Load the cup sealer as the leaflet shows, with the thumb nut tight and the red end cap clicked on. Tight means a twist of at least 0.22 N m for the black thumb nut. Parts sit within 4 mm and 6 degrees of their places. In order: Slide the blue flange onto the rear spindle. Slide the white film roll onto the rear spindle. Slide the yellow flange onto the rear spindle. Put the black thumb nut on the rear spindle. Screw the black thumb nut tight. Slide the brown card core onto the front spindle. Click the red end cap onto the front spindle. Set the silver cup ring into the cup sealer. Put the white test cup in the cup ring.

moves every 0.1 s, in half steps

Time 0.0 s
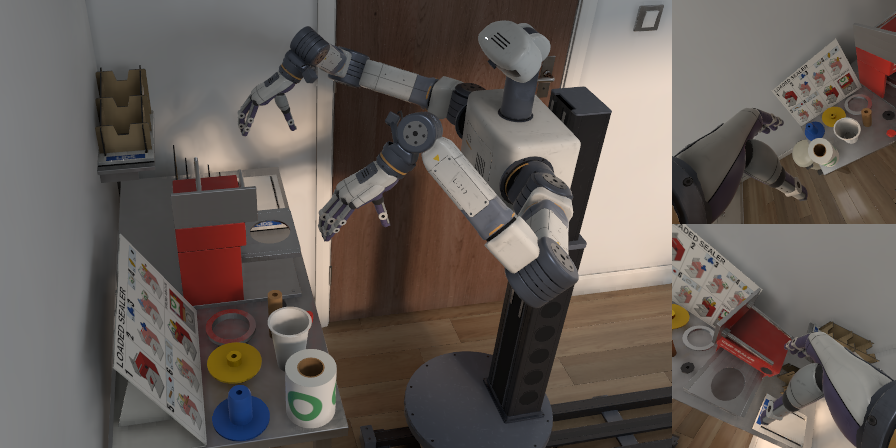C536 R457720652500600500402500478096t515488623i521606624m504606625r487607622l472604602e506713725 L507707535500600500597500522096t515512623i521394624m504394625r487393622l472396602e587705501

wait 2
Ri501500500r500489501l500498501
Ri502500500m501500500r500458494l502476507
Ri502500500m502500500r502437467l506446496
Rm502500500r503451448l507440468
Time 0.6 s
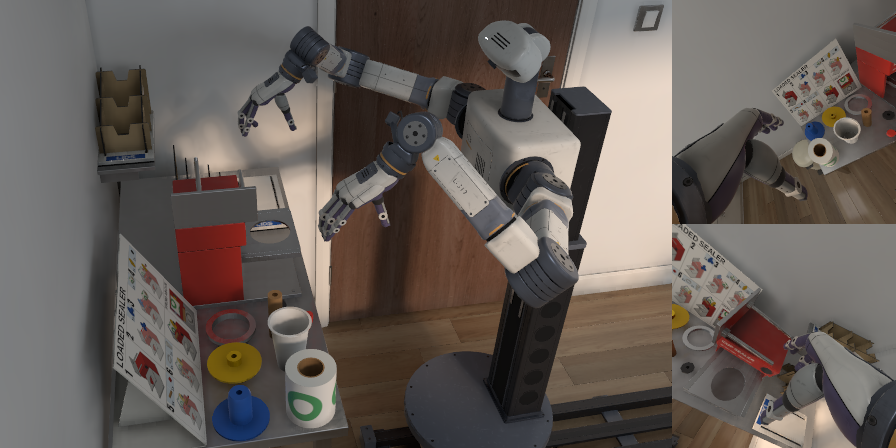C536 R457720652500600500402500478096t515488623i523605624m505606625r488561612l474575609e506713725 L507707535500600500598500522096t515512623i521394624m504394625r487393622l472396602e587705501

Rl505463455
Rl501490466
Rl500500486
Rr500500495l500501494
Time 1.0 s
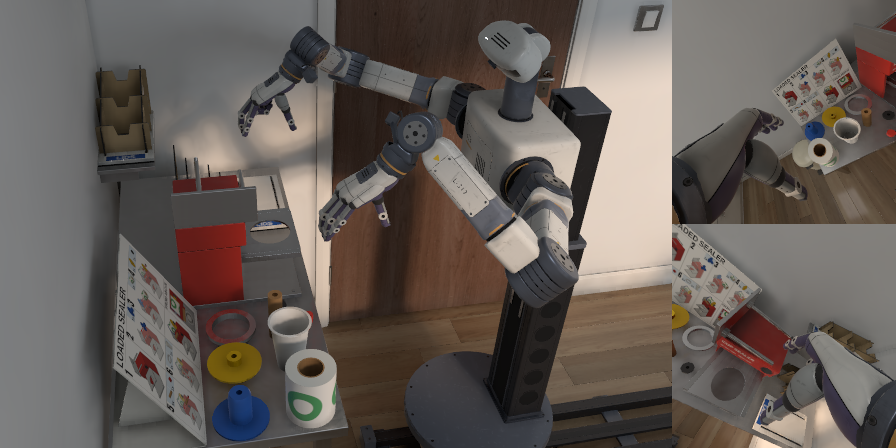C536 R457720652500600500402500478096t515488623i523606624m506606625r490540571l478538563e506712725 L507707535500600500598500522096t515512623i521394624m504394625r487393622l472396602e587705501

B500500504
B502500515
B504500530
B506500545
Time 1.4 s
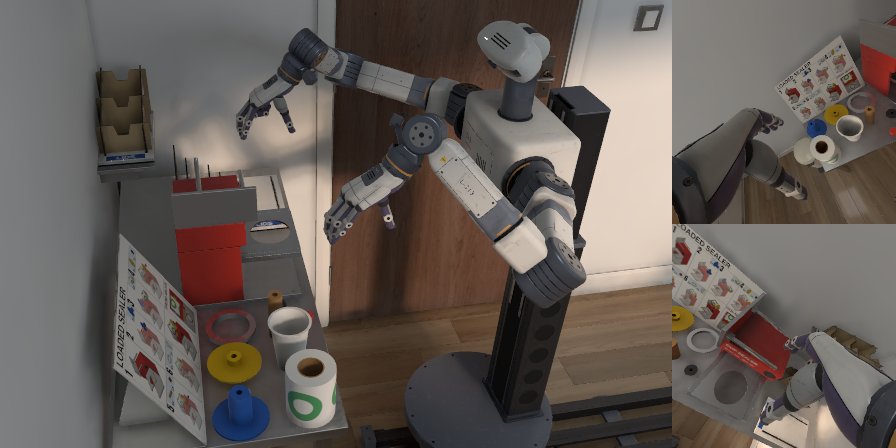C536 R456720646500600500403500474096t515488623i523606624m506606625r490540566l479539560e502713721 L511706531500600500597500526096t515512623i521394624m504394625r487393622l472396602e592705500

B507499557
B508499567
B509499574
B509499577
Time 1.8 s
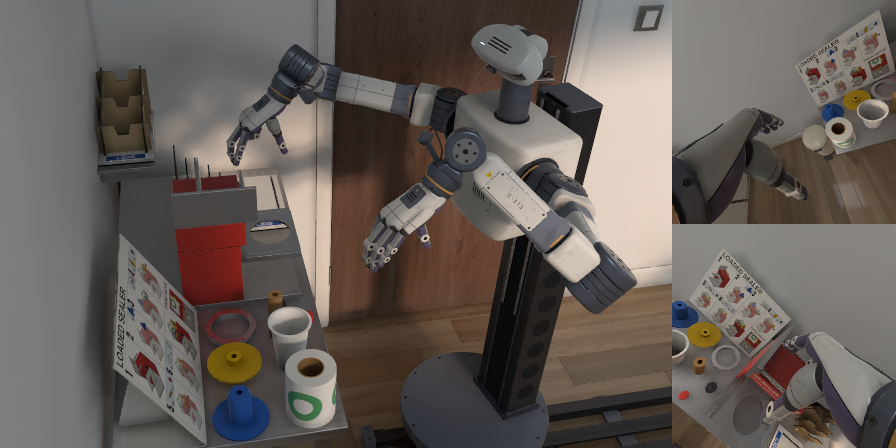C536 R455720617500600500410500457096t515488623i523606624m506606625r490540566l479539560e486712699 L529707514500600500590500543096t515512623i521394624m504394625r487393622l472396602e615705498

B509498577
B509497574
B508497567
B507497558
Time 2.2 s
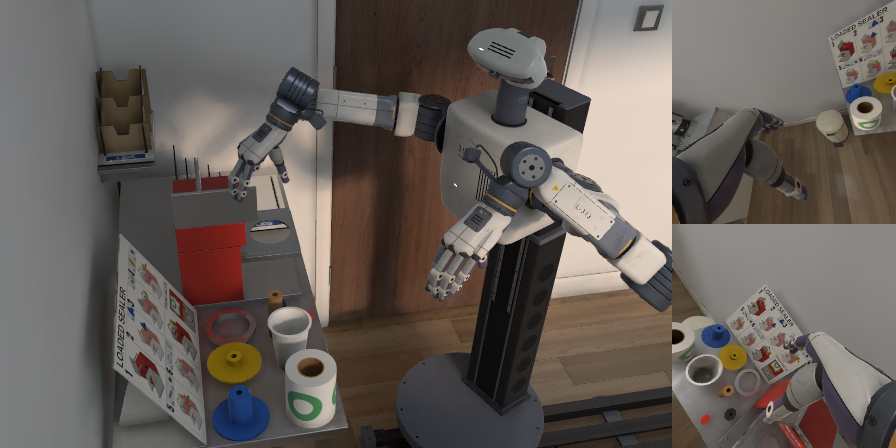C536 R459720583500600500421500439096t515488623i523606624m506606625r490540566l479539560e473712671 L554707499500600500579500561096t515512623i521394624m504394625r487393622l472396602e641705501

B505498545
B503498532
B501499516
hold
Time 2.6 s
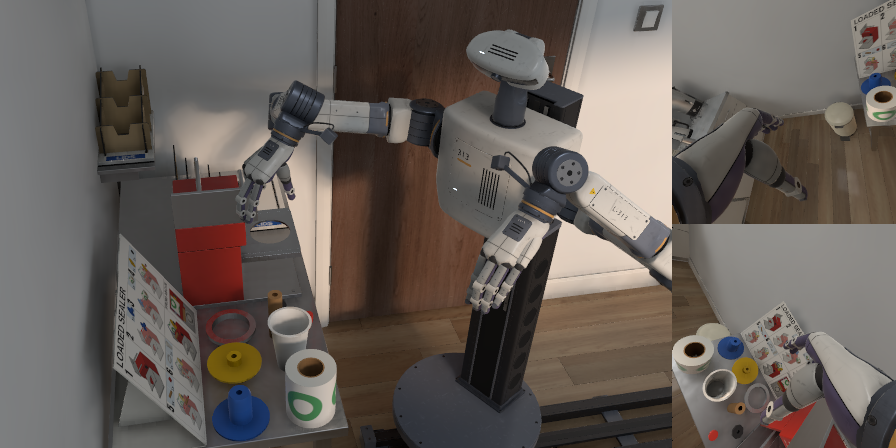C536 R464720569500600500427500432096t515488623i523606624m506606625r490540566l479539560e469712657 L566707494500600500573500569096t515512623i521394624m504394625r487393622l472396602e652705505

hold
hold
hold
hold
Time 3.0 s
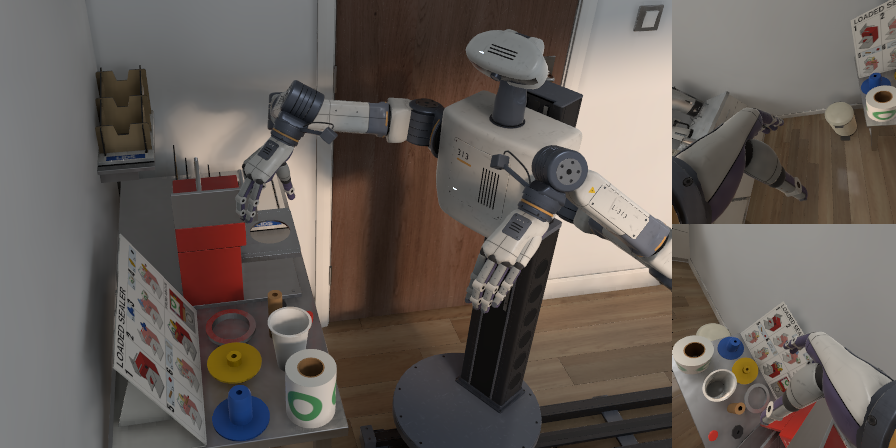C536 R464720569500600500427500432096t515488623i523606624m506606625r490540566l479539560e469712658 L566707494500600500573500568096t515512623i521394624m504394625r487393622l472396602e652705505

hold
hold
R496516490499500499500t500502501i500497501m500498500
R491536478496500496500t500512501i500485501m500488500
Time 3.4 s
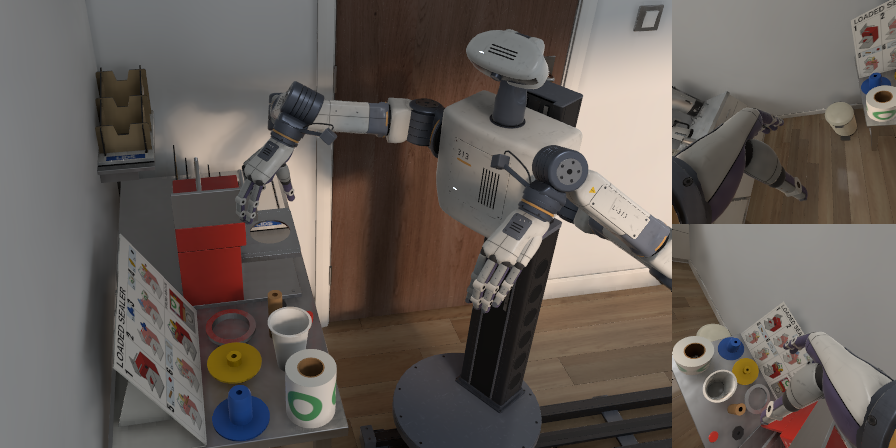C536 R464722568500600500427500432096t515489623i523603625m506605625r490540566l479539560e469713658 L566706494500600500573500568096t515512623i521394624m504394625r487393622l472396602e652705505

R488560464496498496500t500511501m500488500
R486574453496498496500t500512501i501490500m500488500
R484588439497498497500i501500500m500497500
R483598426497498497500t501521500i500492500m500491499r500501498l500500498
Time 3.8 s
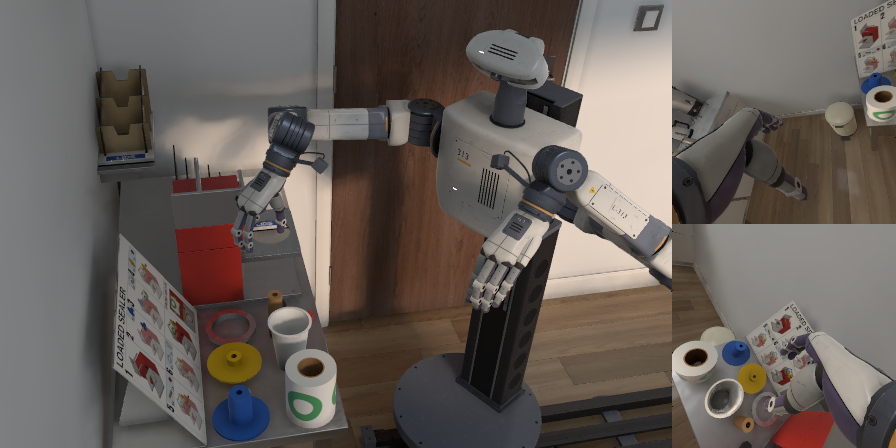C536 R461736559503600497428501431073t515504625i524591626m506592625r490540566l479539560e469719654 L566707494500600500573500569096t515512623i521394624m504394625r487393622l472396602e652705505

R483606415497498497500t500505500i500497500m500497500r500500499l500500499
R485606410499500499500t501519498i499488500m500488499r500500498l500500498
R485606408499502499500t499491499i500503499m500502500r500500501l500500501
R486608406497504497500
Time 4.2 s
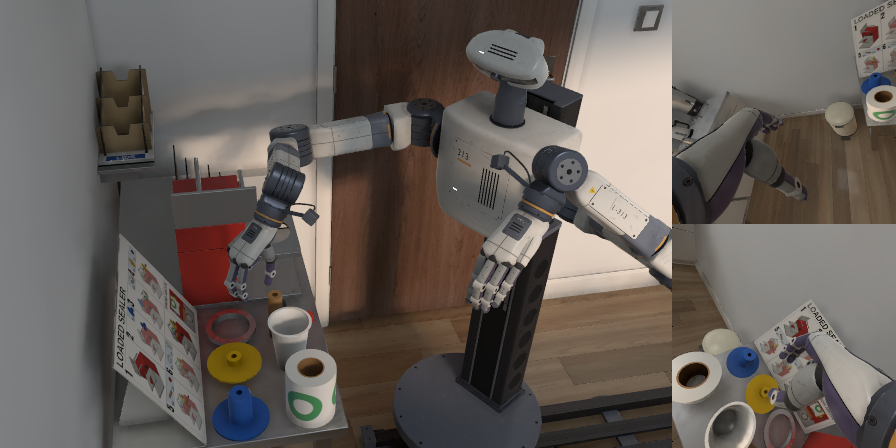C536 R458756542506600497428502431057t515513624i523585625m506586625r490540565l478539559e471727643 L566707494500600500573500569096t515512623i521394624m504394625r487393622l472396602e652705505

R483608409493506496500i500507500
R480608414489508494500t500495500
R477606426483510488500
R475604438477512484500
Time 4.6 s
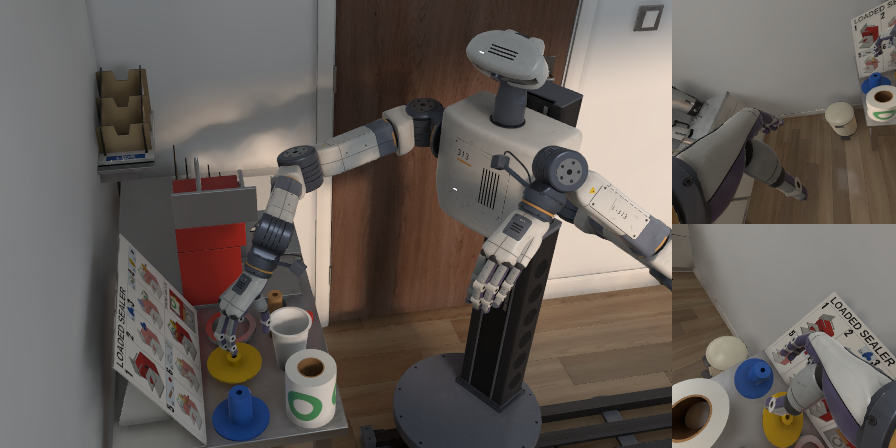C536 R454776526512599490424502434070t515504624i523589626m506589625r490540566l478539560e477736631 L566707494500600500573500569096t515512623i521394624m504394625r487393622l472396602e652705505

R473594454471512481500
R473586468468514481500
R475574479471512481500
R481564488475510482500
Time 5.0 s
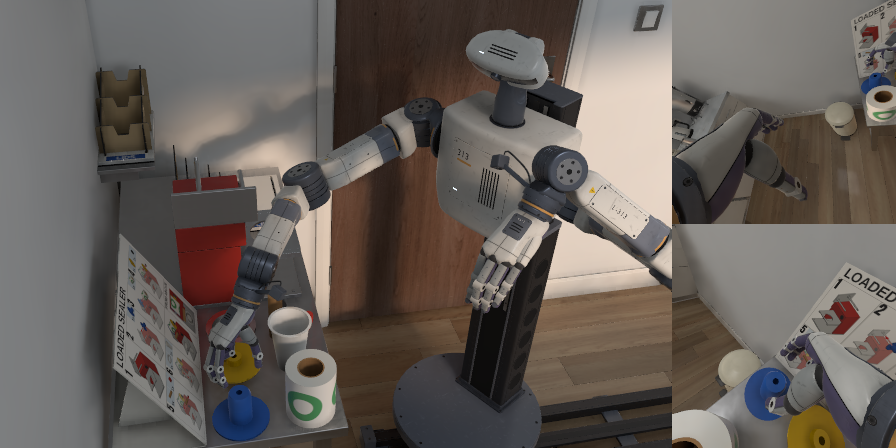C536 R450792519523593471420501440070t515504624i523589626m506589625r490540566l478539560e481747629 L566707494500600500573500568096t515512623i521394624m504394625r487393622l472396602e652705505

R488548492482506489500
R494538497490504495500e511530503
R499522499
hold
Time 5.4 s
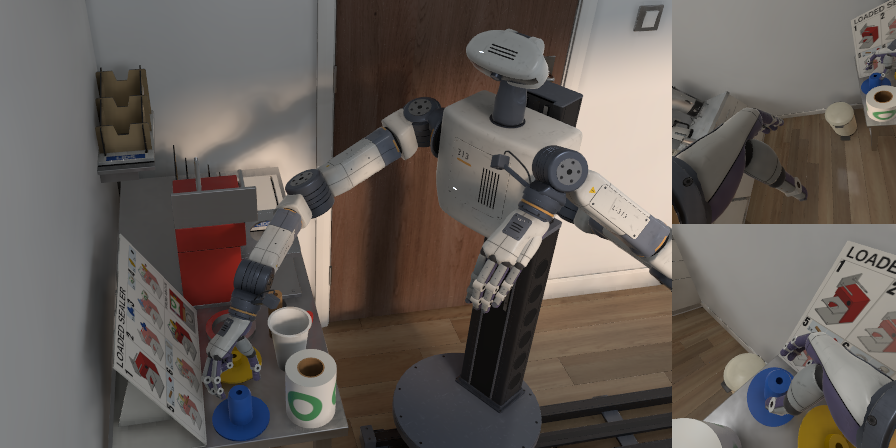C536 R449799519525590465418500442070t515504624i523589626m506589625r490540566l478539560e483752629 L566707494500600500573500568096t515512623i521394624m504394625r487393622l472396602e652705505

hold
hold
R501516501
R501534501
R501550501
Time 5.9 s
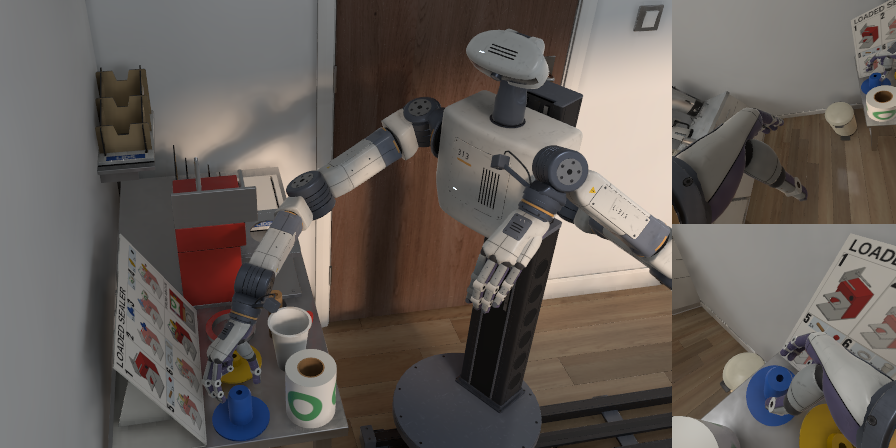C536 R449802519525590465418500442070t515504624i523589626m506589625r490540566l478539560e484753629 L566707494500600500573500569096t515512623i521394624m504394625r487393622l472396602e652705505

R501548501
R501542501
R500532500
R500518500
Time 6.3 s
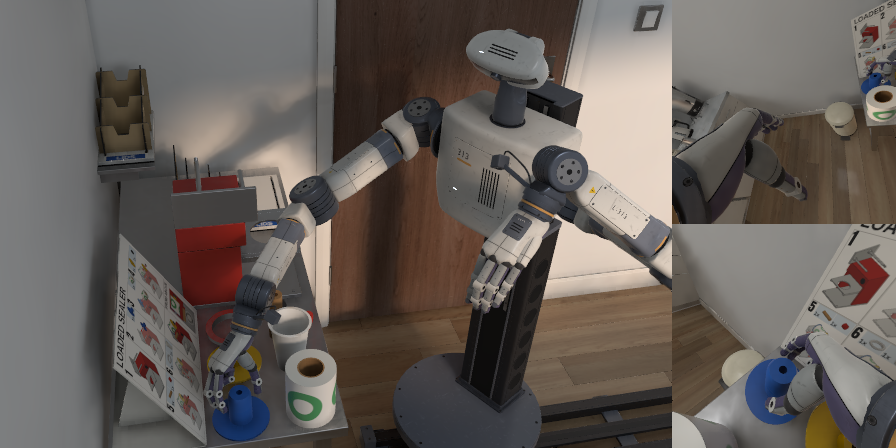C536 R449810519525590465418500442070t515504624i523589626m506589625r490540566l478539560e486756628 L566707494500600500573500569096t515512623i521394624m504394625r487393622l472396602e652705505

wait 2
R500500500
hold
Rt500512500i500489500m500488501
hold
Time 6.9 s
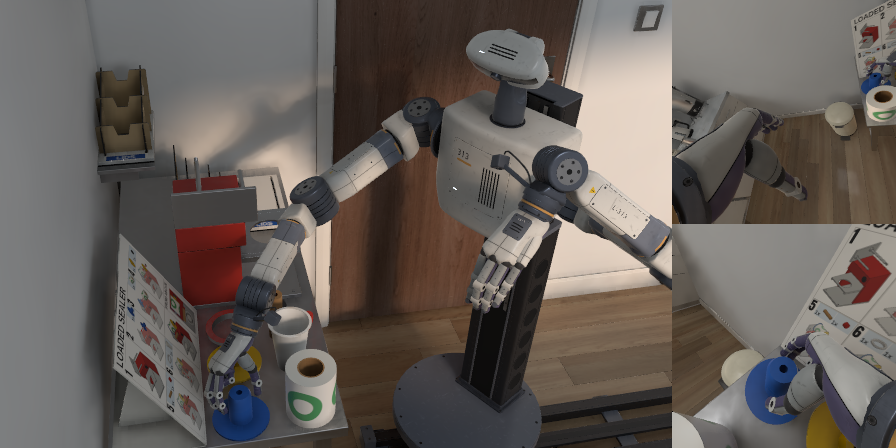C536 R449810519525590465418500442065t515507625i523586626m506587625r490540566l478539560e486757628 L566707494500600500573500568096t515512623i521394624m504394625r487393622l472396602e652705505

R500500500t500511500i500489500m500488500
Rt500510500i500488500m500487500
Rt500509500i500487500m500487500
Rt500499499i500499499m500499499
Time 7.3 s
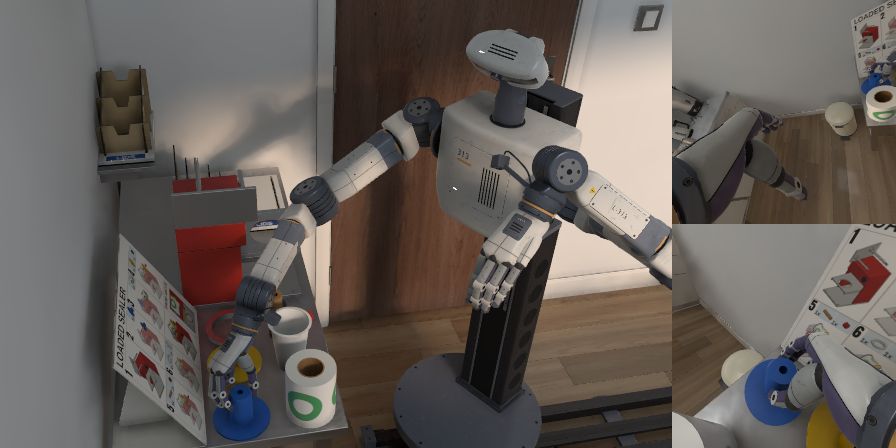C536 R449810519525590464418500442043t515515625i524573626m506574627r490540566l478539560e486757628 L566707494500600500573500569096t515512623i521394624m504394625r487393622l472396602e652705505

Rt501515497i499496498m500495497r500500499l501500499
Rt502531492i499490497m500490495r500500497l501500497
Rt503538489i498484496m500483494
Rr500500497l501500497
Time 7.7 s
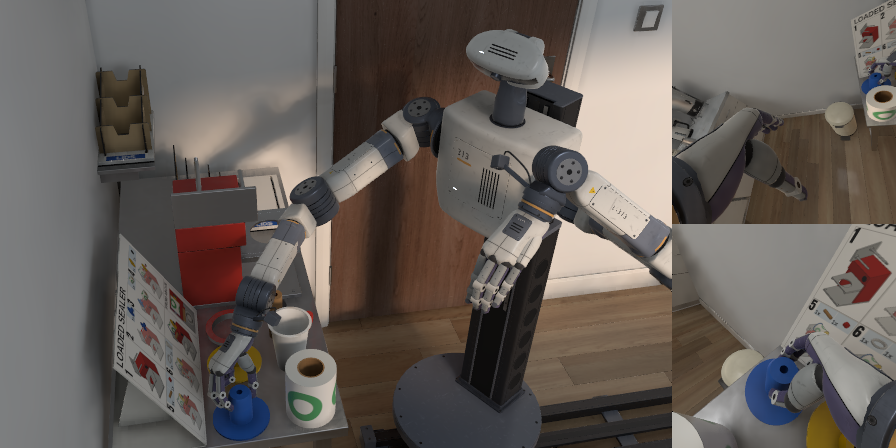C536 R449810519525590465418500442041t515518624i524573625m506575625r490540563l479539557e486757628 L566707494500600500573500569096t515512623i521394624m504394625r487393622l472396602e652705505

Rt504537488i498481495m499480493r500500497l501501498
Rr500500497l501501498
Rr500500497l500500498
hold
Rr500501497l500500498
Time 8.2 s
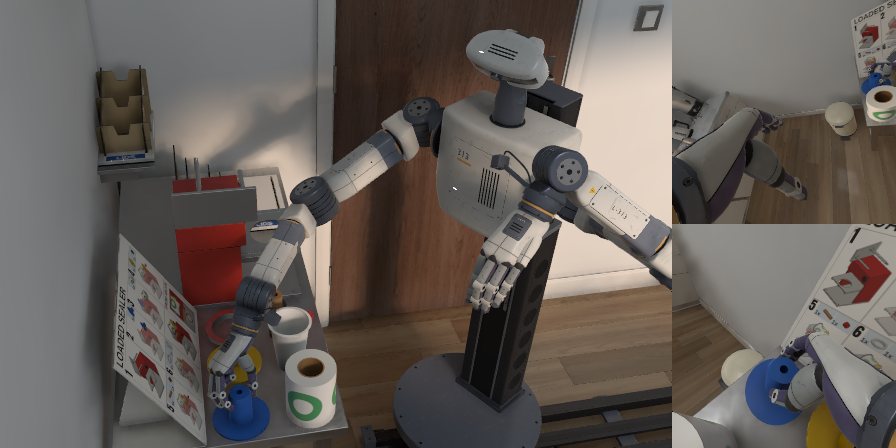C536 R449810519525590465418500442041t515518624i524573625m506575625r491540559l479539554e486757628 L566707494500600500573500569096t515512623i521394624m504394625r487393622l472396602e652705505

R500496500
R500478500500502497500
R497454497500506494500r499501499l500501499
R492426491500516486500
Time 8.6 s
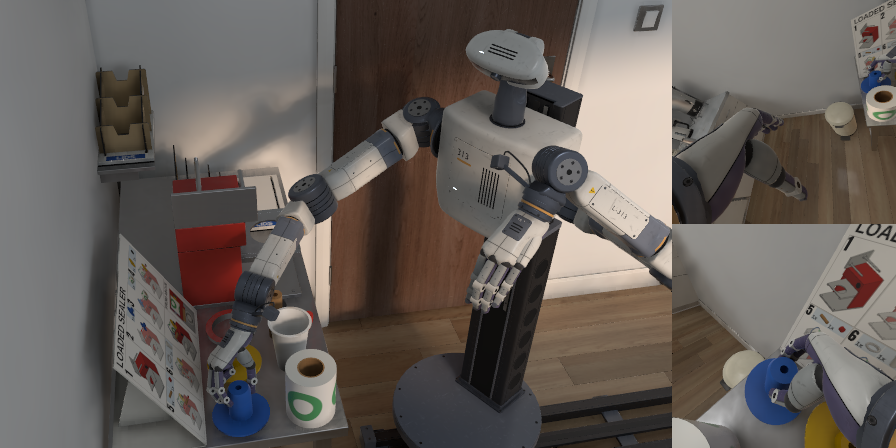C536 R449805519526590464417502444041t515518624i524573625m506575625r490541557l479540552e485755628 L566707494500600500573500568096t515512623i521394624m504394625r487393622l472396602e652705505

R488406484504528477500
R478384474507540469500r500501499l500501499
R474370469510550466500
R471362481510556464500
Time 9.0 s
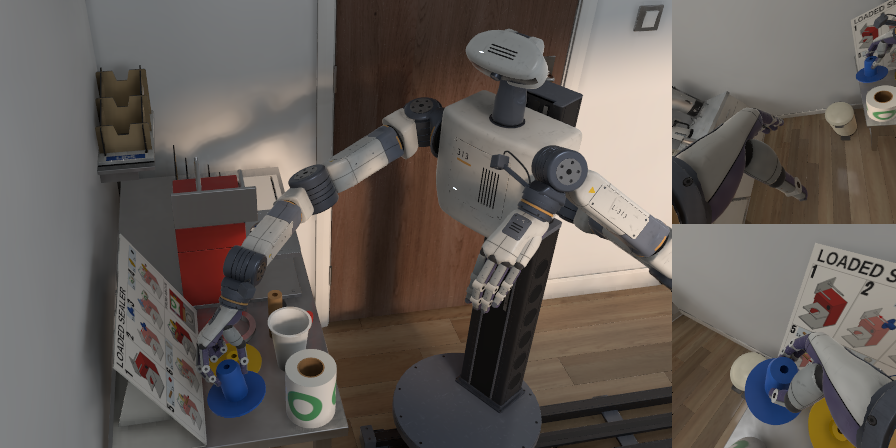C536 R445783514533585459407521469041t515518624i524573625m506575625r490542556l478542551e486743620 L566707494500600500573500569096t515512623i521394624m504394625r487393622l472396602e652705505

R470358500507558463500
R469364534501556463500
R471370563498552466500
R473386591495546469500e447480572
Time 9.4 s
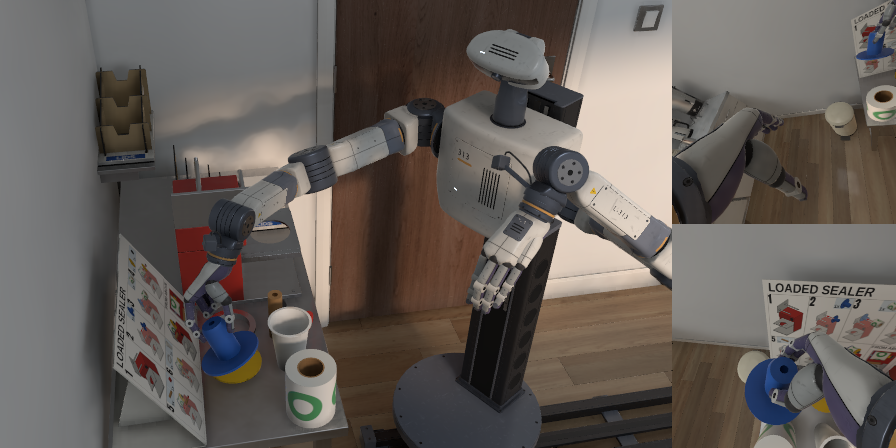C536 R440758520535577447410543503041t515518624i524573625m506575625r490542556l478542551e485727617 L566707494500600500573500568096t515512623i521394624m504394625r487393622l472396602e652705505

R477398607491540470500e439494596
R479414621488534473500e438508613
R481420630487530474500e445510617
R484428635487526477500e456516620
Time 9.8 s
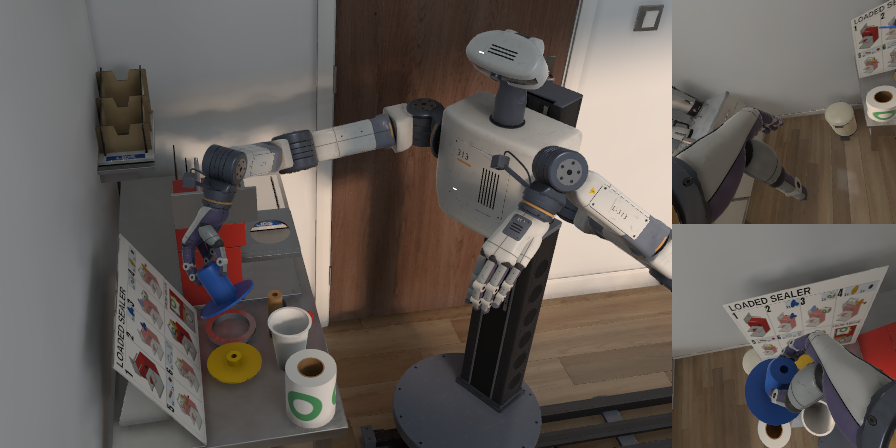C536 R436740542534566433421559519041t515518624i524573625m506575625r490542556l478542551e474727636 L566707494500600500573500568096t515512623i521394624m504394625r487393622l472396602e652705505

R487434638485522478500
R488440640485520478500
R488446640484520477500
R487448644484518477500
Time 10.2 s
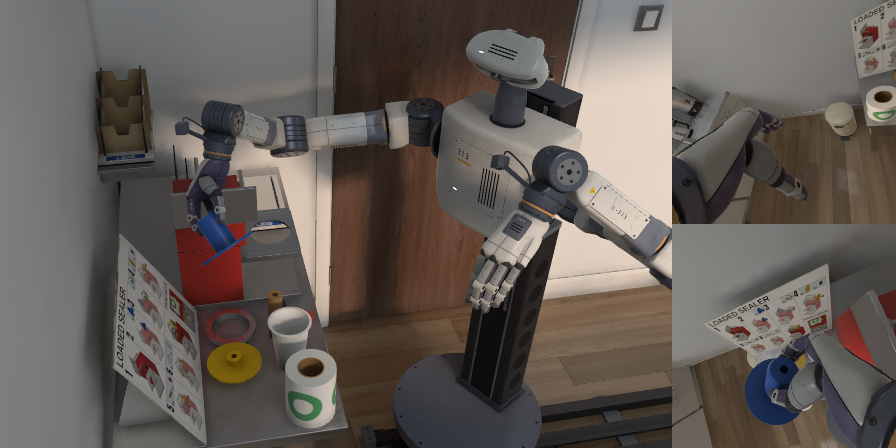C536 R434728568531554422434572523041t515518624i524573625m506575625r490542556l478542551e468729658 L566707494500600500573500568096t515512623i521394624m504394625r487393622l472396602e652705505

R488450645485518478500
R489452647485516478500
R491456645485516478500
R488460645484516477500
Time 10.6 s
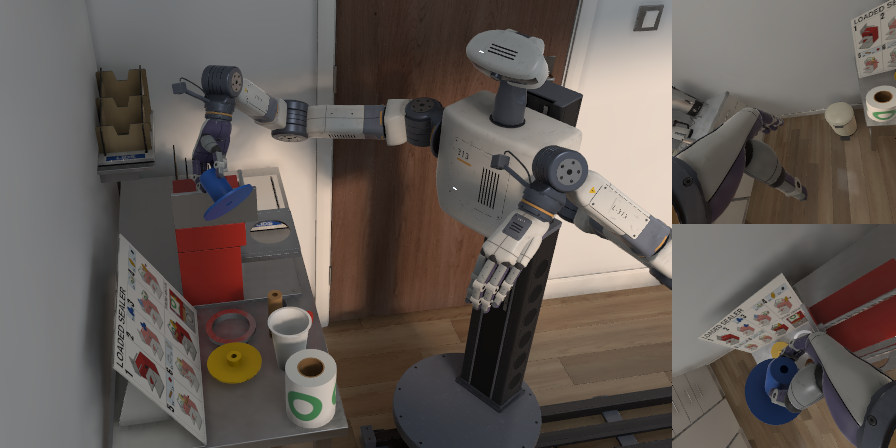C536 R432719595529542414447582522041t515518624i524573625m506575625r490542556l478542551e469730680 L566707494500600500573500568096t515512623i521394624m504394625r487393622l472396602e652705505

R486462647484516477500
R486466650484516477500
R488468648485514478500
R485472648487516477500
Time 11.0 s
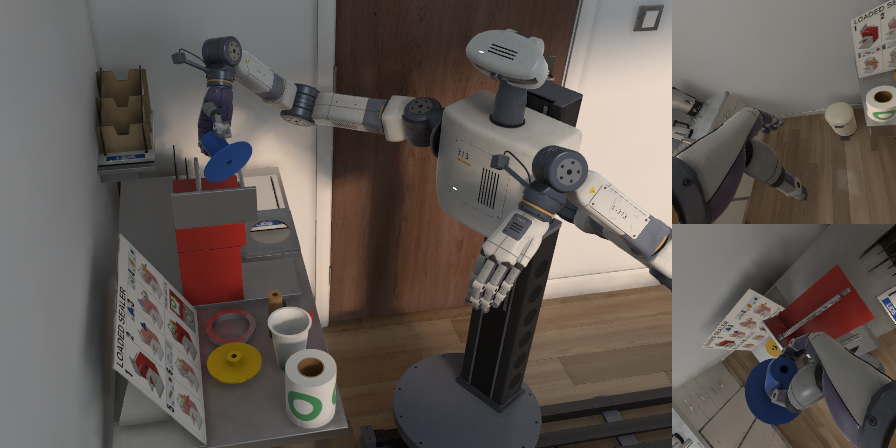C536 R429712623524528407463591518041t515518624i524573625m506575625r490542556l478542551e475729701 L566707494500600500573500568096t515512623i521394624m504394625r487393622l472396602e652705505

R484476647485516475500
R482484648485516473500
R481490649487518471500
R475502649490520469500
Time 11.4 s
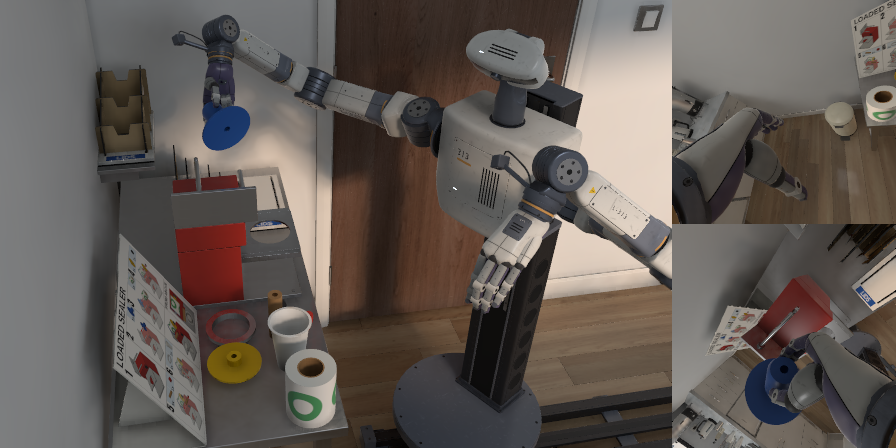C536 R425709651517516403482598512041t515518624i524573625m506575625r490542556l478542551e484725718 L566707494500600500573500568096t515512623i521394624m504394625r487393622l472396602e652705505

R470516643491522467500
R462544629493524463500
R455570613497528462500
R451594582501530460500
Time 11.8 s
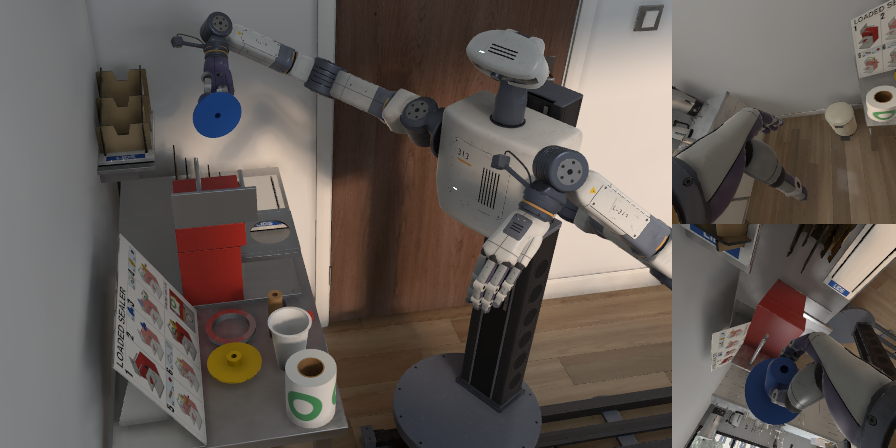C536 R418717674503509400507599509041t515518624i524573625m506575625r490542556l478542551e490721725 L566707494500600500573500569096t515512623i521394624m504394625r487393622l472396602e652705505

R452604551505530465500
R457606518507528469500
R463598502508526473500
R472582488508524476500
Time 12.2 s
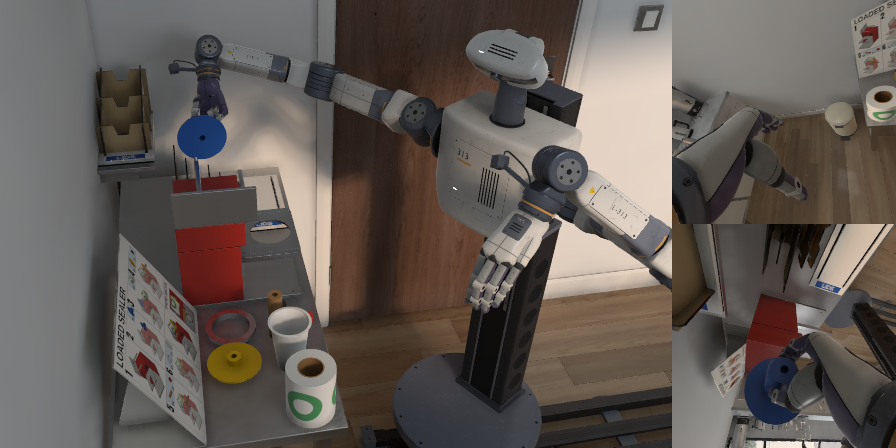C536 R409737679488513402529595509041t515518624i524573625m506575625r490542556l478542551e489722725 L566707494500600500573500569096t515512623i521394624m504394625r487393622l472396602e652705505

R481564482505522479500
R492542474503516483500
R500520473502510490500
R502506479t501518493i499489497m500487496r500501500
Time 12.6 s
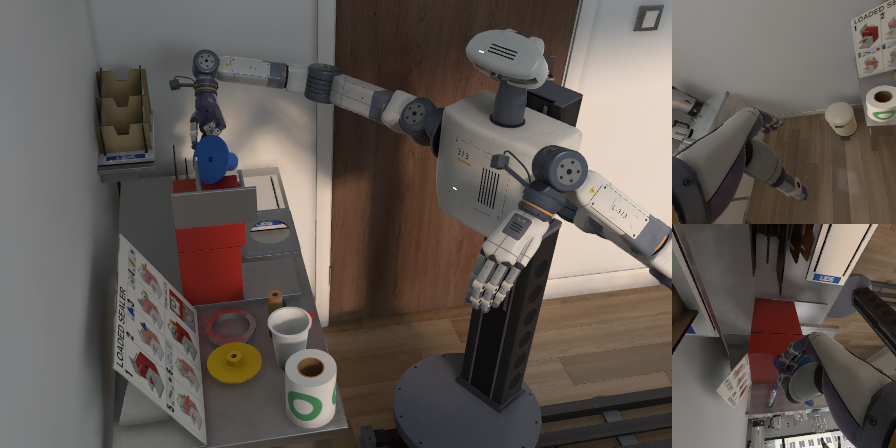C536 R407744674479517404539592508000t518549615i522558621m506555619r490542556l478542551e489724724 L566707494500600500573500569096t515512623i521394624m504394625r487393622l472396602e652705505

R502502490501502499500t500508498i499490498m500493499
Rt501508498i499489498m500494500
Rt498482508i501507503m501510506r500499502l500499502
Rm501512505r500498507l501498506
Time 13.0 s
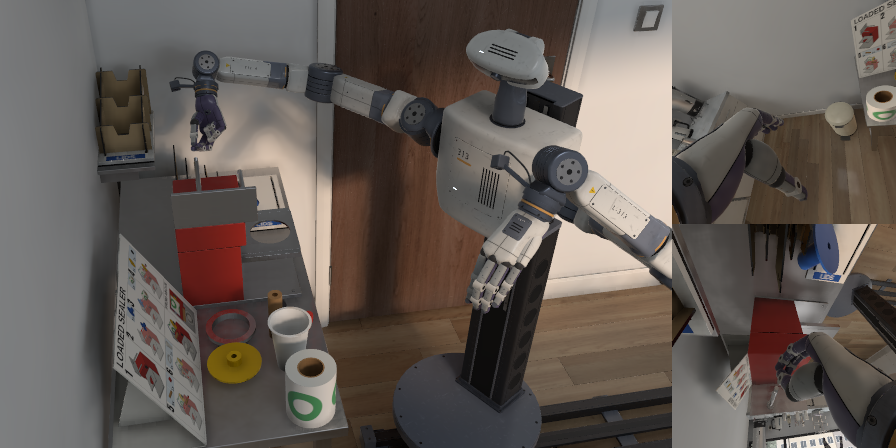C536 R407744673479517404539592508001t517542621i523559624m506557623r490542557l478541552e489724724 L566707494500600500573500568096t515512623i521394624m504394625r487393622l472396602e652705505

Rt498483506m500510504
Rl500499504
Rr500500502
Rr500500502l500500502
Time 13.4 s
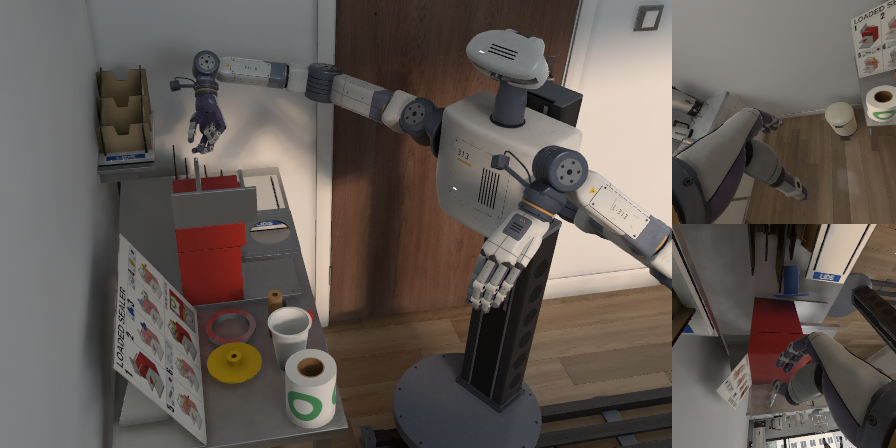C536 R407744673479518404539592508018t515530624i524564625m506563625r490541564l478539557e489724724 L566707494500600500573500569096t515512623i521394624m504394625r487393622l472396602e652705505

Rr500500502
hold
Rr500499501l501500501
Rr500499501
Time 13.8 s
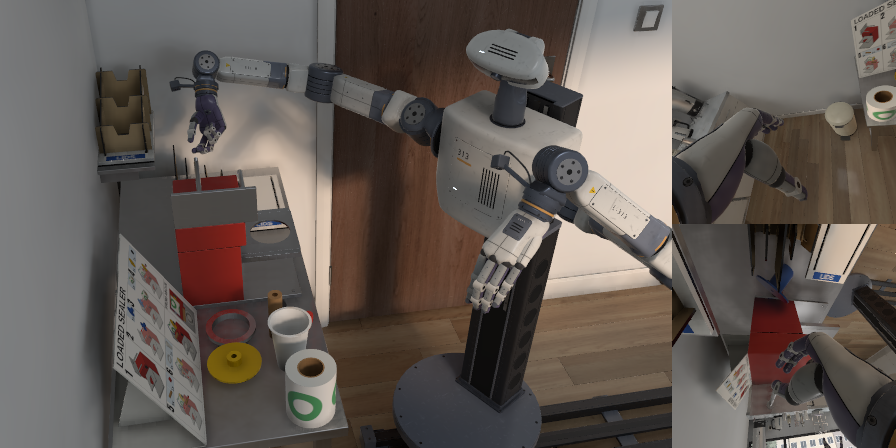C536 R407744673479517404539592508018t515530624i524564625m506563625r490540566l479539559e489724724 L566707494500600500573500569096t515512623i521394624m504394625r487393622l472396602e652705505

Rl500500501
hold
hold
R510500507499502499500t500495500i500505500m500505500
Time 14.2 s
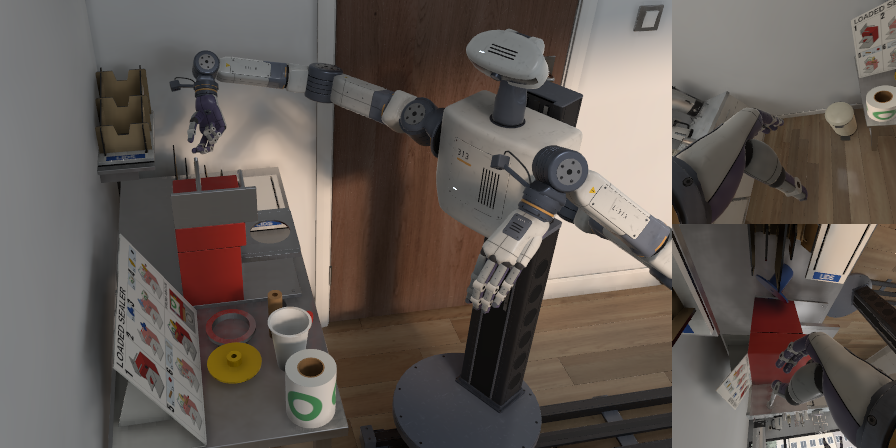C536 R407744673479517404539592508019t515530624i524564625m506563625r490540566l479539560e489724724 L566707494500600500573500569096t515512623i521394624m504394625r487393622l472396602e652705505

R519504518497506494500
R525512526492512486500
R523522531485520475500
R512536530479530465500
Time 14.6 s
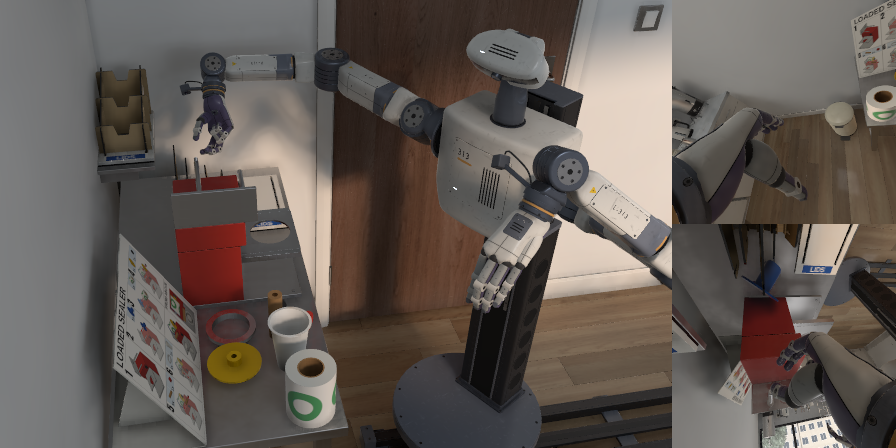C536 R411747678472514405549587498028t515525624i524568625m506568625r490540566l478539560e494716729 L566707494500600500573500569096t515512623i521394624m504394625r487393622l472396602e652705505

R503546530476536457500
R500550527473540454500
R505546528470542454500
R510538529470544457500
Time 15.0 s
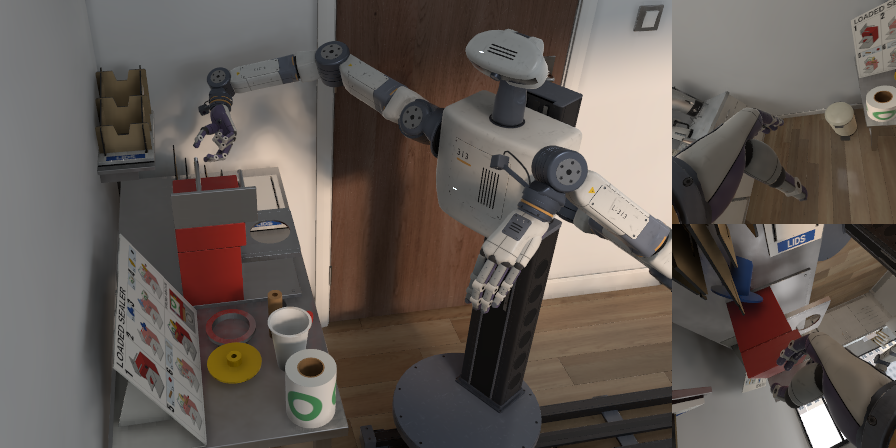C536 R411756684451509413568566468028t515525624i524568625m506568625r490540566l479539560e497713731 L566707494500600500573500568096t515512623i521394624m504394625r487393622l472396602e652705505

R516532532470546457500
R519526529469548458500
R522524526469548458500
R523522522467546459500
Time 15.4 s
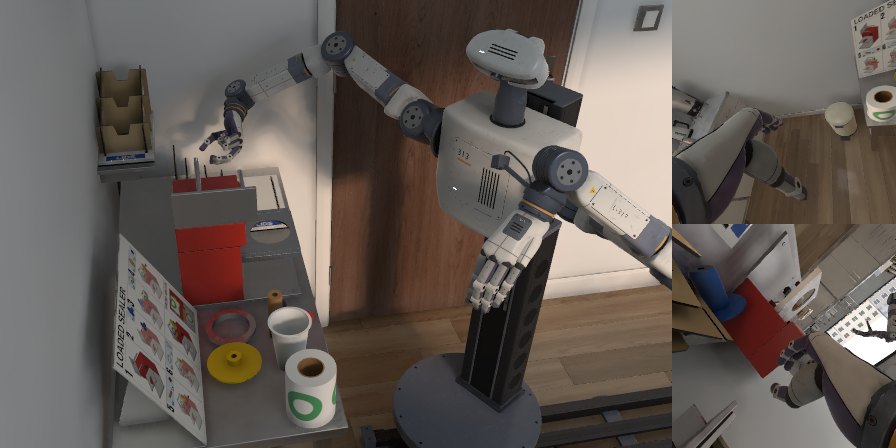C536 R414761690428510431567537436028t515525624i524568625m506568625r490540566l479539560e502707734 L566707494500600500573500569096t515512623i521394624m504394625r487393622l472396602e652705505

R523522519467546459500
R525522512467546459500
R524524505469546461500
R524526497467546459500
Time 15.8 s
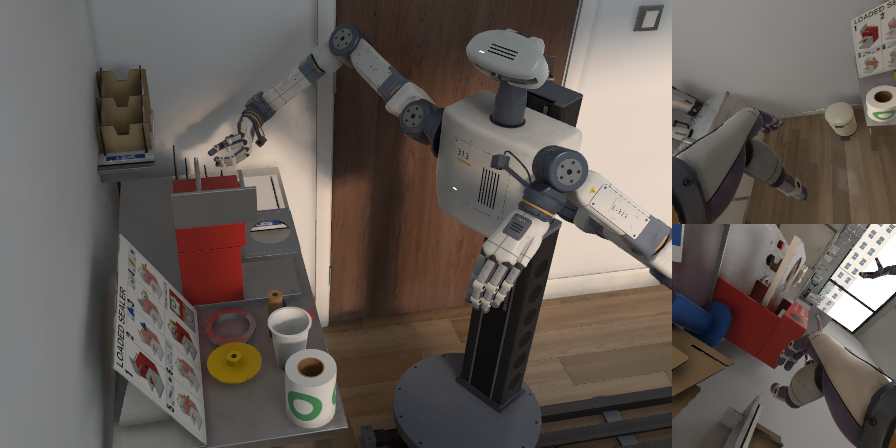C536 R417766693414518452549505413028t515525624i524568625m506568625r490540566l479539560e507702737 L566707494500600500573500569096t515512623i521394624m504394625r487393622l472396602e652705505

R523530489469546458500
R523534481468544456500
R522536474470544457500
R520540465470544457500
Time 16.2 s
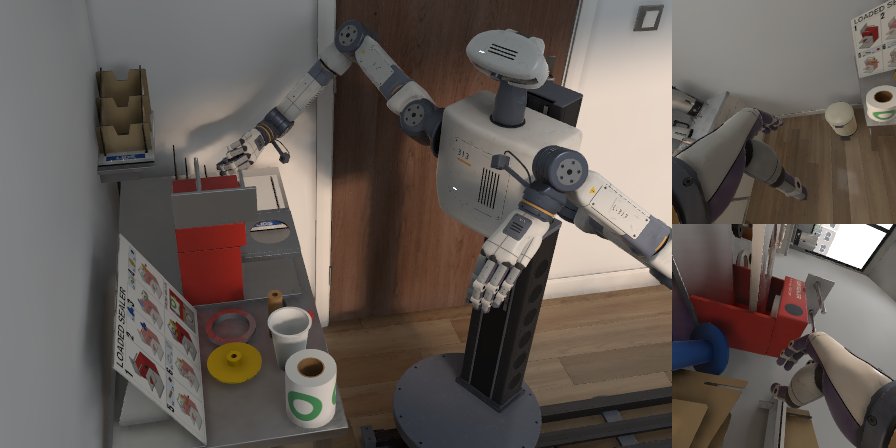C536 R421773690411536473519476405028t515525624i524568625m506568625r490540566l479539560e512700739 L566707494500600500573500569096t515512623i521394624m504394625r487393622l472396602e652705505

R518542461470544457500
R516542458472542458500
R514542459474540461500
R508540462477534464500
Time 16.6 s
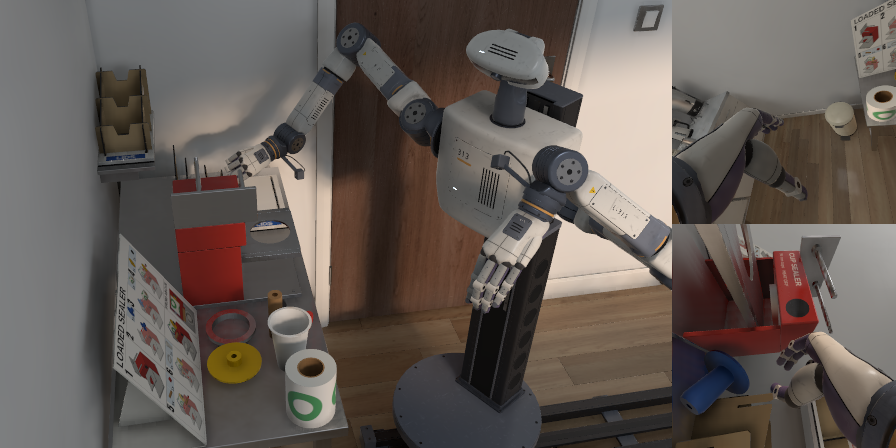C536 R425782683418556489484459410028t515525624i524568625m506568625r490540566l479539560e513702740 L566707494500600500573500569096t515512623i521394624m504394625r487393622l472396602e652705505

R504536469478530468500
R497532476483526473500
R491530481485522478500
R483526488491516487500
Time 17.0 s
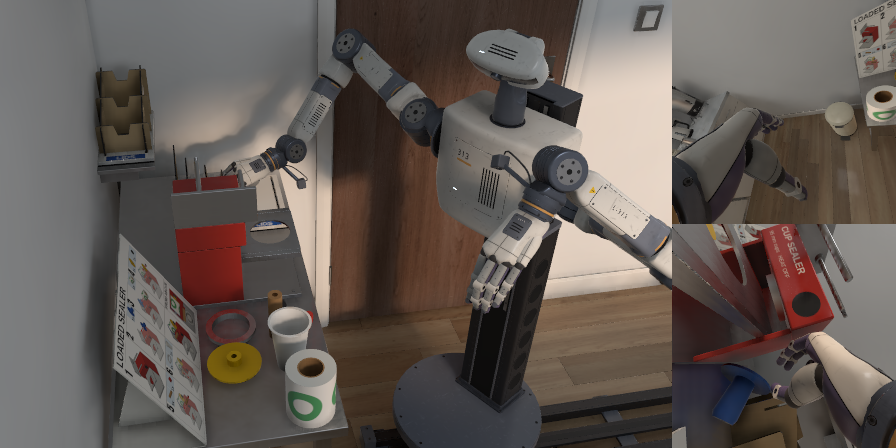C536 R424788678427568494463453420028t515525624i524568625m506568625r490540566l479539560e510706740 L566707494500600500573500569096t515512623i521394624m504394625r487393622l472396602e652705505

R479524492495510491500
R485516498
hold
hold
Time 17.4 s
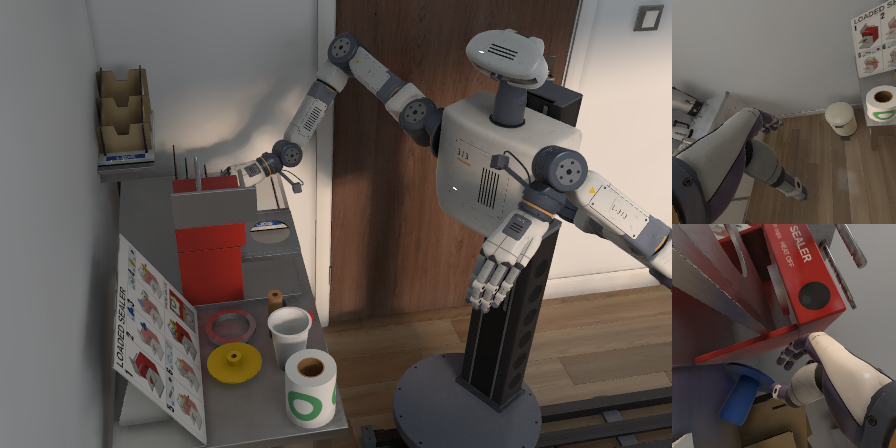C536 R422791678429570495459453422028t515525624i524568625m506568625r490540566l479539560e507709738 L566707494500600500573500568096t515512623i521394624m504394625r487393622l472396602e652705505

hold
hold
hold
R490510498
R479522498
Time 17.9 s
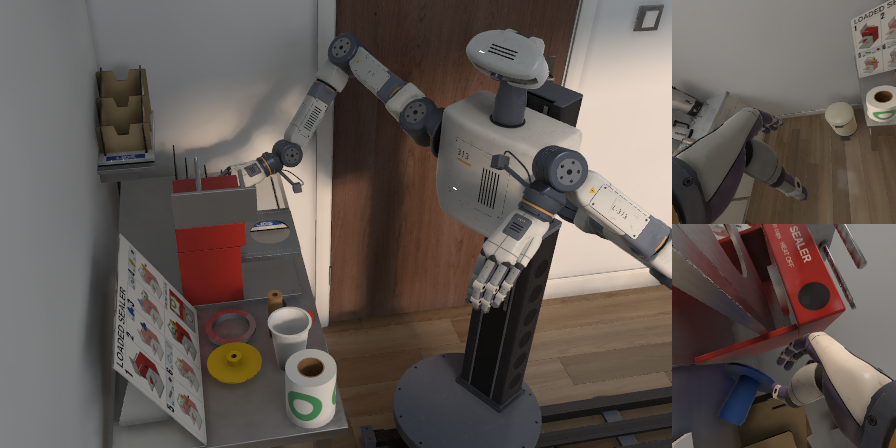C536 R421792678429570495459453422028t515525624i524568625m506568625r490540566l479539560e507709738 L566707494500600500573500568096t515512623i521394624m504394625r487393622l472396602e652705505

R469532496
R466534496
R468534495
R470530498
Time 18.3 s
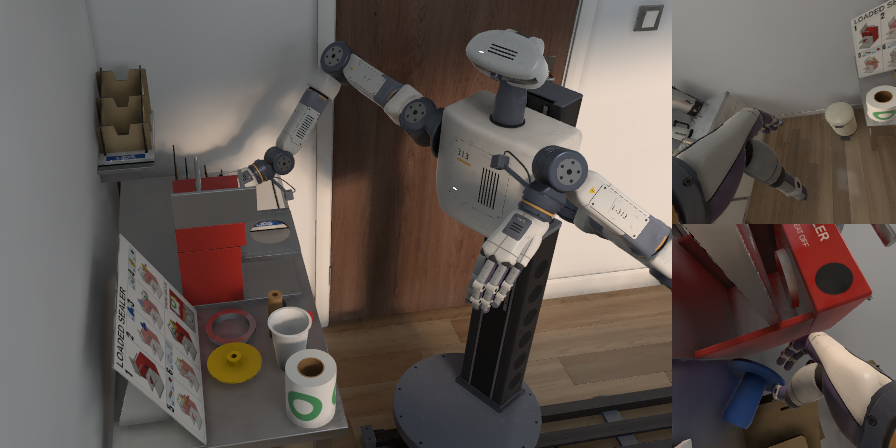C536 R415798677429570495459453422028t515525624i524568625m506568625r490540566l479539560e501715735 L566707494500600500573500569096t515512623i521394624m504394625r487393622l472396602e652705505

R476524498
R483518499
R490510498
hold
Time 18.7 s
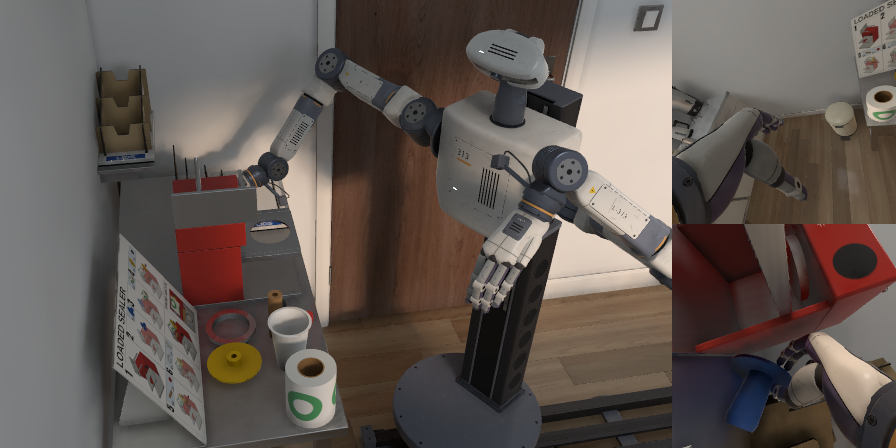C536 R412802677429570495459453422028t515525624i524568625m506568625r490540566l479539560e498718733 L566707494500600500573500569096t515512623i521394624m504394625r487393622l472396602e652705505

hold
hold
Rt500505500i500496500m500495500
hold
Rt500505500i500496500m500495500
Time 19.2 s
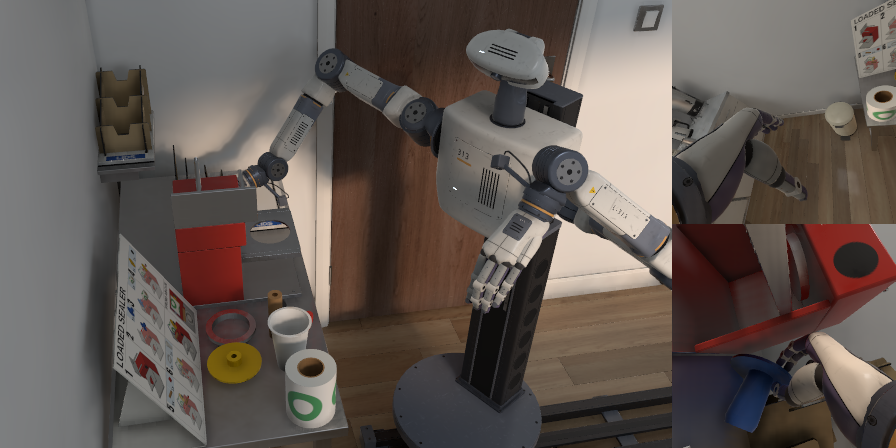C536 R411801677429570495459453422021t515529624i524566625m506564625r490540566l479539560e498718733 L566707494500600500573500569096t515512623i521394624m504394625r487393622l472396602e652705505

Rt500504500i500496500m500495500
Rt499504500i500496500m500495500
Rt499504500i500496500m500495500
Rt500504500i500495500m500495500
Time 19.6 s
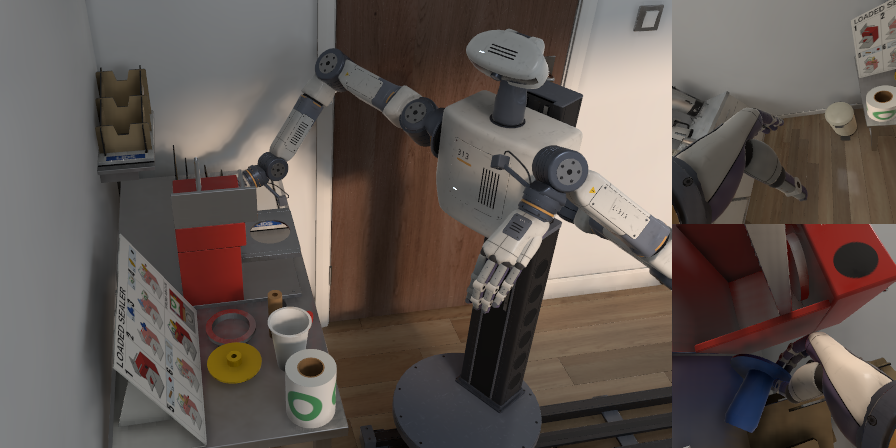C536 R411801677429570495459453422011t515534624i524561625m506558625r490540566l479539560e498718733 L566707494500600500573500569096t515512623i521394624m504394625r487393622l472396602e652705505

Rt500504500i500495500m500495500
Rt500504500i500495500m500495500
Rt500504500i500495500m501500500
Rt500499500i500495500m500501499
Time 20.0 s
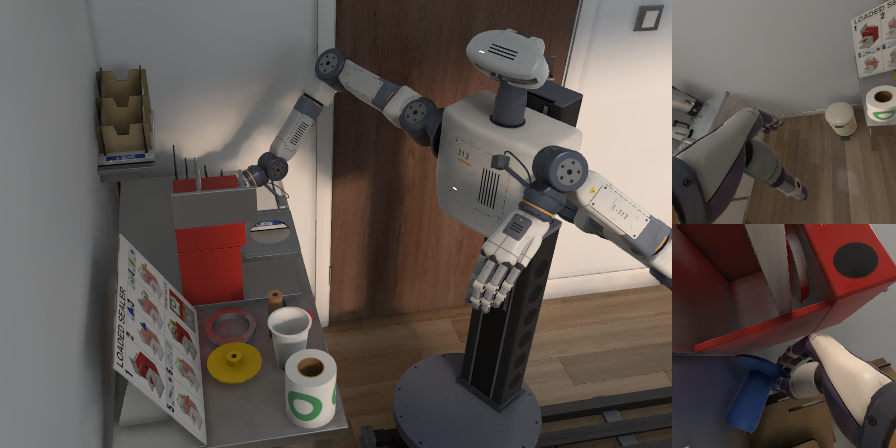C536 R411801677429570495459453422003t515537625i524555626m506555626r490540566l479539560e498718733 L566707494500600500573500569096t515512623i521394624m504394625r487393622l472396602e652705505

Rt501506498i499497499m500496498
Rt502520492i498491496m499489495r500501498l500500498
Rt504532485i496486493m499484492r500500497l501500497
Rt505535482i496484492m498483491r500500497
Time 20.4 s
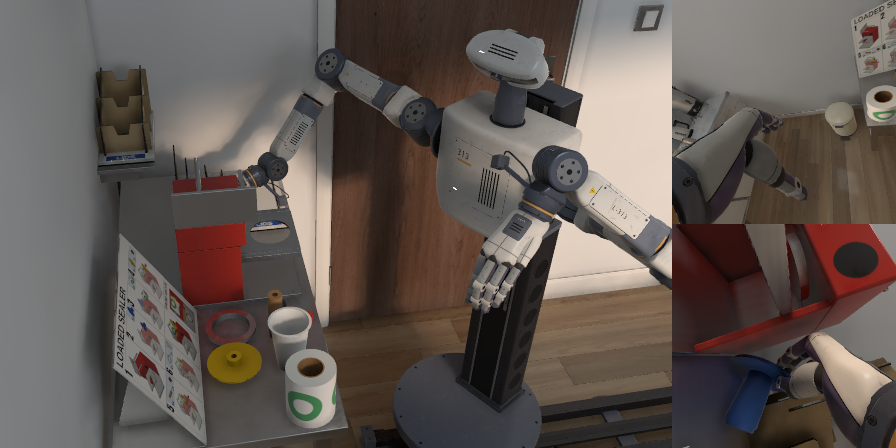C536 R411801677429570495459453422000t515539624i523553625m505553625r490541564l479539558e498718733 L566707494500600500573500569096t515512623i521394624m504394625r487393622l472396602e652705505

Rr500500497l501501497
Ri499483491r500500497
Rr500500497l500500498
Rt504533482i501483492r500500497l500500498
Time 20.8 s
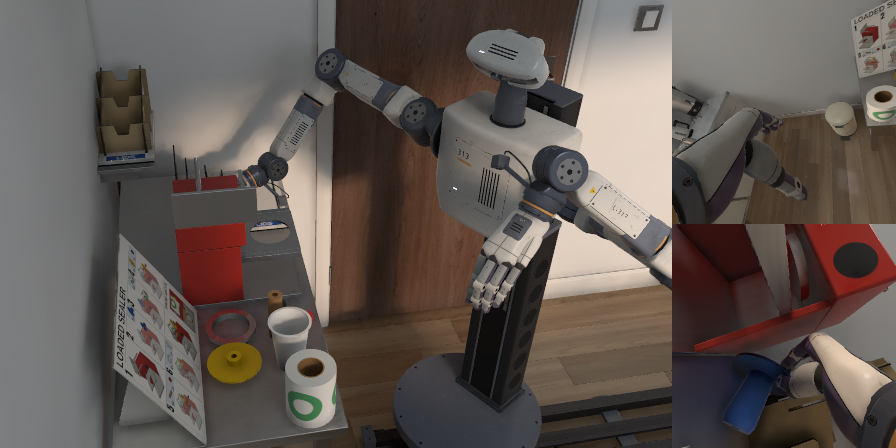C536 R411801677429570495459453422000t515539624i517553624m507552625r490540561l479540555e498718733 L566707494500600500573500569096t515512623i521394624m504394625r487393622l472396602e652705505

R500500500
R500488500t503533482i500484492r500501497l500501498
R500474500499498499500i497485492l500501498
R500452500
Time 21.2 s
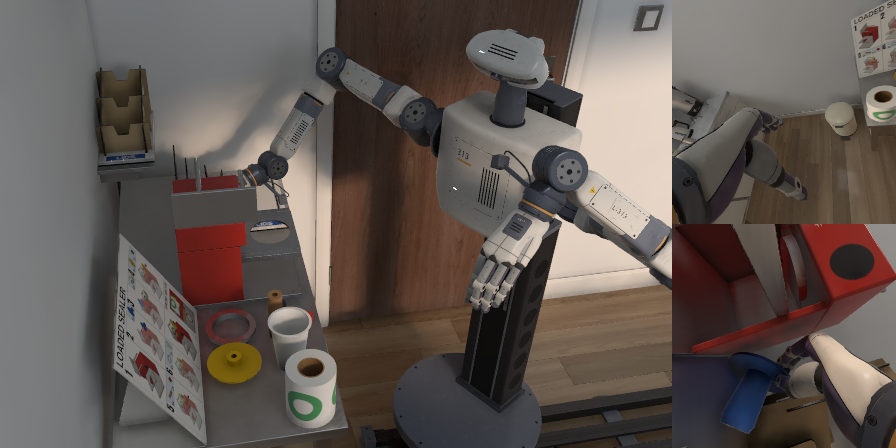C536 R412800677429570495459453422000t517539624i524553625m508553625r491541557l479541552e499717734 L566707494500600500573500569096t515512623i521394624m504394625r487393622l472396602e652705505

R501434501t501533482i496486494m496483490r499501499l500501499
R503418500
R503404500e543468526
R503396500r500502499l500500499
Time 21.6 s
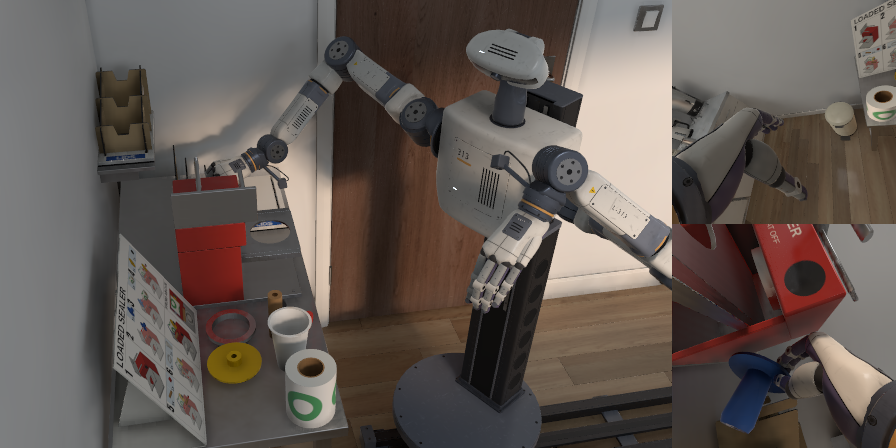C536 R412785677429570495459453422000t517540624i525553625m508553625r490542556l478542551e506711738 L566707494500600500573500569096t515512623i521394624m504394625r487393622l472396602e652705505

R503392500
R503388500
R503392497501496499500
R501404499504490499500
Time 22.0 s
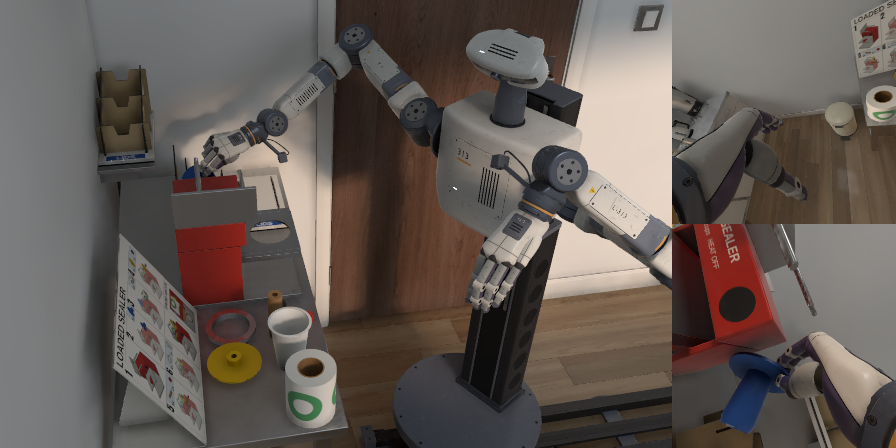C536 R412765677429571494460453421000t517540624i525553625m508553625r490543556l478542551e514703741 L566707494500600500573500569096t515512623i521394624m504394625r487393622l472396602e652705505

R500418503507486496500e540542528
R497430508512480495500e529578528
R497432506514474492500e511584517
R496436501519466491500e489564502
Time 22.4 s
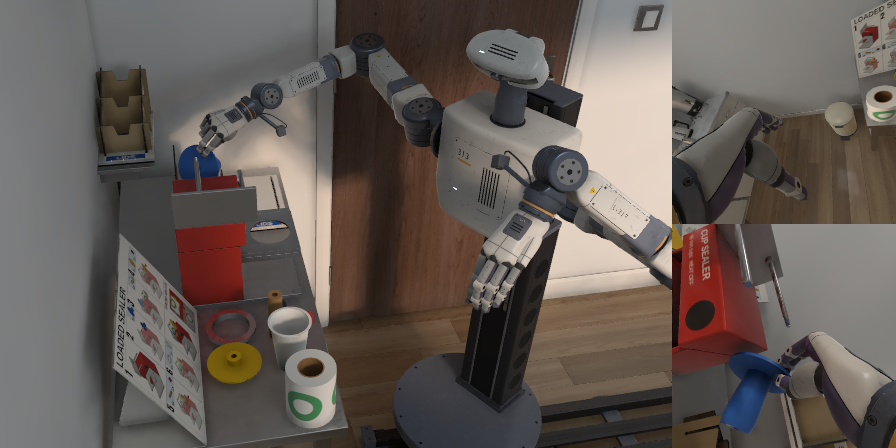C536 R412750678433573491468460414000t517540624i525553625m508553625r490543556l478542551e520713746 L566706494500600500573500568096t515512623i521394624m504394625r487393622l472396602e652705505

R496438501520462489500
R494442500520460489500
R494446500522460488500
R494452497522462488500t500533483m497482489
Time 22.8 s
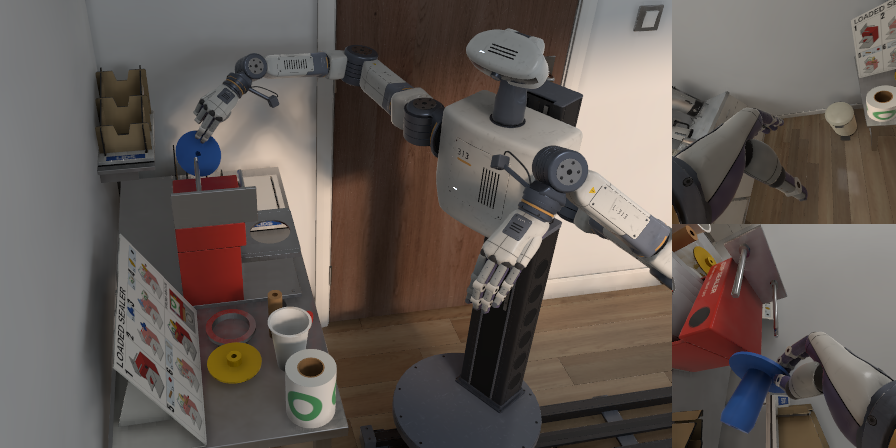C536 R411740677441579485489474404000t517540624i525553625m508553625r490543556l478542551e512719743 L566707494500600500573500569096t515512623i521394624m504394625r487393622l472396602e652705505

R493456493522462488500
R492462486522464488500
R492468480522464488500
R495478472520468489500
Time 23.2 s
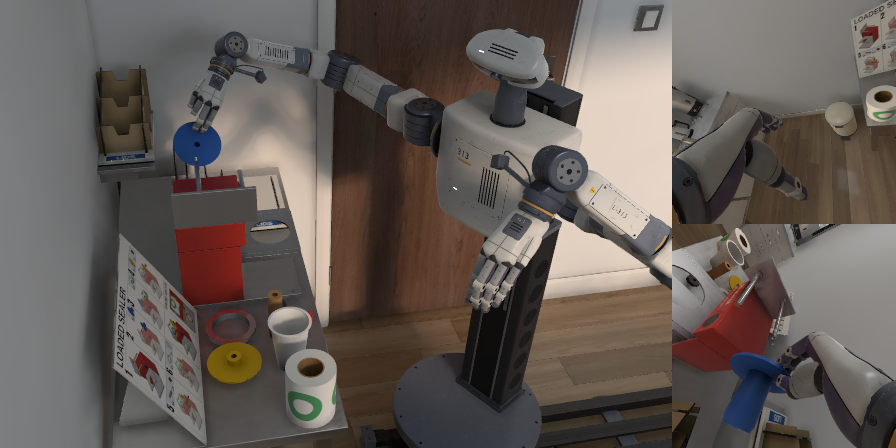C536 R410732675451586483512488401000t516539624i525553625m506553625r490543556l478542551e499719734 L566707494500600500573500569096t515512623i521394624m504394625r487393622l472396602e652705505

R498488463517470492500
R500498456513476493500
R503504451512482495500
R506508454
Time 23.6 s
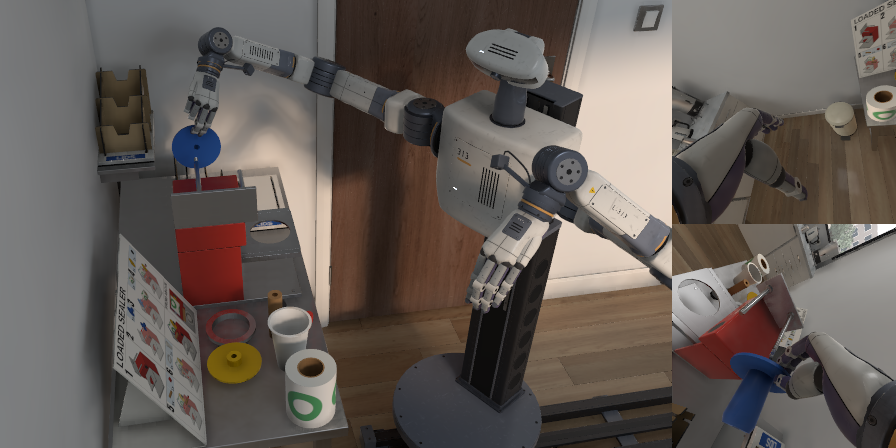C536 R410731668458589484528496404000t516539624i525553625m506553625r490543556l478542551e489720724 L566707494500600500573500569096t515512623i521394624m504394625r487393622l472396602e652705505

R507506461504496499500
R505504476
R503502489
hold
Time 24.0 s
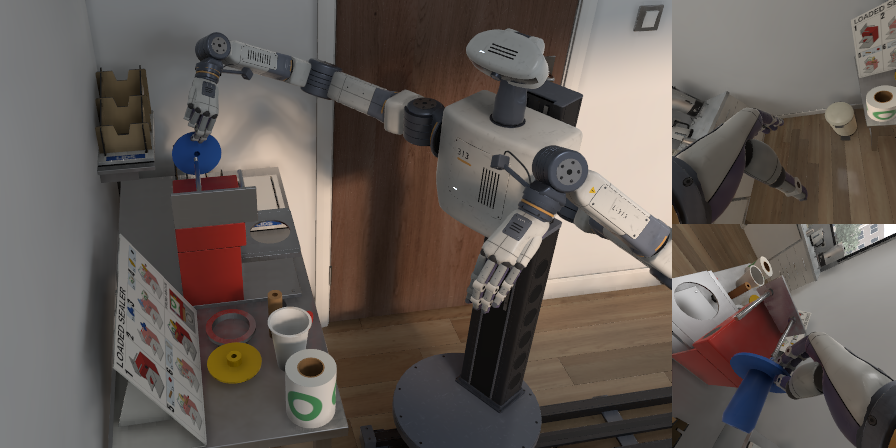C536 R411732662459590485530497405000t516539624i525553625m506553625r490543556l478542551e488720723 L566707494500600500573500568096t515512623i521394624m504394625r487393622l472396602e652705505

hold
hold
R500498497
R500498494500502500500
R500496489
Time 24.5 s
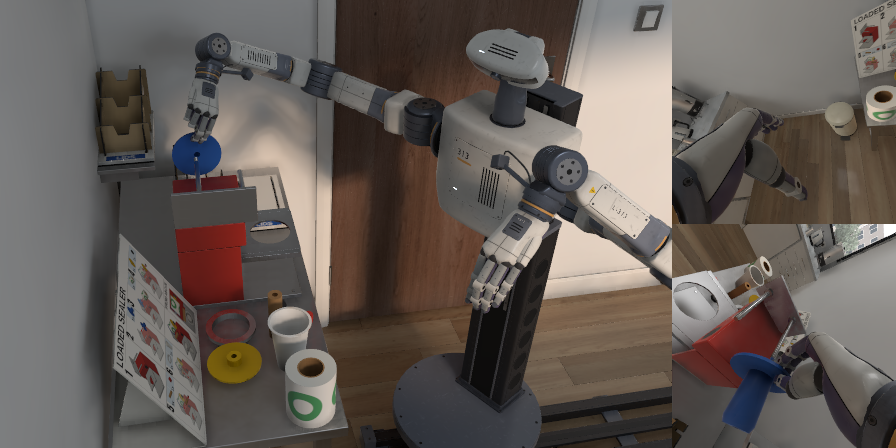C536 R411733662459590485529497404000t516539624i525553625m506553625r490543556l478542551e488720722 L566707494500600500573500568096t515512623i521394624m504394625r487393622l472396602e652705505

R500496486500504500500
R500496486500504500500
R500496489501506501500
R500496489
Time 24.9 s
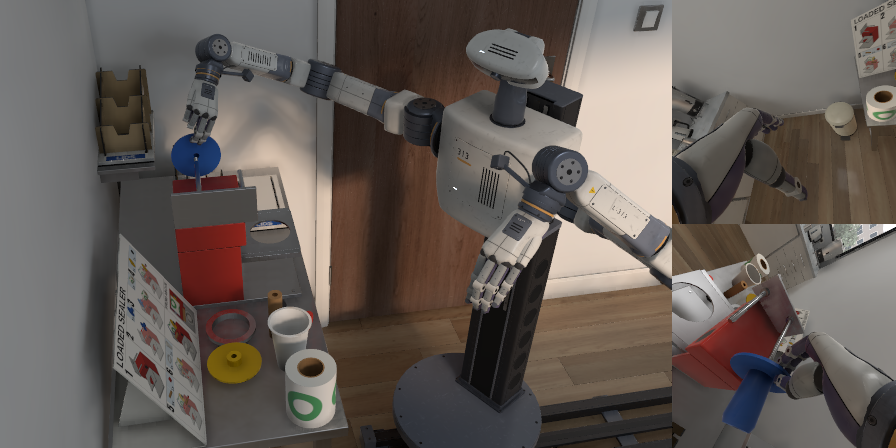C536 R411732659459590486527497404000t516539624i525553625m506553625r490543556l478542551e487720722 L566707494500600500573500569096t515512623i521394624m504394625r487393622l472396602e652705505

R502496487500504500500
R502498487
R502500487
R502500487
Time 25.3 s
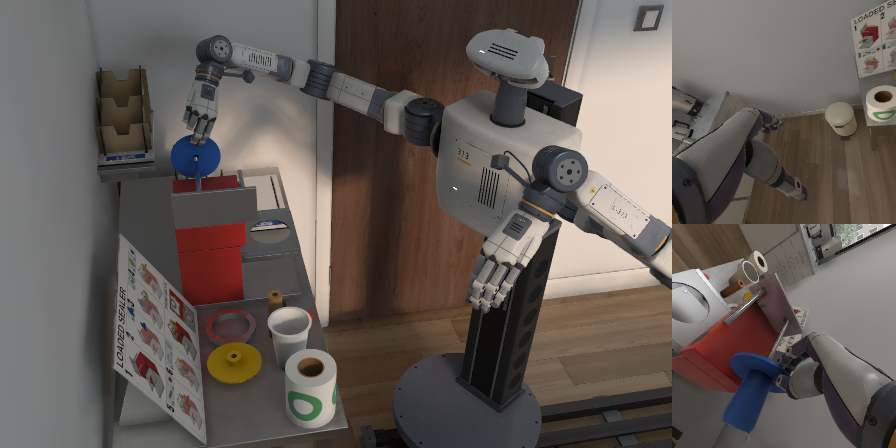C536 R411732657459590487525497403000t516539624i525553625m506553625r490543556l478542551e487720721 L566707494500600500573500569096t515512623i521394624m504394625r487393622l472396602e652705505

R505500487t500532483
R505498487
R505498487
R502498487
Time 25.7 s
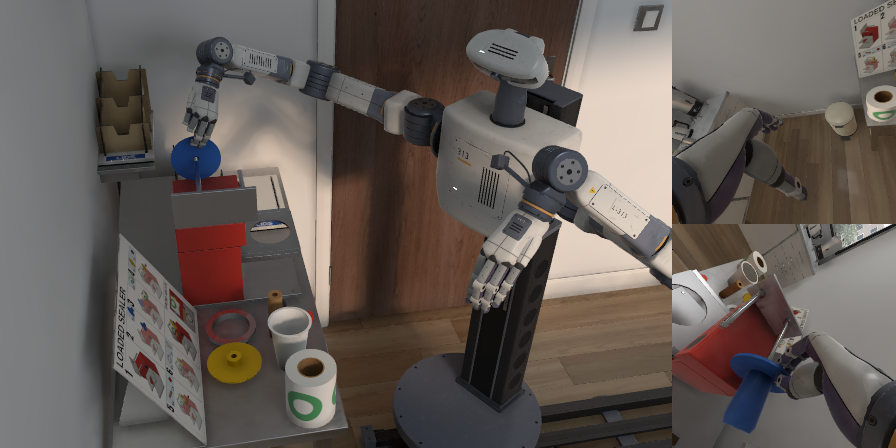C536 R412732655459590487525497403000t515539624i525553625m506553625r490543556l478542551e486720721 L566707494500600500573500569096t515512623i521394624m504394625r487393622l472396602e652705505

R502500487
hold
hold
hold
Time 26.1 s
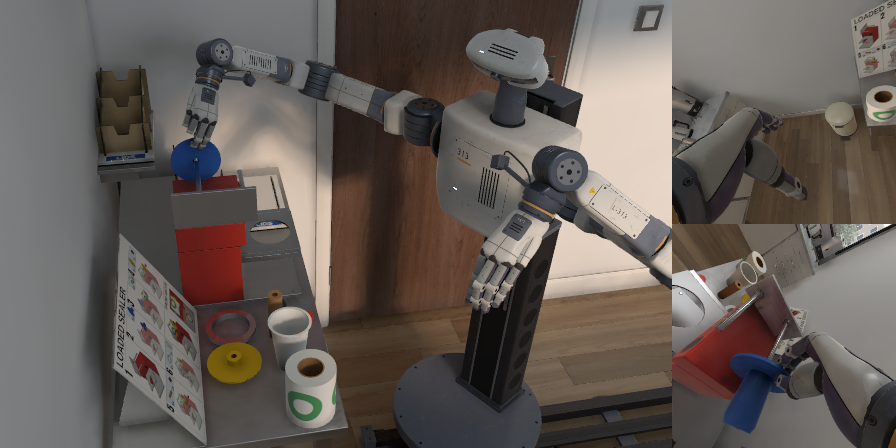C536 R412732653459590487525497403000t515539624i525553625m506553625r490543556l478542551e486720720 L566707494500600500573500569096t515512623i521394624m504394625r487393622l472396602e652705505

hold
R502498496
R503498492
R503498489
R503498489
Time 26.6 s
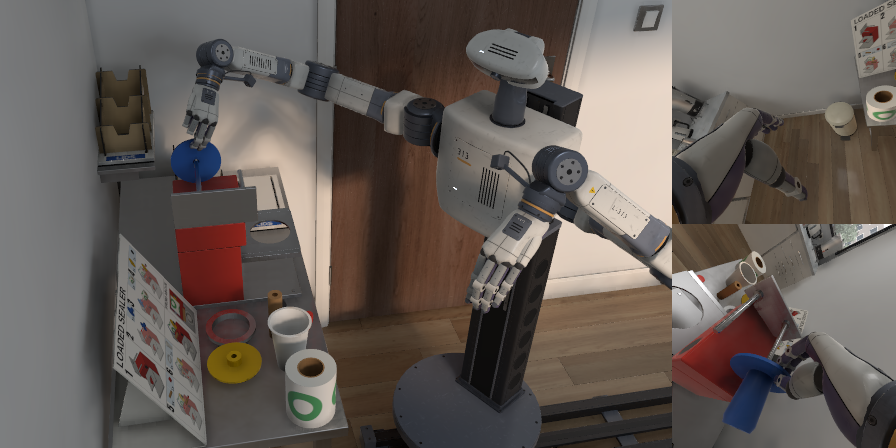C536 R413732651458590487525497403000t515539624i525553625m506553625r490543556l478542551e486720720 L566707494500600500573500569096t515512623i521394624m504394625r487393622l472396602e652705505

R505498487
R505500487
R503500486m498482488
R503498486
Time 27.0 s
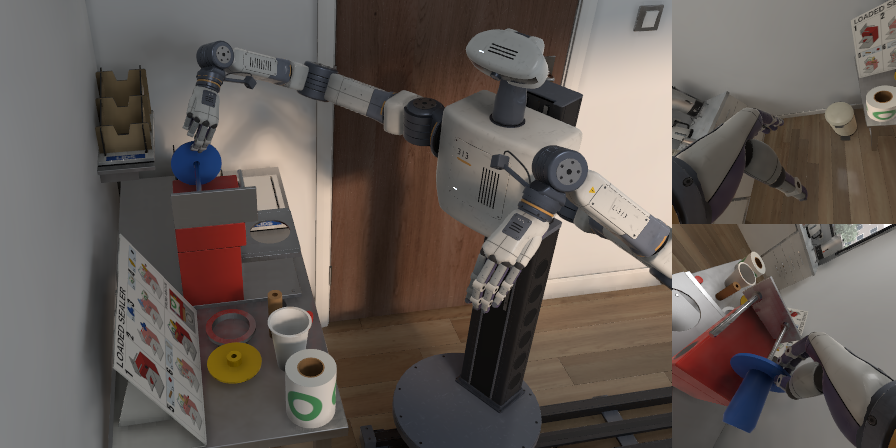C536 R413732649459590487525497403000t515539624i525553625m507553625r490543556l478542551e485720719 L566707494500600500573500569096t515512623i521394624m504394625r487393622l472396602e652705505

R503498486
R503498489
hold
hold
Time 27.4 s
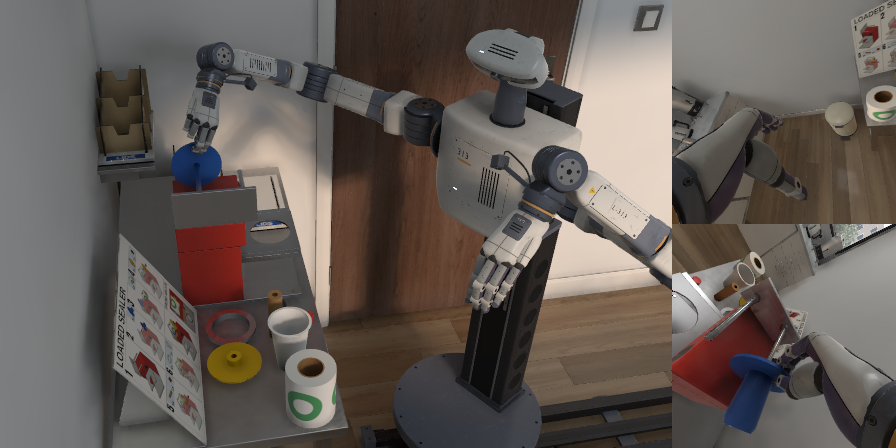C536 R414732647459590487525497403000t515539624i525553625m507553625r490543556l478542551e485720719 L566707494500600500573500569096t515512623i521394624m504394625r487393622l472396602e652705505

hold
R505498485
R507498469
R512498451
R513498441
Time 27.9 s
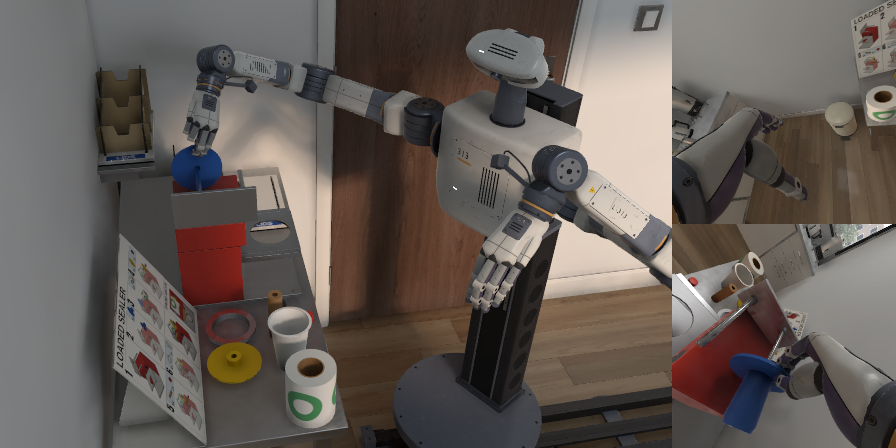C536 R414732643459590487525497403000t515539624i525553625m507553625r490543556l478542551e483721717 L566707494500600500573500569096t515512623i521394624m504394625r487393622l472396602e652705505

R517498430
R518498426
R518498426
R517498427
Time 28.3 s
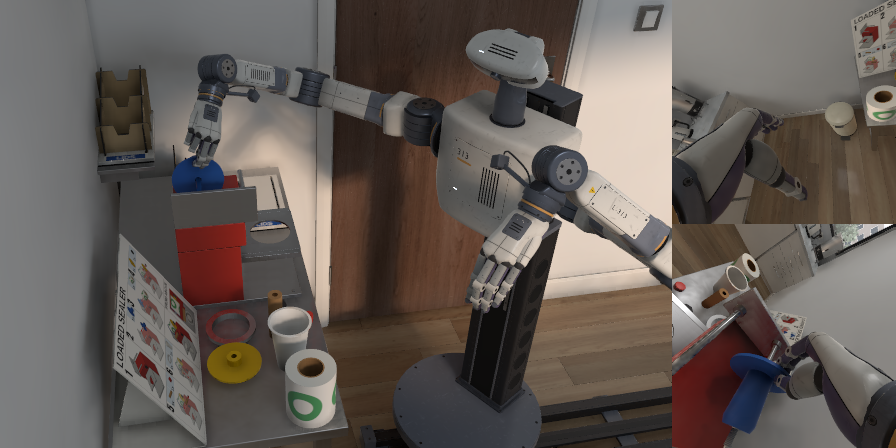C536 R417732629459590487525497403000t515539624i525553625m507553625r490543556l478542551e479721711 L566707494500600500573500569096t515512623i521394624m504394625r487393622l472396602e652705505

R515498431
R515498440
R512498451
R510498461
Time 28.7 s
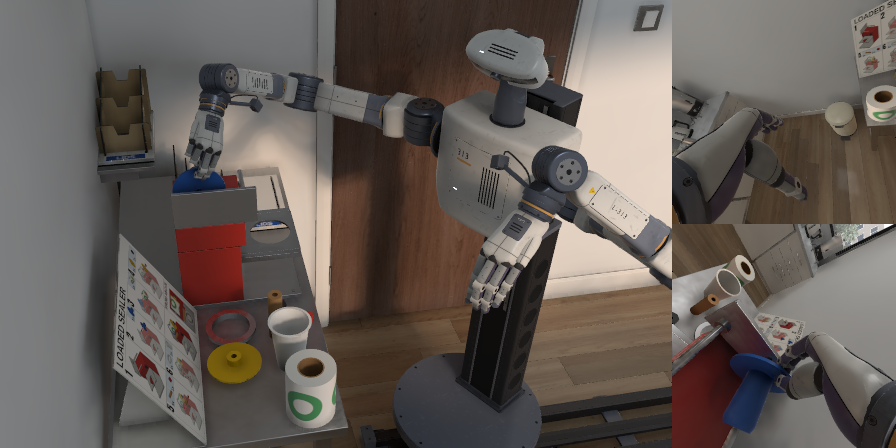C536 R420732617459590487525497403000t515539624i525553625m507553625r490543556l478542551e476721704 L566707494500600500573500569096t515512623i521394624m504394625r487393622l472396602e652705505

R507498469e493494484 Le500502500
R506498478
hold
R503498494
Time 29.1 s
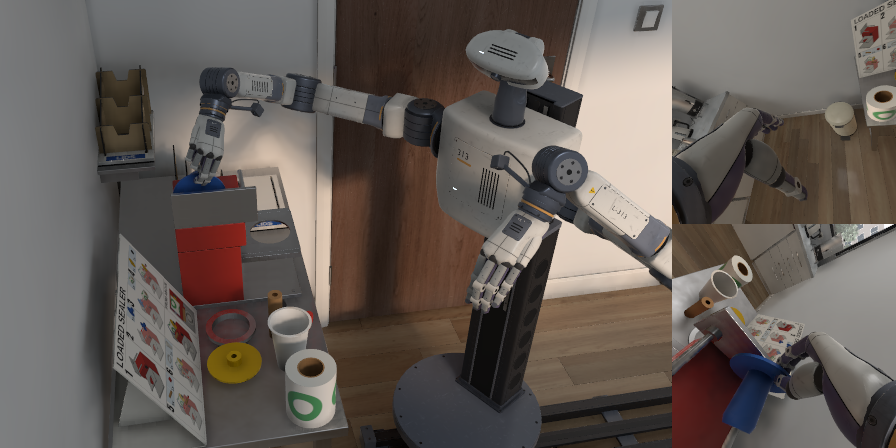C536 R421732613459590487525497403000t515539624i525553625m507553625r490543556l478542551e475721702 L566707494500600500573500569096t515512623i521394624m504394625r487393622l472396602e652705505

Rt502532483
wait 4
Lt500503499i500496498m500498499
Lt500511495i500486493m500491496r500495498l500498499
Lt500518489i500481488m500485491r500489494l499493495
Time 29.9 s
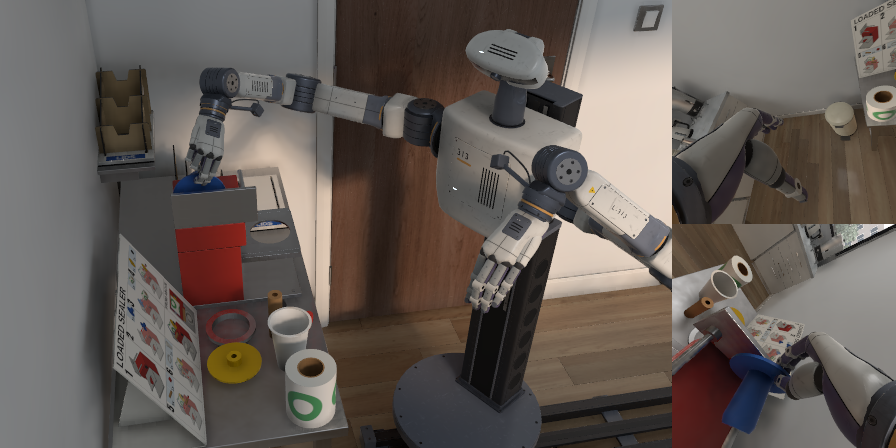C536 R421732613459590487525497403000t516539624i525553625m507552625r490543556l478542551e475721702 L566707494500600500573500568096t515516622i521392623m504391624r487392621l472395602e652705505

Lt500519487i500480487m500485489r500481487l498485488
Lt502513488i500487488m500486488l498484485
Lt503507493m500490491r500492493
Lt500503496r500494494l500495494
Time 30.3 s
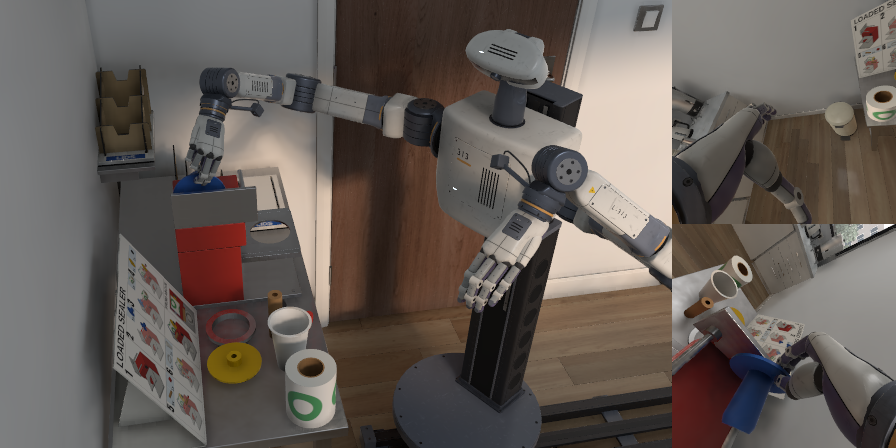C536 R421732613459590487525497403000t516539624i525553625m507552625r490543556l478542551e475721702 L566707494500600500573500568096t517535607i521371608m504372610r487374609l470380590e652705505

Ll500497496
Rt501525489i496489495m497486492 L500504500t498496504i500506505m500504504r500504504l501502502
Rt500509497i499496499m499495498 L491516505503496506500i500506505r500504504
Rt500499500i500501500m500501500 L480536511507494510500t499496504i500506505m500505504r500505504
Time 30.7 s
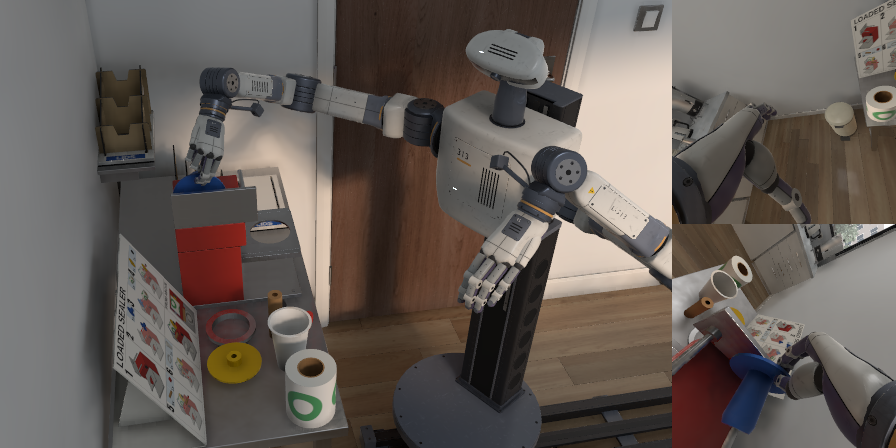C536 R421732613459590487525497403000t516538624i524553625m509553625r490543556l478542551e475721702 L565707495499600500572500569096t515533609i521375611m504373611r487374609l472383592e652706505

R500500500t499497500i501503500m499503500 L465558516507490513500t500496503i500505503m500505504r500504503
R500498500t499496499i501505499m500505499 L453576520508490514500t500496503i500503503m500505504l500499499
R508480503t499488500i500513500m499515500r500498504l500498504 L441594525508488517500m500503503
R521462502499500501500t499490500m499512501r500499503l500499503 L432608530511488520500t500498502i500499500m500499500
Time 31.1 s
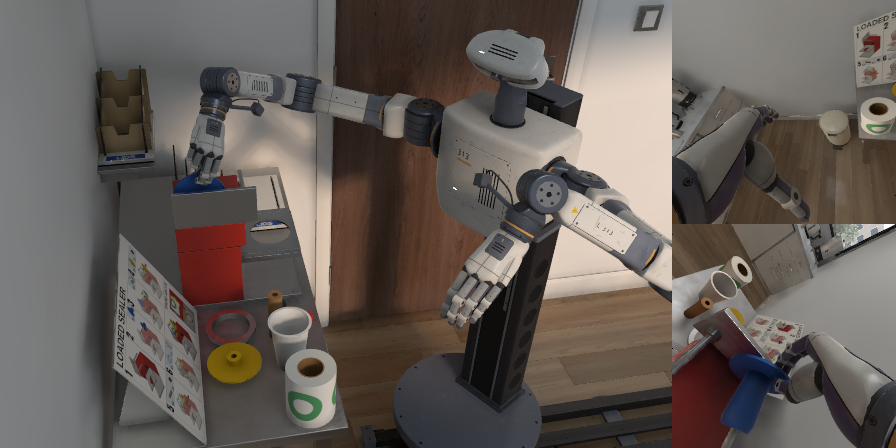C536 R421731613459590487525497403013t516532624i525560625m508560625r490543557l478541551e475720702 L557720498489599505567503574096t515529613i521379615m504379616r487378612l472383593e653711504

R539450486495494510500t500494501r500498506l501498505 L427618536512484524500t500495503i500505502m500502501e493540493
R554454461495488518500t500499500i499502500r500499504l501499503 L427620536515482530500t500499501i500501500m500501500e489542494
R569464425492482524500m499500500r500500504 L427620536517478536500e489546494
R577476395492482527500r500500502l500500502 L425624534521474540500
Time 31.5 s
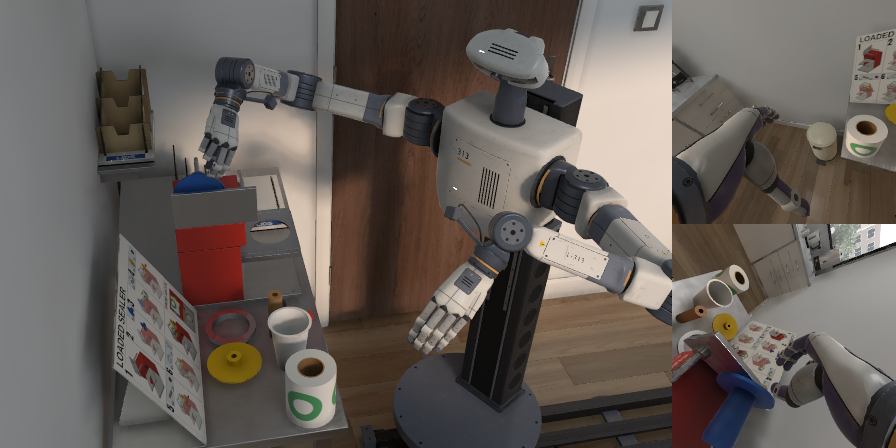C536 R430722606451585481531497405026t515526624i524567625m507567626r490541563l478539556e474719701 L542743505471595512557508581096t515526615i521381615m504380616r487378612l472383593e650719503

R578484381491484525500r500500502 L424622533524472546500
R578486381491486522500r500500502l500500502 L425624534524472549500
R573488394489488518500r500500502e482494440 L427626536524472549500
R565490409491490514500r500499501l501500502e486488444 L429624539523474545500
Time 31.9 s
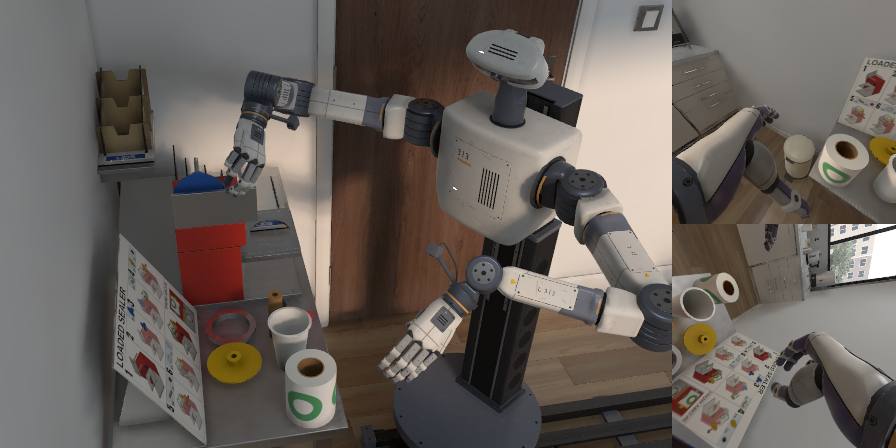C536 R444719583441576471541497409026t515526624i524567625m506567626r490541565l478539558e471718690 L527766512442580518539509592096t515527615i521380615m504379616r487378612l472383593e645734503

R553492425493492510500r500499501 L431620537520478539500
R545496436496494507500 L435614536517480533500e444608525
R536498450497494506500 L441602531515482530500e448600532
R527500464497496506500 L447590525513484526500e454590535
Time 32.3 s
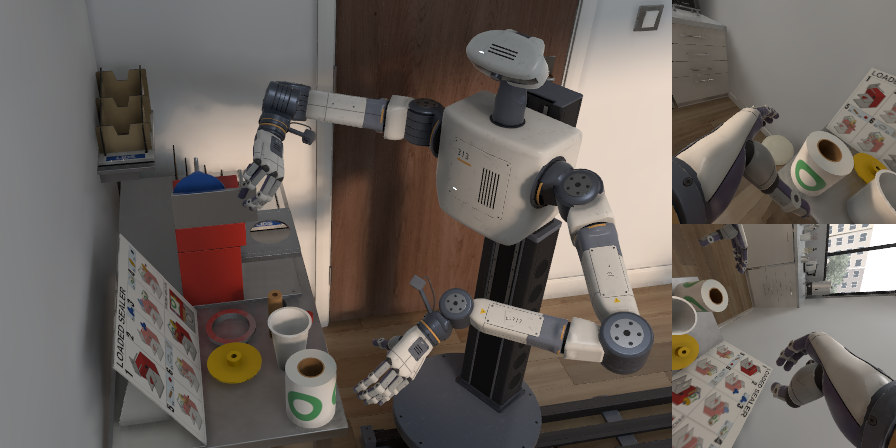C536 R453717570438571466545496411026t515526624i524567625m506567626r490540566l479539560e469716681 L514787519423562518526504597096t515527615i521380615m504379616r487378612l472383593e635754507

R515500481 L454576521511486520500e459580535
L458560517508488517500e463566534
L463542513507492513500
L469528507
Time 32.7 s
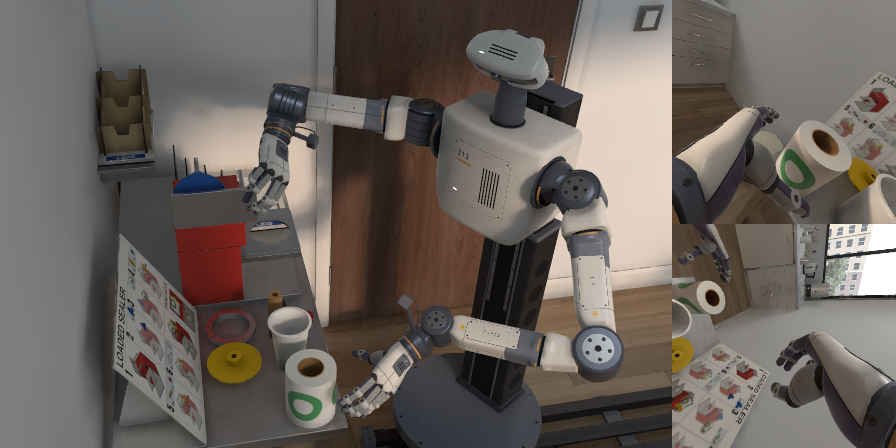C536 R455717568438570465546496411026t515526624i524567625m506567626r490540566l479539560e468717679 L505799523415551515518500598096t515527615i521380615m504379616r487378612l472383593e628767513

L481514504501498504500
hold
L500502500500498500500
hold
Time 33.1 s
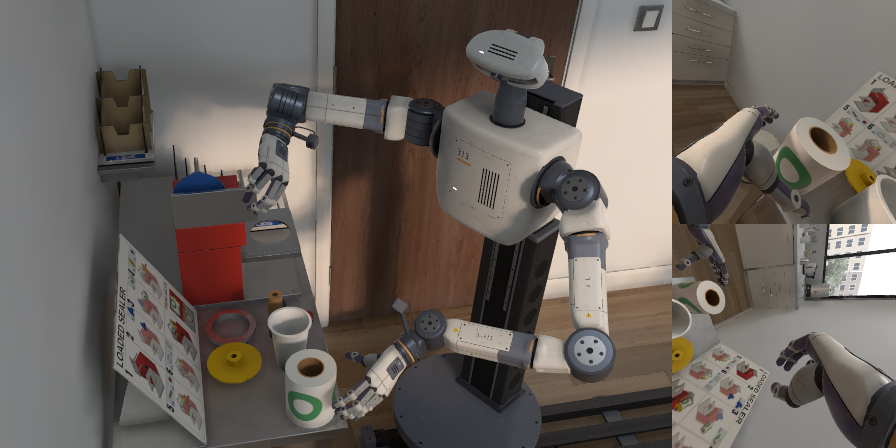C536 R455717568438570465546496411026t515526624i524567625m506567626r490540566l479539560e468717679 L503800523414549515517500599096t515527615i521380615m504379616r487378612l472383593e626769515

hold
hold
L486508502
L472516505
L456526506
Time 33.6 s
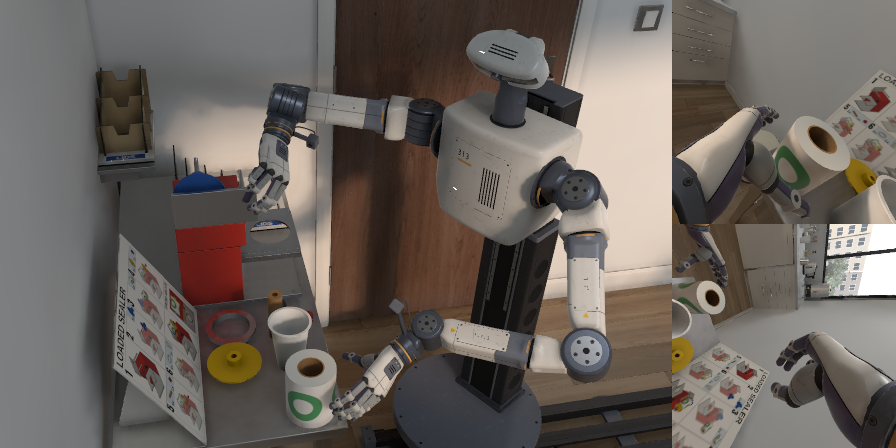C536 R455717568438570465546496411026t515526624i524567625m506567626r490540566l479539560e468717679 L501802524414550515517500599096t515527615i521380615m504379616r487378612l472383593e623770515

L453528505
L453528505e454512515
L460524507
L467518506
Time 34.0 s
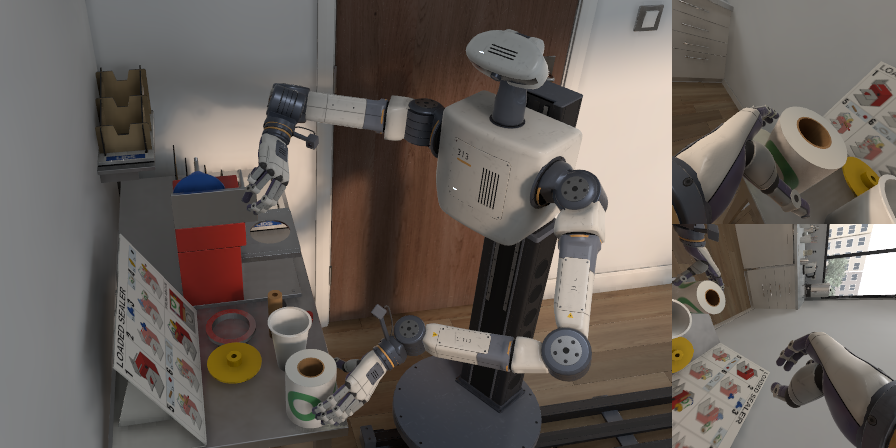C536 R455717568438570465546496411026t515526624i524567625m506567626r490540566l479539560e469717679 L492807525415550515517500599096t515527615i521380615m504379616r487378612l472383593e615773519

L476514503e481516518
L486508500e491512514
hold
L500500500
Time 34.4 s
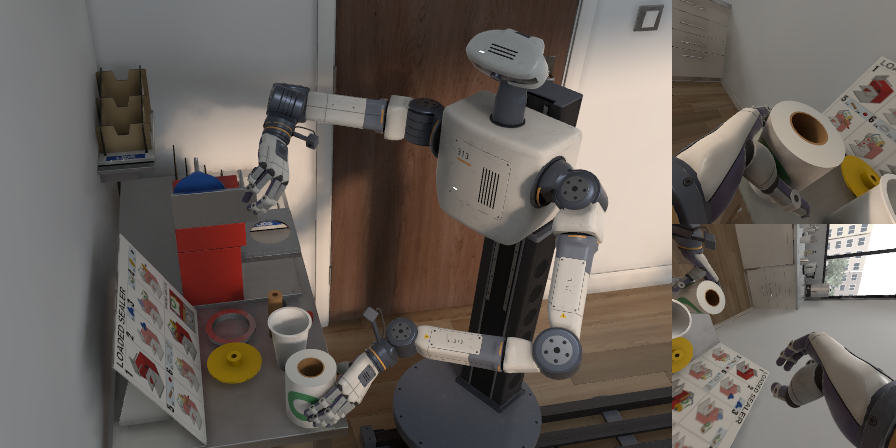C536 R455717568438570465546496411026t515526624i524567625m506567626r490540566l479539560e469716679 L489809525415550515517500599096t515527615i521380615m504379616r487378612l472383593e612775521

hold
hold
Lt500492505i500512508m500511508r500512508l500512509
Lt500488507
Lt500489506i500514507m500512507r500513507l500511508
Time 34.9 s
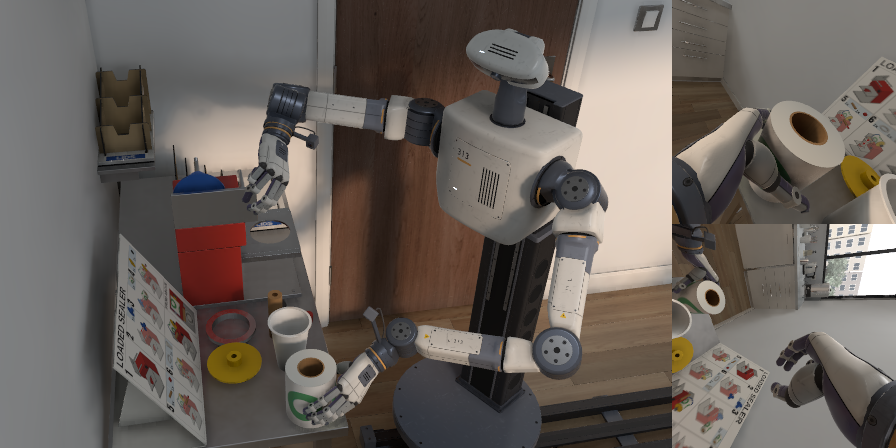C536 R455717568438570465546496411026t515526624i524567625m506567626r490540566l479539560e469716679 L489809525415550514517500599096t515521619i521388621m504387622r487387619l472395601e612775521

Li500514504m500513503r500513503l500510506
Lt500503498i500501500m500513501r500512501l500505502
Lt501508494m500512500r500511500l500503502
Lt501483505i500503501m500502501r500499500l500496498
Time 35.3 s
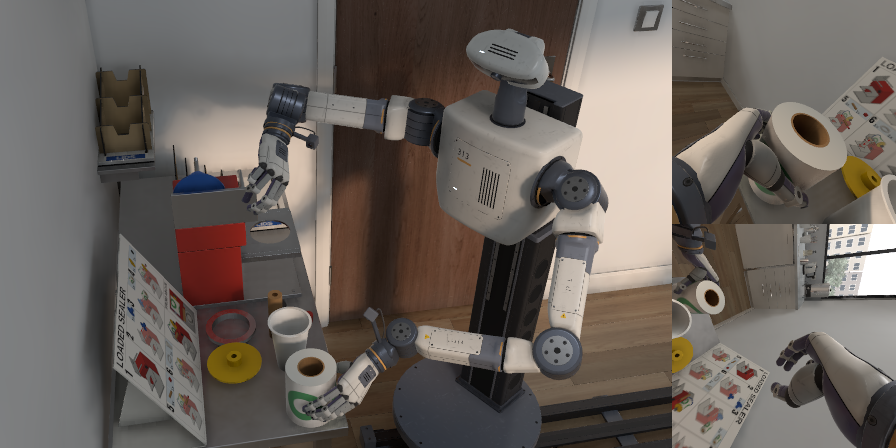C536 R455717568438570465546496411026t515526624i524567625m506567626r490540566l479539560e469716679 L489809525415550514517500599096t515521619i521393623m504400625r487402621l472403606e612775521

Lt501461508i500514504m500506502
Lt502449506i499522504m500510501
Lm500517500r500505501
Lt501457502r500510502
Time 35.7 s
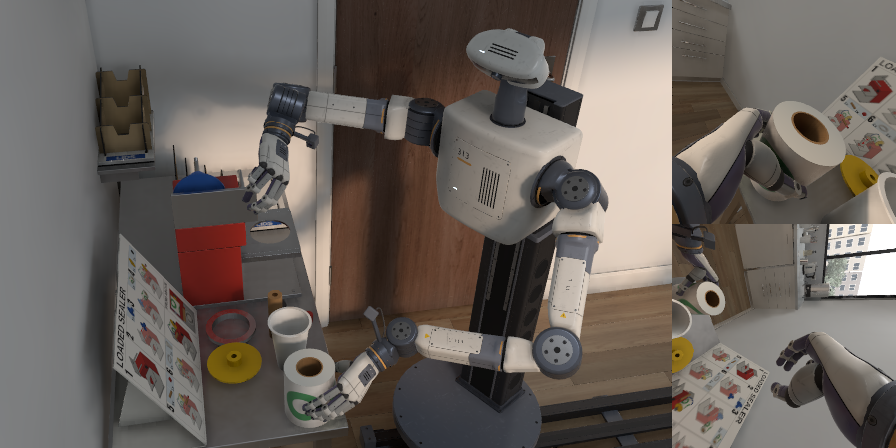C536 R455717568438570465546496411026t515526624i524567625m506567626r490540566l479539560e469716679 L489809526414550515517500599096t515510623i521394623m504396625r487398621l472399604e612775521

Li500522504r500509502
Lt501458502r500507501
Lr501509501
hold
L499496499t501458502r500507501
L499478499501500499500
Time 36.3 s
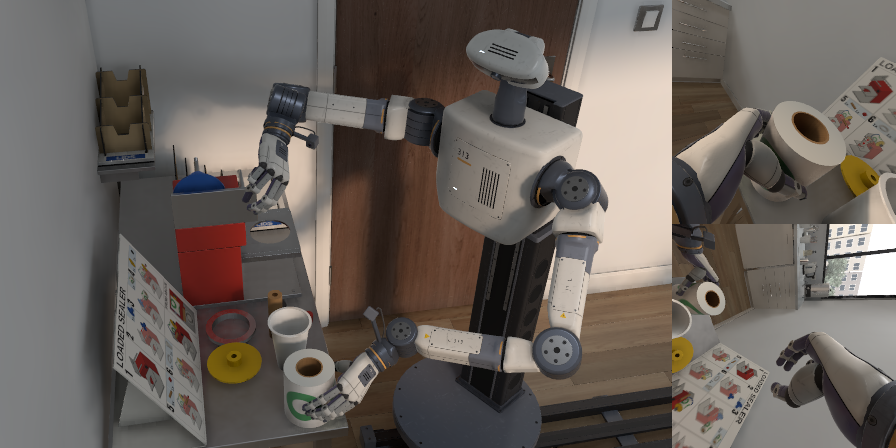C536 R455717568438570465546496411026t515526624i524567625m506567626r490540566l479539560e469716679 L489809525415550514517501599096t515511623i521395623m504397625r487399622l472399604e612775521

L500454497499498496500
L499420490493496490500e485460473
L498396483486492483500t502460502i500522504r501508501e471444466
L500374465478484471500e453424464
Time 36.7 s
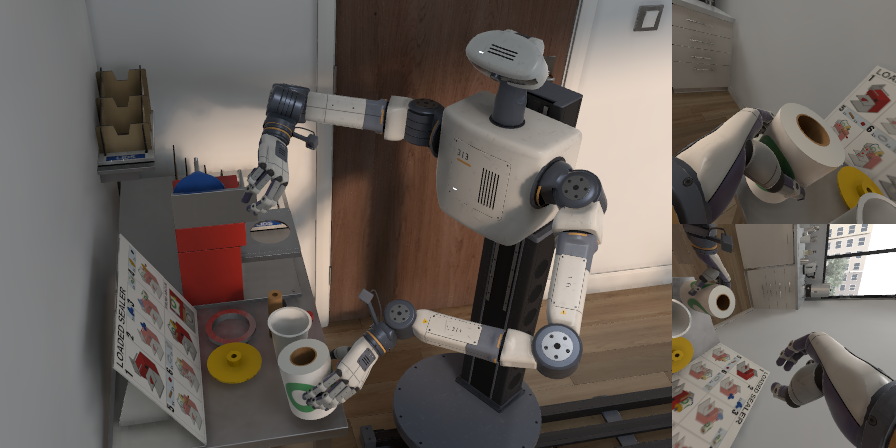C536 R455717567438570465546496411026t515526624i524567625m506567626r490540566l479539560e468717679 L489795522419558508513505599096t512511623i520396624m502397625r486398621l472399604e610769517

L498364448470478459500e436410470
L494358432463474452500e422400478
L493362428461474449500t504461503m502518501e413394489
L491362426461472446500e409388500
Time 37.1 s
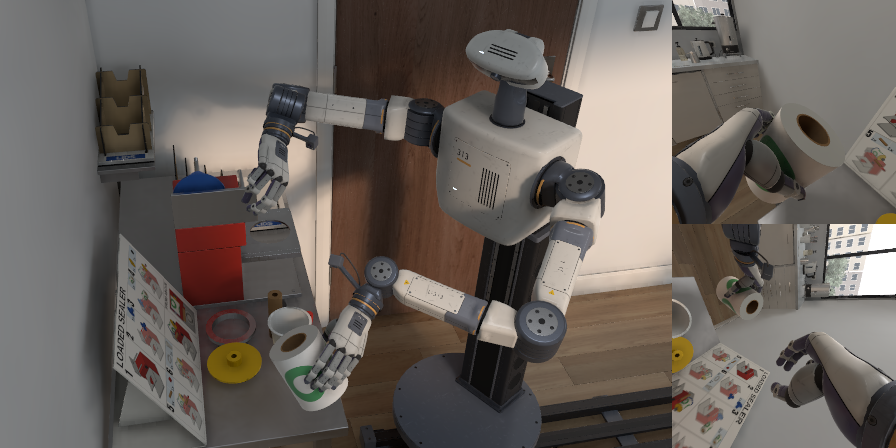C536 R455717567438570465546496411026t515526624i524567625m506567626r490540566l479539560e468717679 L488771509441578481501525597096t513511623i521396624m503397626r486399621l472399604e597752513

L491362429461472446500e412386511
L490360433461472446500e413386524
L491358435462472448500e415388535
L492356436461472449500t503461503i499521503r501506501e425392543
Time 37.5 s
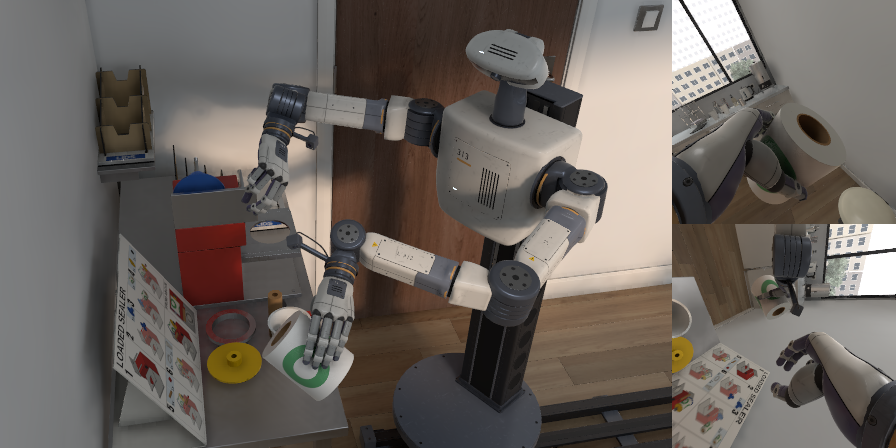C536 R455717567438570465546496411026t515526624i524567625m506567626r490540566l479539560e468716679 L488747494476585453497548588096t515512623i521396624m503398626r487400622l472399604e580731517

L495362439462474451500e435398550
L496366440462476453500e440406556
L499372443465478456500t500462503i499521503r501505501e446422559
L500384450469482461500e453440558
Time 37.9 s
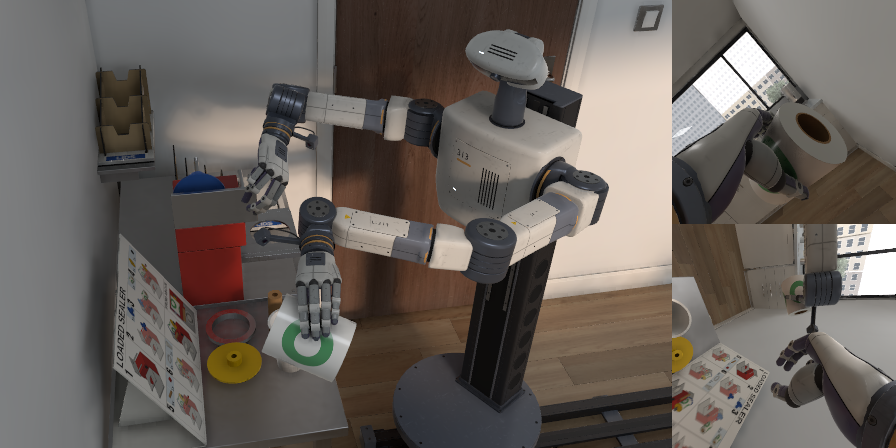C536 R455717567438570465546496411026t515526624i524567625m506567626r490540566l479539560e468717679 L488723482509574433503567575096t517512623i521397624m503398626r487401622l472399604e569714527

L503398456472484464500e457454557
L501418463474486469500t498462503i499522503r501506501e464470555
L501434472475488474500e464482553
L499454482481492480500
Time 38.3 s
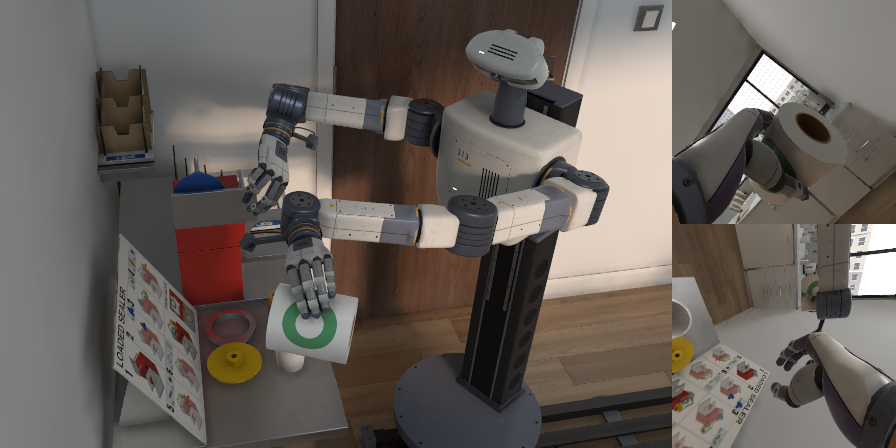C536 R455717567438570465546496411026t515526624i524567625m506567626r490540566l479539560e468717679 L489708475529560425510576564096t517512623i520397624m504399626r487401622l472399604e561707537

L500466489485494484500
Lt496462503i500522503r501506501
hold
hold
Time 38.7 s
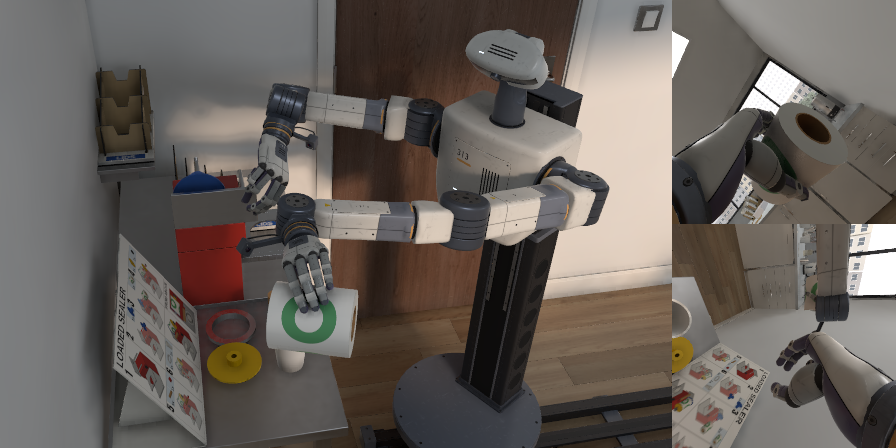C536 R455717567438570465546496411026t515526624i524567625m506567626r490540566l479539560e468717679 L489706474534554423513578561096t517513623i521397624m504399626r488401622l472399604e558707542

Lr500508501
hold
L501494504
L503492506
hold
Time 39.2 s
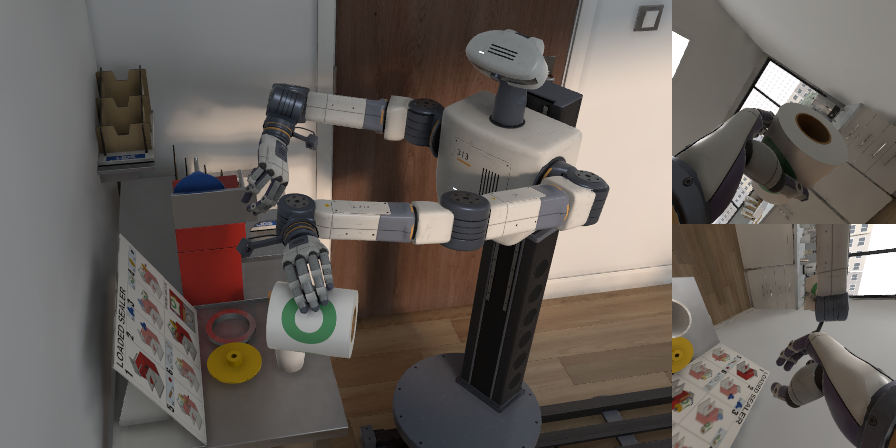C536 R455717567438570465546496411026t515526624i524567625m506567626r490540566l479539560e468717679 L489706474534554423513578561096t517513623i521398624m504399626r488402623l472399604e559707541

hold
hold
hold
B500500498
Lt495461503i499522503r501508501 B500500493
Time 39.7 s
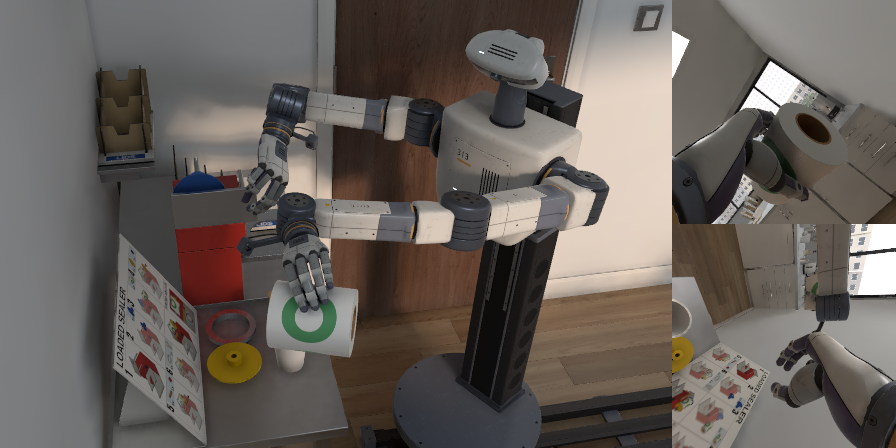C536 R455717568438570465546496411026t515526624i524567625m506567626r490540566l479539560e469717679 L489705474533554423514578561096t517513623i521398624m504399626r488402623l472399604e559707541

B499501484
B499501475
B498501466
B498501458
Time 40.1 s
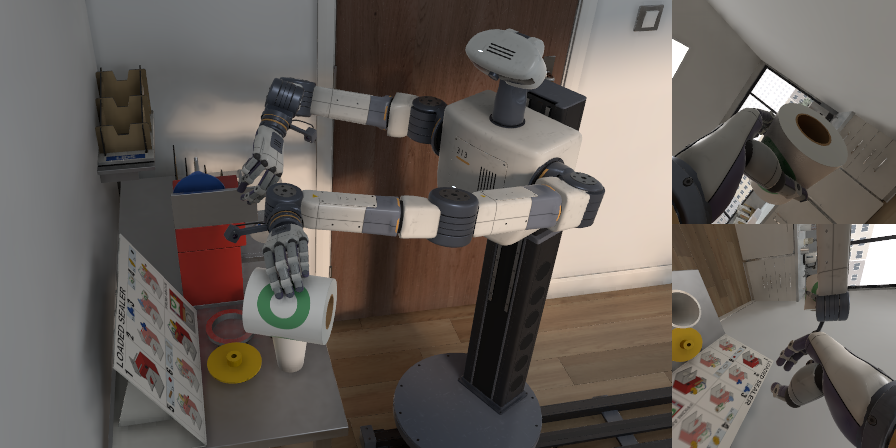C536 R450717579435570470539496408026t515526624i524567625m506567626r490540566l479539560e472717688 L477706483527555421518578560096t515513622i521398624m504399626r488401623l472399604e553707544

L500494506 B497502451
B496502444
B496502437
B495502431
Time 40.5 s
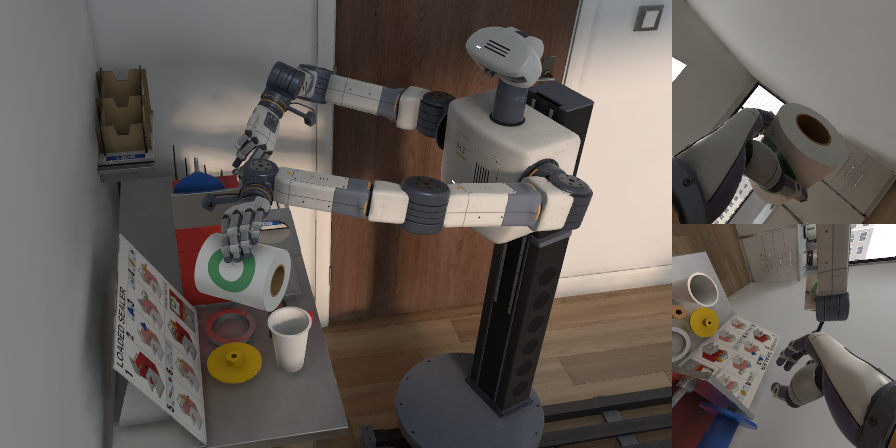C536 R445717606431570481523496403026t515526624i524567625m506567626r490540566l479539560e483717708 L455706507514554417528578556096t515513622i521398624m504399626r488401623l472399604e541707554

B495501425
Lt498461503m501515500 B494501420
B494502418
B494502415
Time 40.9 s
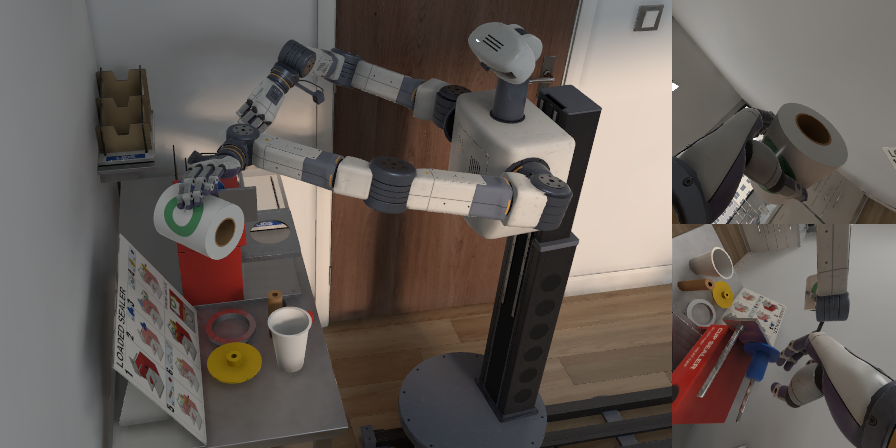C536 R443718644429570497501496400026t515526624i524567625m506567626r490540566l479539560e503717734 L432706545495554416540578548096t515513622i521398624m504399626r488401623l472399604e526707571

B494500413
B493500411
B493500411
L504494504499500501500 B493499412
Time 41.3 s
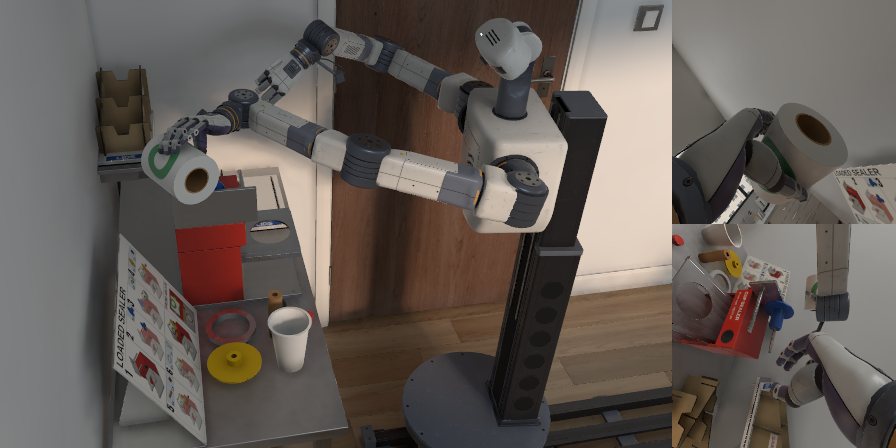C536 R452718686430570515476496403026t515526624i524567625m506567626r490540566l479539560e533717758 L416706593474554420551578537096t515513622i521398624m505399626r488401623l472399604e514707594

B494499414
B494499418
Lt499461503 B494498420
B494498424
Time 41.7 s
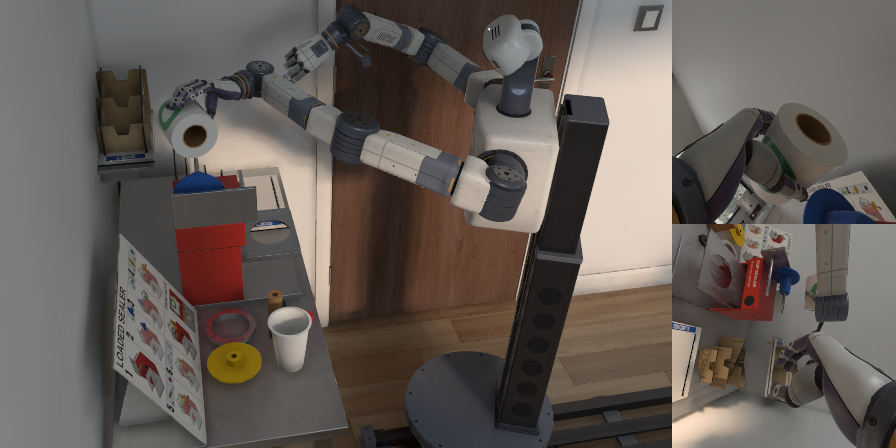C536 R470717722435570531454496411026t515526624i524567625m506567626r490540566l479539560e565717773 L413706640457554428557578524096t516513622i521398624m505399626r488401623l472399604e509707619

L504494502 B495498429
B496498436
B497498442
B497499448
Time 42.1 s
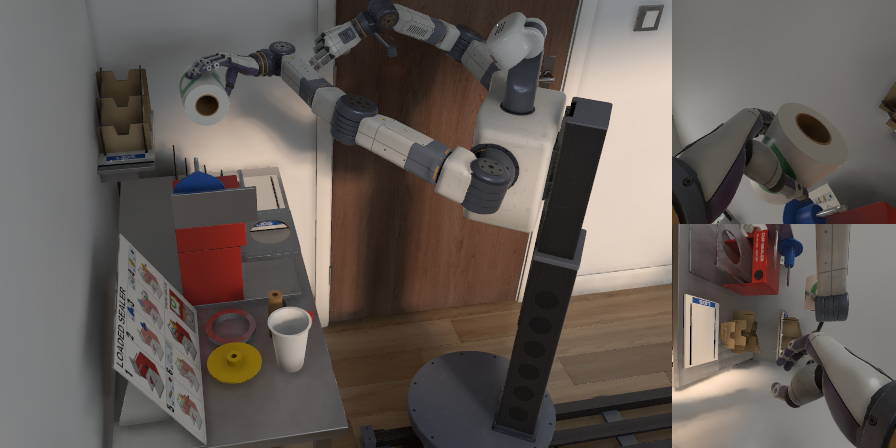C536 R489717747442570542439496421026t515526624i524567625m506567626r490540566l479539560e593717781 L418705676444554437561578514096t516513622i521398624m505399626r488402623l472399604e508707640

B498499456
B498498464
B498499473
B499499481
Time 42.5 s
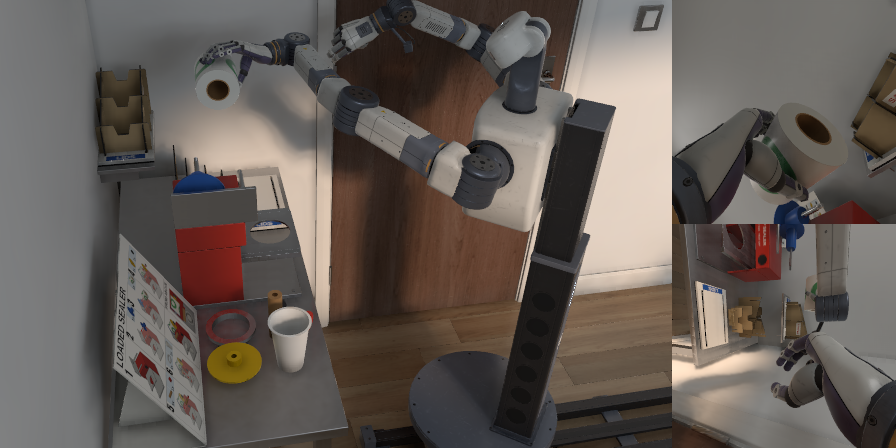C536 R500718759446570547431496427026t515526624i524567625m506567626r490540566l479539560e609717782 L423705695439554442562578507096t516513622i521398624m505399626r488402623l472399604e510707651

B500499490
hold
hold
hold
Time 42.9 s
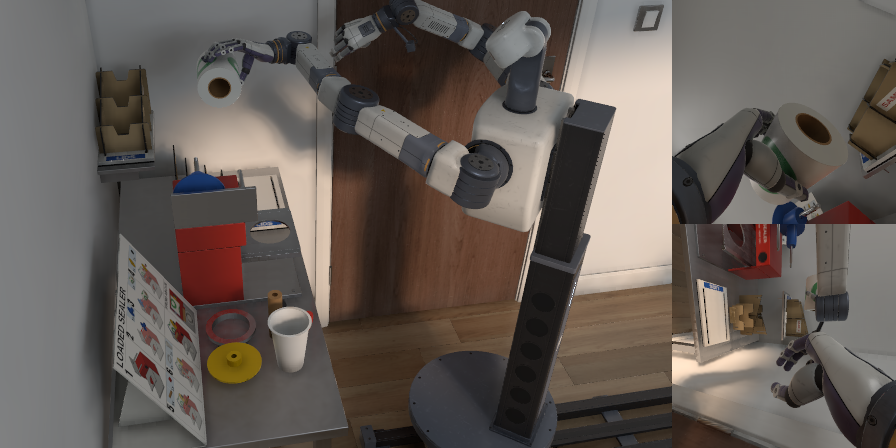C536 R501717760447570548431496428026t515526624i524567625m506567626r490540566l479539560e611717783 L424706697438554443562578507096t516513622i521398624m505399626r488402623l472399604e510707653

hold
hold
hold
hold
hold
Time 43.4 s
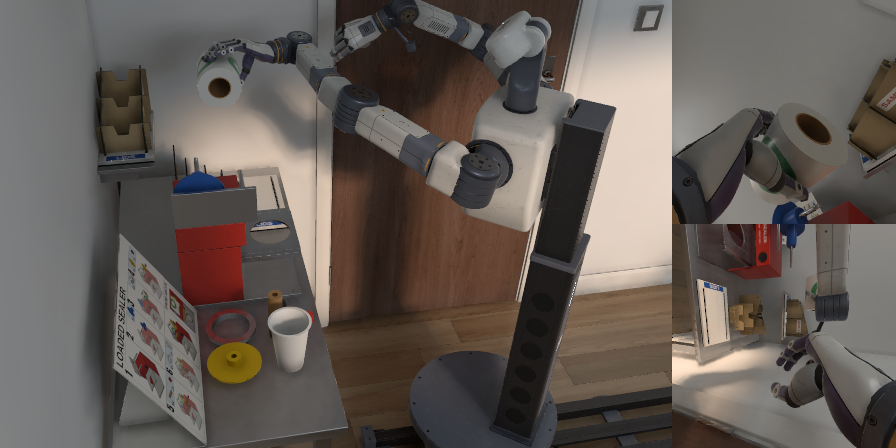C536 R501717760447570548431496428026t515526624i524567625m506567626r490540566l479539560e611717783 L424706697438554443562578507096t516513622i521398624m505399626r488402623l472399604e510707653

L500510489500500500500
L497528476501500499500
L496548457502502496500
L495556445504502493500
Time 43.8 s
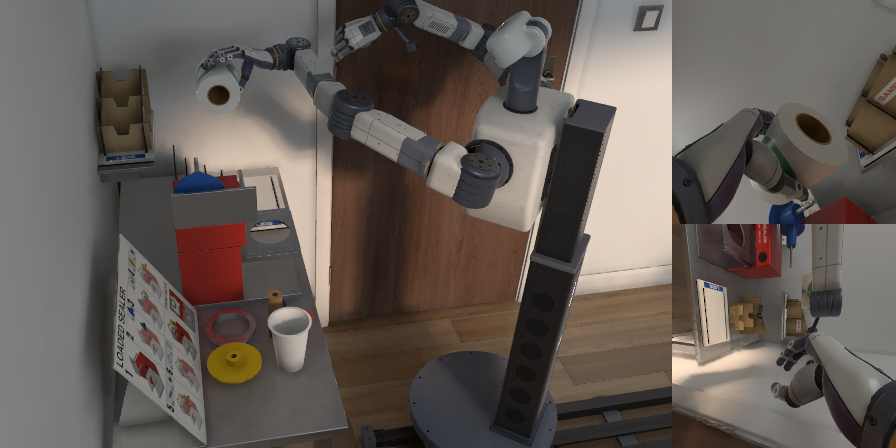C536 R502717760447570548431496428026t515526624i524567625m506567626r490540566l479539560e611717783 L423711694438555444563578507096t516513622i521398624m505399626r488402623l472399604e505709647

L481574444505500490500
L462588453503494489500
L447596470499490490500
L443594480499488493500
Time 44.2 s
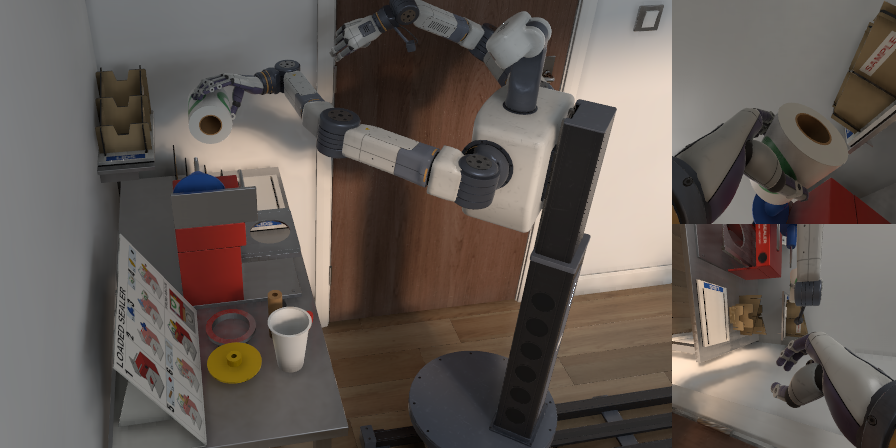C536 R501717759447570548431496428026t515526624i524567625m506567626r490540566l479539560e611717783 L417727684444560443568573510096t516513622i521398624m505399626r488402623l472399604e500716640

L448580483499488496500
L460562480499490496500
L478538474
L491520473499496499500
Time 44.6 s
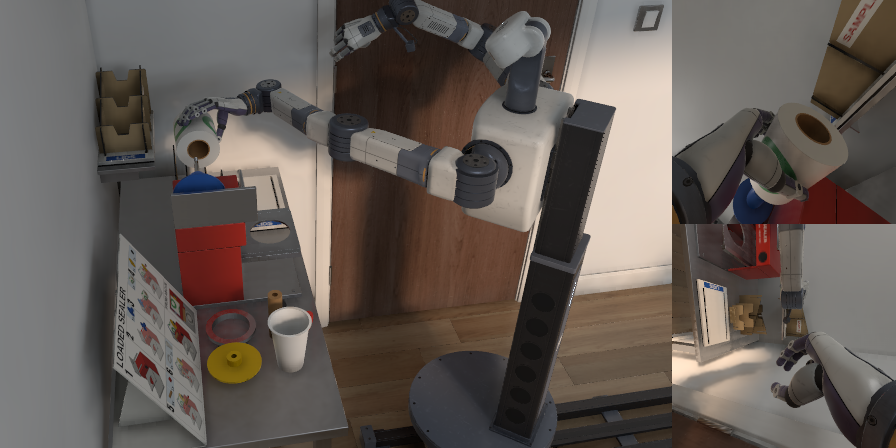C536 R501717760447570548431496428026t515526624i524567625m506567626r490540566l479539560e611717783 L408741680450562439570571514096t516513622i521398624m505399626r488402623l472399604e506725650

L498506472500498500500
L502500479
hold
hold
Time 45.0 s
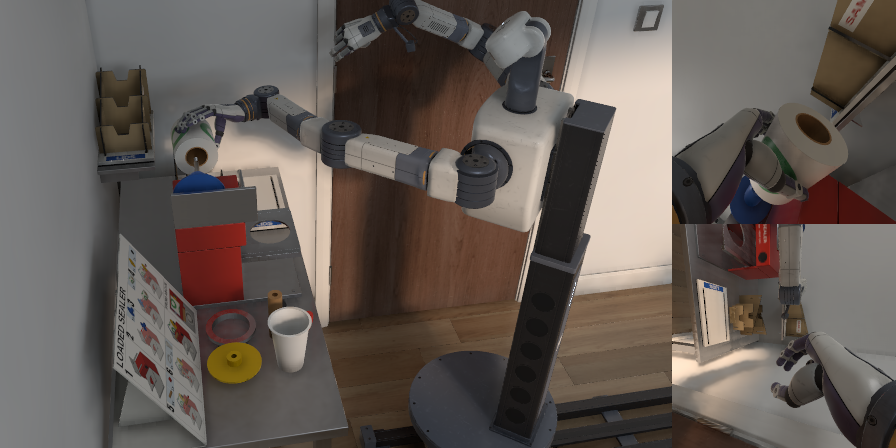C536 R501717759447570548431496428026t515526624i524567625m506567626r490540566l479539560e611717783 L408743676450562439570570515096t516513622i521398624m505399626r488402623l472399604e501725643

hold
hold
hold
L506492483500504500500e475488458
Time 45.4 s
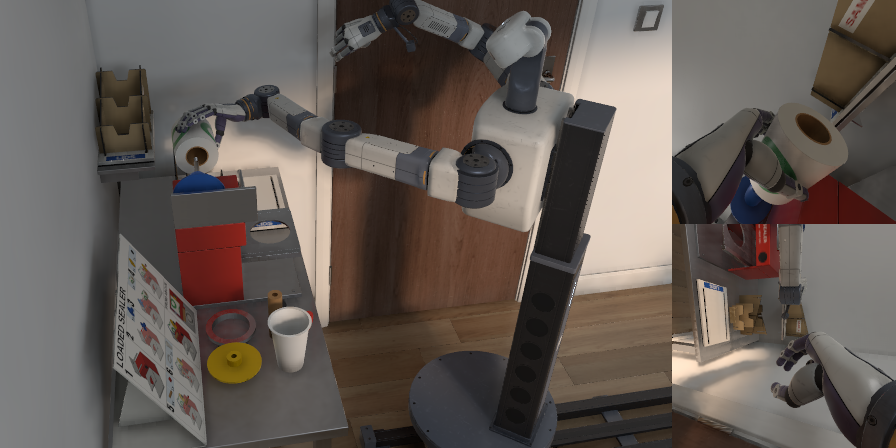C536 R501717760447570548431496428026t515526624i524567625m506567626r490540566l479539560e611717783 L408743676450562439570570515096t516513622i521398624m505399626r488402623l472399604e501725643

L510490466501506501500e460480417
L516488444501508501500
L519490433503508500500
L521490423
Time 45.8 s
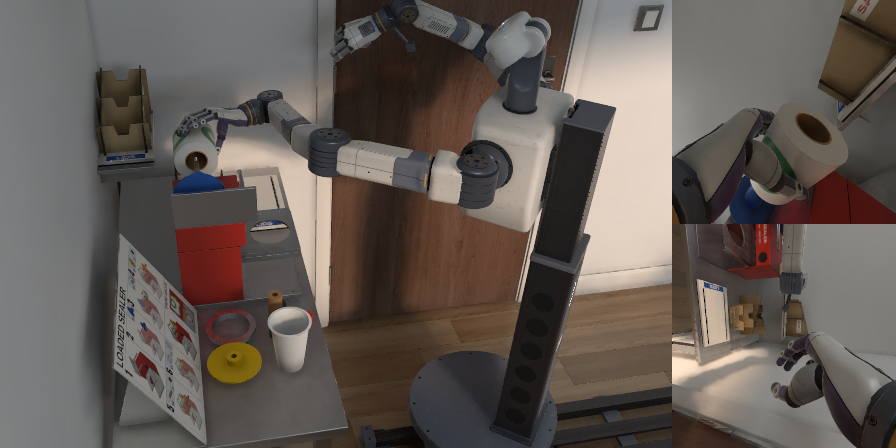C536 R501717760447570548431496428026t515526624i524567625m506567626r490540566l479539560e611717783 L410742668447562442570571512096t516513622i521398624m505399626r488402623l472399604e494722626

L521492417t497460503i499521503r500507501
L523494413500500500500
L521494412
L521494414e496494405
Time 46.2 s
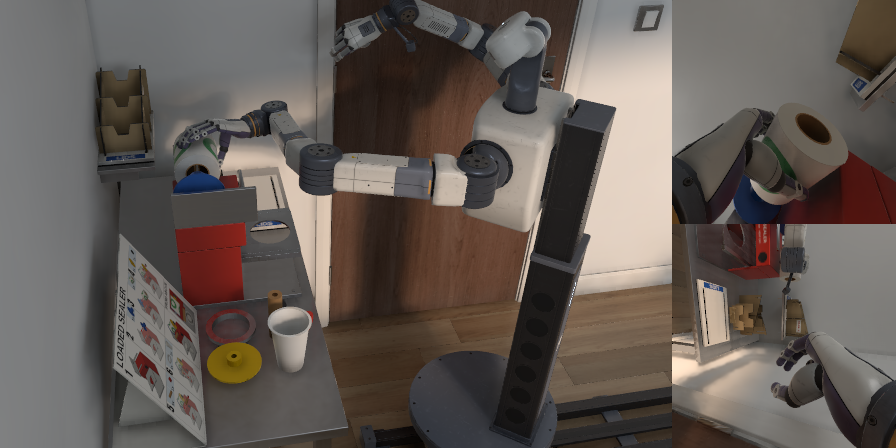C536 R501717760447570548431496428026t515526624i524567625m506567626r490540566l479539560e611717783 L413742652446562443570571511096t516513622i521398624m505399626r488402623l472399604e490721606

L520494419e500492415
L518496428e504492425
L516496438e507494434
L513496450500500500500e508496444
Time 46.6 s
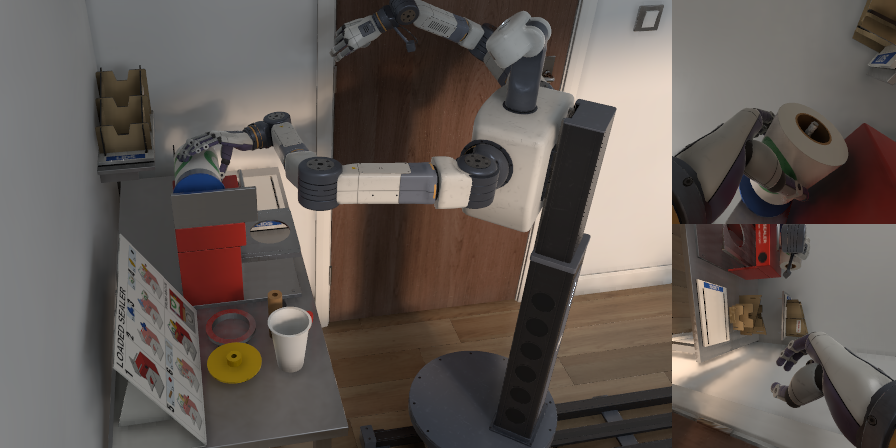C536 R501717760447570548431496428026t515526624i524567625m506567626r490540566l479539560e611717783 L416742637446562443570571511096t516513622i521398624m505399626r488402623l472399604e490720590

L511496457e507496455
L510496466
L509496475
hold
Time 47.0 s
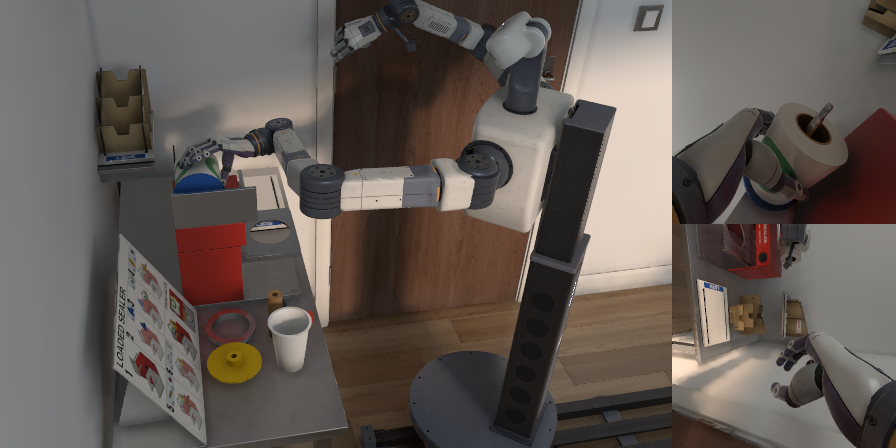C536 R502717760447570548431496428026t515526624i524567625m506567626r490540566l479539560e611717783 L418742630446562443570570511096t516513622i521398624m505399626r488402623l472399604e491720583

hold
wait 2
L503498497t497470504i499516503m500511500r500505501
Lt499490502i500505501m500504500r500502500
Lt500501500i500499500m500499500r500499500l500499499
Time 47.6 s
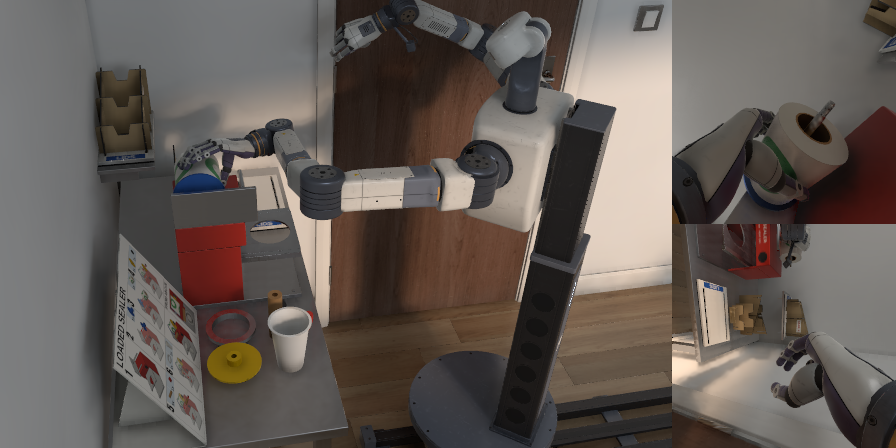C536 R502717760447570548431496428026t515526624i524567625m506567626r490540566l479539560e611717783 L418742630446562443570571511096t517514622i522397624m505399626r488401623l472399604e491720583

Lt500503499i500498500m500497500r500497500l500497498
Lt499504499m500495499r500496500l500494497
Lt498509495i500485492m500483491r500488495l500487491
Lt503513491m499487493r500483492l499485489
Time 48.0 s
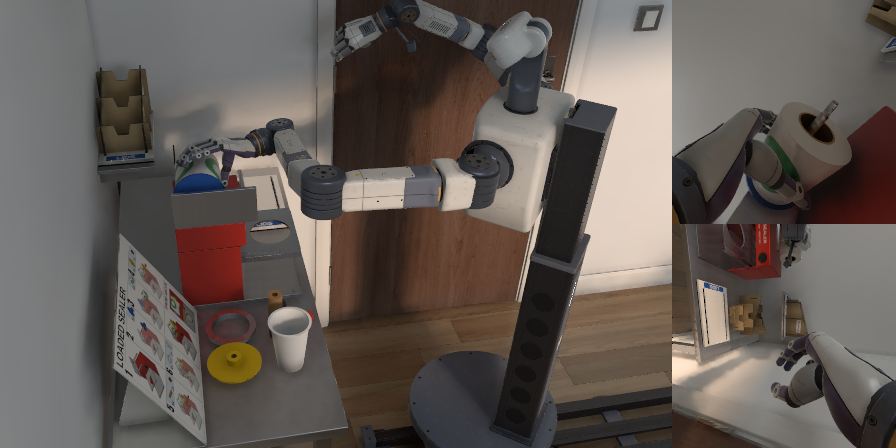C536 R502717760447570548431496428026t515526624i524567625m506567626r490540566l479539560e611717783 L418742630446562443570571511096t516523618i522388621m505387621r488392620l472389597e491720582

Lt500508494i499489493m499490494l500492494
Lt499501498r500492495
Lt496498500
Lt498498500m500499499
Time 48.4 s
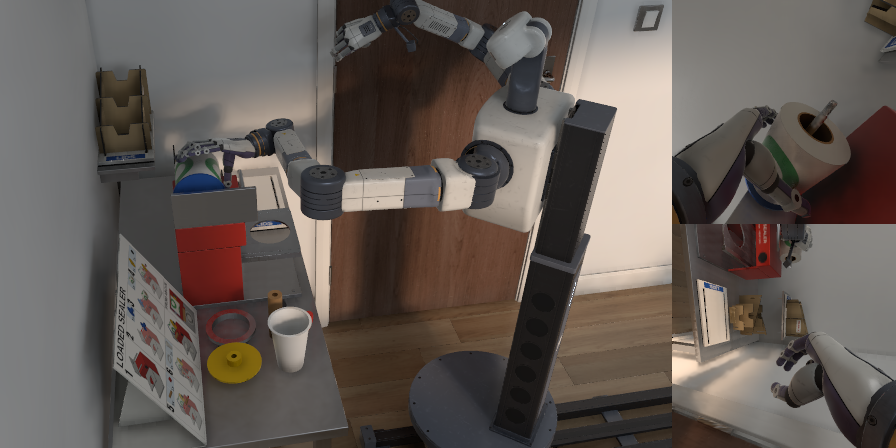C536 R502717760447570548431496428026t515526624i524567625m506567626r490540566l479539560e611717783 L418742630446562443570571511096t515526615i521381616m504381618r488381614l472384593e491720583

hold
Lr500499500
hold
L501498501
L511486512
L523468525501502501500
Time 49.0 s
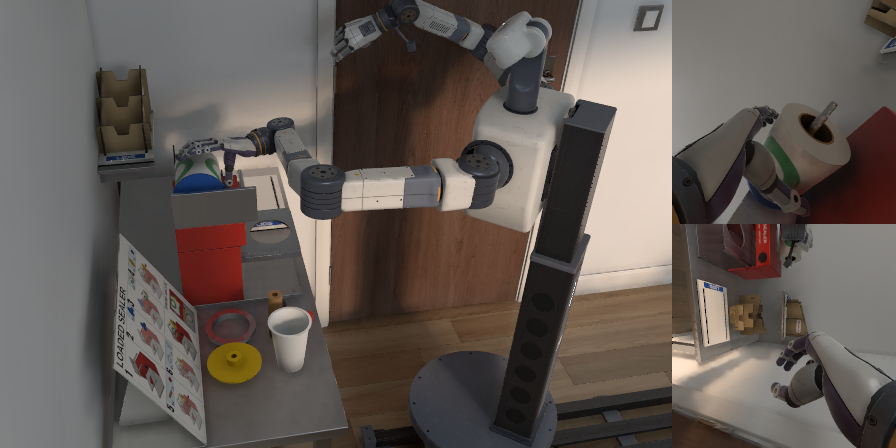C536 R502717759447570548431496428026t515526624i524567625m506567626r490540566l479539560e611717783 L419741631446562443570571511096t515526615i521381616m504381617r488380614l472384593e491720583

L538444535503506503500
L544422535507512507500
L546396523512522513500e511458465
L541374503518532519500e521454437
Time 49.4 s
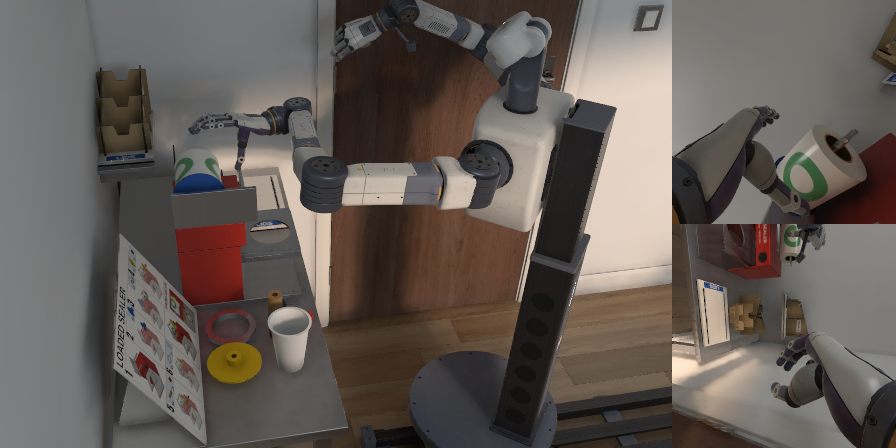C536 R502717760447570548431496428026t515526624i524567625m506567626r490540566l479539560e611717783 L427725637437562453567574508096t515526615i521381616m504381617r488380614l472384593e492715582

L536358486523540522500e531456413
L531354474526542525500e539470404
L531354471527542526500e543480405
L535358473527538526500e542486417
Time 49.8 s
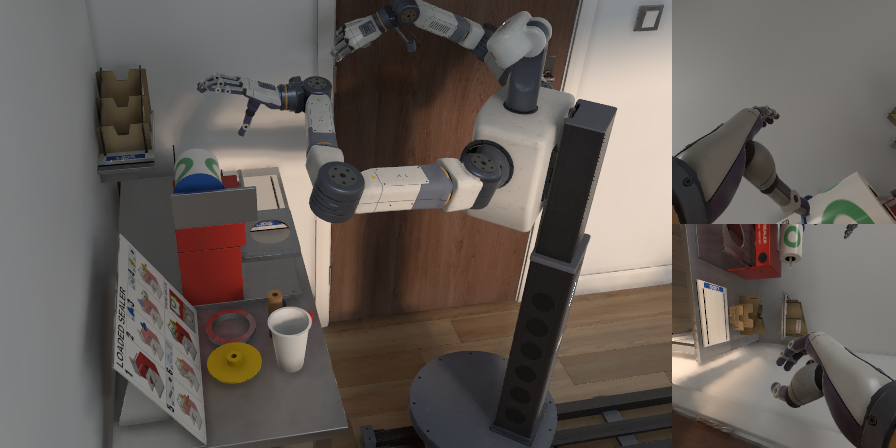C536 R502717759447570548431496428026t515526624i524567625m506567626r490540566l479539560e611717783 L432697634419555482555583505096t515526615i521381616m504381617r488380614l472384593e498708565

L549368482525528526500e533484445
L561378489522516523500e521480470
L568398499516504518500e506474500
L565412502511496512500e500466514
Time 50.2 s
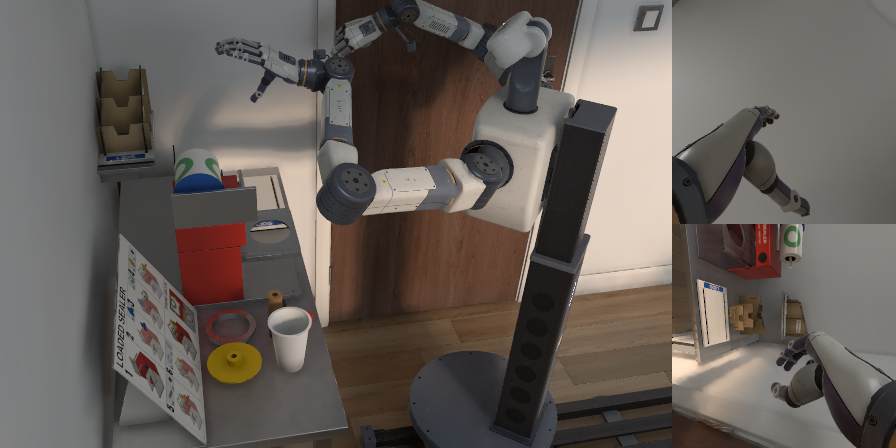C536 R502717759447570548431496428026t515526624i524567625m506567626r490540566l479539560e611717783 L444674632411545497544589512096t515526615i521381616m504381617r488380614l472384593e503704558

L552428503505496509500
L540438499
L527450494503500503500
L519462494503502503500
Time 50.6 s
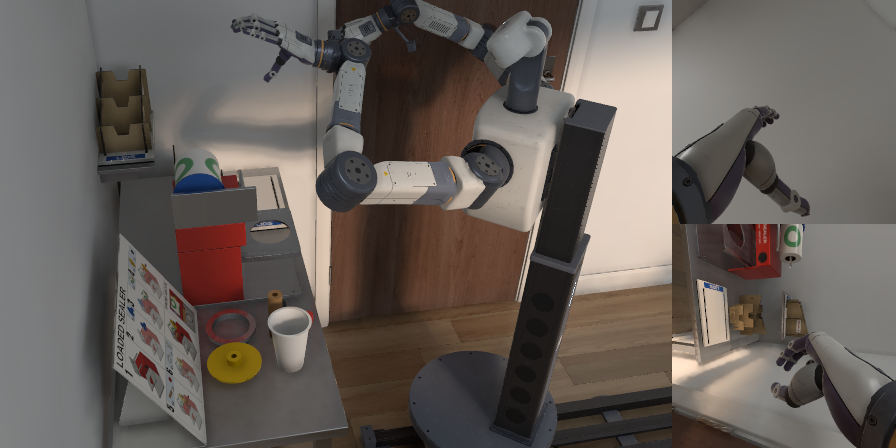C536 R502717760447570548431496428026t515526624i524567625m506567626r490540566l479539560e611717783 L451663632409542497541590514096t515526615i521381616m504381617r488380614l472384593e503699560

L510480496
hold
hold
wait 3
L497502500
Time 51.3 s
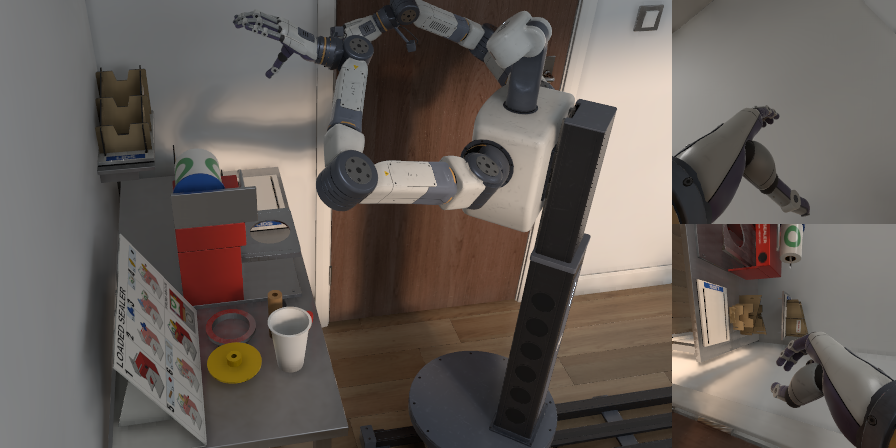C536 R502717760447570548431496428026t515526624i524567625m506567626r490540566l479539560e611717783 L452661632409541498540590514096t515526615i521381616m504381617r488380614l472384593e503698560

hold
hold
L499500501
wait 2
B500500502
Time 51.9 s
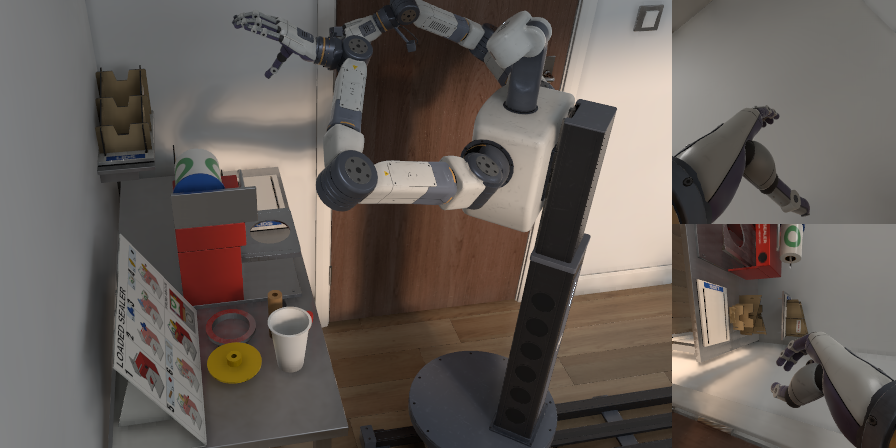C536 R502717760447570548431496428026t515526624i524567625m506567626r490540566l479539560e611717783 L451661632409541498541590514096t515526615i521381616m504381617r488380614l472384593e503699560

B501501509
B502502520
B504504531
B506504542
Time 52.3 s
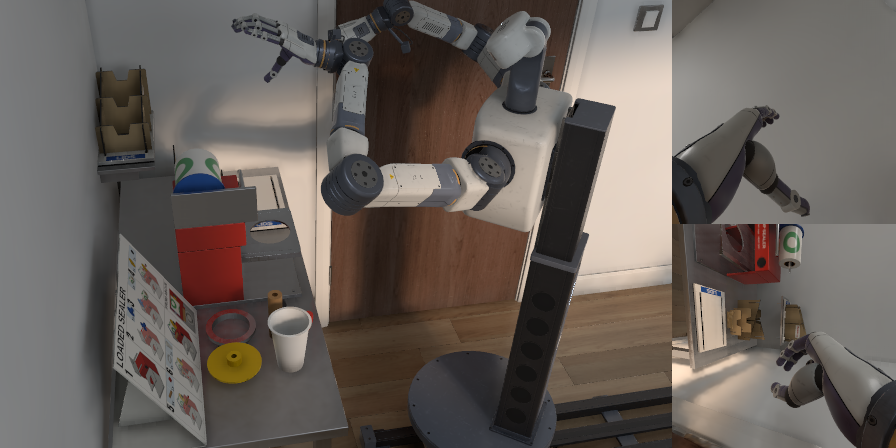C536 R495717754444570545434496425026t515526624i524567625m506567626r490540566l479539560e603717782 L451661624409541493540590516096t515526615i521381616m504381617r488380614l472384593e506698554

B507505551
B508506559
L501500499 B509507567
B511506573
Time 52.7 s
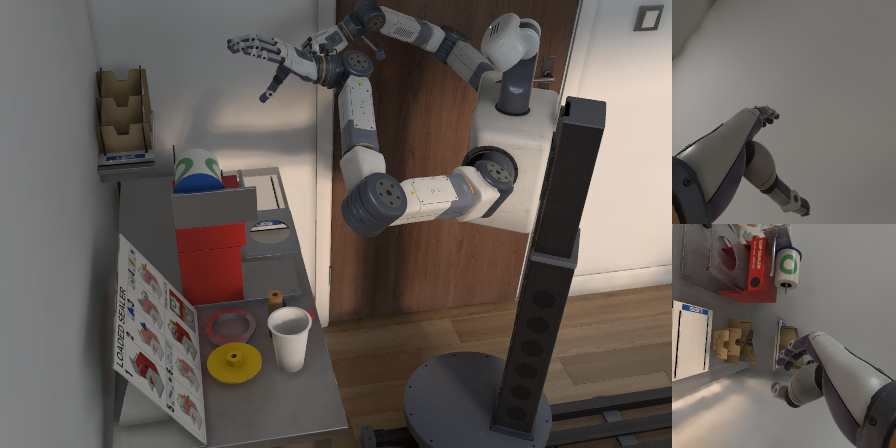C536 R474717732438570535447496415026t515526624i524567625m506567626r490540566l479539560e577717777 L452661596411541478537590522096t515526615i521381616m504381617r488380614l472384593e518699537

B512506578
B513506582
B514506585
B515505585
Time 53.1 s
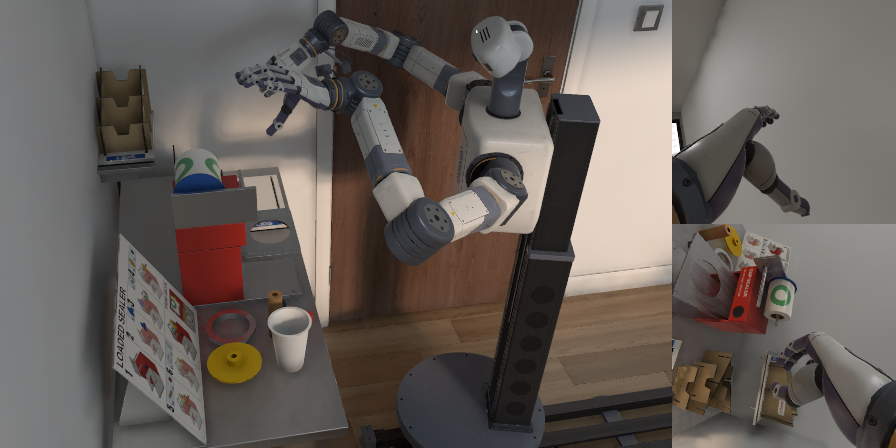C536 R451717697431570520468496405026t515526624i524567625m506567626r490540566l479539560e541716764 L461661560419541459530590530096t515526615i521381616m504381617r488380614l472384593e538699517

B515504583
B514503583
B513502579
B512501573
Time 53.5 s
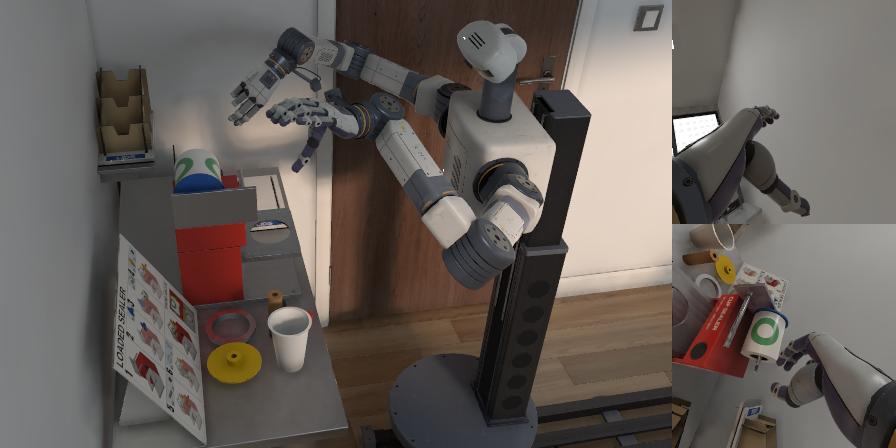C536 R436717658429570504491496400026t515526624i524567625m506567626r490540566l479539560e508716744 L477661527430541441523590536096t515526615i521381616m504381617r488380614l472384593e563699503

B512500568
B510499560
B508499551
B507500543
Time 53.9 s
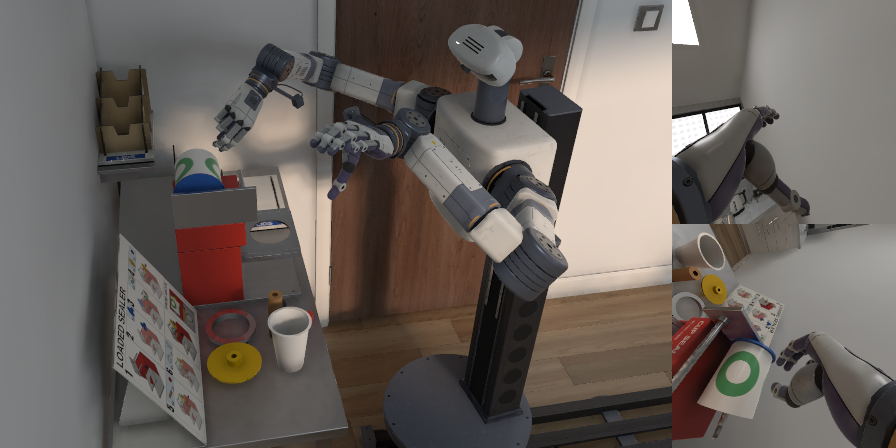C536 R431717628429570491509496400026t515526624i524567625m506567626r490540566l479539560e486716726 L494661506442541430516590540096t515526615i521381616m504381617r488380614l472384593e583699498

B505499532
B503499521
B502500510
hold
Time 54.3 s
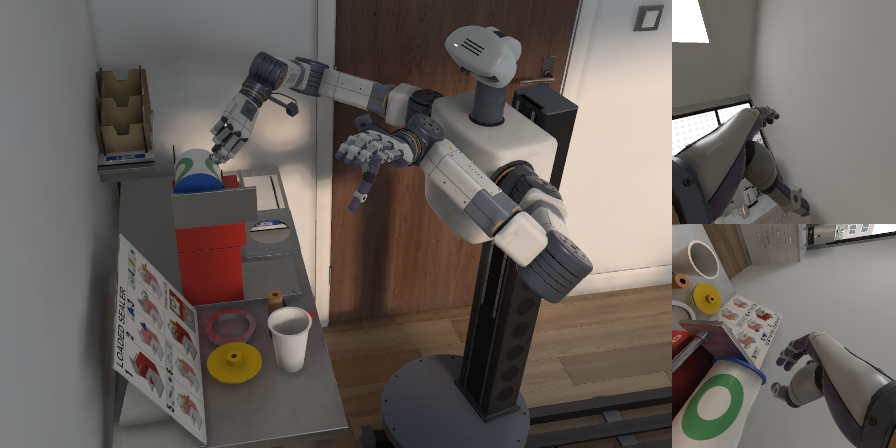C536 R431717616430570487515496401026t515526624i524567625m506567626r490540566l479539560e479716718 L502661499447541426513590541096t515526615i521381616m504381617r488380614l472384593e591699497

hold
hold
hold
hold
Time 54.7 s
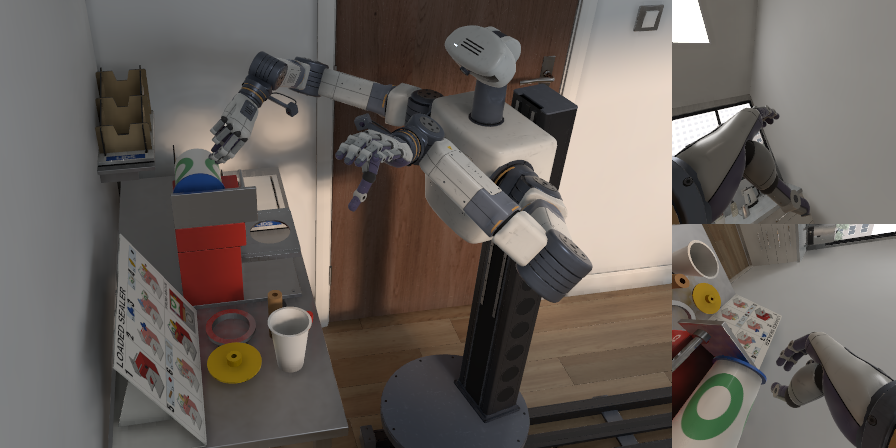C536 R431717617430570486515496401026t515526624i524567625m506567626r490540566l479539560e479717718 L502661499447541426513590541096t515526615i521381616m504381617r488380614l472384593e590699497

R506508483499504496500t500490500i500510500m500510500
R514518465496508493500t500488500i500512500m500512500
R525530439495508491500
R531540425495508491500
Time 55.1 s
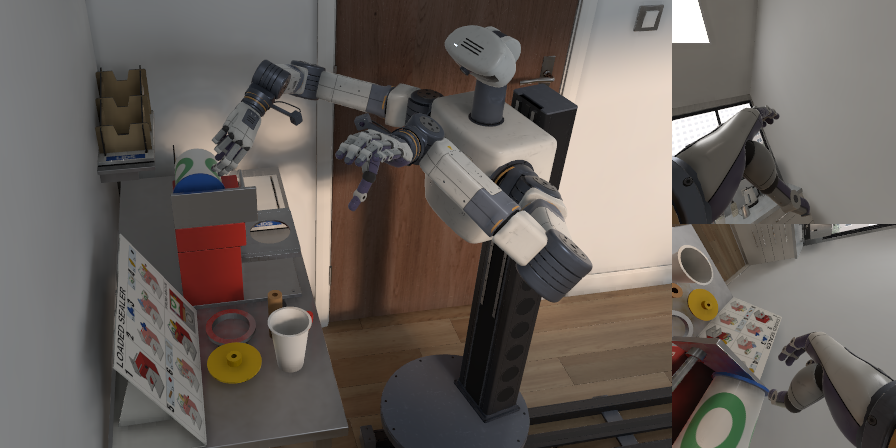C536 R434721609432573487511493401049t515515624i524579625m506579626r490540566l479539560e477717714 L502661499447541426513590541096t515526615i521381616m504381617r488380614l472384593e590699497

R537556408493512490500
R539572401492518488500
R537594399488530487500
R531608408483540488500
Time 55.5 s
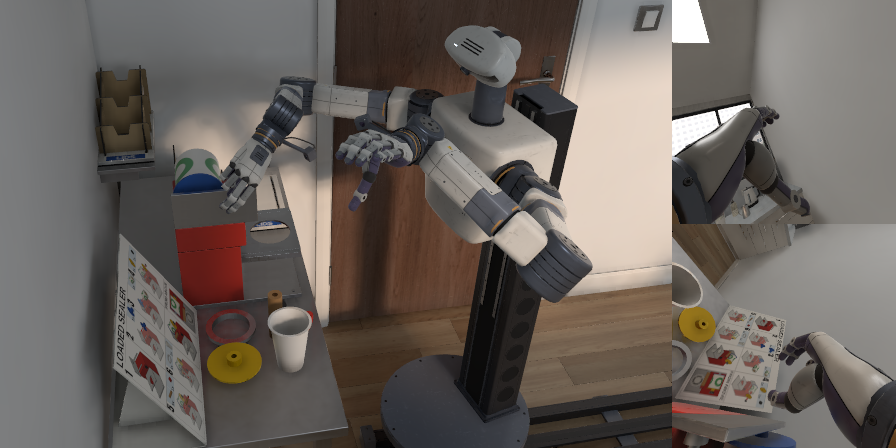C536 R441736591437577493495487401050t515514624i524579625m506579626r490540566l479539560e472722700 L502661499447541426513590541096t515526615i521381616m504381617r488380614l472384593e590699497

R524620420481550485500
R514624430478556482500e496570411
R507628434478558477500
R502628432477558472500
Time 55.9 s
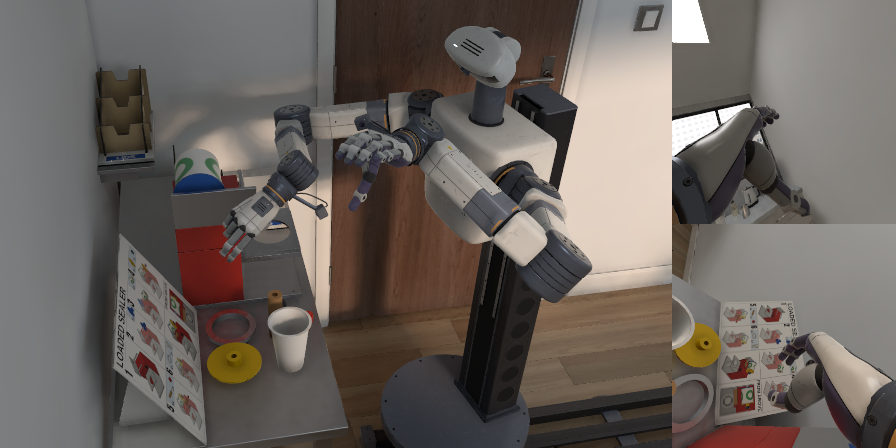C536 R444760578447585502459477412050t515514624i524579625m506579626r490540566l479539560e471735682 L502661499447541426513590541096t515526615i521381616m504381617r488380614l472384593e590699497

R498626428479554465500
R494624426481550463500
R491618426483544458500
R491610429486540458500e537544411
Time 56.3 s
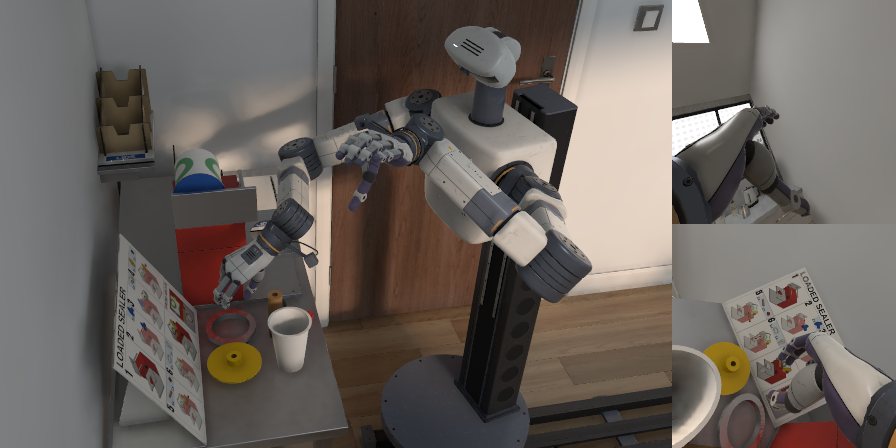C536 R444783564471596505428482433050t515514624i524579625m506579626r490540566l479539560e476749663 L502661499447541426513590541096t515526615i521381616m504381617r488380614l472384593e590699497

R491594437487534460500
R492584445490530466500
R492574456491524470500
R493564466494520476500
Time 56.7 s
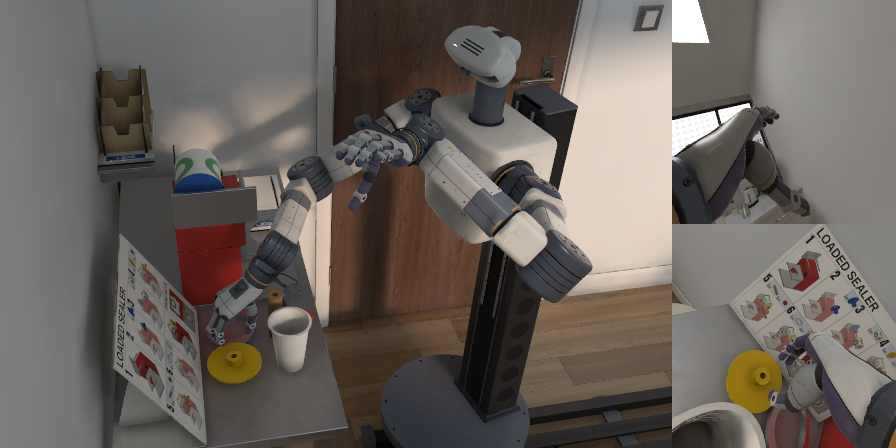C536 R443799553494600502415496448050t515514624i524579625m506579626r490540566l479539560e483754649 L502661499447541426513590541096t515526615i521381616m504381617r488380614l472384593e590699497

R492550480495514483500
R496538490495510491500
R497522497
hold
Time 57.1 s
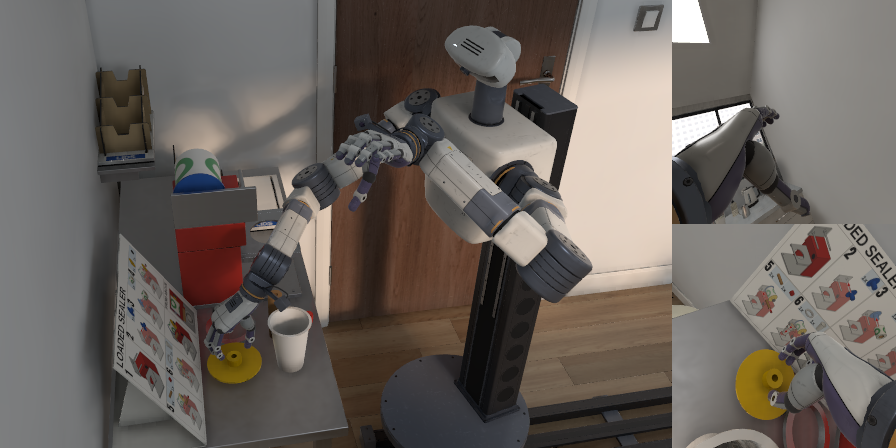C536 R443806551500600500412500453050t515514624i524579625m506579626r490540566l479539560e486757644 L502661499447541426513590541096t515526615i521381616m504381617r488380614l472384593e590699497

R500500500500500500500
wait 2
R500516500
R500532500
R501542501
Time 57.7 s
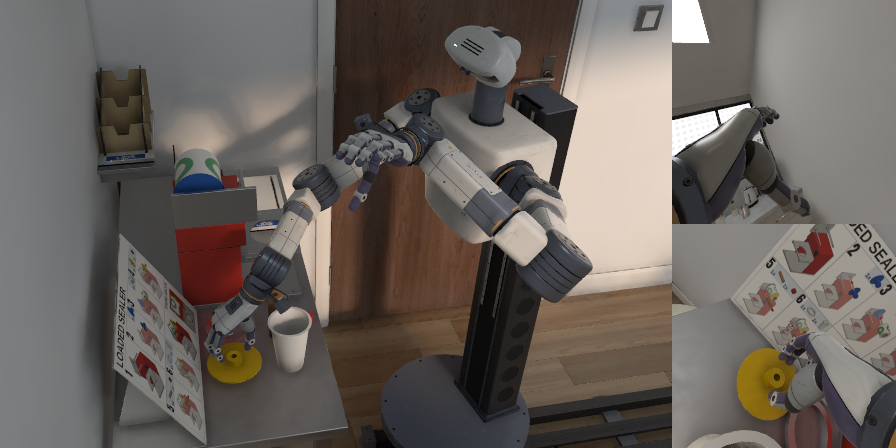C536 R443809551500600500412500453050t515514624i524579625m506579626r490540566l479539560e487758644 L502661499447541426513590541096t515526615i521381616m504381617r488380614l472384593e590699497

R499534501
R500522500
hold
hold
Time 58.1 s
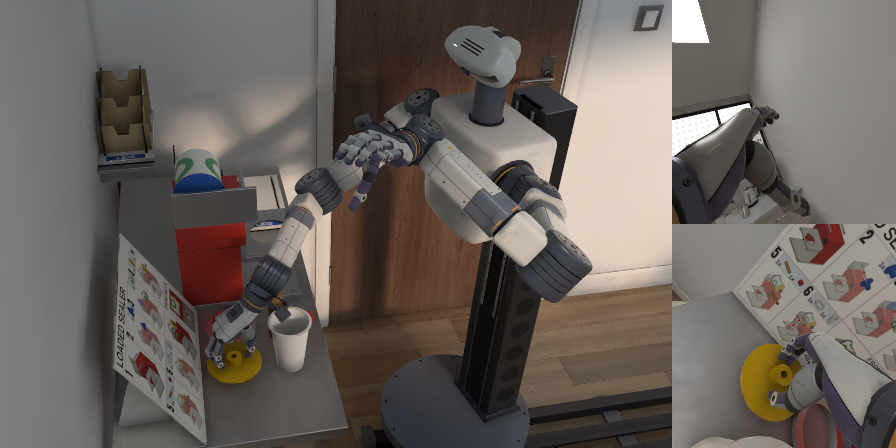C536 R443813551500600500412500453050t515514624i524579625m506579626r490540566l479539560e488760643 L502661499447541426513590541096t515526615i521381616m504381617r488380614l472384593e590699497

hold
Rt500506500i500495500m500495500
R499500501
Rt500506500i500495500m500495500
Rt500504500i500496500m500495500
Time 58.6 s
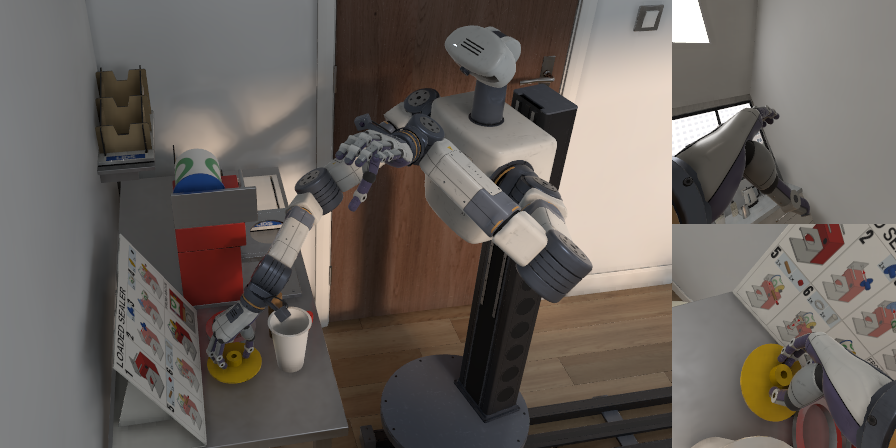C536 R443813552500600500412500453039t515520624i524574625m506574626r490540566l479539560e488760643 L502661499447541426513590541096t515526615i521381616m504381617r488380614l472384593e590699497

Rt500504500i500496500m500495500
Rt500504500i500496500m500494500
Rt500504500i500496500m500494500
Rt500504500i500496500m500497500
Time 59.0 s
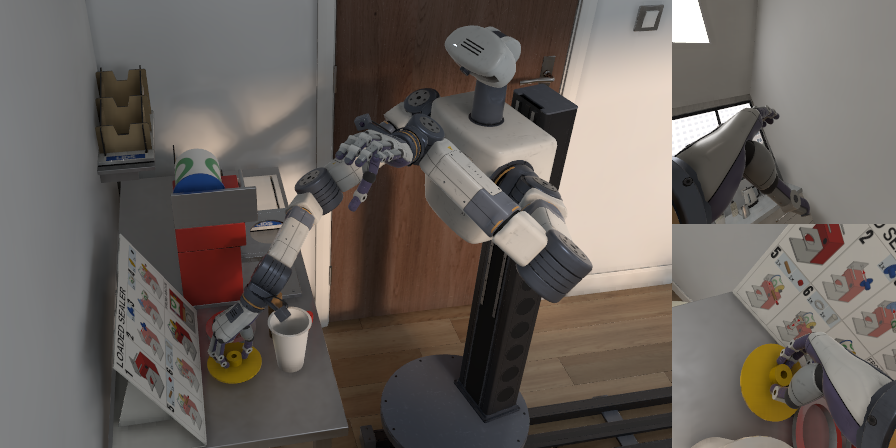C536 R443813552500600500412500453030t515524625i524569625m506569626r490540566l479539560e488760643 L502661499447541426513590541096t515526615i521381616m504381617r488380614l472384593e590699497

Rt500499500i500496500m500500499
Ri500496500
Rt500506499i500499500m500496499
Rt501518496i499495499m500491498r500500498l500500498
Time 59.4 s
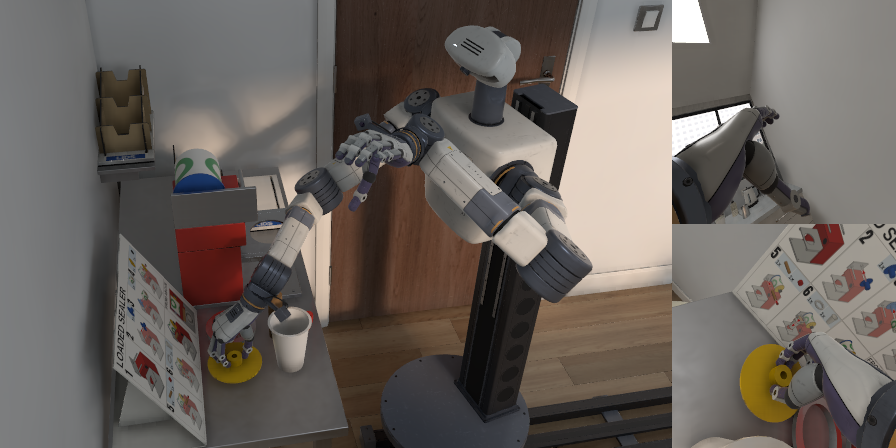C536 R443813552500600500412500453029t515523625i524566625m506568625r490540566l479539560e488760643 L502661499447541426513590541096t515526615i521381616m504381617r488380614l472384593e590699497

Rt501519495i499495498m500491497r500500497
Rt501520495i499492498m500490497r500500497l501500497
Rt501520494m500489496r500500497
Ri498491498r500500497l501500497
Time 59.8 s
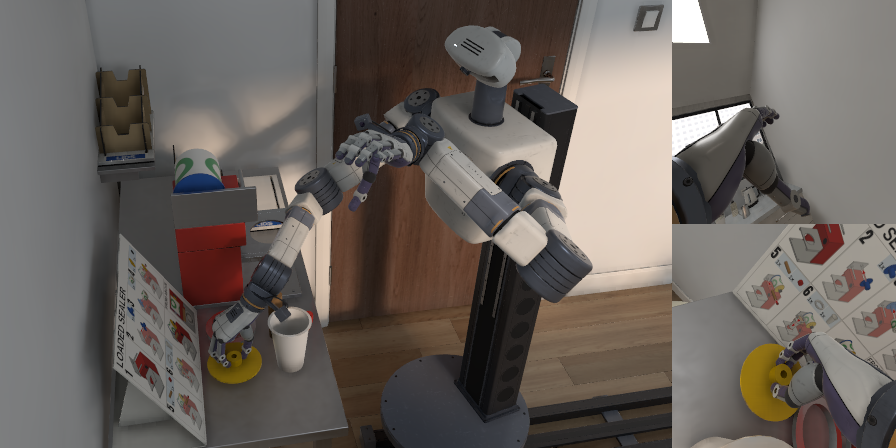C536 R443813552500600500412500453026t516526624i524566625m507567626r490540562l479539556e488760643 L502661499447541426513590541096t515526615i521381616m504381617r488380614l472384593e590699497

Rr500500497
Rm499489496r500500497l500500498
R500488500r500500497l500500498
R500468500
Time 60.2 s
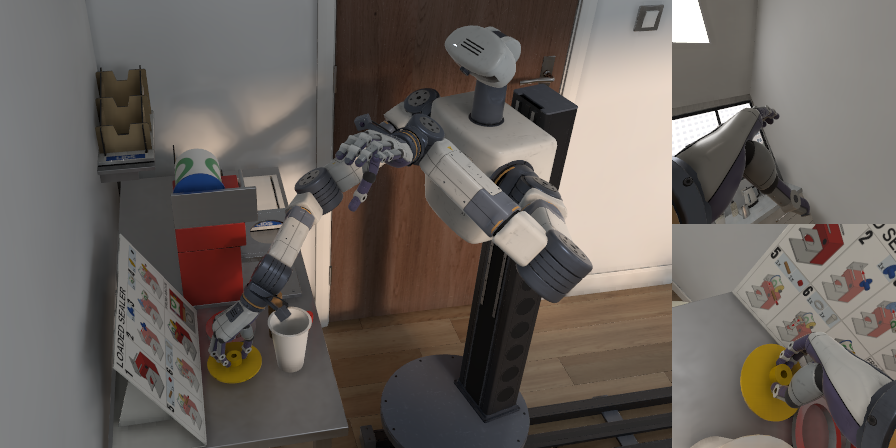C536 R443812552500600500412500453026t515526624i523566625m506567626r491540559l479539553e488760643 L502661499447541426513590541096t515526615i521381616m504381617r488380614l472384593e590699497

R496438498r500501498l500501498e481470504
R493412496
R488390492503500503500t502522493i499490497m500487495
R485372490507500504500t502525492i499488496m500486494r499501499l500501499
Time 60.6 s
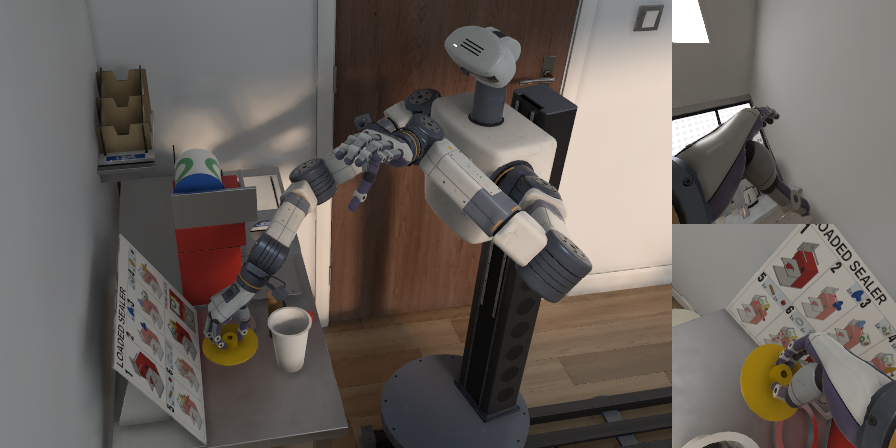C536 R441795551499600501411499453026t516526624i524566625m506567625r491541557l479540552e485753643 L502661499447541426513590541096t515526615i521381616m504381617r488380614l472384593e590699497

R483360494511500506500t502527491i498487496m500485494
R483352502512498508500r499501499l500501499e485414478
R485354519511500506500i498488496r500502499e482416498
R487356539504500504500
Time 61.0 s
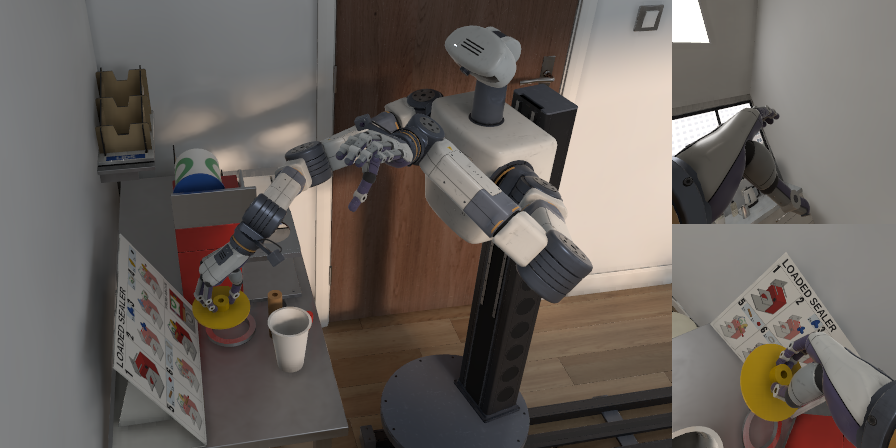C536 R438768552495600508412499453025t515526624i524566625m506567625r490543556l478542551e482738640 L502661499447541426513590541096t515526615i521381616m504381617r488380614l472384593e590699497

R492362559499502501500
R496370578493500501500
R503380591489502500500
R504388603483502497500e464478596
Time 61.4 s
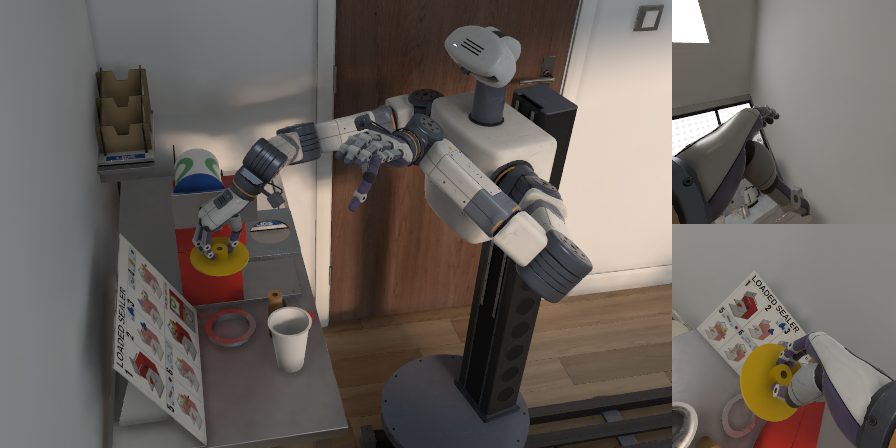C536 R437743567494600502411495454025t515526624i524565625m506567625r490543556l478542551e476730651 L502661499447541426513590541096t515526615i521381616m504381617r488380614l472384593e590699497

R507396613479502495500e468484606
R507404622478502494500
R508410629473502492500
R507418633471504492500
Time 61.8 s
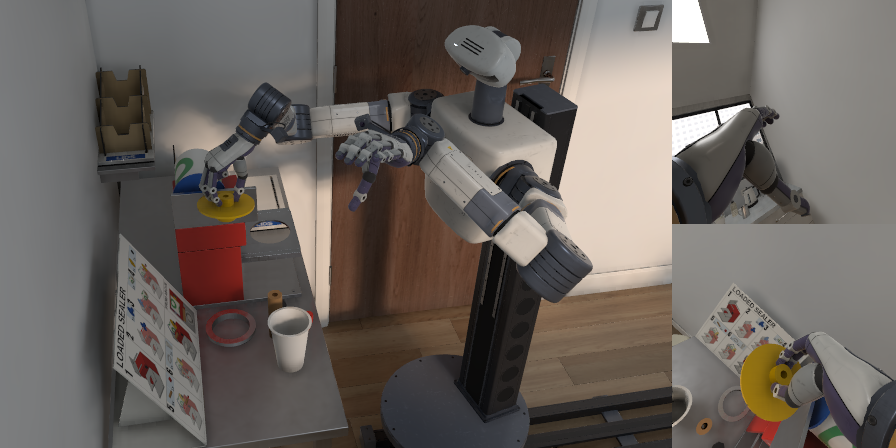C536 R439725589497599486411491456025t515526624i524565625m506567625r490543556l478542551e471728671 L502661499447541426513590541096t515526615i521381616m504381617r488380614l472384593e590699497

R507428636468504489500
R504434642465504489500
R499442646461502487500
R493452651458502487500e531536638
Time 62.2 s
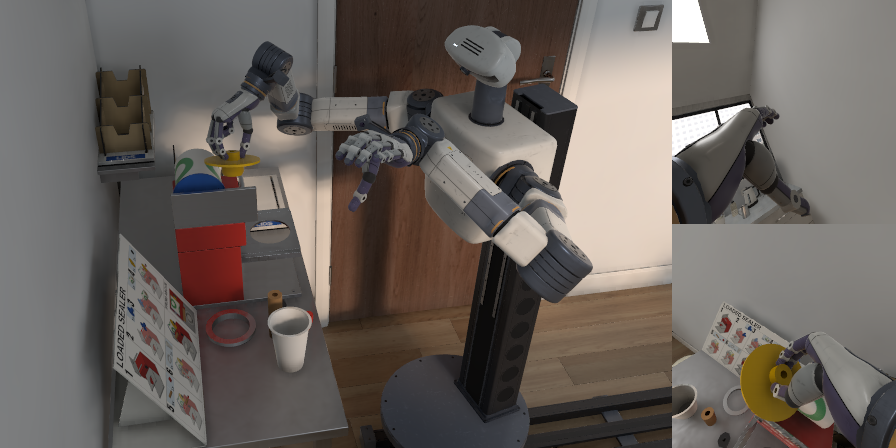C536 R440713615502593463409487461025t515526624i524565625m506567625r490543556l478542551e472732694 L502661499447541426513590541096t515526615i521381616m504381617r488380614l472384593e590699497

R485468654455502484500
R476484656450502481500
R464508652446502480500
R448532644441502478500
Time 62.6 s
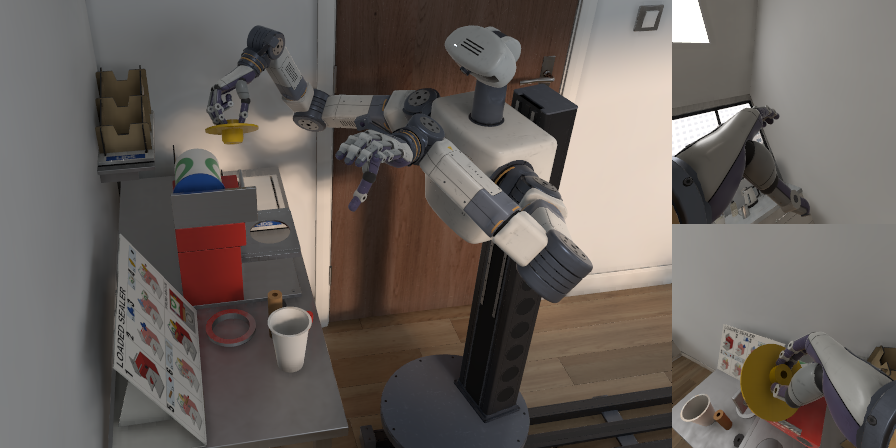C536 R436710643511575435407485467025t515526624i524565625m506567625r490543556l478542551e482742720 L502661499447541426513590541096t515526615i521381616m504381617r488380614l472384593e590699497

R436556628440502477500e580592571
R425576616440502477500e568598532
R422592598443502477500e551598496
R421600582446502477500
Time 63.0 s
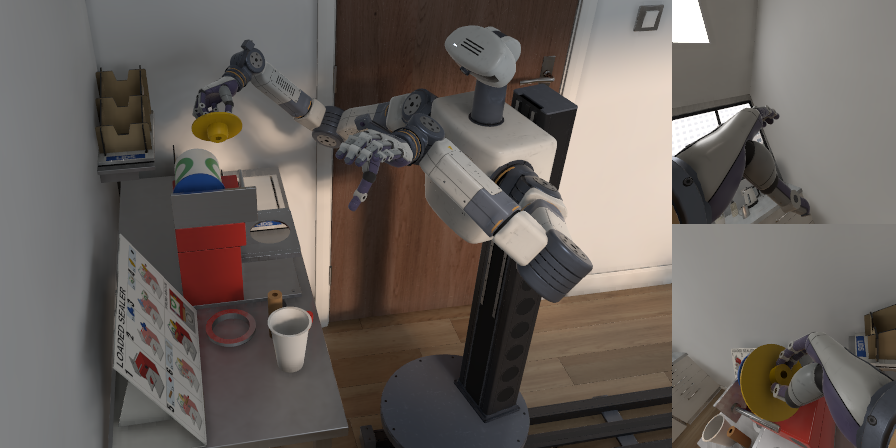C536 R422723663519542411405487473025t515526624i524565625m506567625r490543556l478542551e495760728 L502661499447541426513590541096t515526615i521381616m504381617r488380614l472384593e590699497

R427600563450502478500
R433592549455502481500
R444580533462502483500
R454566521468502486500
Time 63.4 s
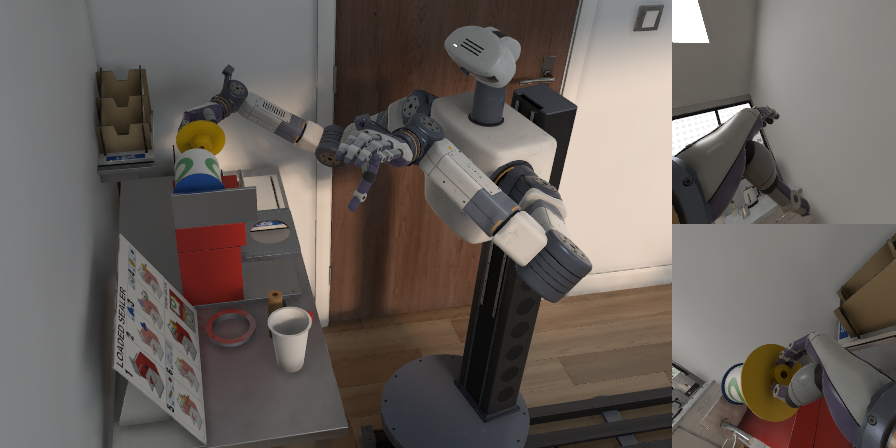C536 R410739672521513403403492477025t515526624i524565625m506567625r490543556l478542551e498771720 L502661499447541426513590541096t515526615i521381616m504381617r488380614l472384593e590699497

R469550505473502489500
R485532487480502494500
R496514481489500497500
R502504487496500498500
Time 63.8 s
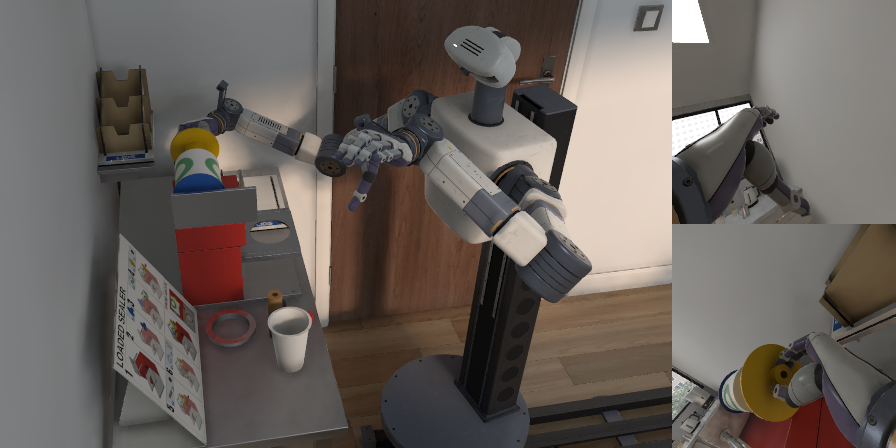C536 R407744671521500402402493479025t515526624i524565625m506567625r490543556l478542551e498775714 L502661499447541426513590541096t515526615i521381616m504381617r488380614l472384593e590699497

R502500496
hold
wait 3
R500500497499500499500
R502500493496502498500
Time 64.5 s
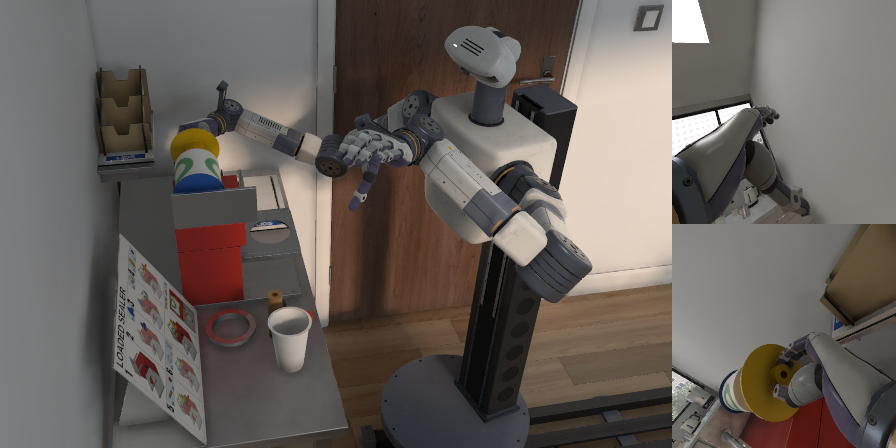C536 R407744670521500402402494479025t515526624i524565625m506567625r490543556l478542551e498775714 L502661499447541426513590541096t515526615i521381616m504381617r488380614l472384593e590699497

R503500489494504497500
R503500486
R502500487
R502500487
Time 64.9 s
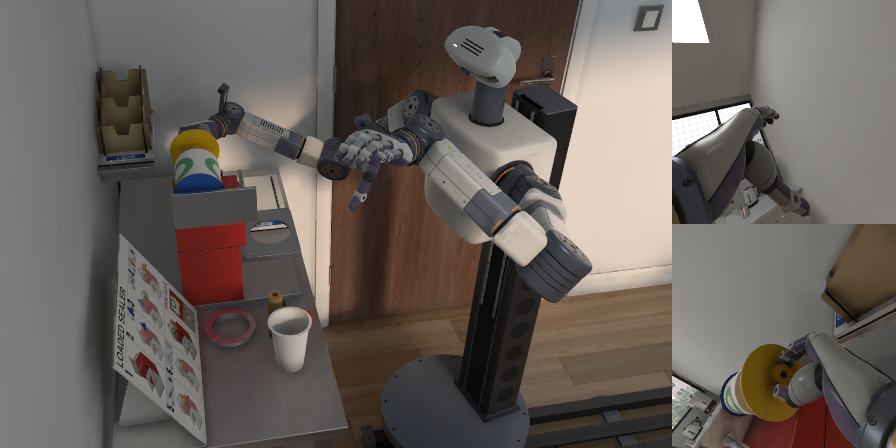C536 R408744668519498402402494481025t515526624i524565625m506567625r490543556l478542551e499777713 L502661499447541426513590541096t515526615i521381616m504381617r488380614l472384593e590699497

R503500489
R503500486
R502500487
R502498487
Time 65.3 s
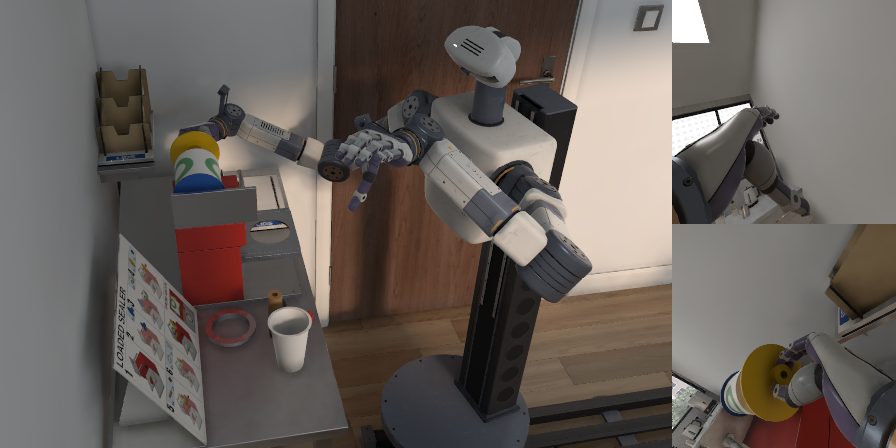C536 R408744666519498402402494481025t515526624i524565625m506567625r490543556l478542551e499778712 L502661499447541426513590541096t515526615i521381616m504381617r488380614l472384593e590699497

R502498490
R503498494
hold
Rt504528490m499485493
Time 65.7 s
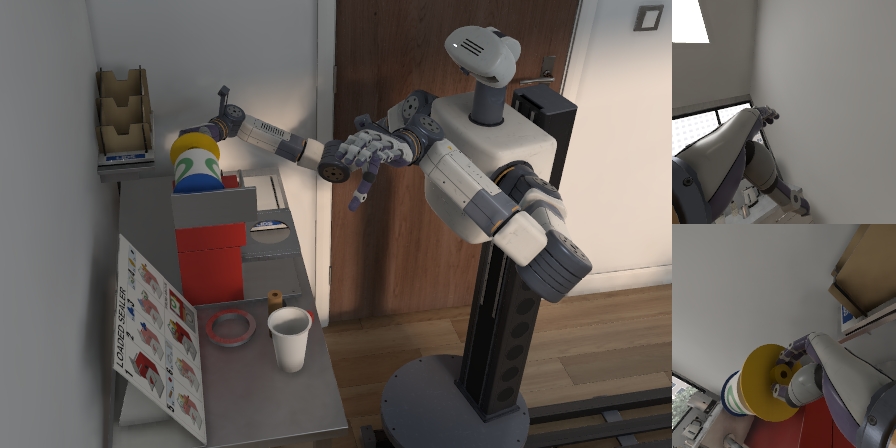C536 R409744664519498402402494481025t515526624i524565625m506567625r490543556l478542551e499779712 L502661499447541426513590541096t515526615i521381616m504381617r488380614l472384593e590699497

R500500500
hold
R503500489
R505500476
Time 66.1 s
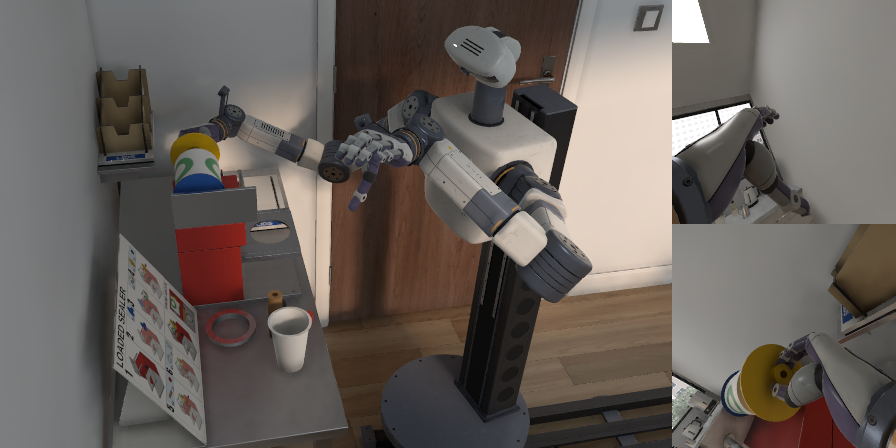C536 R409744664519498402402494481025t517526624i524566625m505566624r490543556l478542551e500779711 L502661499447541426513590541096t515526615i521381616m504381617r488380614l472384593e590699497

R507500466t501527490m501486494
R508500462
R508500462
R508500462
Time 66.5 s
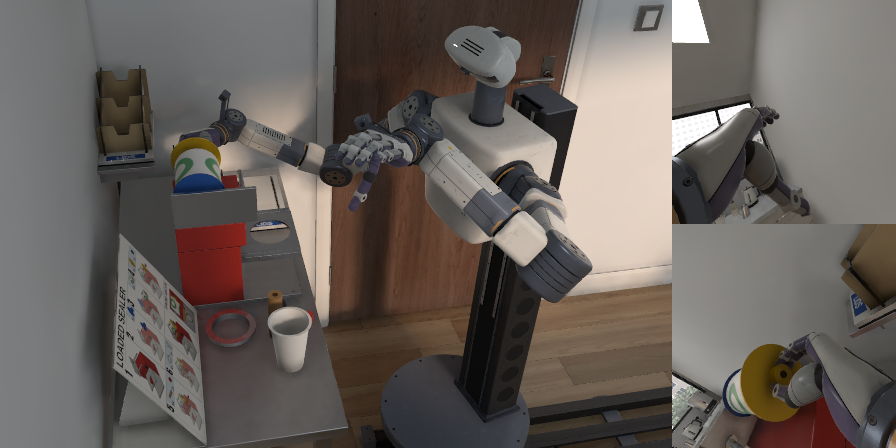C536 R410744657519498402402494481025t516526624i524566625m506566624r490543556l478542551e500781709 L502661499447541426513590541096t515526615i521381616m504381617r488380614l472384593e590699497

R507500463
R508500465
R507498469
R507498475
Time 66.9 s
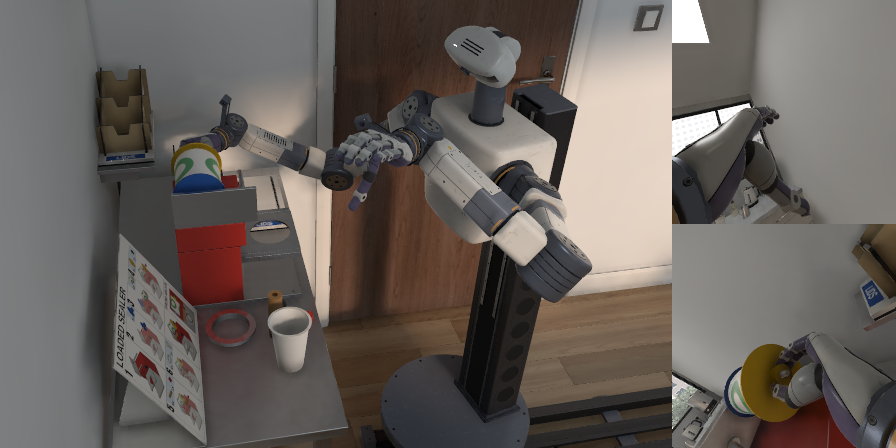C536 R411744651519498402402494481025t516526624i524565625m506566624r490543556l478542551e501782707 L502661499447541426513590541096t515526615i521381616m504381617r488380614l472384593e590699497

R503498483
hold
hold
hold
R500498497
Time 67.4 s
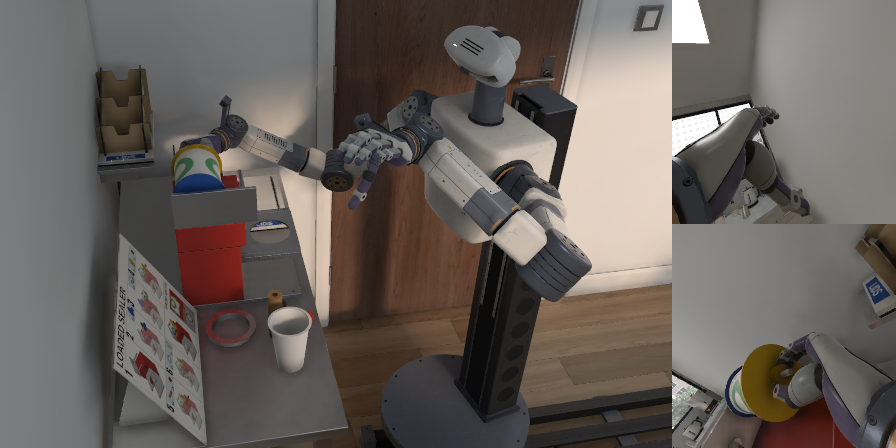C536 R412744650519497402402495481025t516526624i524565625m506566624r490543556l478542551e501783706 L502661500447541426513590541096t515526615i521381616m504381617r488380614l472384593e590699497

hold
hold
hold
R501500499
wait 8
R500500500t501518495i499492498m500491497
Rt500504499i500498499m500498499
Rt500498500i500501500m500501500
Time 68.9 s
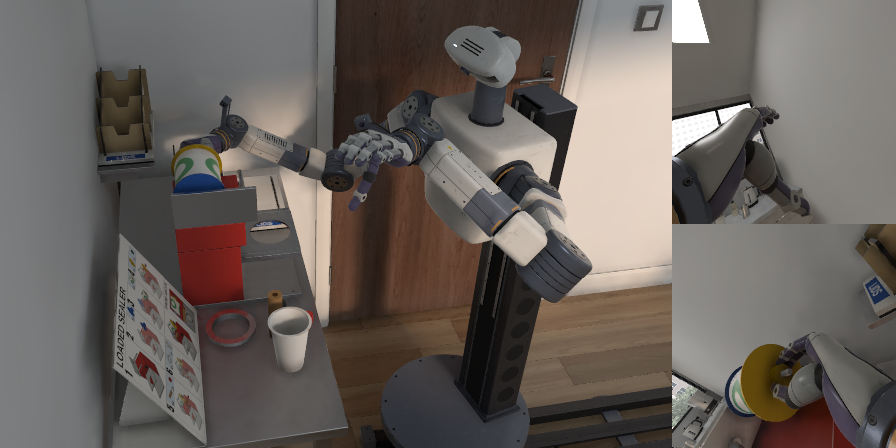C536 R412744650519497402402494481026t516525624i524566625m506567625r490543556l478542551e501783706 L502661499447541426513590541096t515526615i521381616m504381617r488380614l472384593e590699497

Rt500497500i500503500m500503500
Rt500494500i500507500m500506500r500499501l500500501
Rt500486500i500516500m500516500r500498504l500499504
Rt500485500i500513500m500512500l500499503
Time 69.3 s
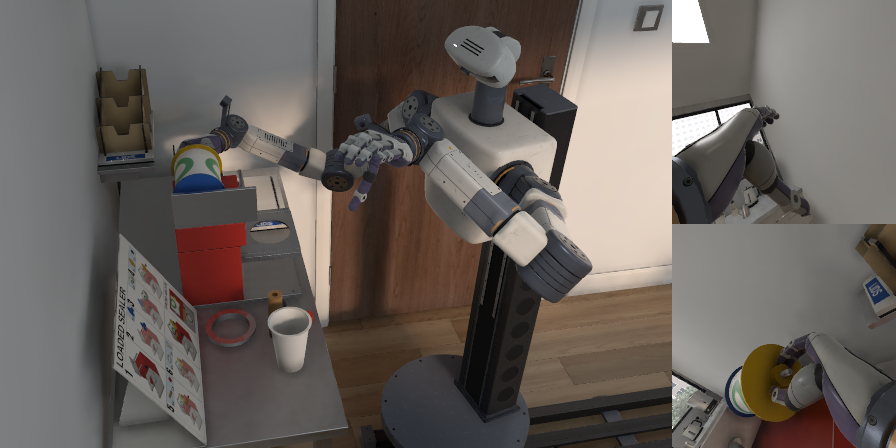C536 R412744650519497402402494481042t516518624i524575625m506576625r490542557l478541552e501783706 L502661499447541426513590541096t515526615i521381616m504381617r488380614l472384593e590699497

Rt499487500i499507500m500506500r500499506l501498505
Rt499496500l500500503
Rt500502500r500499504l500500503
Rt500505500r500499503l500500502
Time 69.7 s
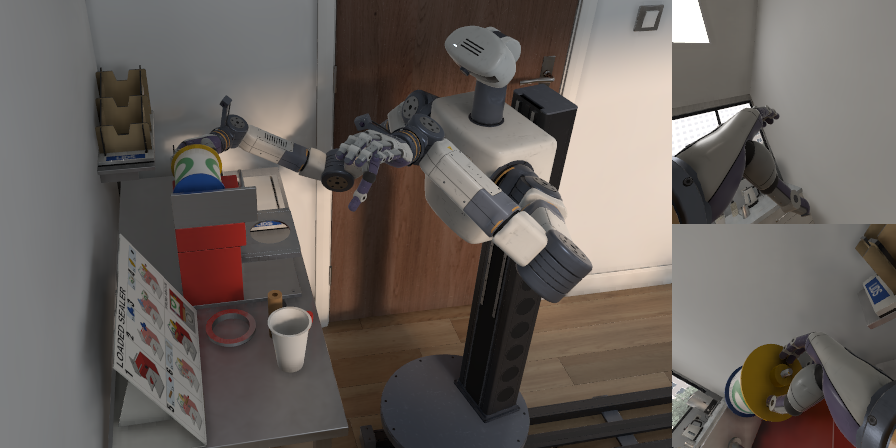C536 R412744650519497402402494481059t515508624i523582625m506582625r490541563l478540557e501783706 L502661499447541426513590541096t515526615i521381616m504381617r488380614l472384593e590699497

Rr500500502
R498498504r500500502
R496492520506498500500l501500501
R493480534514498500500
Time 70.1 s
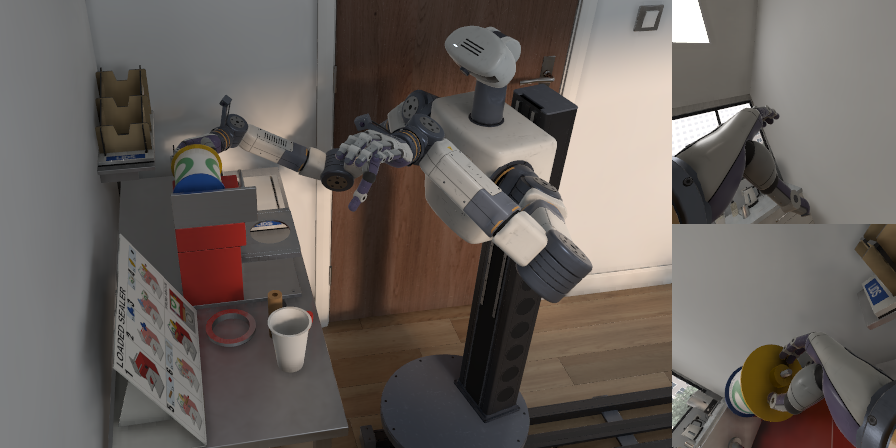C536 R412744651520498402402495480055t515511624i523582625m506582625r490540566l478540559e501782707 L502661499447541426513590541096t515526615i521381616m504381617r488380614l472384593e590699497

R499450534530494502500
R506420519544492503500l500499501
R520386495556488505500
R534378471564488504500
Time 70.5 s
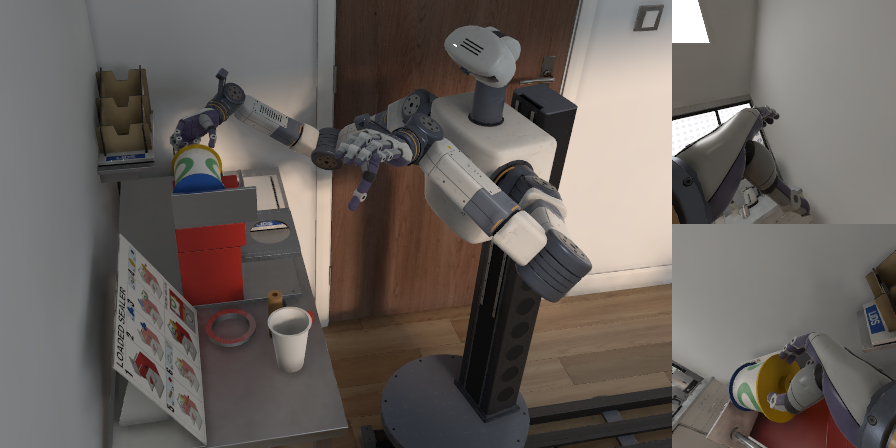C536 R413732655524523406403499475055t515512624i523582625m506582625r490540566l479539560e493768716 L502661499447541426513590541096t515526615i521381616m504381617r488380614l472384593e590699497

R556378445568488505500
R575402425565490508500
R594434407558494512500
R603468399549498514500
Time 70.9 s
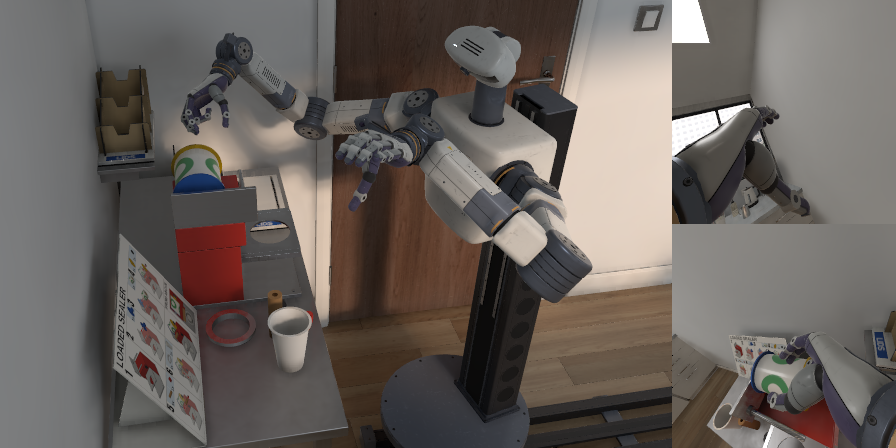C536 R425714643528560425405506470055t515512624i523582625m506582625r490540566l479539560e482746717 L502661499447541426513590541096t515526615i521381616m504381617r488380614l472384593e590699497

R608498393541500514500
R608520393534502512500
R607538395529504514500
R603550399526506514500
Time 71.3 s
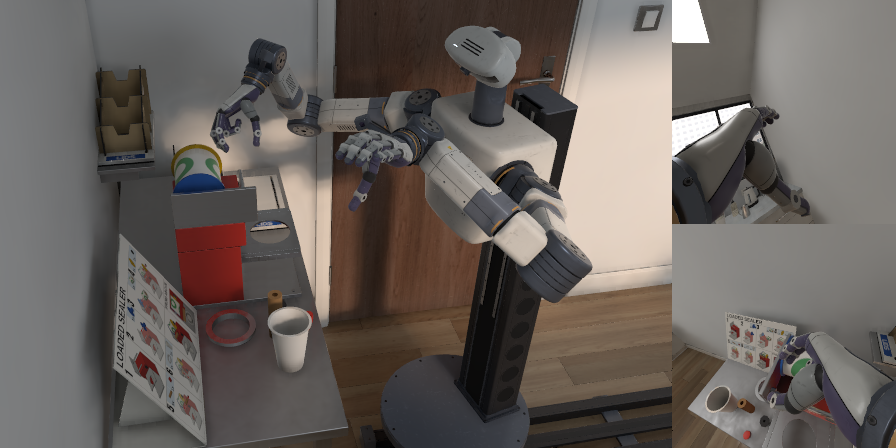C536 R446717623520579442404505473055t515512624i523582625m506582625r490540566l479539560e477742709 L502661499447541426513590541096t515526615i521381616m504381617r488380614l472384593e590699497

R598564403526506514500
R594578407526504514500
R585592415526504514500
R578606425528502512500e489500439
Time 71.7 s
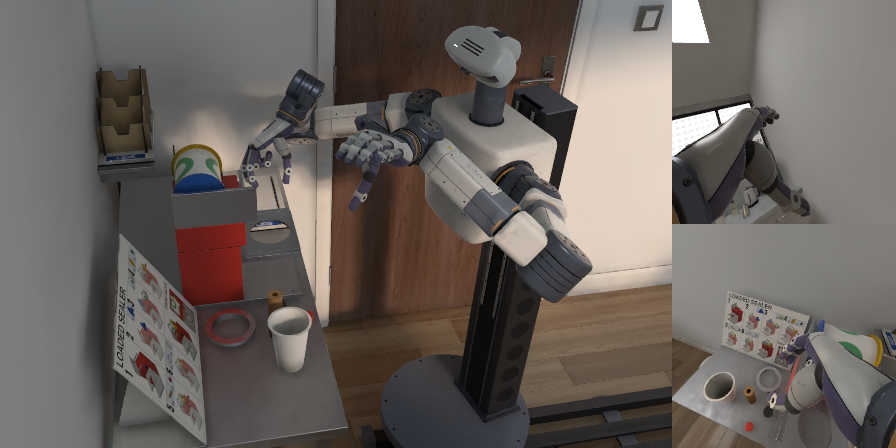C536 R463732606511589456403500477055t515512624i523582625m506582625r490540566l479539560e474743696 L502661499447541426513590541096t515526615i521381616m504381617r488380614l472384593e590699497

R560620441531502512500e493504452
R542634458532500511500e500518459
R524644473534498510500e507540466
R509648486532496508500e512544481
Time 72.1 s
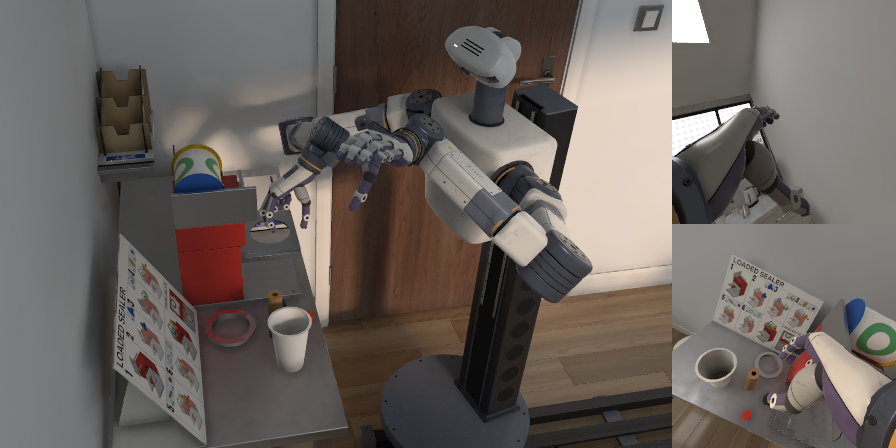C536 R472756597504597475403498477055t515512624i523582625m506582625r490540566l479539560e474746688 L502661499447541426513590541096t515526615i521381616m504381617r488380614l472384593e590699497

R493648501532494508500e514540498
R485648511532492508500
R478640518531492507500
R475628520528494507500
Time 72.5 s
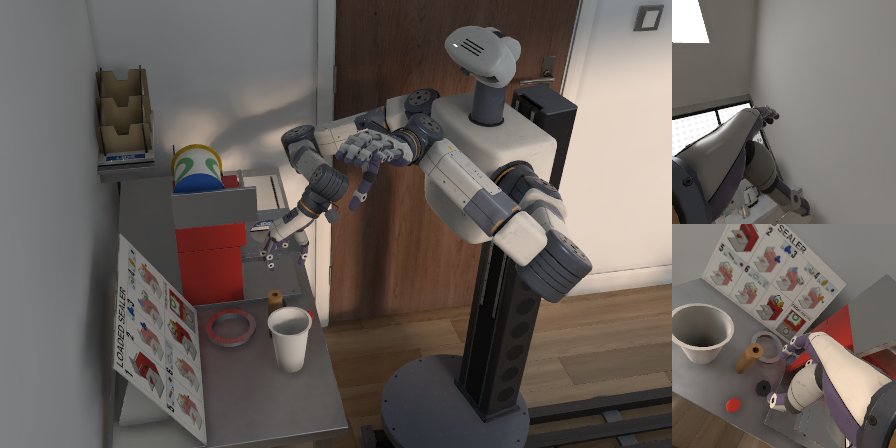C536 R470784599499600496404498472055t515512624i523582625m506582625r490540566l479539560e477754688 L502661499447541426513590541096t515526615i521381616m504381617r488380614l472384593e590699497

R474616522527494508500
R478602518524494508500e508520500
R483586514521494505500
R487570509517496503500
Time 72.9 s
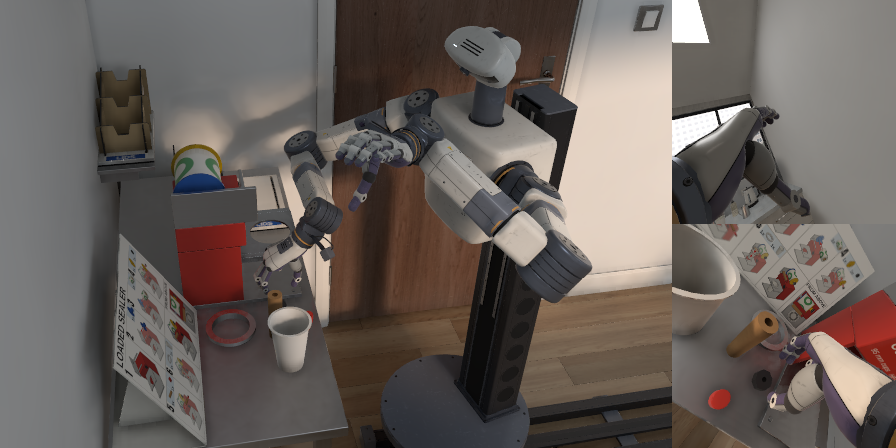C536 R465805604495599513405499468055t515512624i523582625m506582625r490540566l479539560e479759688 L502661499447541426513590541096t515526615i521381616m504381617r488380614l472384593e590699497

R493554507511498503500
R497538503508500503500
R499520501
hold
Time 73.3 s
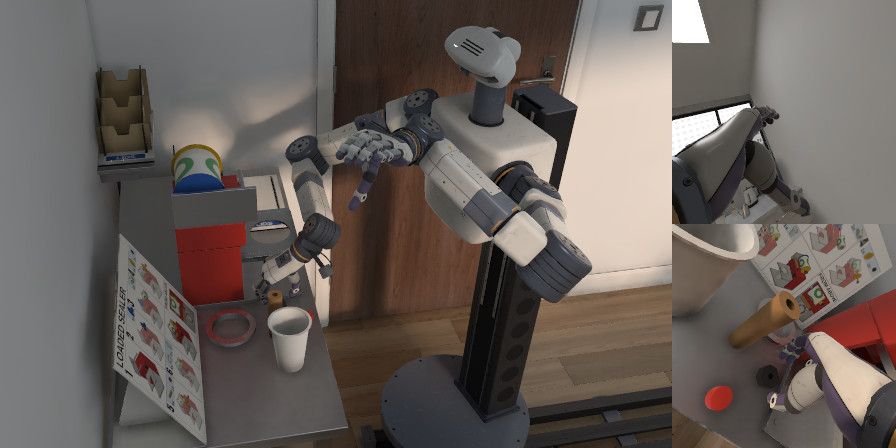C536 R464813605493598519405500467055t515512624i523582625m506582625r490540566l479539560e480762687 L502661499447541426513590541096t515526615i521381616m504381617r488380614l472384593e590699497

hold
hold
R500512500
R500524500
R500534500499498499500
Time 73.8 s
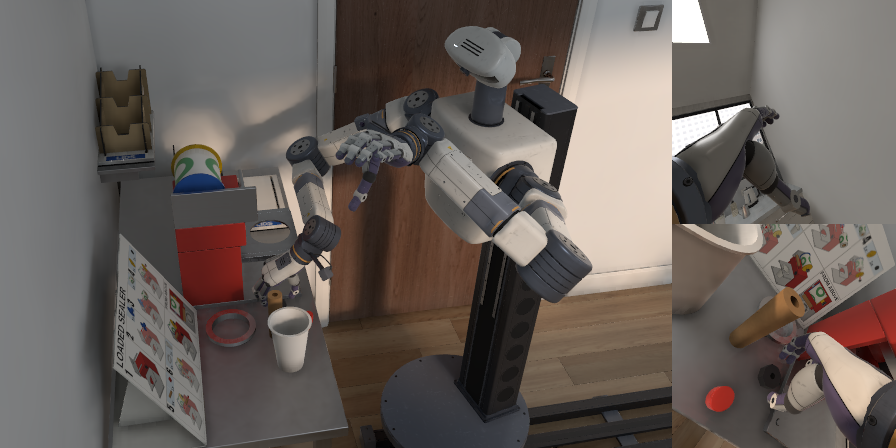C536 R464815605493598519405500468055t515512624i523582625m506582625r490540566l479539560e480763687 L502661499447541426513590541096t515526615i521381616m504381617r488380614l472384593e590699497

R501532499
R500528500
R500520500
R500512500
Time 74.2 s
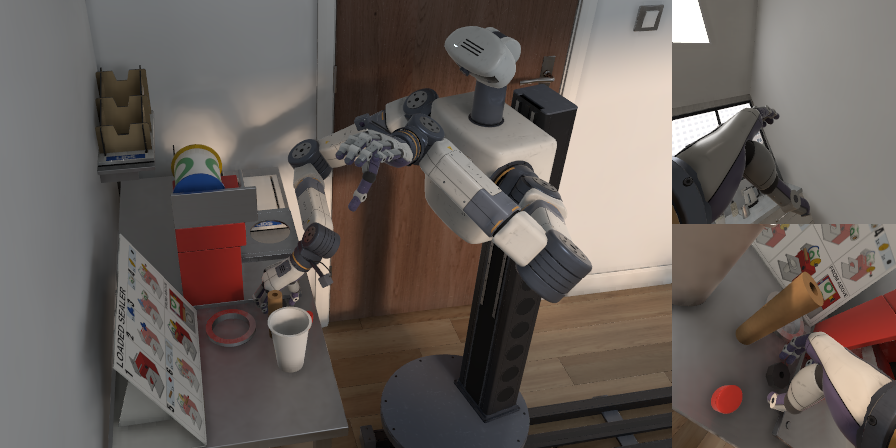C536 R464820605494598518406500467055t515512624i523582625m506582625r490540566l479539560e481765687 L502661499447541426513590541096t515526615i521381616m504381617r488380614l472384593e590699497

hold
hold
hold
Rt500506500i500494500m500494500
Rt500512500i500488500m500488500
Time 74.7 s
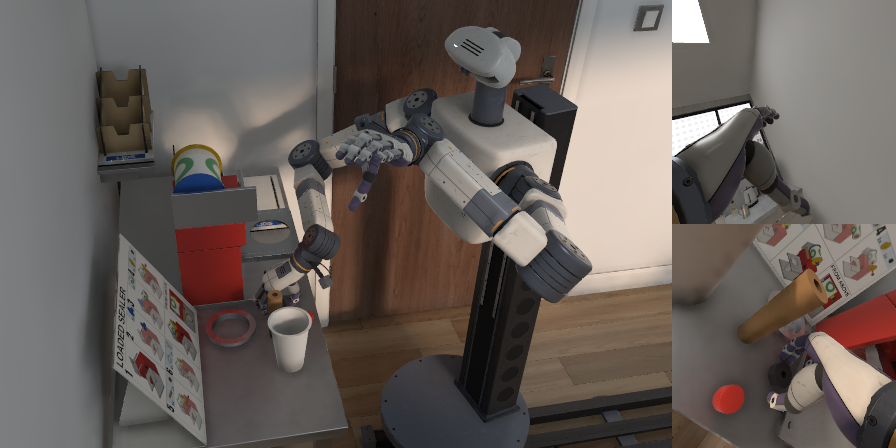C536 R464821605494598518406500467052t515513624i523580625m506580625r490540566l479539560e482765687 L502661499447541426513590541096t515526615i521381616m504381617r488380614l472384593e590699497

Rt500512500i500488500m500488500
Rt500510500i500489500m500488500
Rt500503500i500499500m500499500
Rt501515497i499496499m500495498r500500498l500501498
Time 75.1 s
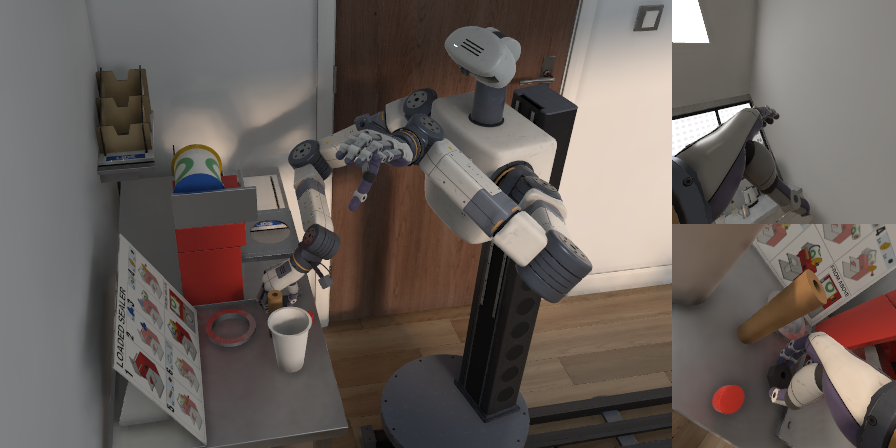C536 R464821604494598518406500467037t515519625i524570626m506570626r490540566l479539560e482765687 L502661499447541426513590541096t515526615i521381616m504381617r488380614l472384593e590699497

Rt503526492i499491497m500491495r500500497l501500497
Rt503528492i499488497m500488495r500500497l501500497
Rt502528491i498484496m499484495r500500497l501501497
Rt502524494i498485497m499486496r500500497l501500497
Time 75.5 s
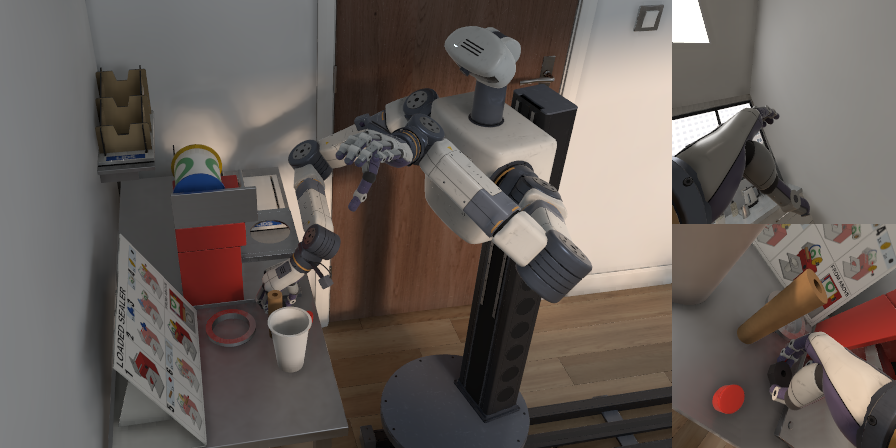C536 R464821605494598518406500467034t515523624i524572625m506571625r490540563l479539556e482765687 L502661499447541426513590541096t515526615i521381616m504381617r488380614l472384593e590699497

Rt501519496i499488498m500489497r500500497l500500498
Rt501520495r500500497l500500498
Rr500500497l500500498
Rl500501498
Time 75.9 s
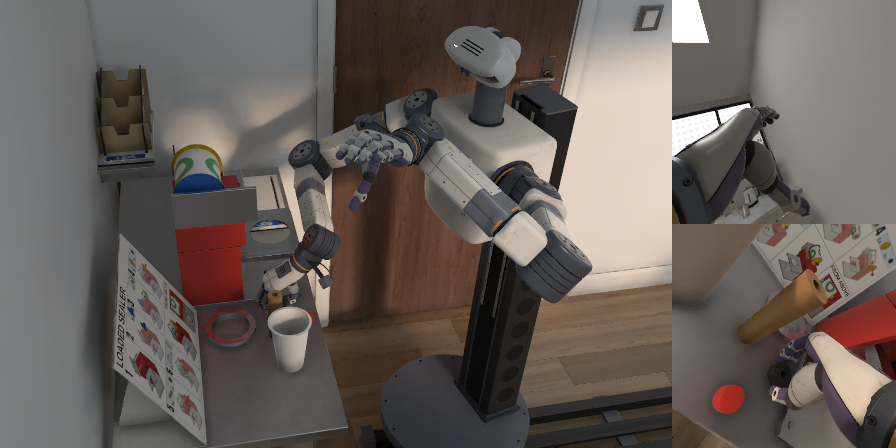C536 R464821605494598518406500467034t515521624i524571626m507571625r491540559l479540553e482765687 L502661499447541426513590541096t515526615i521381616m504381617r488380614l472384593e590699497

R500490500e494490500
R501470499i498489497r500501499l500501499e490482501
R511446498499496499500e489476502
R531430495499492496500e489476502
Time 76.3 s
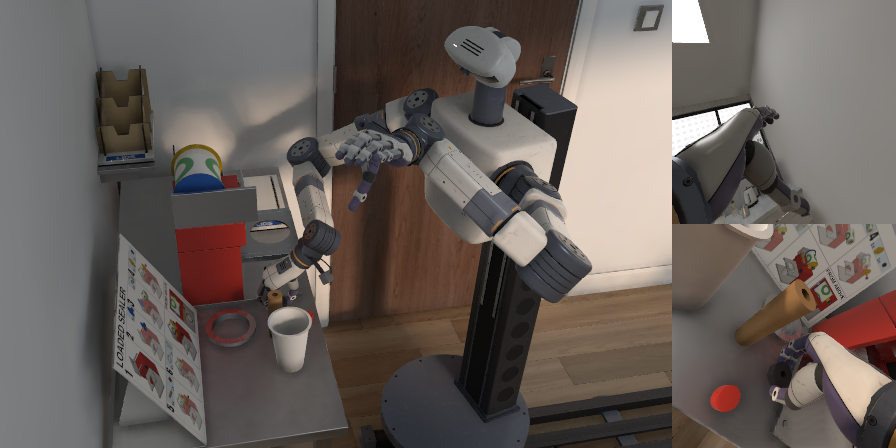C536 R465816604494598518406500466034t515521624i524571625m507571625r491540558l479541552e480762687 L502661499447541426513590541096t515526615i521381616m504381617r488380614l472384593e590699497

R557418496502486490500r499501499l500501499e486474497
R578412496506482486500e485472484
R579400506506480483500t502524494i499488497m499488496r499501499e482466492
R563386523499482482500t502526492i499486496m499487495r500502499
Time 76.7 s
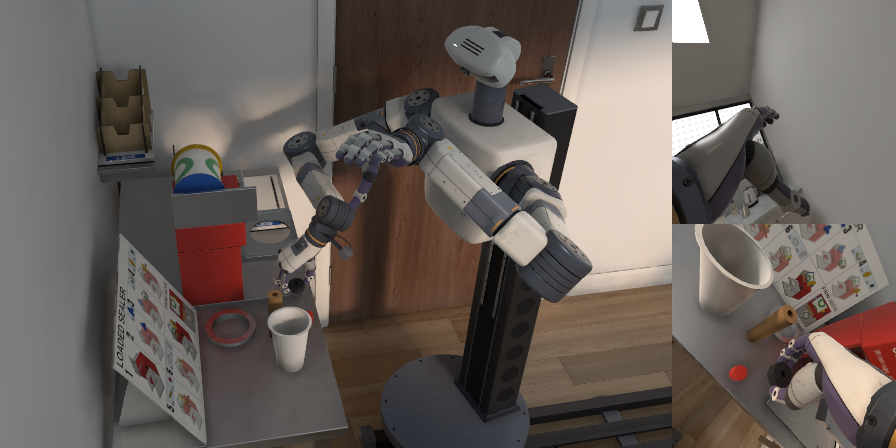C536 R477800604499598519410508456034t515521624i524571625m506571625r490541557l478542551e478757686 L502661499447541426513590541096t515526615i521381616m504381617r488380614l472384593e590699497

R529376549488488481500t502529491i498485496m499486495
R498372568478494482500
R470378580469500485500
R453384582464504487500
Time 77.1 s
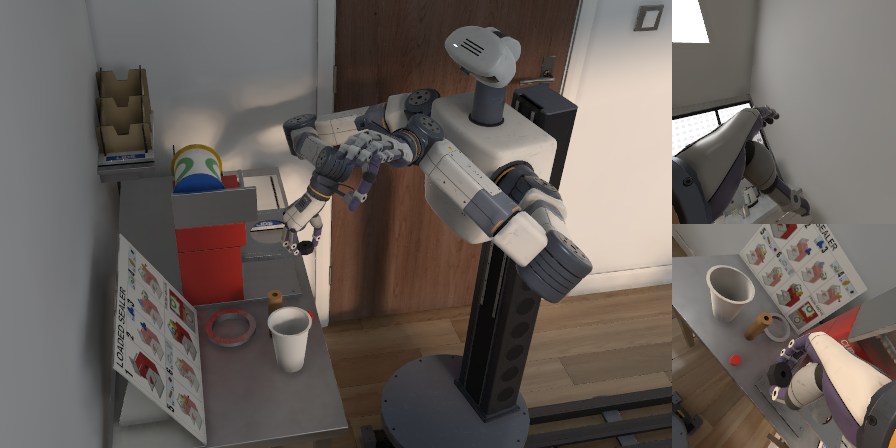C536 R480776614509599507414511450034t515522624i523571625m506570625r490543556l478542551e477749701 L502661499447541426513590541096t515526615i521381616m504381617r488380614l472384593e590699497

R443390583461506487500e542448650
R436394584459508489500
R431398587457508489500
R426406588455508490500
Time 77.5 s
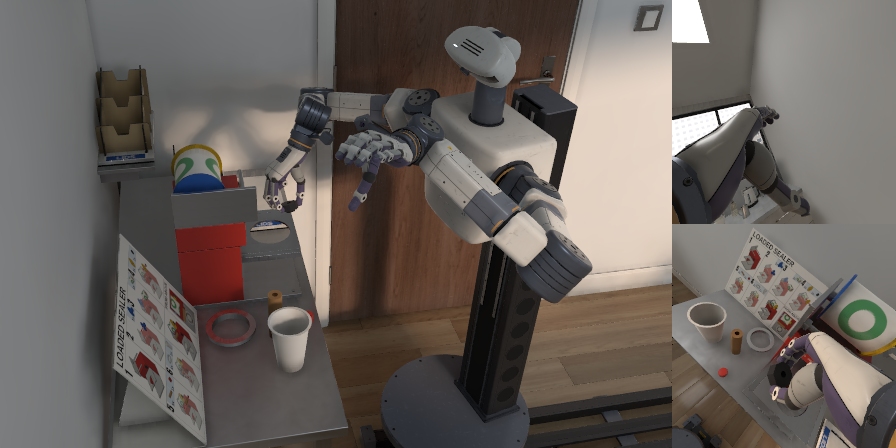C536 R469756629516597480412504452034t515522624i523571625m506570625r490543556l478542551e487739728 L502661499447541426513590541096t515526615i521381616m504381617r488380614l472384593e590699497

R419410589452508490500
R415416588452510490500
R409424587449510490500t502526493i499486497m500487496
R404434587447510490500t502524493i499487497m500488496
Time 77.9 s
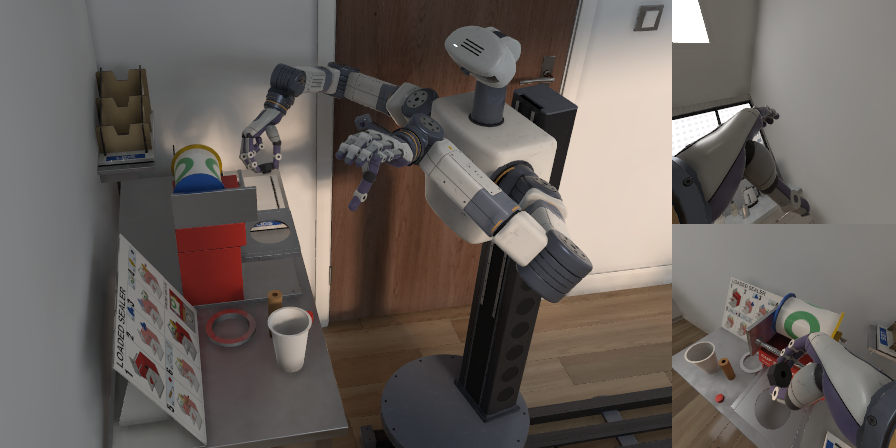C536 R453739645520585451410496457034t515522624i524571625m506570625r490543556l478542551e503731747 L502661499447541426513590541096t515526615i521381616m504381617r488380614l472384593e590699497

R397452586444510490500t502526493i499486497
R384470584438512489500t501523494i498488497m500489496
R381500575438512489500t502526492i498486496m500487495
R382526564441510489500t502523494i498487497m500489496e486532488
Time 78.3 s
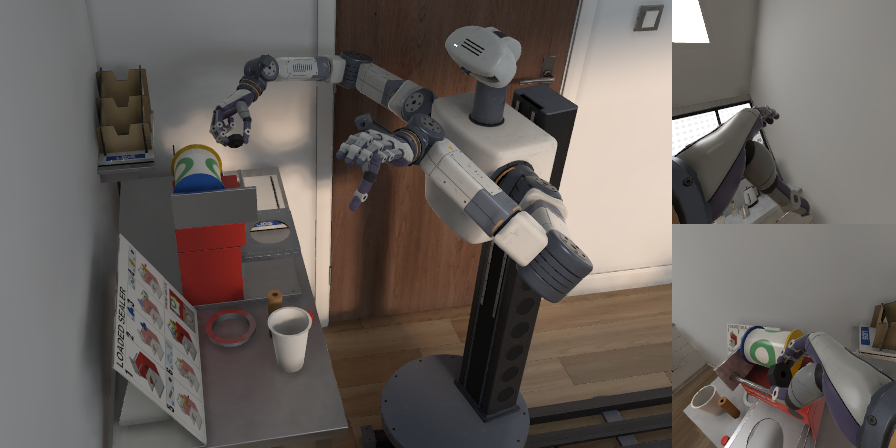C536 R433731660520559421407487467034t515522624i524571625m506570625r490543556l478542551e510727753 L502661499447541426513590541096t515526615i521381616m504381617r488380614l472384593e590699497

R392546546445508491500t502526493i499486497m500487496
R408554528452506493500t502529491i498485496m500486495
R426556514458506493500e465600451
R445550502465504495500e472602447
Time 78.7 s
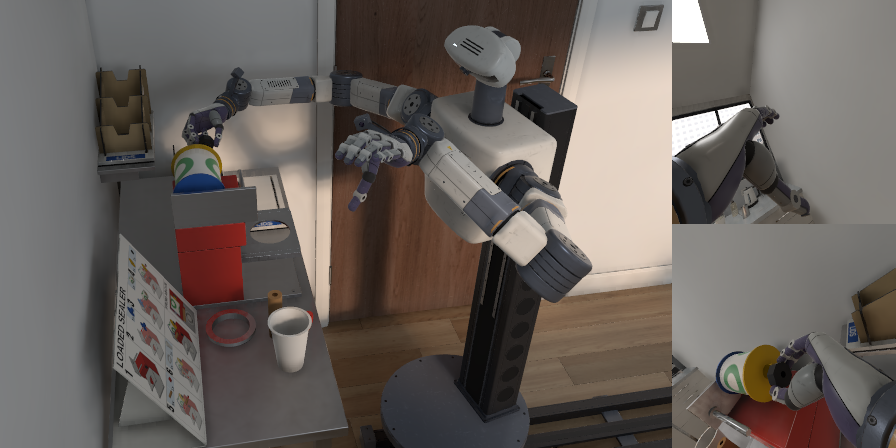C536 R414740666518529406405483476034t515522624i523571625m507570625r490543556l478542551e504741746 L502661499447541426513590541096t515526615i521381616m504381617r488380614l472384593e590699497

R464538490473504495500e482588451
R484522477483502497500e490556466
R497508476490502498500t502521494i499489497m499490496e495532480
R502502485t501520495m499490497
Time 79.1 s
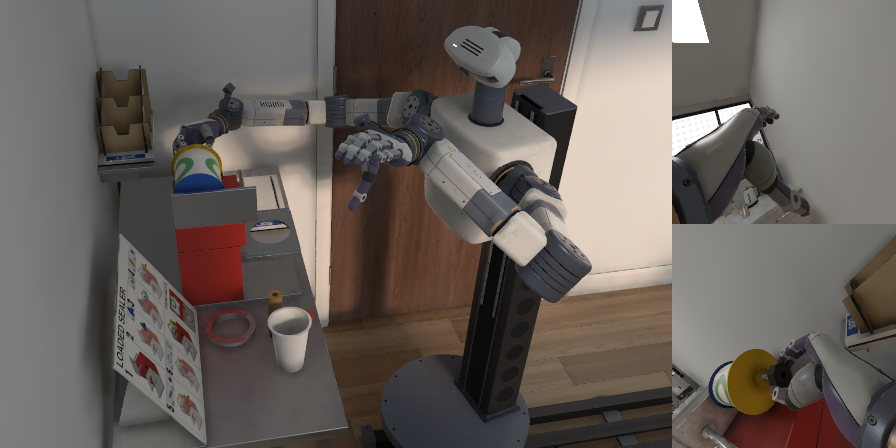C536 R409745663517516403404482480034t515522624i523571625m506570625r490543556l478542551e502754739 L502661499447541426513590541096t515526615i521381616m504381617r488380614l472384593e590699497

hold
hold
hold
R500500497
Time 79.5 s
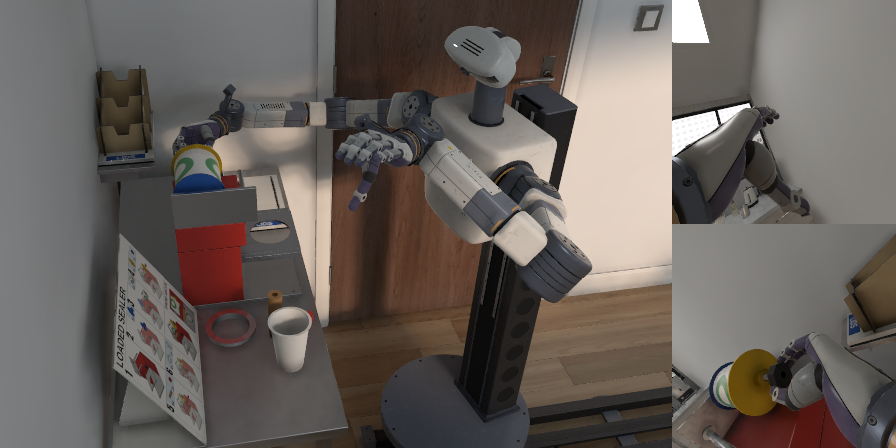C536 R409745663517515403404482480034t515521624i524571625m506570625r490543556l478542551e502754739 L502661499447541426513590541096t515526615i521381616m504381617r488380614l472384593e590699497

R500498494503500500500
R500498492e497506494
R502498490e497512491
R503500489e499516490
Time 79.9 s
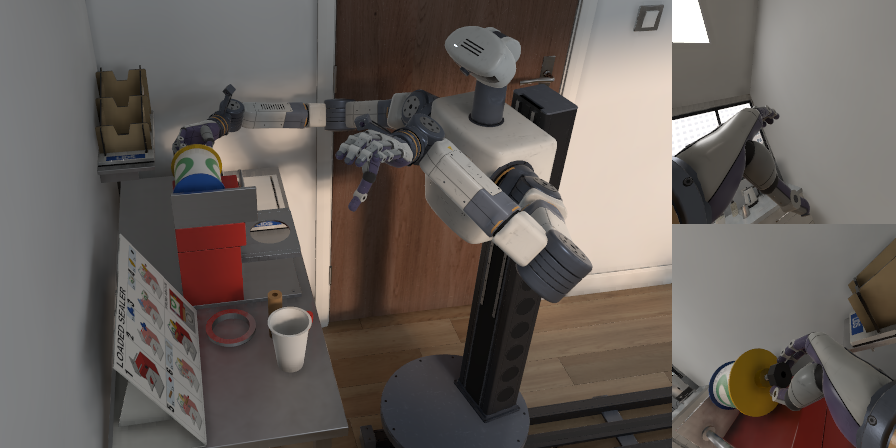C536 R409744661517516403404482480034t515521624i524571625m506570625r490543556l478542551e501755738 L502661499447541426513590541096t515526615i521381616m504381617r488380614l472384593e590699497

R503500489e499506496
R502500490
R502500490
R503500489
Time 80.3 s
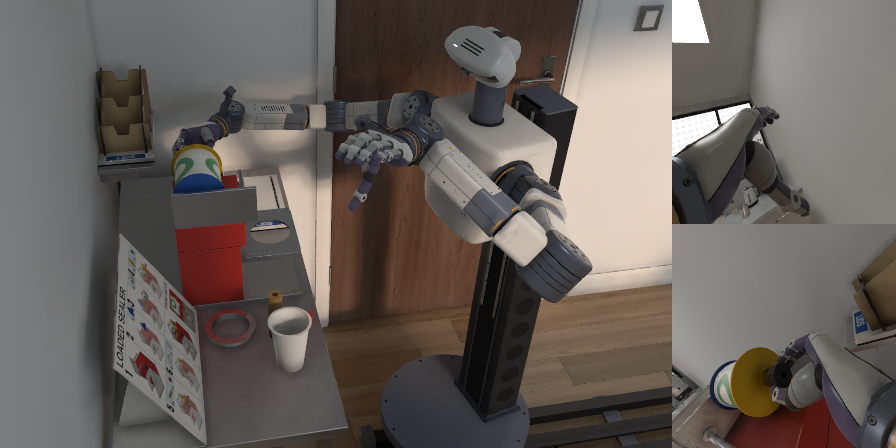C536 R410744659517516403404482480034t515521624i524571625m506570625r490543556l478542551e501756737 L502661499447541426513590541096t515526615i521381616m504381617r488380614l472384593e590699497

R502500487
R502500487
R503500489
R503500489
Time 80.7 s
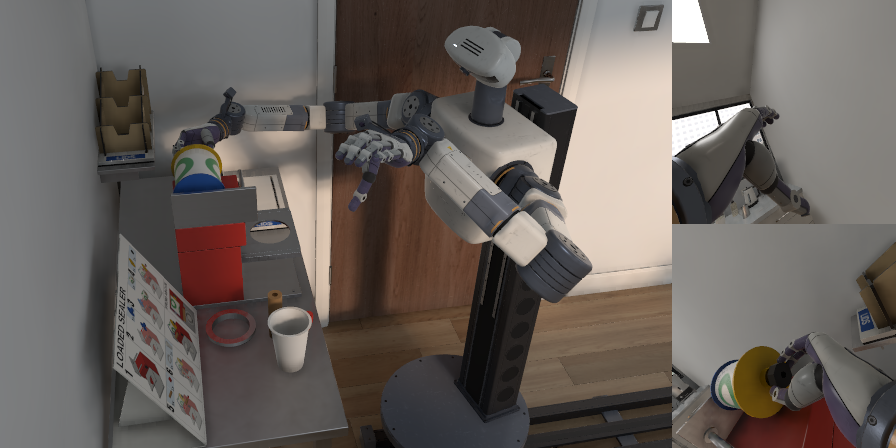C536 R410744657517516403404482480034t515521624i524571625m506570625r490543556l478542551e501756737 L502661499447541426513590541096t515526615i521381616m504381617r488380614l472384593e590699497

R502500490
R502500490t502522494i499488497m500489496
R500500500t503526493i498487497m500488496
Rt503527493
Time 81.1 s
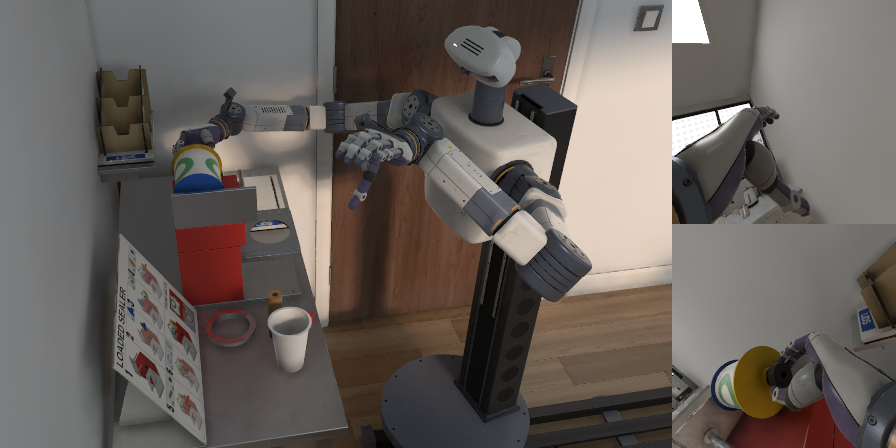C536 R410744657517516403404482480034t515521624i523571625m506570625r490543556l478542551e501756737 L502661499447541426513590541096t515526615i521381616m504381617r488380614l472384593e590699497

Ri498486497
hold
hold
hold
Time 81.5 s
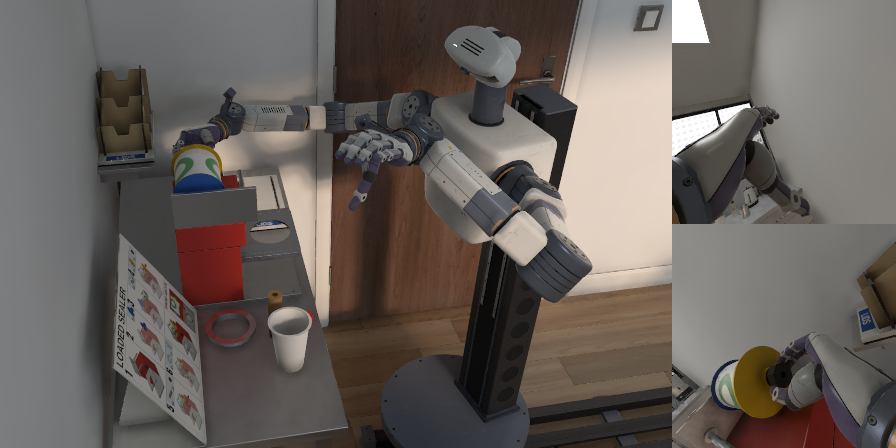C536 R410744657517516403404482480034t515521624i523571625m506570625r490543556l478542551e501756736 L502661499447541426513590541096t515526615i521381616m504381617r488380614l472384593e590699497

R500500497507498475500t502521495i499489497m500490497
R499500499512498448500
R499500499518500420500t502522494i499488497
R499500499520500404500t503525493i499487497m500488496
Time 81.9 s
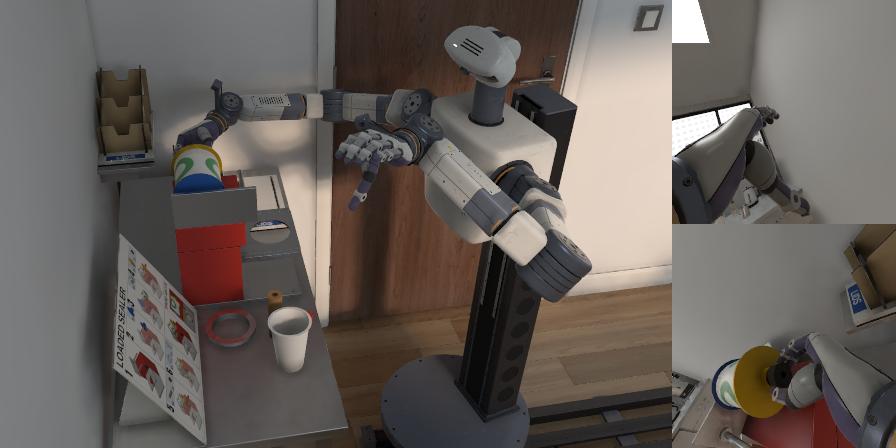C536 R410744657524516404404518479034t515521624i524571625m506570625r490543556l478542551e499748739 L502661499447541426513590541096t515526615i521381616m504381617r488380614l472384593e590699497

R499500499522500400500t503528492i498486497m500487496
R499500499520500407500t503529491i498485496m500486495
R499500499515500440500
hold
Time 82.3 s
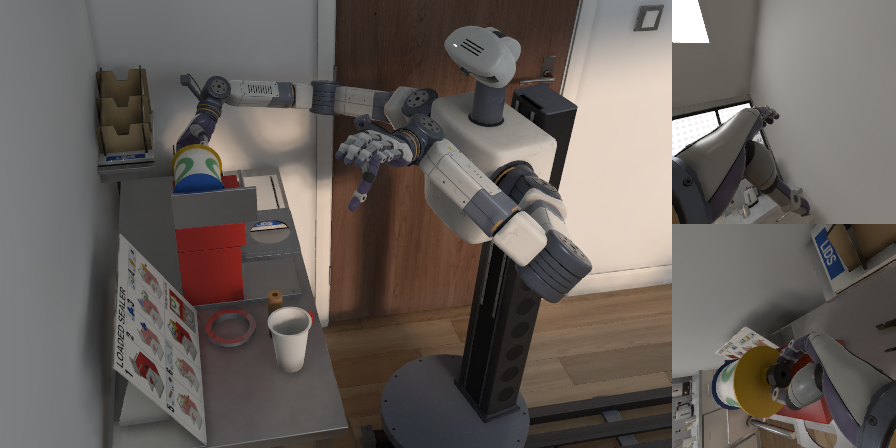C536 R410745656531512406426565484034t514521624i524570625m507570625r490543556l478542551e491739734 L502661499447541426513590541096t515526615i521381616m504381617r488380614l472384593e590699497

R500500500503500494500
Rt503526493i498487497m499488496
Rt503521495i498489498m499490497
hold
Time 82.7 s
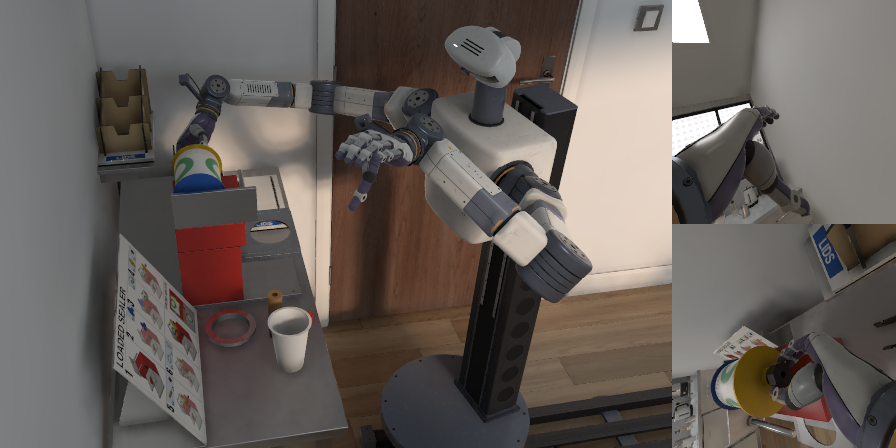C536 R410744657531513406426566485034t515521624i523571626m506570625r490543556l478542551e491739734 L502661499447541426513590541096t515526615i521381616m504381617r488380614l472384593e590699497

R500500500496502498500t501511498i499494499m500495499
R501502501489508497500t499500500i501500500m501500500
R501502501483514497500t500498500i501502500m501502500
R504502502480518496500t500497500i500504500m500504500
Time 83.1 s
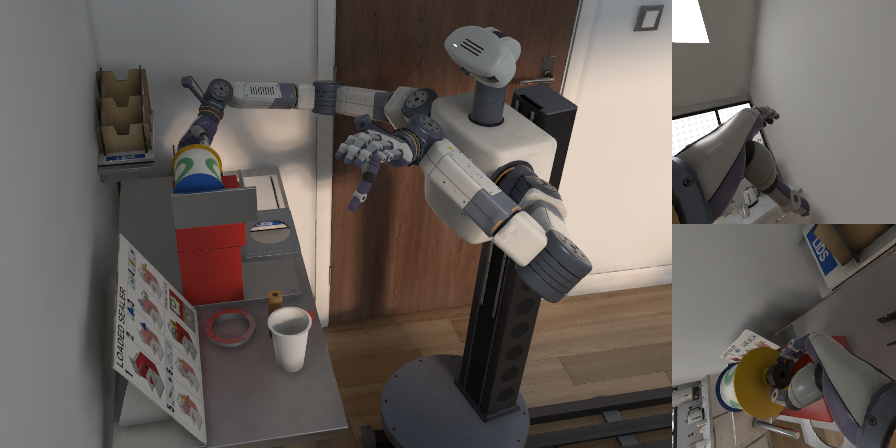C536 R410745657525505403427566485039t515519625i524573626m507572626r490543556l478542551e493740736 L502661499447541426513590541096t515526615i521381616m504381617r488380614l472384593e590699497

R501500501485514498500t500495500i500507500m500507500r500499502l500499501
Ri500505500m500506500r500497503l501497503
R499500501492502521500t500498500m500503500r500498506l500498505
R500500500485500558500r500499504l500499503
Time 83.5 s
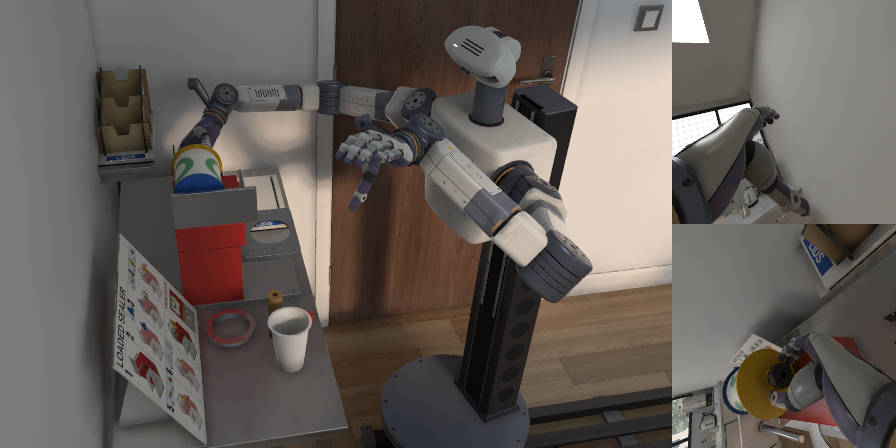C536 R410744657521500402421559483048t515515625i524578626m507578626r490540561l478539555e496741738 L502661499447541426513590541096t515526615i521381616m504381617r488380614l472384593e590699497

R501502499480500590500t500501500r500500503l500500502e528550509
R501500499477500604500r500500502l501500502
R508486503480502593500r500500502e522592474
R521462508483502570500r500500502l500500502e523582475
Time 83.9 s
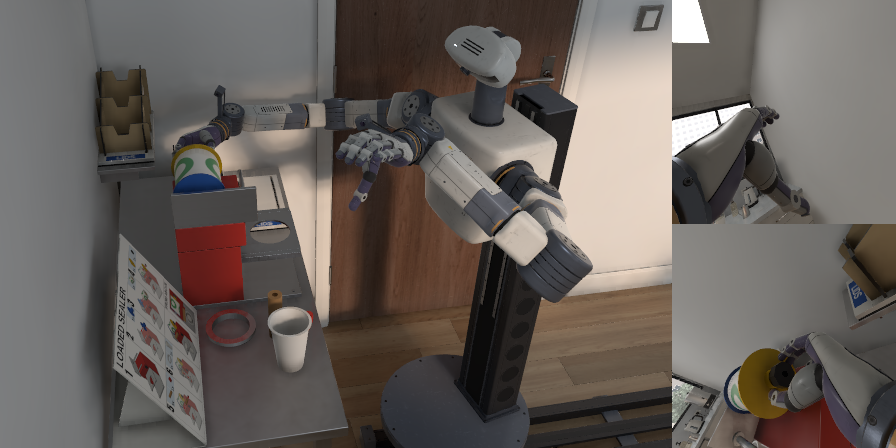C536 R411743657521500402402501479048t515516625i524578626m506578626r490540564l479539557e501754738 L502661499447541426513590541096t515526615i521381616m504381617r488380614l472384593e590699497

R527468508489502546500r500500502l500500502e522568477
R520510504493500528500r500500502e517564471
R506564500495500515500l501500502e513564464
R499596499498498507500m499495499
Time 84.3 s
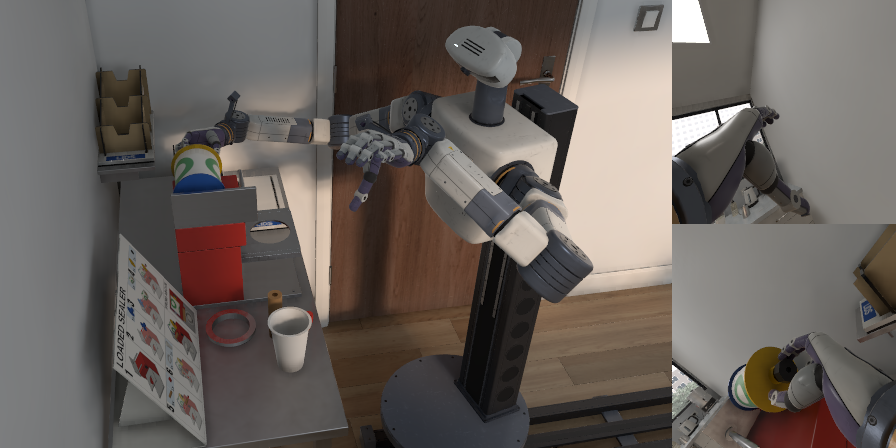C536 R414745658520499402404482481054t515516625i526584626m507586627r490540566l479539559e504766732 L502661499447541426513590541096t515526615i521381616m504381617r488380614l472384593e590699497

R479588492m498489498
R451546486i497489499m499492498
R442482485m500499500
R468438489i500499500m500502501
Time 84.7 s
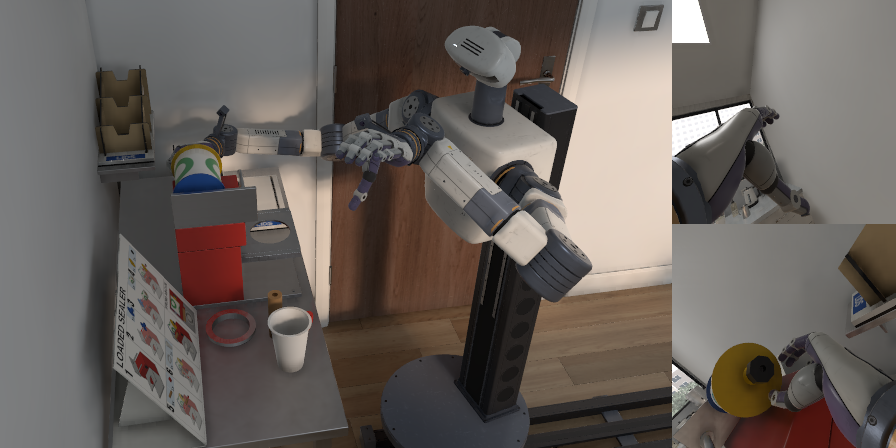C536 R406751656521499402404482479046t515516625i523577625m506576625r490540566l479539560e499770723 L502661499447541426513590541096t515526615i521381616m504381617r488380614l472384593e590699497

R497412497
R510398502
R525410507t508505500e506462541
R553454513t511514501
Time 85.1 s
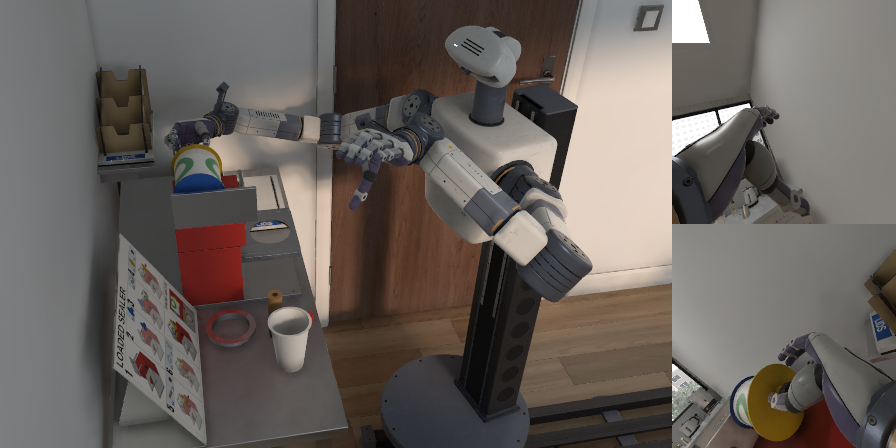C536 R409735656521500402404481480049t514514624i524578626m506578626r490540566l479539560e497763728 L502661499447541426513590541096t515526615i521381616m504381617r488380614l472384593e590699497

R559520511t503506500
R531564507t500501500
R501590501
R492606497t499499500
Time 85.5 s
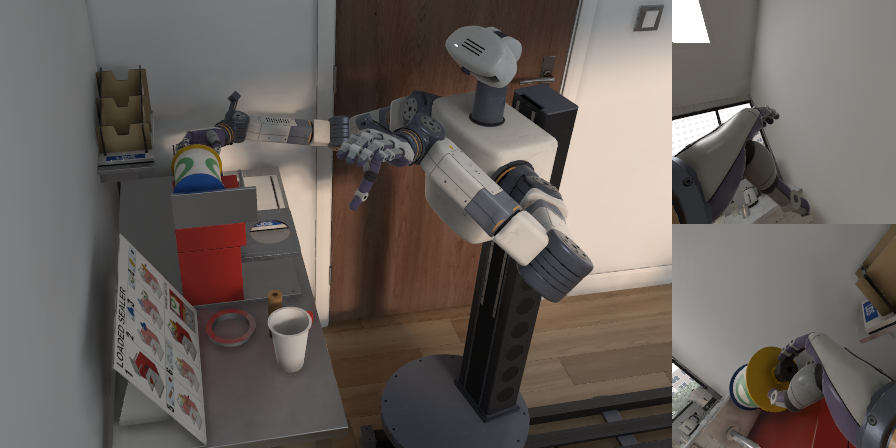C536 R414745658520499402404481480054t516517624i526584626m507586627r490540566l479539560e504767732 L502661499447541426513590541096t515526615i521381616m504381617r488380614l472384593e590699497

R478590491t499499500m498490498
R451546486i497489500m500493499
R444482487m500499500e446476460
R468438492i500499500e463462493
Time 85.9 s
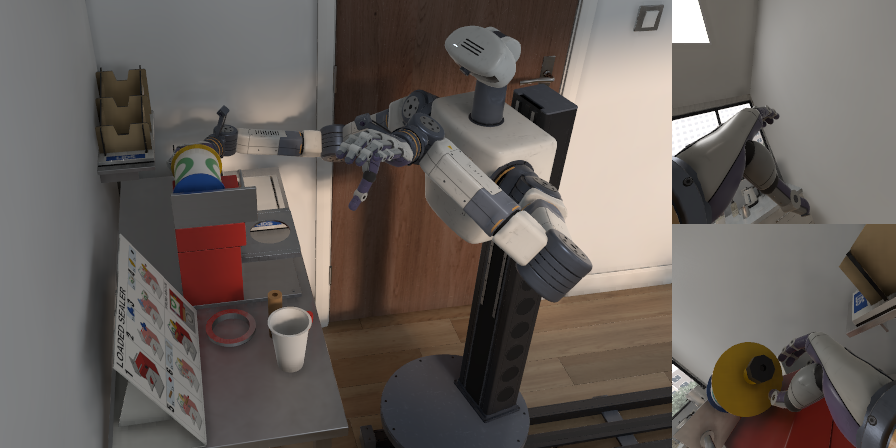C536 R406751655521499402404482479046t515516625i523577626m506577625r490540566l479539560e499770723 L502661499447541426513590541096t515526615i521381616m504381617r488380614l472384593e590699497

R496412498m500501500e485456525
R508400503i500501500
R525410507t508505501
R553454513t510514501
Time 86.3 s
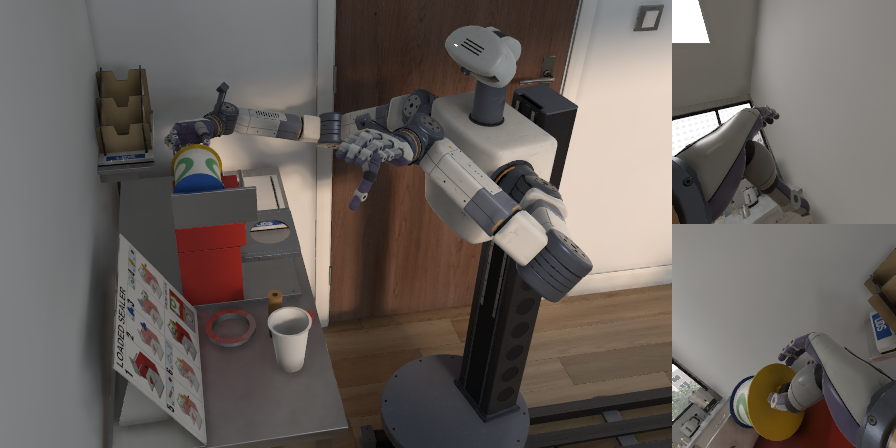C536 R409735656521500402404482479049t514514625i524578626m506578625r490540566l479539560e497763728 L502661499447541426513590541096t515526615i521381616m504381617r488380614l472384593e590699497

R559520511t503506500
R531564507t500501500
R501588501
R490606495
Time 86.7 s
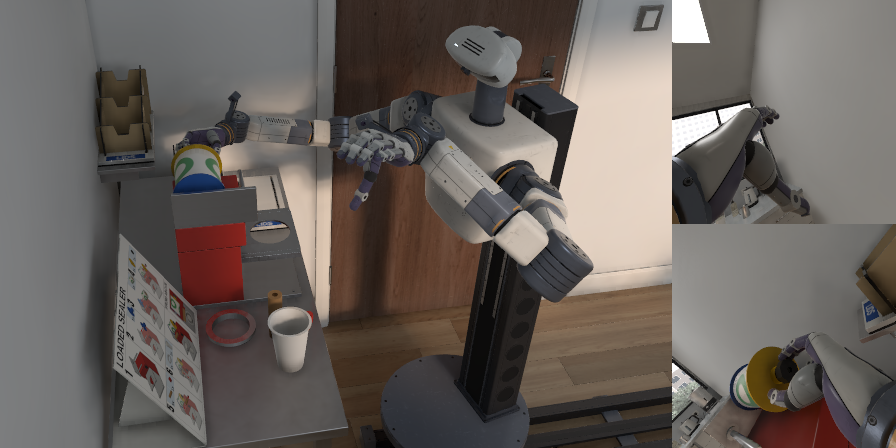C536 R414745658520499402404481480054t516516625i525583626m508587626r490540566l479539560e504767732 L502661499447541426513590541096t515526615i521381616m504381617r488380614l472384593e590699497

R478592491m498490499
R451548486i498489500m499492499e462504453
R442482488m500499500
R468436492i500499500
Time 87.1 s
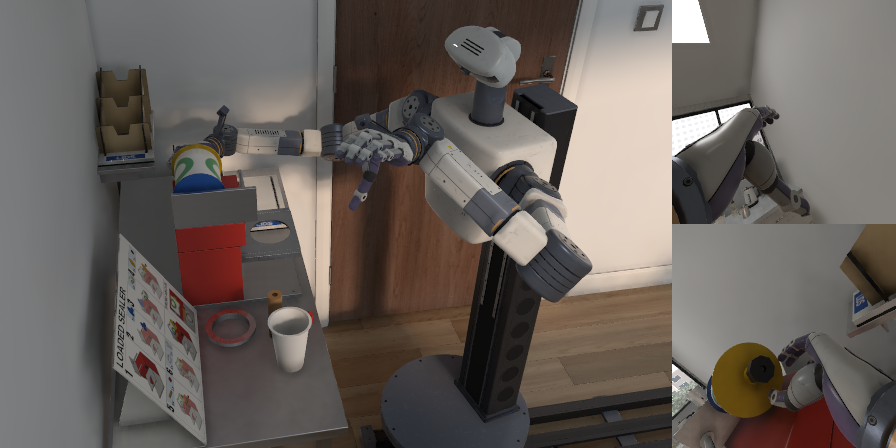C536 R406751655521499402404482479046t516516625i524577626m506577625r490540566l479539560e499770723 L502661499447541426513590541096t515526615i521381616m504381617r488380614l472384593e590699497

R497414497
R508400503
R525412507
R552454512t509514500e536482556
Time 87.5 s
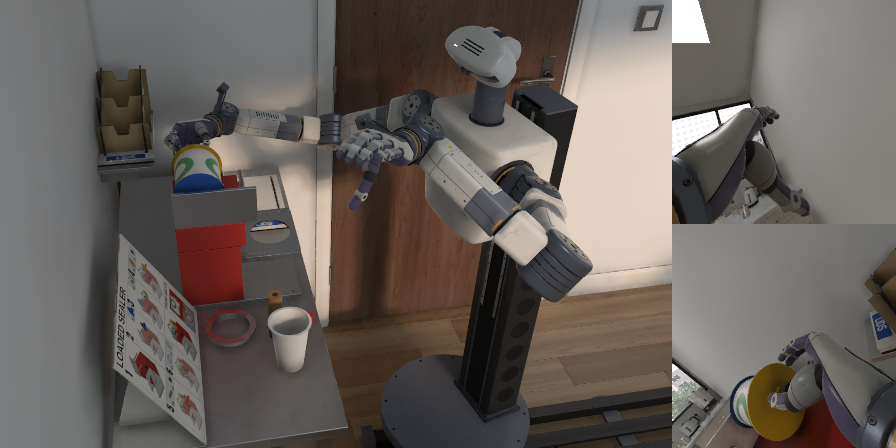C536 R409735656521500402404482480049t515514625i524577626m506578625r490540566l479539560e497763727 L502661499447541426513590541096t515526615i521381616m504381617r488380614l472384593e590699497

R558518509t503505500e552508550
R532562508t500501500
R503590503t499499500
R492606497
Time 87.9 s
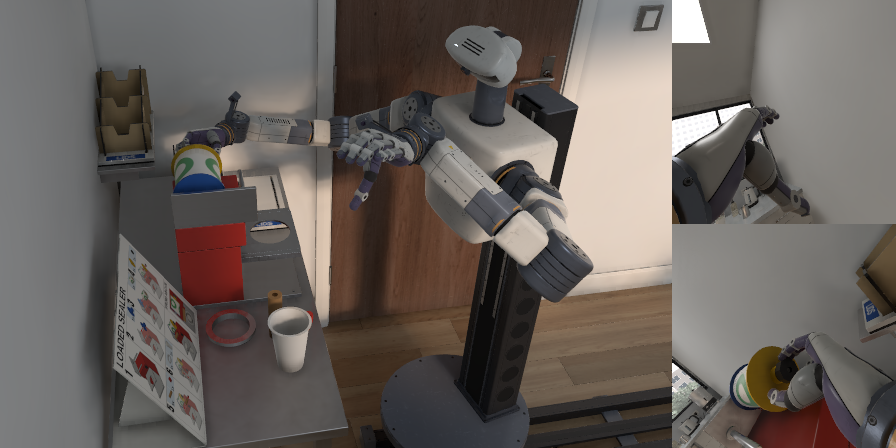C536 R414745657520499402404481480054t516516625i525584626m508587627r490540566l479539560e504767732 L502661499447541426513590541096t515526615i521381616m504381617r488380614l472384593e590699497

R476590489m498489499
R450548484i497489500m499492499
R444482487i499494499m500499499
R469438493i500499500m500501500e465462495
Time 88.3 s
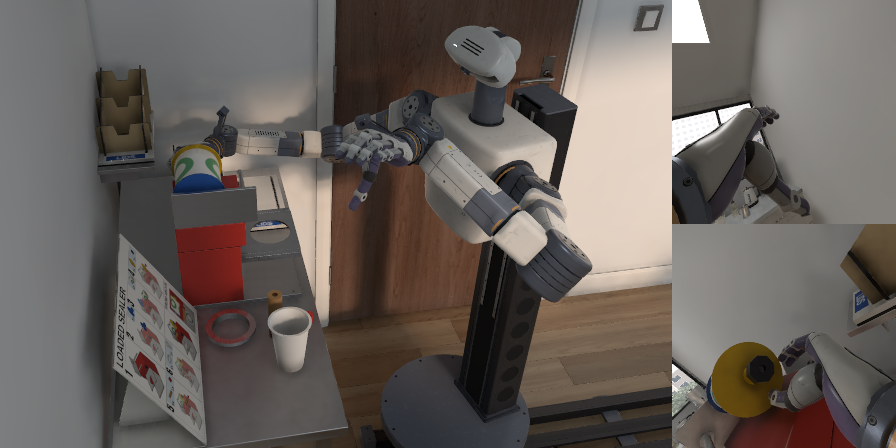C536 R406751655521499402404482479045t515516625i523576625m506577625r490540566l479539560e499771723 L502661499447541426513590541096t515526615i521381616m504381617r488380614l472384593e590699497

R497412497
R508400503i500502500
R525410507t508505500
R553454513t509514501
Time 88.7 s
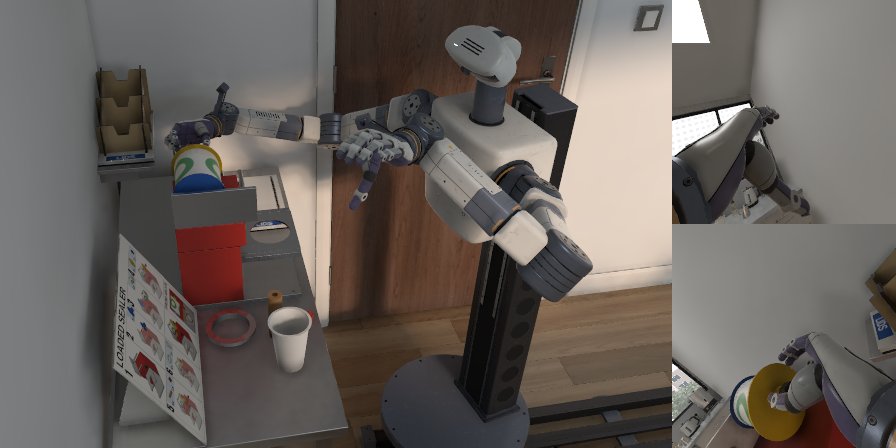C536 R409735656521500402404482480049t515514624i523578625m506578626r490540566l479539560e497763727 L502661499447541426513590541096t515526615i521381616m504381617r488380614l472384593e590699497

R562500511t502505500
R542508510t500501500
Rt499499500
hold
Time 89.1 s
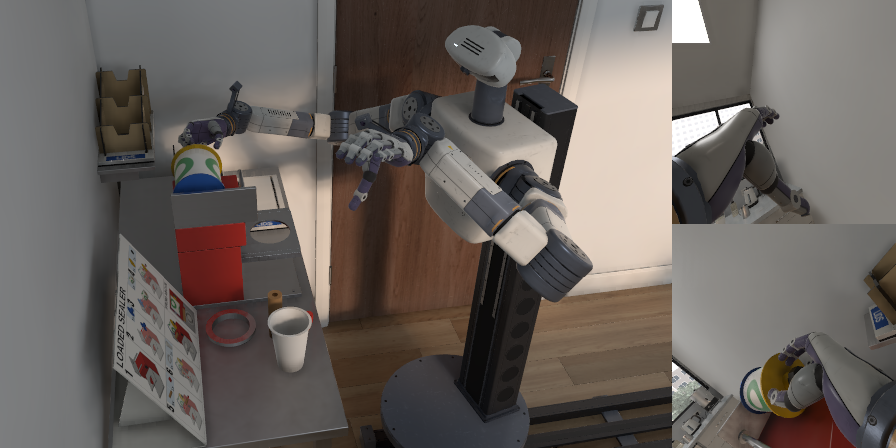C536 R416735657521500402404482480047t516516625i523578625m506578626r490540566l479539560e504764734 L502661499447541426513590541096t515526615i521381616m504381617r488380614l472384593e590699497

hold
hold
hold
R494538500
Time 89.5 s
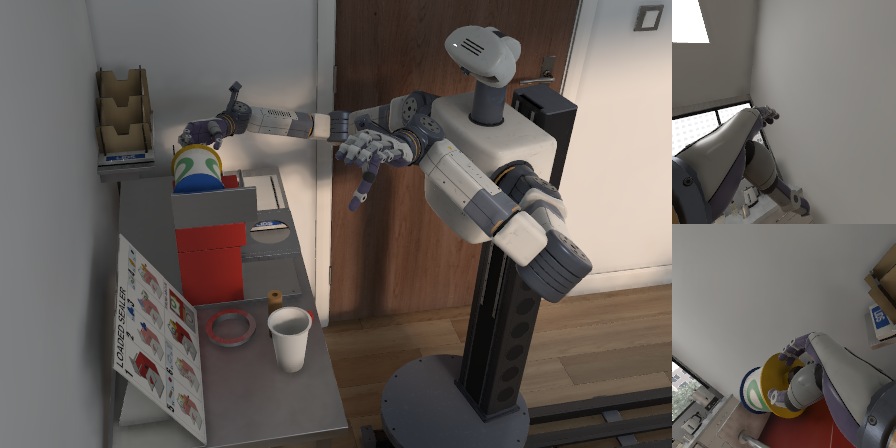C536 R416736657521500402404482480047t515516625i523578625m506578626r490540566l479539560e504764734 L502661499447541426513590541096t515526615i521381616m504381617r488380614l472384593e590699497

R487574498e505530479
R487602495
R486604494
R465570489i499493500m498490498
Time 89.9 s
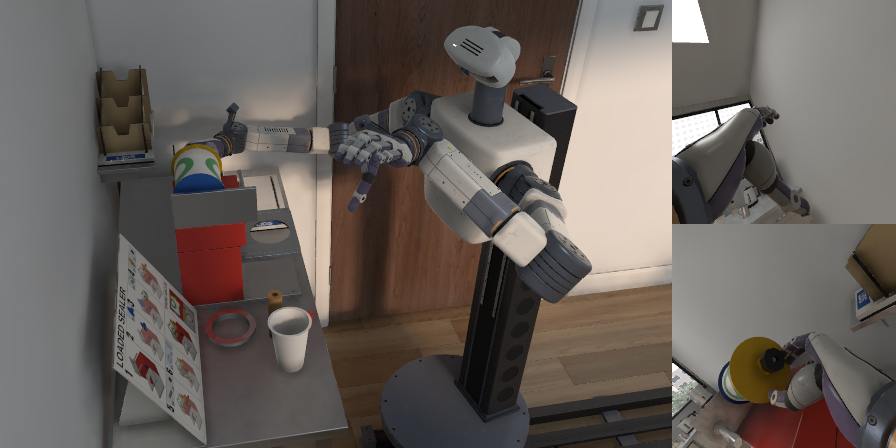C536 R413753656521500402404482480049t515516625i524582625m506579626r490540566l479539560e505771729 L501662499447541426513590541096t515526615i521381616m504381617r488380614l472384593e590699497

R441514487i499490500m500497499
R451454488i500497500
R483424494i500500499m500501501
R506404500i500501500e492456535
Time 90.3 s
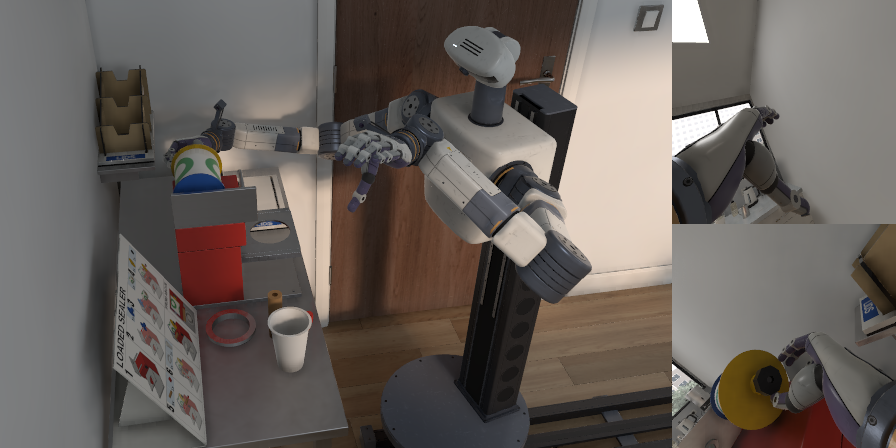C536 R406746655521500402404482479051t507511624i524577625m506578625r490540566l479539560e498768723 L501662499447541426513590541096t515526615i521381616m504381617r488380614l472384593e590699497

R515400505m500501500e496456537
R541426511t511510501
R562484513t507512500
R549546509t501503500
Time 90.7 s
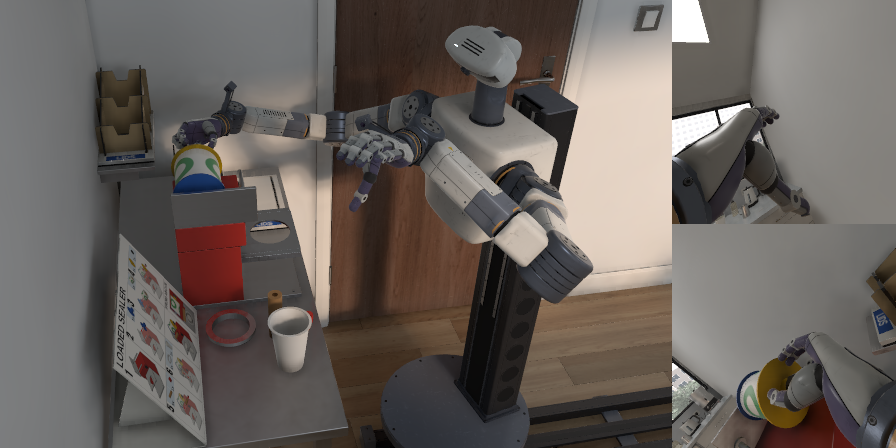C536 R414736656521500402404482480046t517517625i524578625m506578625r490540566l479539560e501763732 L502661499447541426513590541096t515526615i521381616m504381617r488380614l472384593e590699497

R514578503t499500500
R493598498
R490604495t499499500m498494499
R486564494m497489499e498518483
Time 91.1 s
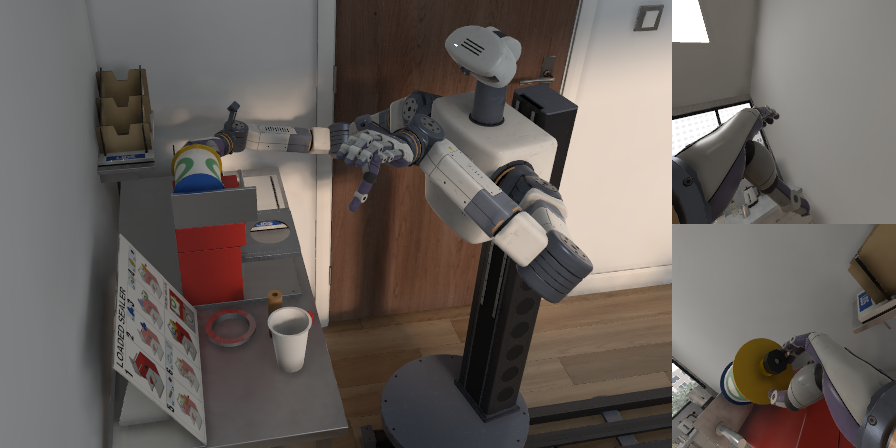C536 R414752656521500402404482480051t515516625i525585626m506579625r490540566l479539560e505771728 L502662499447541426513590541096t515526615i521381616m504381617r488380614l472384593e590699497

R479504495i496487500
R480452499i499495500m500499500
R489448497i500499500m501501500
R497464497
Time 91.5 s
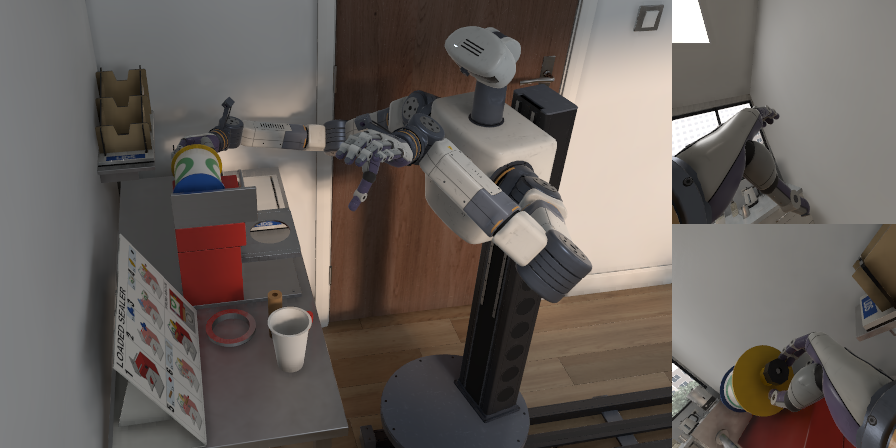C536 R411745656521500402404482479046t515516625i523577626m506577625r490540566l479539560e501769728 L502661499447541426513590541096t515526615i521381616m504381617r488380614l472384593e590699497

Rm500501500
Ri500501500
hold
hold
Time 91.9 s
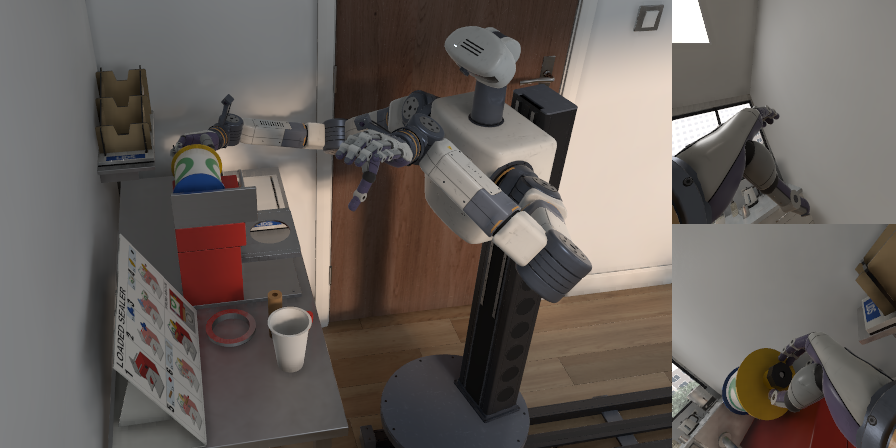C536 R410745656521500402404482480047t515516625i523578626m506578625r490540566l479539560e501768728 L502661499447541426513590541096t515526615i521381616m504381617r488380614l472384593e590699497

Rt500512500i500488500m500488500
hold
Rt500512500i500487500m500488500
Rt501509498i499495498m500497498l500500499
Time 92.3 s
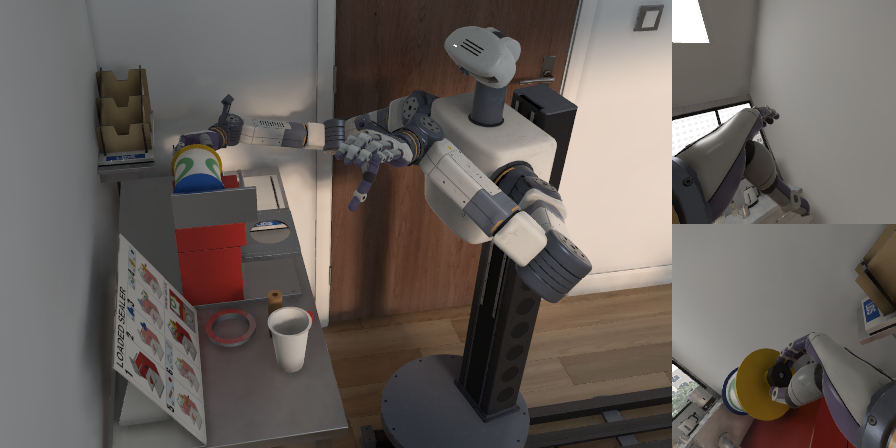C536 R410744656521500402404482480035t515520626i524570627m506571627r490540566l479539560e501768728 L502661499447541426513590541096t515526615i521381616m504381617r488380614l472384593e590699497

Rt502526492i498488496m500490495r500500498l500500498
Rt504541483i497481493m499482491r500500497l500500497
Rt505543481i497478492m499480491r500500497
Rt505543481i497476492m499478491r500500497l501500497
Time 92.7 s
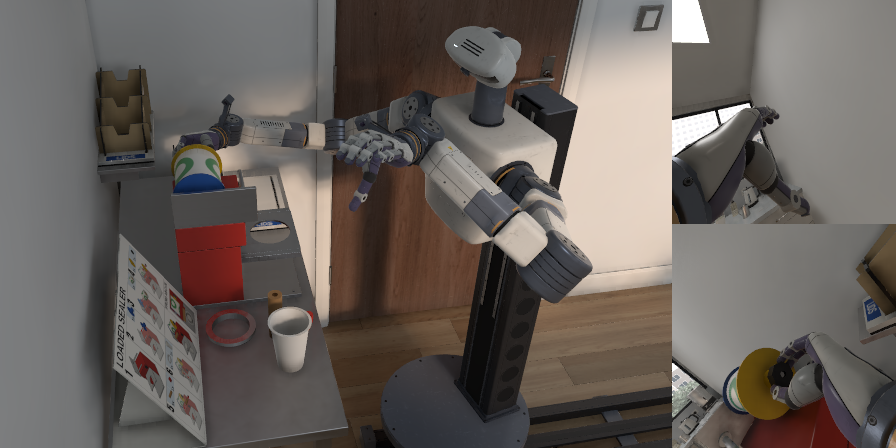C536 R411744656521500402404482479033t515523624i524571625m506571625r490540563l479539557e501768728 L502661499447541426513590541096t515526615i521381616m504381617r488380614l472384593e590699497

R499500501503500486500r500500497
R499500501508500462500r500500497l501501498
R499500501513500444500r500500497l500500498
R499502501515500434500
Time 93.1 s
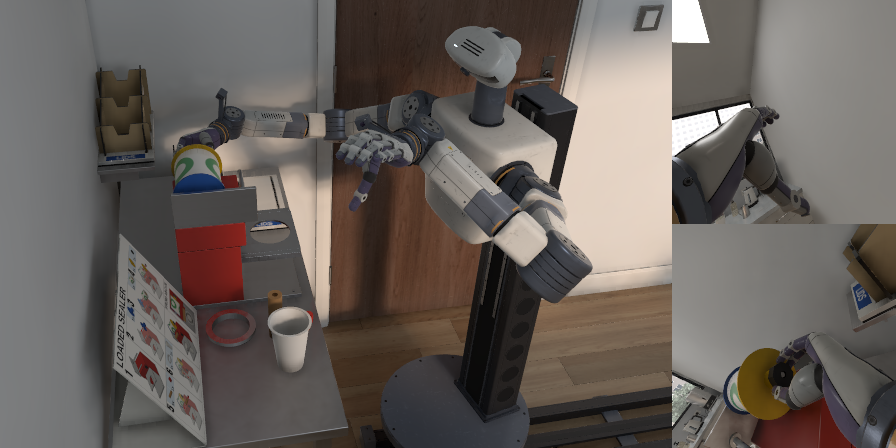C536 R411744656521500402402507479032t511523624i525570625m505571625r490540559l479540554e501762733 L502661499447541426513590541096t515526615i521381616m504381617r488380614l472384593e590699497

R499502501515500431500t509543481r500501497l500500498
R499504501515500431500
R500504500516500433500
R500504500516500433500t512543481r499501499l500501499
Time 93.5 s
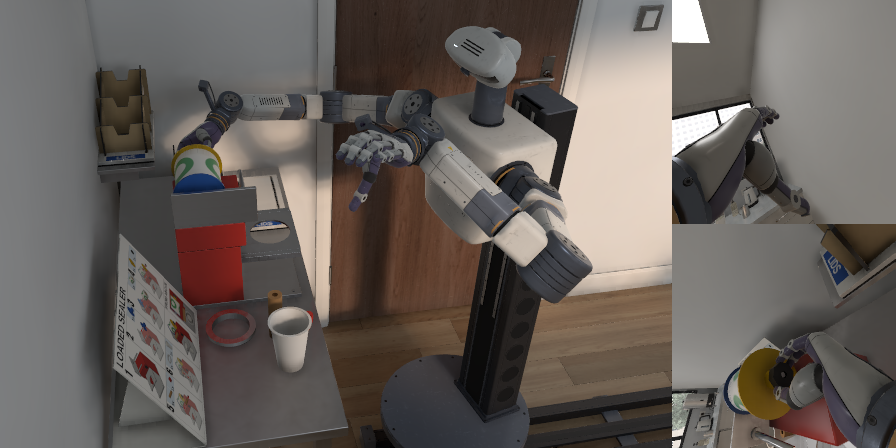C536 R410744655521499402415549482032t509524624i526569625m506571625r491541557l479540552e498749738 L502661499447541426513590541096t515526615i521381616m504381617r488380614l472384593e590699497

R500504500513500441500e478458494
R501504501510500455500t515543480i495477492r499501499l500501499
R501504501508500468500
R501504501507498475500t518543480m499477490r500502499l500501499
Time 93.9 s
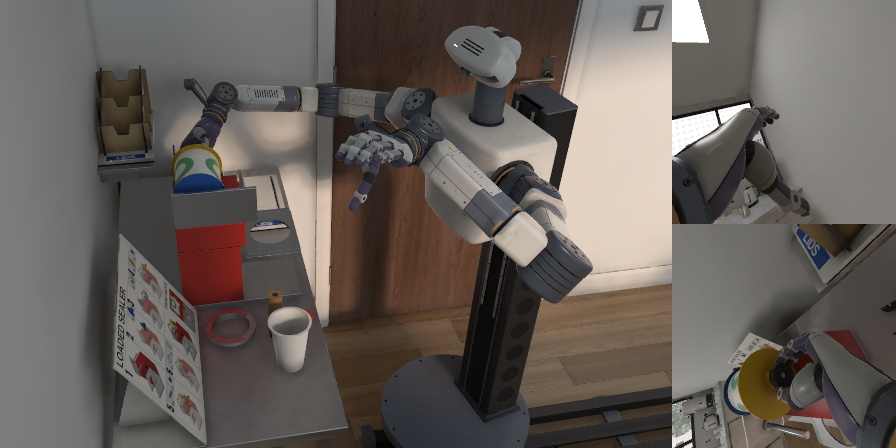C536 R410744655519500402431571486032t507524624i525569625m506571625r490542556l478541551e495743737 L502661499447541426513590541096t515526615i521381616m504381617r488380614l472384593e590699497

R501504501505498476500
R499500501500500500500t520544480
hold
hold
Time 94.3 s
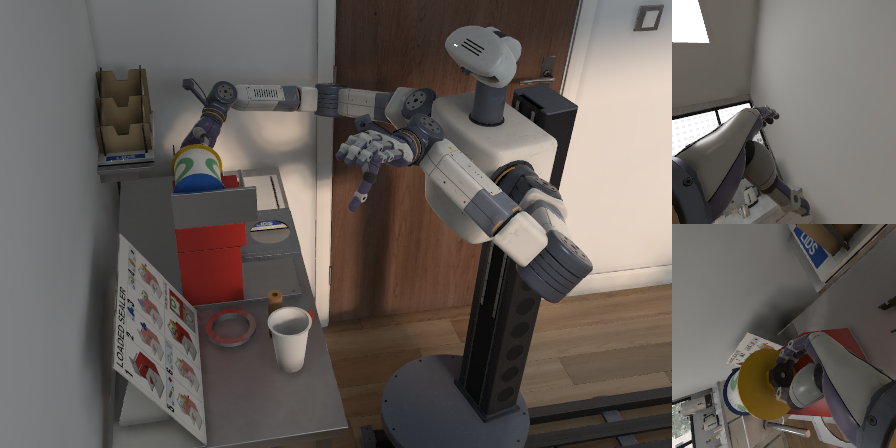C536 R410744655519500402431571486032t509523624i525569625m506571625r490543555l478542551e494742737 L502661499447541426513590541096t515526615i521381616m504381617r488380614l472384593e590699497

Rt520544480
hold
Rm499478491
Rt511522494i498489497m500489496
Rt500499500i500501500m501500500
Rt500498500i500502500m500502500
Rt501496500i500504500m499504500
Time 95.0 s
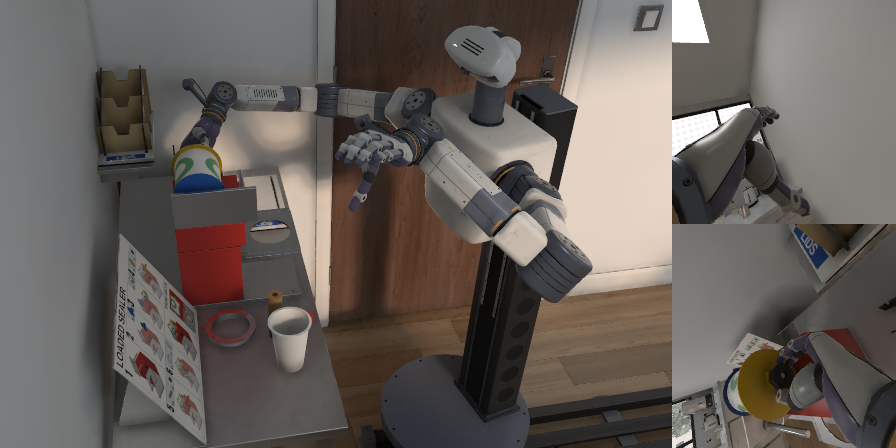C536 R410744656520500402431571486036t507520624i525571626m506573626r490543555l478542551e494743736 L502661499447541426513590541096t515526615i521381616m504381617r488380614l472384593e590699497

Rt504489500i499511500m499511500r500498502l500499502
Rt506487500i499511500m500512500r500499504l500499503
Rt505493500i499507500m501505500r500498507l501498506
Rt503500500l501499504
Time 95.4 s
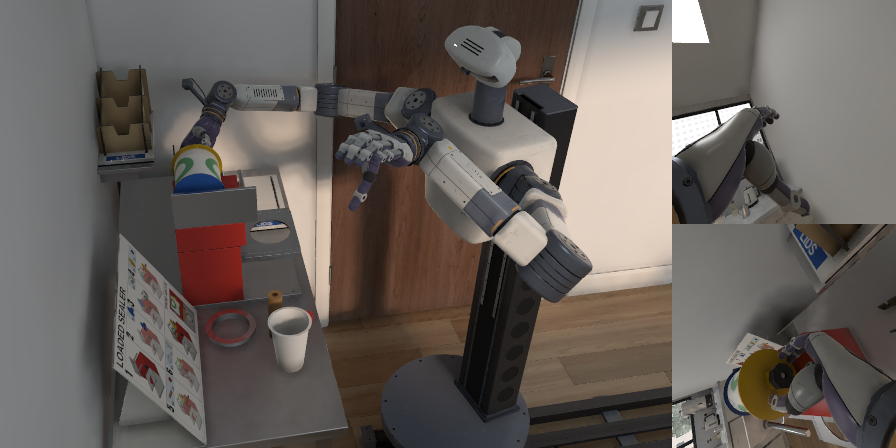C536 R410744656520500402432572486059t513509624i524582626m506584625r490541560l478540554e494742736 L502661499447541426513590541096t515526615i521381616m504381617r488380614l472384593e590699497

Rm500498500r500500502l500500502
Rt501502500r500500502l500500502
R501500513r500500502
R499498534504500502500t501501500
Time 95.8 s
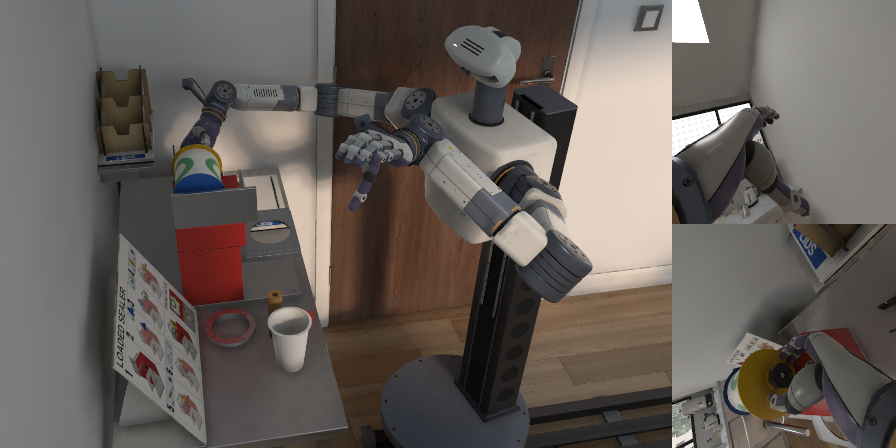C536 R410744657520500402432572486056t515511624i524582626m506582626r490541564l478540558e494742736 L502661499447541426513590541096t515526615i521381616m504381617r488380614l472384593e590699497

R515496554517500501500r500500502l501500501
R545492562533500497500l501500501
R585488552547500492500
R616486539560498488500r500499501l500500501
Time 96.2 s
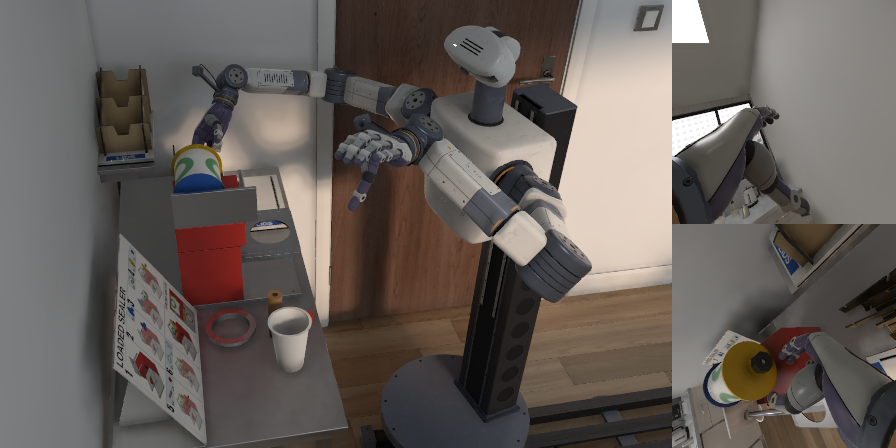C536 R420743667520521404434575503055t515512624i524582626m506582626r490541566l479540559e500735744 L502661499447541426513590541096t515526615i521381616m504381617r488380614l472384593e590699497

R634496512563496488500
R638508483563492491500
R631526449554486496500
R617536423544482500500
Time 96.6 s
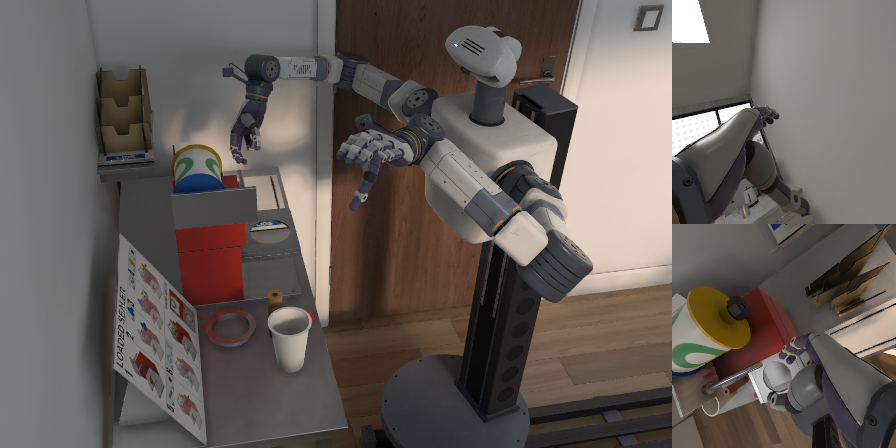C536 R446747664526554420437572528055t515512624i524582626m506582626r490540566l479540559e508727751 L502661499447541426513590541096t515526615i521381616m504381617r488380614l472384593e590699497

R602548402532480505500
R589552390525480512500
R579556382521480516500e434544435
R571558376516480518500e426548418
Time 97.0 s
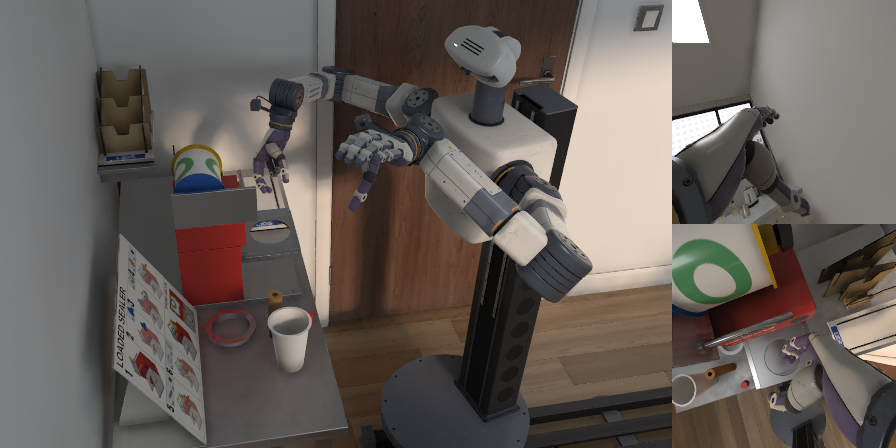C536 R462757644530569434428562531055t515512624i524582626m506582626r490540566l479540559e498733743 L502661499447541426513590541096t515526615i521381616m504381617r488380614l472384593e590699497

R562556373515482519500e421552398
R555560369515482522500e421554380
R546558367515482525500
R534558364516482529500
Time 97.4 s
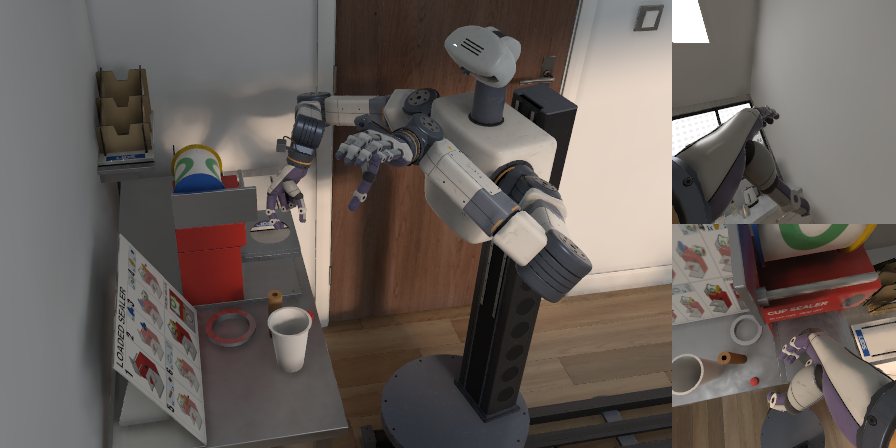C536 R472769619526579445416547527055t515512624i524582626m506582626r490540566l479540559e483743722 L502661499447541426513590541096t515526615i521381616m504381617r488380614l472384593e590699497

R519552365517482533500i500499500
R502548367519482537500
R484542381520484539500
R470536397520488539500
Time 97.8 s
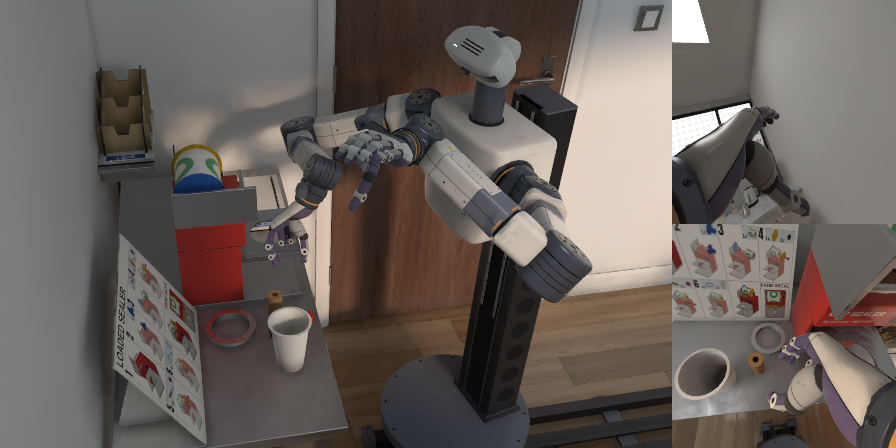C536 R471778595512590458405523521055t515512624i524581626m506582626r490540566l479540559e475749693 L502661499447541426513590541096t515526615i521381616m504381617r488380614l472384593e590699497

R463530417519490535500e489488401
R463528436519494529500
R472530458516496523500
R481534477511498515500
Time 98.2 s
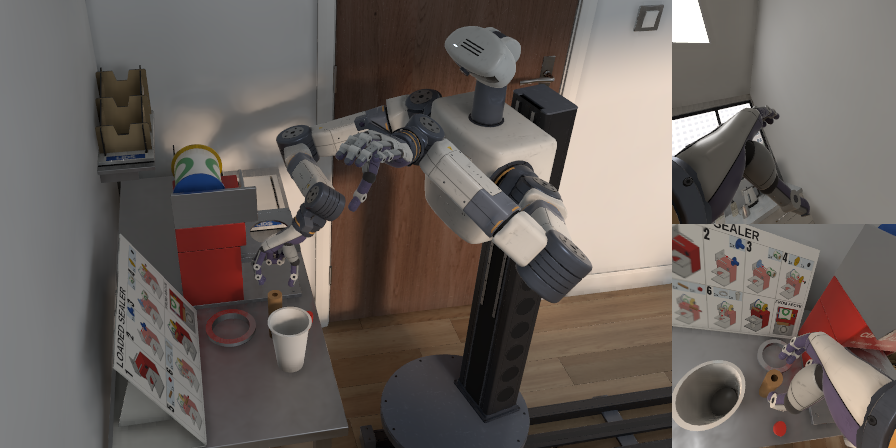C536 R465784584497595469402503518055t515512624i524581626m506582626r490540566l479540559e474747676 L502661499447541426513590541096t515526615i521381616m504381617r488380614l472384593e590699497

R492526491507498507500
hold
R499504501
hold
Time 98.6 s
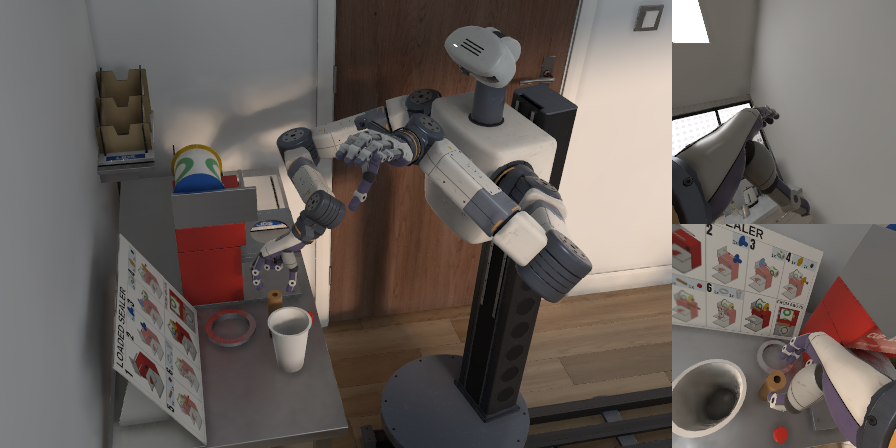C536 R464786584495596471402500518055t515512624i524581626m506582626r490540566l479540559e474748674 L502661499447541426513590541096t515526615i521381616m504381617r488380614l472384593e590699497

hold
R500516500
R500532500499498501500
R500544500
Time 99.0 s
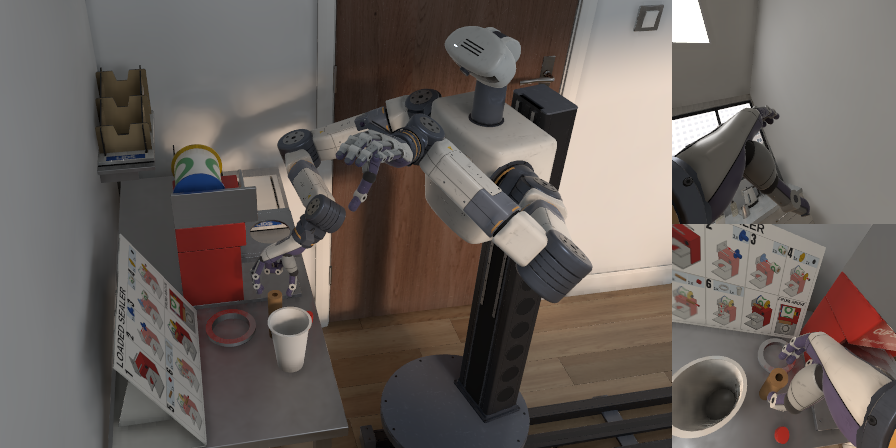C536 R464790584495596471401500517055t515512624i524581626m506582626r490540566l479540559e475750674 L502661499447541426513590541096t515526615i521381616m504381617r488380614l472384593e590699497

R499542501
R500538500e504512504
R500530500
R500518500
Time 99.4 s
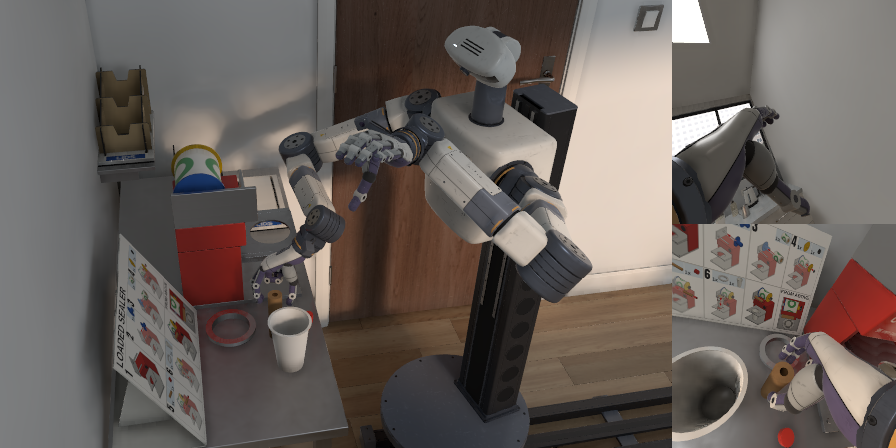C536 R464797584495595471401500517055t515512624i524581626m506582626r490540566l479540559e476753675 L502661499447541426513590541096t515526615i521381616m504381617r488380614l472384593e590699497

hold
hold
hold
Rt500505500i500495500m500495500
hold
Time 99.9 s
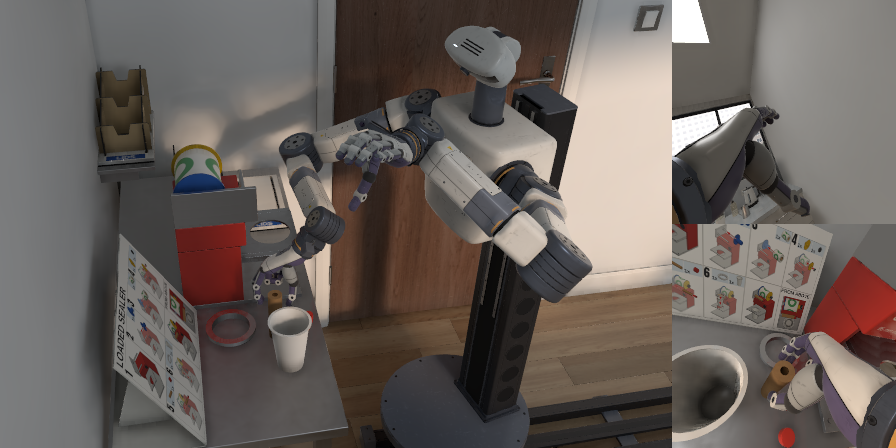C536 R464797584495595470401500517050t515514624i524578626m506579626r490540566l479540559e476753675 L502661499447541426513590541096t515526615i521381616m504381617r488380614l472384593e590699497

Rt500505500i500495500m500495500
Rt500504500i500494500m500495500
Rt500504500i500494500m500495500
Ri500494500m500495500
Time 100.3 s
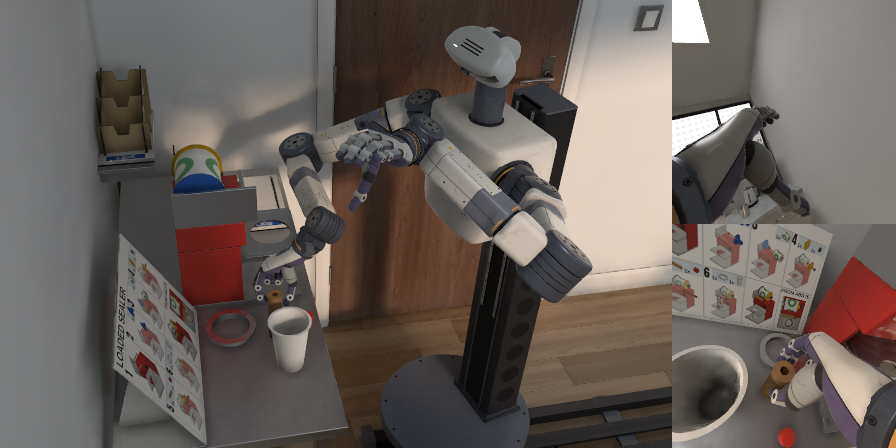C536 R464797584495595470401500517038t515519624i524571626m506573626r490540566l479540559e476753675 L502661499447541426513590541096t515526615i521381616m504381617r488380614l472384593e590699497

Rt500503500i500494500m500495500
Rt500504500i500494500m500495500
Ri500494500m500495500
Rt500499500i500498500m500495500
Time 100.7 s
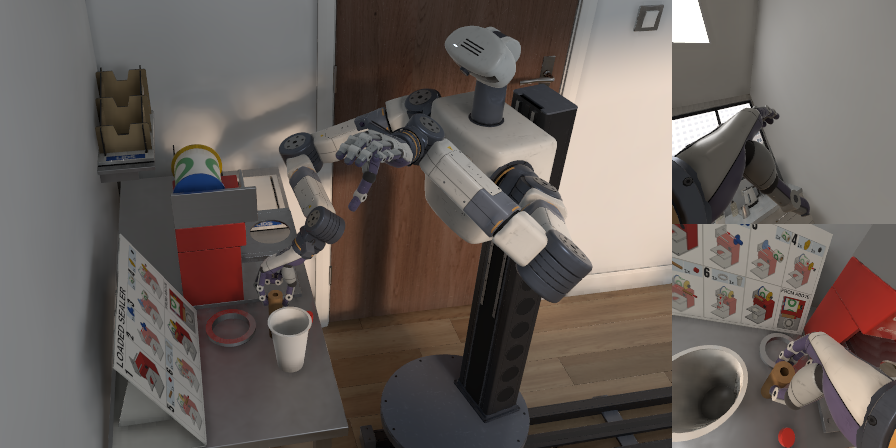C536 R464797584495595470401500517030t515522624i524566626m506567626r490540566l479540559e476753675 L502661499447541426513590541096t515526615i521381616m504381617r488380614l472384593e590699497

Rm500494500
Rt500501500i499497499m500499499
Rt501512498i499493498m500497498r500500499l500500499
Rt501521496i499490497m500494497r500500497l500500497
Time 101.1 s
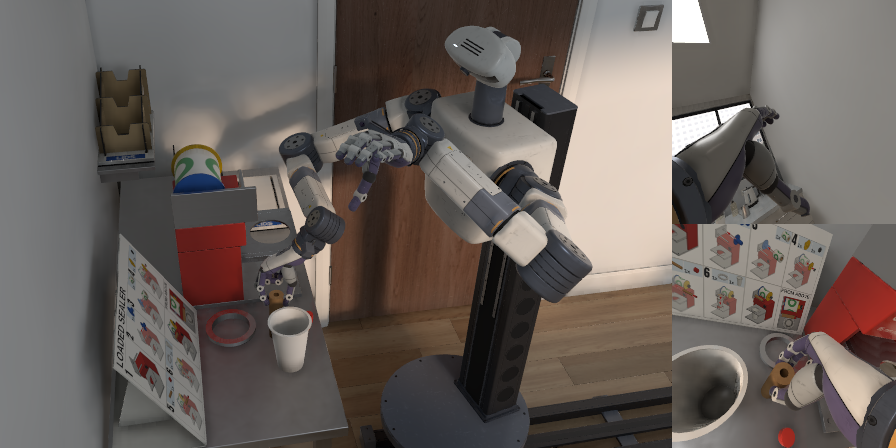C536 R464797584495595470401500517028t515522624i524564625m506565625r490540566l478540559e476753675 L502661499447541426513590541096t515526615i521381616m504381617r488380614l472384593e590699497

Rt501518496i499491498m500494498l501500497
Rt501518495i498490497m500493497r500500497
Rt501518496m500492497r500500497l501501498
Ri498489497r500500497l500500498
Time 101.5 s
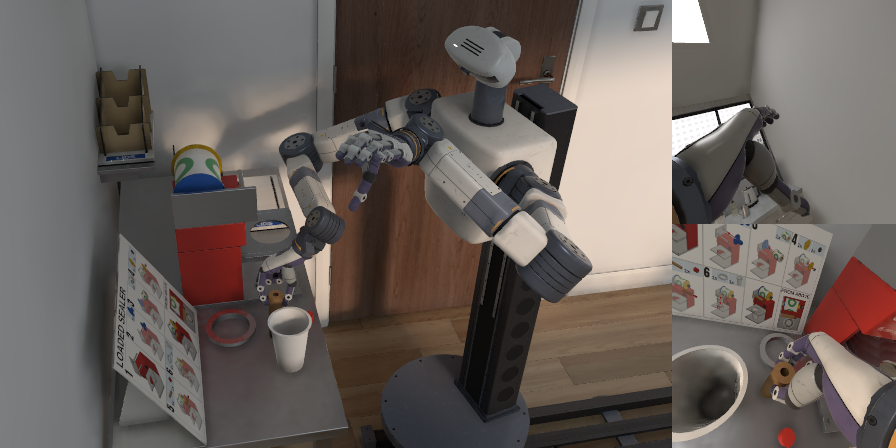C536 R464797584495595470401500517026t515523624i524564626m506565625r490540562l479540555e476753675 L502661499447541426513590541096t515526615i521381616m504381617r488380614l472384593e590699497

Rt502519495r500500497l500500498
Rt502520495r500500497l500500498
R501488501499500499500i498488496m500491497l500501498
R500468503497502497500t502521495r500501498l500501498
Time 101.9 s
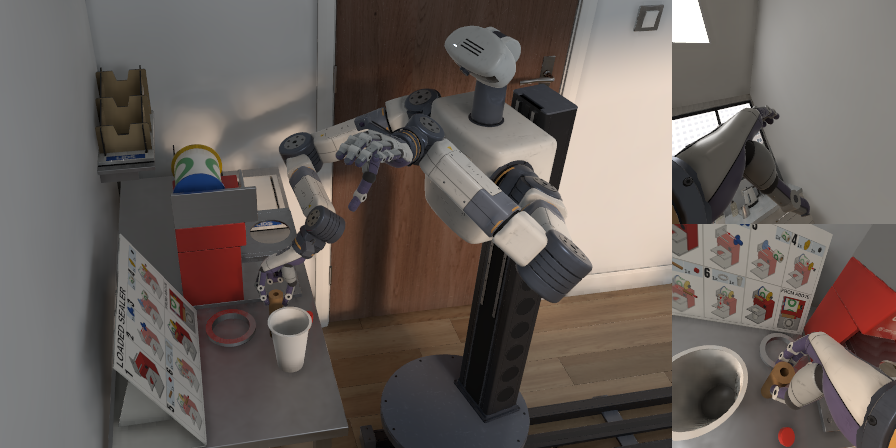C536 R464796584495595470401500517026t515523624i524563626m506564625r490540559l479541553e476753676 L502661499447541426513590541096t515526615i521381616m504381617r488380614l472384593e590699497

R504448516492506491500t502521494r500501498l500501498
R512438536485514481500t502522494m499491496
R522438567476520471500t502523494i498488496r500501499l500501499e499494581
R531442597466524461500t502524493i498487496m499490496e509500623
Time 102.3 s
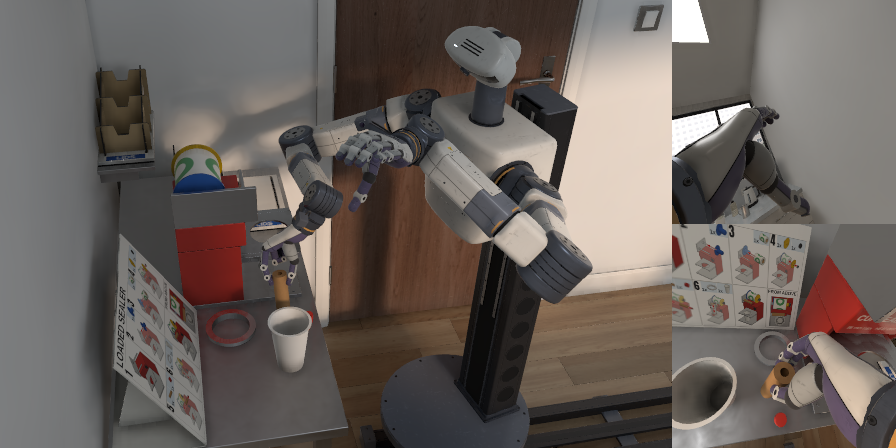C536 R467785591504591459405516525026t515523624i524563626m506564625r490541557l478542551e475751683 L502661499447541426513590541096t515526615i521381616m504381617r488380614l472384593e590699497

R531444621461524455500t502525492i498486495r499502499e523498656
R524442631462524451500m500490496e538490670
R510434631465526448500e548472669
R496426624469526444500e556456653
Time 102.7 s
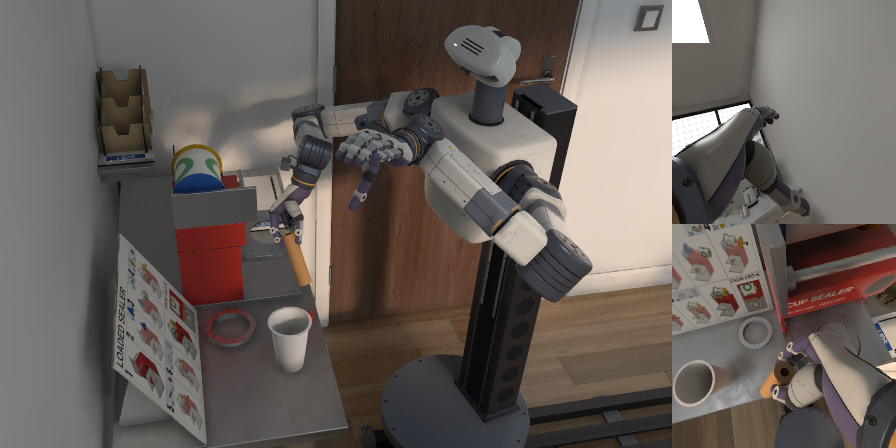C536 R472773615522574436420551532025t515524624i525563625m506564625r490542556l478542551e481749713 L502661499447541426513590541096t515526615i521381616m504381617r488380614l472384593e590699497

R482420621474528442500e560444638
R469418619478528441500
R458422619479530440500
R449426619482530440500
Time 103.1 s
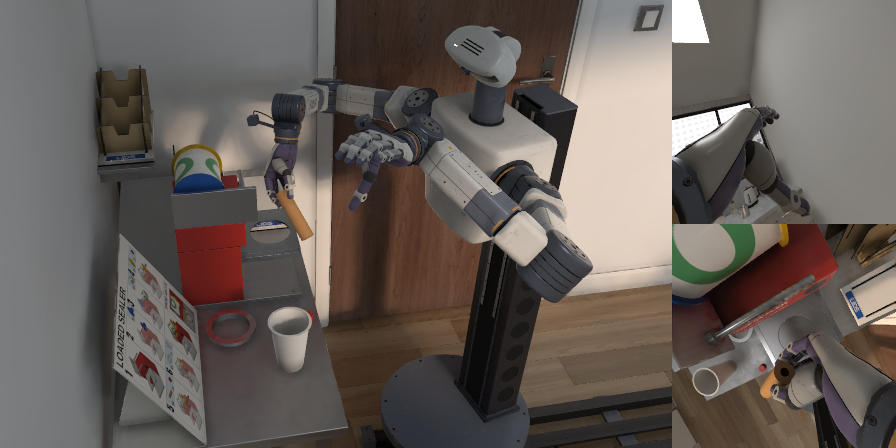C536 R466757636532553421452581535025t515524624i525563625m506564625r490542556l478542551e493739736 L502661499447541426513590541096t515526615i521381616m504381617r488380614l472384593e590699497

R438438618484532441500
R431452619485534443500
R425472622485536443500
R421486623486538444500
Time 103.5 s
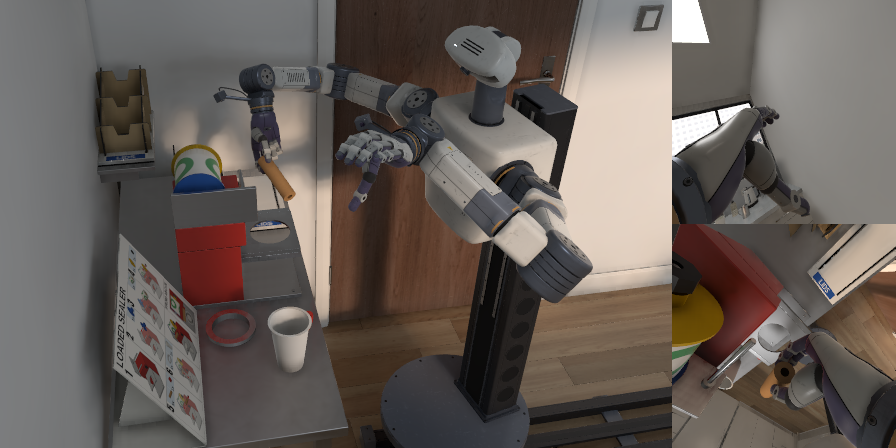C536 R453748659529532410494595532025t515524624i525563625m506564625r490542556l478542551e501732745 L502661499447541426513590541096t515526615i521381616m504381617r488380614l472384593e590699497

R421500618488538449500
R424510609489536453500
R430518595490534457500
R439520581491532462500
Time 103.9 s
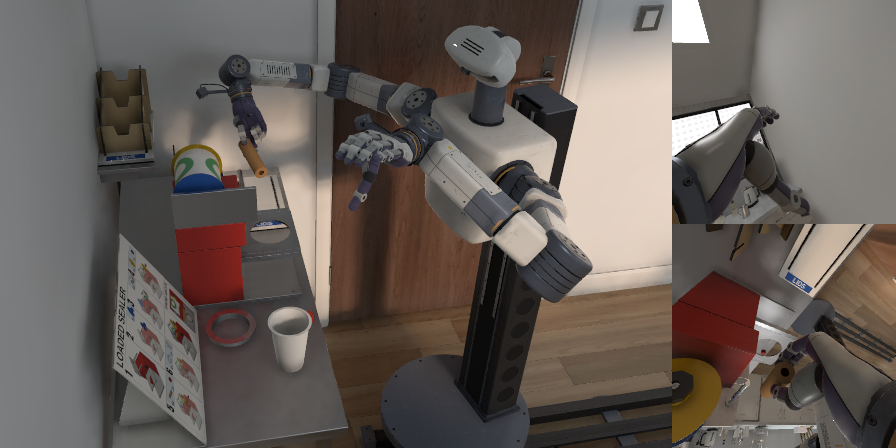C536 R439749679514518403529593522025t515524624i525563625m506564625r490542556l478542551e502732746 L502661499447541426513590541096t515526615i521381616m504381617r488380614l472384593e590699497

R448518562491528467500
R460516543492524471500
R475512518494518479500
R490506495496512487500
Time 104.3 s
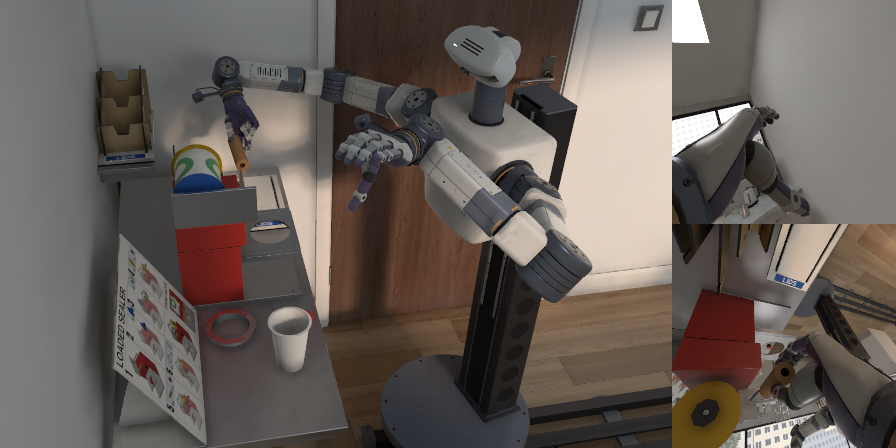C536 R432752686503512401547587512025t515524624i525563625m506564625r490542556l478542551e499735744 L502661499447541426513590541096t515526615i521381616m504381617r488380614l472384593e590699497

R499504484497508491500
hold
R502500496
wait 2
R500500497501502501500
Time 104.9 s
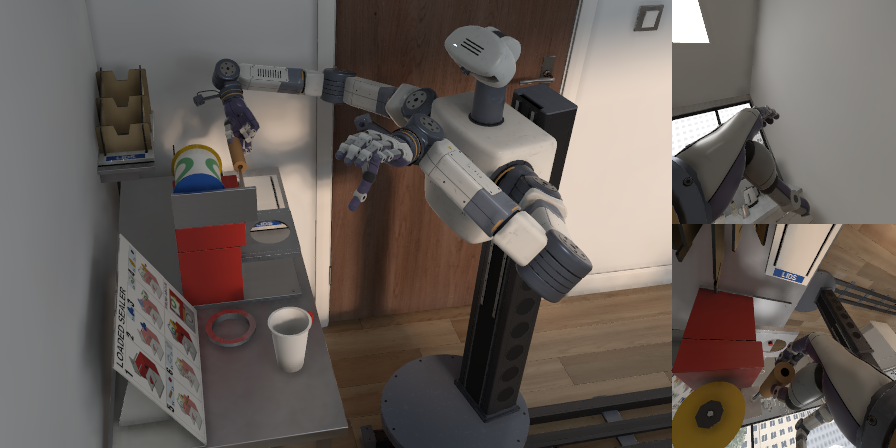C536 R432752684500511401550586510025t515524624i525563625m506564625r490542556l478542551e500735744 L502661499447541426513590541096t515526615i521381616m504381617r488380614l472384593e590699497

R500502494503504503500
R502502490503504503500
R502502490
R500500489500502500500
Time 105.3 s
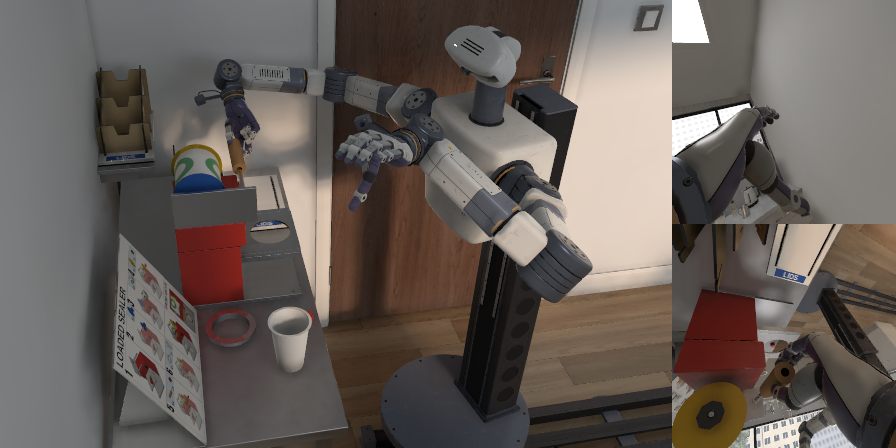C536 R432752683498513401549587510025t515524624i525563625m506564625r490542556l478542551e500735744 L502661499447541426513590541096t515526615i521381616m504381617r488380614l472384593e590699497

R502500487
R502500487
R503500489t503525493i497486495
R503500489
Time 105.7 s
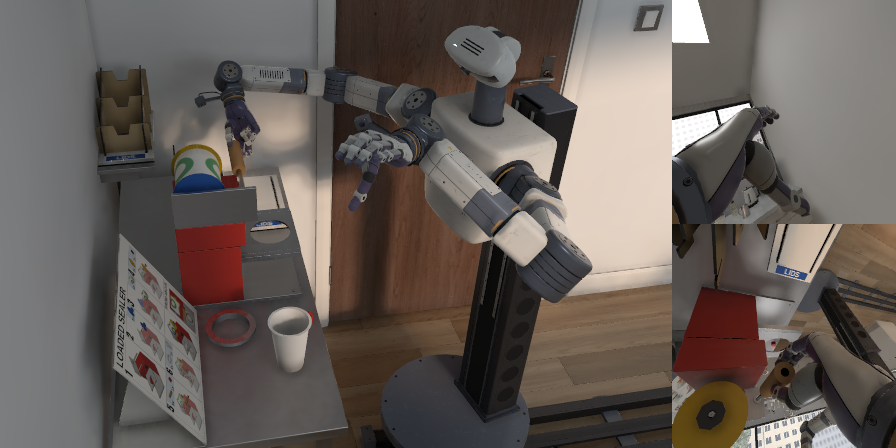C536 R432752681498513401549587510025t515524624i525563625m506564625r490542556l478542551e500735744 L502661499447541426513590541096t515526615i521381616m504381617r488380614l472384593e590699497

R505500487
R502500490
hold
hold
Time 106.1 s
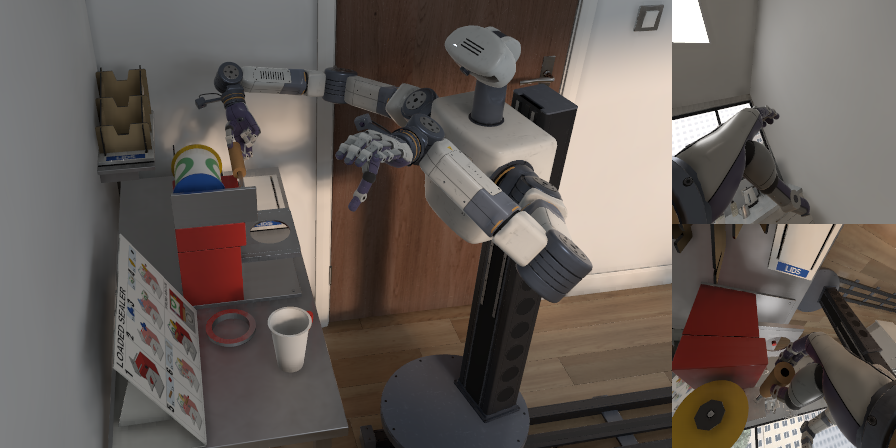C536 R432752679498513401549587510025t515523624i524563625m506564625r490542556l478542551e500735744 L502661499447541426513590541096t515526615i521381616m504381617r488380614l472384593e590699497

hold
R505500482
R508500462
R513500441
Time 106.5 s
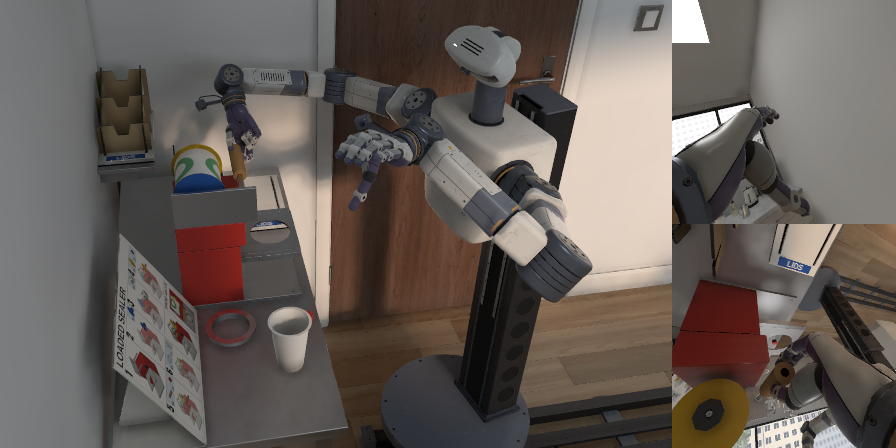C536 R433752674498513401549587510025t515523624i524563625m506564625r490542556l478542551e500735744 L502661499447541426513590541096t515526615i521381616m504381617r488380614l472384593e590699497

R515500431
R517500419e489506488
R518500414
R517498419
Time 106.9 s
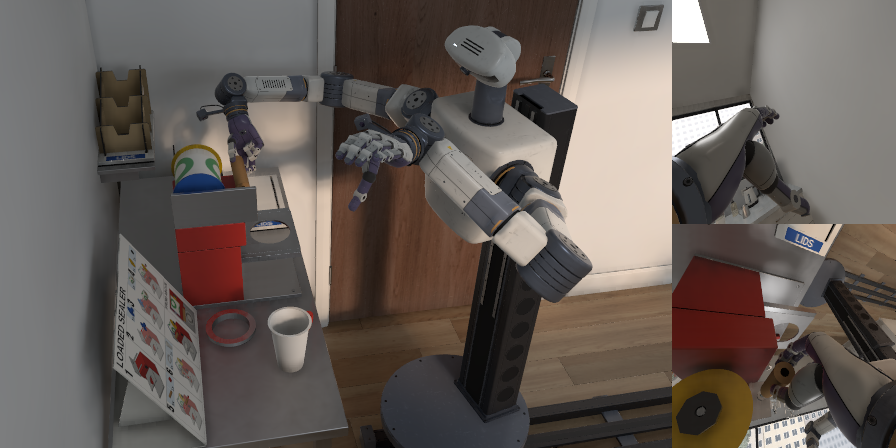C536 R437752659498513401549587510025t515524624i524563625m506564625r490542556l478542551e498737742 L502661499447541426513590541096t515526615i521381616m504381617r488380614l472384593e590699497

R515500426500500500500
R512500440
R510500449
R507498461
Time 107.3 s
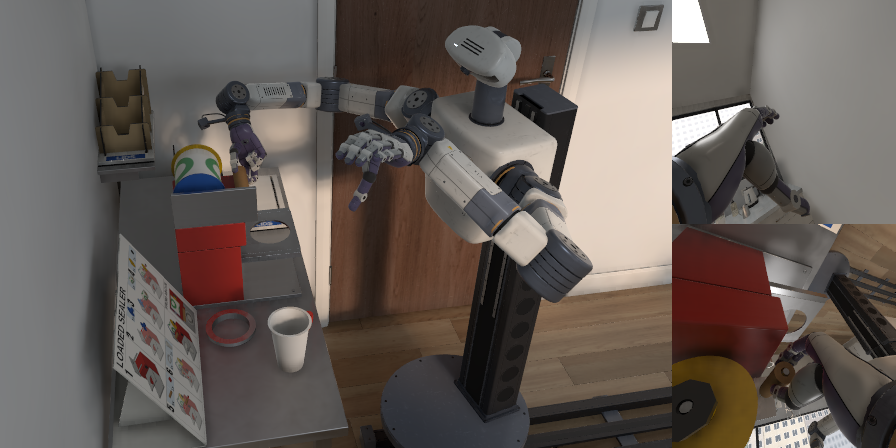C536 R439752648498513401549586510025t515524624i524563625m506564625r490542556l478542551e495739738 L502661499447541426513590541096t515526615i521381616m504381617r488380614l472384593e590699497

R505500470
R502500485
hold
R499500499
Ri497485494
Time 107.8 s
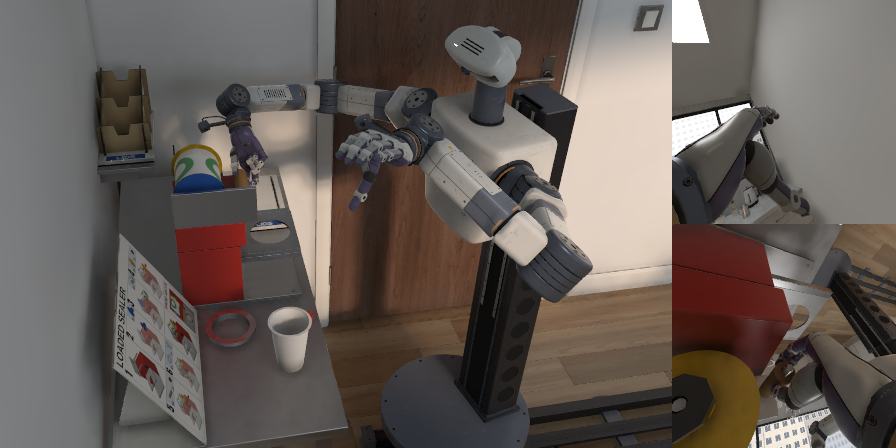C536 R440752645498513401549587510025t515524624i524563625m506564625r490542556l478542551e494740737 L502661499447541426513590541096t515526615i521381616m504381617r488380614l472384593e590699497

hold
Rt501513497i498492497m500495498
Rt499500500i501500500m500499500
Rt500498500i501502500m500502500
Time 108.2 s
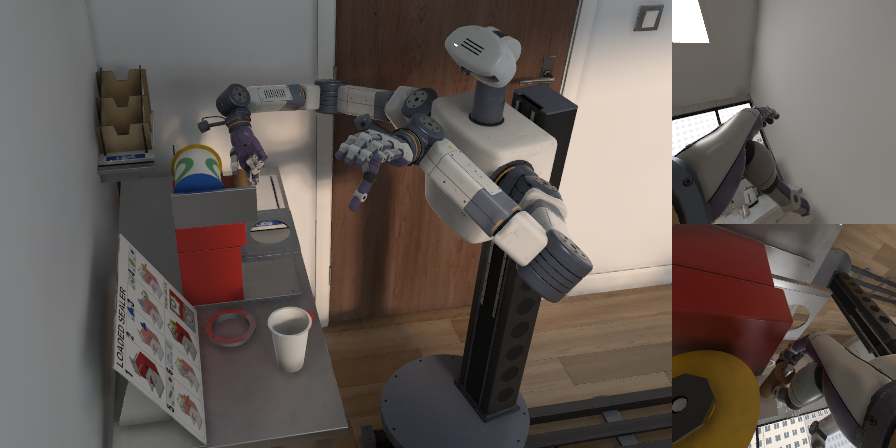C536 R440752645498513401549587510028t515522624i525565625m505566625r490542556l478542551e494740737 L502661499447541426513590541096t515526615i521381616m504381617r488380614l472384593e590699497

Rt500496500i500504500m500504500
Rt501491500i500512500m500511500r500499502l500499501
Ri499512500m501511500r501497503l501498505
Rt500498500i499507500m501507500r500499506l500499503
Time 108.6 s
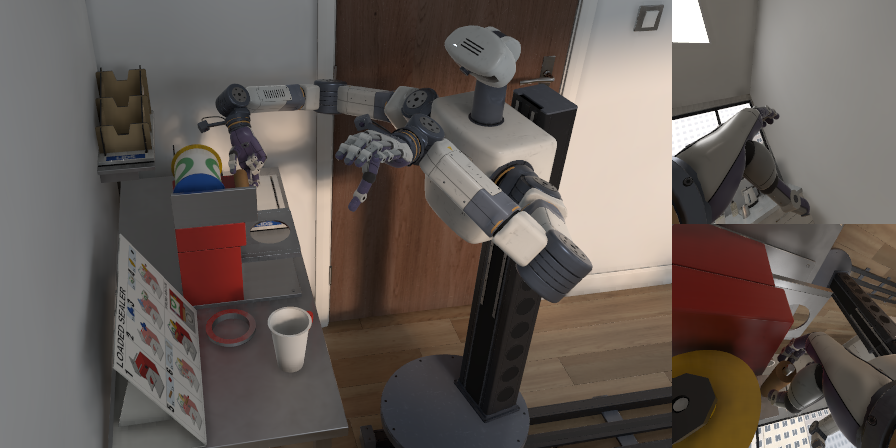C536 R439752645498513401549587510047t515514624i524577625m506577625r490540559l478540554e494740737 L502661499447541426513590541096t515526615i521381616m504381617r488380614l472384593e590699497

Rm501501500r500499504l501499505
Ri500499500m500499500l501499504
Rr500500502
R498500513t500501500r500500502l500500502
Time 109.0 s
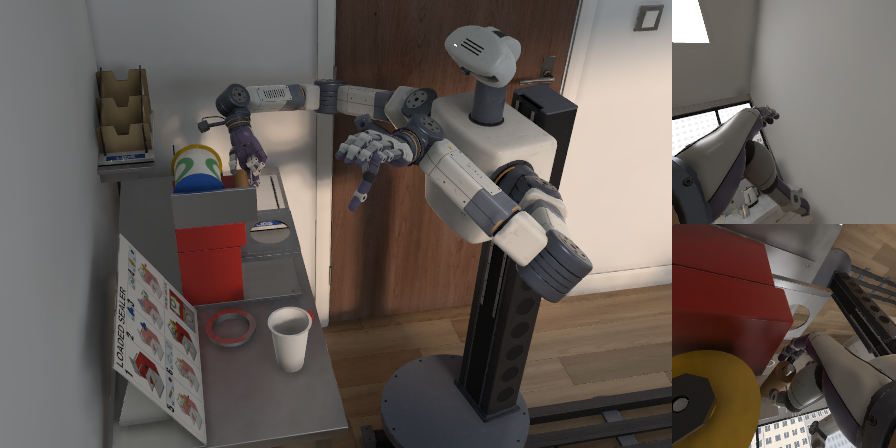C536 R439752645498513401549587510045t515517624i524577625m506577625r490540563l479539558e494740737 L502661499447541426513590541096t515526615i521381616m504381617r488380614l472384593e590699497

R493500537r500500502l500500502
R488500555r500500502
R487500559r500500502
R491500544
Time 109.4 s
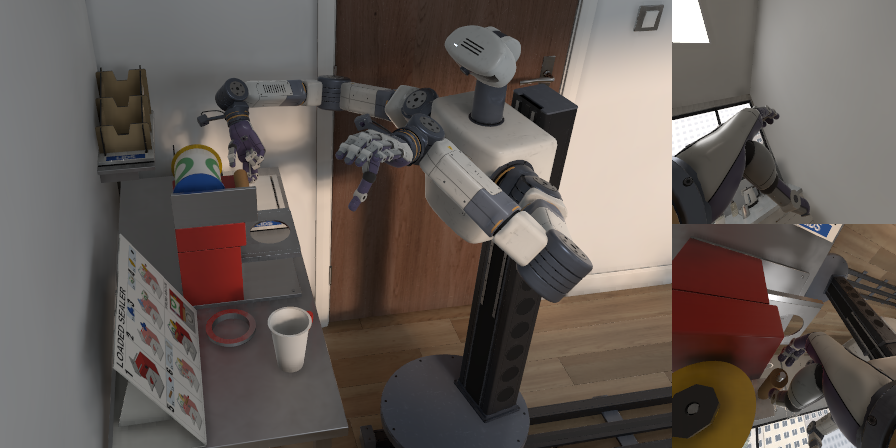C536 R437752655498513401549587510045t515517624i524576625m506577625r490540565l479539560e496738740 L502661499447541426513590541096t515526615i521381616m504381617r488380614l472384593e590699497

R495500524
hold
hold
hold
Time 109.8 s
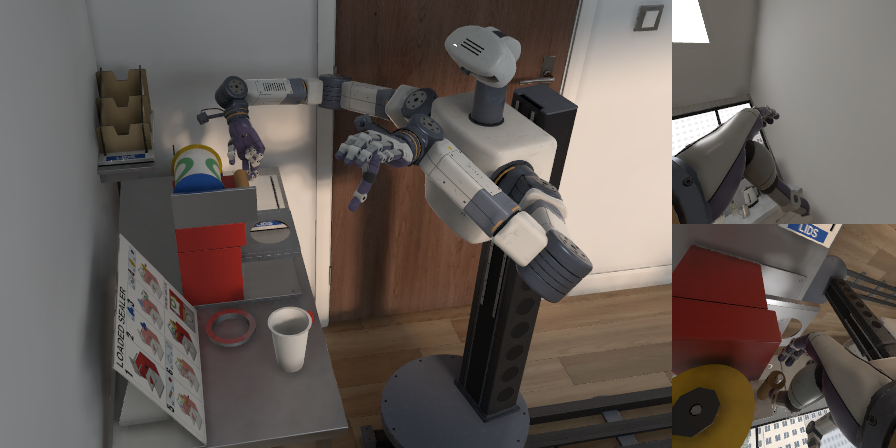C536 R437752656498513401549587510044t515517624i524576625m506577625r490540566l479539560e497738741 L502661499447541426513590541096t515526615i521381616m504381617r488380614l472384593e590699497

hold
Rt500497501i499504501m500495498
Rt500488502i497514502m499480487
Rt500478500i495523500m499473471
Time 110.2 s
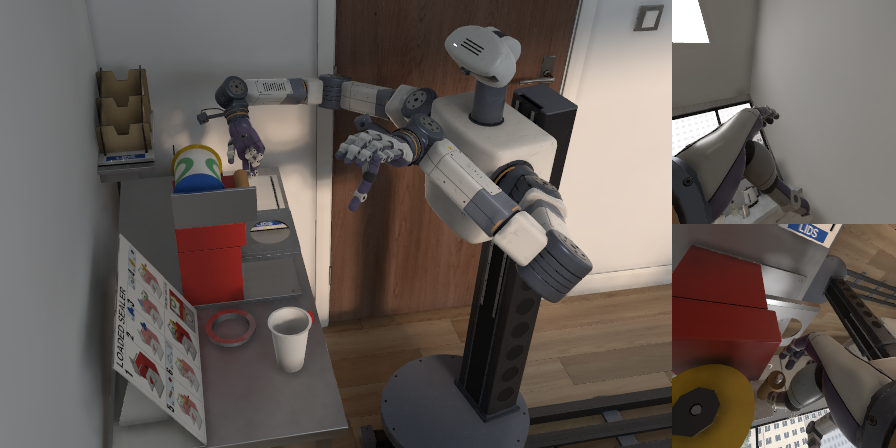C536 R437752656498513401549587510051t515509626i522587627m505562617r490540566l479539560e497738741 L502661499447541426513590541096t515526615i521381616m504381617r488380614l472384593e590699497

Rt500476498i494523497m500475459
Rt500483497i494514496m501488465
Rm501496484
Rm500499494
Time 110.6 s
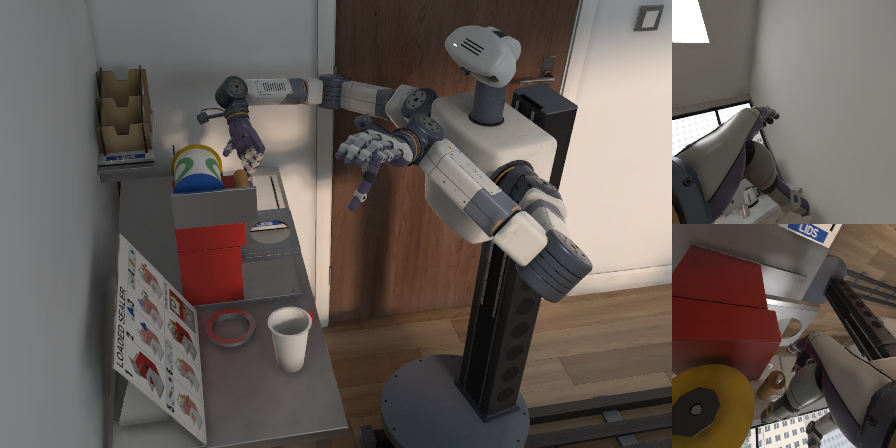C536 R437752656498513401549587510070t515488623i515603625m506544578r490540566l479539560e497738741 L502661499447541426513590541096t515526615i521381616m504381617r488380614l472384593e590699497

Rm500500497
hold
Rm500500498
R501498501501496504500t500516502i500488501
R507494504505490512500
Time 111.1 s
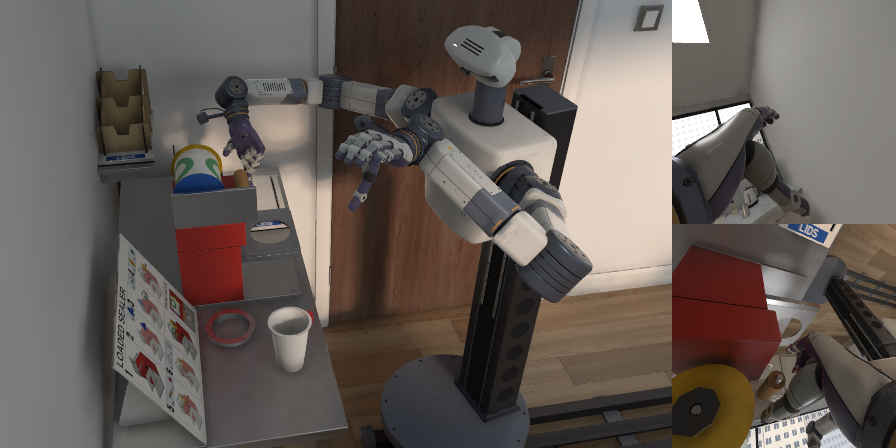C536 R437752656498513401549587510065t515492624i515600625m506544574r490540566l479539560e497738740 L502661499447541426513590541096t515526615i521381616m504381617r488380614l472384593e590699497

R521486508511482520500t500514500i500489500
R538478511513474529500t500509499i500491499
R555480498517468536500t500510500i500490500
R568492470520462542500t500506500i500489500
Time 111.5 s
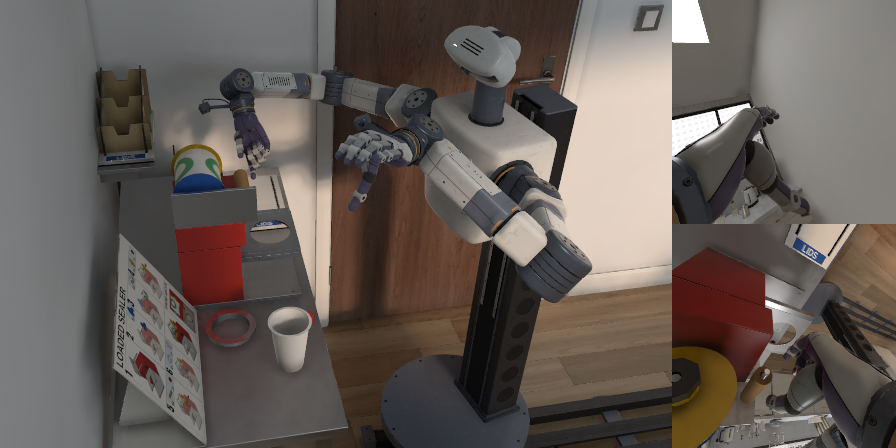C536 R444749658510522403530592524040t515509624i515584625m506543574r490540566l479539560e498735742 L502661499447541426513590541096t515526615i521381616m504381617r488380614l472384593e590699497

R574508439525456545500t500505500i500495500
R572524416527452546500i500496500
R567534402527450546500t500503500
R567542393528450545500t500503500e442524426
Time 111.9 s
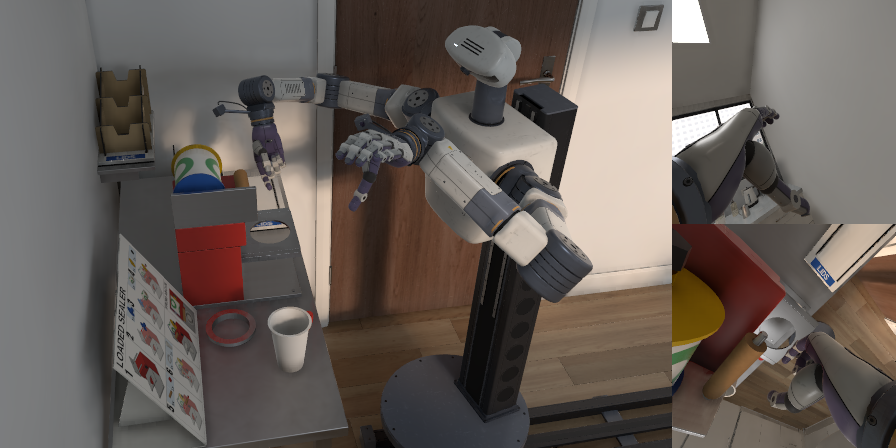C536 R458754644529543414492590543031t515514624i515577626m506543574r490540566l479539560e493737737 L502661499447541426513590541096t515526615i521381616m504381617r488380614l472384593e590699497

R566546392528450545500t500503500i500496500e438520413
R566550392528452545500t500511499i501488498m500500498r500500498l500500498
R563554392527450543500t500501500i500501500m501500500r500500501l500499500
R559558393527450543500i500504500m500500501r500500501
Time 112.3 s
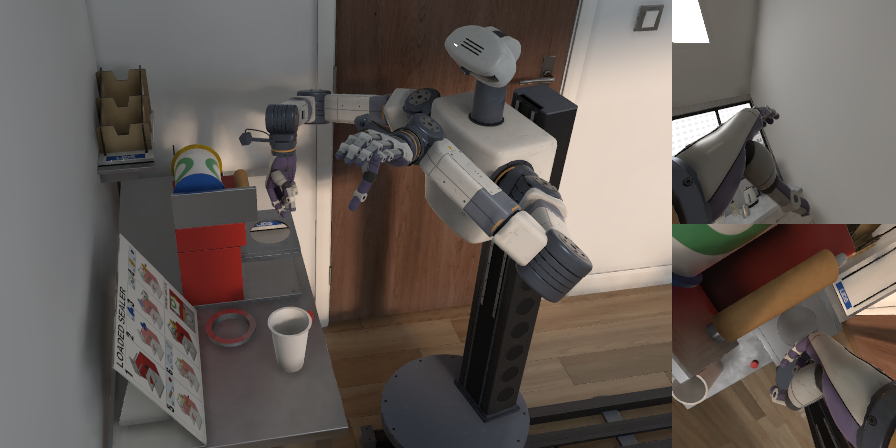C536 R471764624537567436453573549020t515521624i516570625m506543573r490540565l478539559e481741719 L502661499447541426513590541096t515526615i521381616m504381617r488380614l472384593e590698497

R554562397527450543500l500500501
R551568403527450543500e460494376
R545576411527450543500e470488383
R539586422527448543500e481494389
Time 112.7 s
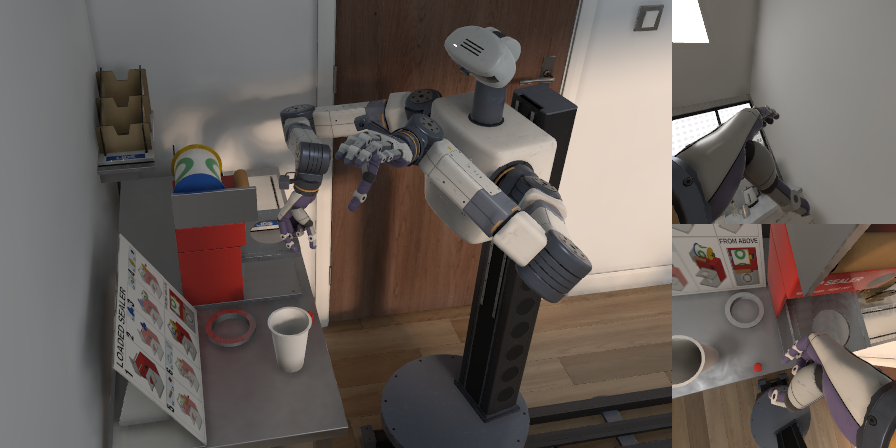C536 R480778606532587462420547538028t515517624i516576625m506543575r490540566l478539560e473742695 L502661499447541426513590541096t515526615i521381616m504381617r488380614l472384593e590699497

R529592437527450541500
R517596454526452539500
R507596469523454536500
R502594482519458532500
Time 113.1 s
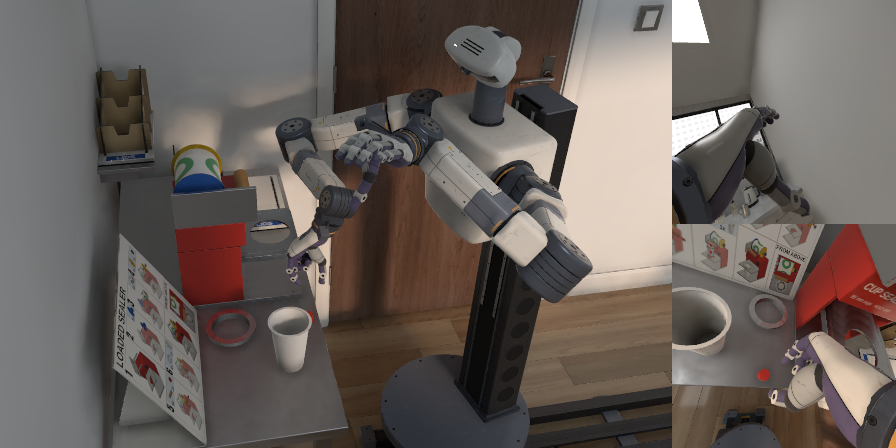C536 R484796597517598486403519514028t515517624i516576625m506543575r490540566l478539560e473745679 L502661499447541426513590541096t515526615i521381616m504381617r488380614l472384593e590699497

R497584491516464526500e505514473
R497570497513470523500
R496556498511478517500
R499546499507484513500
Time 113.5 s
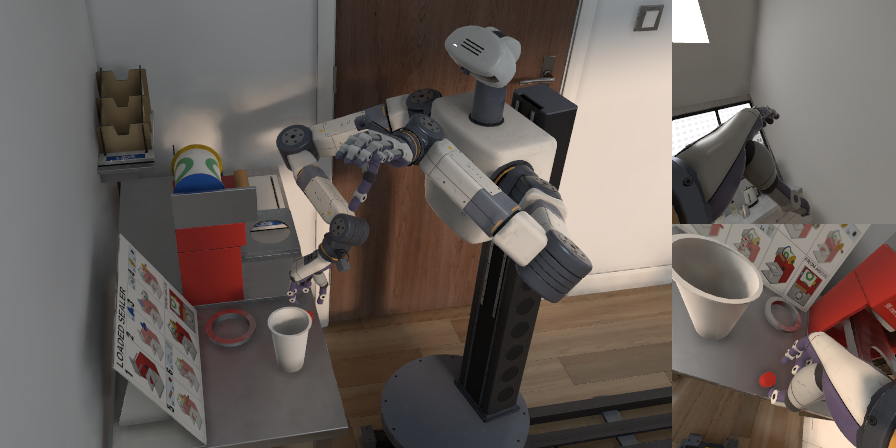C536 R483810596503600498400503494028t515517624i516576625m506543575r490540566l478539560e474748674 L502661499447541426513590541096t515526615i521381616m504381617r488380614l472384593e590699497

R500534500
hold
R500504500500500500500
hold
hold
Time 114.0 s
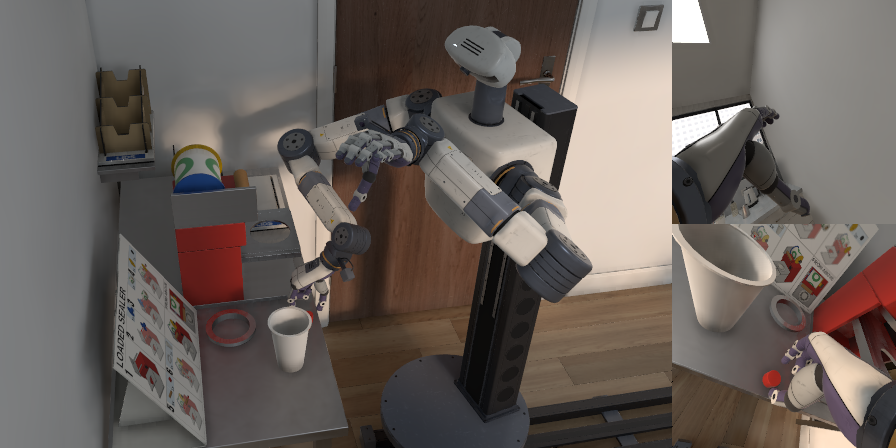C536 R483814596500600500400500491028t515517624i516576625m506543575r490540566l478539560e475749674 L502661499447541426513590541096t515526615i521381616m504381617r488380614l472384593e590699497

R501518501
R501534501
R501542501
R500532500e504510496
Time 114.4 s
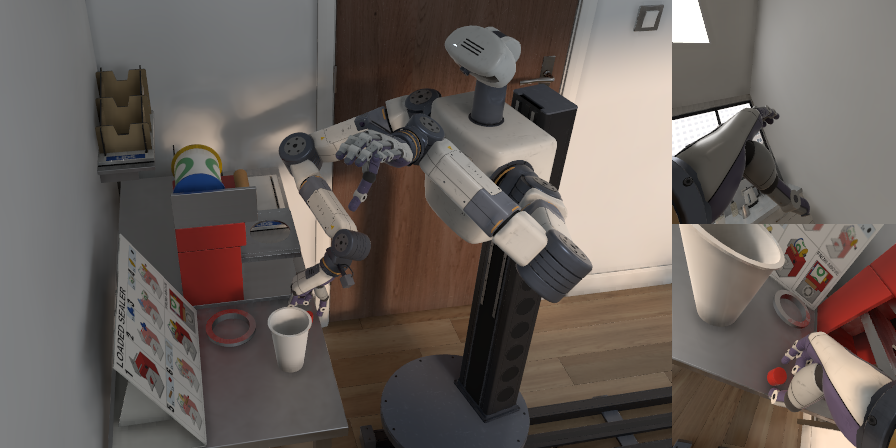C536 R483820597500600500400500491028t515517624i516576625m506543575r490540566l478539560e476752674 L502661499447541426513590541096t515526615i521381616m504381617r488380614l472384593e590699497

R500520500
hold
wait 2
Rt500506500i500496500
hold
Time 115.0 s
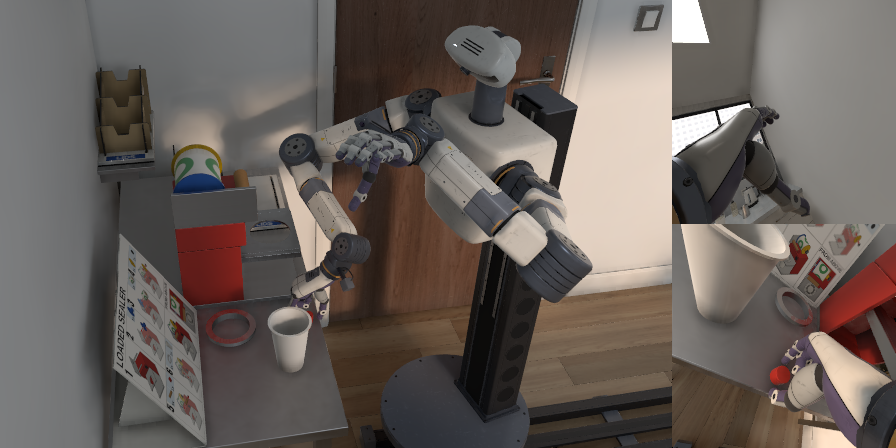C536 R483821597500600500400500491026t515518624i516575625m506543575r490540566l478539560e476752673 L502661499447541426513590541096t515526615i521381616m504381617r488380614l472384593e590699497

Ri500496500
Rt500504500i500496500
Rt500504500i500496500
Rt500504500i500496500
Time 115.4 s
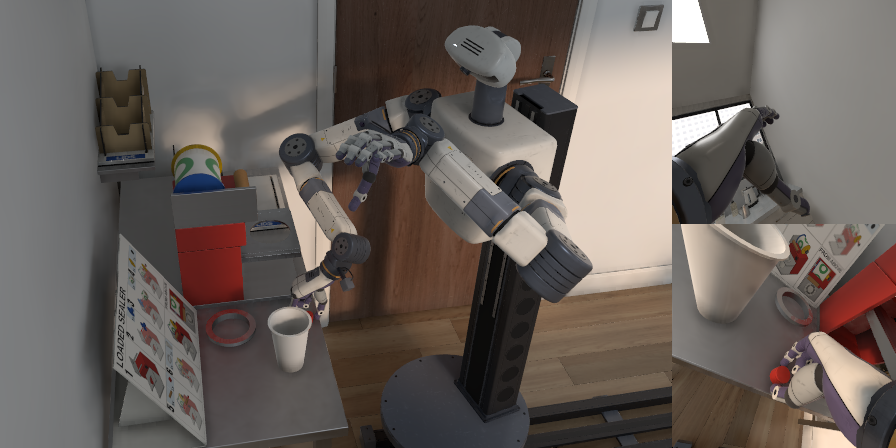C536 R483821597500600500400500491017t515525624i516570625m506543574r490540566l478539560e476752673 L502661499447541426513590541096t515526615i521381616m504381617r488380614l472384593e590699497

Rt500504500i499496500
Rt499504500i499496500
Rt500502500i500495500
Rt501509498i502491498m500500499r500500499l501500499
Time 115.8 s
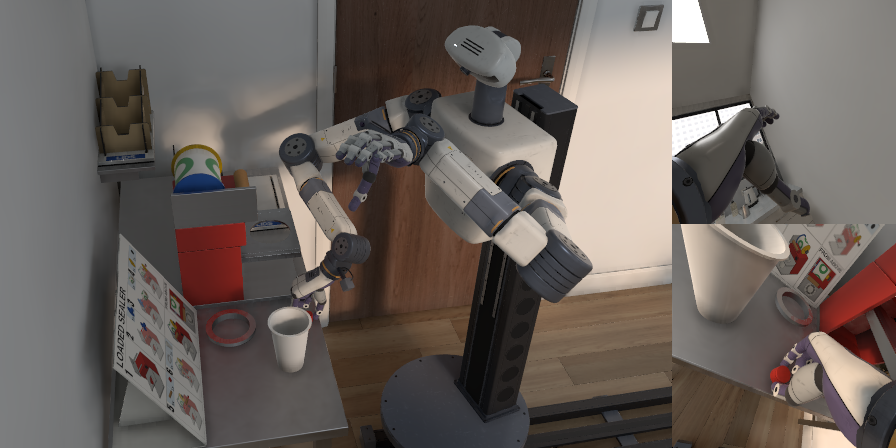C536 R483821597500600500400500491013t515527625i515567626m506543574r490540566l478539560e476752673 L502661499447541426513590541096t515526615i521381616m504381617r488380614l472384593e590699497

Rt502520494i503481494m500500497r500500497l501500497
Rt503528489i504474489
Rm500500497r500500497l501500497
Rt504528489i504473489m500500497r500500497l501501497
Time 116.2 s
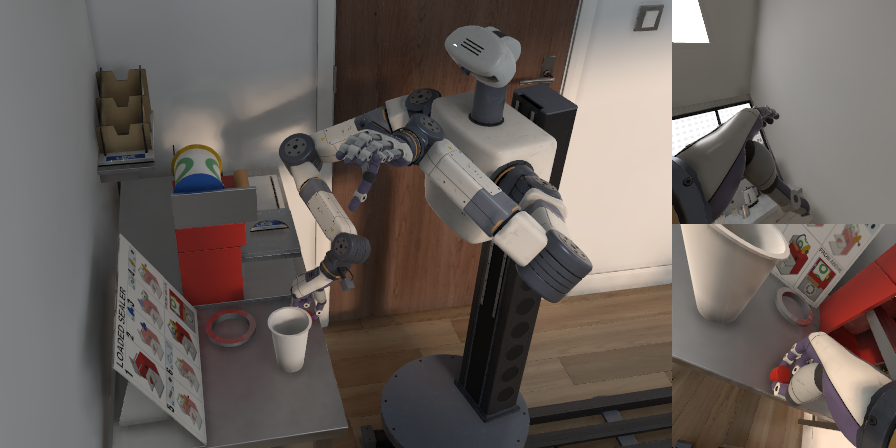C536 R483821597500600500400500491010t515530624i516565625m506543571r490540563l479539557e476752673 L502661499447541426513590541096t515526615i521381616m504381617r488380614l472384593e590699497

Rm500500497r500500497
Rm500500497r500500497l500500498
Rm500500497r500500497l500500498
R500496500
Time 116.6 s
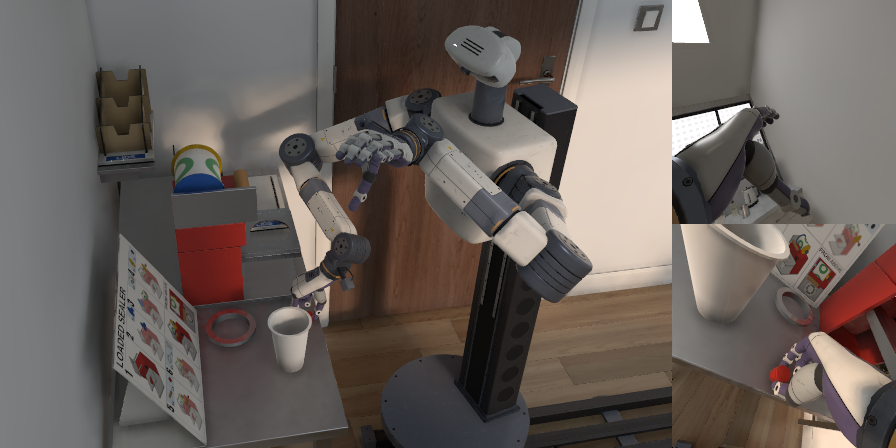C536 R483821597500600500400500491010t515530624i516565625m506544567r490540559l479540554e476752673 L502661499447541426513590541096t515526615i521381616m504381617r488380614l472384593e590699497

R500480500499502499500m500500497r500501498l500501498
R499458501497504494500
R496430501496510484500
R493412504494516473500m500501498r499501499l500501499e485462528
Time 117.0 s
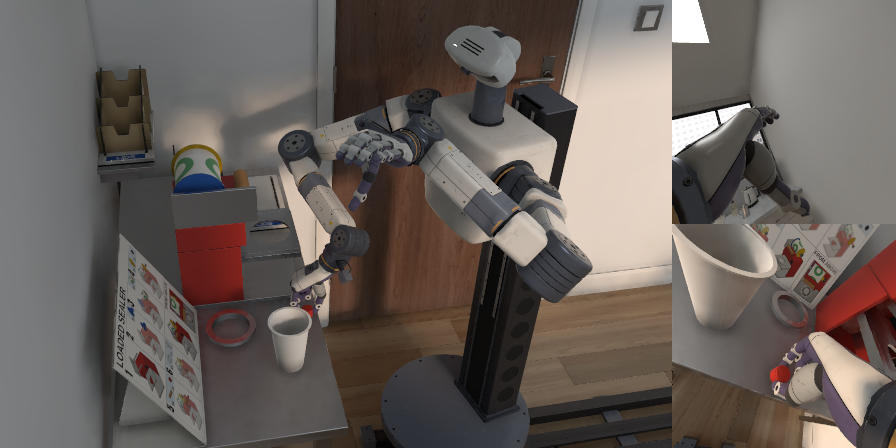C536 R483815597504600499400504493010t515530624i516565625m506544565r490541558l479541552e475750675 L502661499447541426513590541096t515526615i521381616m504381617r488380614l472384593e590699497

R485390511490526460500e484454542
R482382522488530451500e487452556
R480378538486536447500r500501499e490456575
R482386557485538446500
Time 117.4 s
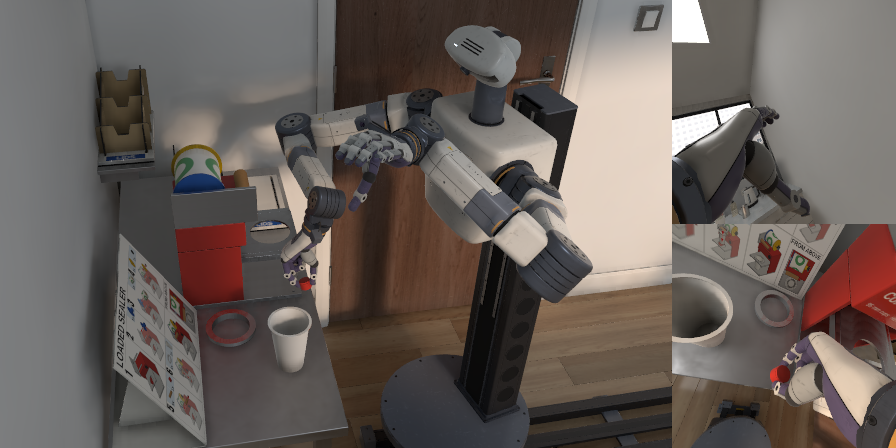C536 R481793600531594488406532510010t515530624i516565625m506545563r490541557l478542551e472741685 L502661499447541426513590541096t515526615i521381616m504381617r488380614l472384593e590699497

R485398577483542447500
R486408593483544450500
R485418607482546451500
R485428616482548451500
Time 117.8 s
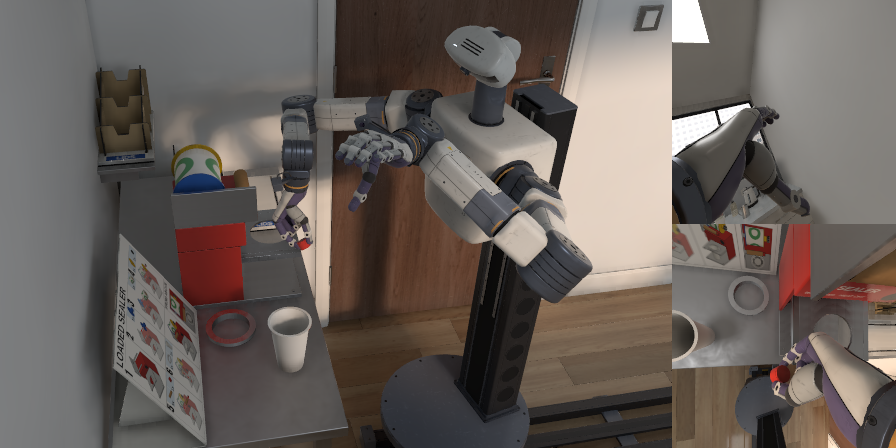C536 R479774615552578465427562529010t515530624i516565625m506545563r490542556l478542551e475737706 L502661499447541426513590541096t515526615i521381616m504381617r488380614l472384593e590699497

R480438617480548453500
R472444616480548450500
R462452612482546451500
R454458606483546450500
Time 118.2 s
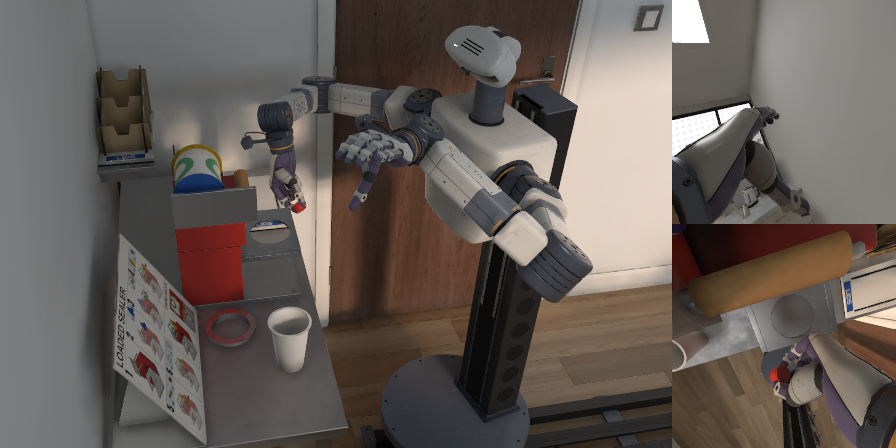C536 R475762636558554439461584537010t515530624i516565625m506545563r490542556l478542551e487734731 L502661499447541426513590541096t515526615i521381616m504381617r488380614l472384593e590699497

R442466596483544450500t505528490r500501499
R429472588485544449500
R417480578486542447500e519494520
R410486568489540447500e501498501
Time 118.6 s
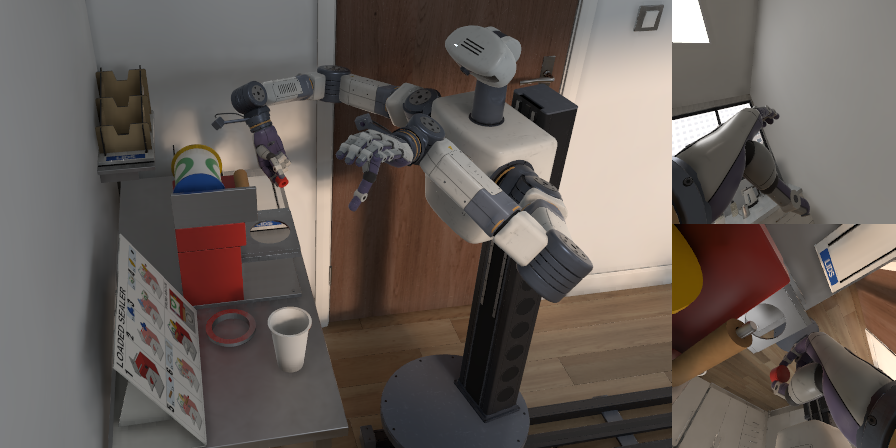C536 R462755653551528418502594533011t516530624i516565625m506545563r490543556l478542551e496732741 L502661499447541426513590541096t515526615i521381616m504381617r488380614l472384593e590699497

R409490555490538449500
R414492545493536452500
R422496534494532456500
R434498523496528463500
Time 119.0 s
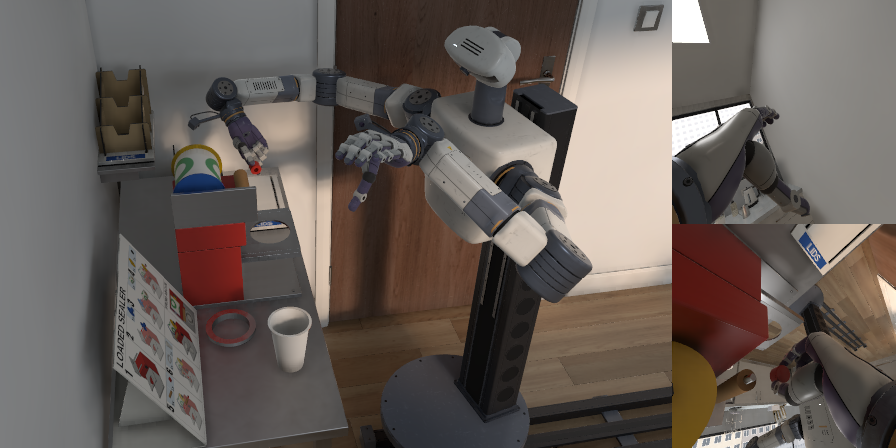C536 R445753662535509407539589523010t516530624i516565625m506545563r490543556l478542551e492733737 L502661499447541426513590541096t515526615i521381616m504381617r488380614l472384593e590699497

R450498511495526469500
R466498502498522474500
R482500489496516481500
R494500481498510489500
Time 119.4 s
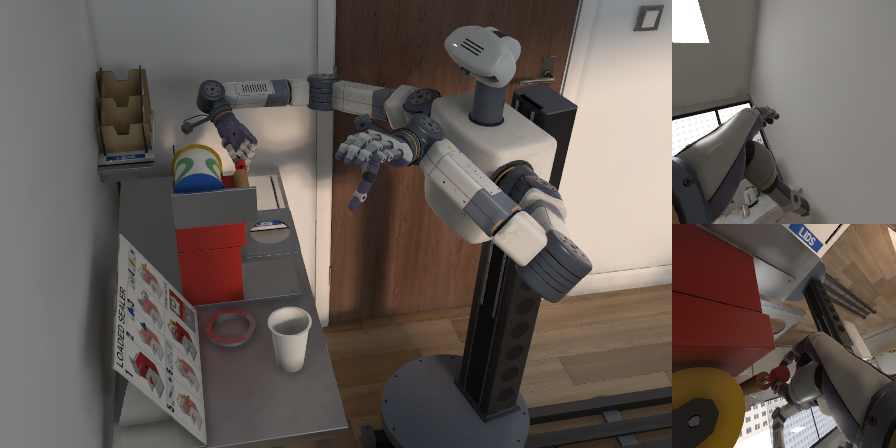C536 R437752662523501403557581514010t516530624i516565625m506545563r490543556l478542551e489735733 L502661499447541426513590541096t515526615i521381616m504381617r488380614l472384593e590699497

R499500482
hold
hold
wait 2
R502500496499498499500
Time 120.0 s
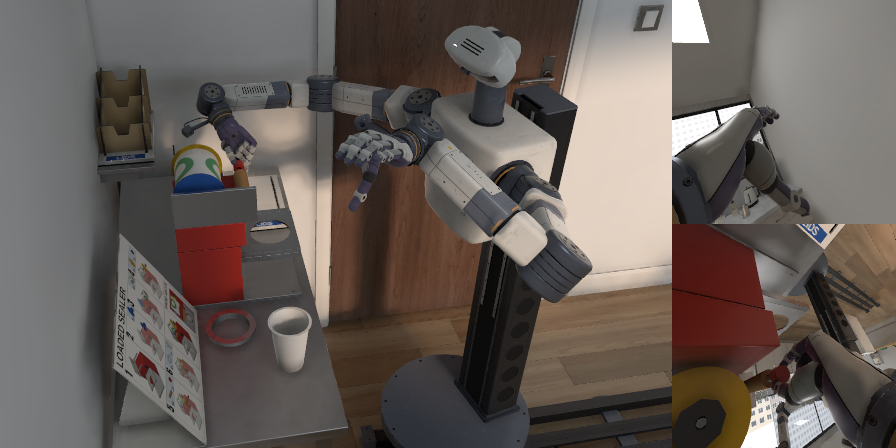C536 R436752660520500402559580512010t516530624i516565625m506545563r490543556l478542551e489735732 L502661499447541426513590541096t515526615i521381616m504381617r488380614l472384593e590699497

R502500493
R503500489
R503500489
R503500489500498500500
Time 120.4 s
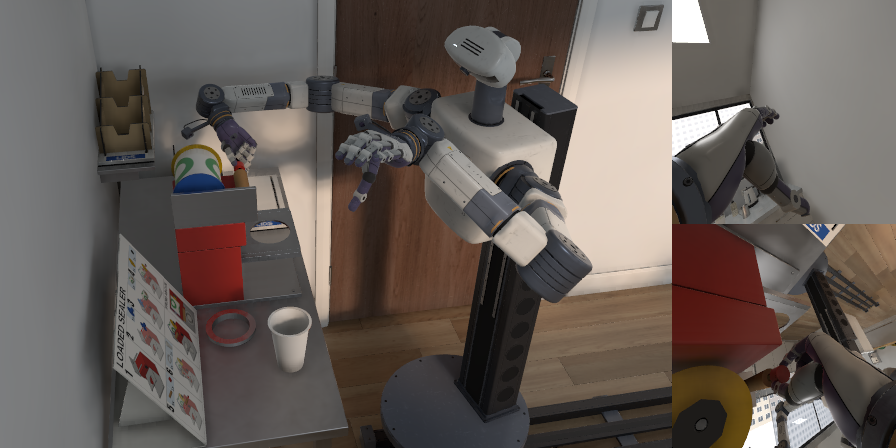C536 R437752658521499402559579512010t516530624i516565625m506545563r490543556l478542551e489736732 L502661499447541426513590541096t515526615i521381616m504381617r488380614l472384593e590699497

R502500487
R502500487
R502500487
R502500487
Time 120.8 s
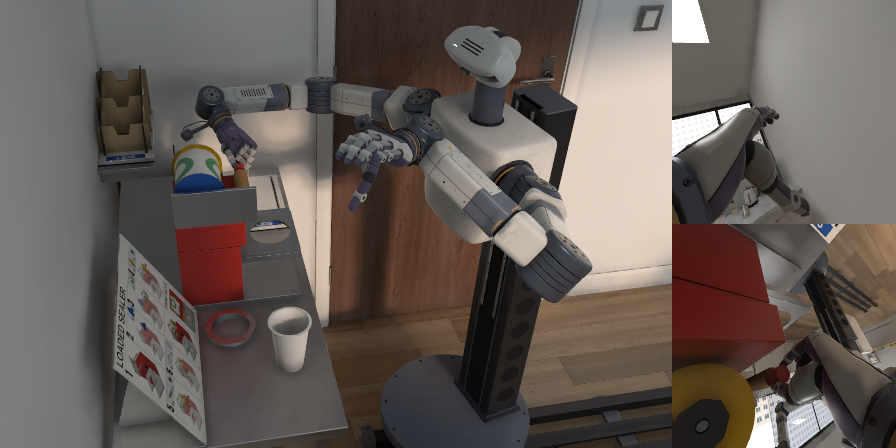C536 R437752656522499402559579513011t516529624i516565625m506545563r490543556l478542551e488736731 L502661499447541426513590541096t515526615i521381616m504381617r488380614l472384593e590699497

R503500486
R503500486
R505500487
R503500489
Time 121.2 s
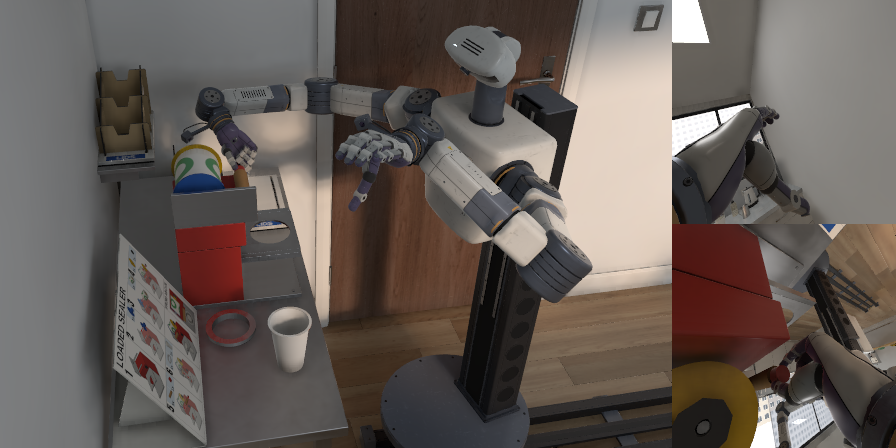C536 R438752654522499402559579513011t516529624i516565625m506545563r490543556l478542551e488736730 L502661499447541426513590541096t515526615i521381616m504381617r488380614l472384593e590699497

R503500486
R503500483
R505500479
R507500475
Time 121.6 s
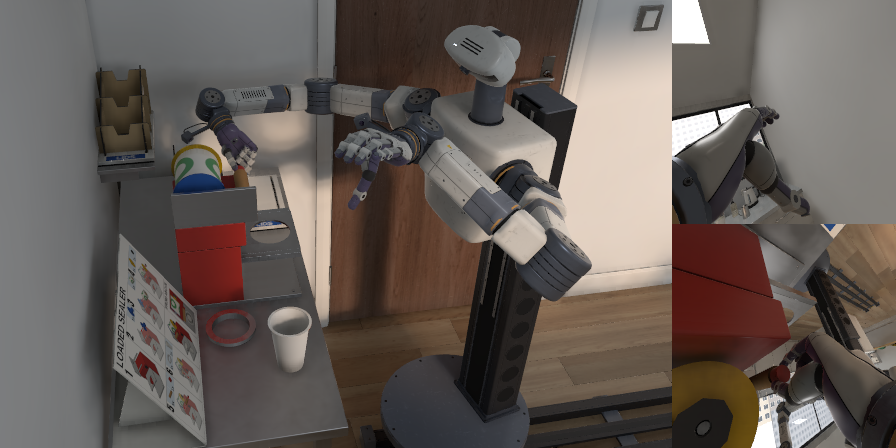C536 R438752653522499402559580513010t516529624i516565625m506545563r490543556l478542551e488737730 L502661500447541426513590541096t515526615i521381616m504381617r488380614l472384593e590699497

R508500473
R502498496500500500500t504528489i503474490
hold
hold
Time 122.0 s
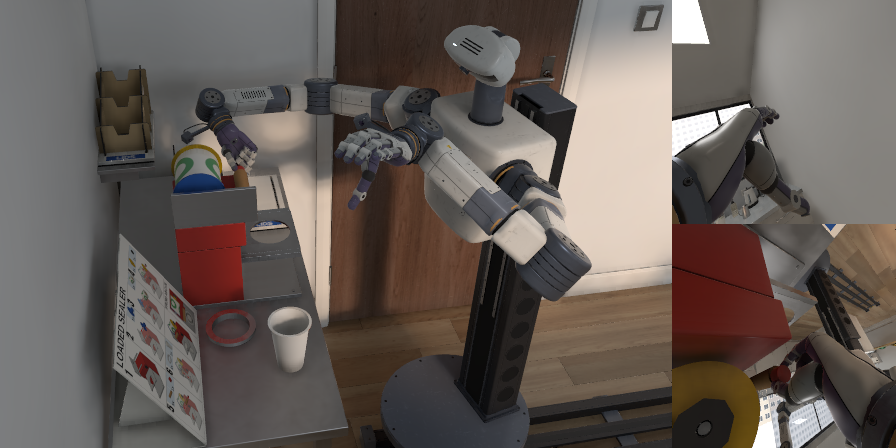C536 R438752653522500402559579513010t516530624i515565625m506545563r490543556l478542551e488737730 L502661499447541426513590541096t515526615i521381616m504381617r488380614l472384593e590699497

hold
hold
hold
R501500501
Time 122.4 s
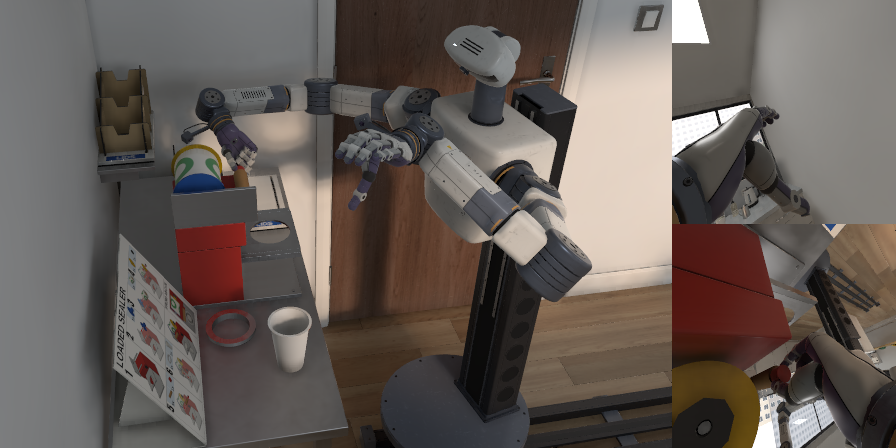C536 R438752653522500402559580513010t517530624i515565625m506545563r490543556l478542551e488737730 L502661499447541426513590541096t515526615i521381616m504381617r488380614l472384593e590699497

R500500506
R500500508
R500500508
hold
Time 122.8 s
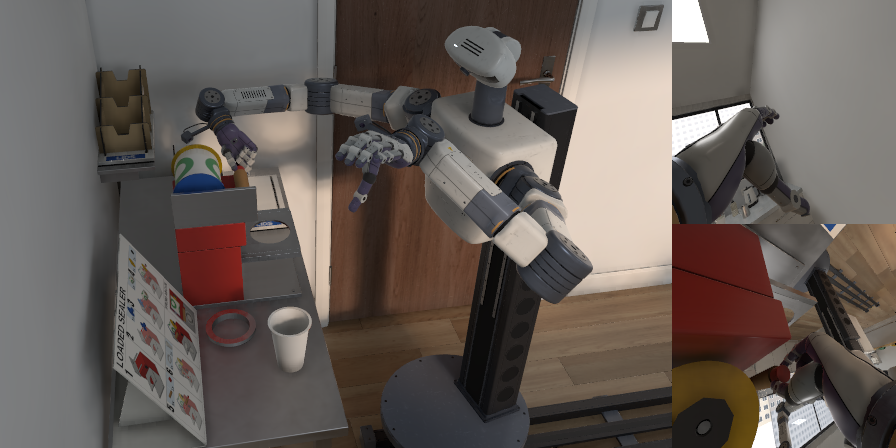C536 R438752653522499402559580513010t517529624i515565625m506545563r490543556l478542551e488737730 L502661499447541426513590541096t515526615i521381616m504381617r488380614l472384593e590699497

hold
Lt500499501i500501501
Rt502528489 Lt500497503i501504504m501502502r499509503l500501501
Lt500493505i502508506m501506504r499544503l500518510
Lt502490506i502512507m502510506r501573478l505557508
Lt501490505i502510505m502510506r503564453l507572480
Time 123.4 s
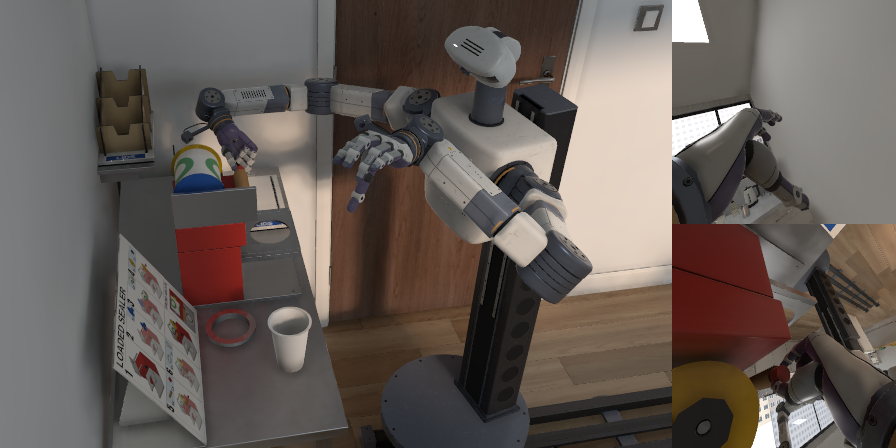C536 R438752653522499402559580513011t517529624i515565625m506545563r490543556l478542551e488737730 L502661499447541426513590541096t515519620i523388622m505387621r488428614l474410605e590699497

Lm501507504r502532456l505551458
Lt499496502r501507476l502518462
Lr501501495l501502482
Lr500500498
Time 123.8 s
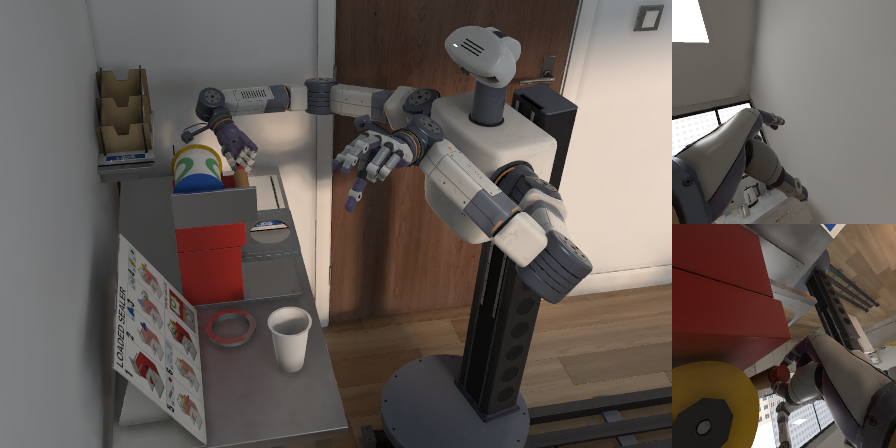C536 R438752653522499402559580513011t517529624i515565625m506545563r490543556l478542551e488737730 L502661499447541426513590541096t515512623i524394624m506393625r490460570l478461562e590699497

Rt500515496i502486496 L497508508500502497500t500487501i500512501m500512500r500499497l501500497
R500500506t501500500i500499500 L491522517504506493500t500487501l500500498
R500500503t500498500i500502500 L483544529508510488500t500487501i500512500m500512500
Rt500496500i500504500 L477562540510512485500i500511500m500512500r500500499
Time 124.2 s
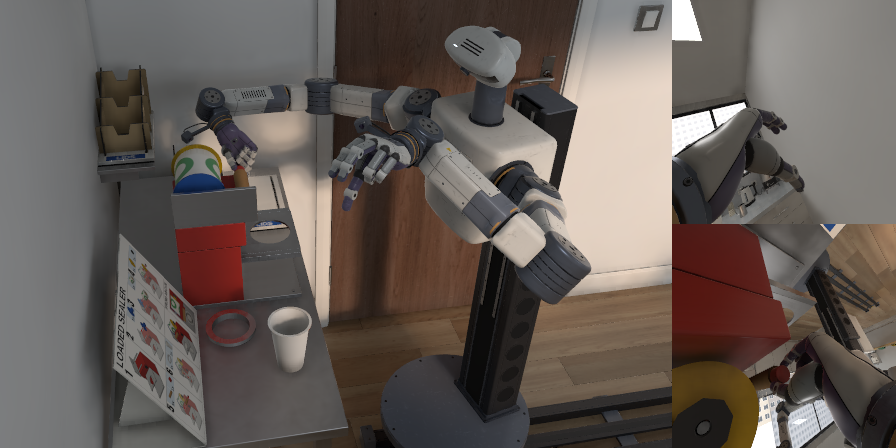C536 R438752654522500402559580513014t517527625i515567625m506545563r490543556l478542551e488737730 L500665501446545429518589542078t515499626i524407625m506406625r490460567l479461560e590699497

R498500515t499490500i500509500m500499503r500499502l500499501 L470582550511512482500i500512500m500512500
R494500538t499491499m500500506r500498506l501497503 L463596560512514481500t500498498i500511500m500512500e467510503
R504496562t499495500i500504500m500499507r500499504l501498505 L457608565512514478500t500492499i500511500m500512500e460512504
R524492579t499499500m500500506r500499503 L457614571512516478500t500489500i500512500m500512500e454516507
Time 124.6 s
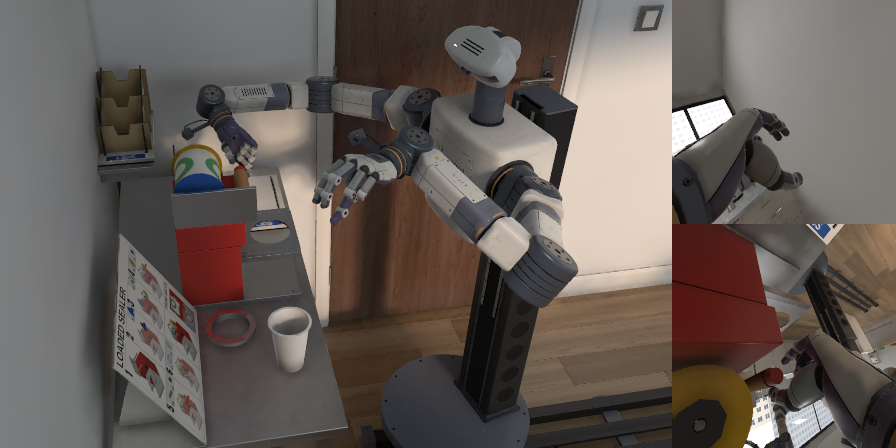C536 R438752659522499402559579513026t516518624i515575625m506544568r490541560l479539554e489736732 L494683512446557437533582546056t515493624i524422626m506421625r490460566l479461559e584702497

R554488587t499501500i500499500m500500505r500499505l500500502 L458618572512516478500t500488500i500506500m500510500e450522508
R578484589l500500502 L459618571515516478500t500489500i500506500m500505500e449522510
R585484588m500500502r500500504 L458618569514516476500t500490500m500503500e444528511
R576484585l500500502 L455616569514518476500t500497499i500505499m500504499r500500499e443528515
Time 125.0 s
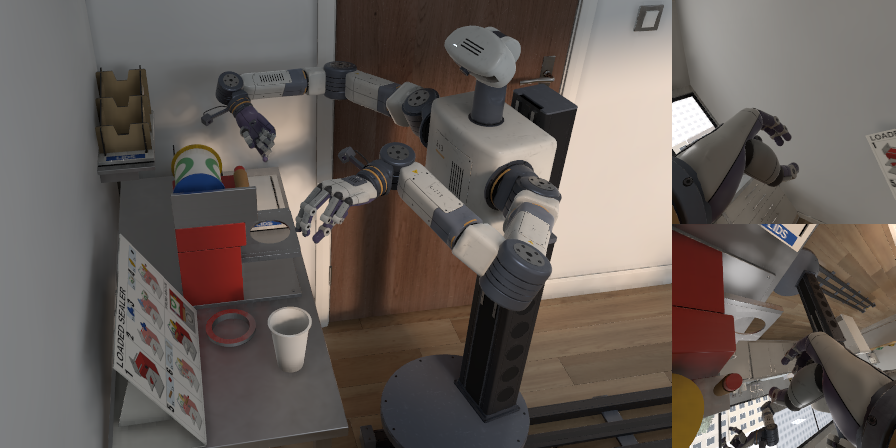C536 R450749676521500402559580512025t515519624i515574625m506544573r490540565l479539557e503730747 L486706526450569448549572549033t515479624i524431626m506431625r490460566l479461559e574706499

R562490579m500500501 L454618571515520475500t501484496i499510497m500510497r500500497l500499498e444534516
R549492570l500500502 L452618569516520474500t500495499i500502499m500502499r500500499l501500500e446536518
R538494555 L455618569516520474500t501485497i499505499m500505498r500500498l500500499e446542521
R528494542 L455618569514520474500t499505502i500494502m500494502r500500502l500500501e447538522
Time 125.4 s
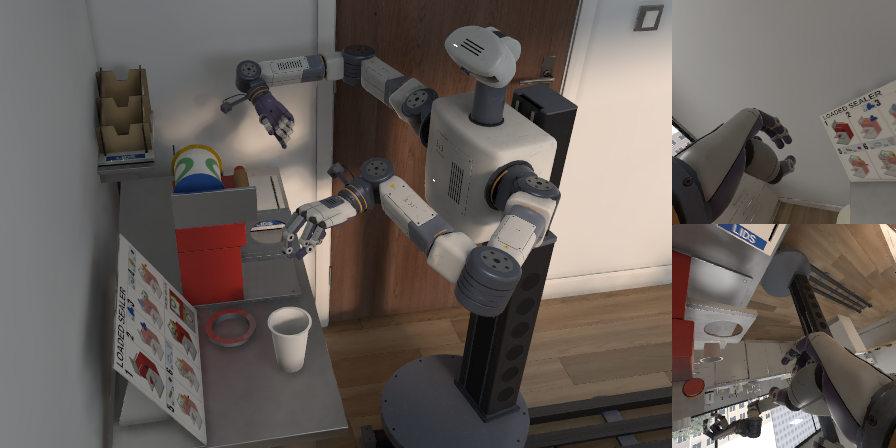C536 R460747689521499402559580512025t515519624i515574625m506544574r490540566l478539559e515723755 L478729540457581461566558548016t516468622i523437624m506437623r490460565l479461559e564713503

R520498528 L455620569514520474500l500500501
L454618568515520475500
R503500503 L455618569516520474500
L455618569515518475500e449548536
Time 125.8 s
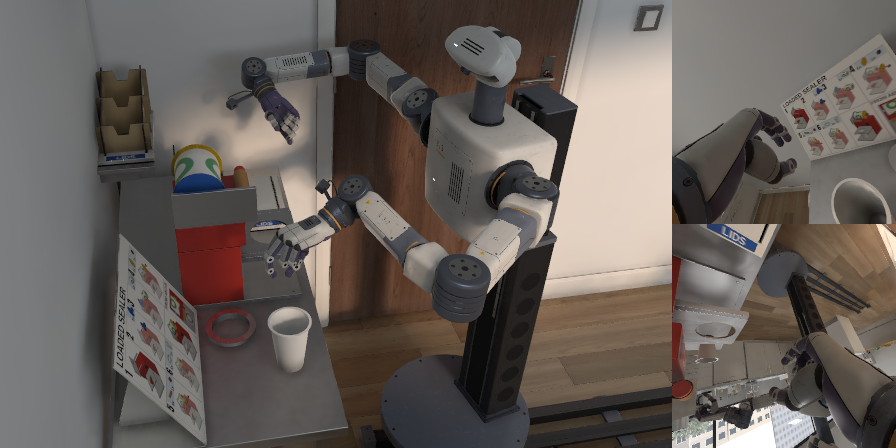C536 R463747693522500402559579513025t515519624i515574625m506544574r490540566l478539560e518720757 L470752554467591474581541543027t515474624i523432626m506432625r490460566l479461560e553722508

L455618569514518476500t500501500e449544542
Re500502500 L455618572513516479500e450548544
L455618572513516479500e455552545
L455620569512516481500e456554549
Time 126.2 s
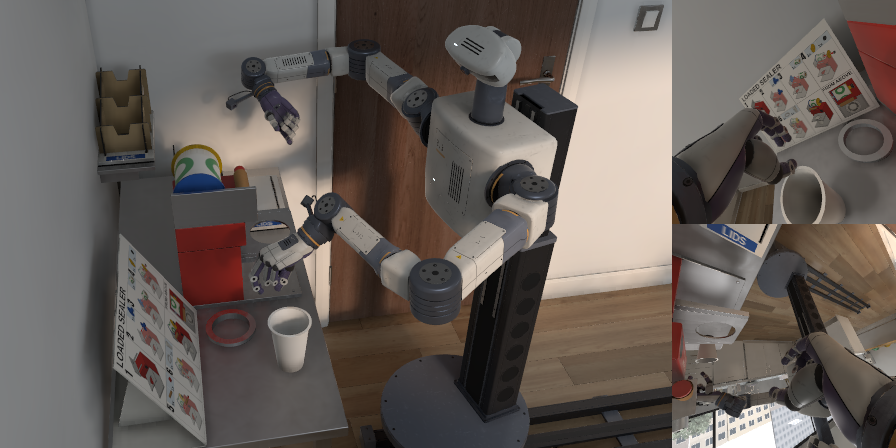C536 R463747693522500402559579513025t515519624i515574625m506544574r490540566l478539560e517721757 L462775568480597485590524536028t515475624i523432626m506432625r490460566l479461560e544731516

L455614566511516482500
L460612565512514483500
L463600560510512485500
L466590551509510486500
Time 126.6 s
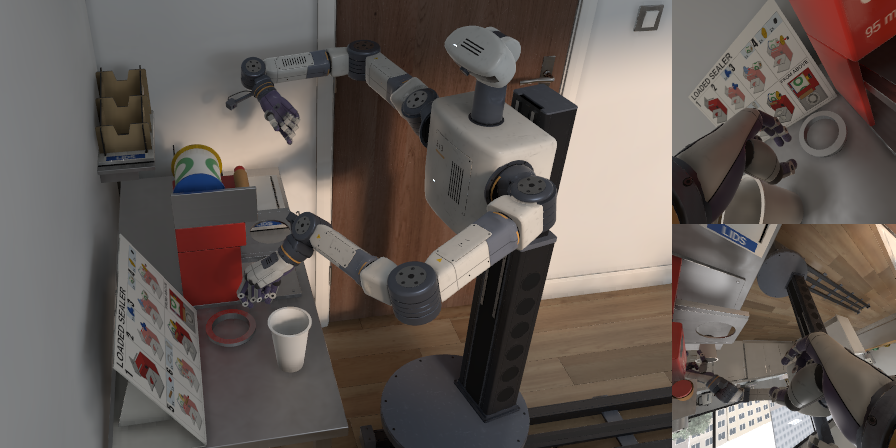C536 R463747693522500402559579513025t515519624i515574625m506544574r490540566l478539560e517721757 L454796580491599494595511529028t515475624i523432626m506432625r490460566l479461560e536741527

L470578541508510488500e477532546
L478570532509510489500e483526538
L485556522506508492500
L492546512504504493500
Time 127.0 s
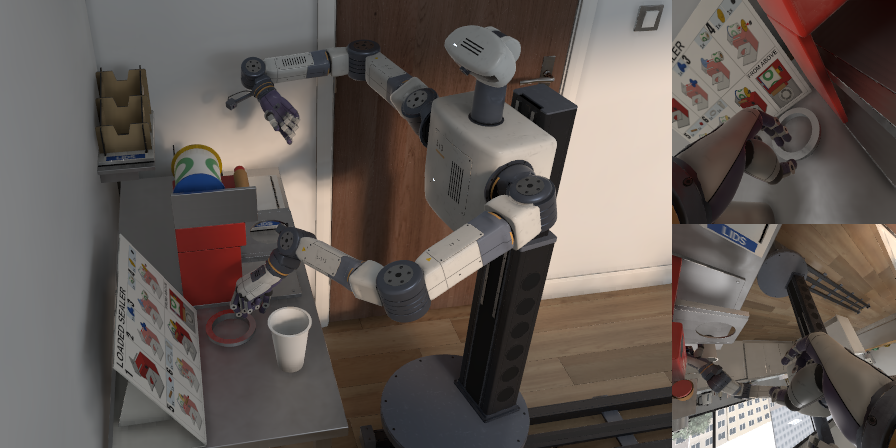C536 R463747693522500402559579513025t515519624i515574625m506544574r490540566l478539560e517720757 L450810588499600499597501523028t515475624i523432626m506432625r490460566l479461560e533747535

L494528505503502497500
L499516501
hold
L500500500
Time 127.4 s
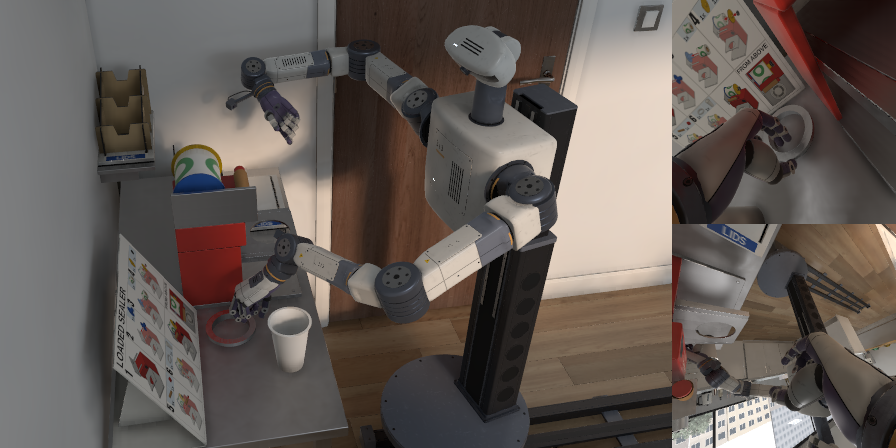C536 R463747693522500402559579513025t515519624i515574625m506544574r490540566l478539560e517720757 L449814588500600500597500522028t515475624i523432626m506432625r490460566l479461560e533749537

hold
L499502499
L500514500
L500530500
L499536501
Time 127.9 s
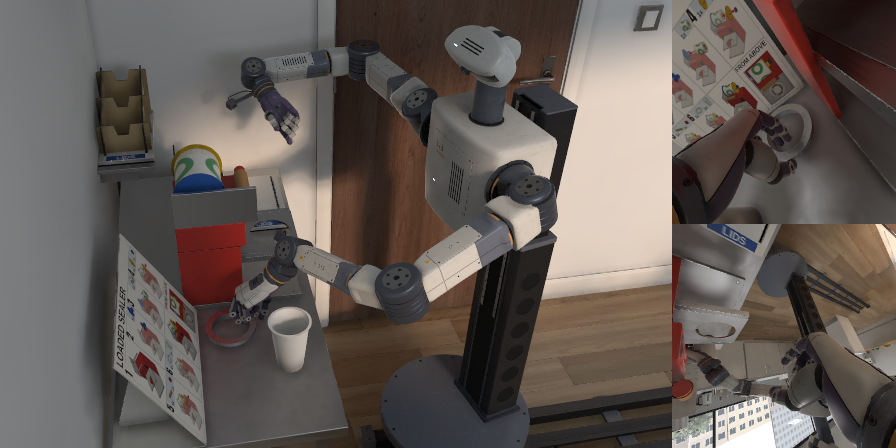C536 R463747693522500402559579513025t515519624i515574625m506544574r490540566l478539560e517720757 L449817588500600500597500522028t515475624i523432626m506432625r490460566l479461560e533751537

L500532500
L500518500
hold
L500502500
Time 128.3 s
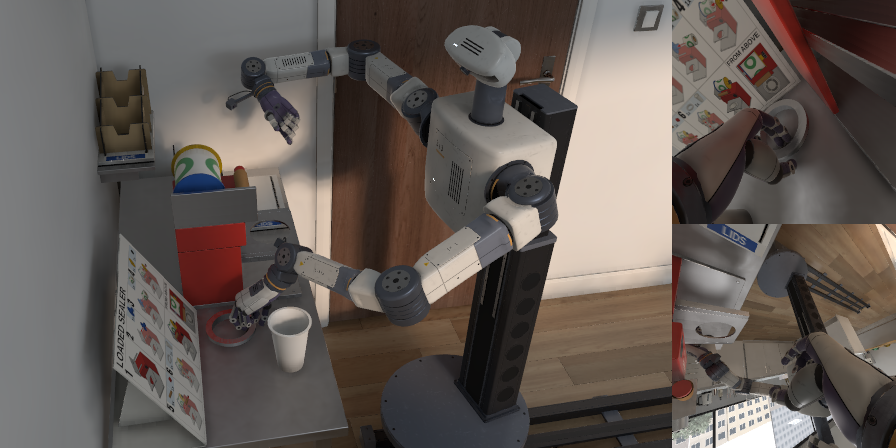C536 R463747693522500402559579513025t515519624i515574625m506544574r490540566l478539560e517720757 L449821588500600500597500522028t515475624i523432626m506432625r490460566l479461560e533753538

hold
hold
Lt500496500i500506500m500505500
hold
Lt500496500i500506500m500505500
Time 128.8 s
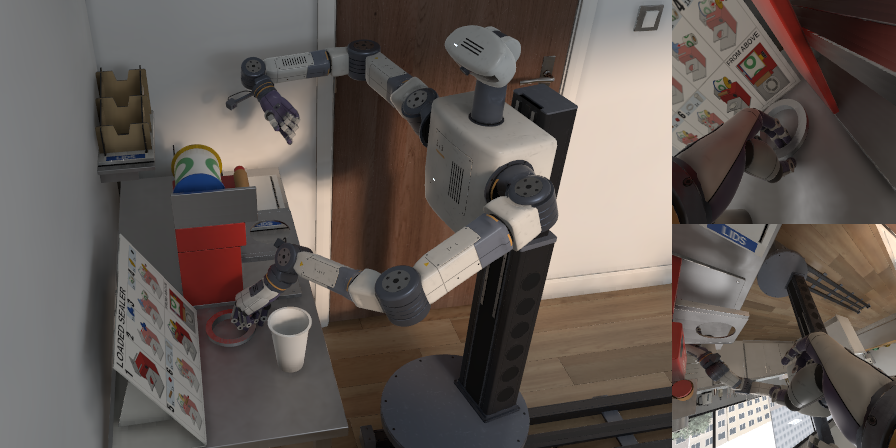C536 R463747693522500402559579513025t515519624i515574625m506544574r490540566l478539560e517720757 L449821588500600500597500522020t515471624i523437626m506436625r490460566l479461560e533753538

Lt500496500i500506500m500505500
Li500506500m500505500
Lt500496500i500501499m500505499
Lt500501500m500506500
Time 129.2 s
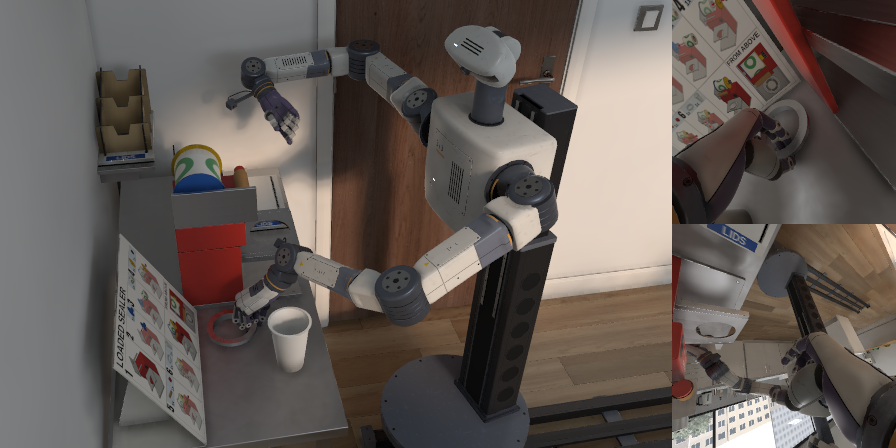C536 R463747693522500402559579513025t515519624i515574625m506544574r490540566l478539560e517720757 L449821588500600500597500522013t515469625i524440626m506441626r490460566l479461560e533753538

Lt500497499i500504499m500502499
Lt501490497i499508499m500504498r500500498l500500498
Lt501487496i499508498m500504497r500500497l501500497
Lt501486496m500505497r500500497
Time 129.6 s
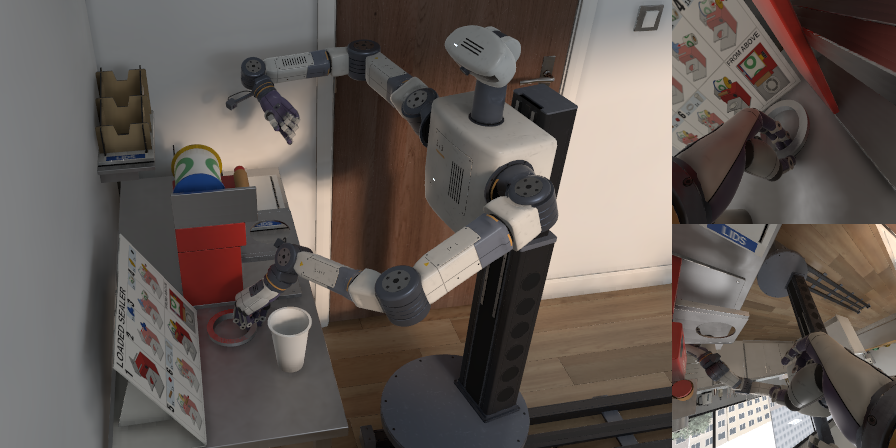C536 R463747693522500402559579513025t515519624i515574625m506544574r490540566l478539560e517720757 L449821588500600500597500522011t515468624i524443626m506442625r490460564l479461557e533753538

Lt501486496i499508498r500500497l501499497
Li499507498r500500497
Lr500500497l500500498
Lt501485496i498508497m499505498r500500497l500500498
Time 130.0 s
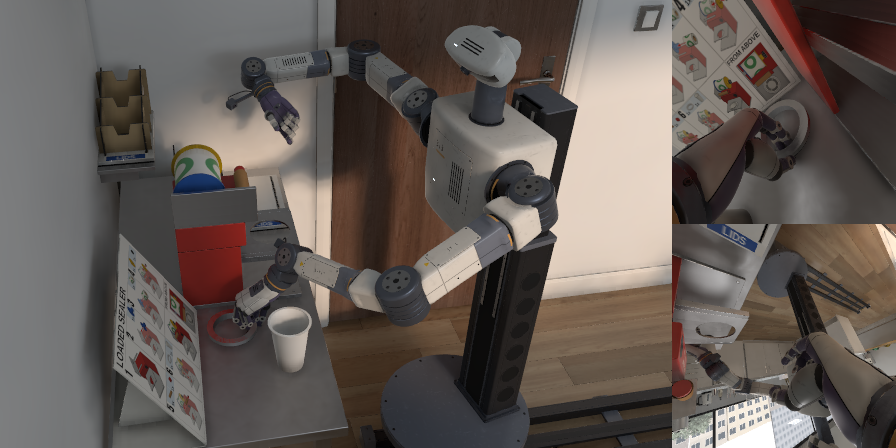C536 R463747693522500402559579513025t515519624i515574625m506544574r490540566l478539560e517720757 L449821588500600500597500522011t515468624i524443626m507442625r490460561l479460555e533753538

Ll500500498
Lr500499497l500499498
Lt502485495l500499498
L499500501
Lr500499499l500499499
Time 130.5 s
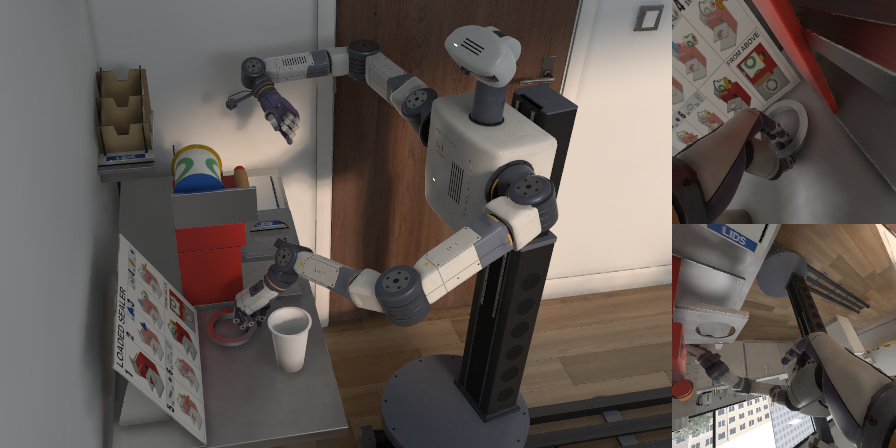C536 R463747693522500402559579513025t515519624i515574625m506544574r490540566l478539560e517720757 L449821588500600500597500522010t515468624i523443626m506442625r490459557l478459552e533753538

hold
hold
L501480501r499499499
L507458502500502500500e498476486
L517432503e501462472
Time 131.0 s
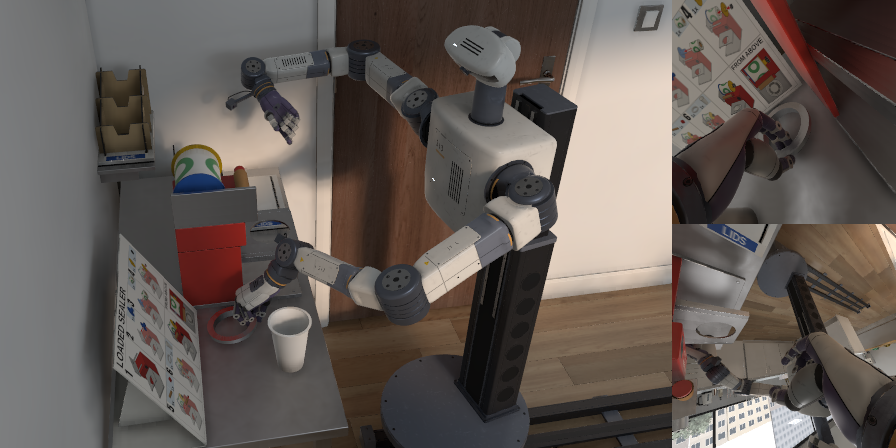C536 R463747693522499402559579513025t515519624i515574625m506544574r490540566l478539560e517720757 L450816589500600500598500522010t515467624i523442626m506441626r490458556l478458551e533751538

L532420508501502501500t502488496r500499499e507458463
L549404514504502504500t502488496i499510496m500508496e513460458
L564396519504502504500t502486496i498511496m500509496e519456453
L577390524504502504500t503484495m499510496e519454455
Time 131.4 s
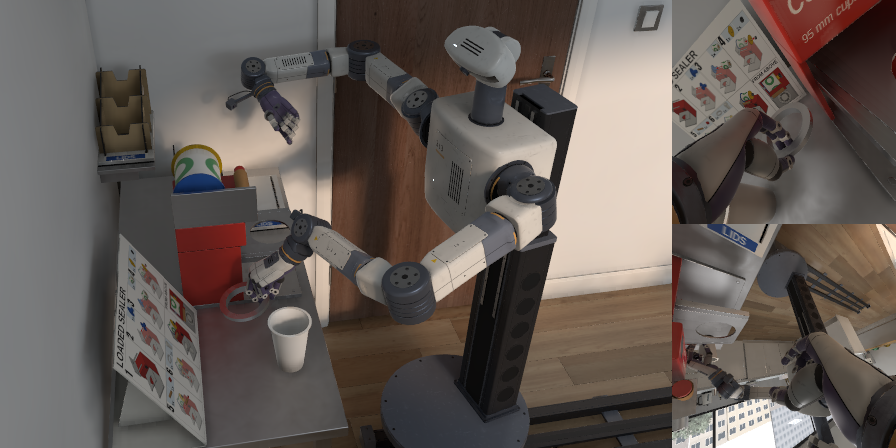C536 R463747693522499402559579513025t515519624i515574625m506544574r490540566l478539560e517721757 L460798591497600502598502521010t514467624i524443626m507441626r490457556l478458551e535744530

L582392533504504504500t503483494i498511495m499510495e514454465
L586398548501508507500
L584410564500514508500
L576432588495524510500
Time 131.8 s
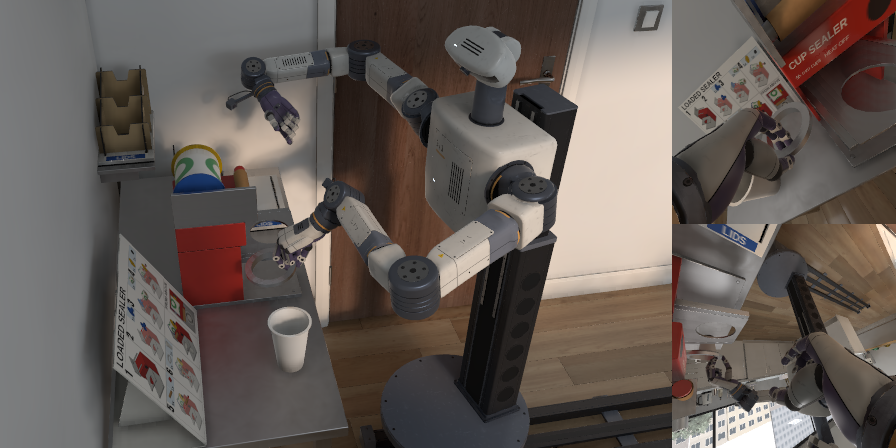C536 R463747693522499402559579513025t515519624i515574625m506544574r490540566l478539560e517720757 L475780601492600504599507515010t514467623i524443625m507441626r490457556l478458551e537736525

L559456610491534511500e462476544
L526480621491542508500e453482563
L493494619491546503500e454486568
L468500601496544498500e462490562
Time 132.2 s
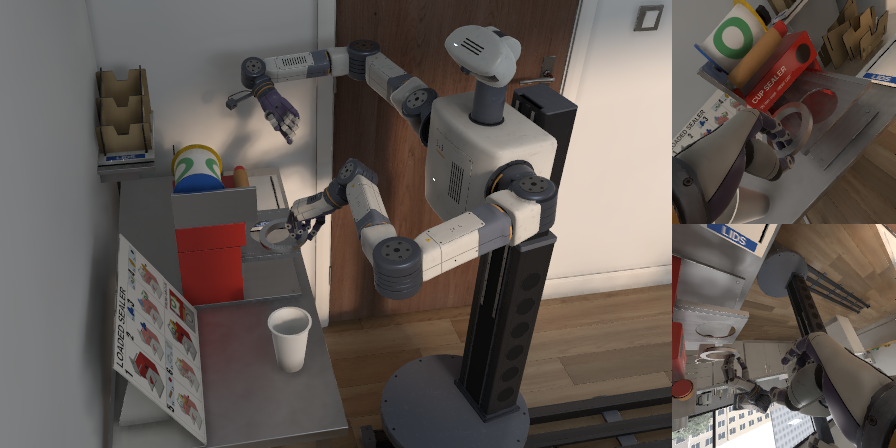C536 R463747693522500402559579513025t515519624i515574625m506544574r490540566l478539560e517720757 L479776623489599501599511487010t514467623i524443625m507441626r490457556l478458551e529733535

L457502586497540497500
L457502568500534497500
L460504557502530496500t504483494i497511496
L470510536501522499500
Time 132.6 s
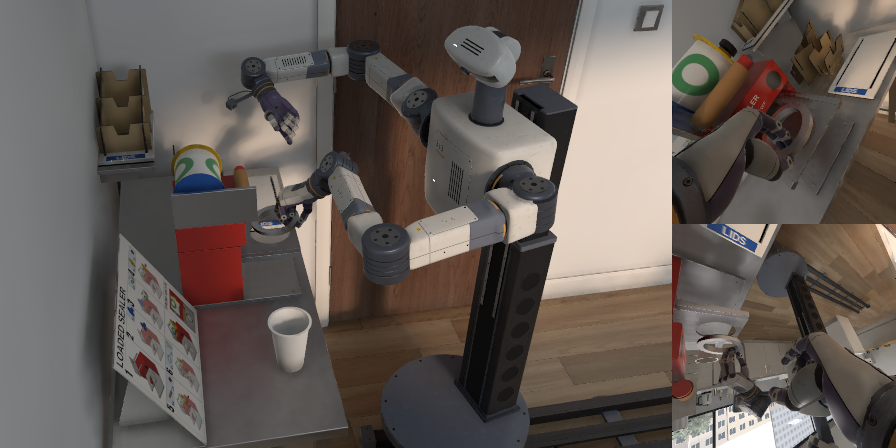C536 R463747693522500402559579513025t515519624i515574625m506544574r490540566l478539560e517721757 L472777635492600502594508466010t515467623i524443625m507441626r490457556l478458551e524732545

L479516522501514499500
hold
L497506503
L500500500501502501500
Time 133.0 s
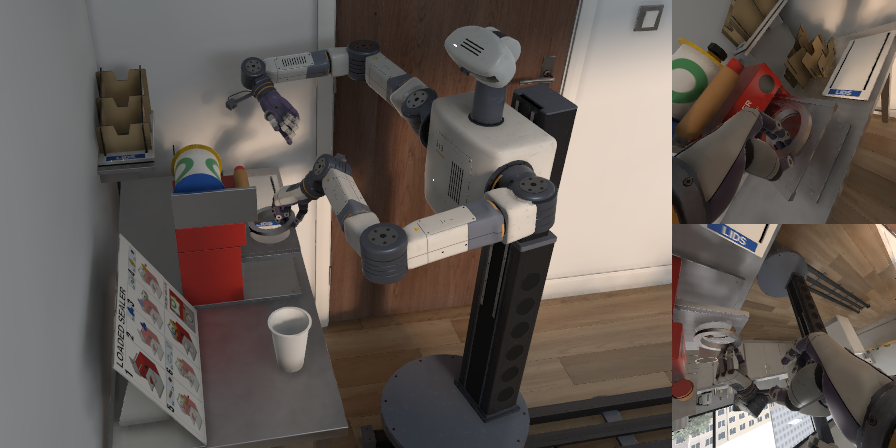C536 R463747693522500402559579513025t515519624i515574625m506544574r490540566l478539560e517721757 L470779637493600502592508462010t515466623i523442626m507441626r490457556l478458551e523733547

hold
hold
hold
L499504496494498500500
L497510491490498498500
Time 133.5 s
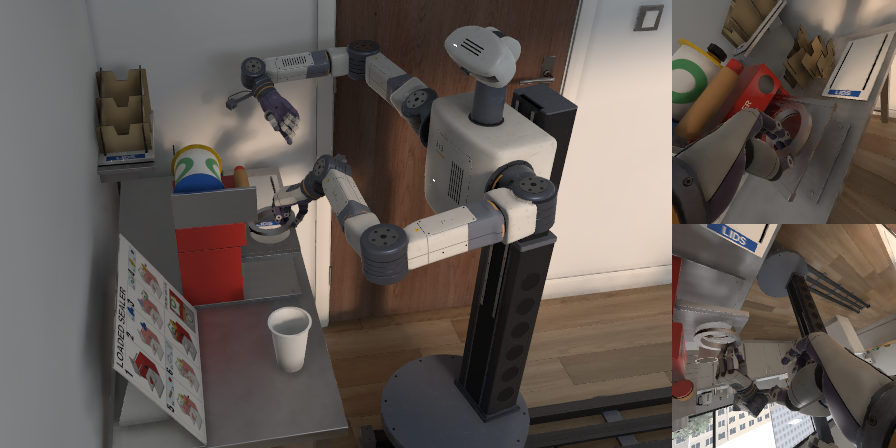C536 R463747693522500402559579513025t515519624i515574625m506544574r490540566l478539560e517721757 L470779637493600502592508461010t515466623i523442626m507441626r490457556l478458551e523733547

L497514494492498497500
L497512497496500496500
L496510501
L491508503
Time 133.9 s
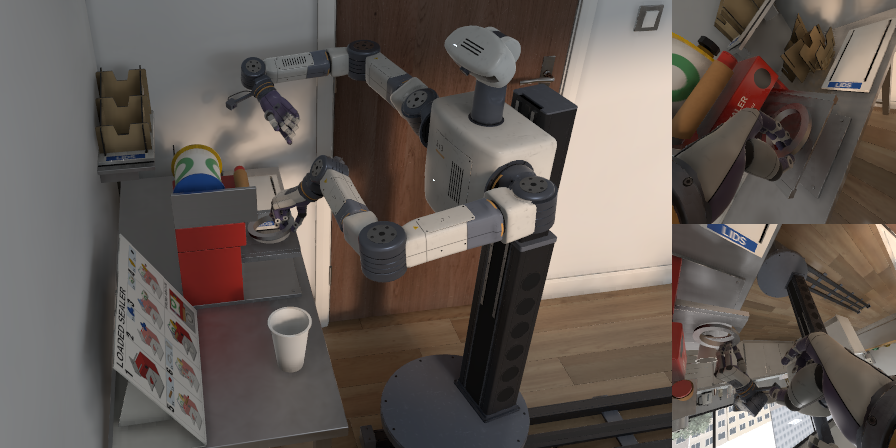C536 R463747693522500402559579513025t515519624i515574625m506544574r490540566l478539560e517721757 L469782636495600498592504462010t515466623i523442626m507441626r490457556l478458551e523733549

L491508505500500503500t503484495i498513495m499510495
L493508504501500504500
L497510503503500509500
L501512499505500512500
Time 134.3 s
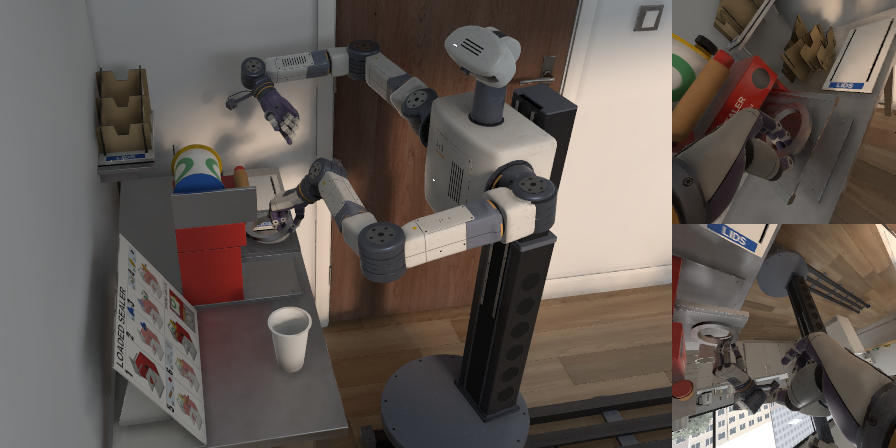C536 R463747693522499402559579513025t515519624i515574625m506544574r490540566l478539560e517721757 L468784637493600498592506462010t515467624i524443625m507441625r490457556l478458551e523734550

L504514499505500514500
L506514497507500513500e509514483
L506510497504500510500
L506506497503500506500
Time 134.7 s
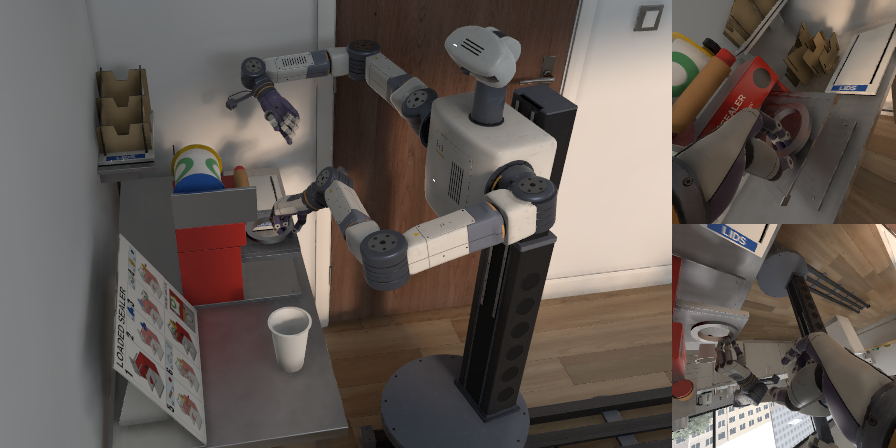C536 R463747693522500402559579513025t515519624i515574625m506544574r490540566l478539560e517720757 L468786637485599502591514462010t515467624i524443625m507441625r490457556l478458551e524737547

L506502497
L506502497501500501500
hold
hold
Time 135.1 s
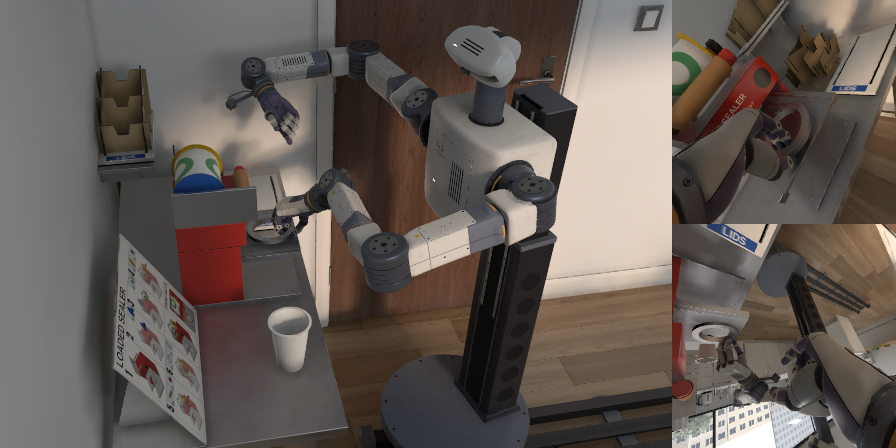C536 R463747693522500402559579513025t515519624i515574625m506544574r490540566l478539560e517720757 L469786636484599502591516462010t515467624i524443626m507441625r490457556l478458551e525738546

hold
Lt502492498i499506498m499505498
Lt500501500i500501500m500501500
Lt500502500i500498500m500498500
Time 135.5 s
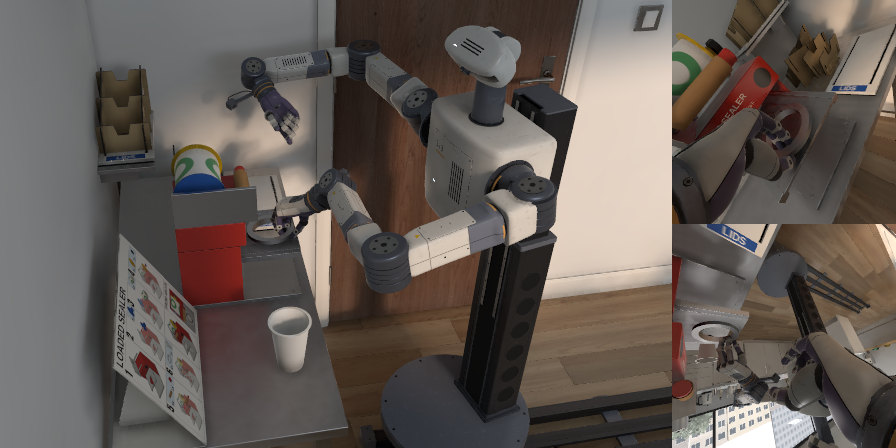C536 R463747693522500402559579513025t515519624i515574625m506544574r490540566l478539560e517720757 L469786636484599502591516462012t515467623i524441626m507440626r490457556l478458551e525738546

Lt500505500i500496499m500496499
Lt500508500i500490499m500492499r500501502l500501501
Lt500510501i500490499m500492499r500503503l500500503
Lt500510501i500494500m500496500r500502506l500501503
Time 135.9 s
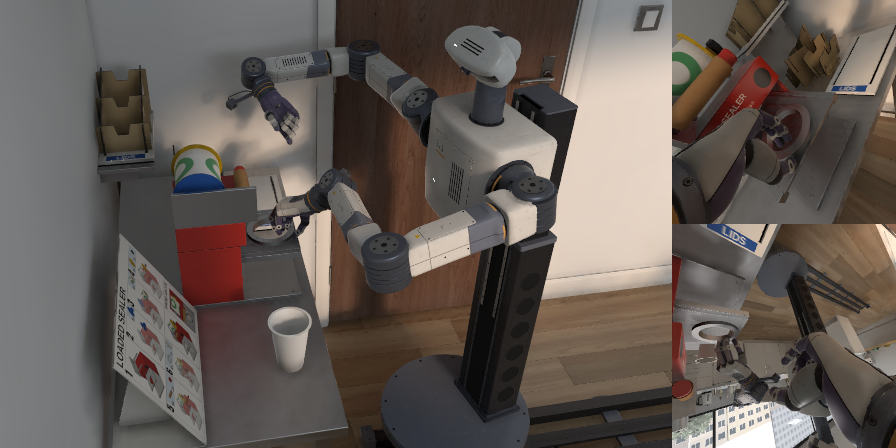C536 R463747693522500402559579513025t515519624i515574625m506544574r490540566l478539560e517720757 L469786636484599502591516462026t515472623i524431625m507432625r490459558l478459553e525738546

Lt500510501i500499500r500501504l501502506
Lt500509502
Lt500509502i500501500r500500502l500500503
L502494496r500500502l500500502
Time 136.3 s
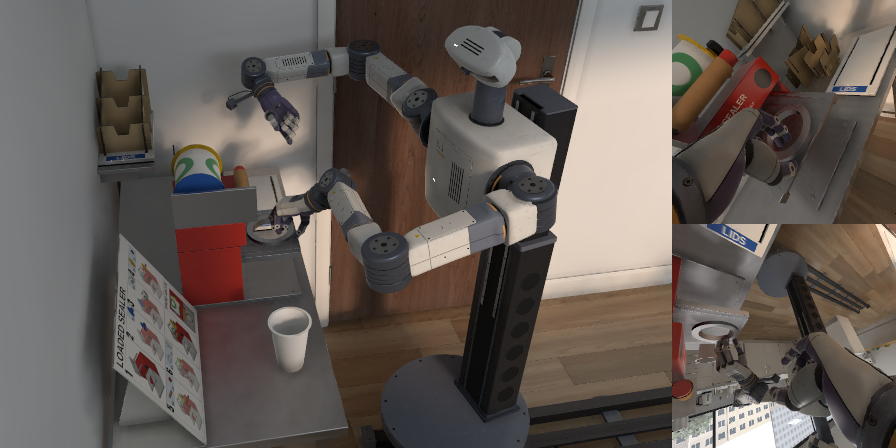C536 R463747693522500402559580513025t515519624i515574625m506544574r490540566l478539560e517720757 L469786636484599502591516462029t515476624i524432625m507432625r490460563l478460558e525738546

L503478489r500500502
L507468466r500500502
L512470437501498501500t500494500r500500502
L516486403t500492499r500500502e544486415
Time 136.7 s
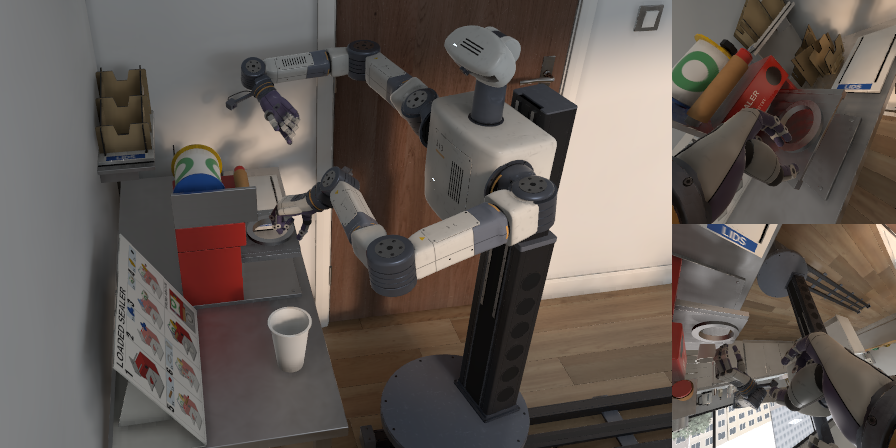C536 R463747693522499402559579513025t515519624i515574625m506544574r490540566l478539560e517720757 L471781628483599502591517463033t515479625i524432625m507432625r490460565l478461559e527735540

L521498379501498501500e563490397
L524506365499498501500e577494392
R500500500 L527510359500496500500e590498394
L528512357501496501500e603494396
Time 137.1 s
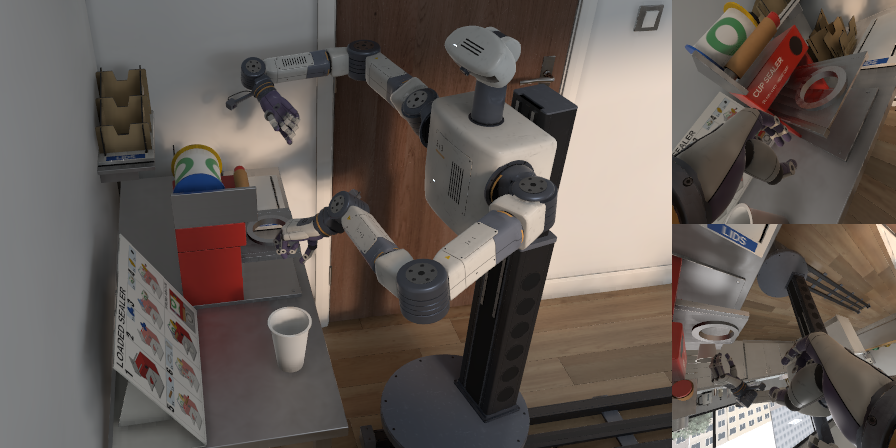C536 R463747693522499402559579513025t515519624i515574625m506544574r490540566l478539560e517720757 L475782603482598502592517465028t515475624i524432625m506432625r490460566l478461559e540734520

L525506354504494502500e609488406
L525500359504494502500e613486416
L526494364504494502500e614484429
L525492378504496504500e610484441
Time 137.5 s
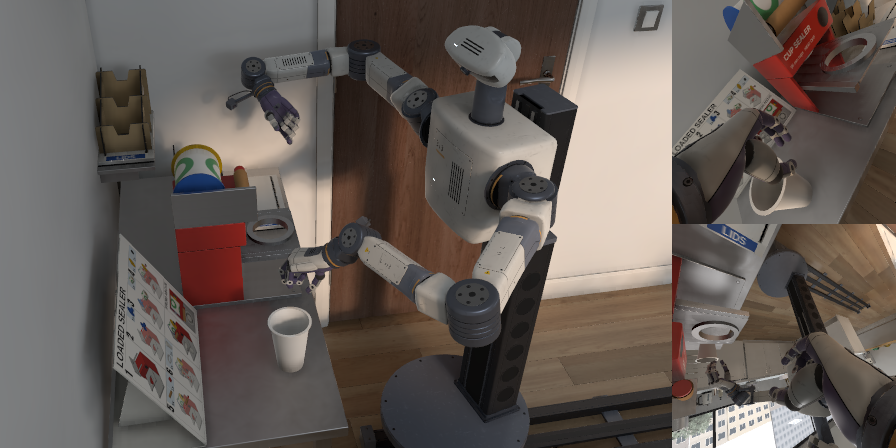C536 R463747693522499402559579513025t515519624i515574625m506544574r490540566l478539560e517720757 L480782576480598504593520468028t515475624i524432625m506432625r490460566l478461559e562732504

L524492390504496504500e598480455
L519498409506498503500
L515504423504498502500
L512514442501498501500
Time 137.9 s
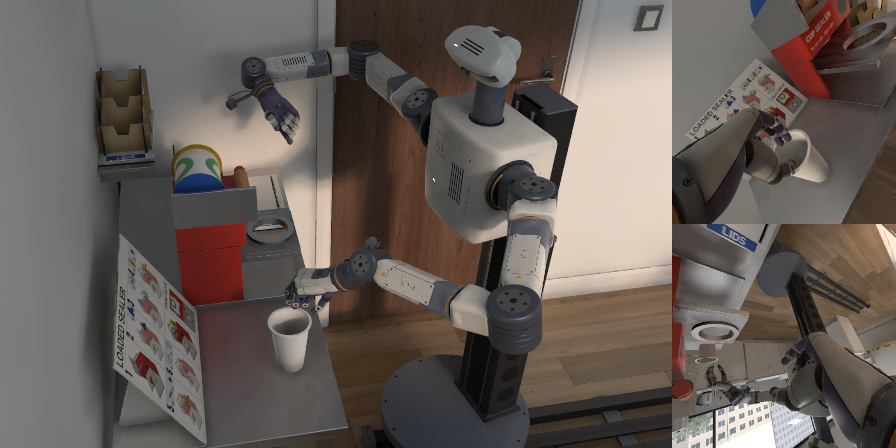C536 R463747693522499402559579513025t515519624i515574625m506544574r490540566l478539560e517720757 L483782559478597507593523471028t515475624i524432625m506432625r490460566l478461559e578729497

L508524465501498501500
L503524486
hold
hold
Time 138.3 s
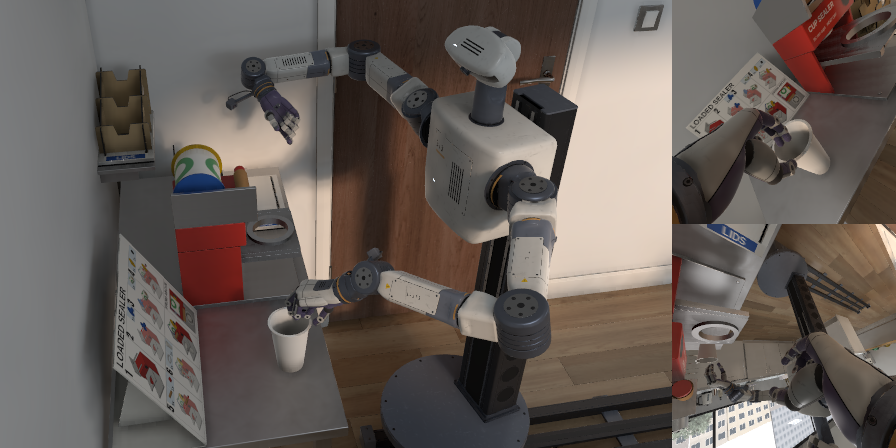C536 R463747693522500402559579513025t515519624i515574625m506544574r490540566l478539560e517720757 L484785556477597507593524471028t515475624i524432625m506432625r490460566l478461559e582731496

L500500500
L500500500
L500502500t500501500i500499500
L500512500t501495499i499502500m500503499r500500499
L500524500t500501500i500499500m499500500r500500501
L500532500t501494499i500503499m500503499r500500499l501500499
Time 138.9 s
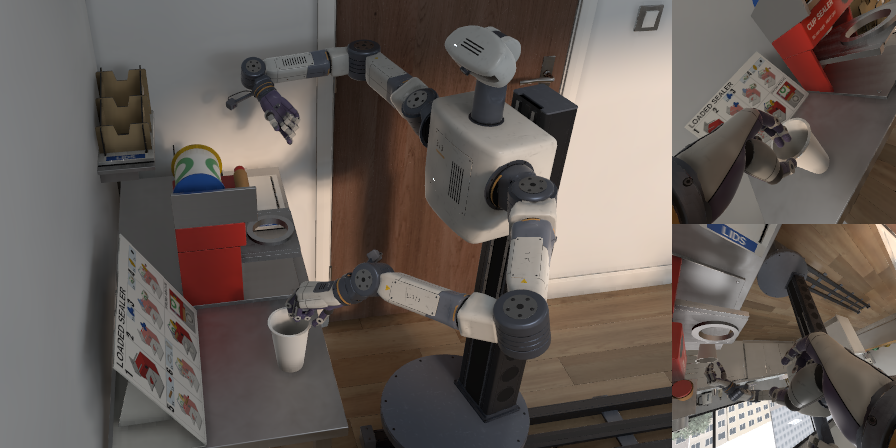C536 R463747693522500402559579513025t515519624i515574625m506544574r490540566l478539560e517720757 L484787556477597507593524471025t515473624i523432625m506433625r490460566l478461559e582732496

L500532500t500502500i500499500m500499500r500500501l501500500
L500528500t500494499i500503500m500503499r500500499
L499522501t501488497i499506499m500505498r500500497l500500498
Lt501483495i499509498m500508497
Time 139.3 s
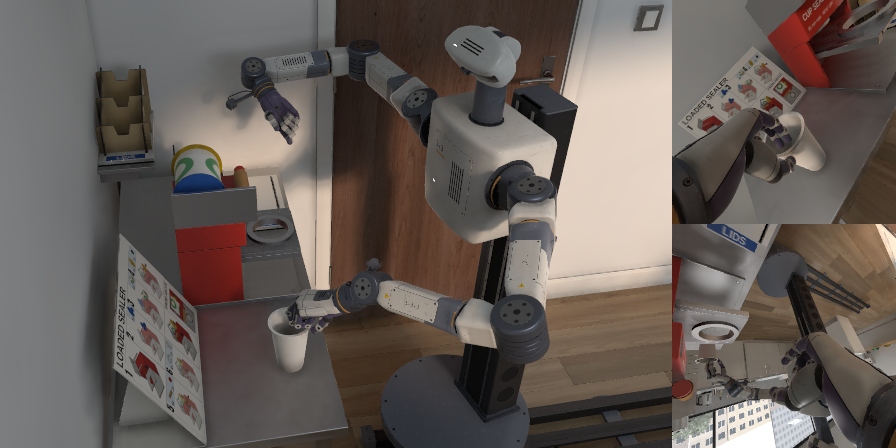C536 R463747693522500402559579513025t515519624i515574625m506544574r490540566l478539560e517720757 L484793556477597507593524471016t516467623i523435625m506436624r490460565l479461559e582735496

Lt499506502i500497501m500496502r500500501l500500501
L500500500m500494503r500500502l500500502
Lr500500502
Lt500505501r500500501
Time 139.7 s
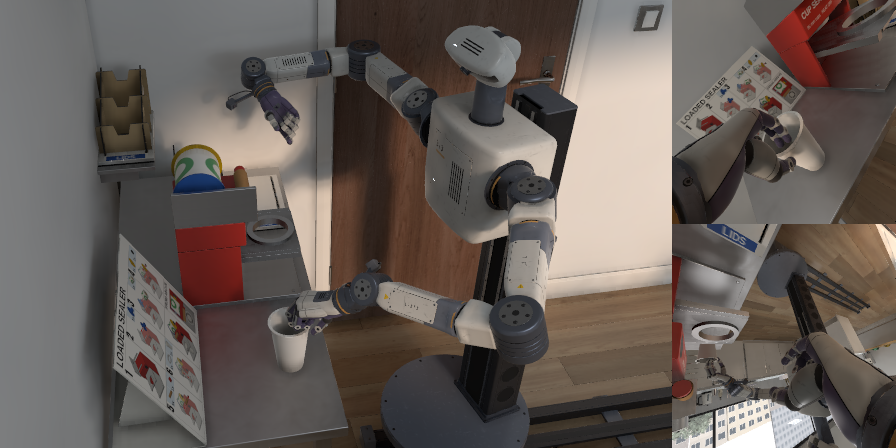C536 R463747693522500402559579513025t515519624i515574625m506544574r490540566l478539560e517720757 L484793557477597507593524471024t515472624i523433625m506433625r490460565l479461559e582735496

hold
Lt500493500i500505500m500505500
Lt500493500
Li500506500m500505500
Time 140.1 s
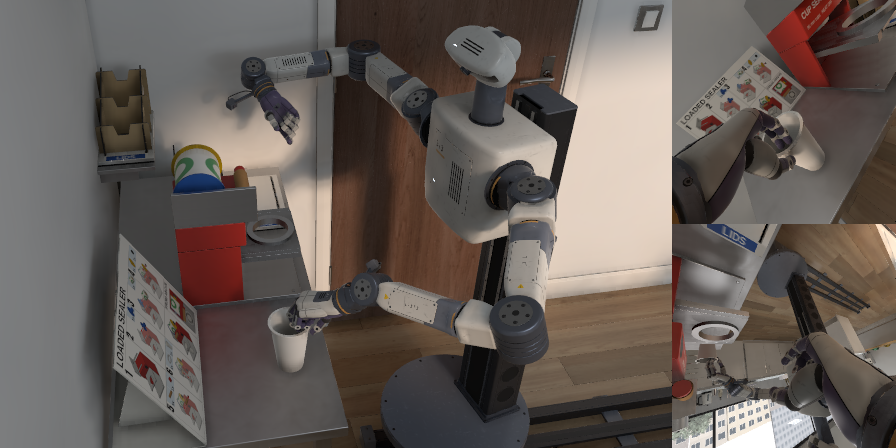C536 R463747693522500402559579513025t515519624i515574625m506544574r490540566l478539560e517720757 L484793557477597507593524471015t515467625i523437626m506437625r490460566l479461559e582735496

Lt500495500i500506500m500505500
Lt500496500i500506500m500505500
Lt500495500i500506500m500506500
Lt500495500i500506500m500506500
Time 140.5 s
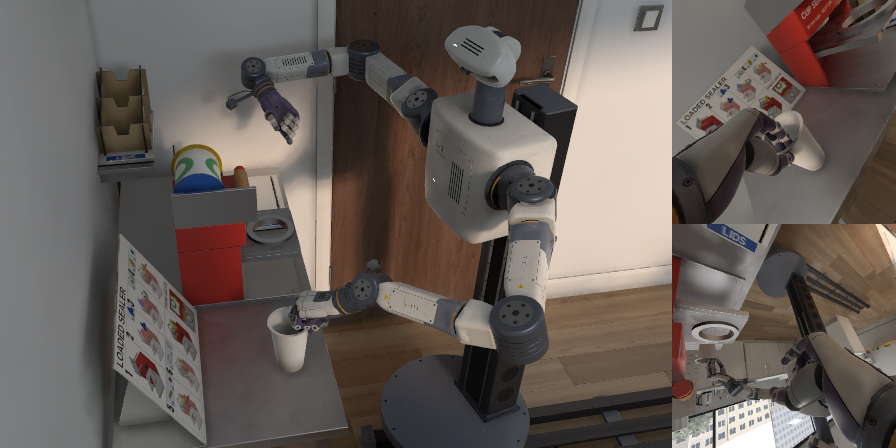C536 R463747693522500402559579513025t515519624i515574625m506544574r490540566l478539560e517720757 L484793557477597507593524471003t515462625i524444626m506444626r490460566l479461559e582735496

Lt500495500i500506500m500506500
Lt500498499i500502499m500501499
Lt501490496i499505497m500503497r500500499l500500499
Lt502482492i498508496m499507495r500500497l500500497
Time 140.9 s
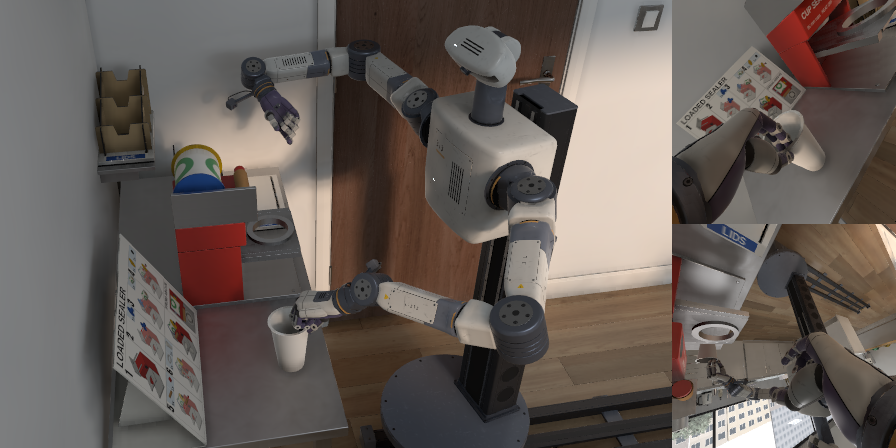C536 R463747693522500402559579513025t515519624i515574625m506544574r490540566l478539560e517720757 L484793557477597507593524471000t515461624i524446625m507446625r490460565l478461559e582735496

Lt503478491i498510496m499510495l501500497
Lt503480492r500500497
L500496500i497510496r500500497l501499498
L500480503l501499498
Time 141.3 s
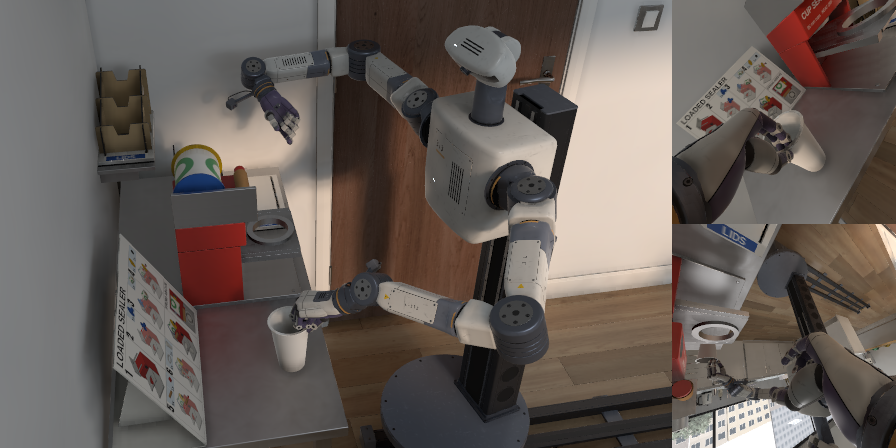C536 R463747693522500402559579513025t515519624i515574625m506544574r490540566l478539560e517720757 L484793557477597507593524471000t515459624i524447625m506446625r490460561l479460555e582735496

L500458511r500500497l500500498
L499440534l500500498e480472502
L498432559r500499497l500500498
L497424588500502500500
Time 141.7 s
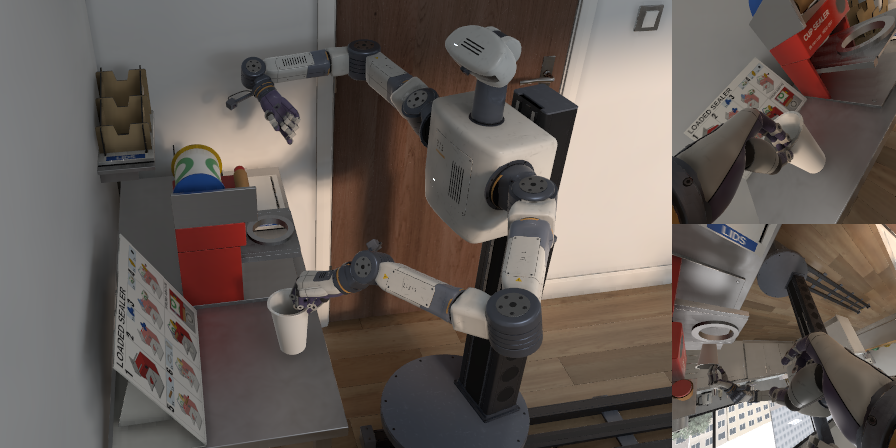C536 R463747693522500402559580513025t515519624i515574625m506544574r490540566l478539560e517720757 L484782564477597507593524471000t515459624i523447625m506446625r490460558l479460553e579731497

L498420606l500499498
L497416617500504500500r500499498e413472532
L499416619501504501500e408464539
L500414623500504506500e405460545
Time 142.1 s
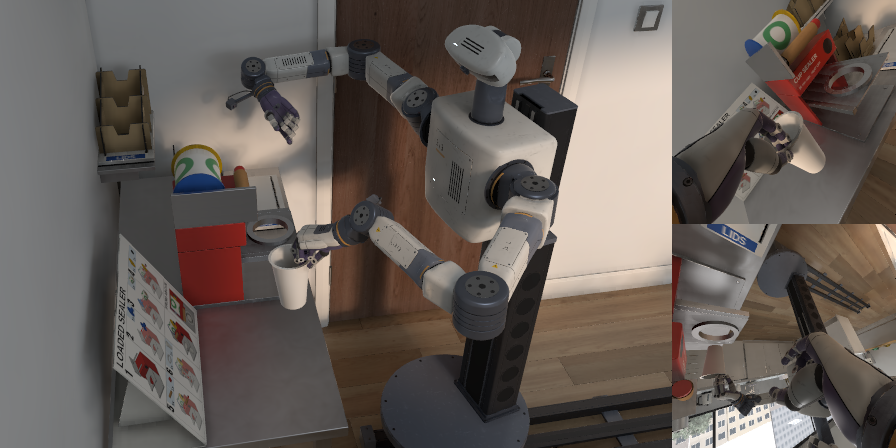C536 R463747693522500402559579513025t515519624i515574625m506544574r490540566l478539560e517720757 L483766586477597508592525469000t515459624i523447625m506446625r490459556l478459551e564726502

L502418622500504508500r499498499l500499500e405464556
L493422624500506511500e401464570
L484434627501506510500e401464582
L472454628501506507500e402474591
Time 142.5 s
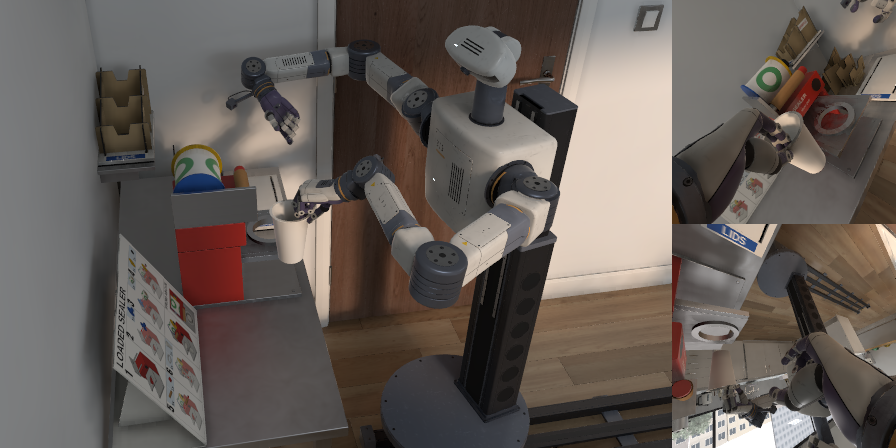C536 R463747693522500402559579513025t515519624i515574625m506544574r490540566l478539560e517720757 L482752610471595509589530466000t515459624i523447625m506446625r490457556l478458551e545719515

L462468620501504504500e410482600
L457484609503504503500e426490594
L459492596
L465498579503504500500
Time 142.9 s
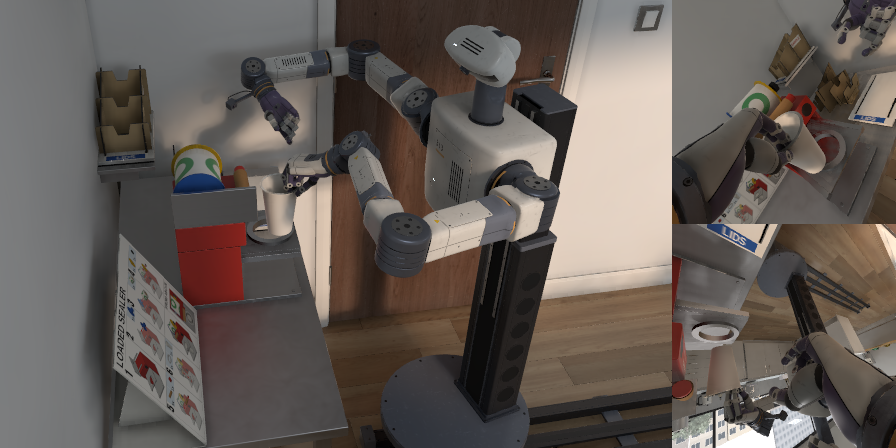C536 R463747693522500402559579513025t515519624i515574625m506544574r490540566l478539560e517720757 L474749630470595511588532465000t515459624i523447625m506446625r490457556l478458551e530716533

L471504566
L477510546
L483516529501500501500
L492514512
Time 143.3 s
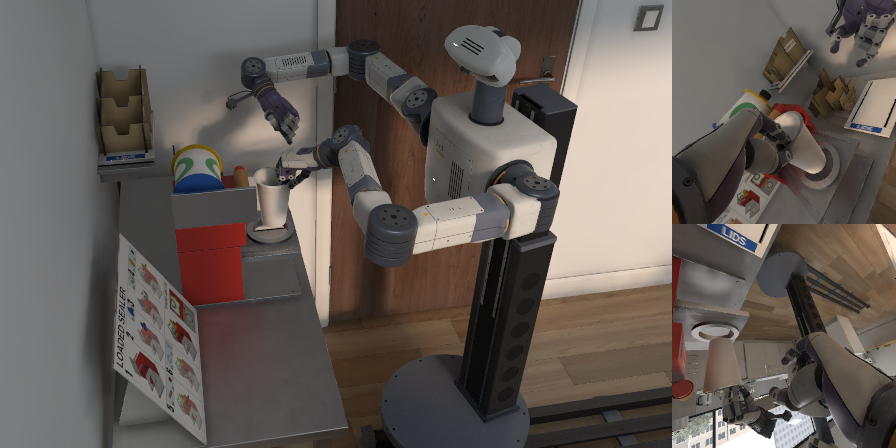C536 R463747693522500402559579513025t515519624i515574625m506544574r490540566l478539560e517720757 L470751639471595512588532464000t515459624i523447625m506446625r490457556l478458551e525718542

hold
hold
L499500499
hold
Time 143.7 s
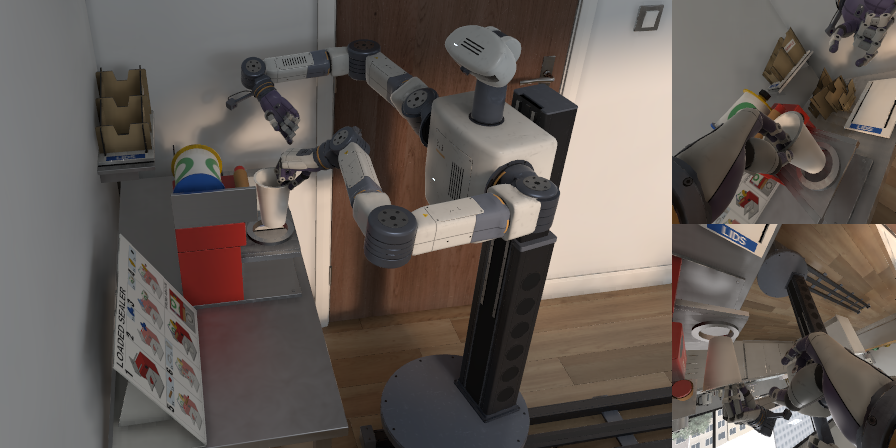C536 R463747693522500402559579513025t515519624i515574625m506544574r490540566l478539560e517720757 L470751639470595512588532464000t515459624i523447625m506446625r490457556l478458551e525719542

hold
hold
L499508496503502500500
L496518493506504500500
L493534493
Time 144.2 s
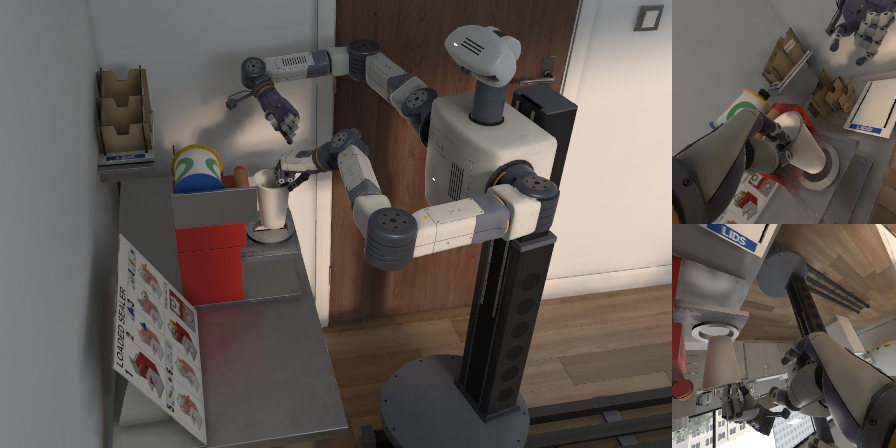C536 R463747693522499402559579513025t515519624i515574625m506544574r490540566l478539560e517720757 L469753638470595514587533463000t515459624i523447625m506446625r490457556l478458551e525720541

L493544496e503528494
L494560500e500530503
L494568500500500497500t502481492
L493576501497500494500
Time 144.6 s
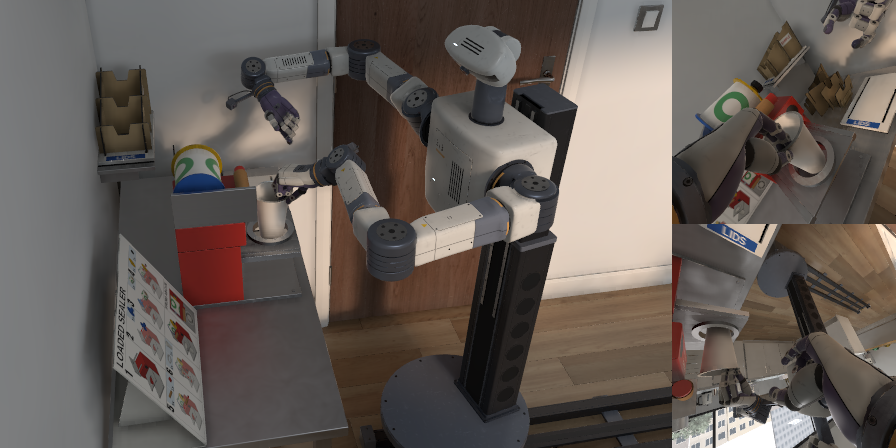C536 R463747693522500402559579513025t515519624i515574625m506544574r490540566l478539560e517720757 L468763638471595515587532463000t515459624i523447625m506446625r490457556l478458551e526726541

L492576500497500491500
L490570501497500491500
L490560501497500491500e497520511
L493550501495500491500
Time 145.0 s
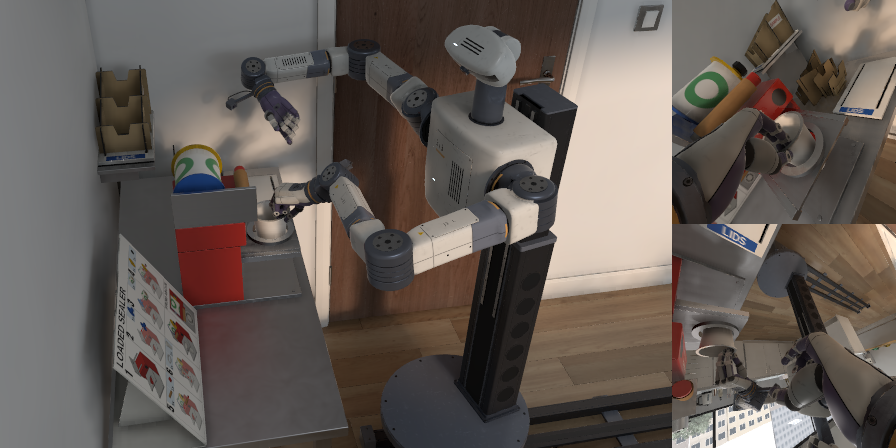C536 R463747693522500402559579513025t515519624i515574625m506544574r490540566l478539560e517720757 L467777638476596513589527463000t515459624i523447625m506446625r490457556l478458551e525733543

L493540501495500491500
L496532501496500490500
L496524501497500491500
hold
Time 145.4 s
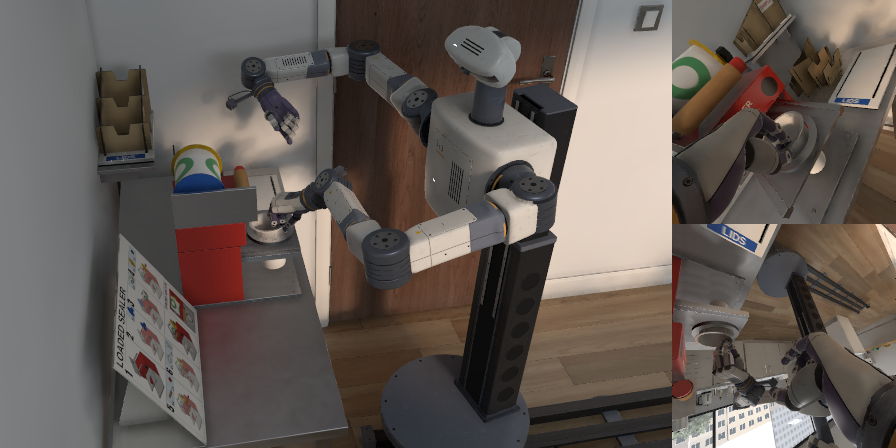C536 R463747693522500402559579513025t515519624i515574625m506544574r490540566l478539560e517720757 L466784638482598510590520462000t515459624i523447625m506446625r490457556l478458551e524734545

hold
hold
Lt502486495i499508497m499507497
L499498499t500495498i500503499m500502499
Lt500501500i500499500m500499500
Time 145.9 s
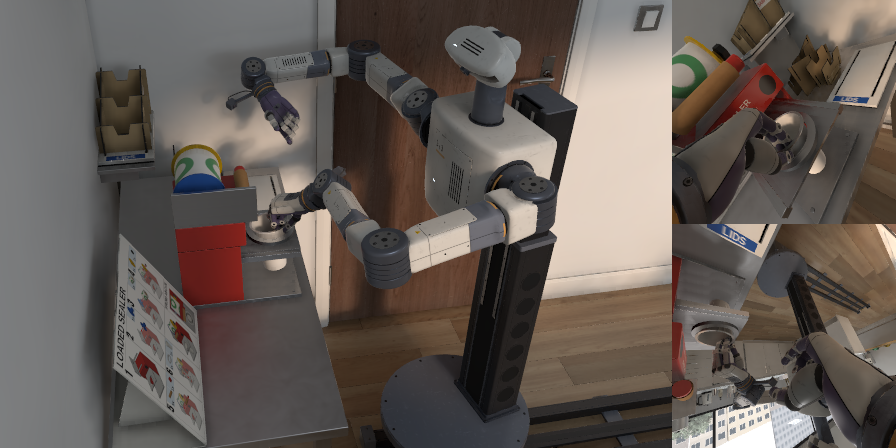C536 R463747693522500402559579513025t515519624i515574625m506544574r490540566l478539560e517720757 L466784638483598510590520462000t514460624i524446626m506445625r490457556l478458551e524734545

L501494499t500503500i500497500m500497500
L503480497t500504500i499495500m500495500
L510460493t500512500i500486500m500488500r500502504l501502503
L531446477i500490500m500491500r500501504l500501503
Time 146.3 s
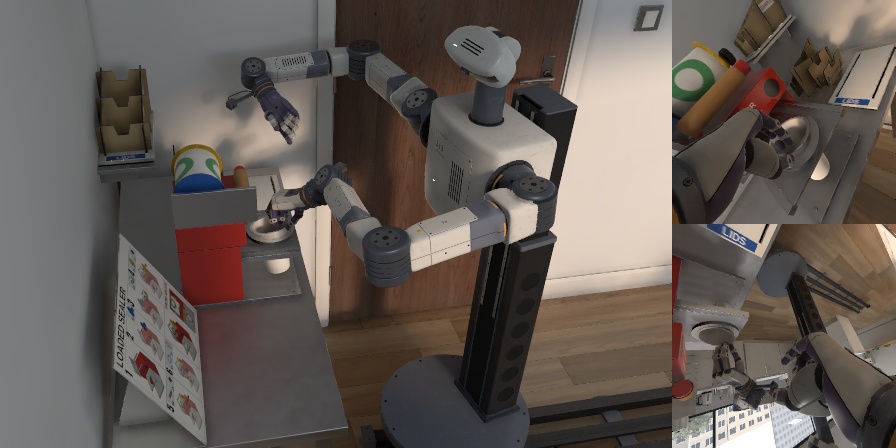C536 R463747693522499402559579513025t515519624i515574625m506544574r490540566l478539560e517720757 L467779637483598510590520462017t514469624i523436626m506436625r490458558l478459553e524732544

L554440461t501507500r500502507l500501504e520458451
L568442447r500501504l500501502
L571444447499500499500r500500503l500500502
L565450453r500500502l501502503
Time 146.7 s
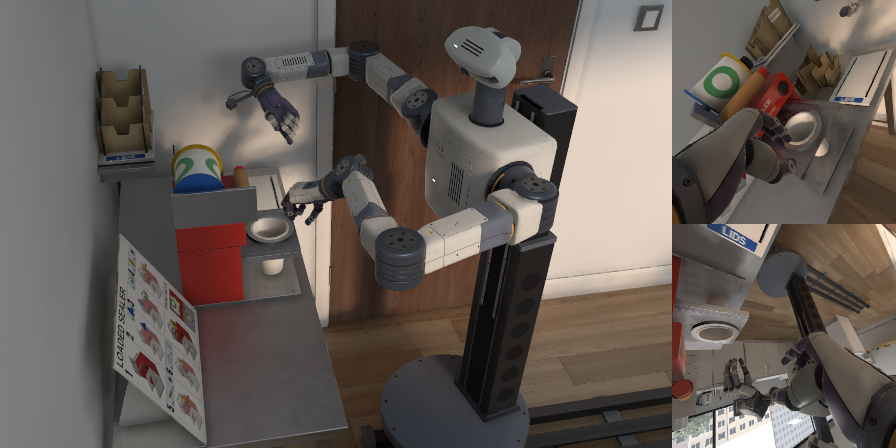C536 R463747693522500402559580513025t515519624i515574625m506544574r490540566l478539560e517721757 L479768628483598510590520462024t515473624i523433625m506434625r490459563l478460556e529725534

L554456461r500500502
L541466470r500500502l501501503
L529476478r500500502
L517486486
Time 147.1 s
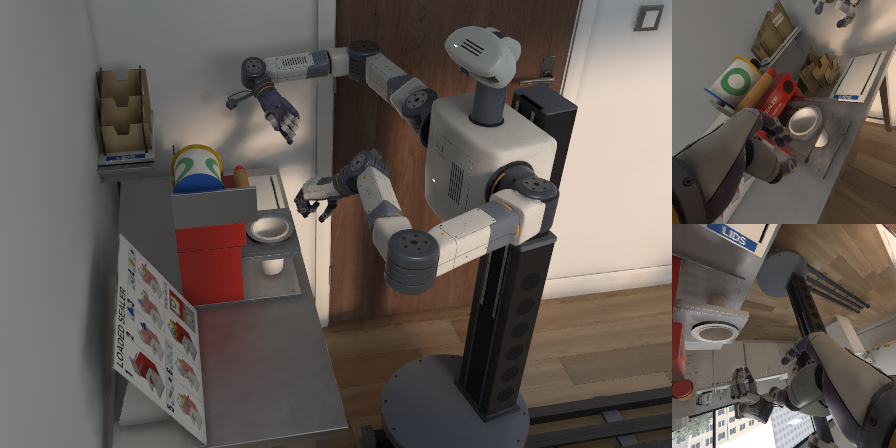C536 R463747693522499402559580513025t515519624i515574625m506544574r490540566l478539560e517721757 L486762622483598509590519462024t515473624i523433625m506434625r490459566l479461559e534721527

hold
hold
hold
hold
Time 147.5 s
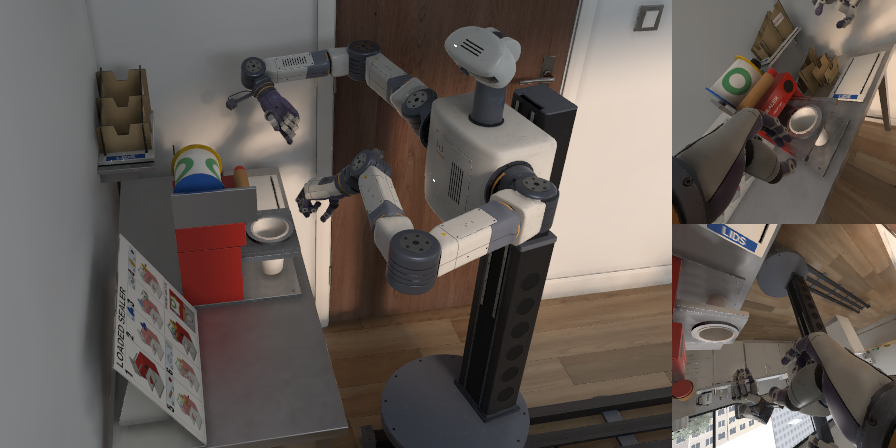C536 R463747693522500402559579513025t515519624i515574625m506544574r490540566l478539560e517721757 L487762622483598509590519462024t515473624i523433625m506434625r490459566l479461560e535721526

hold
hold
hold
hold
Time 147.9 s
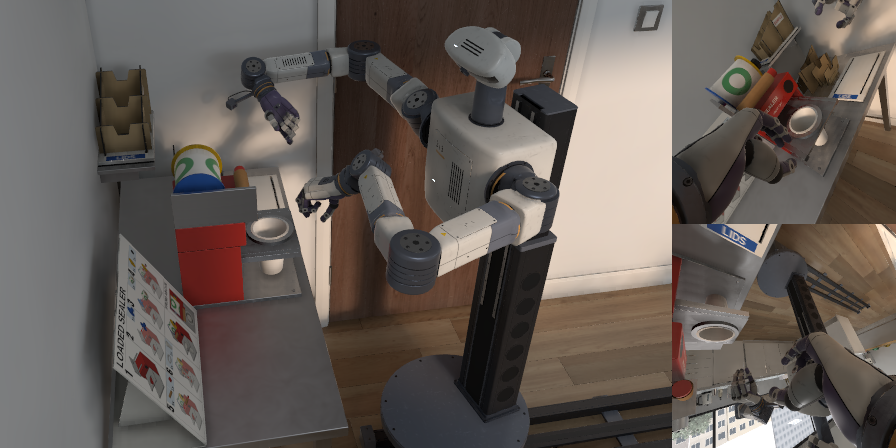C536 R463747693522500402559579513025t515519624i515574625m506544574r490540566l478539560e517721757 L487762622483598509590519462024t515473624i523433625m506434625r490459566l479461560e535721526

done
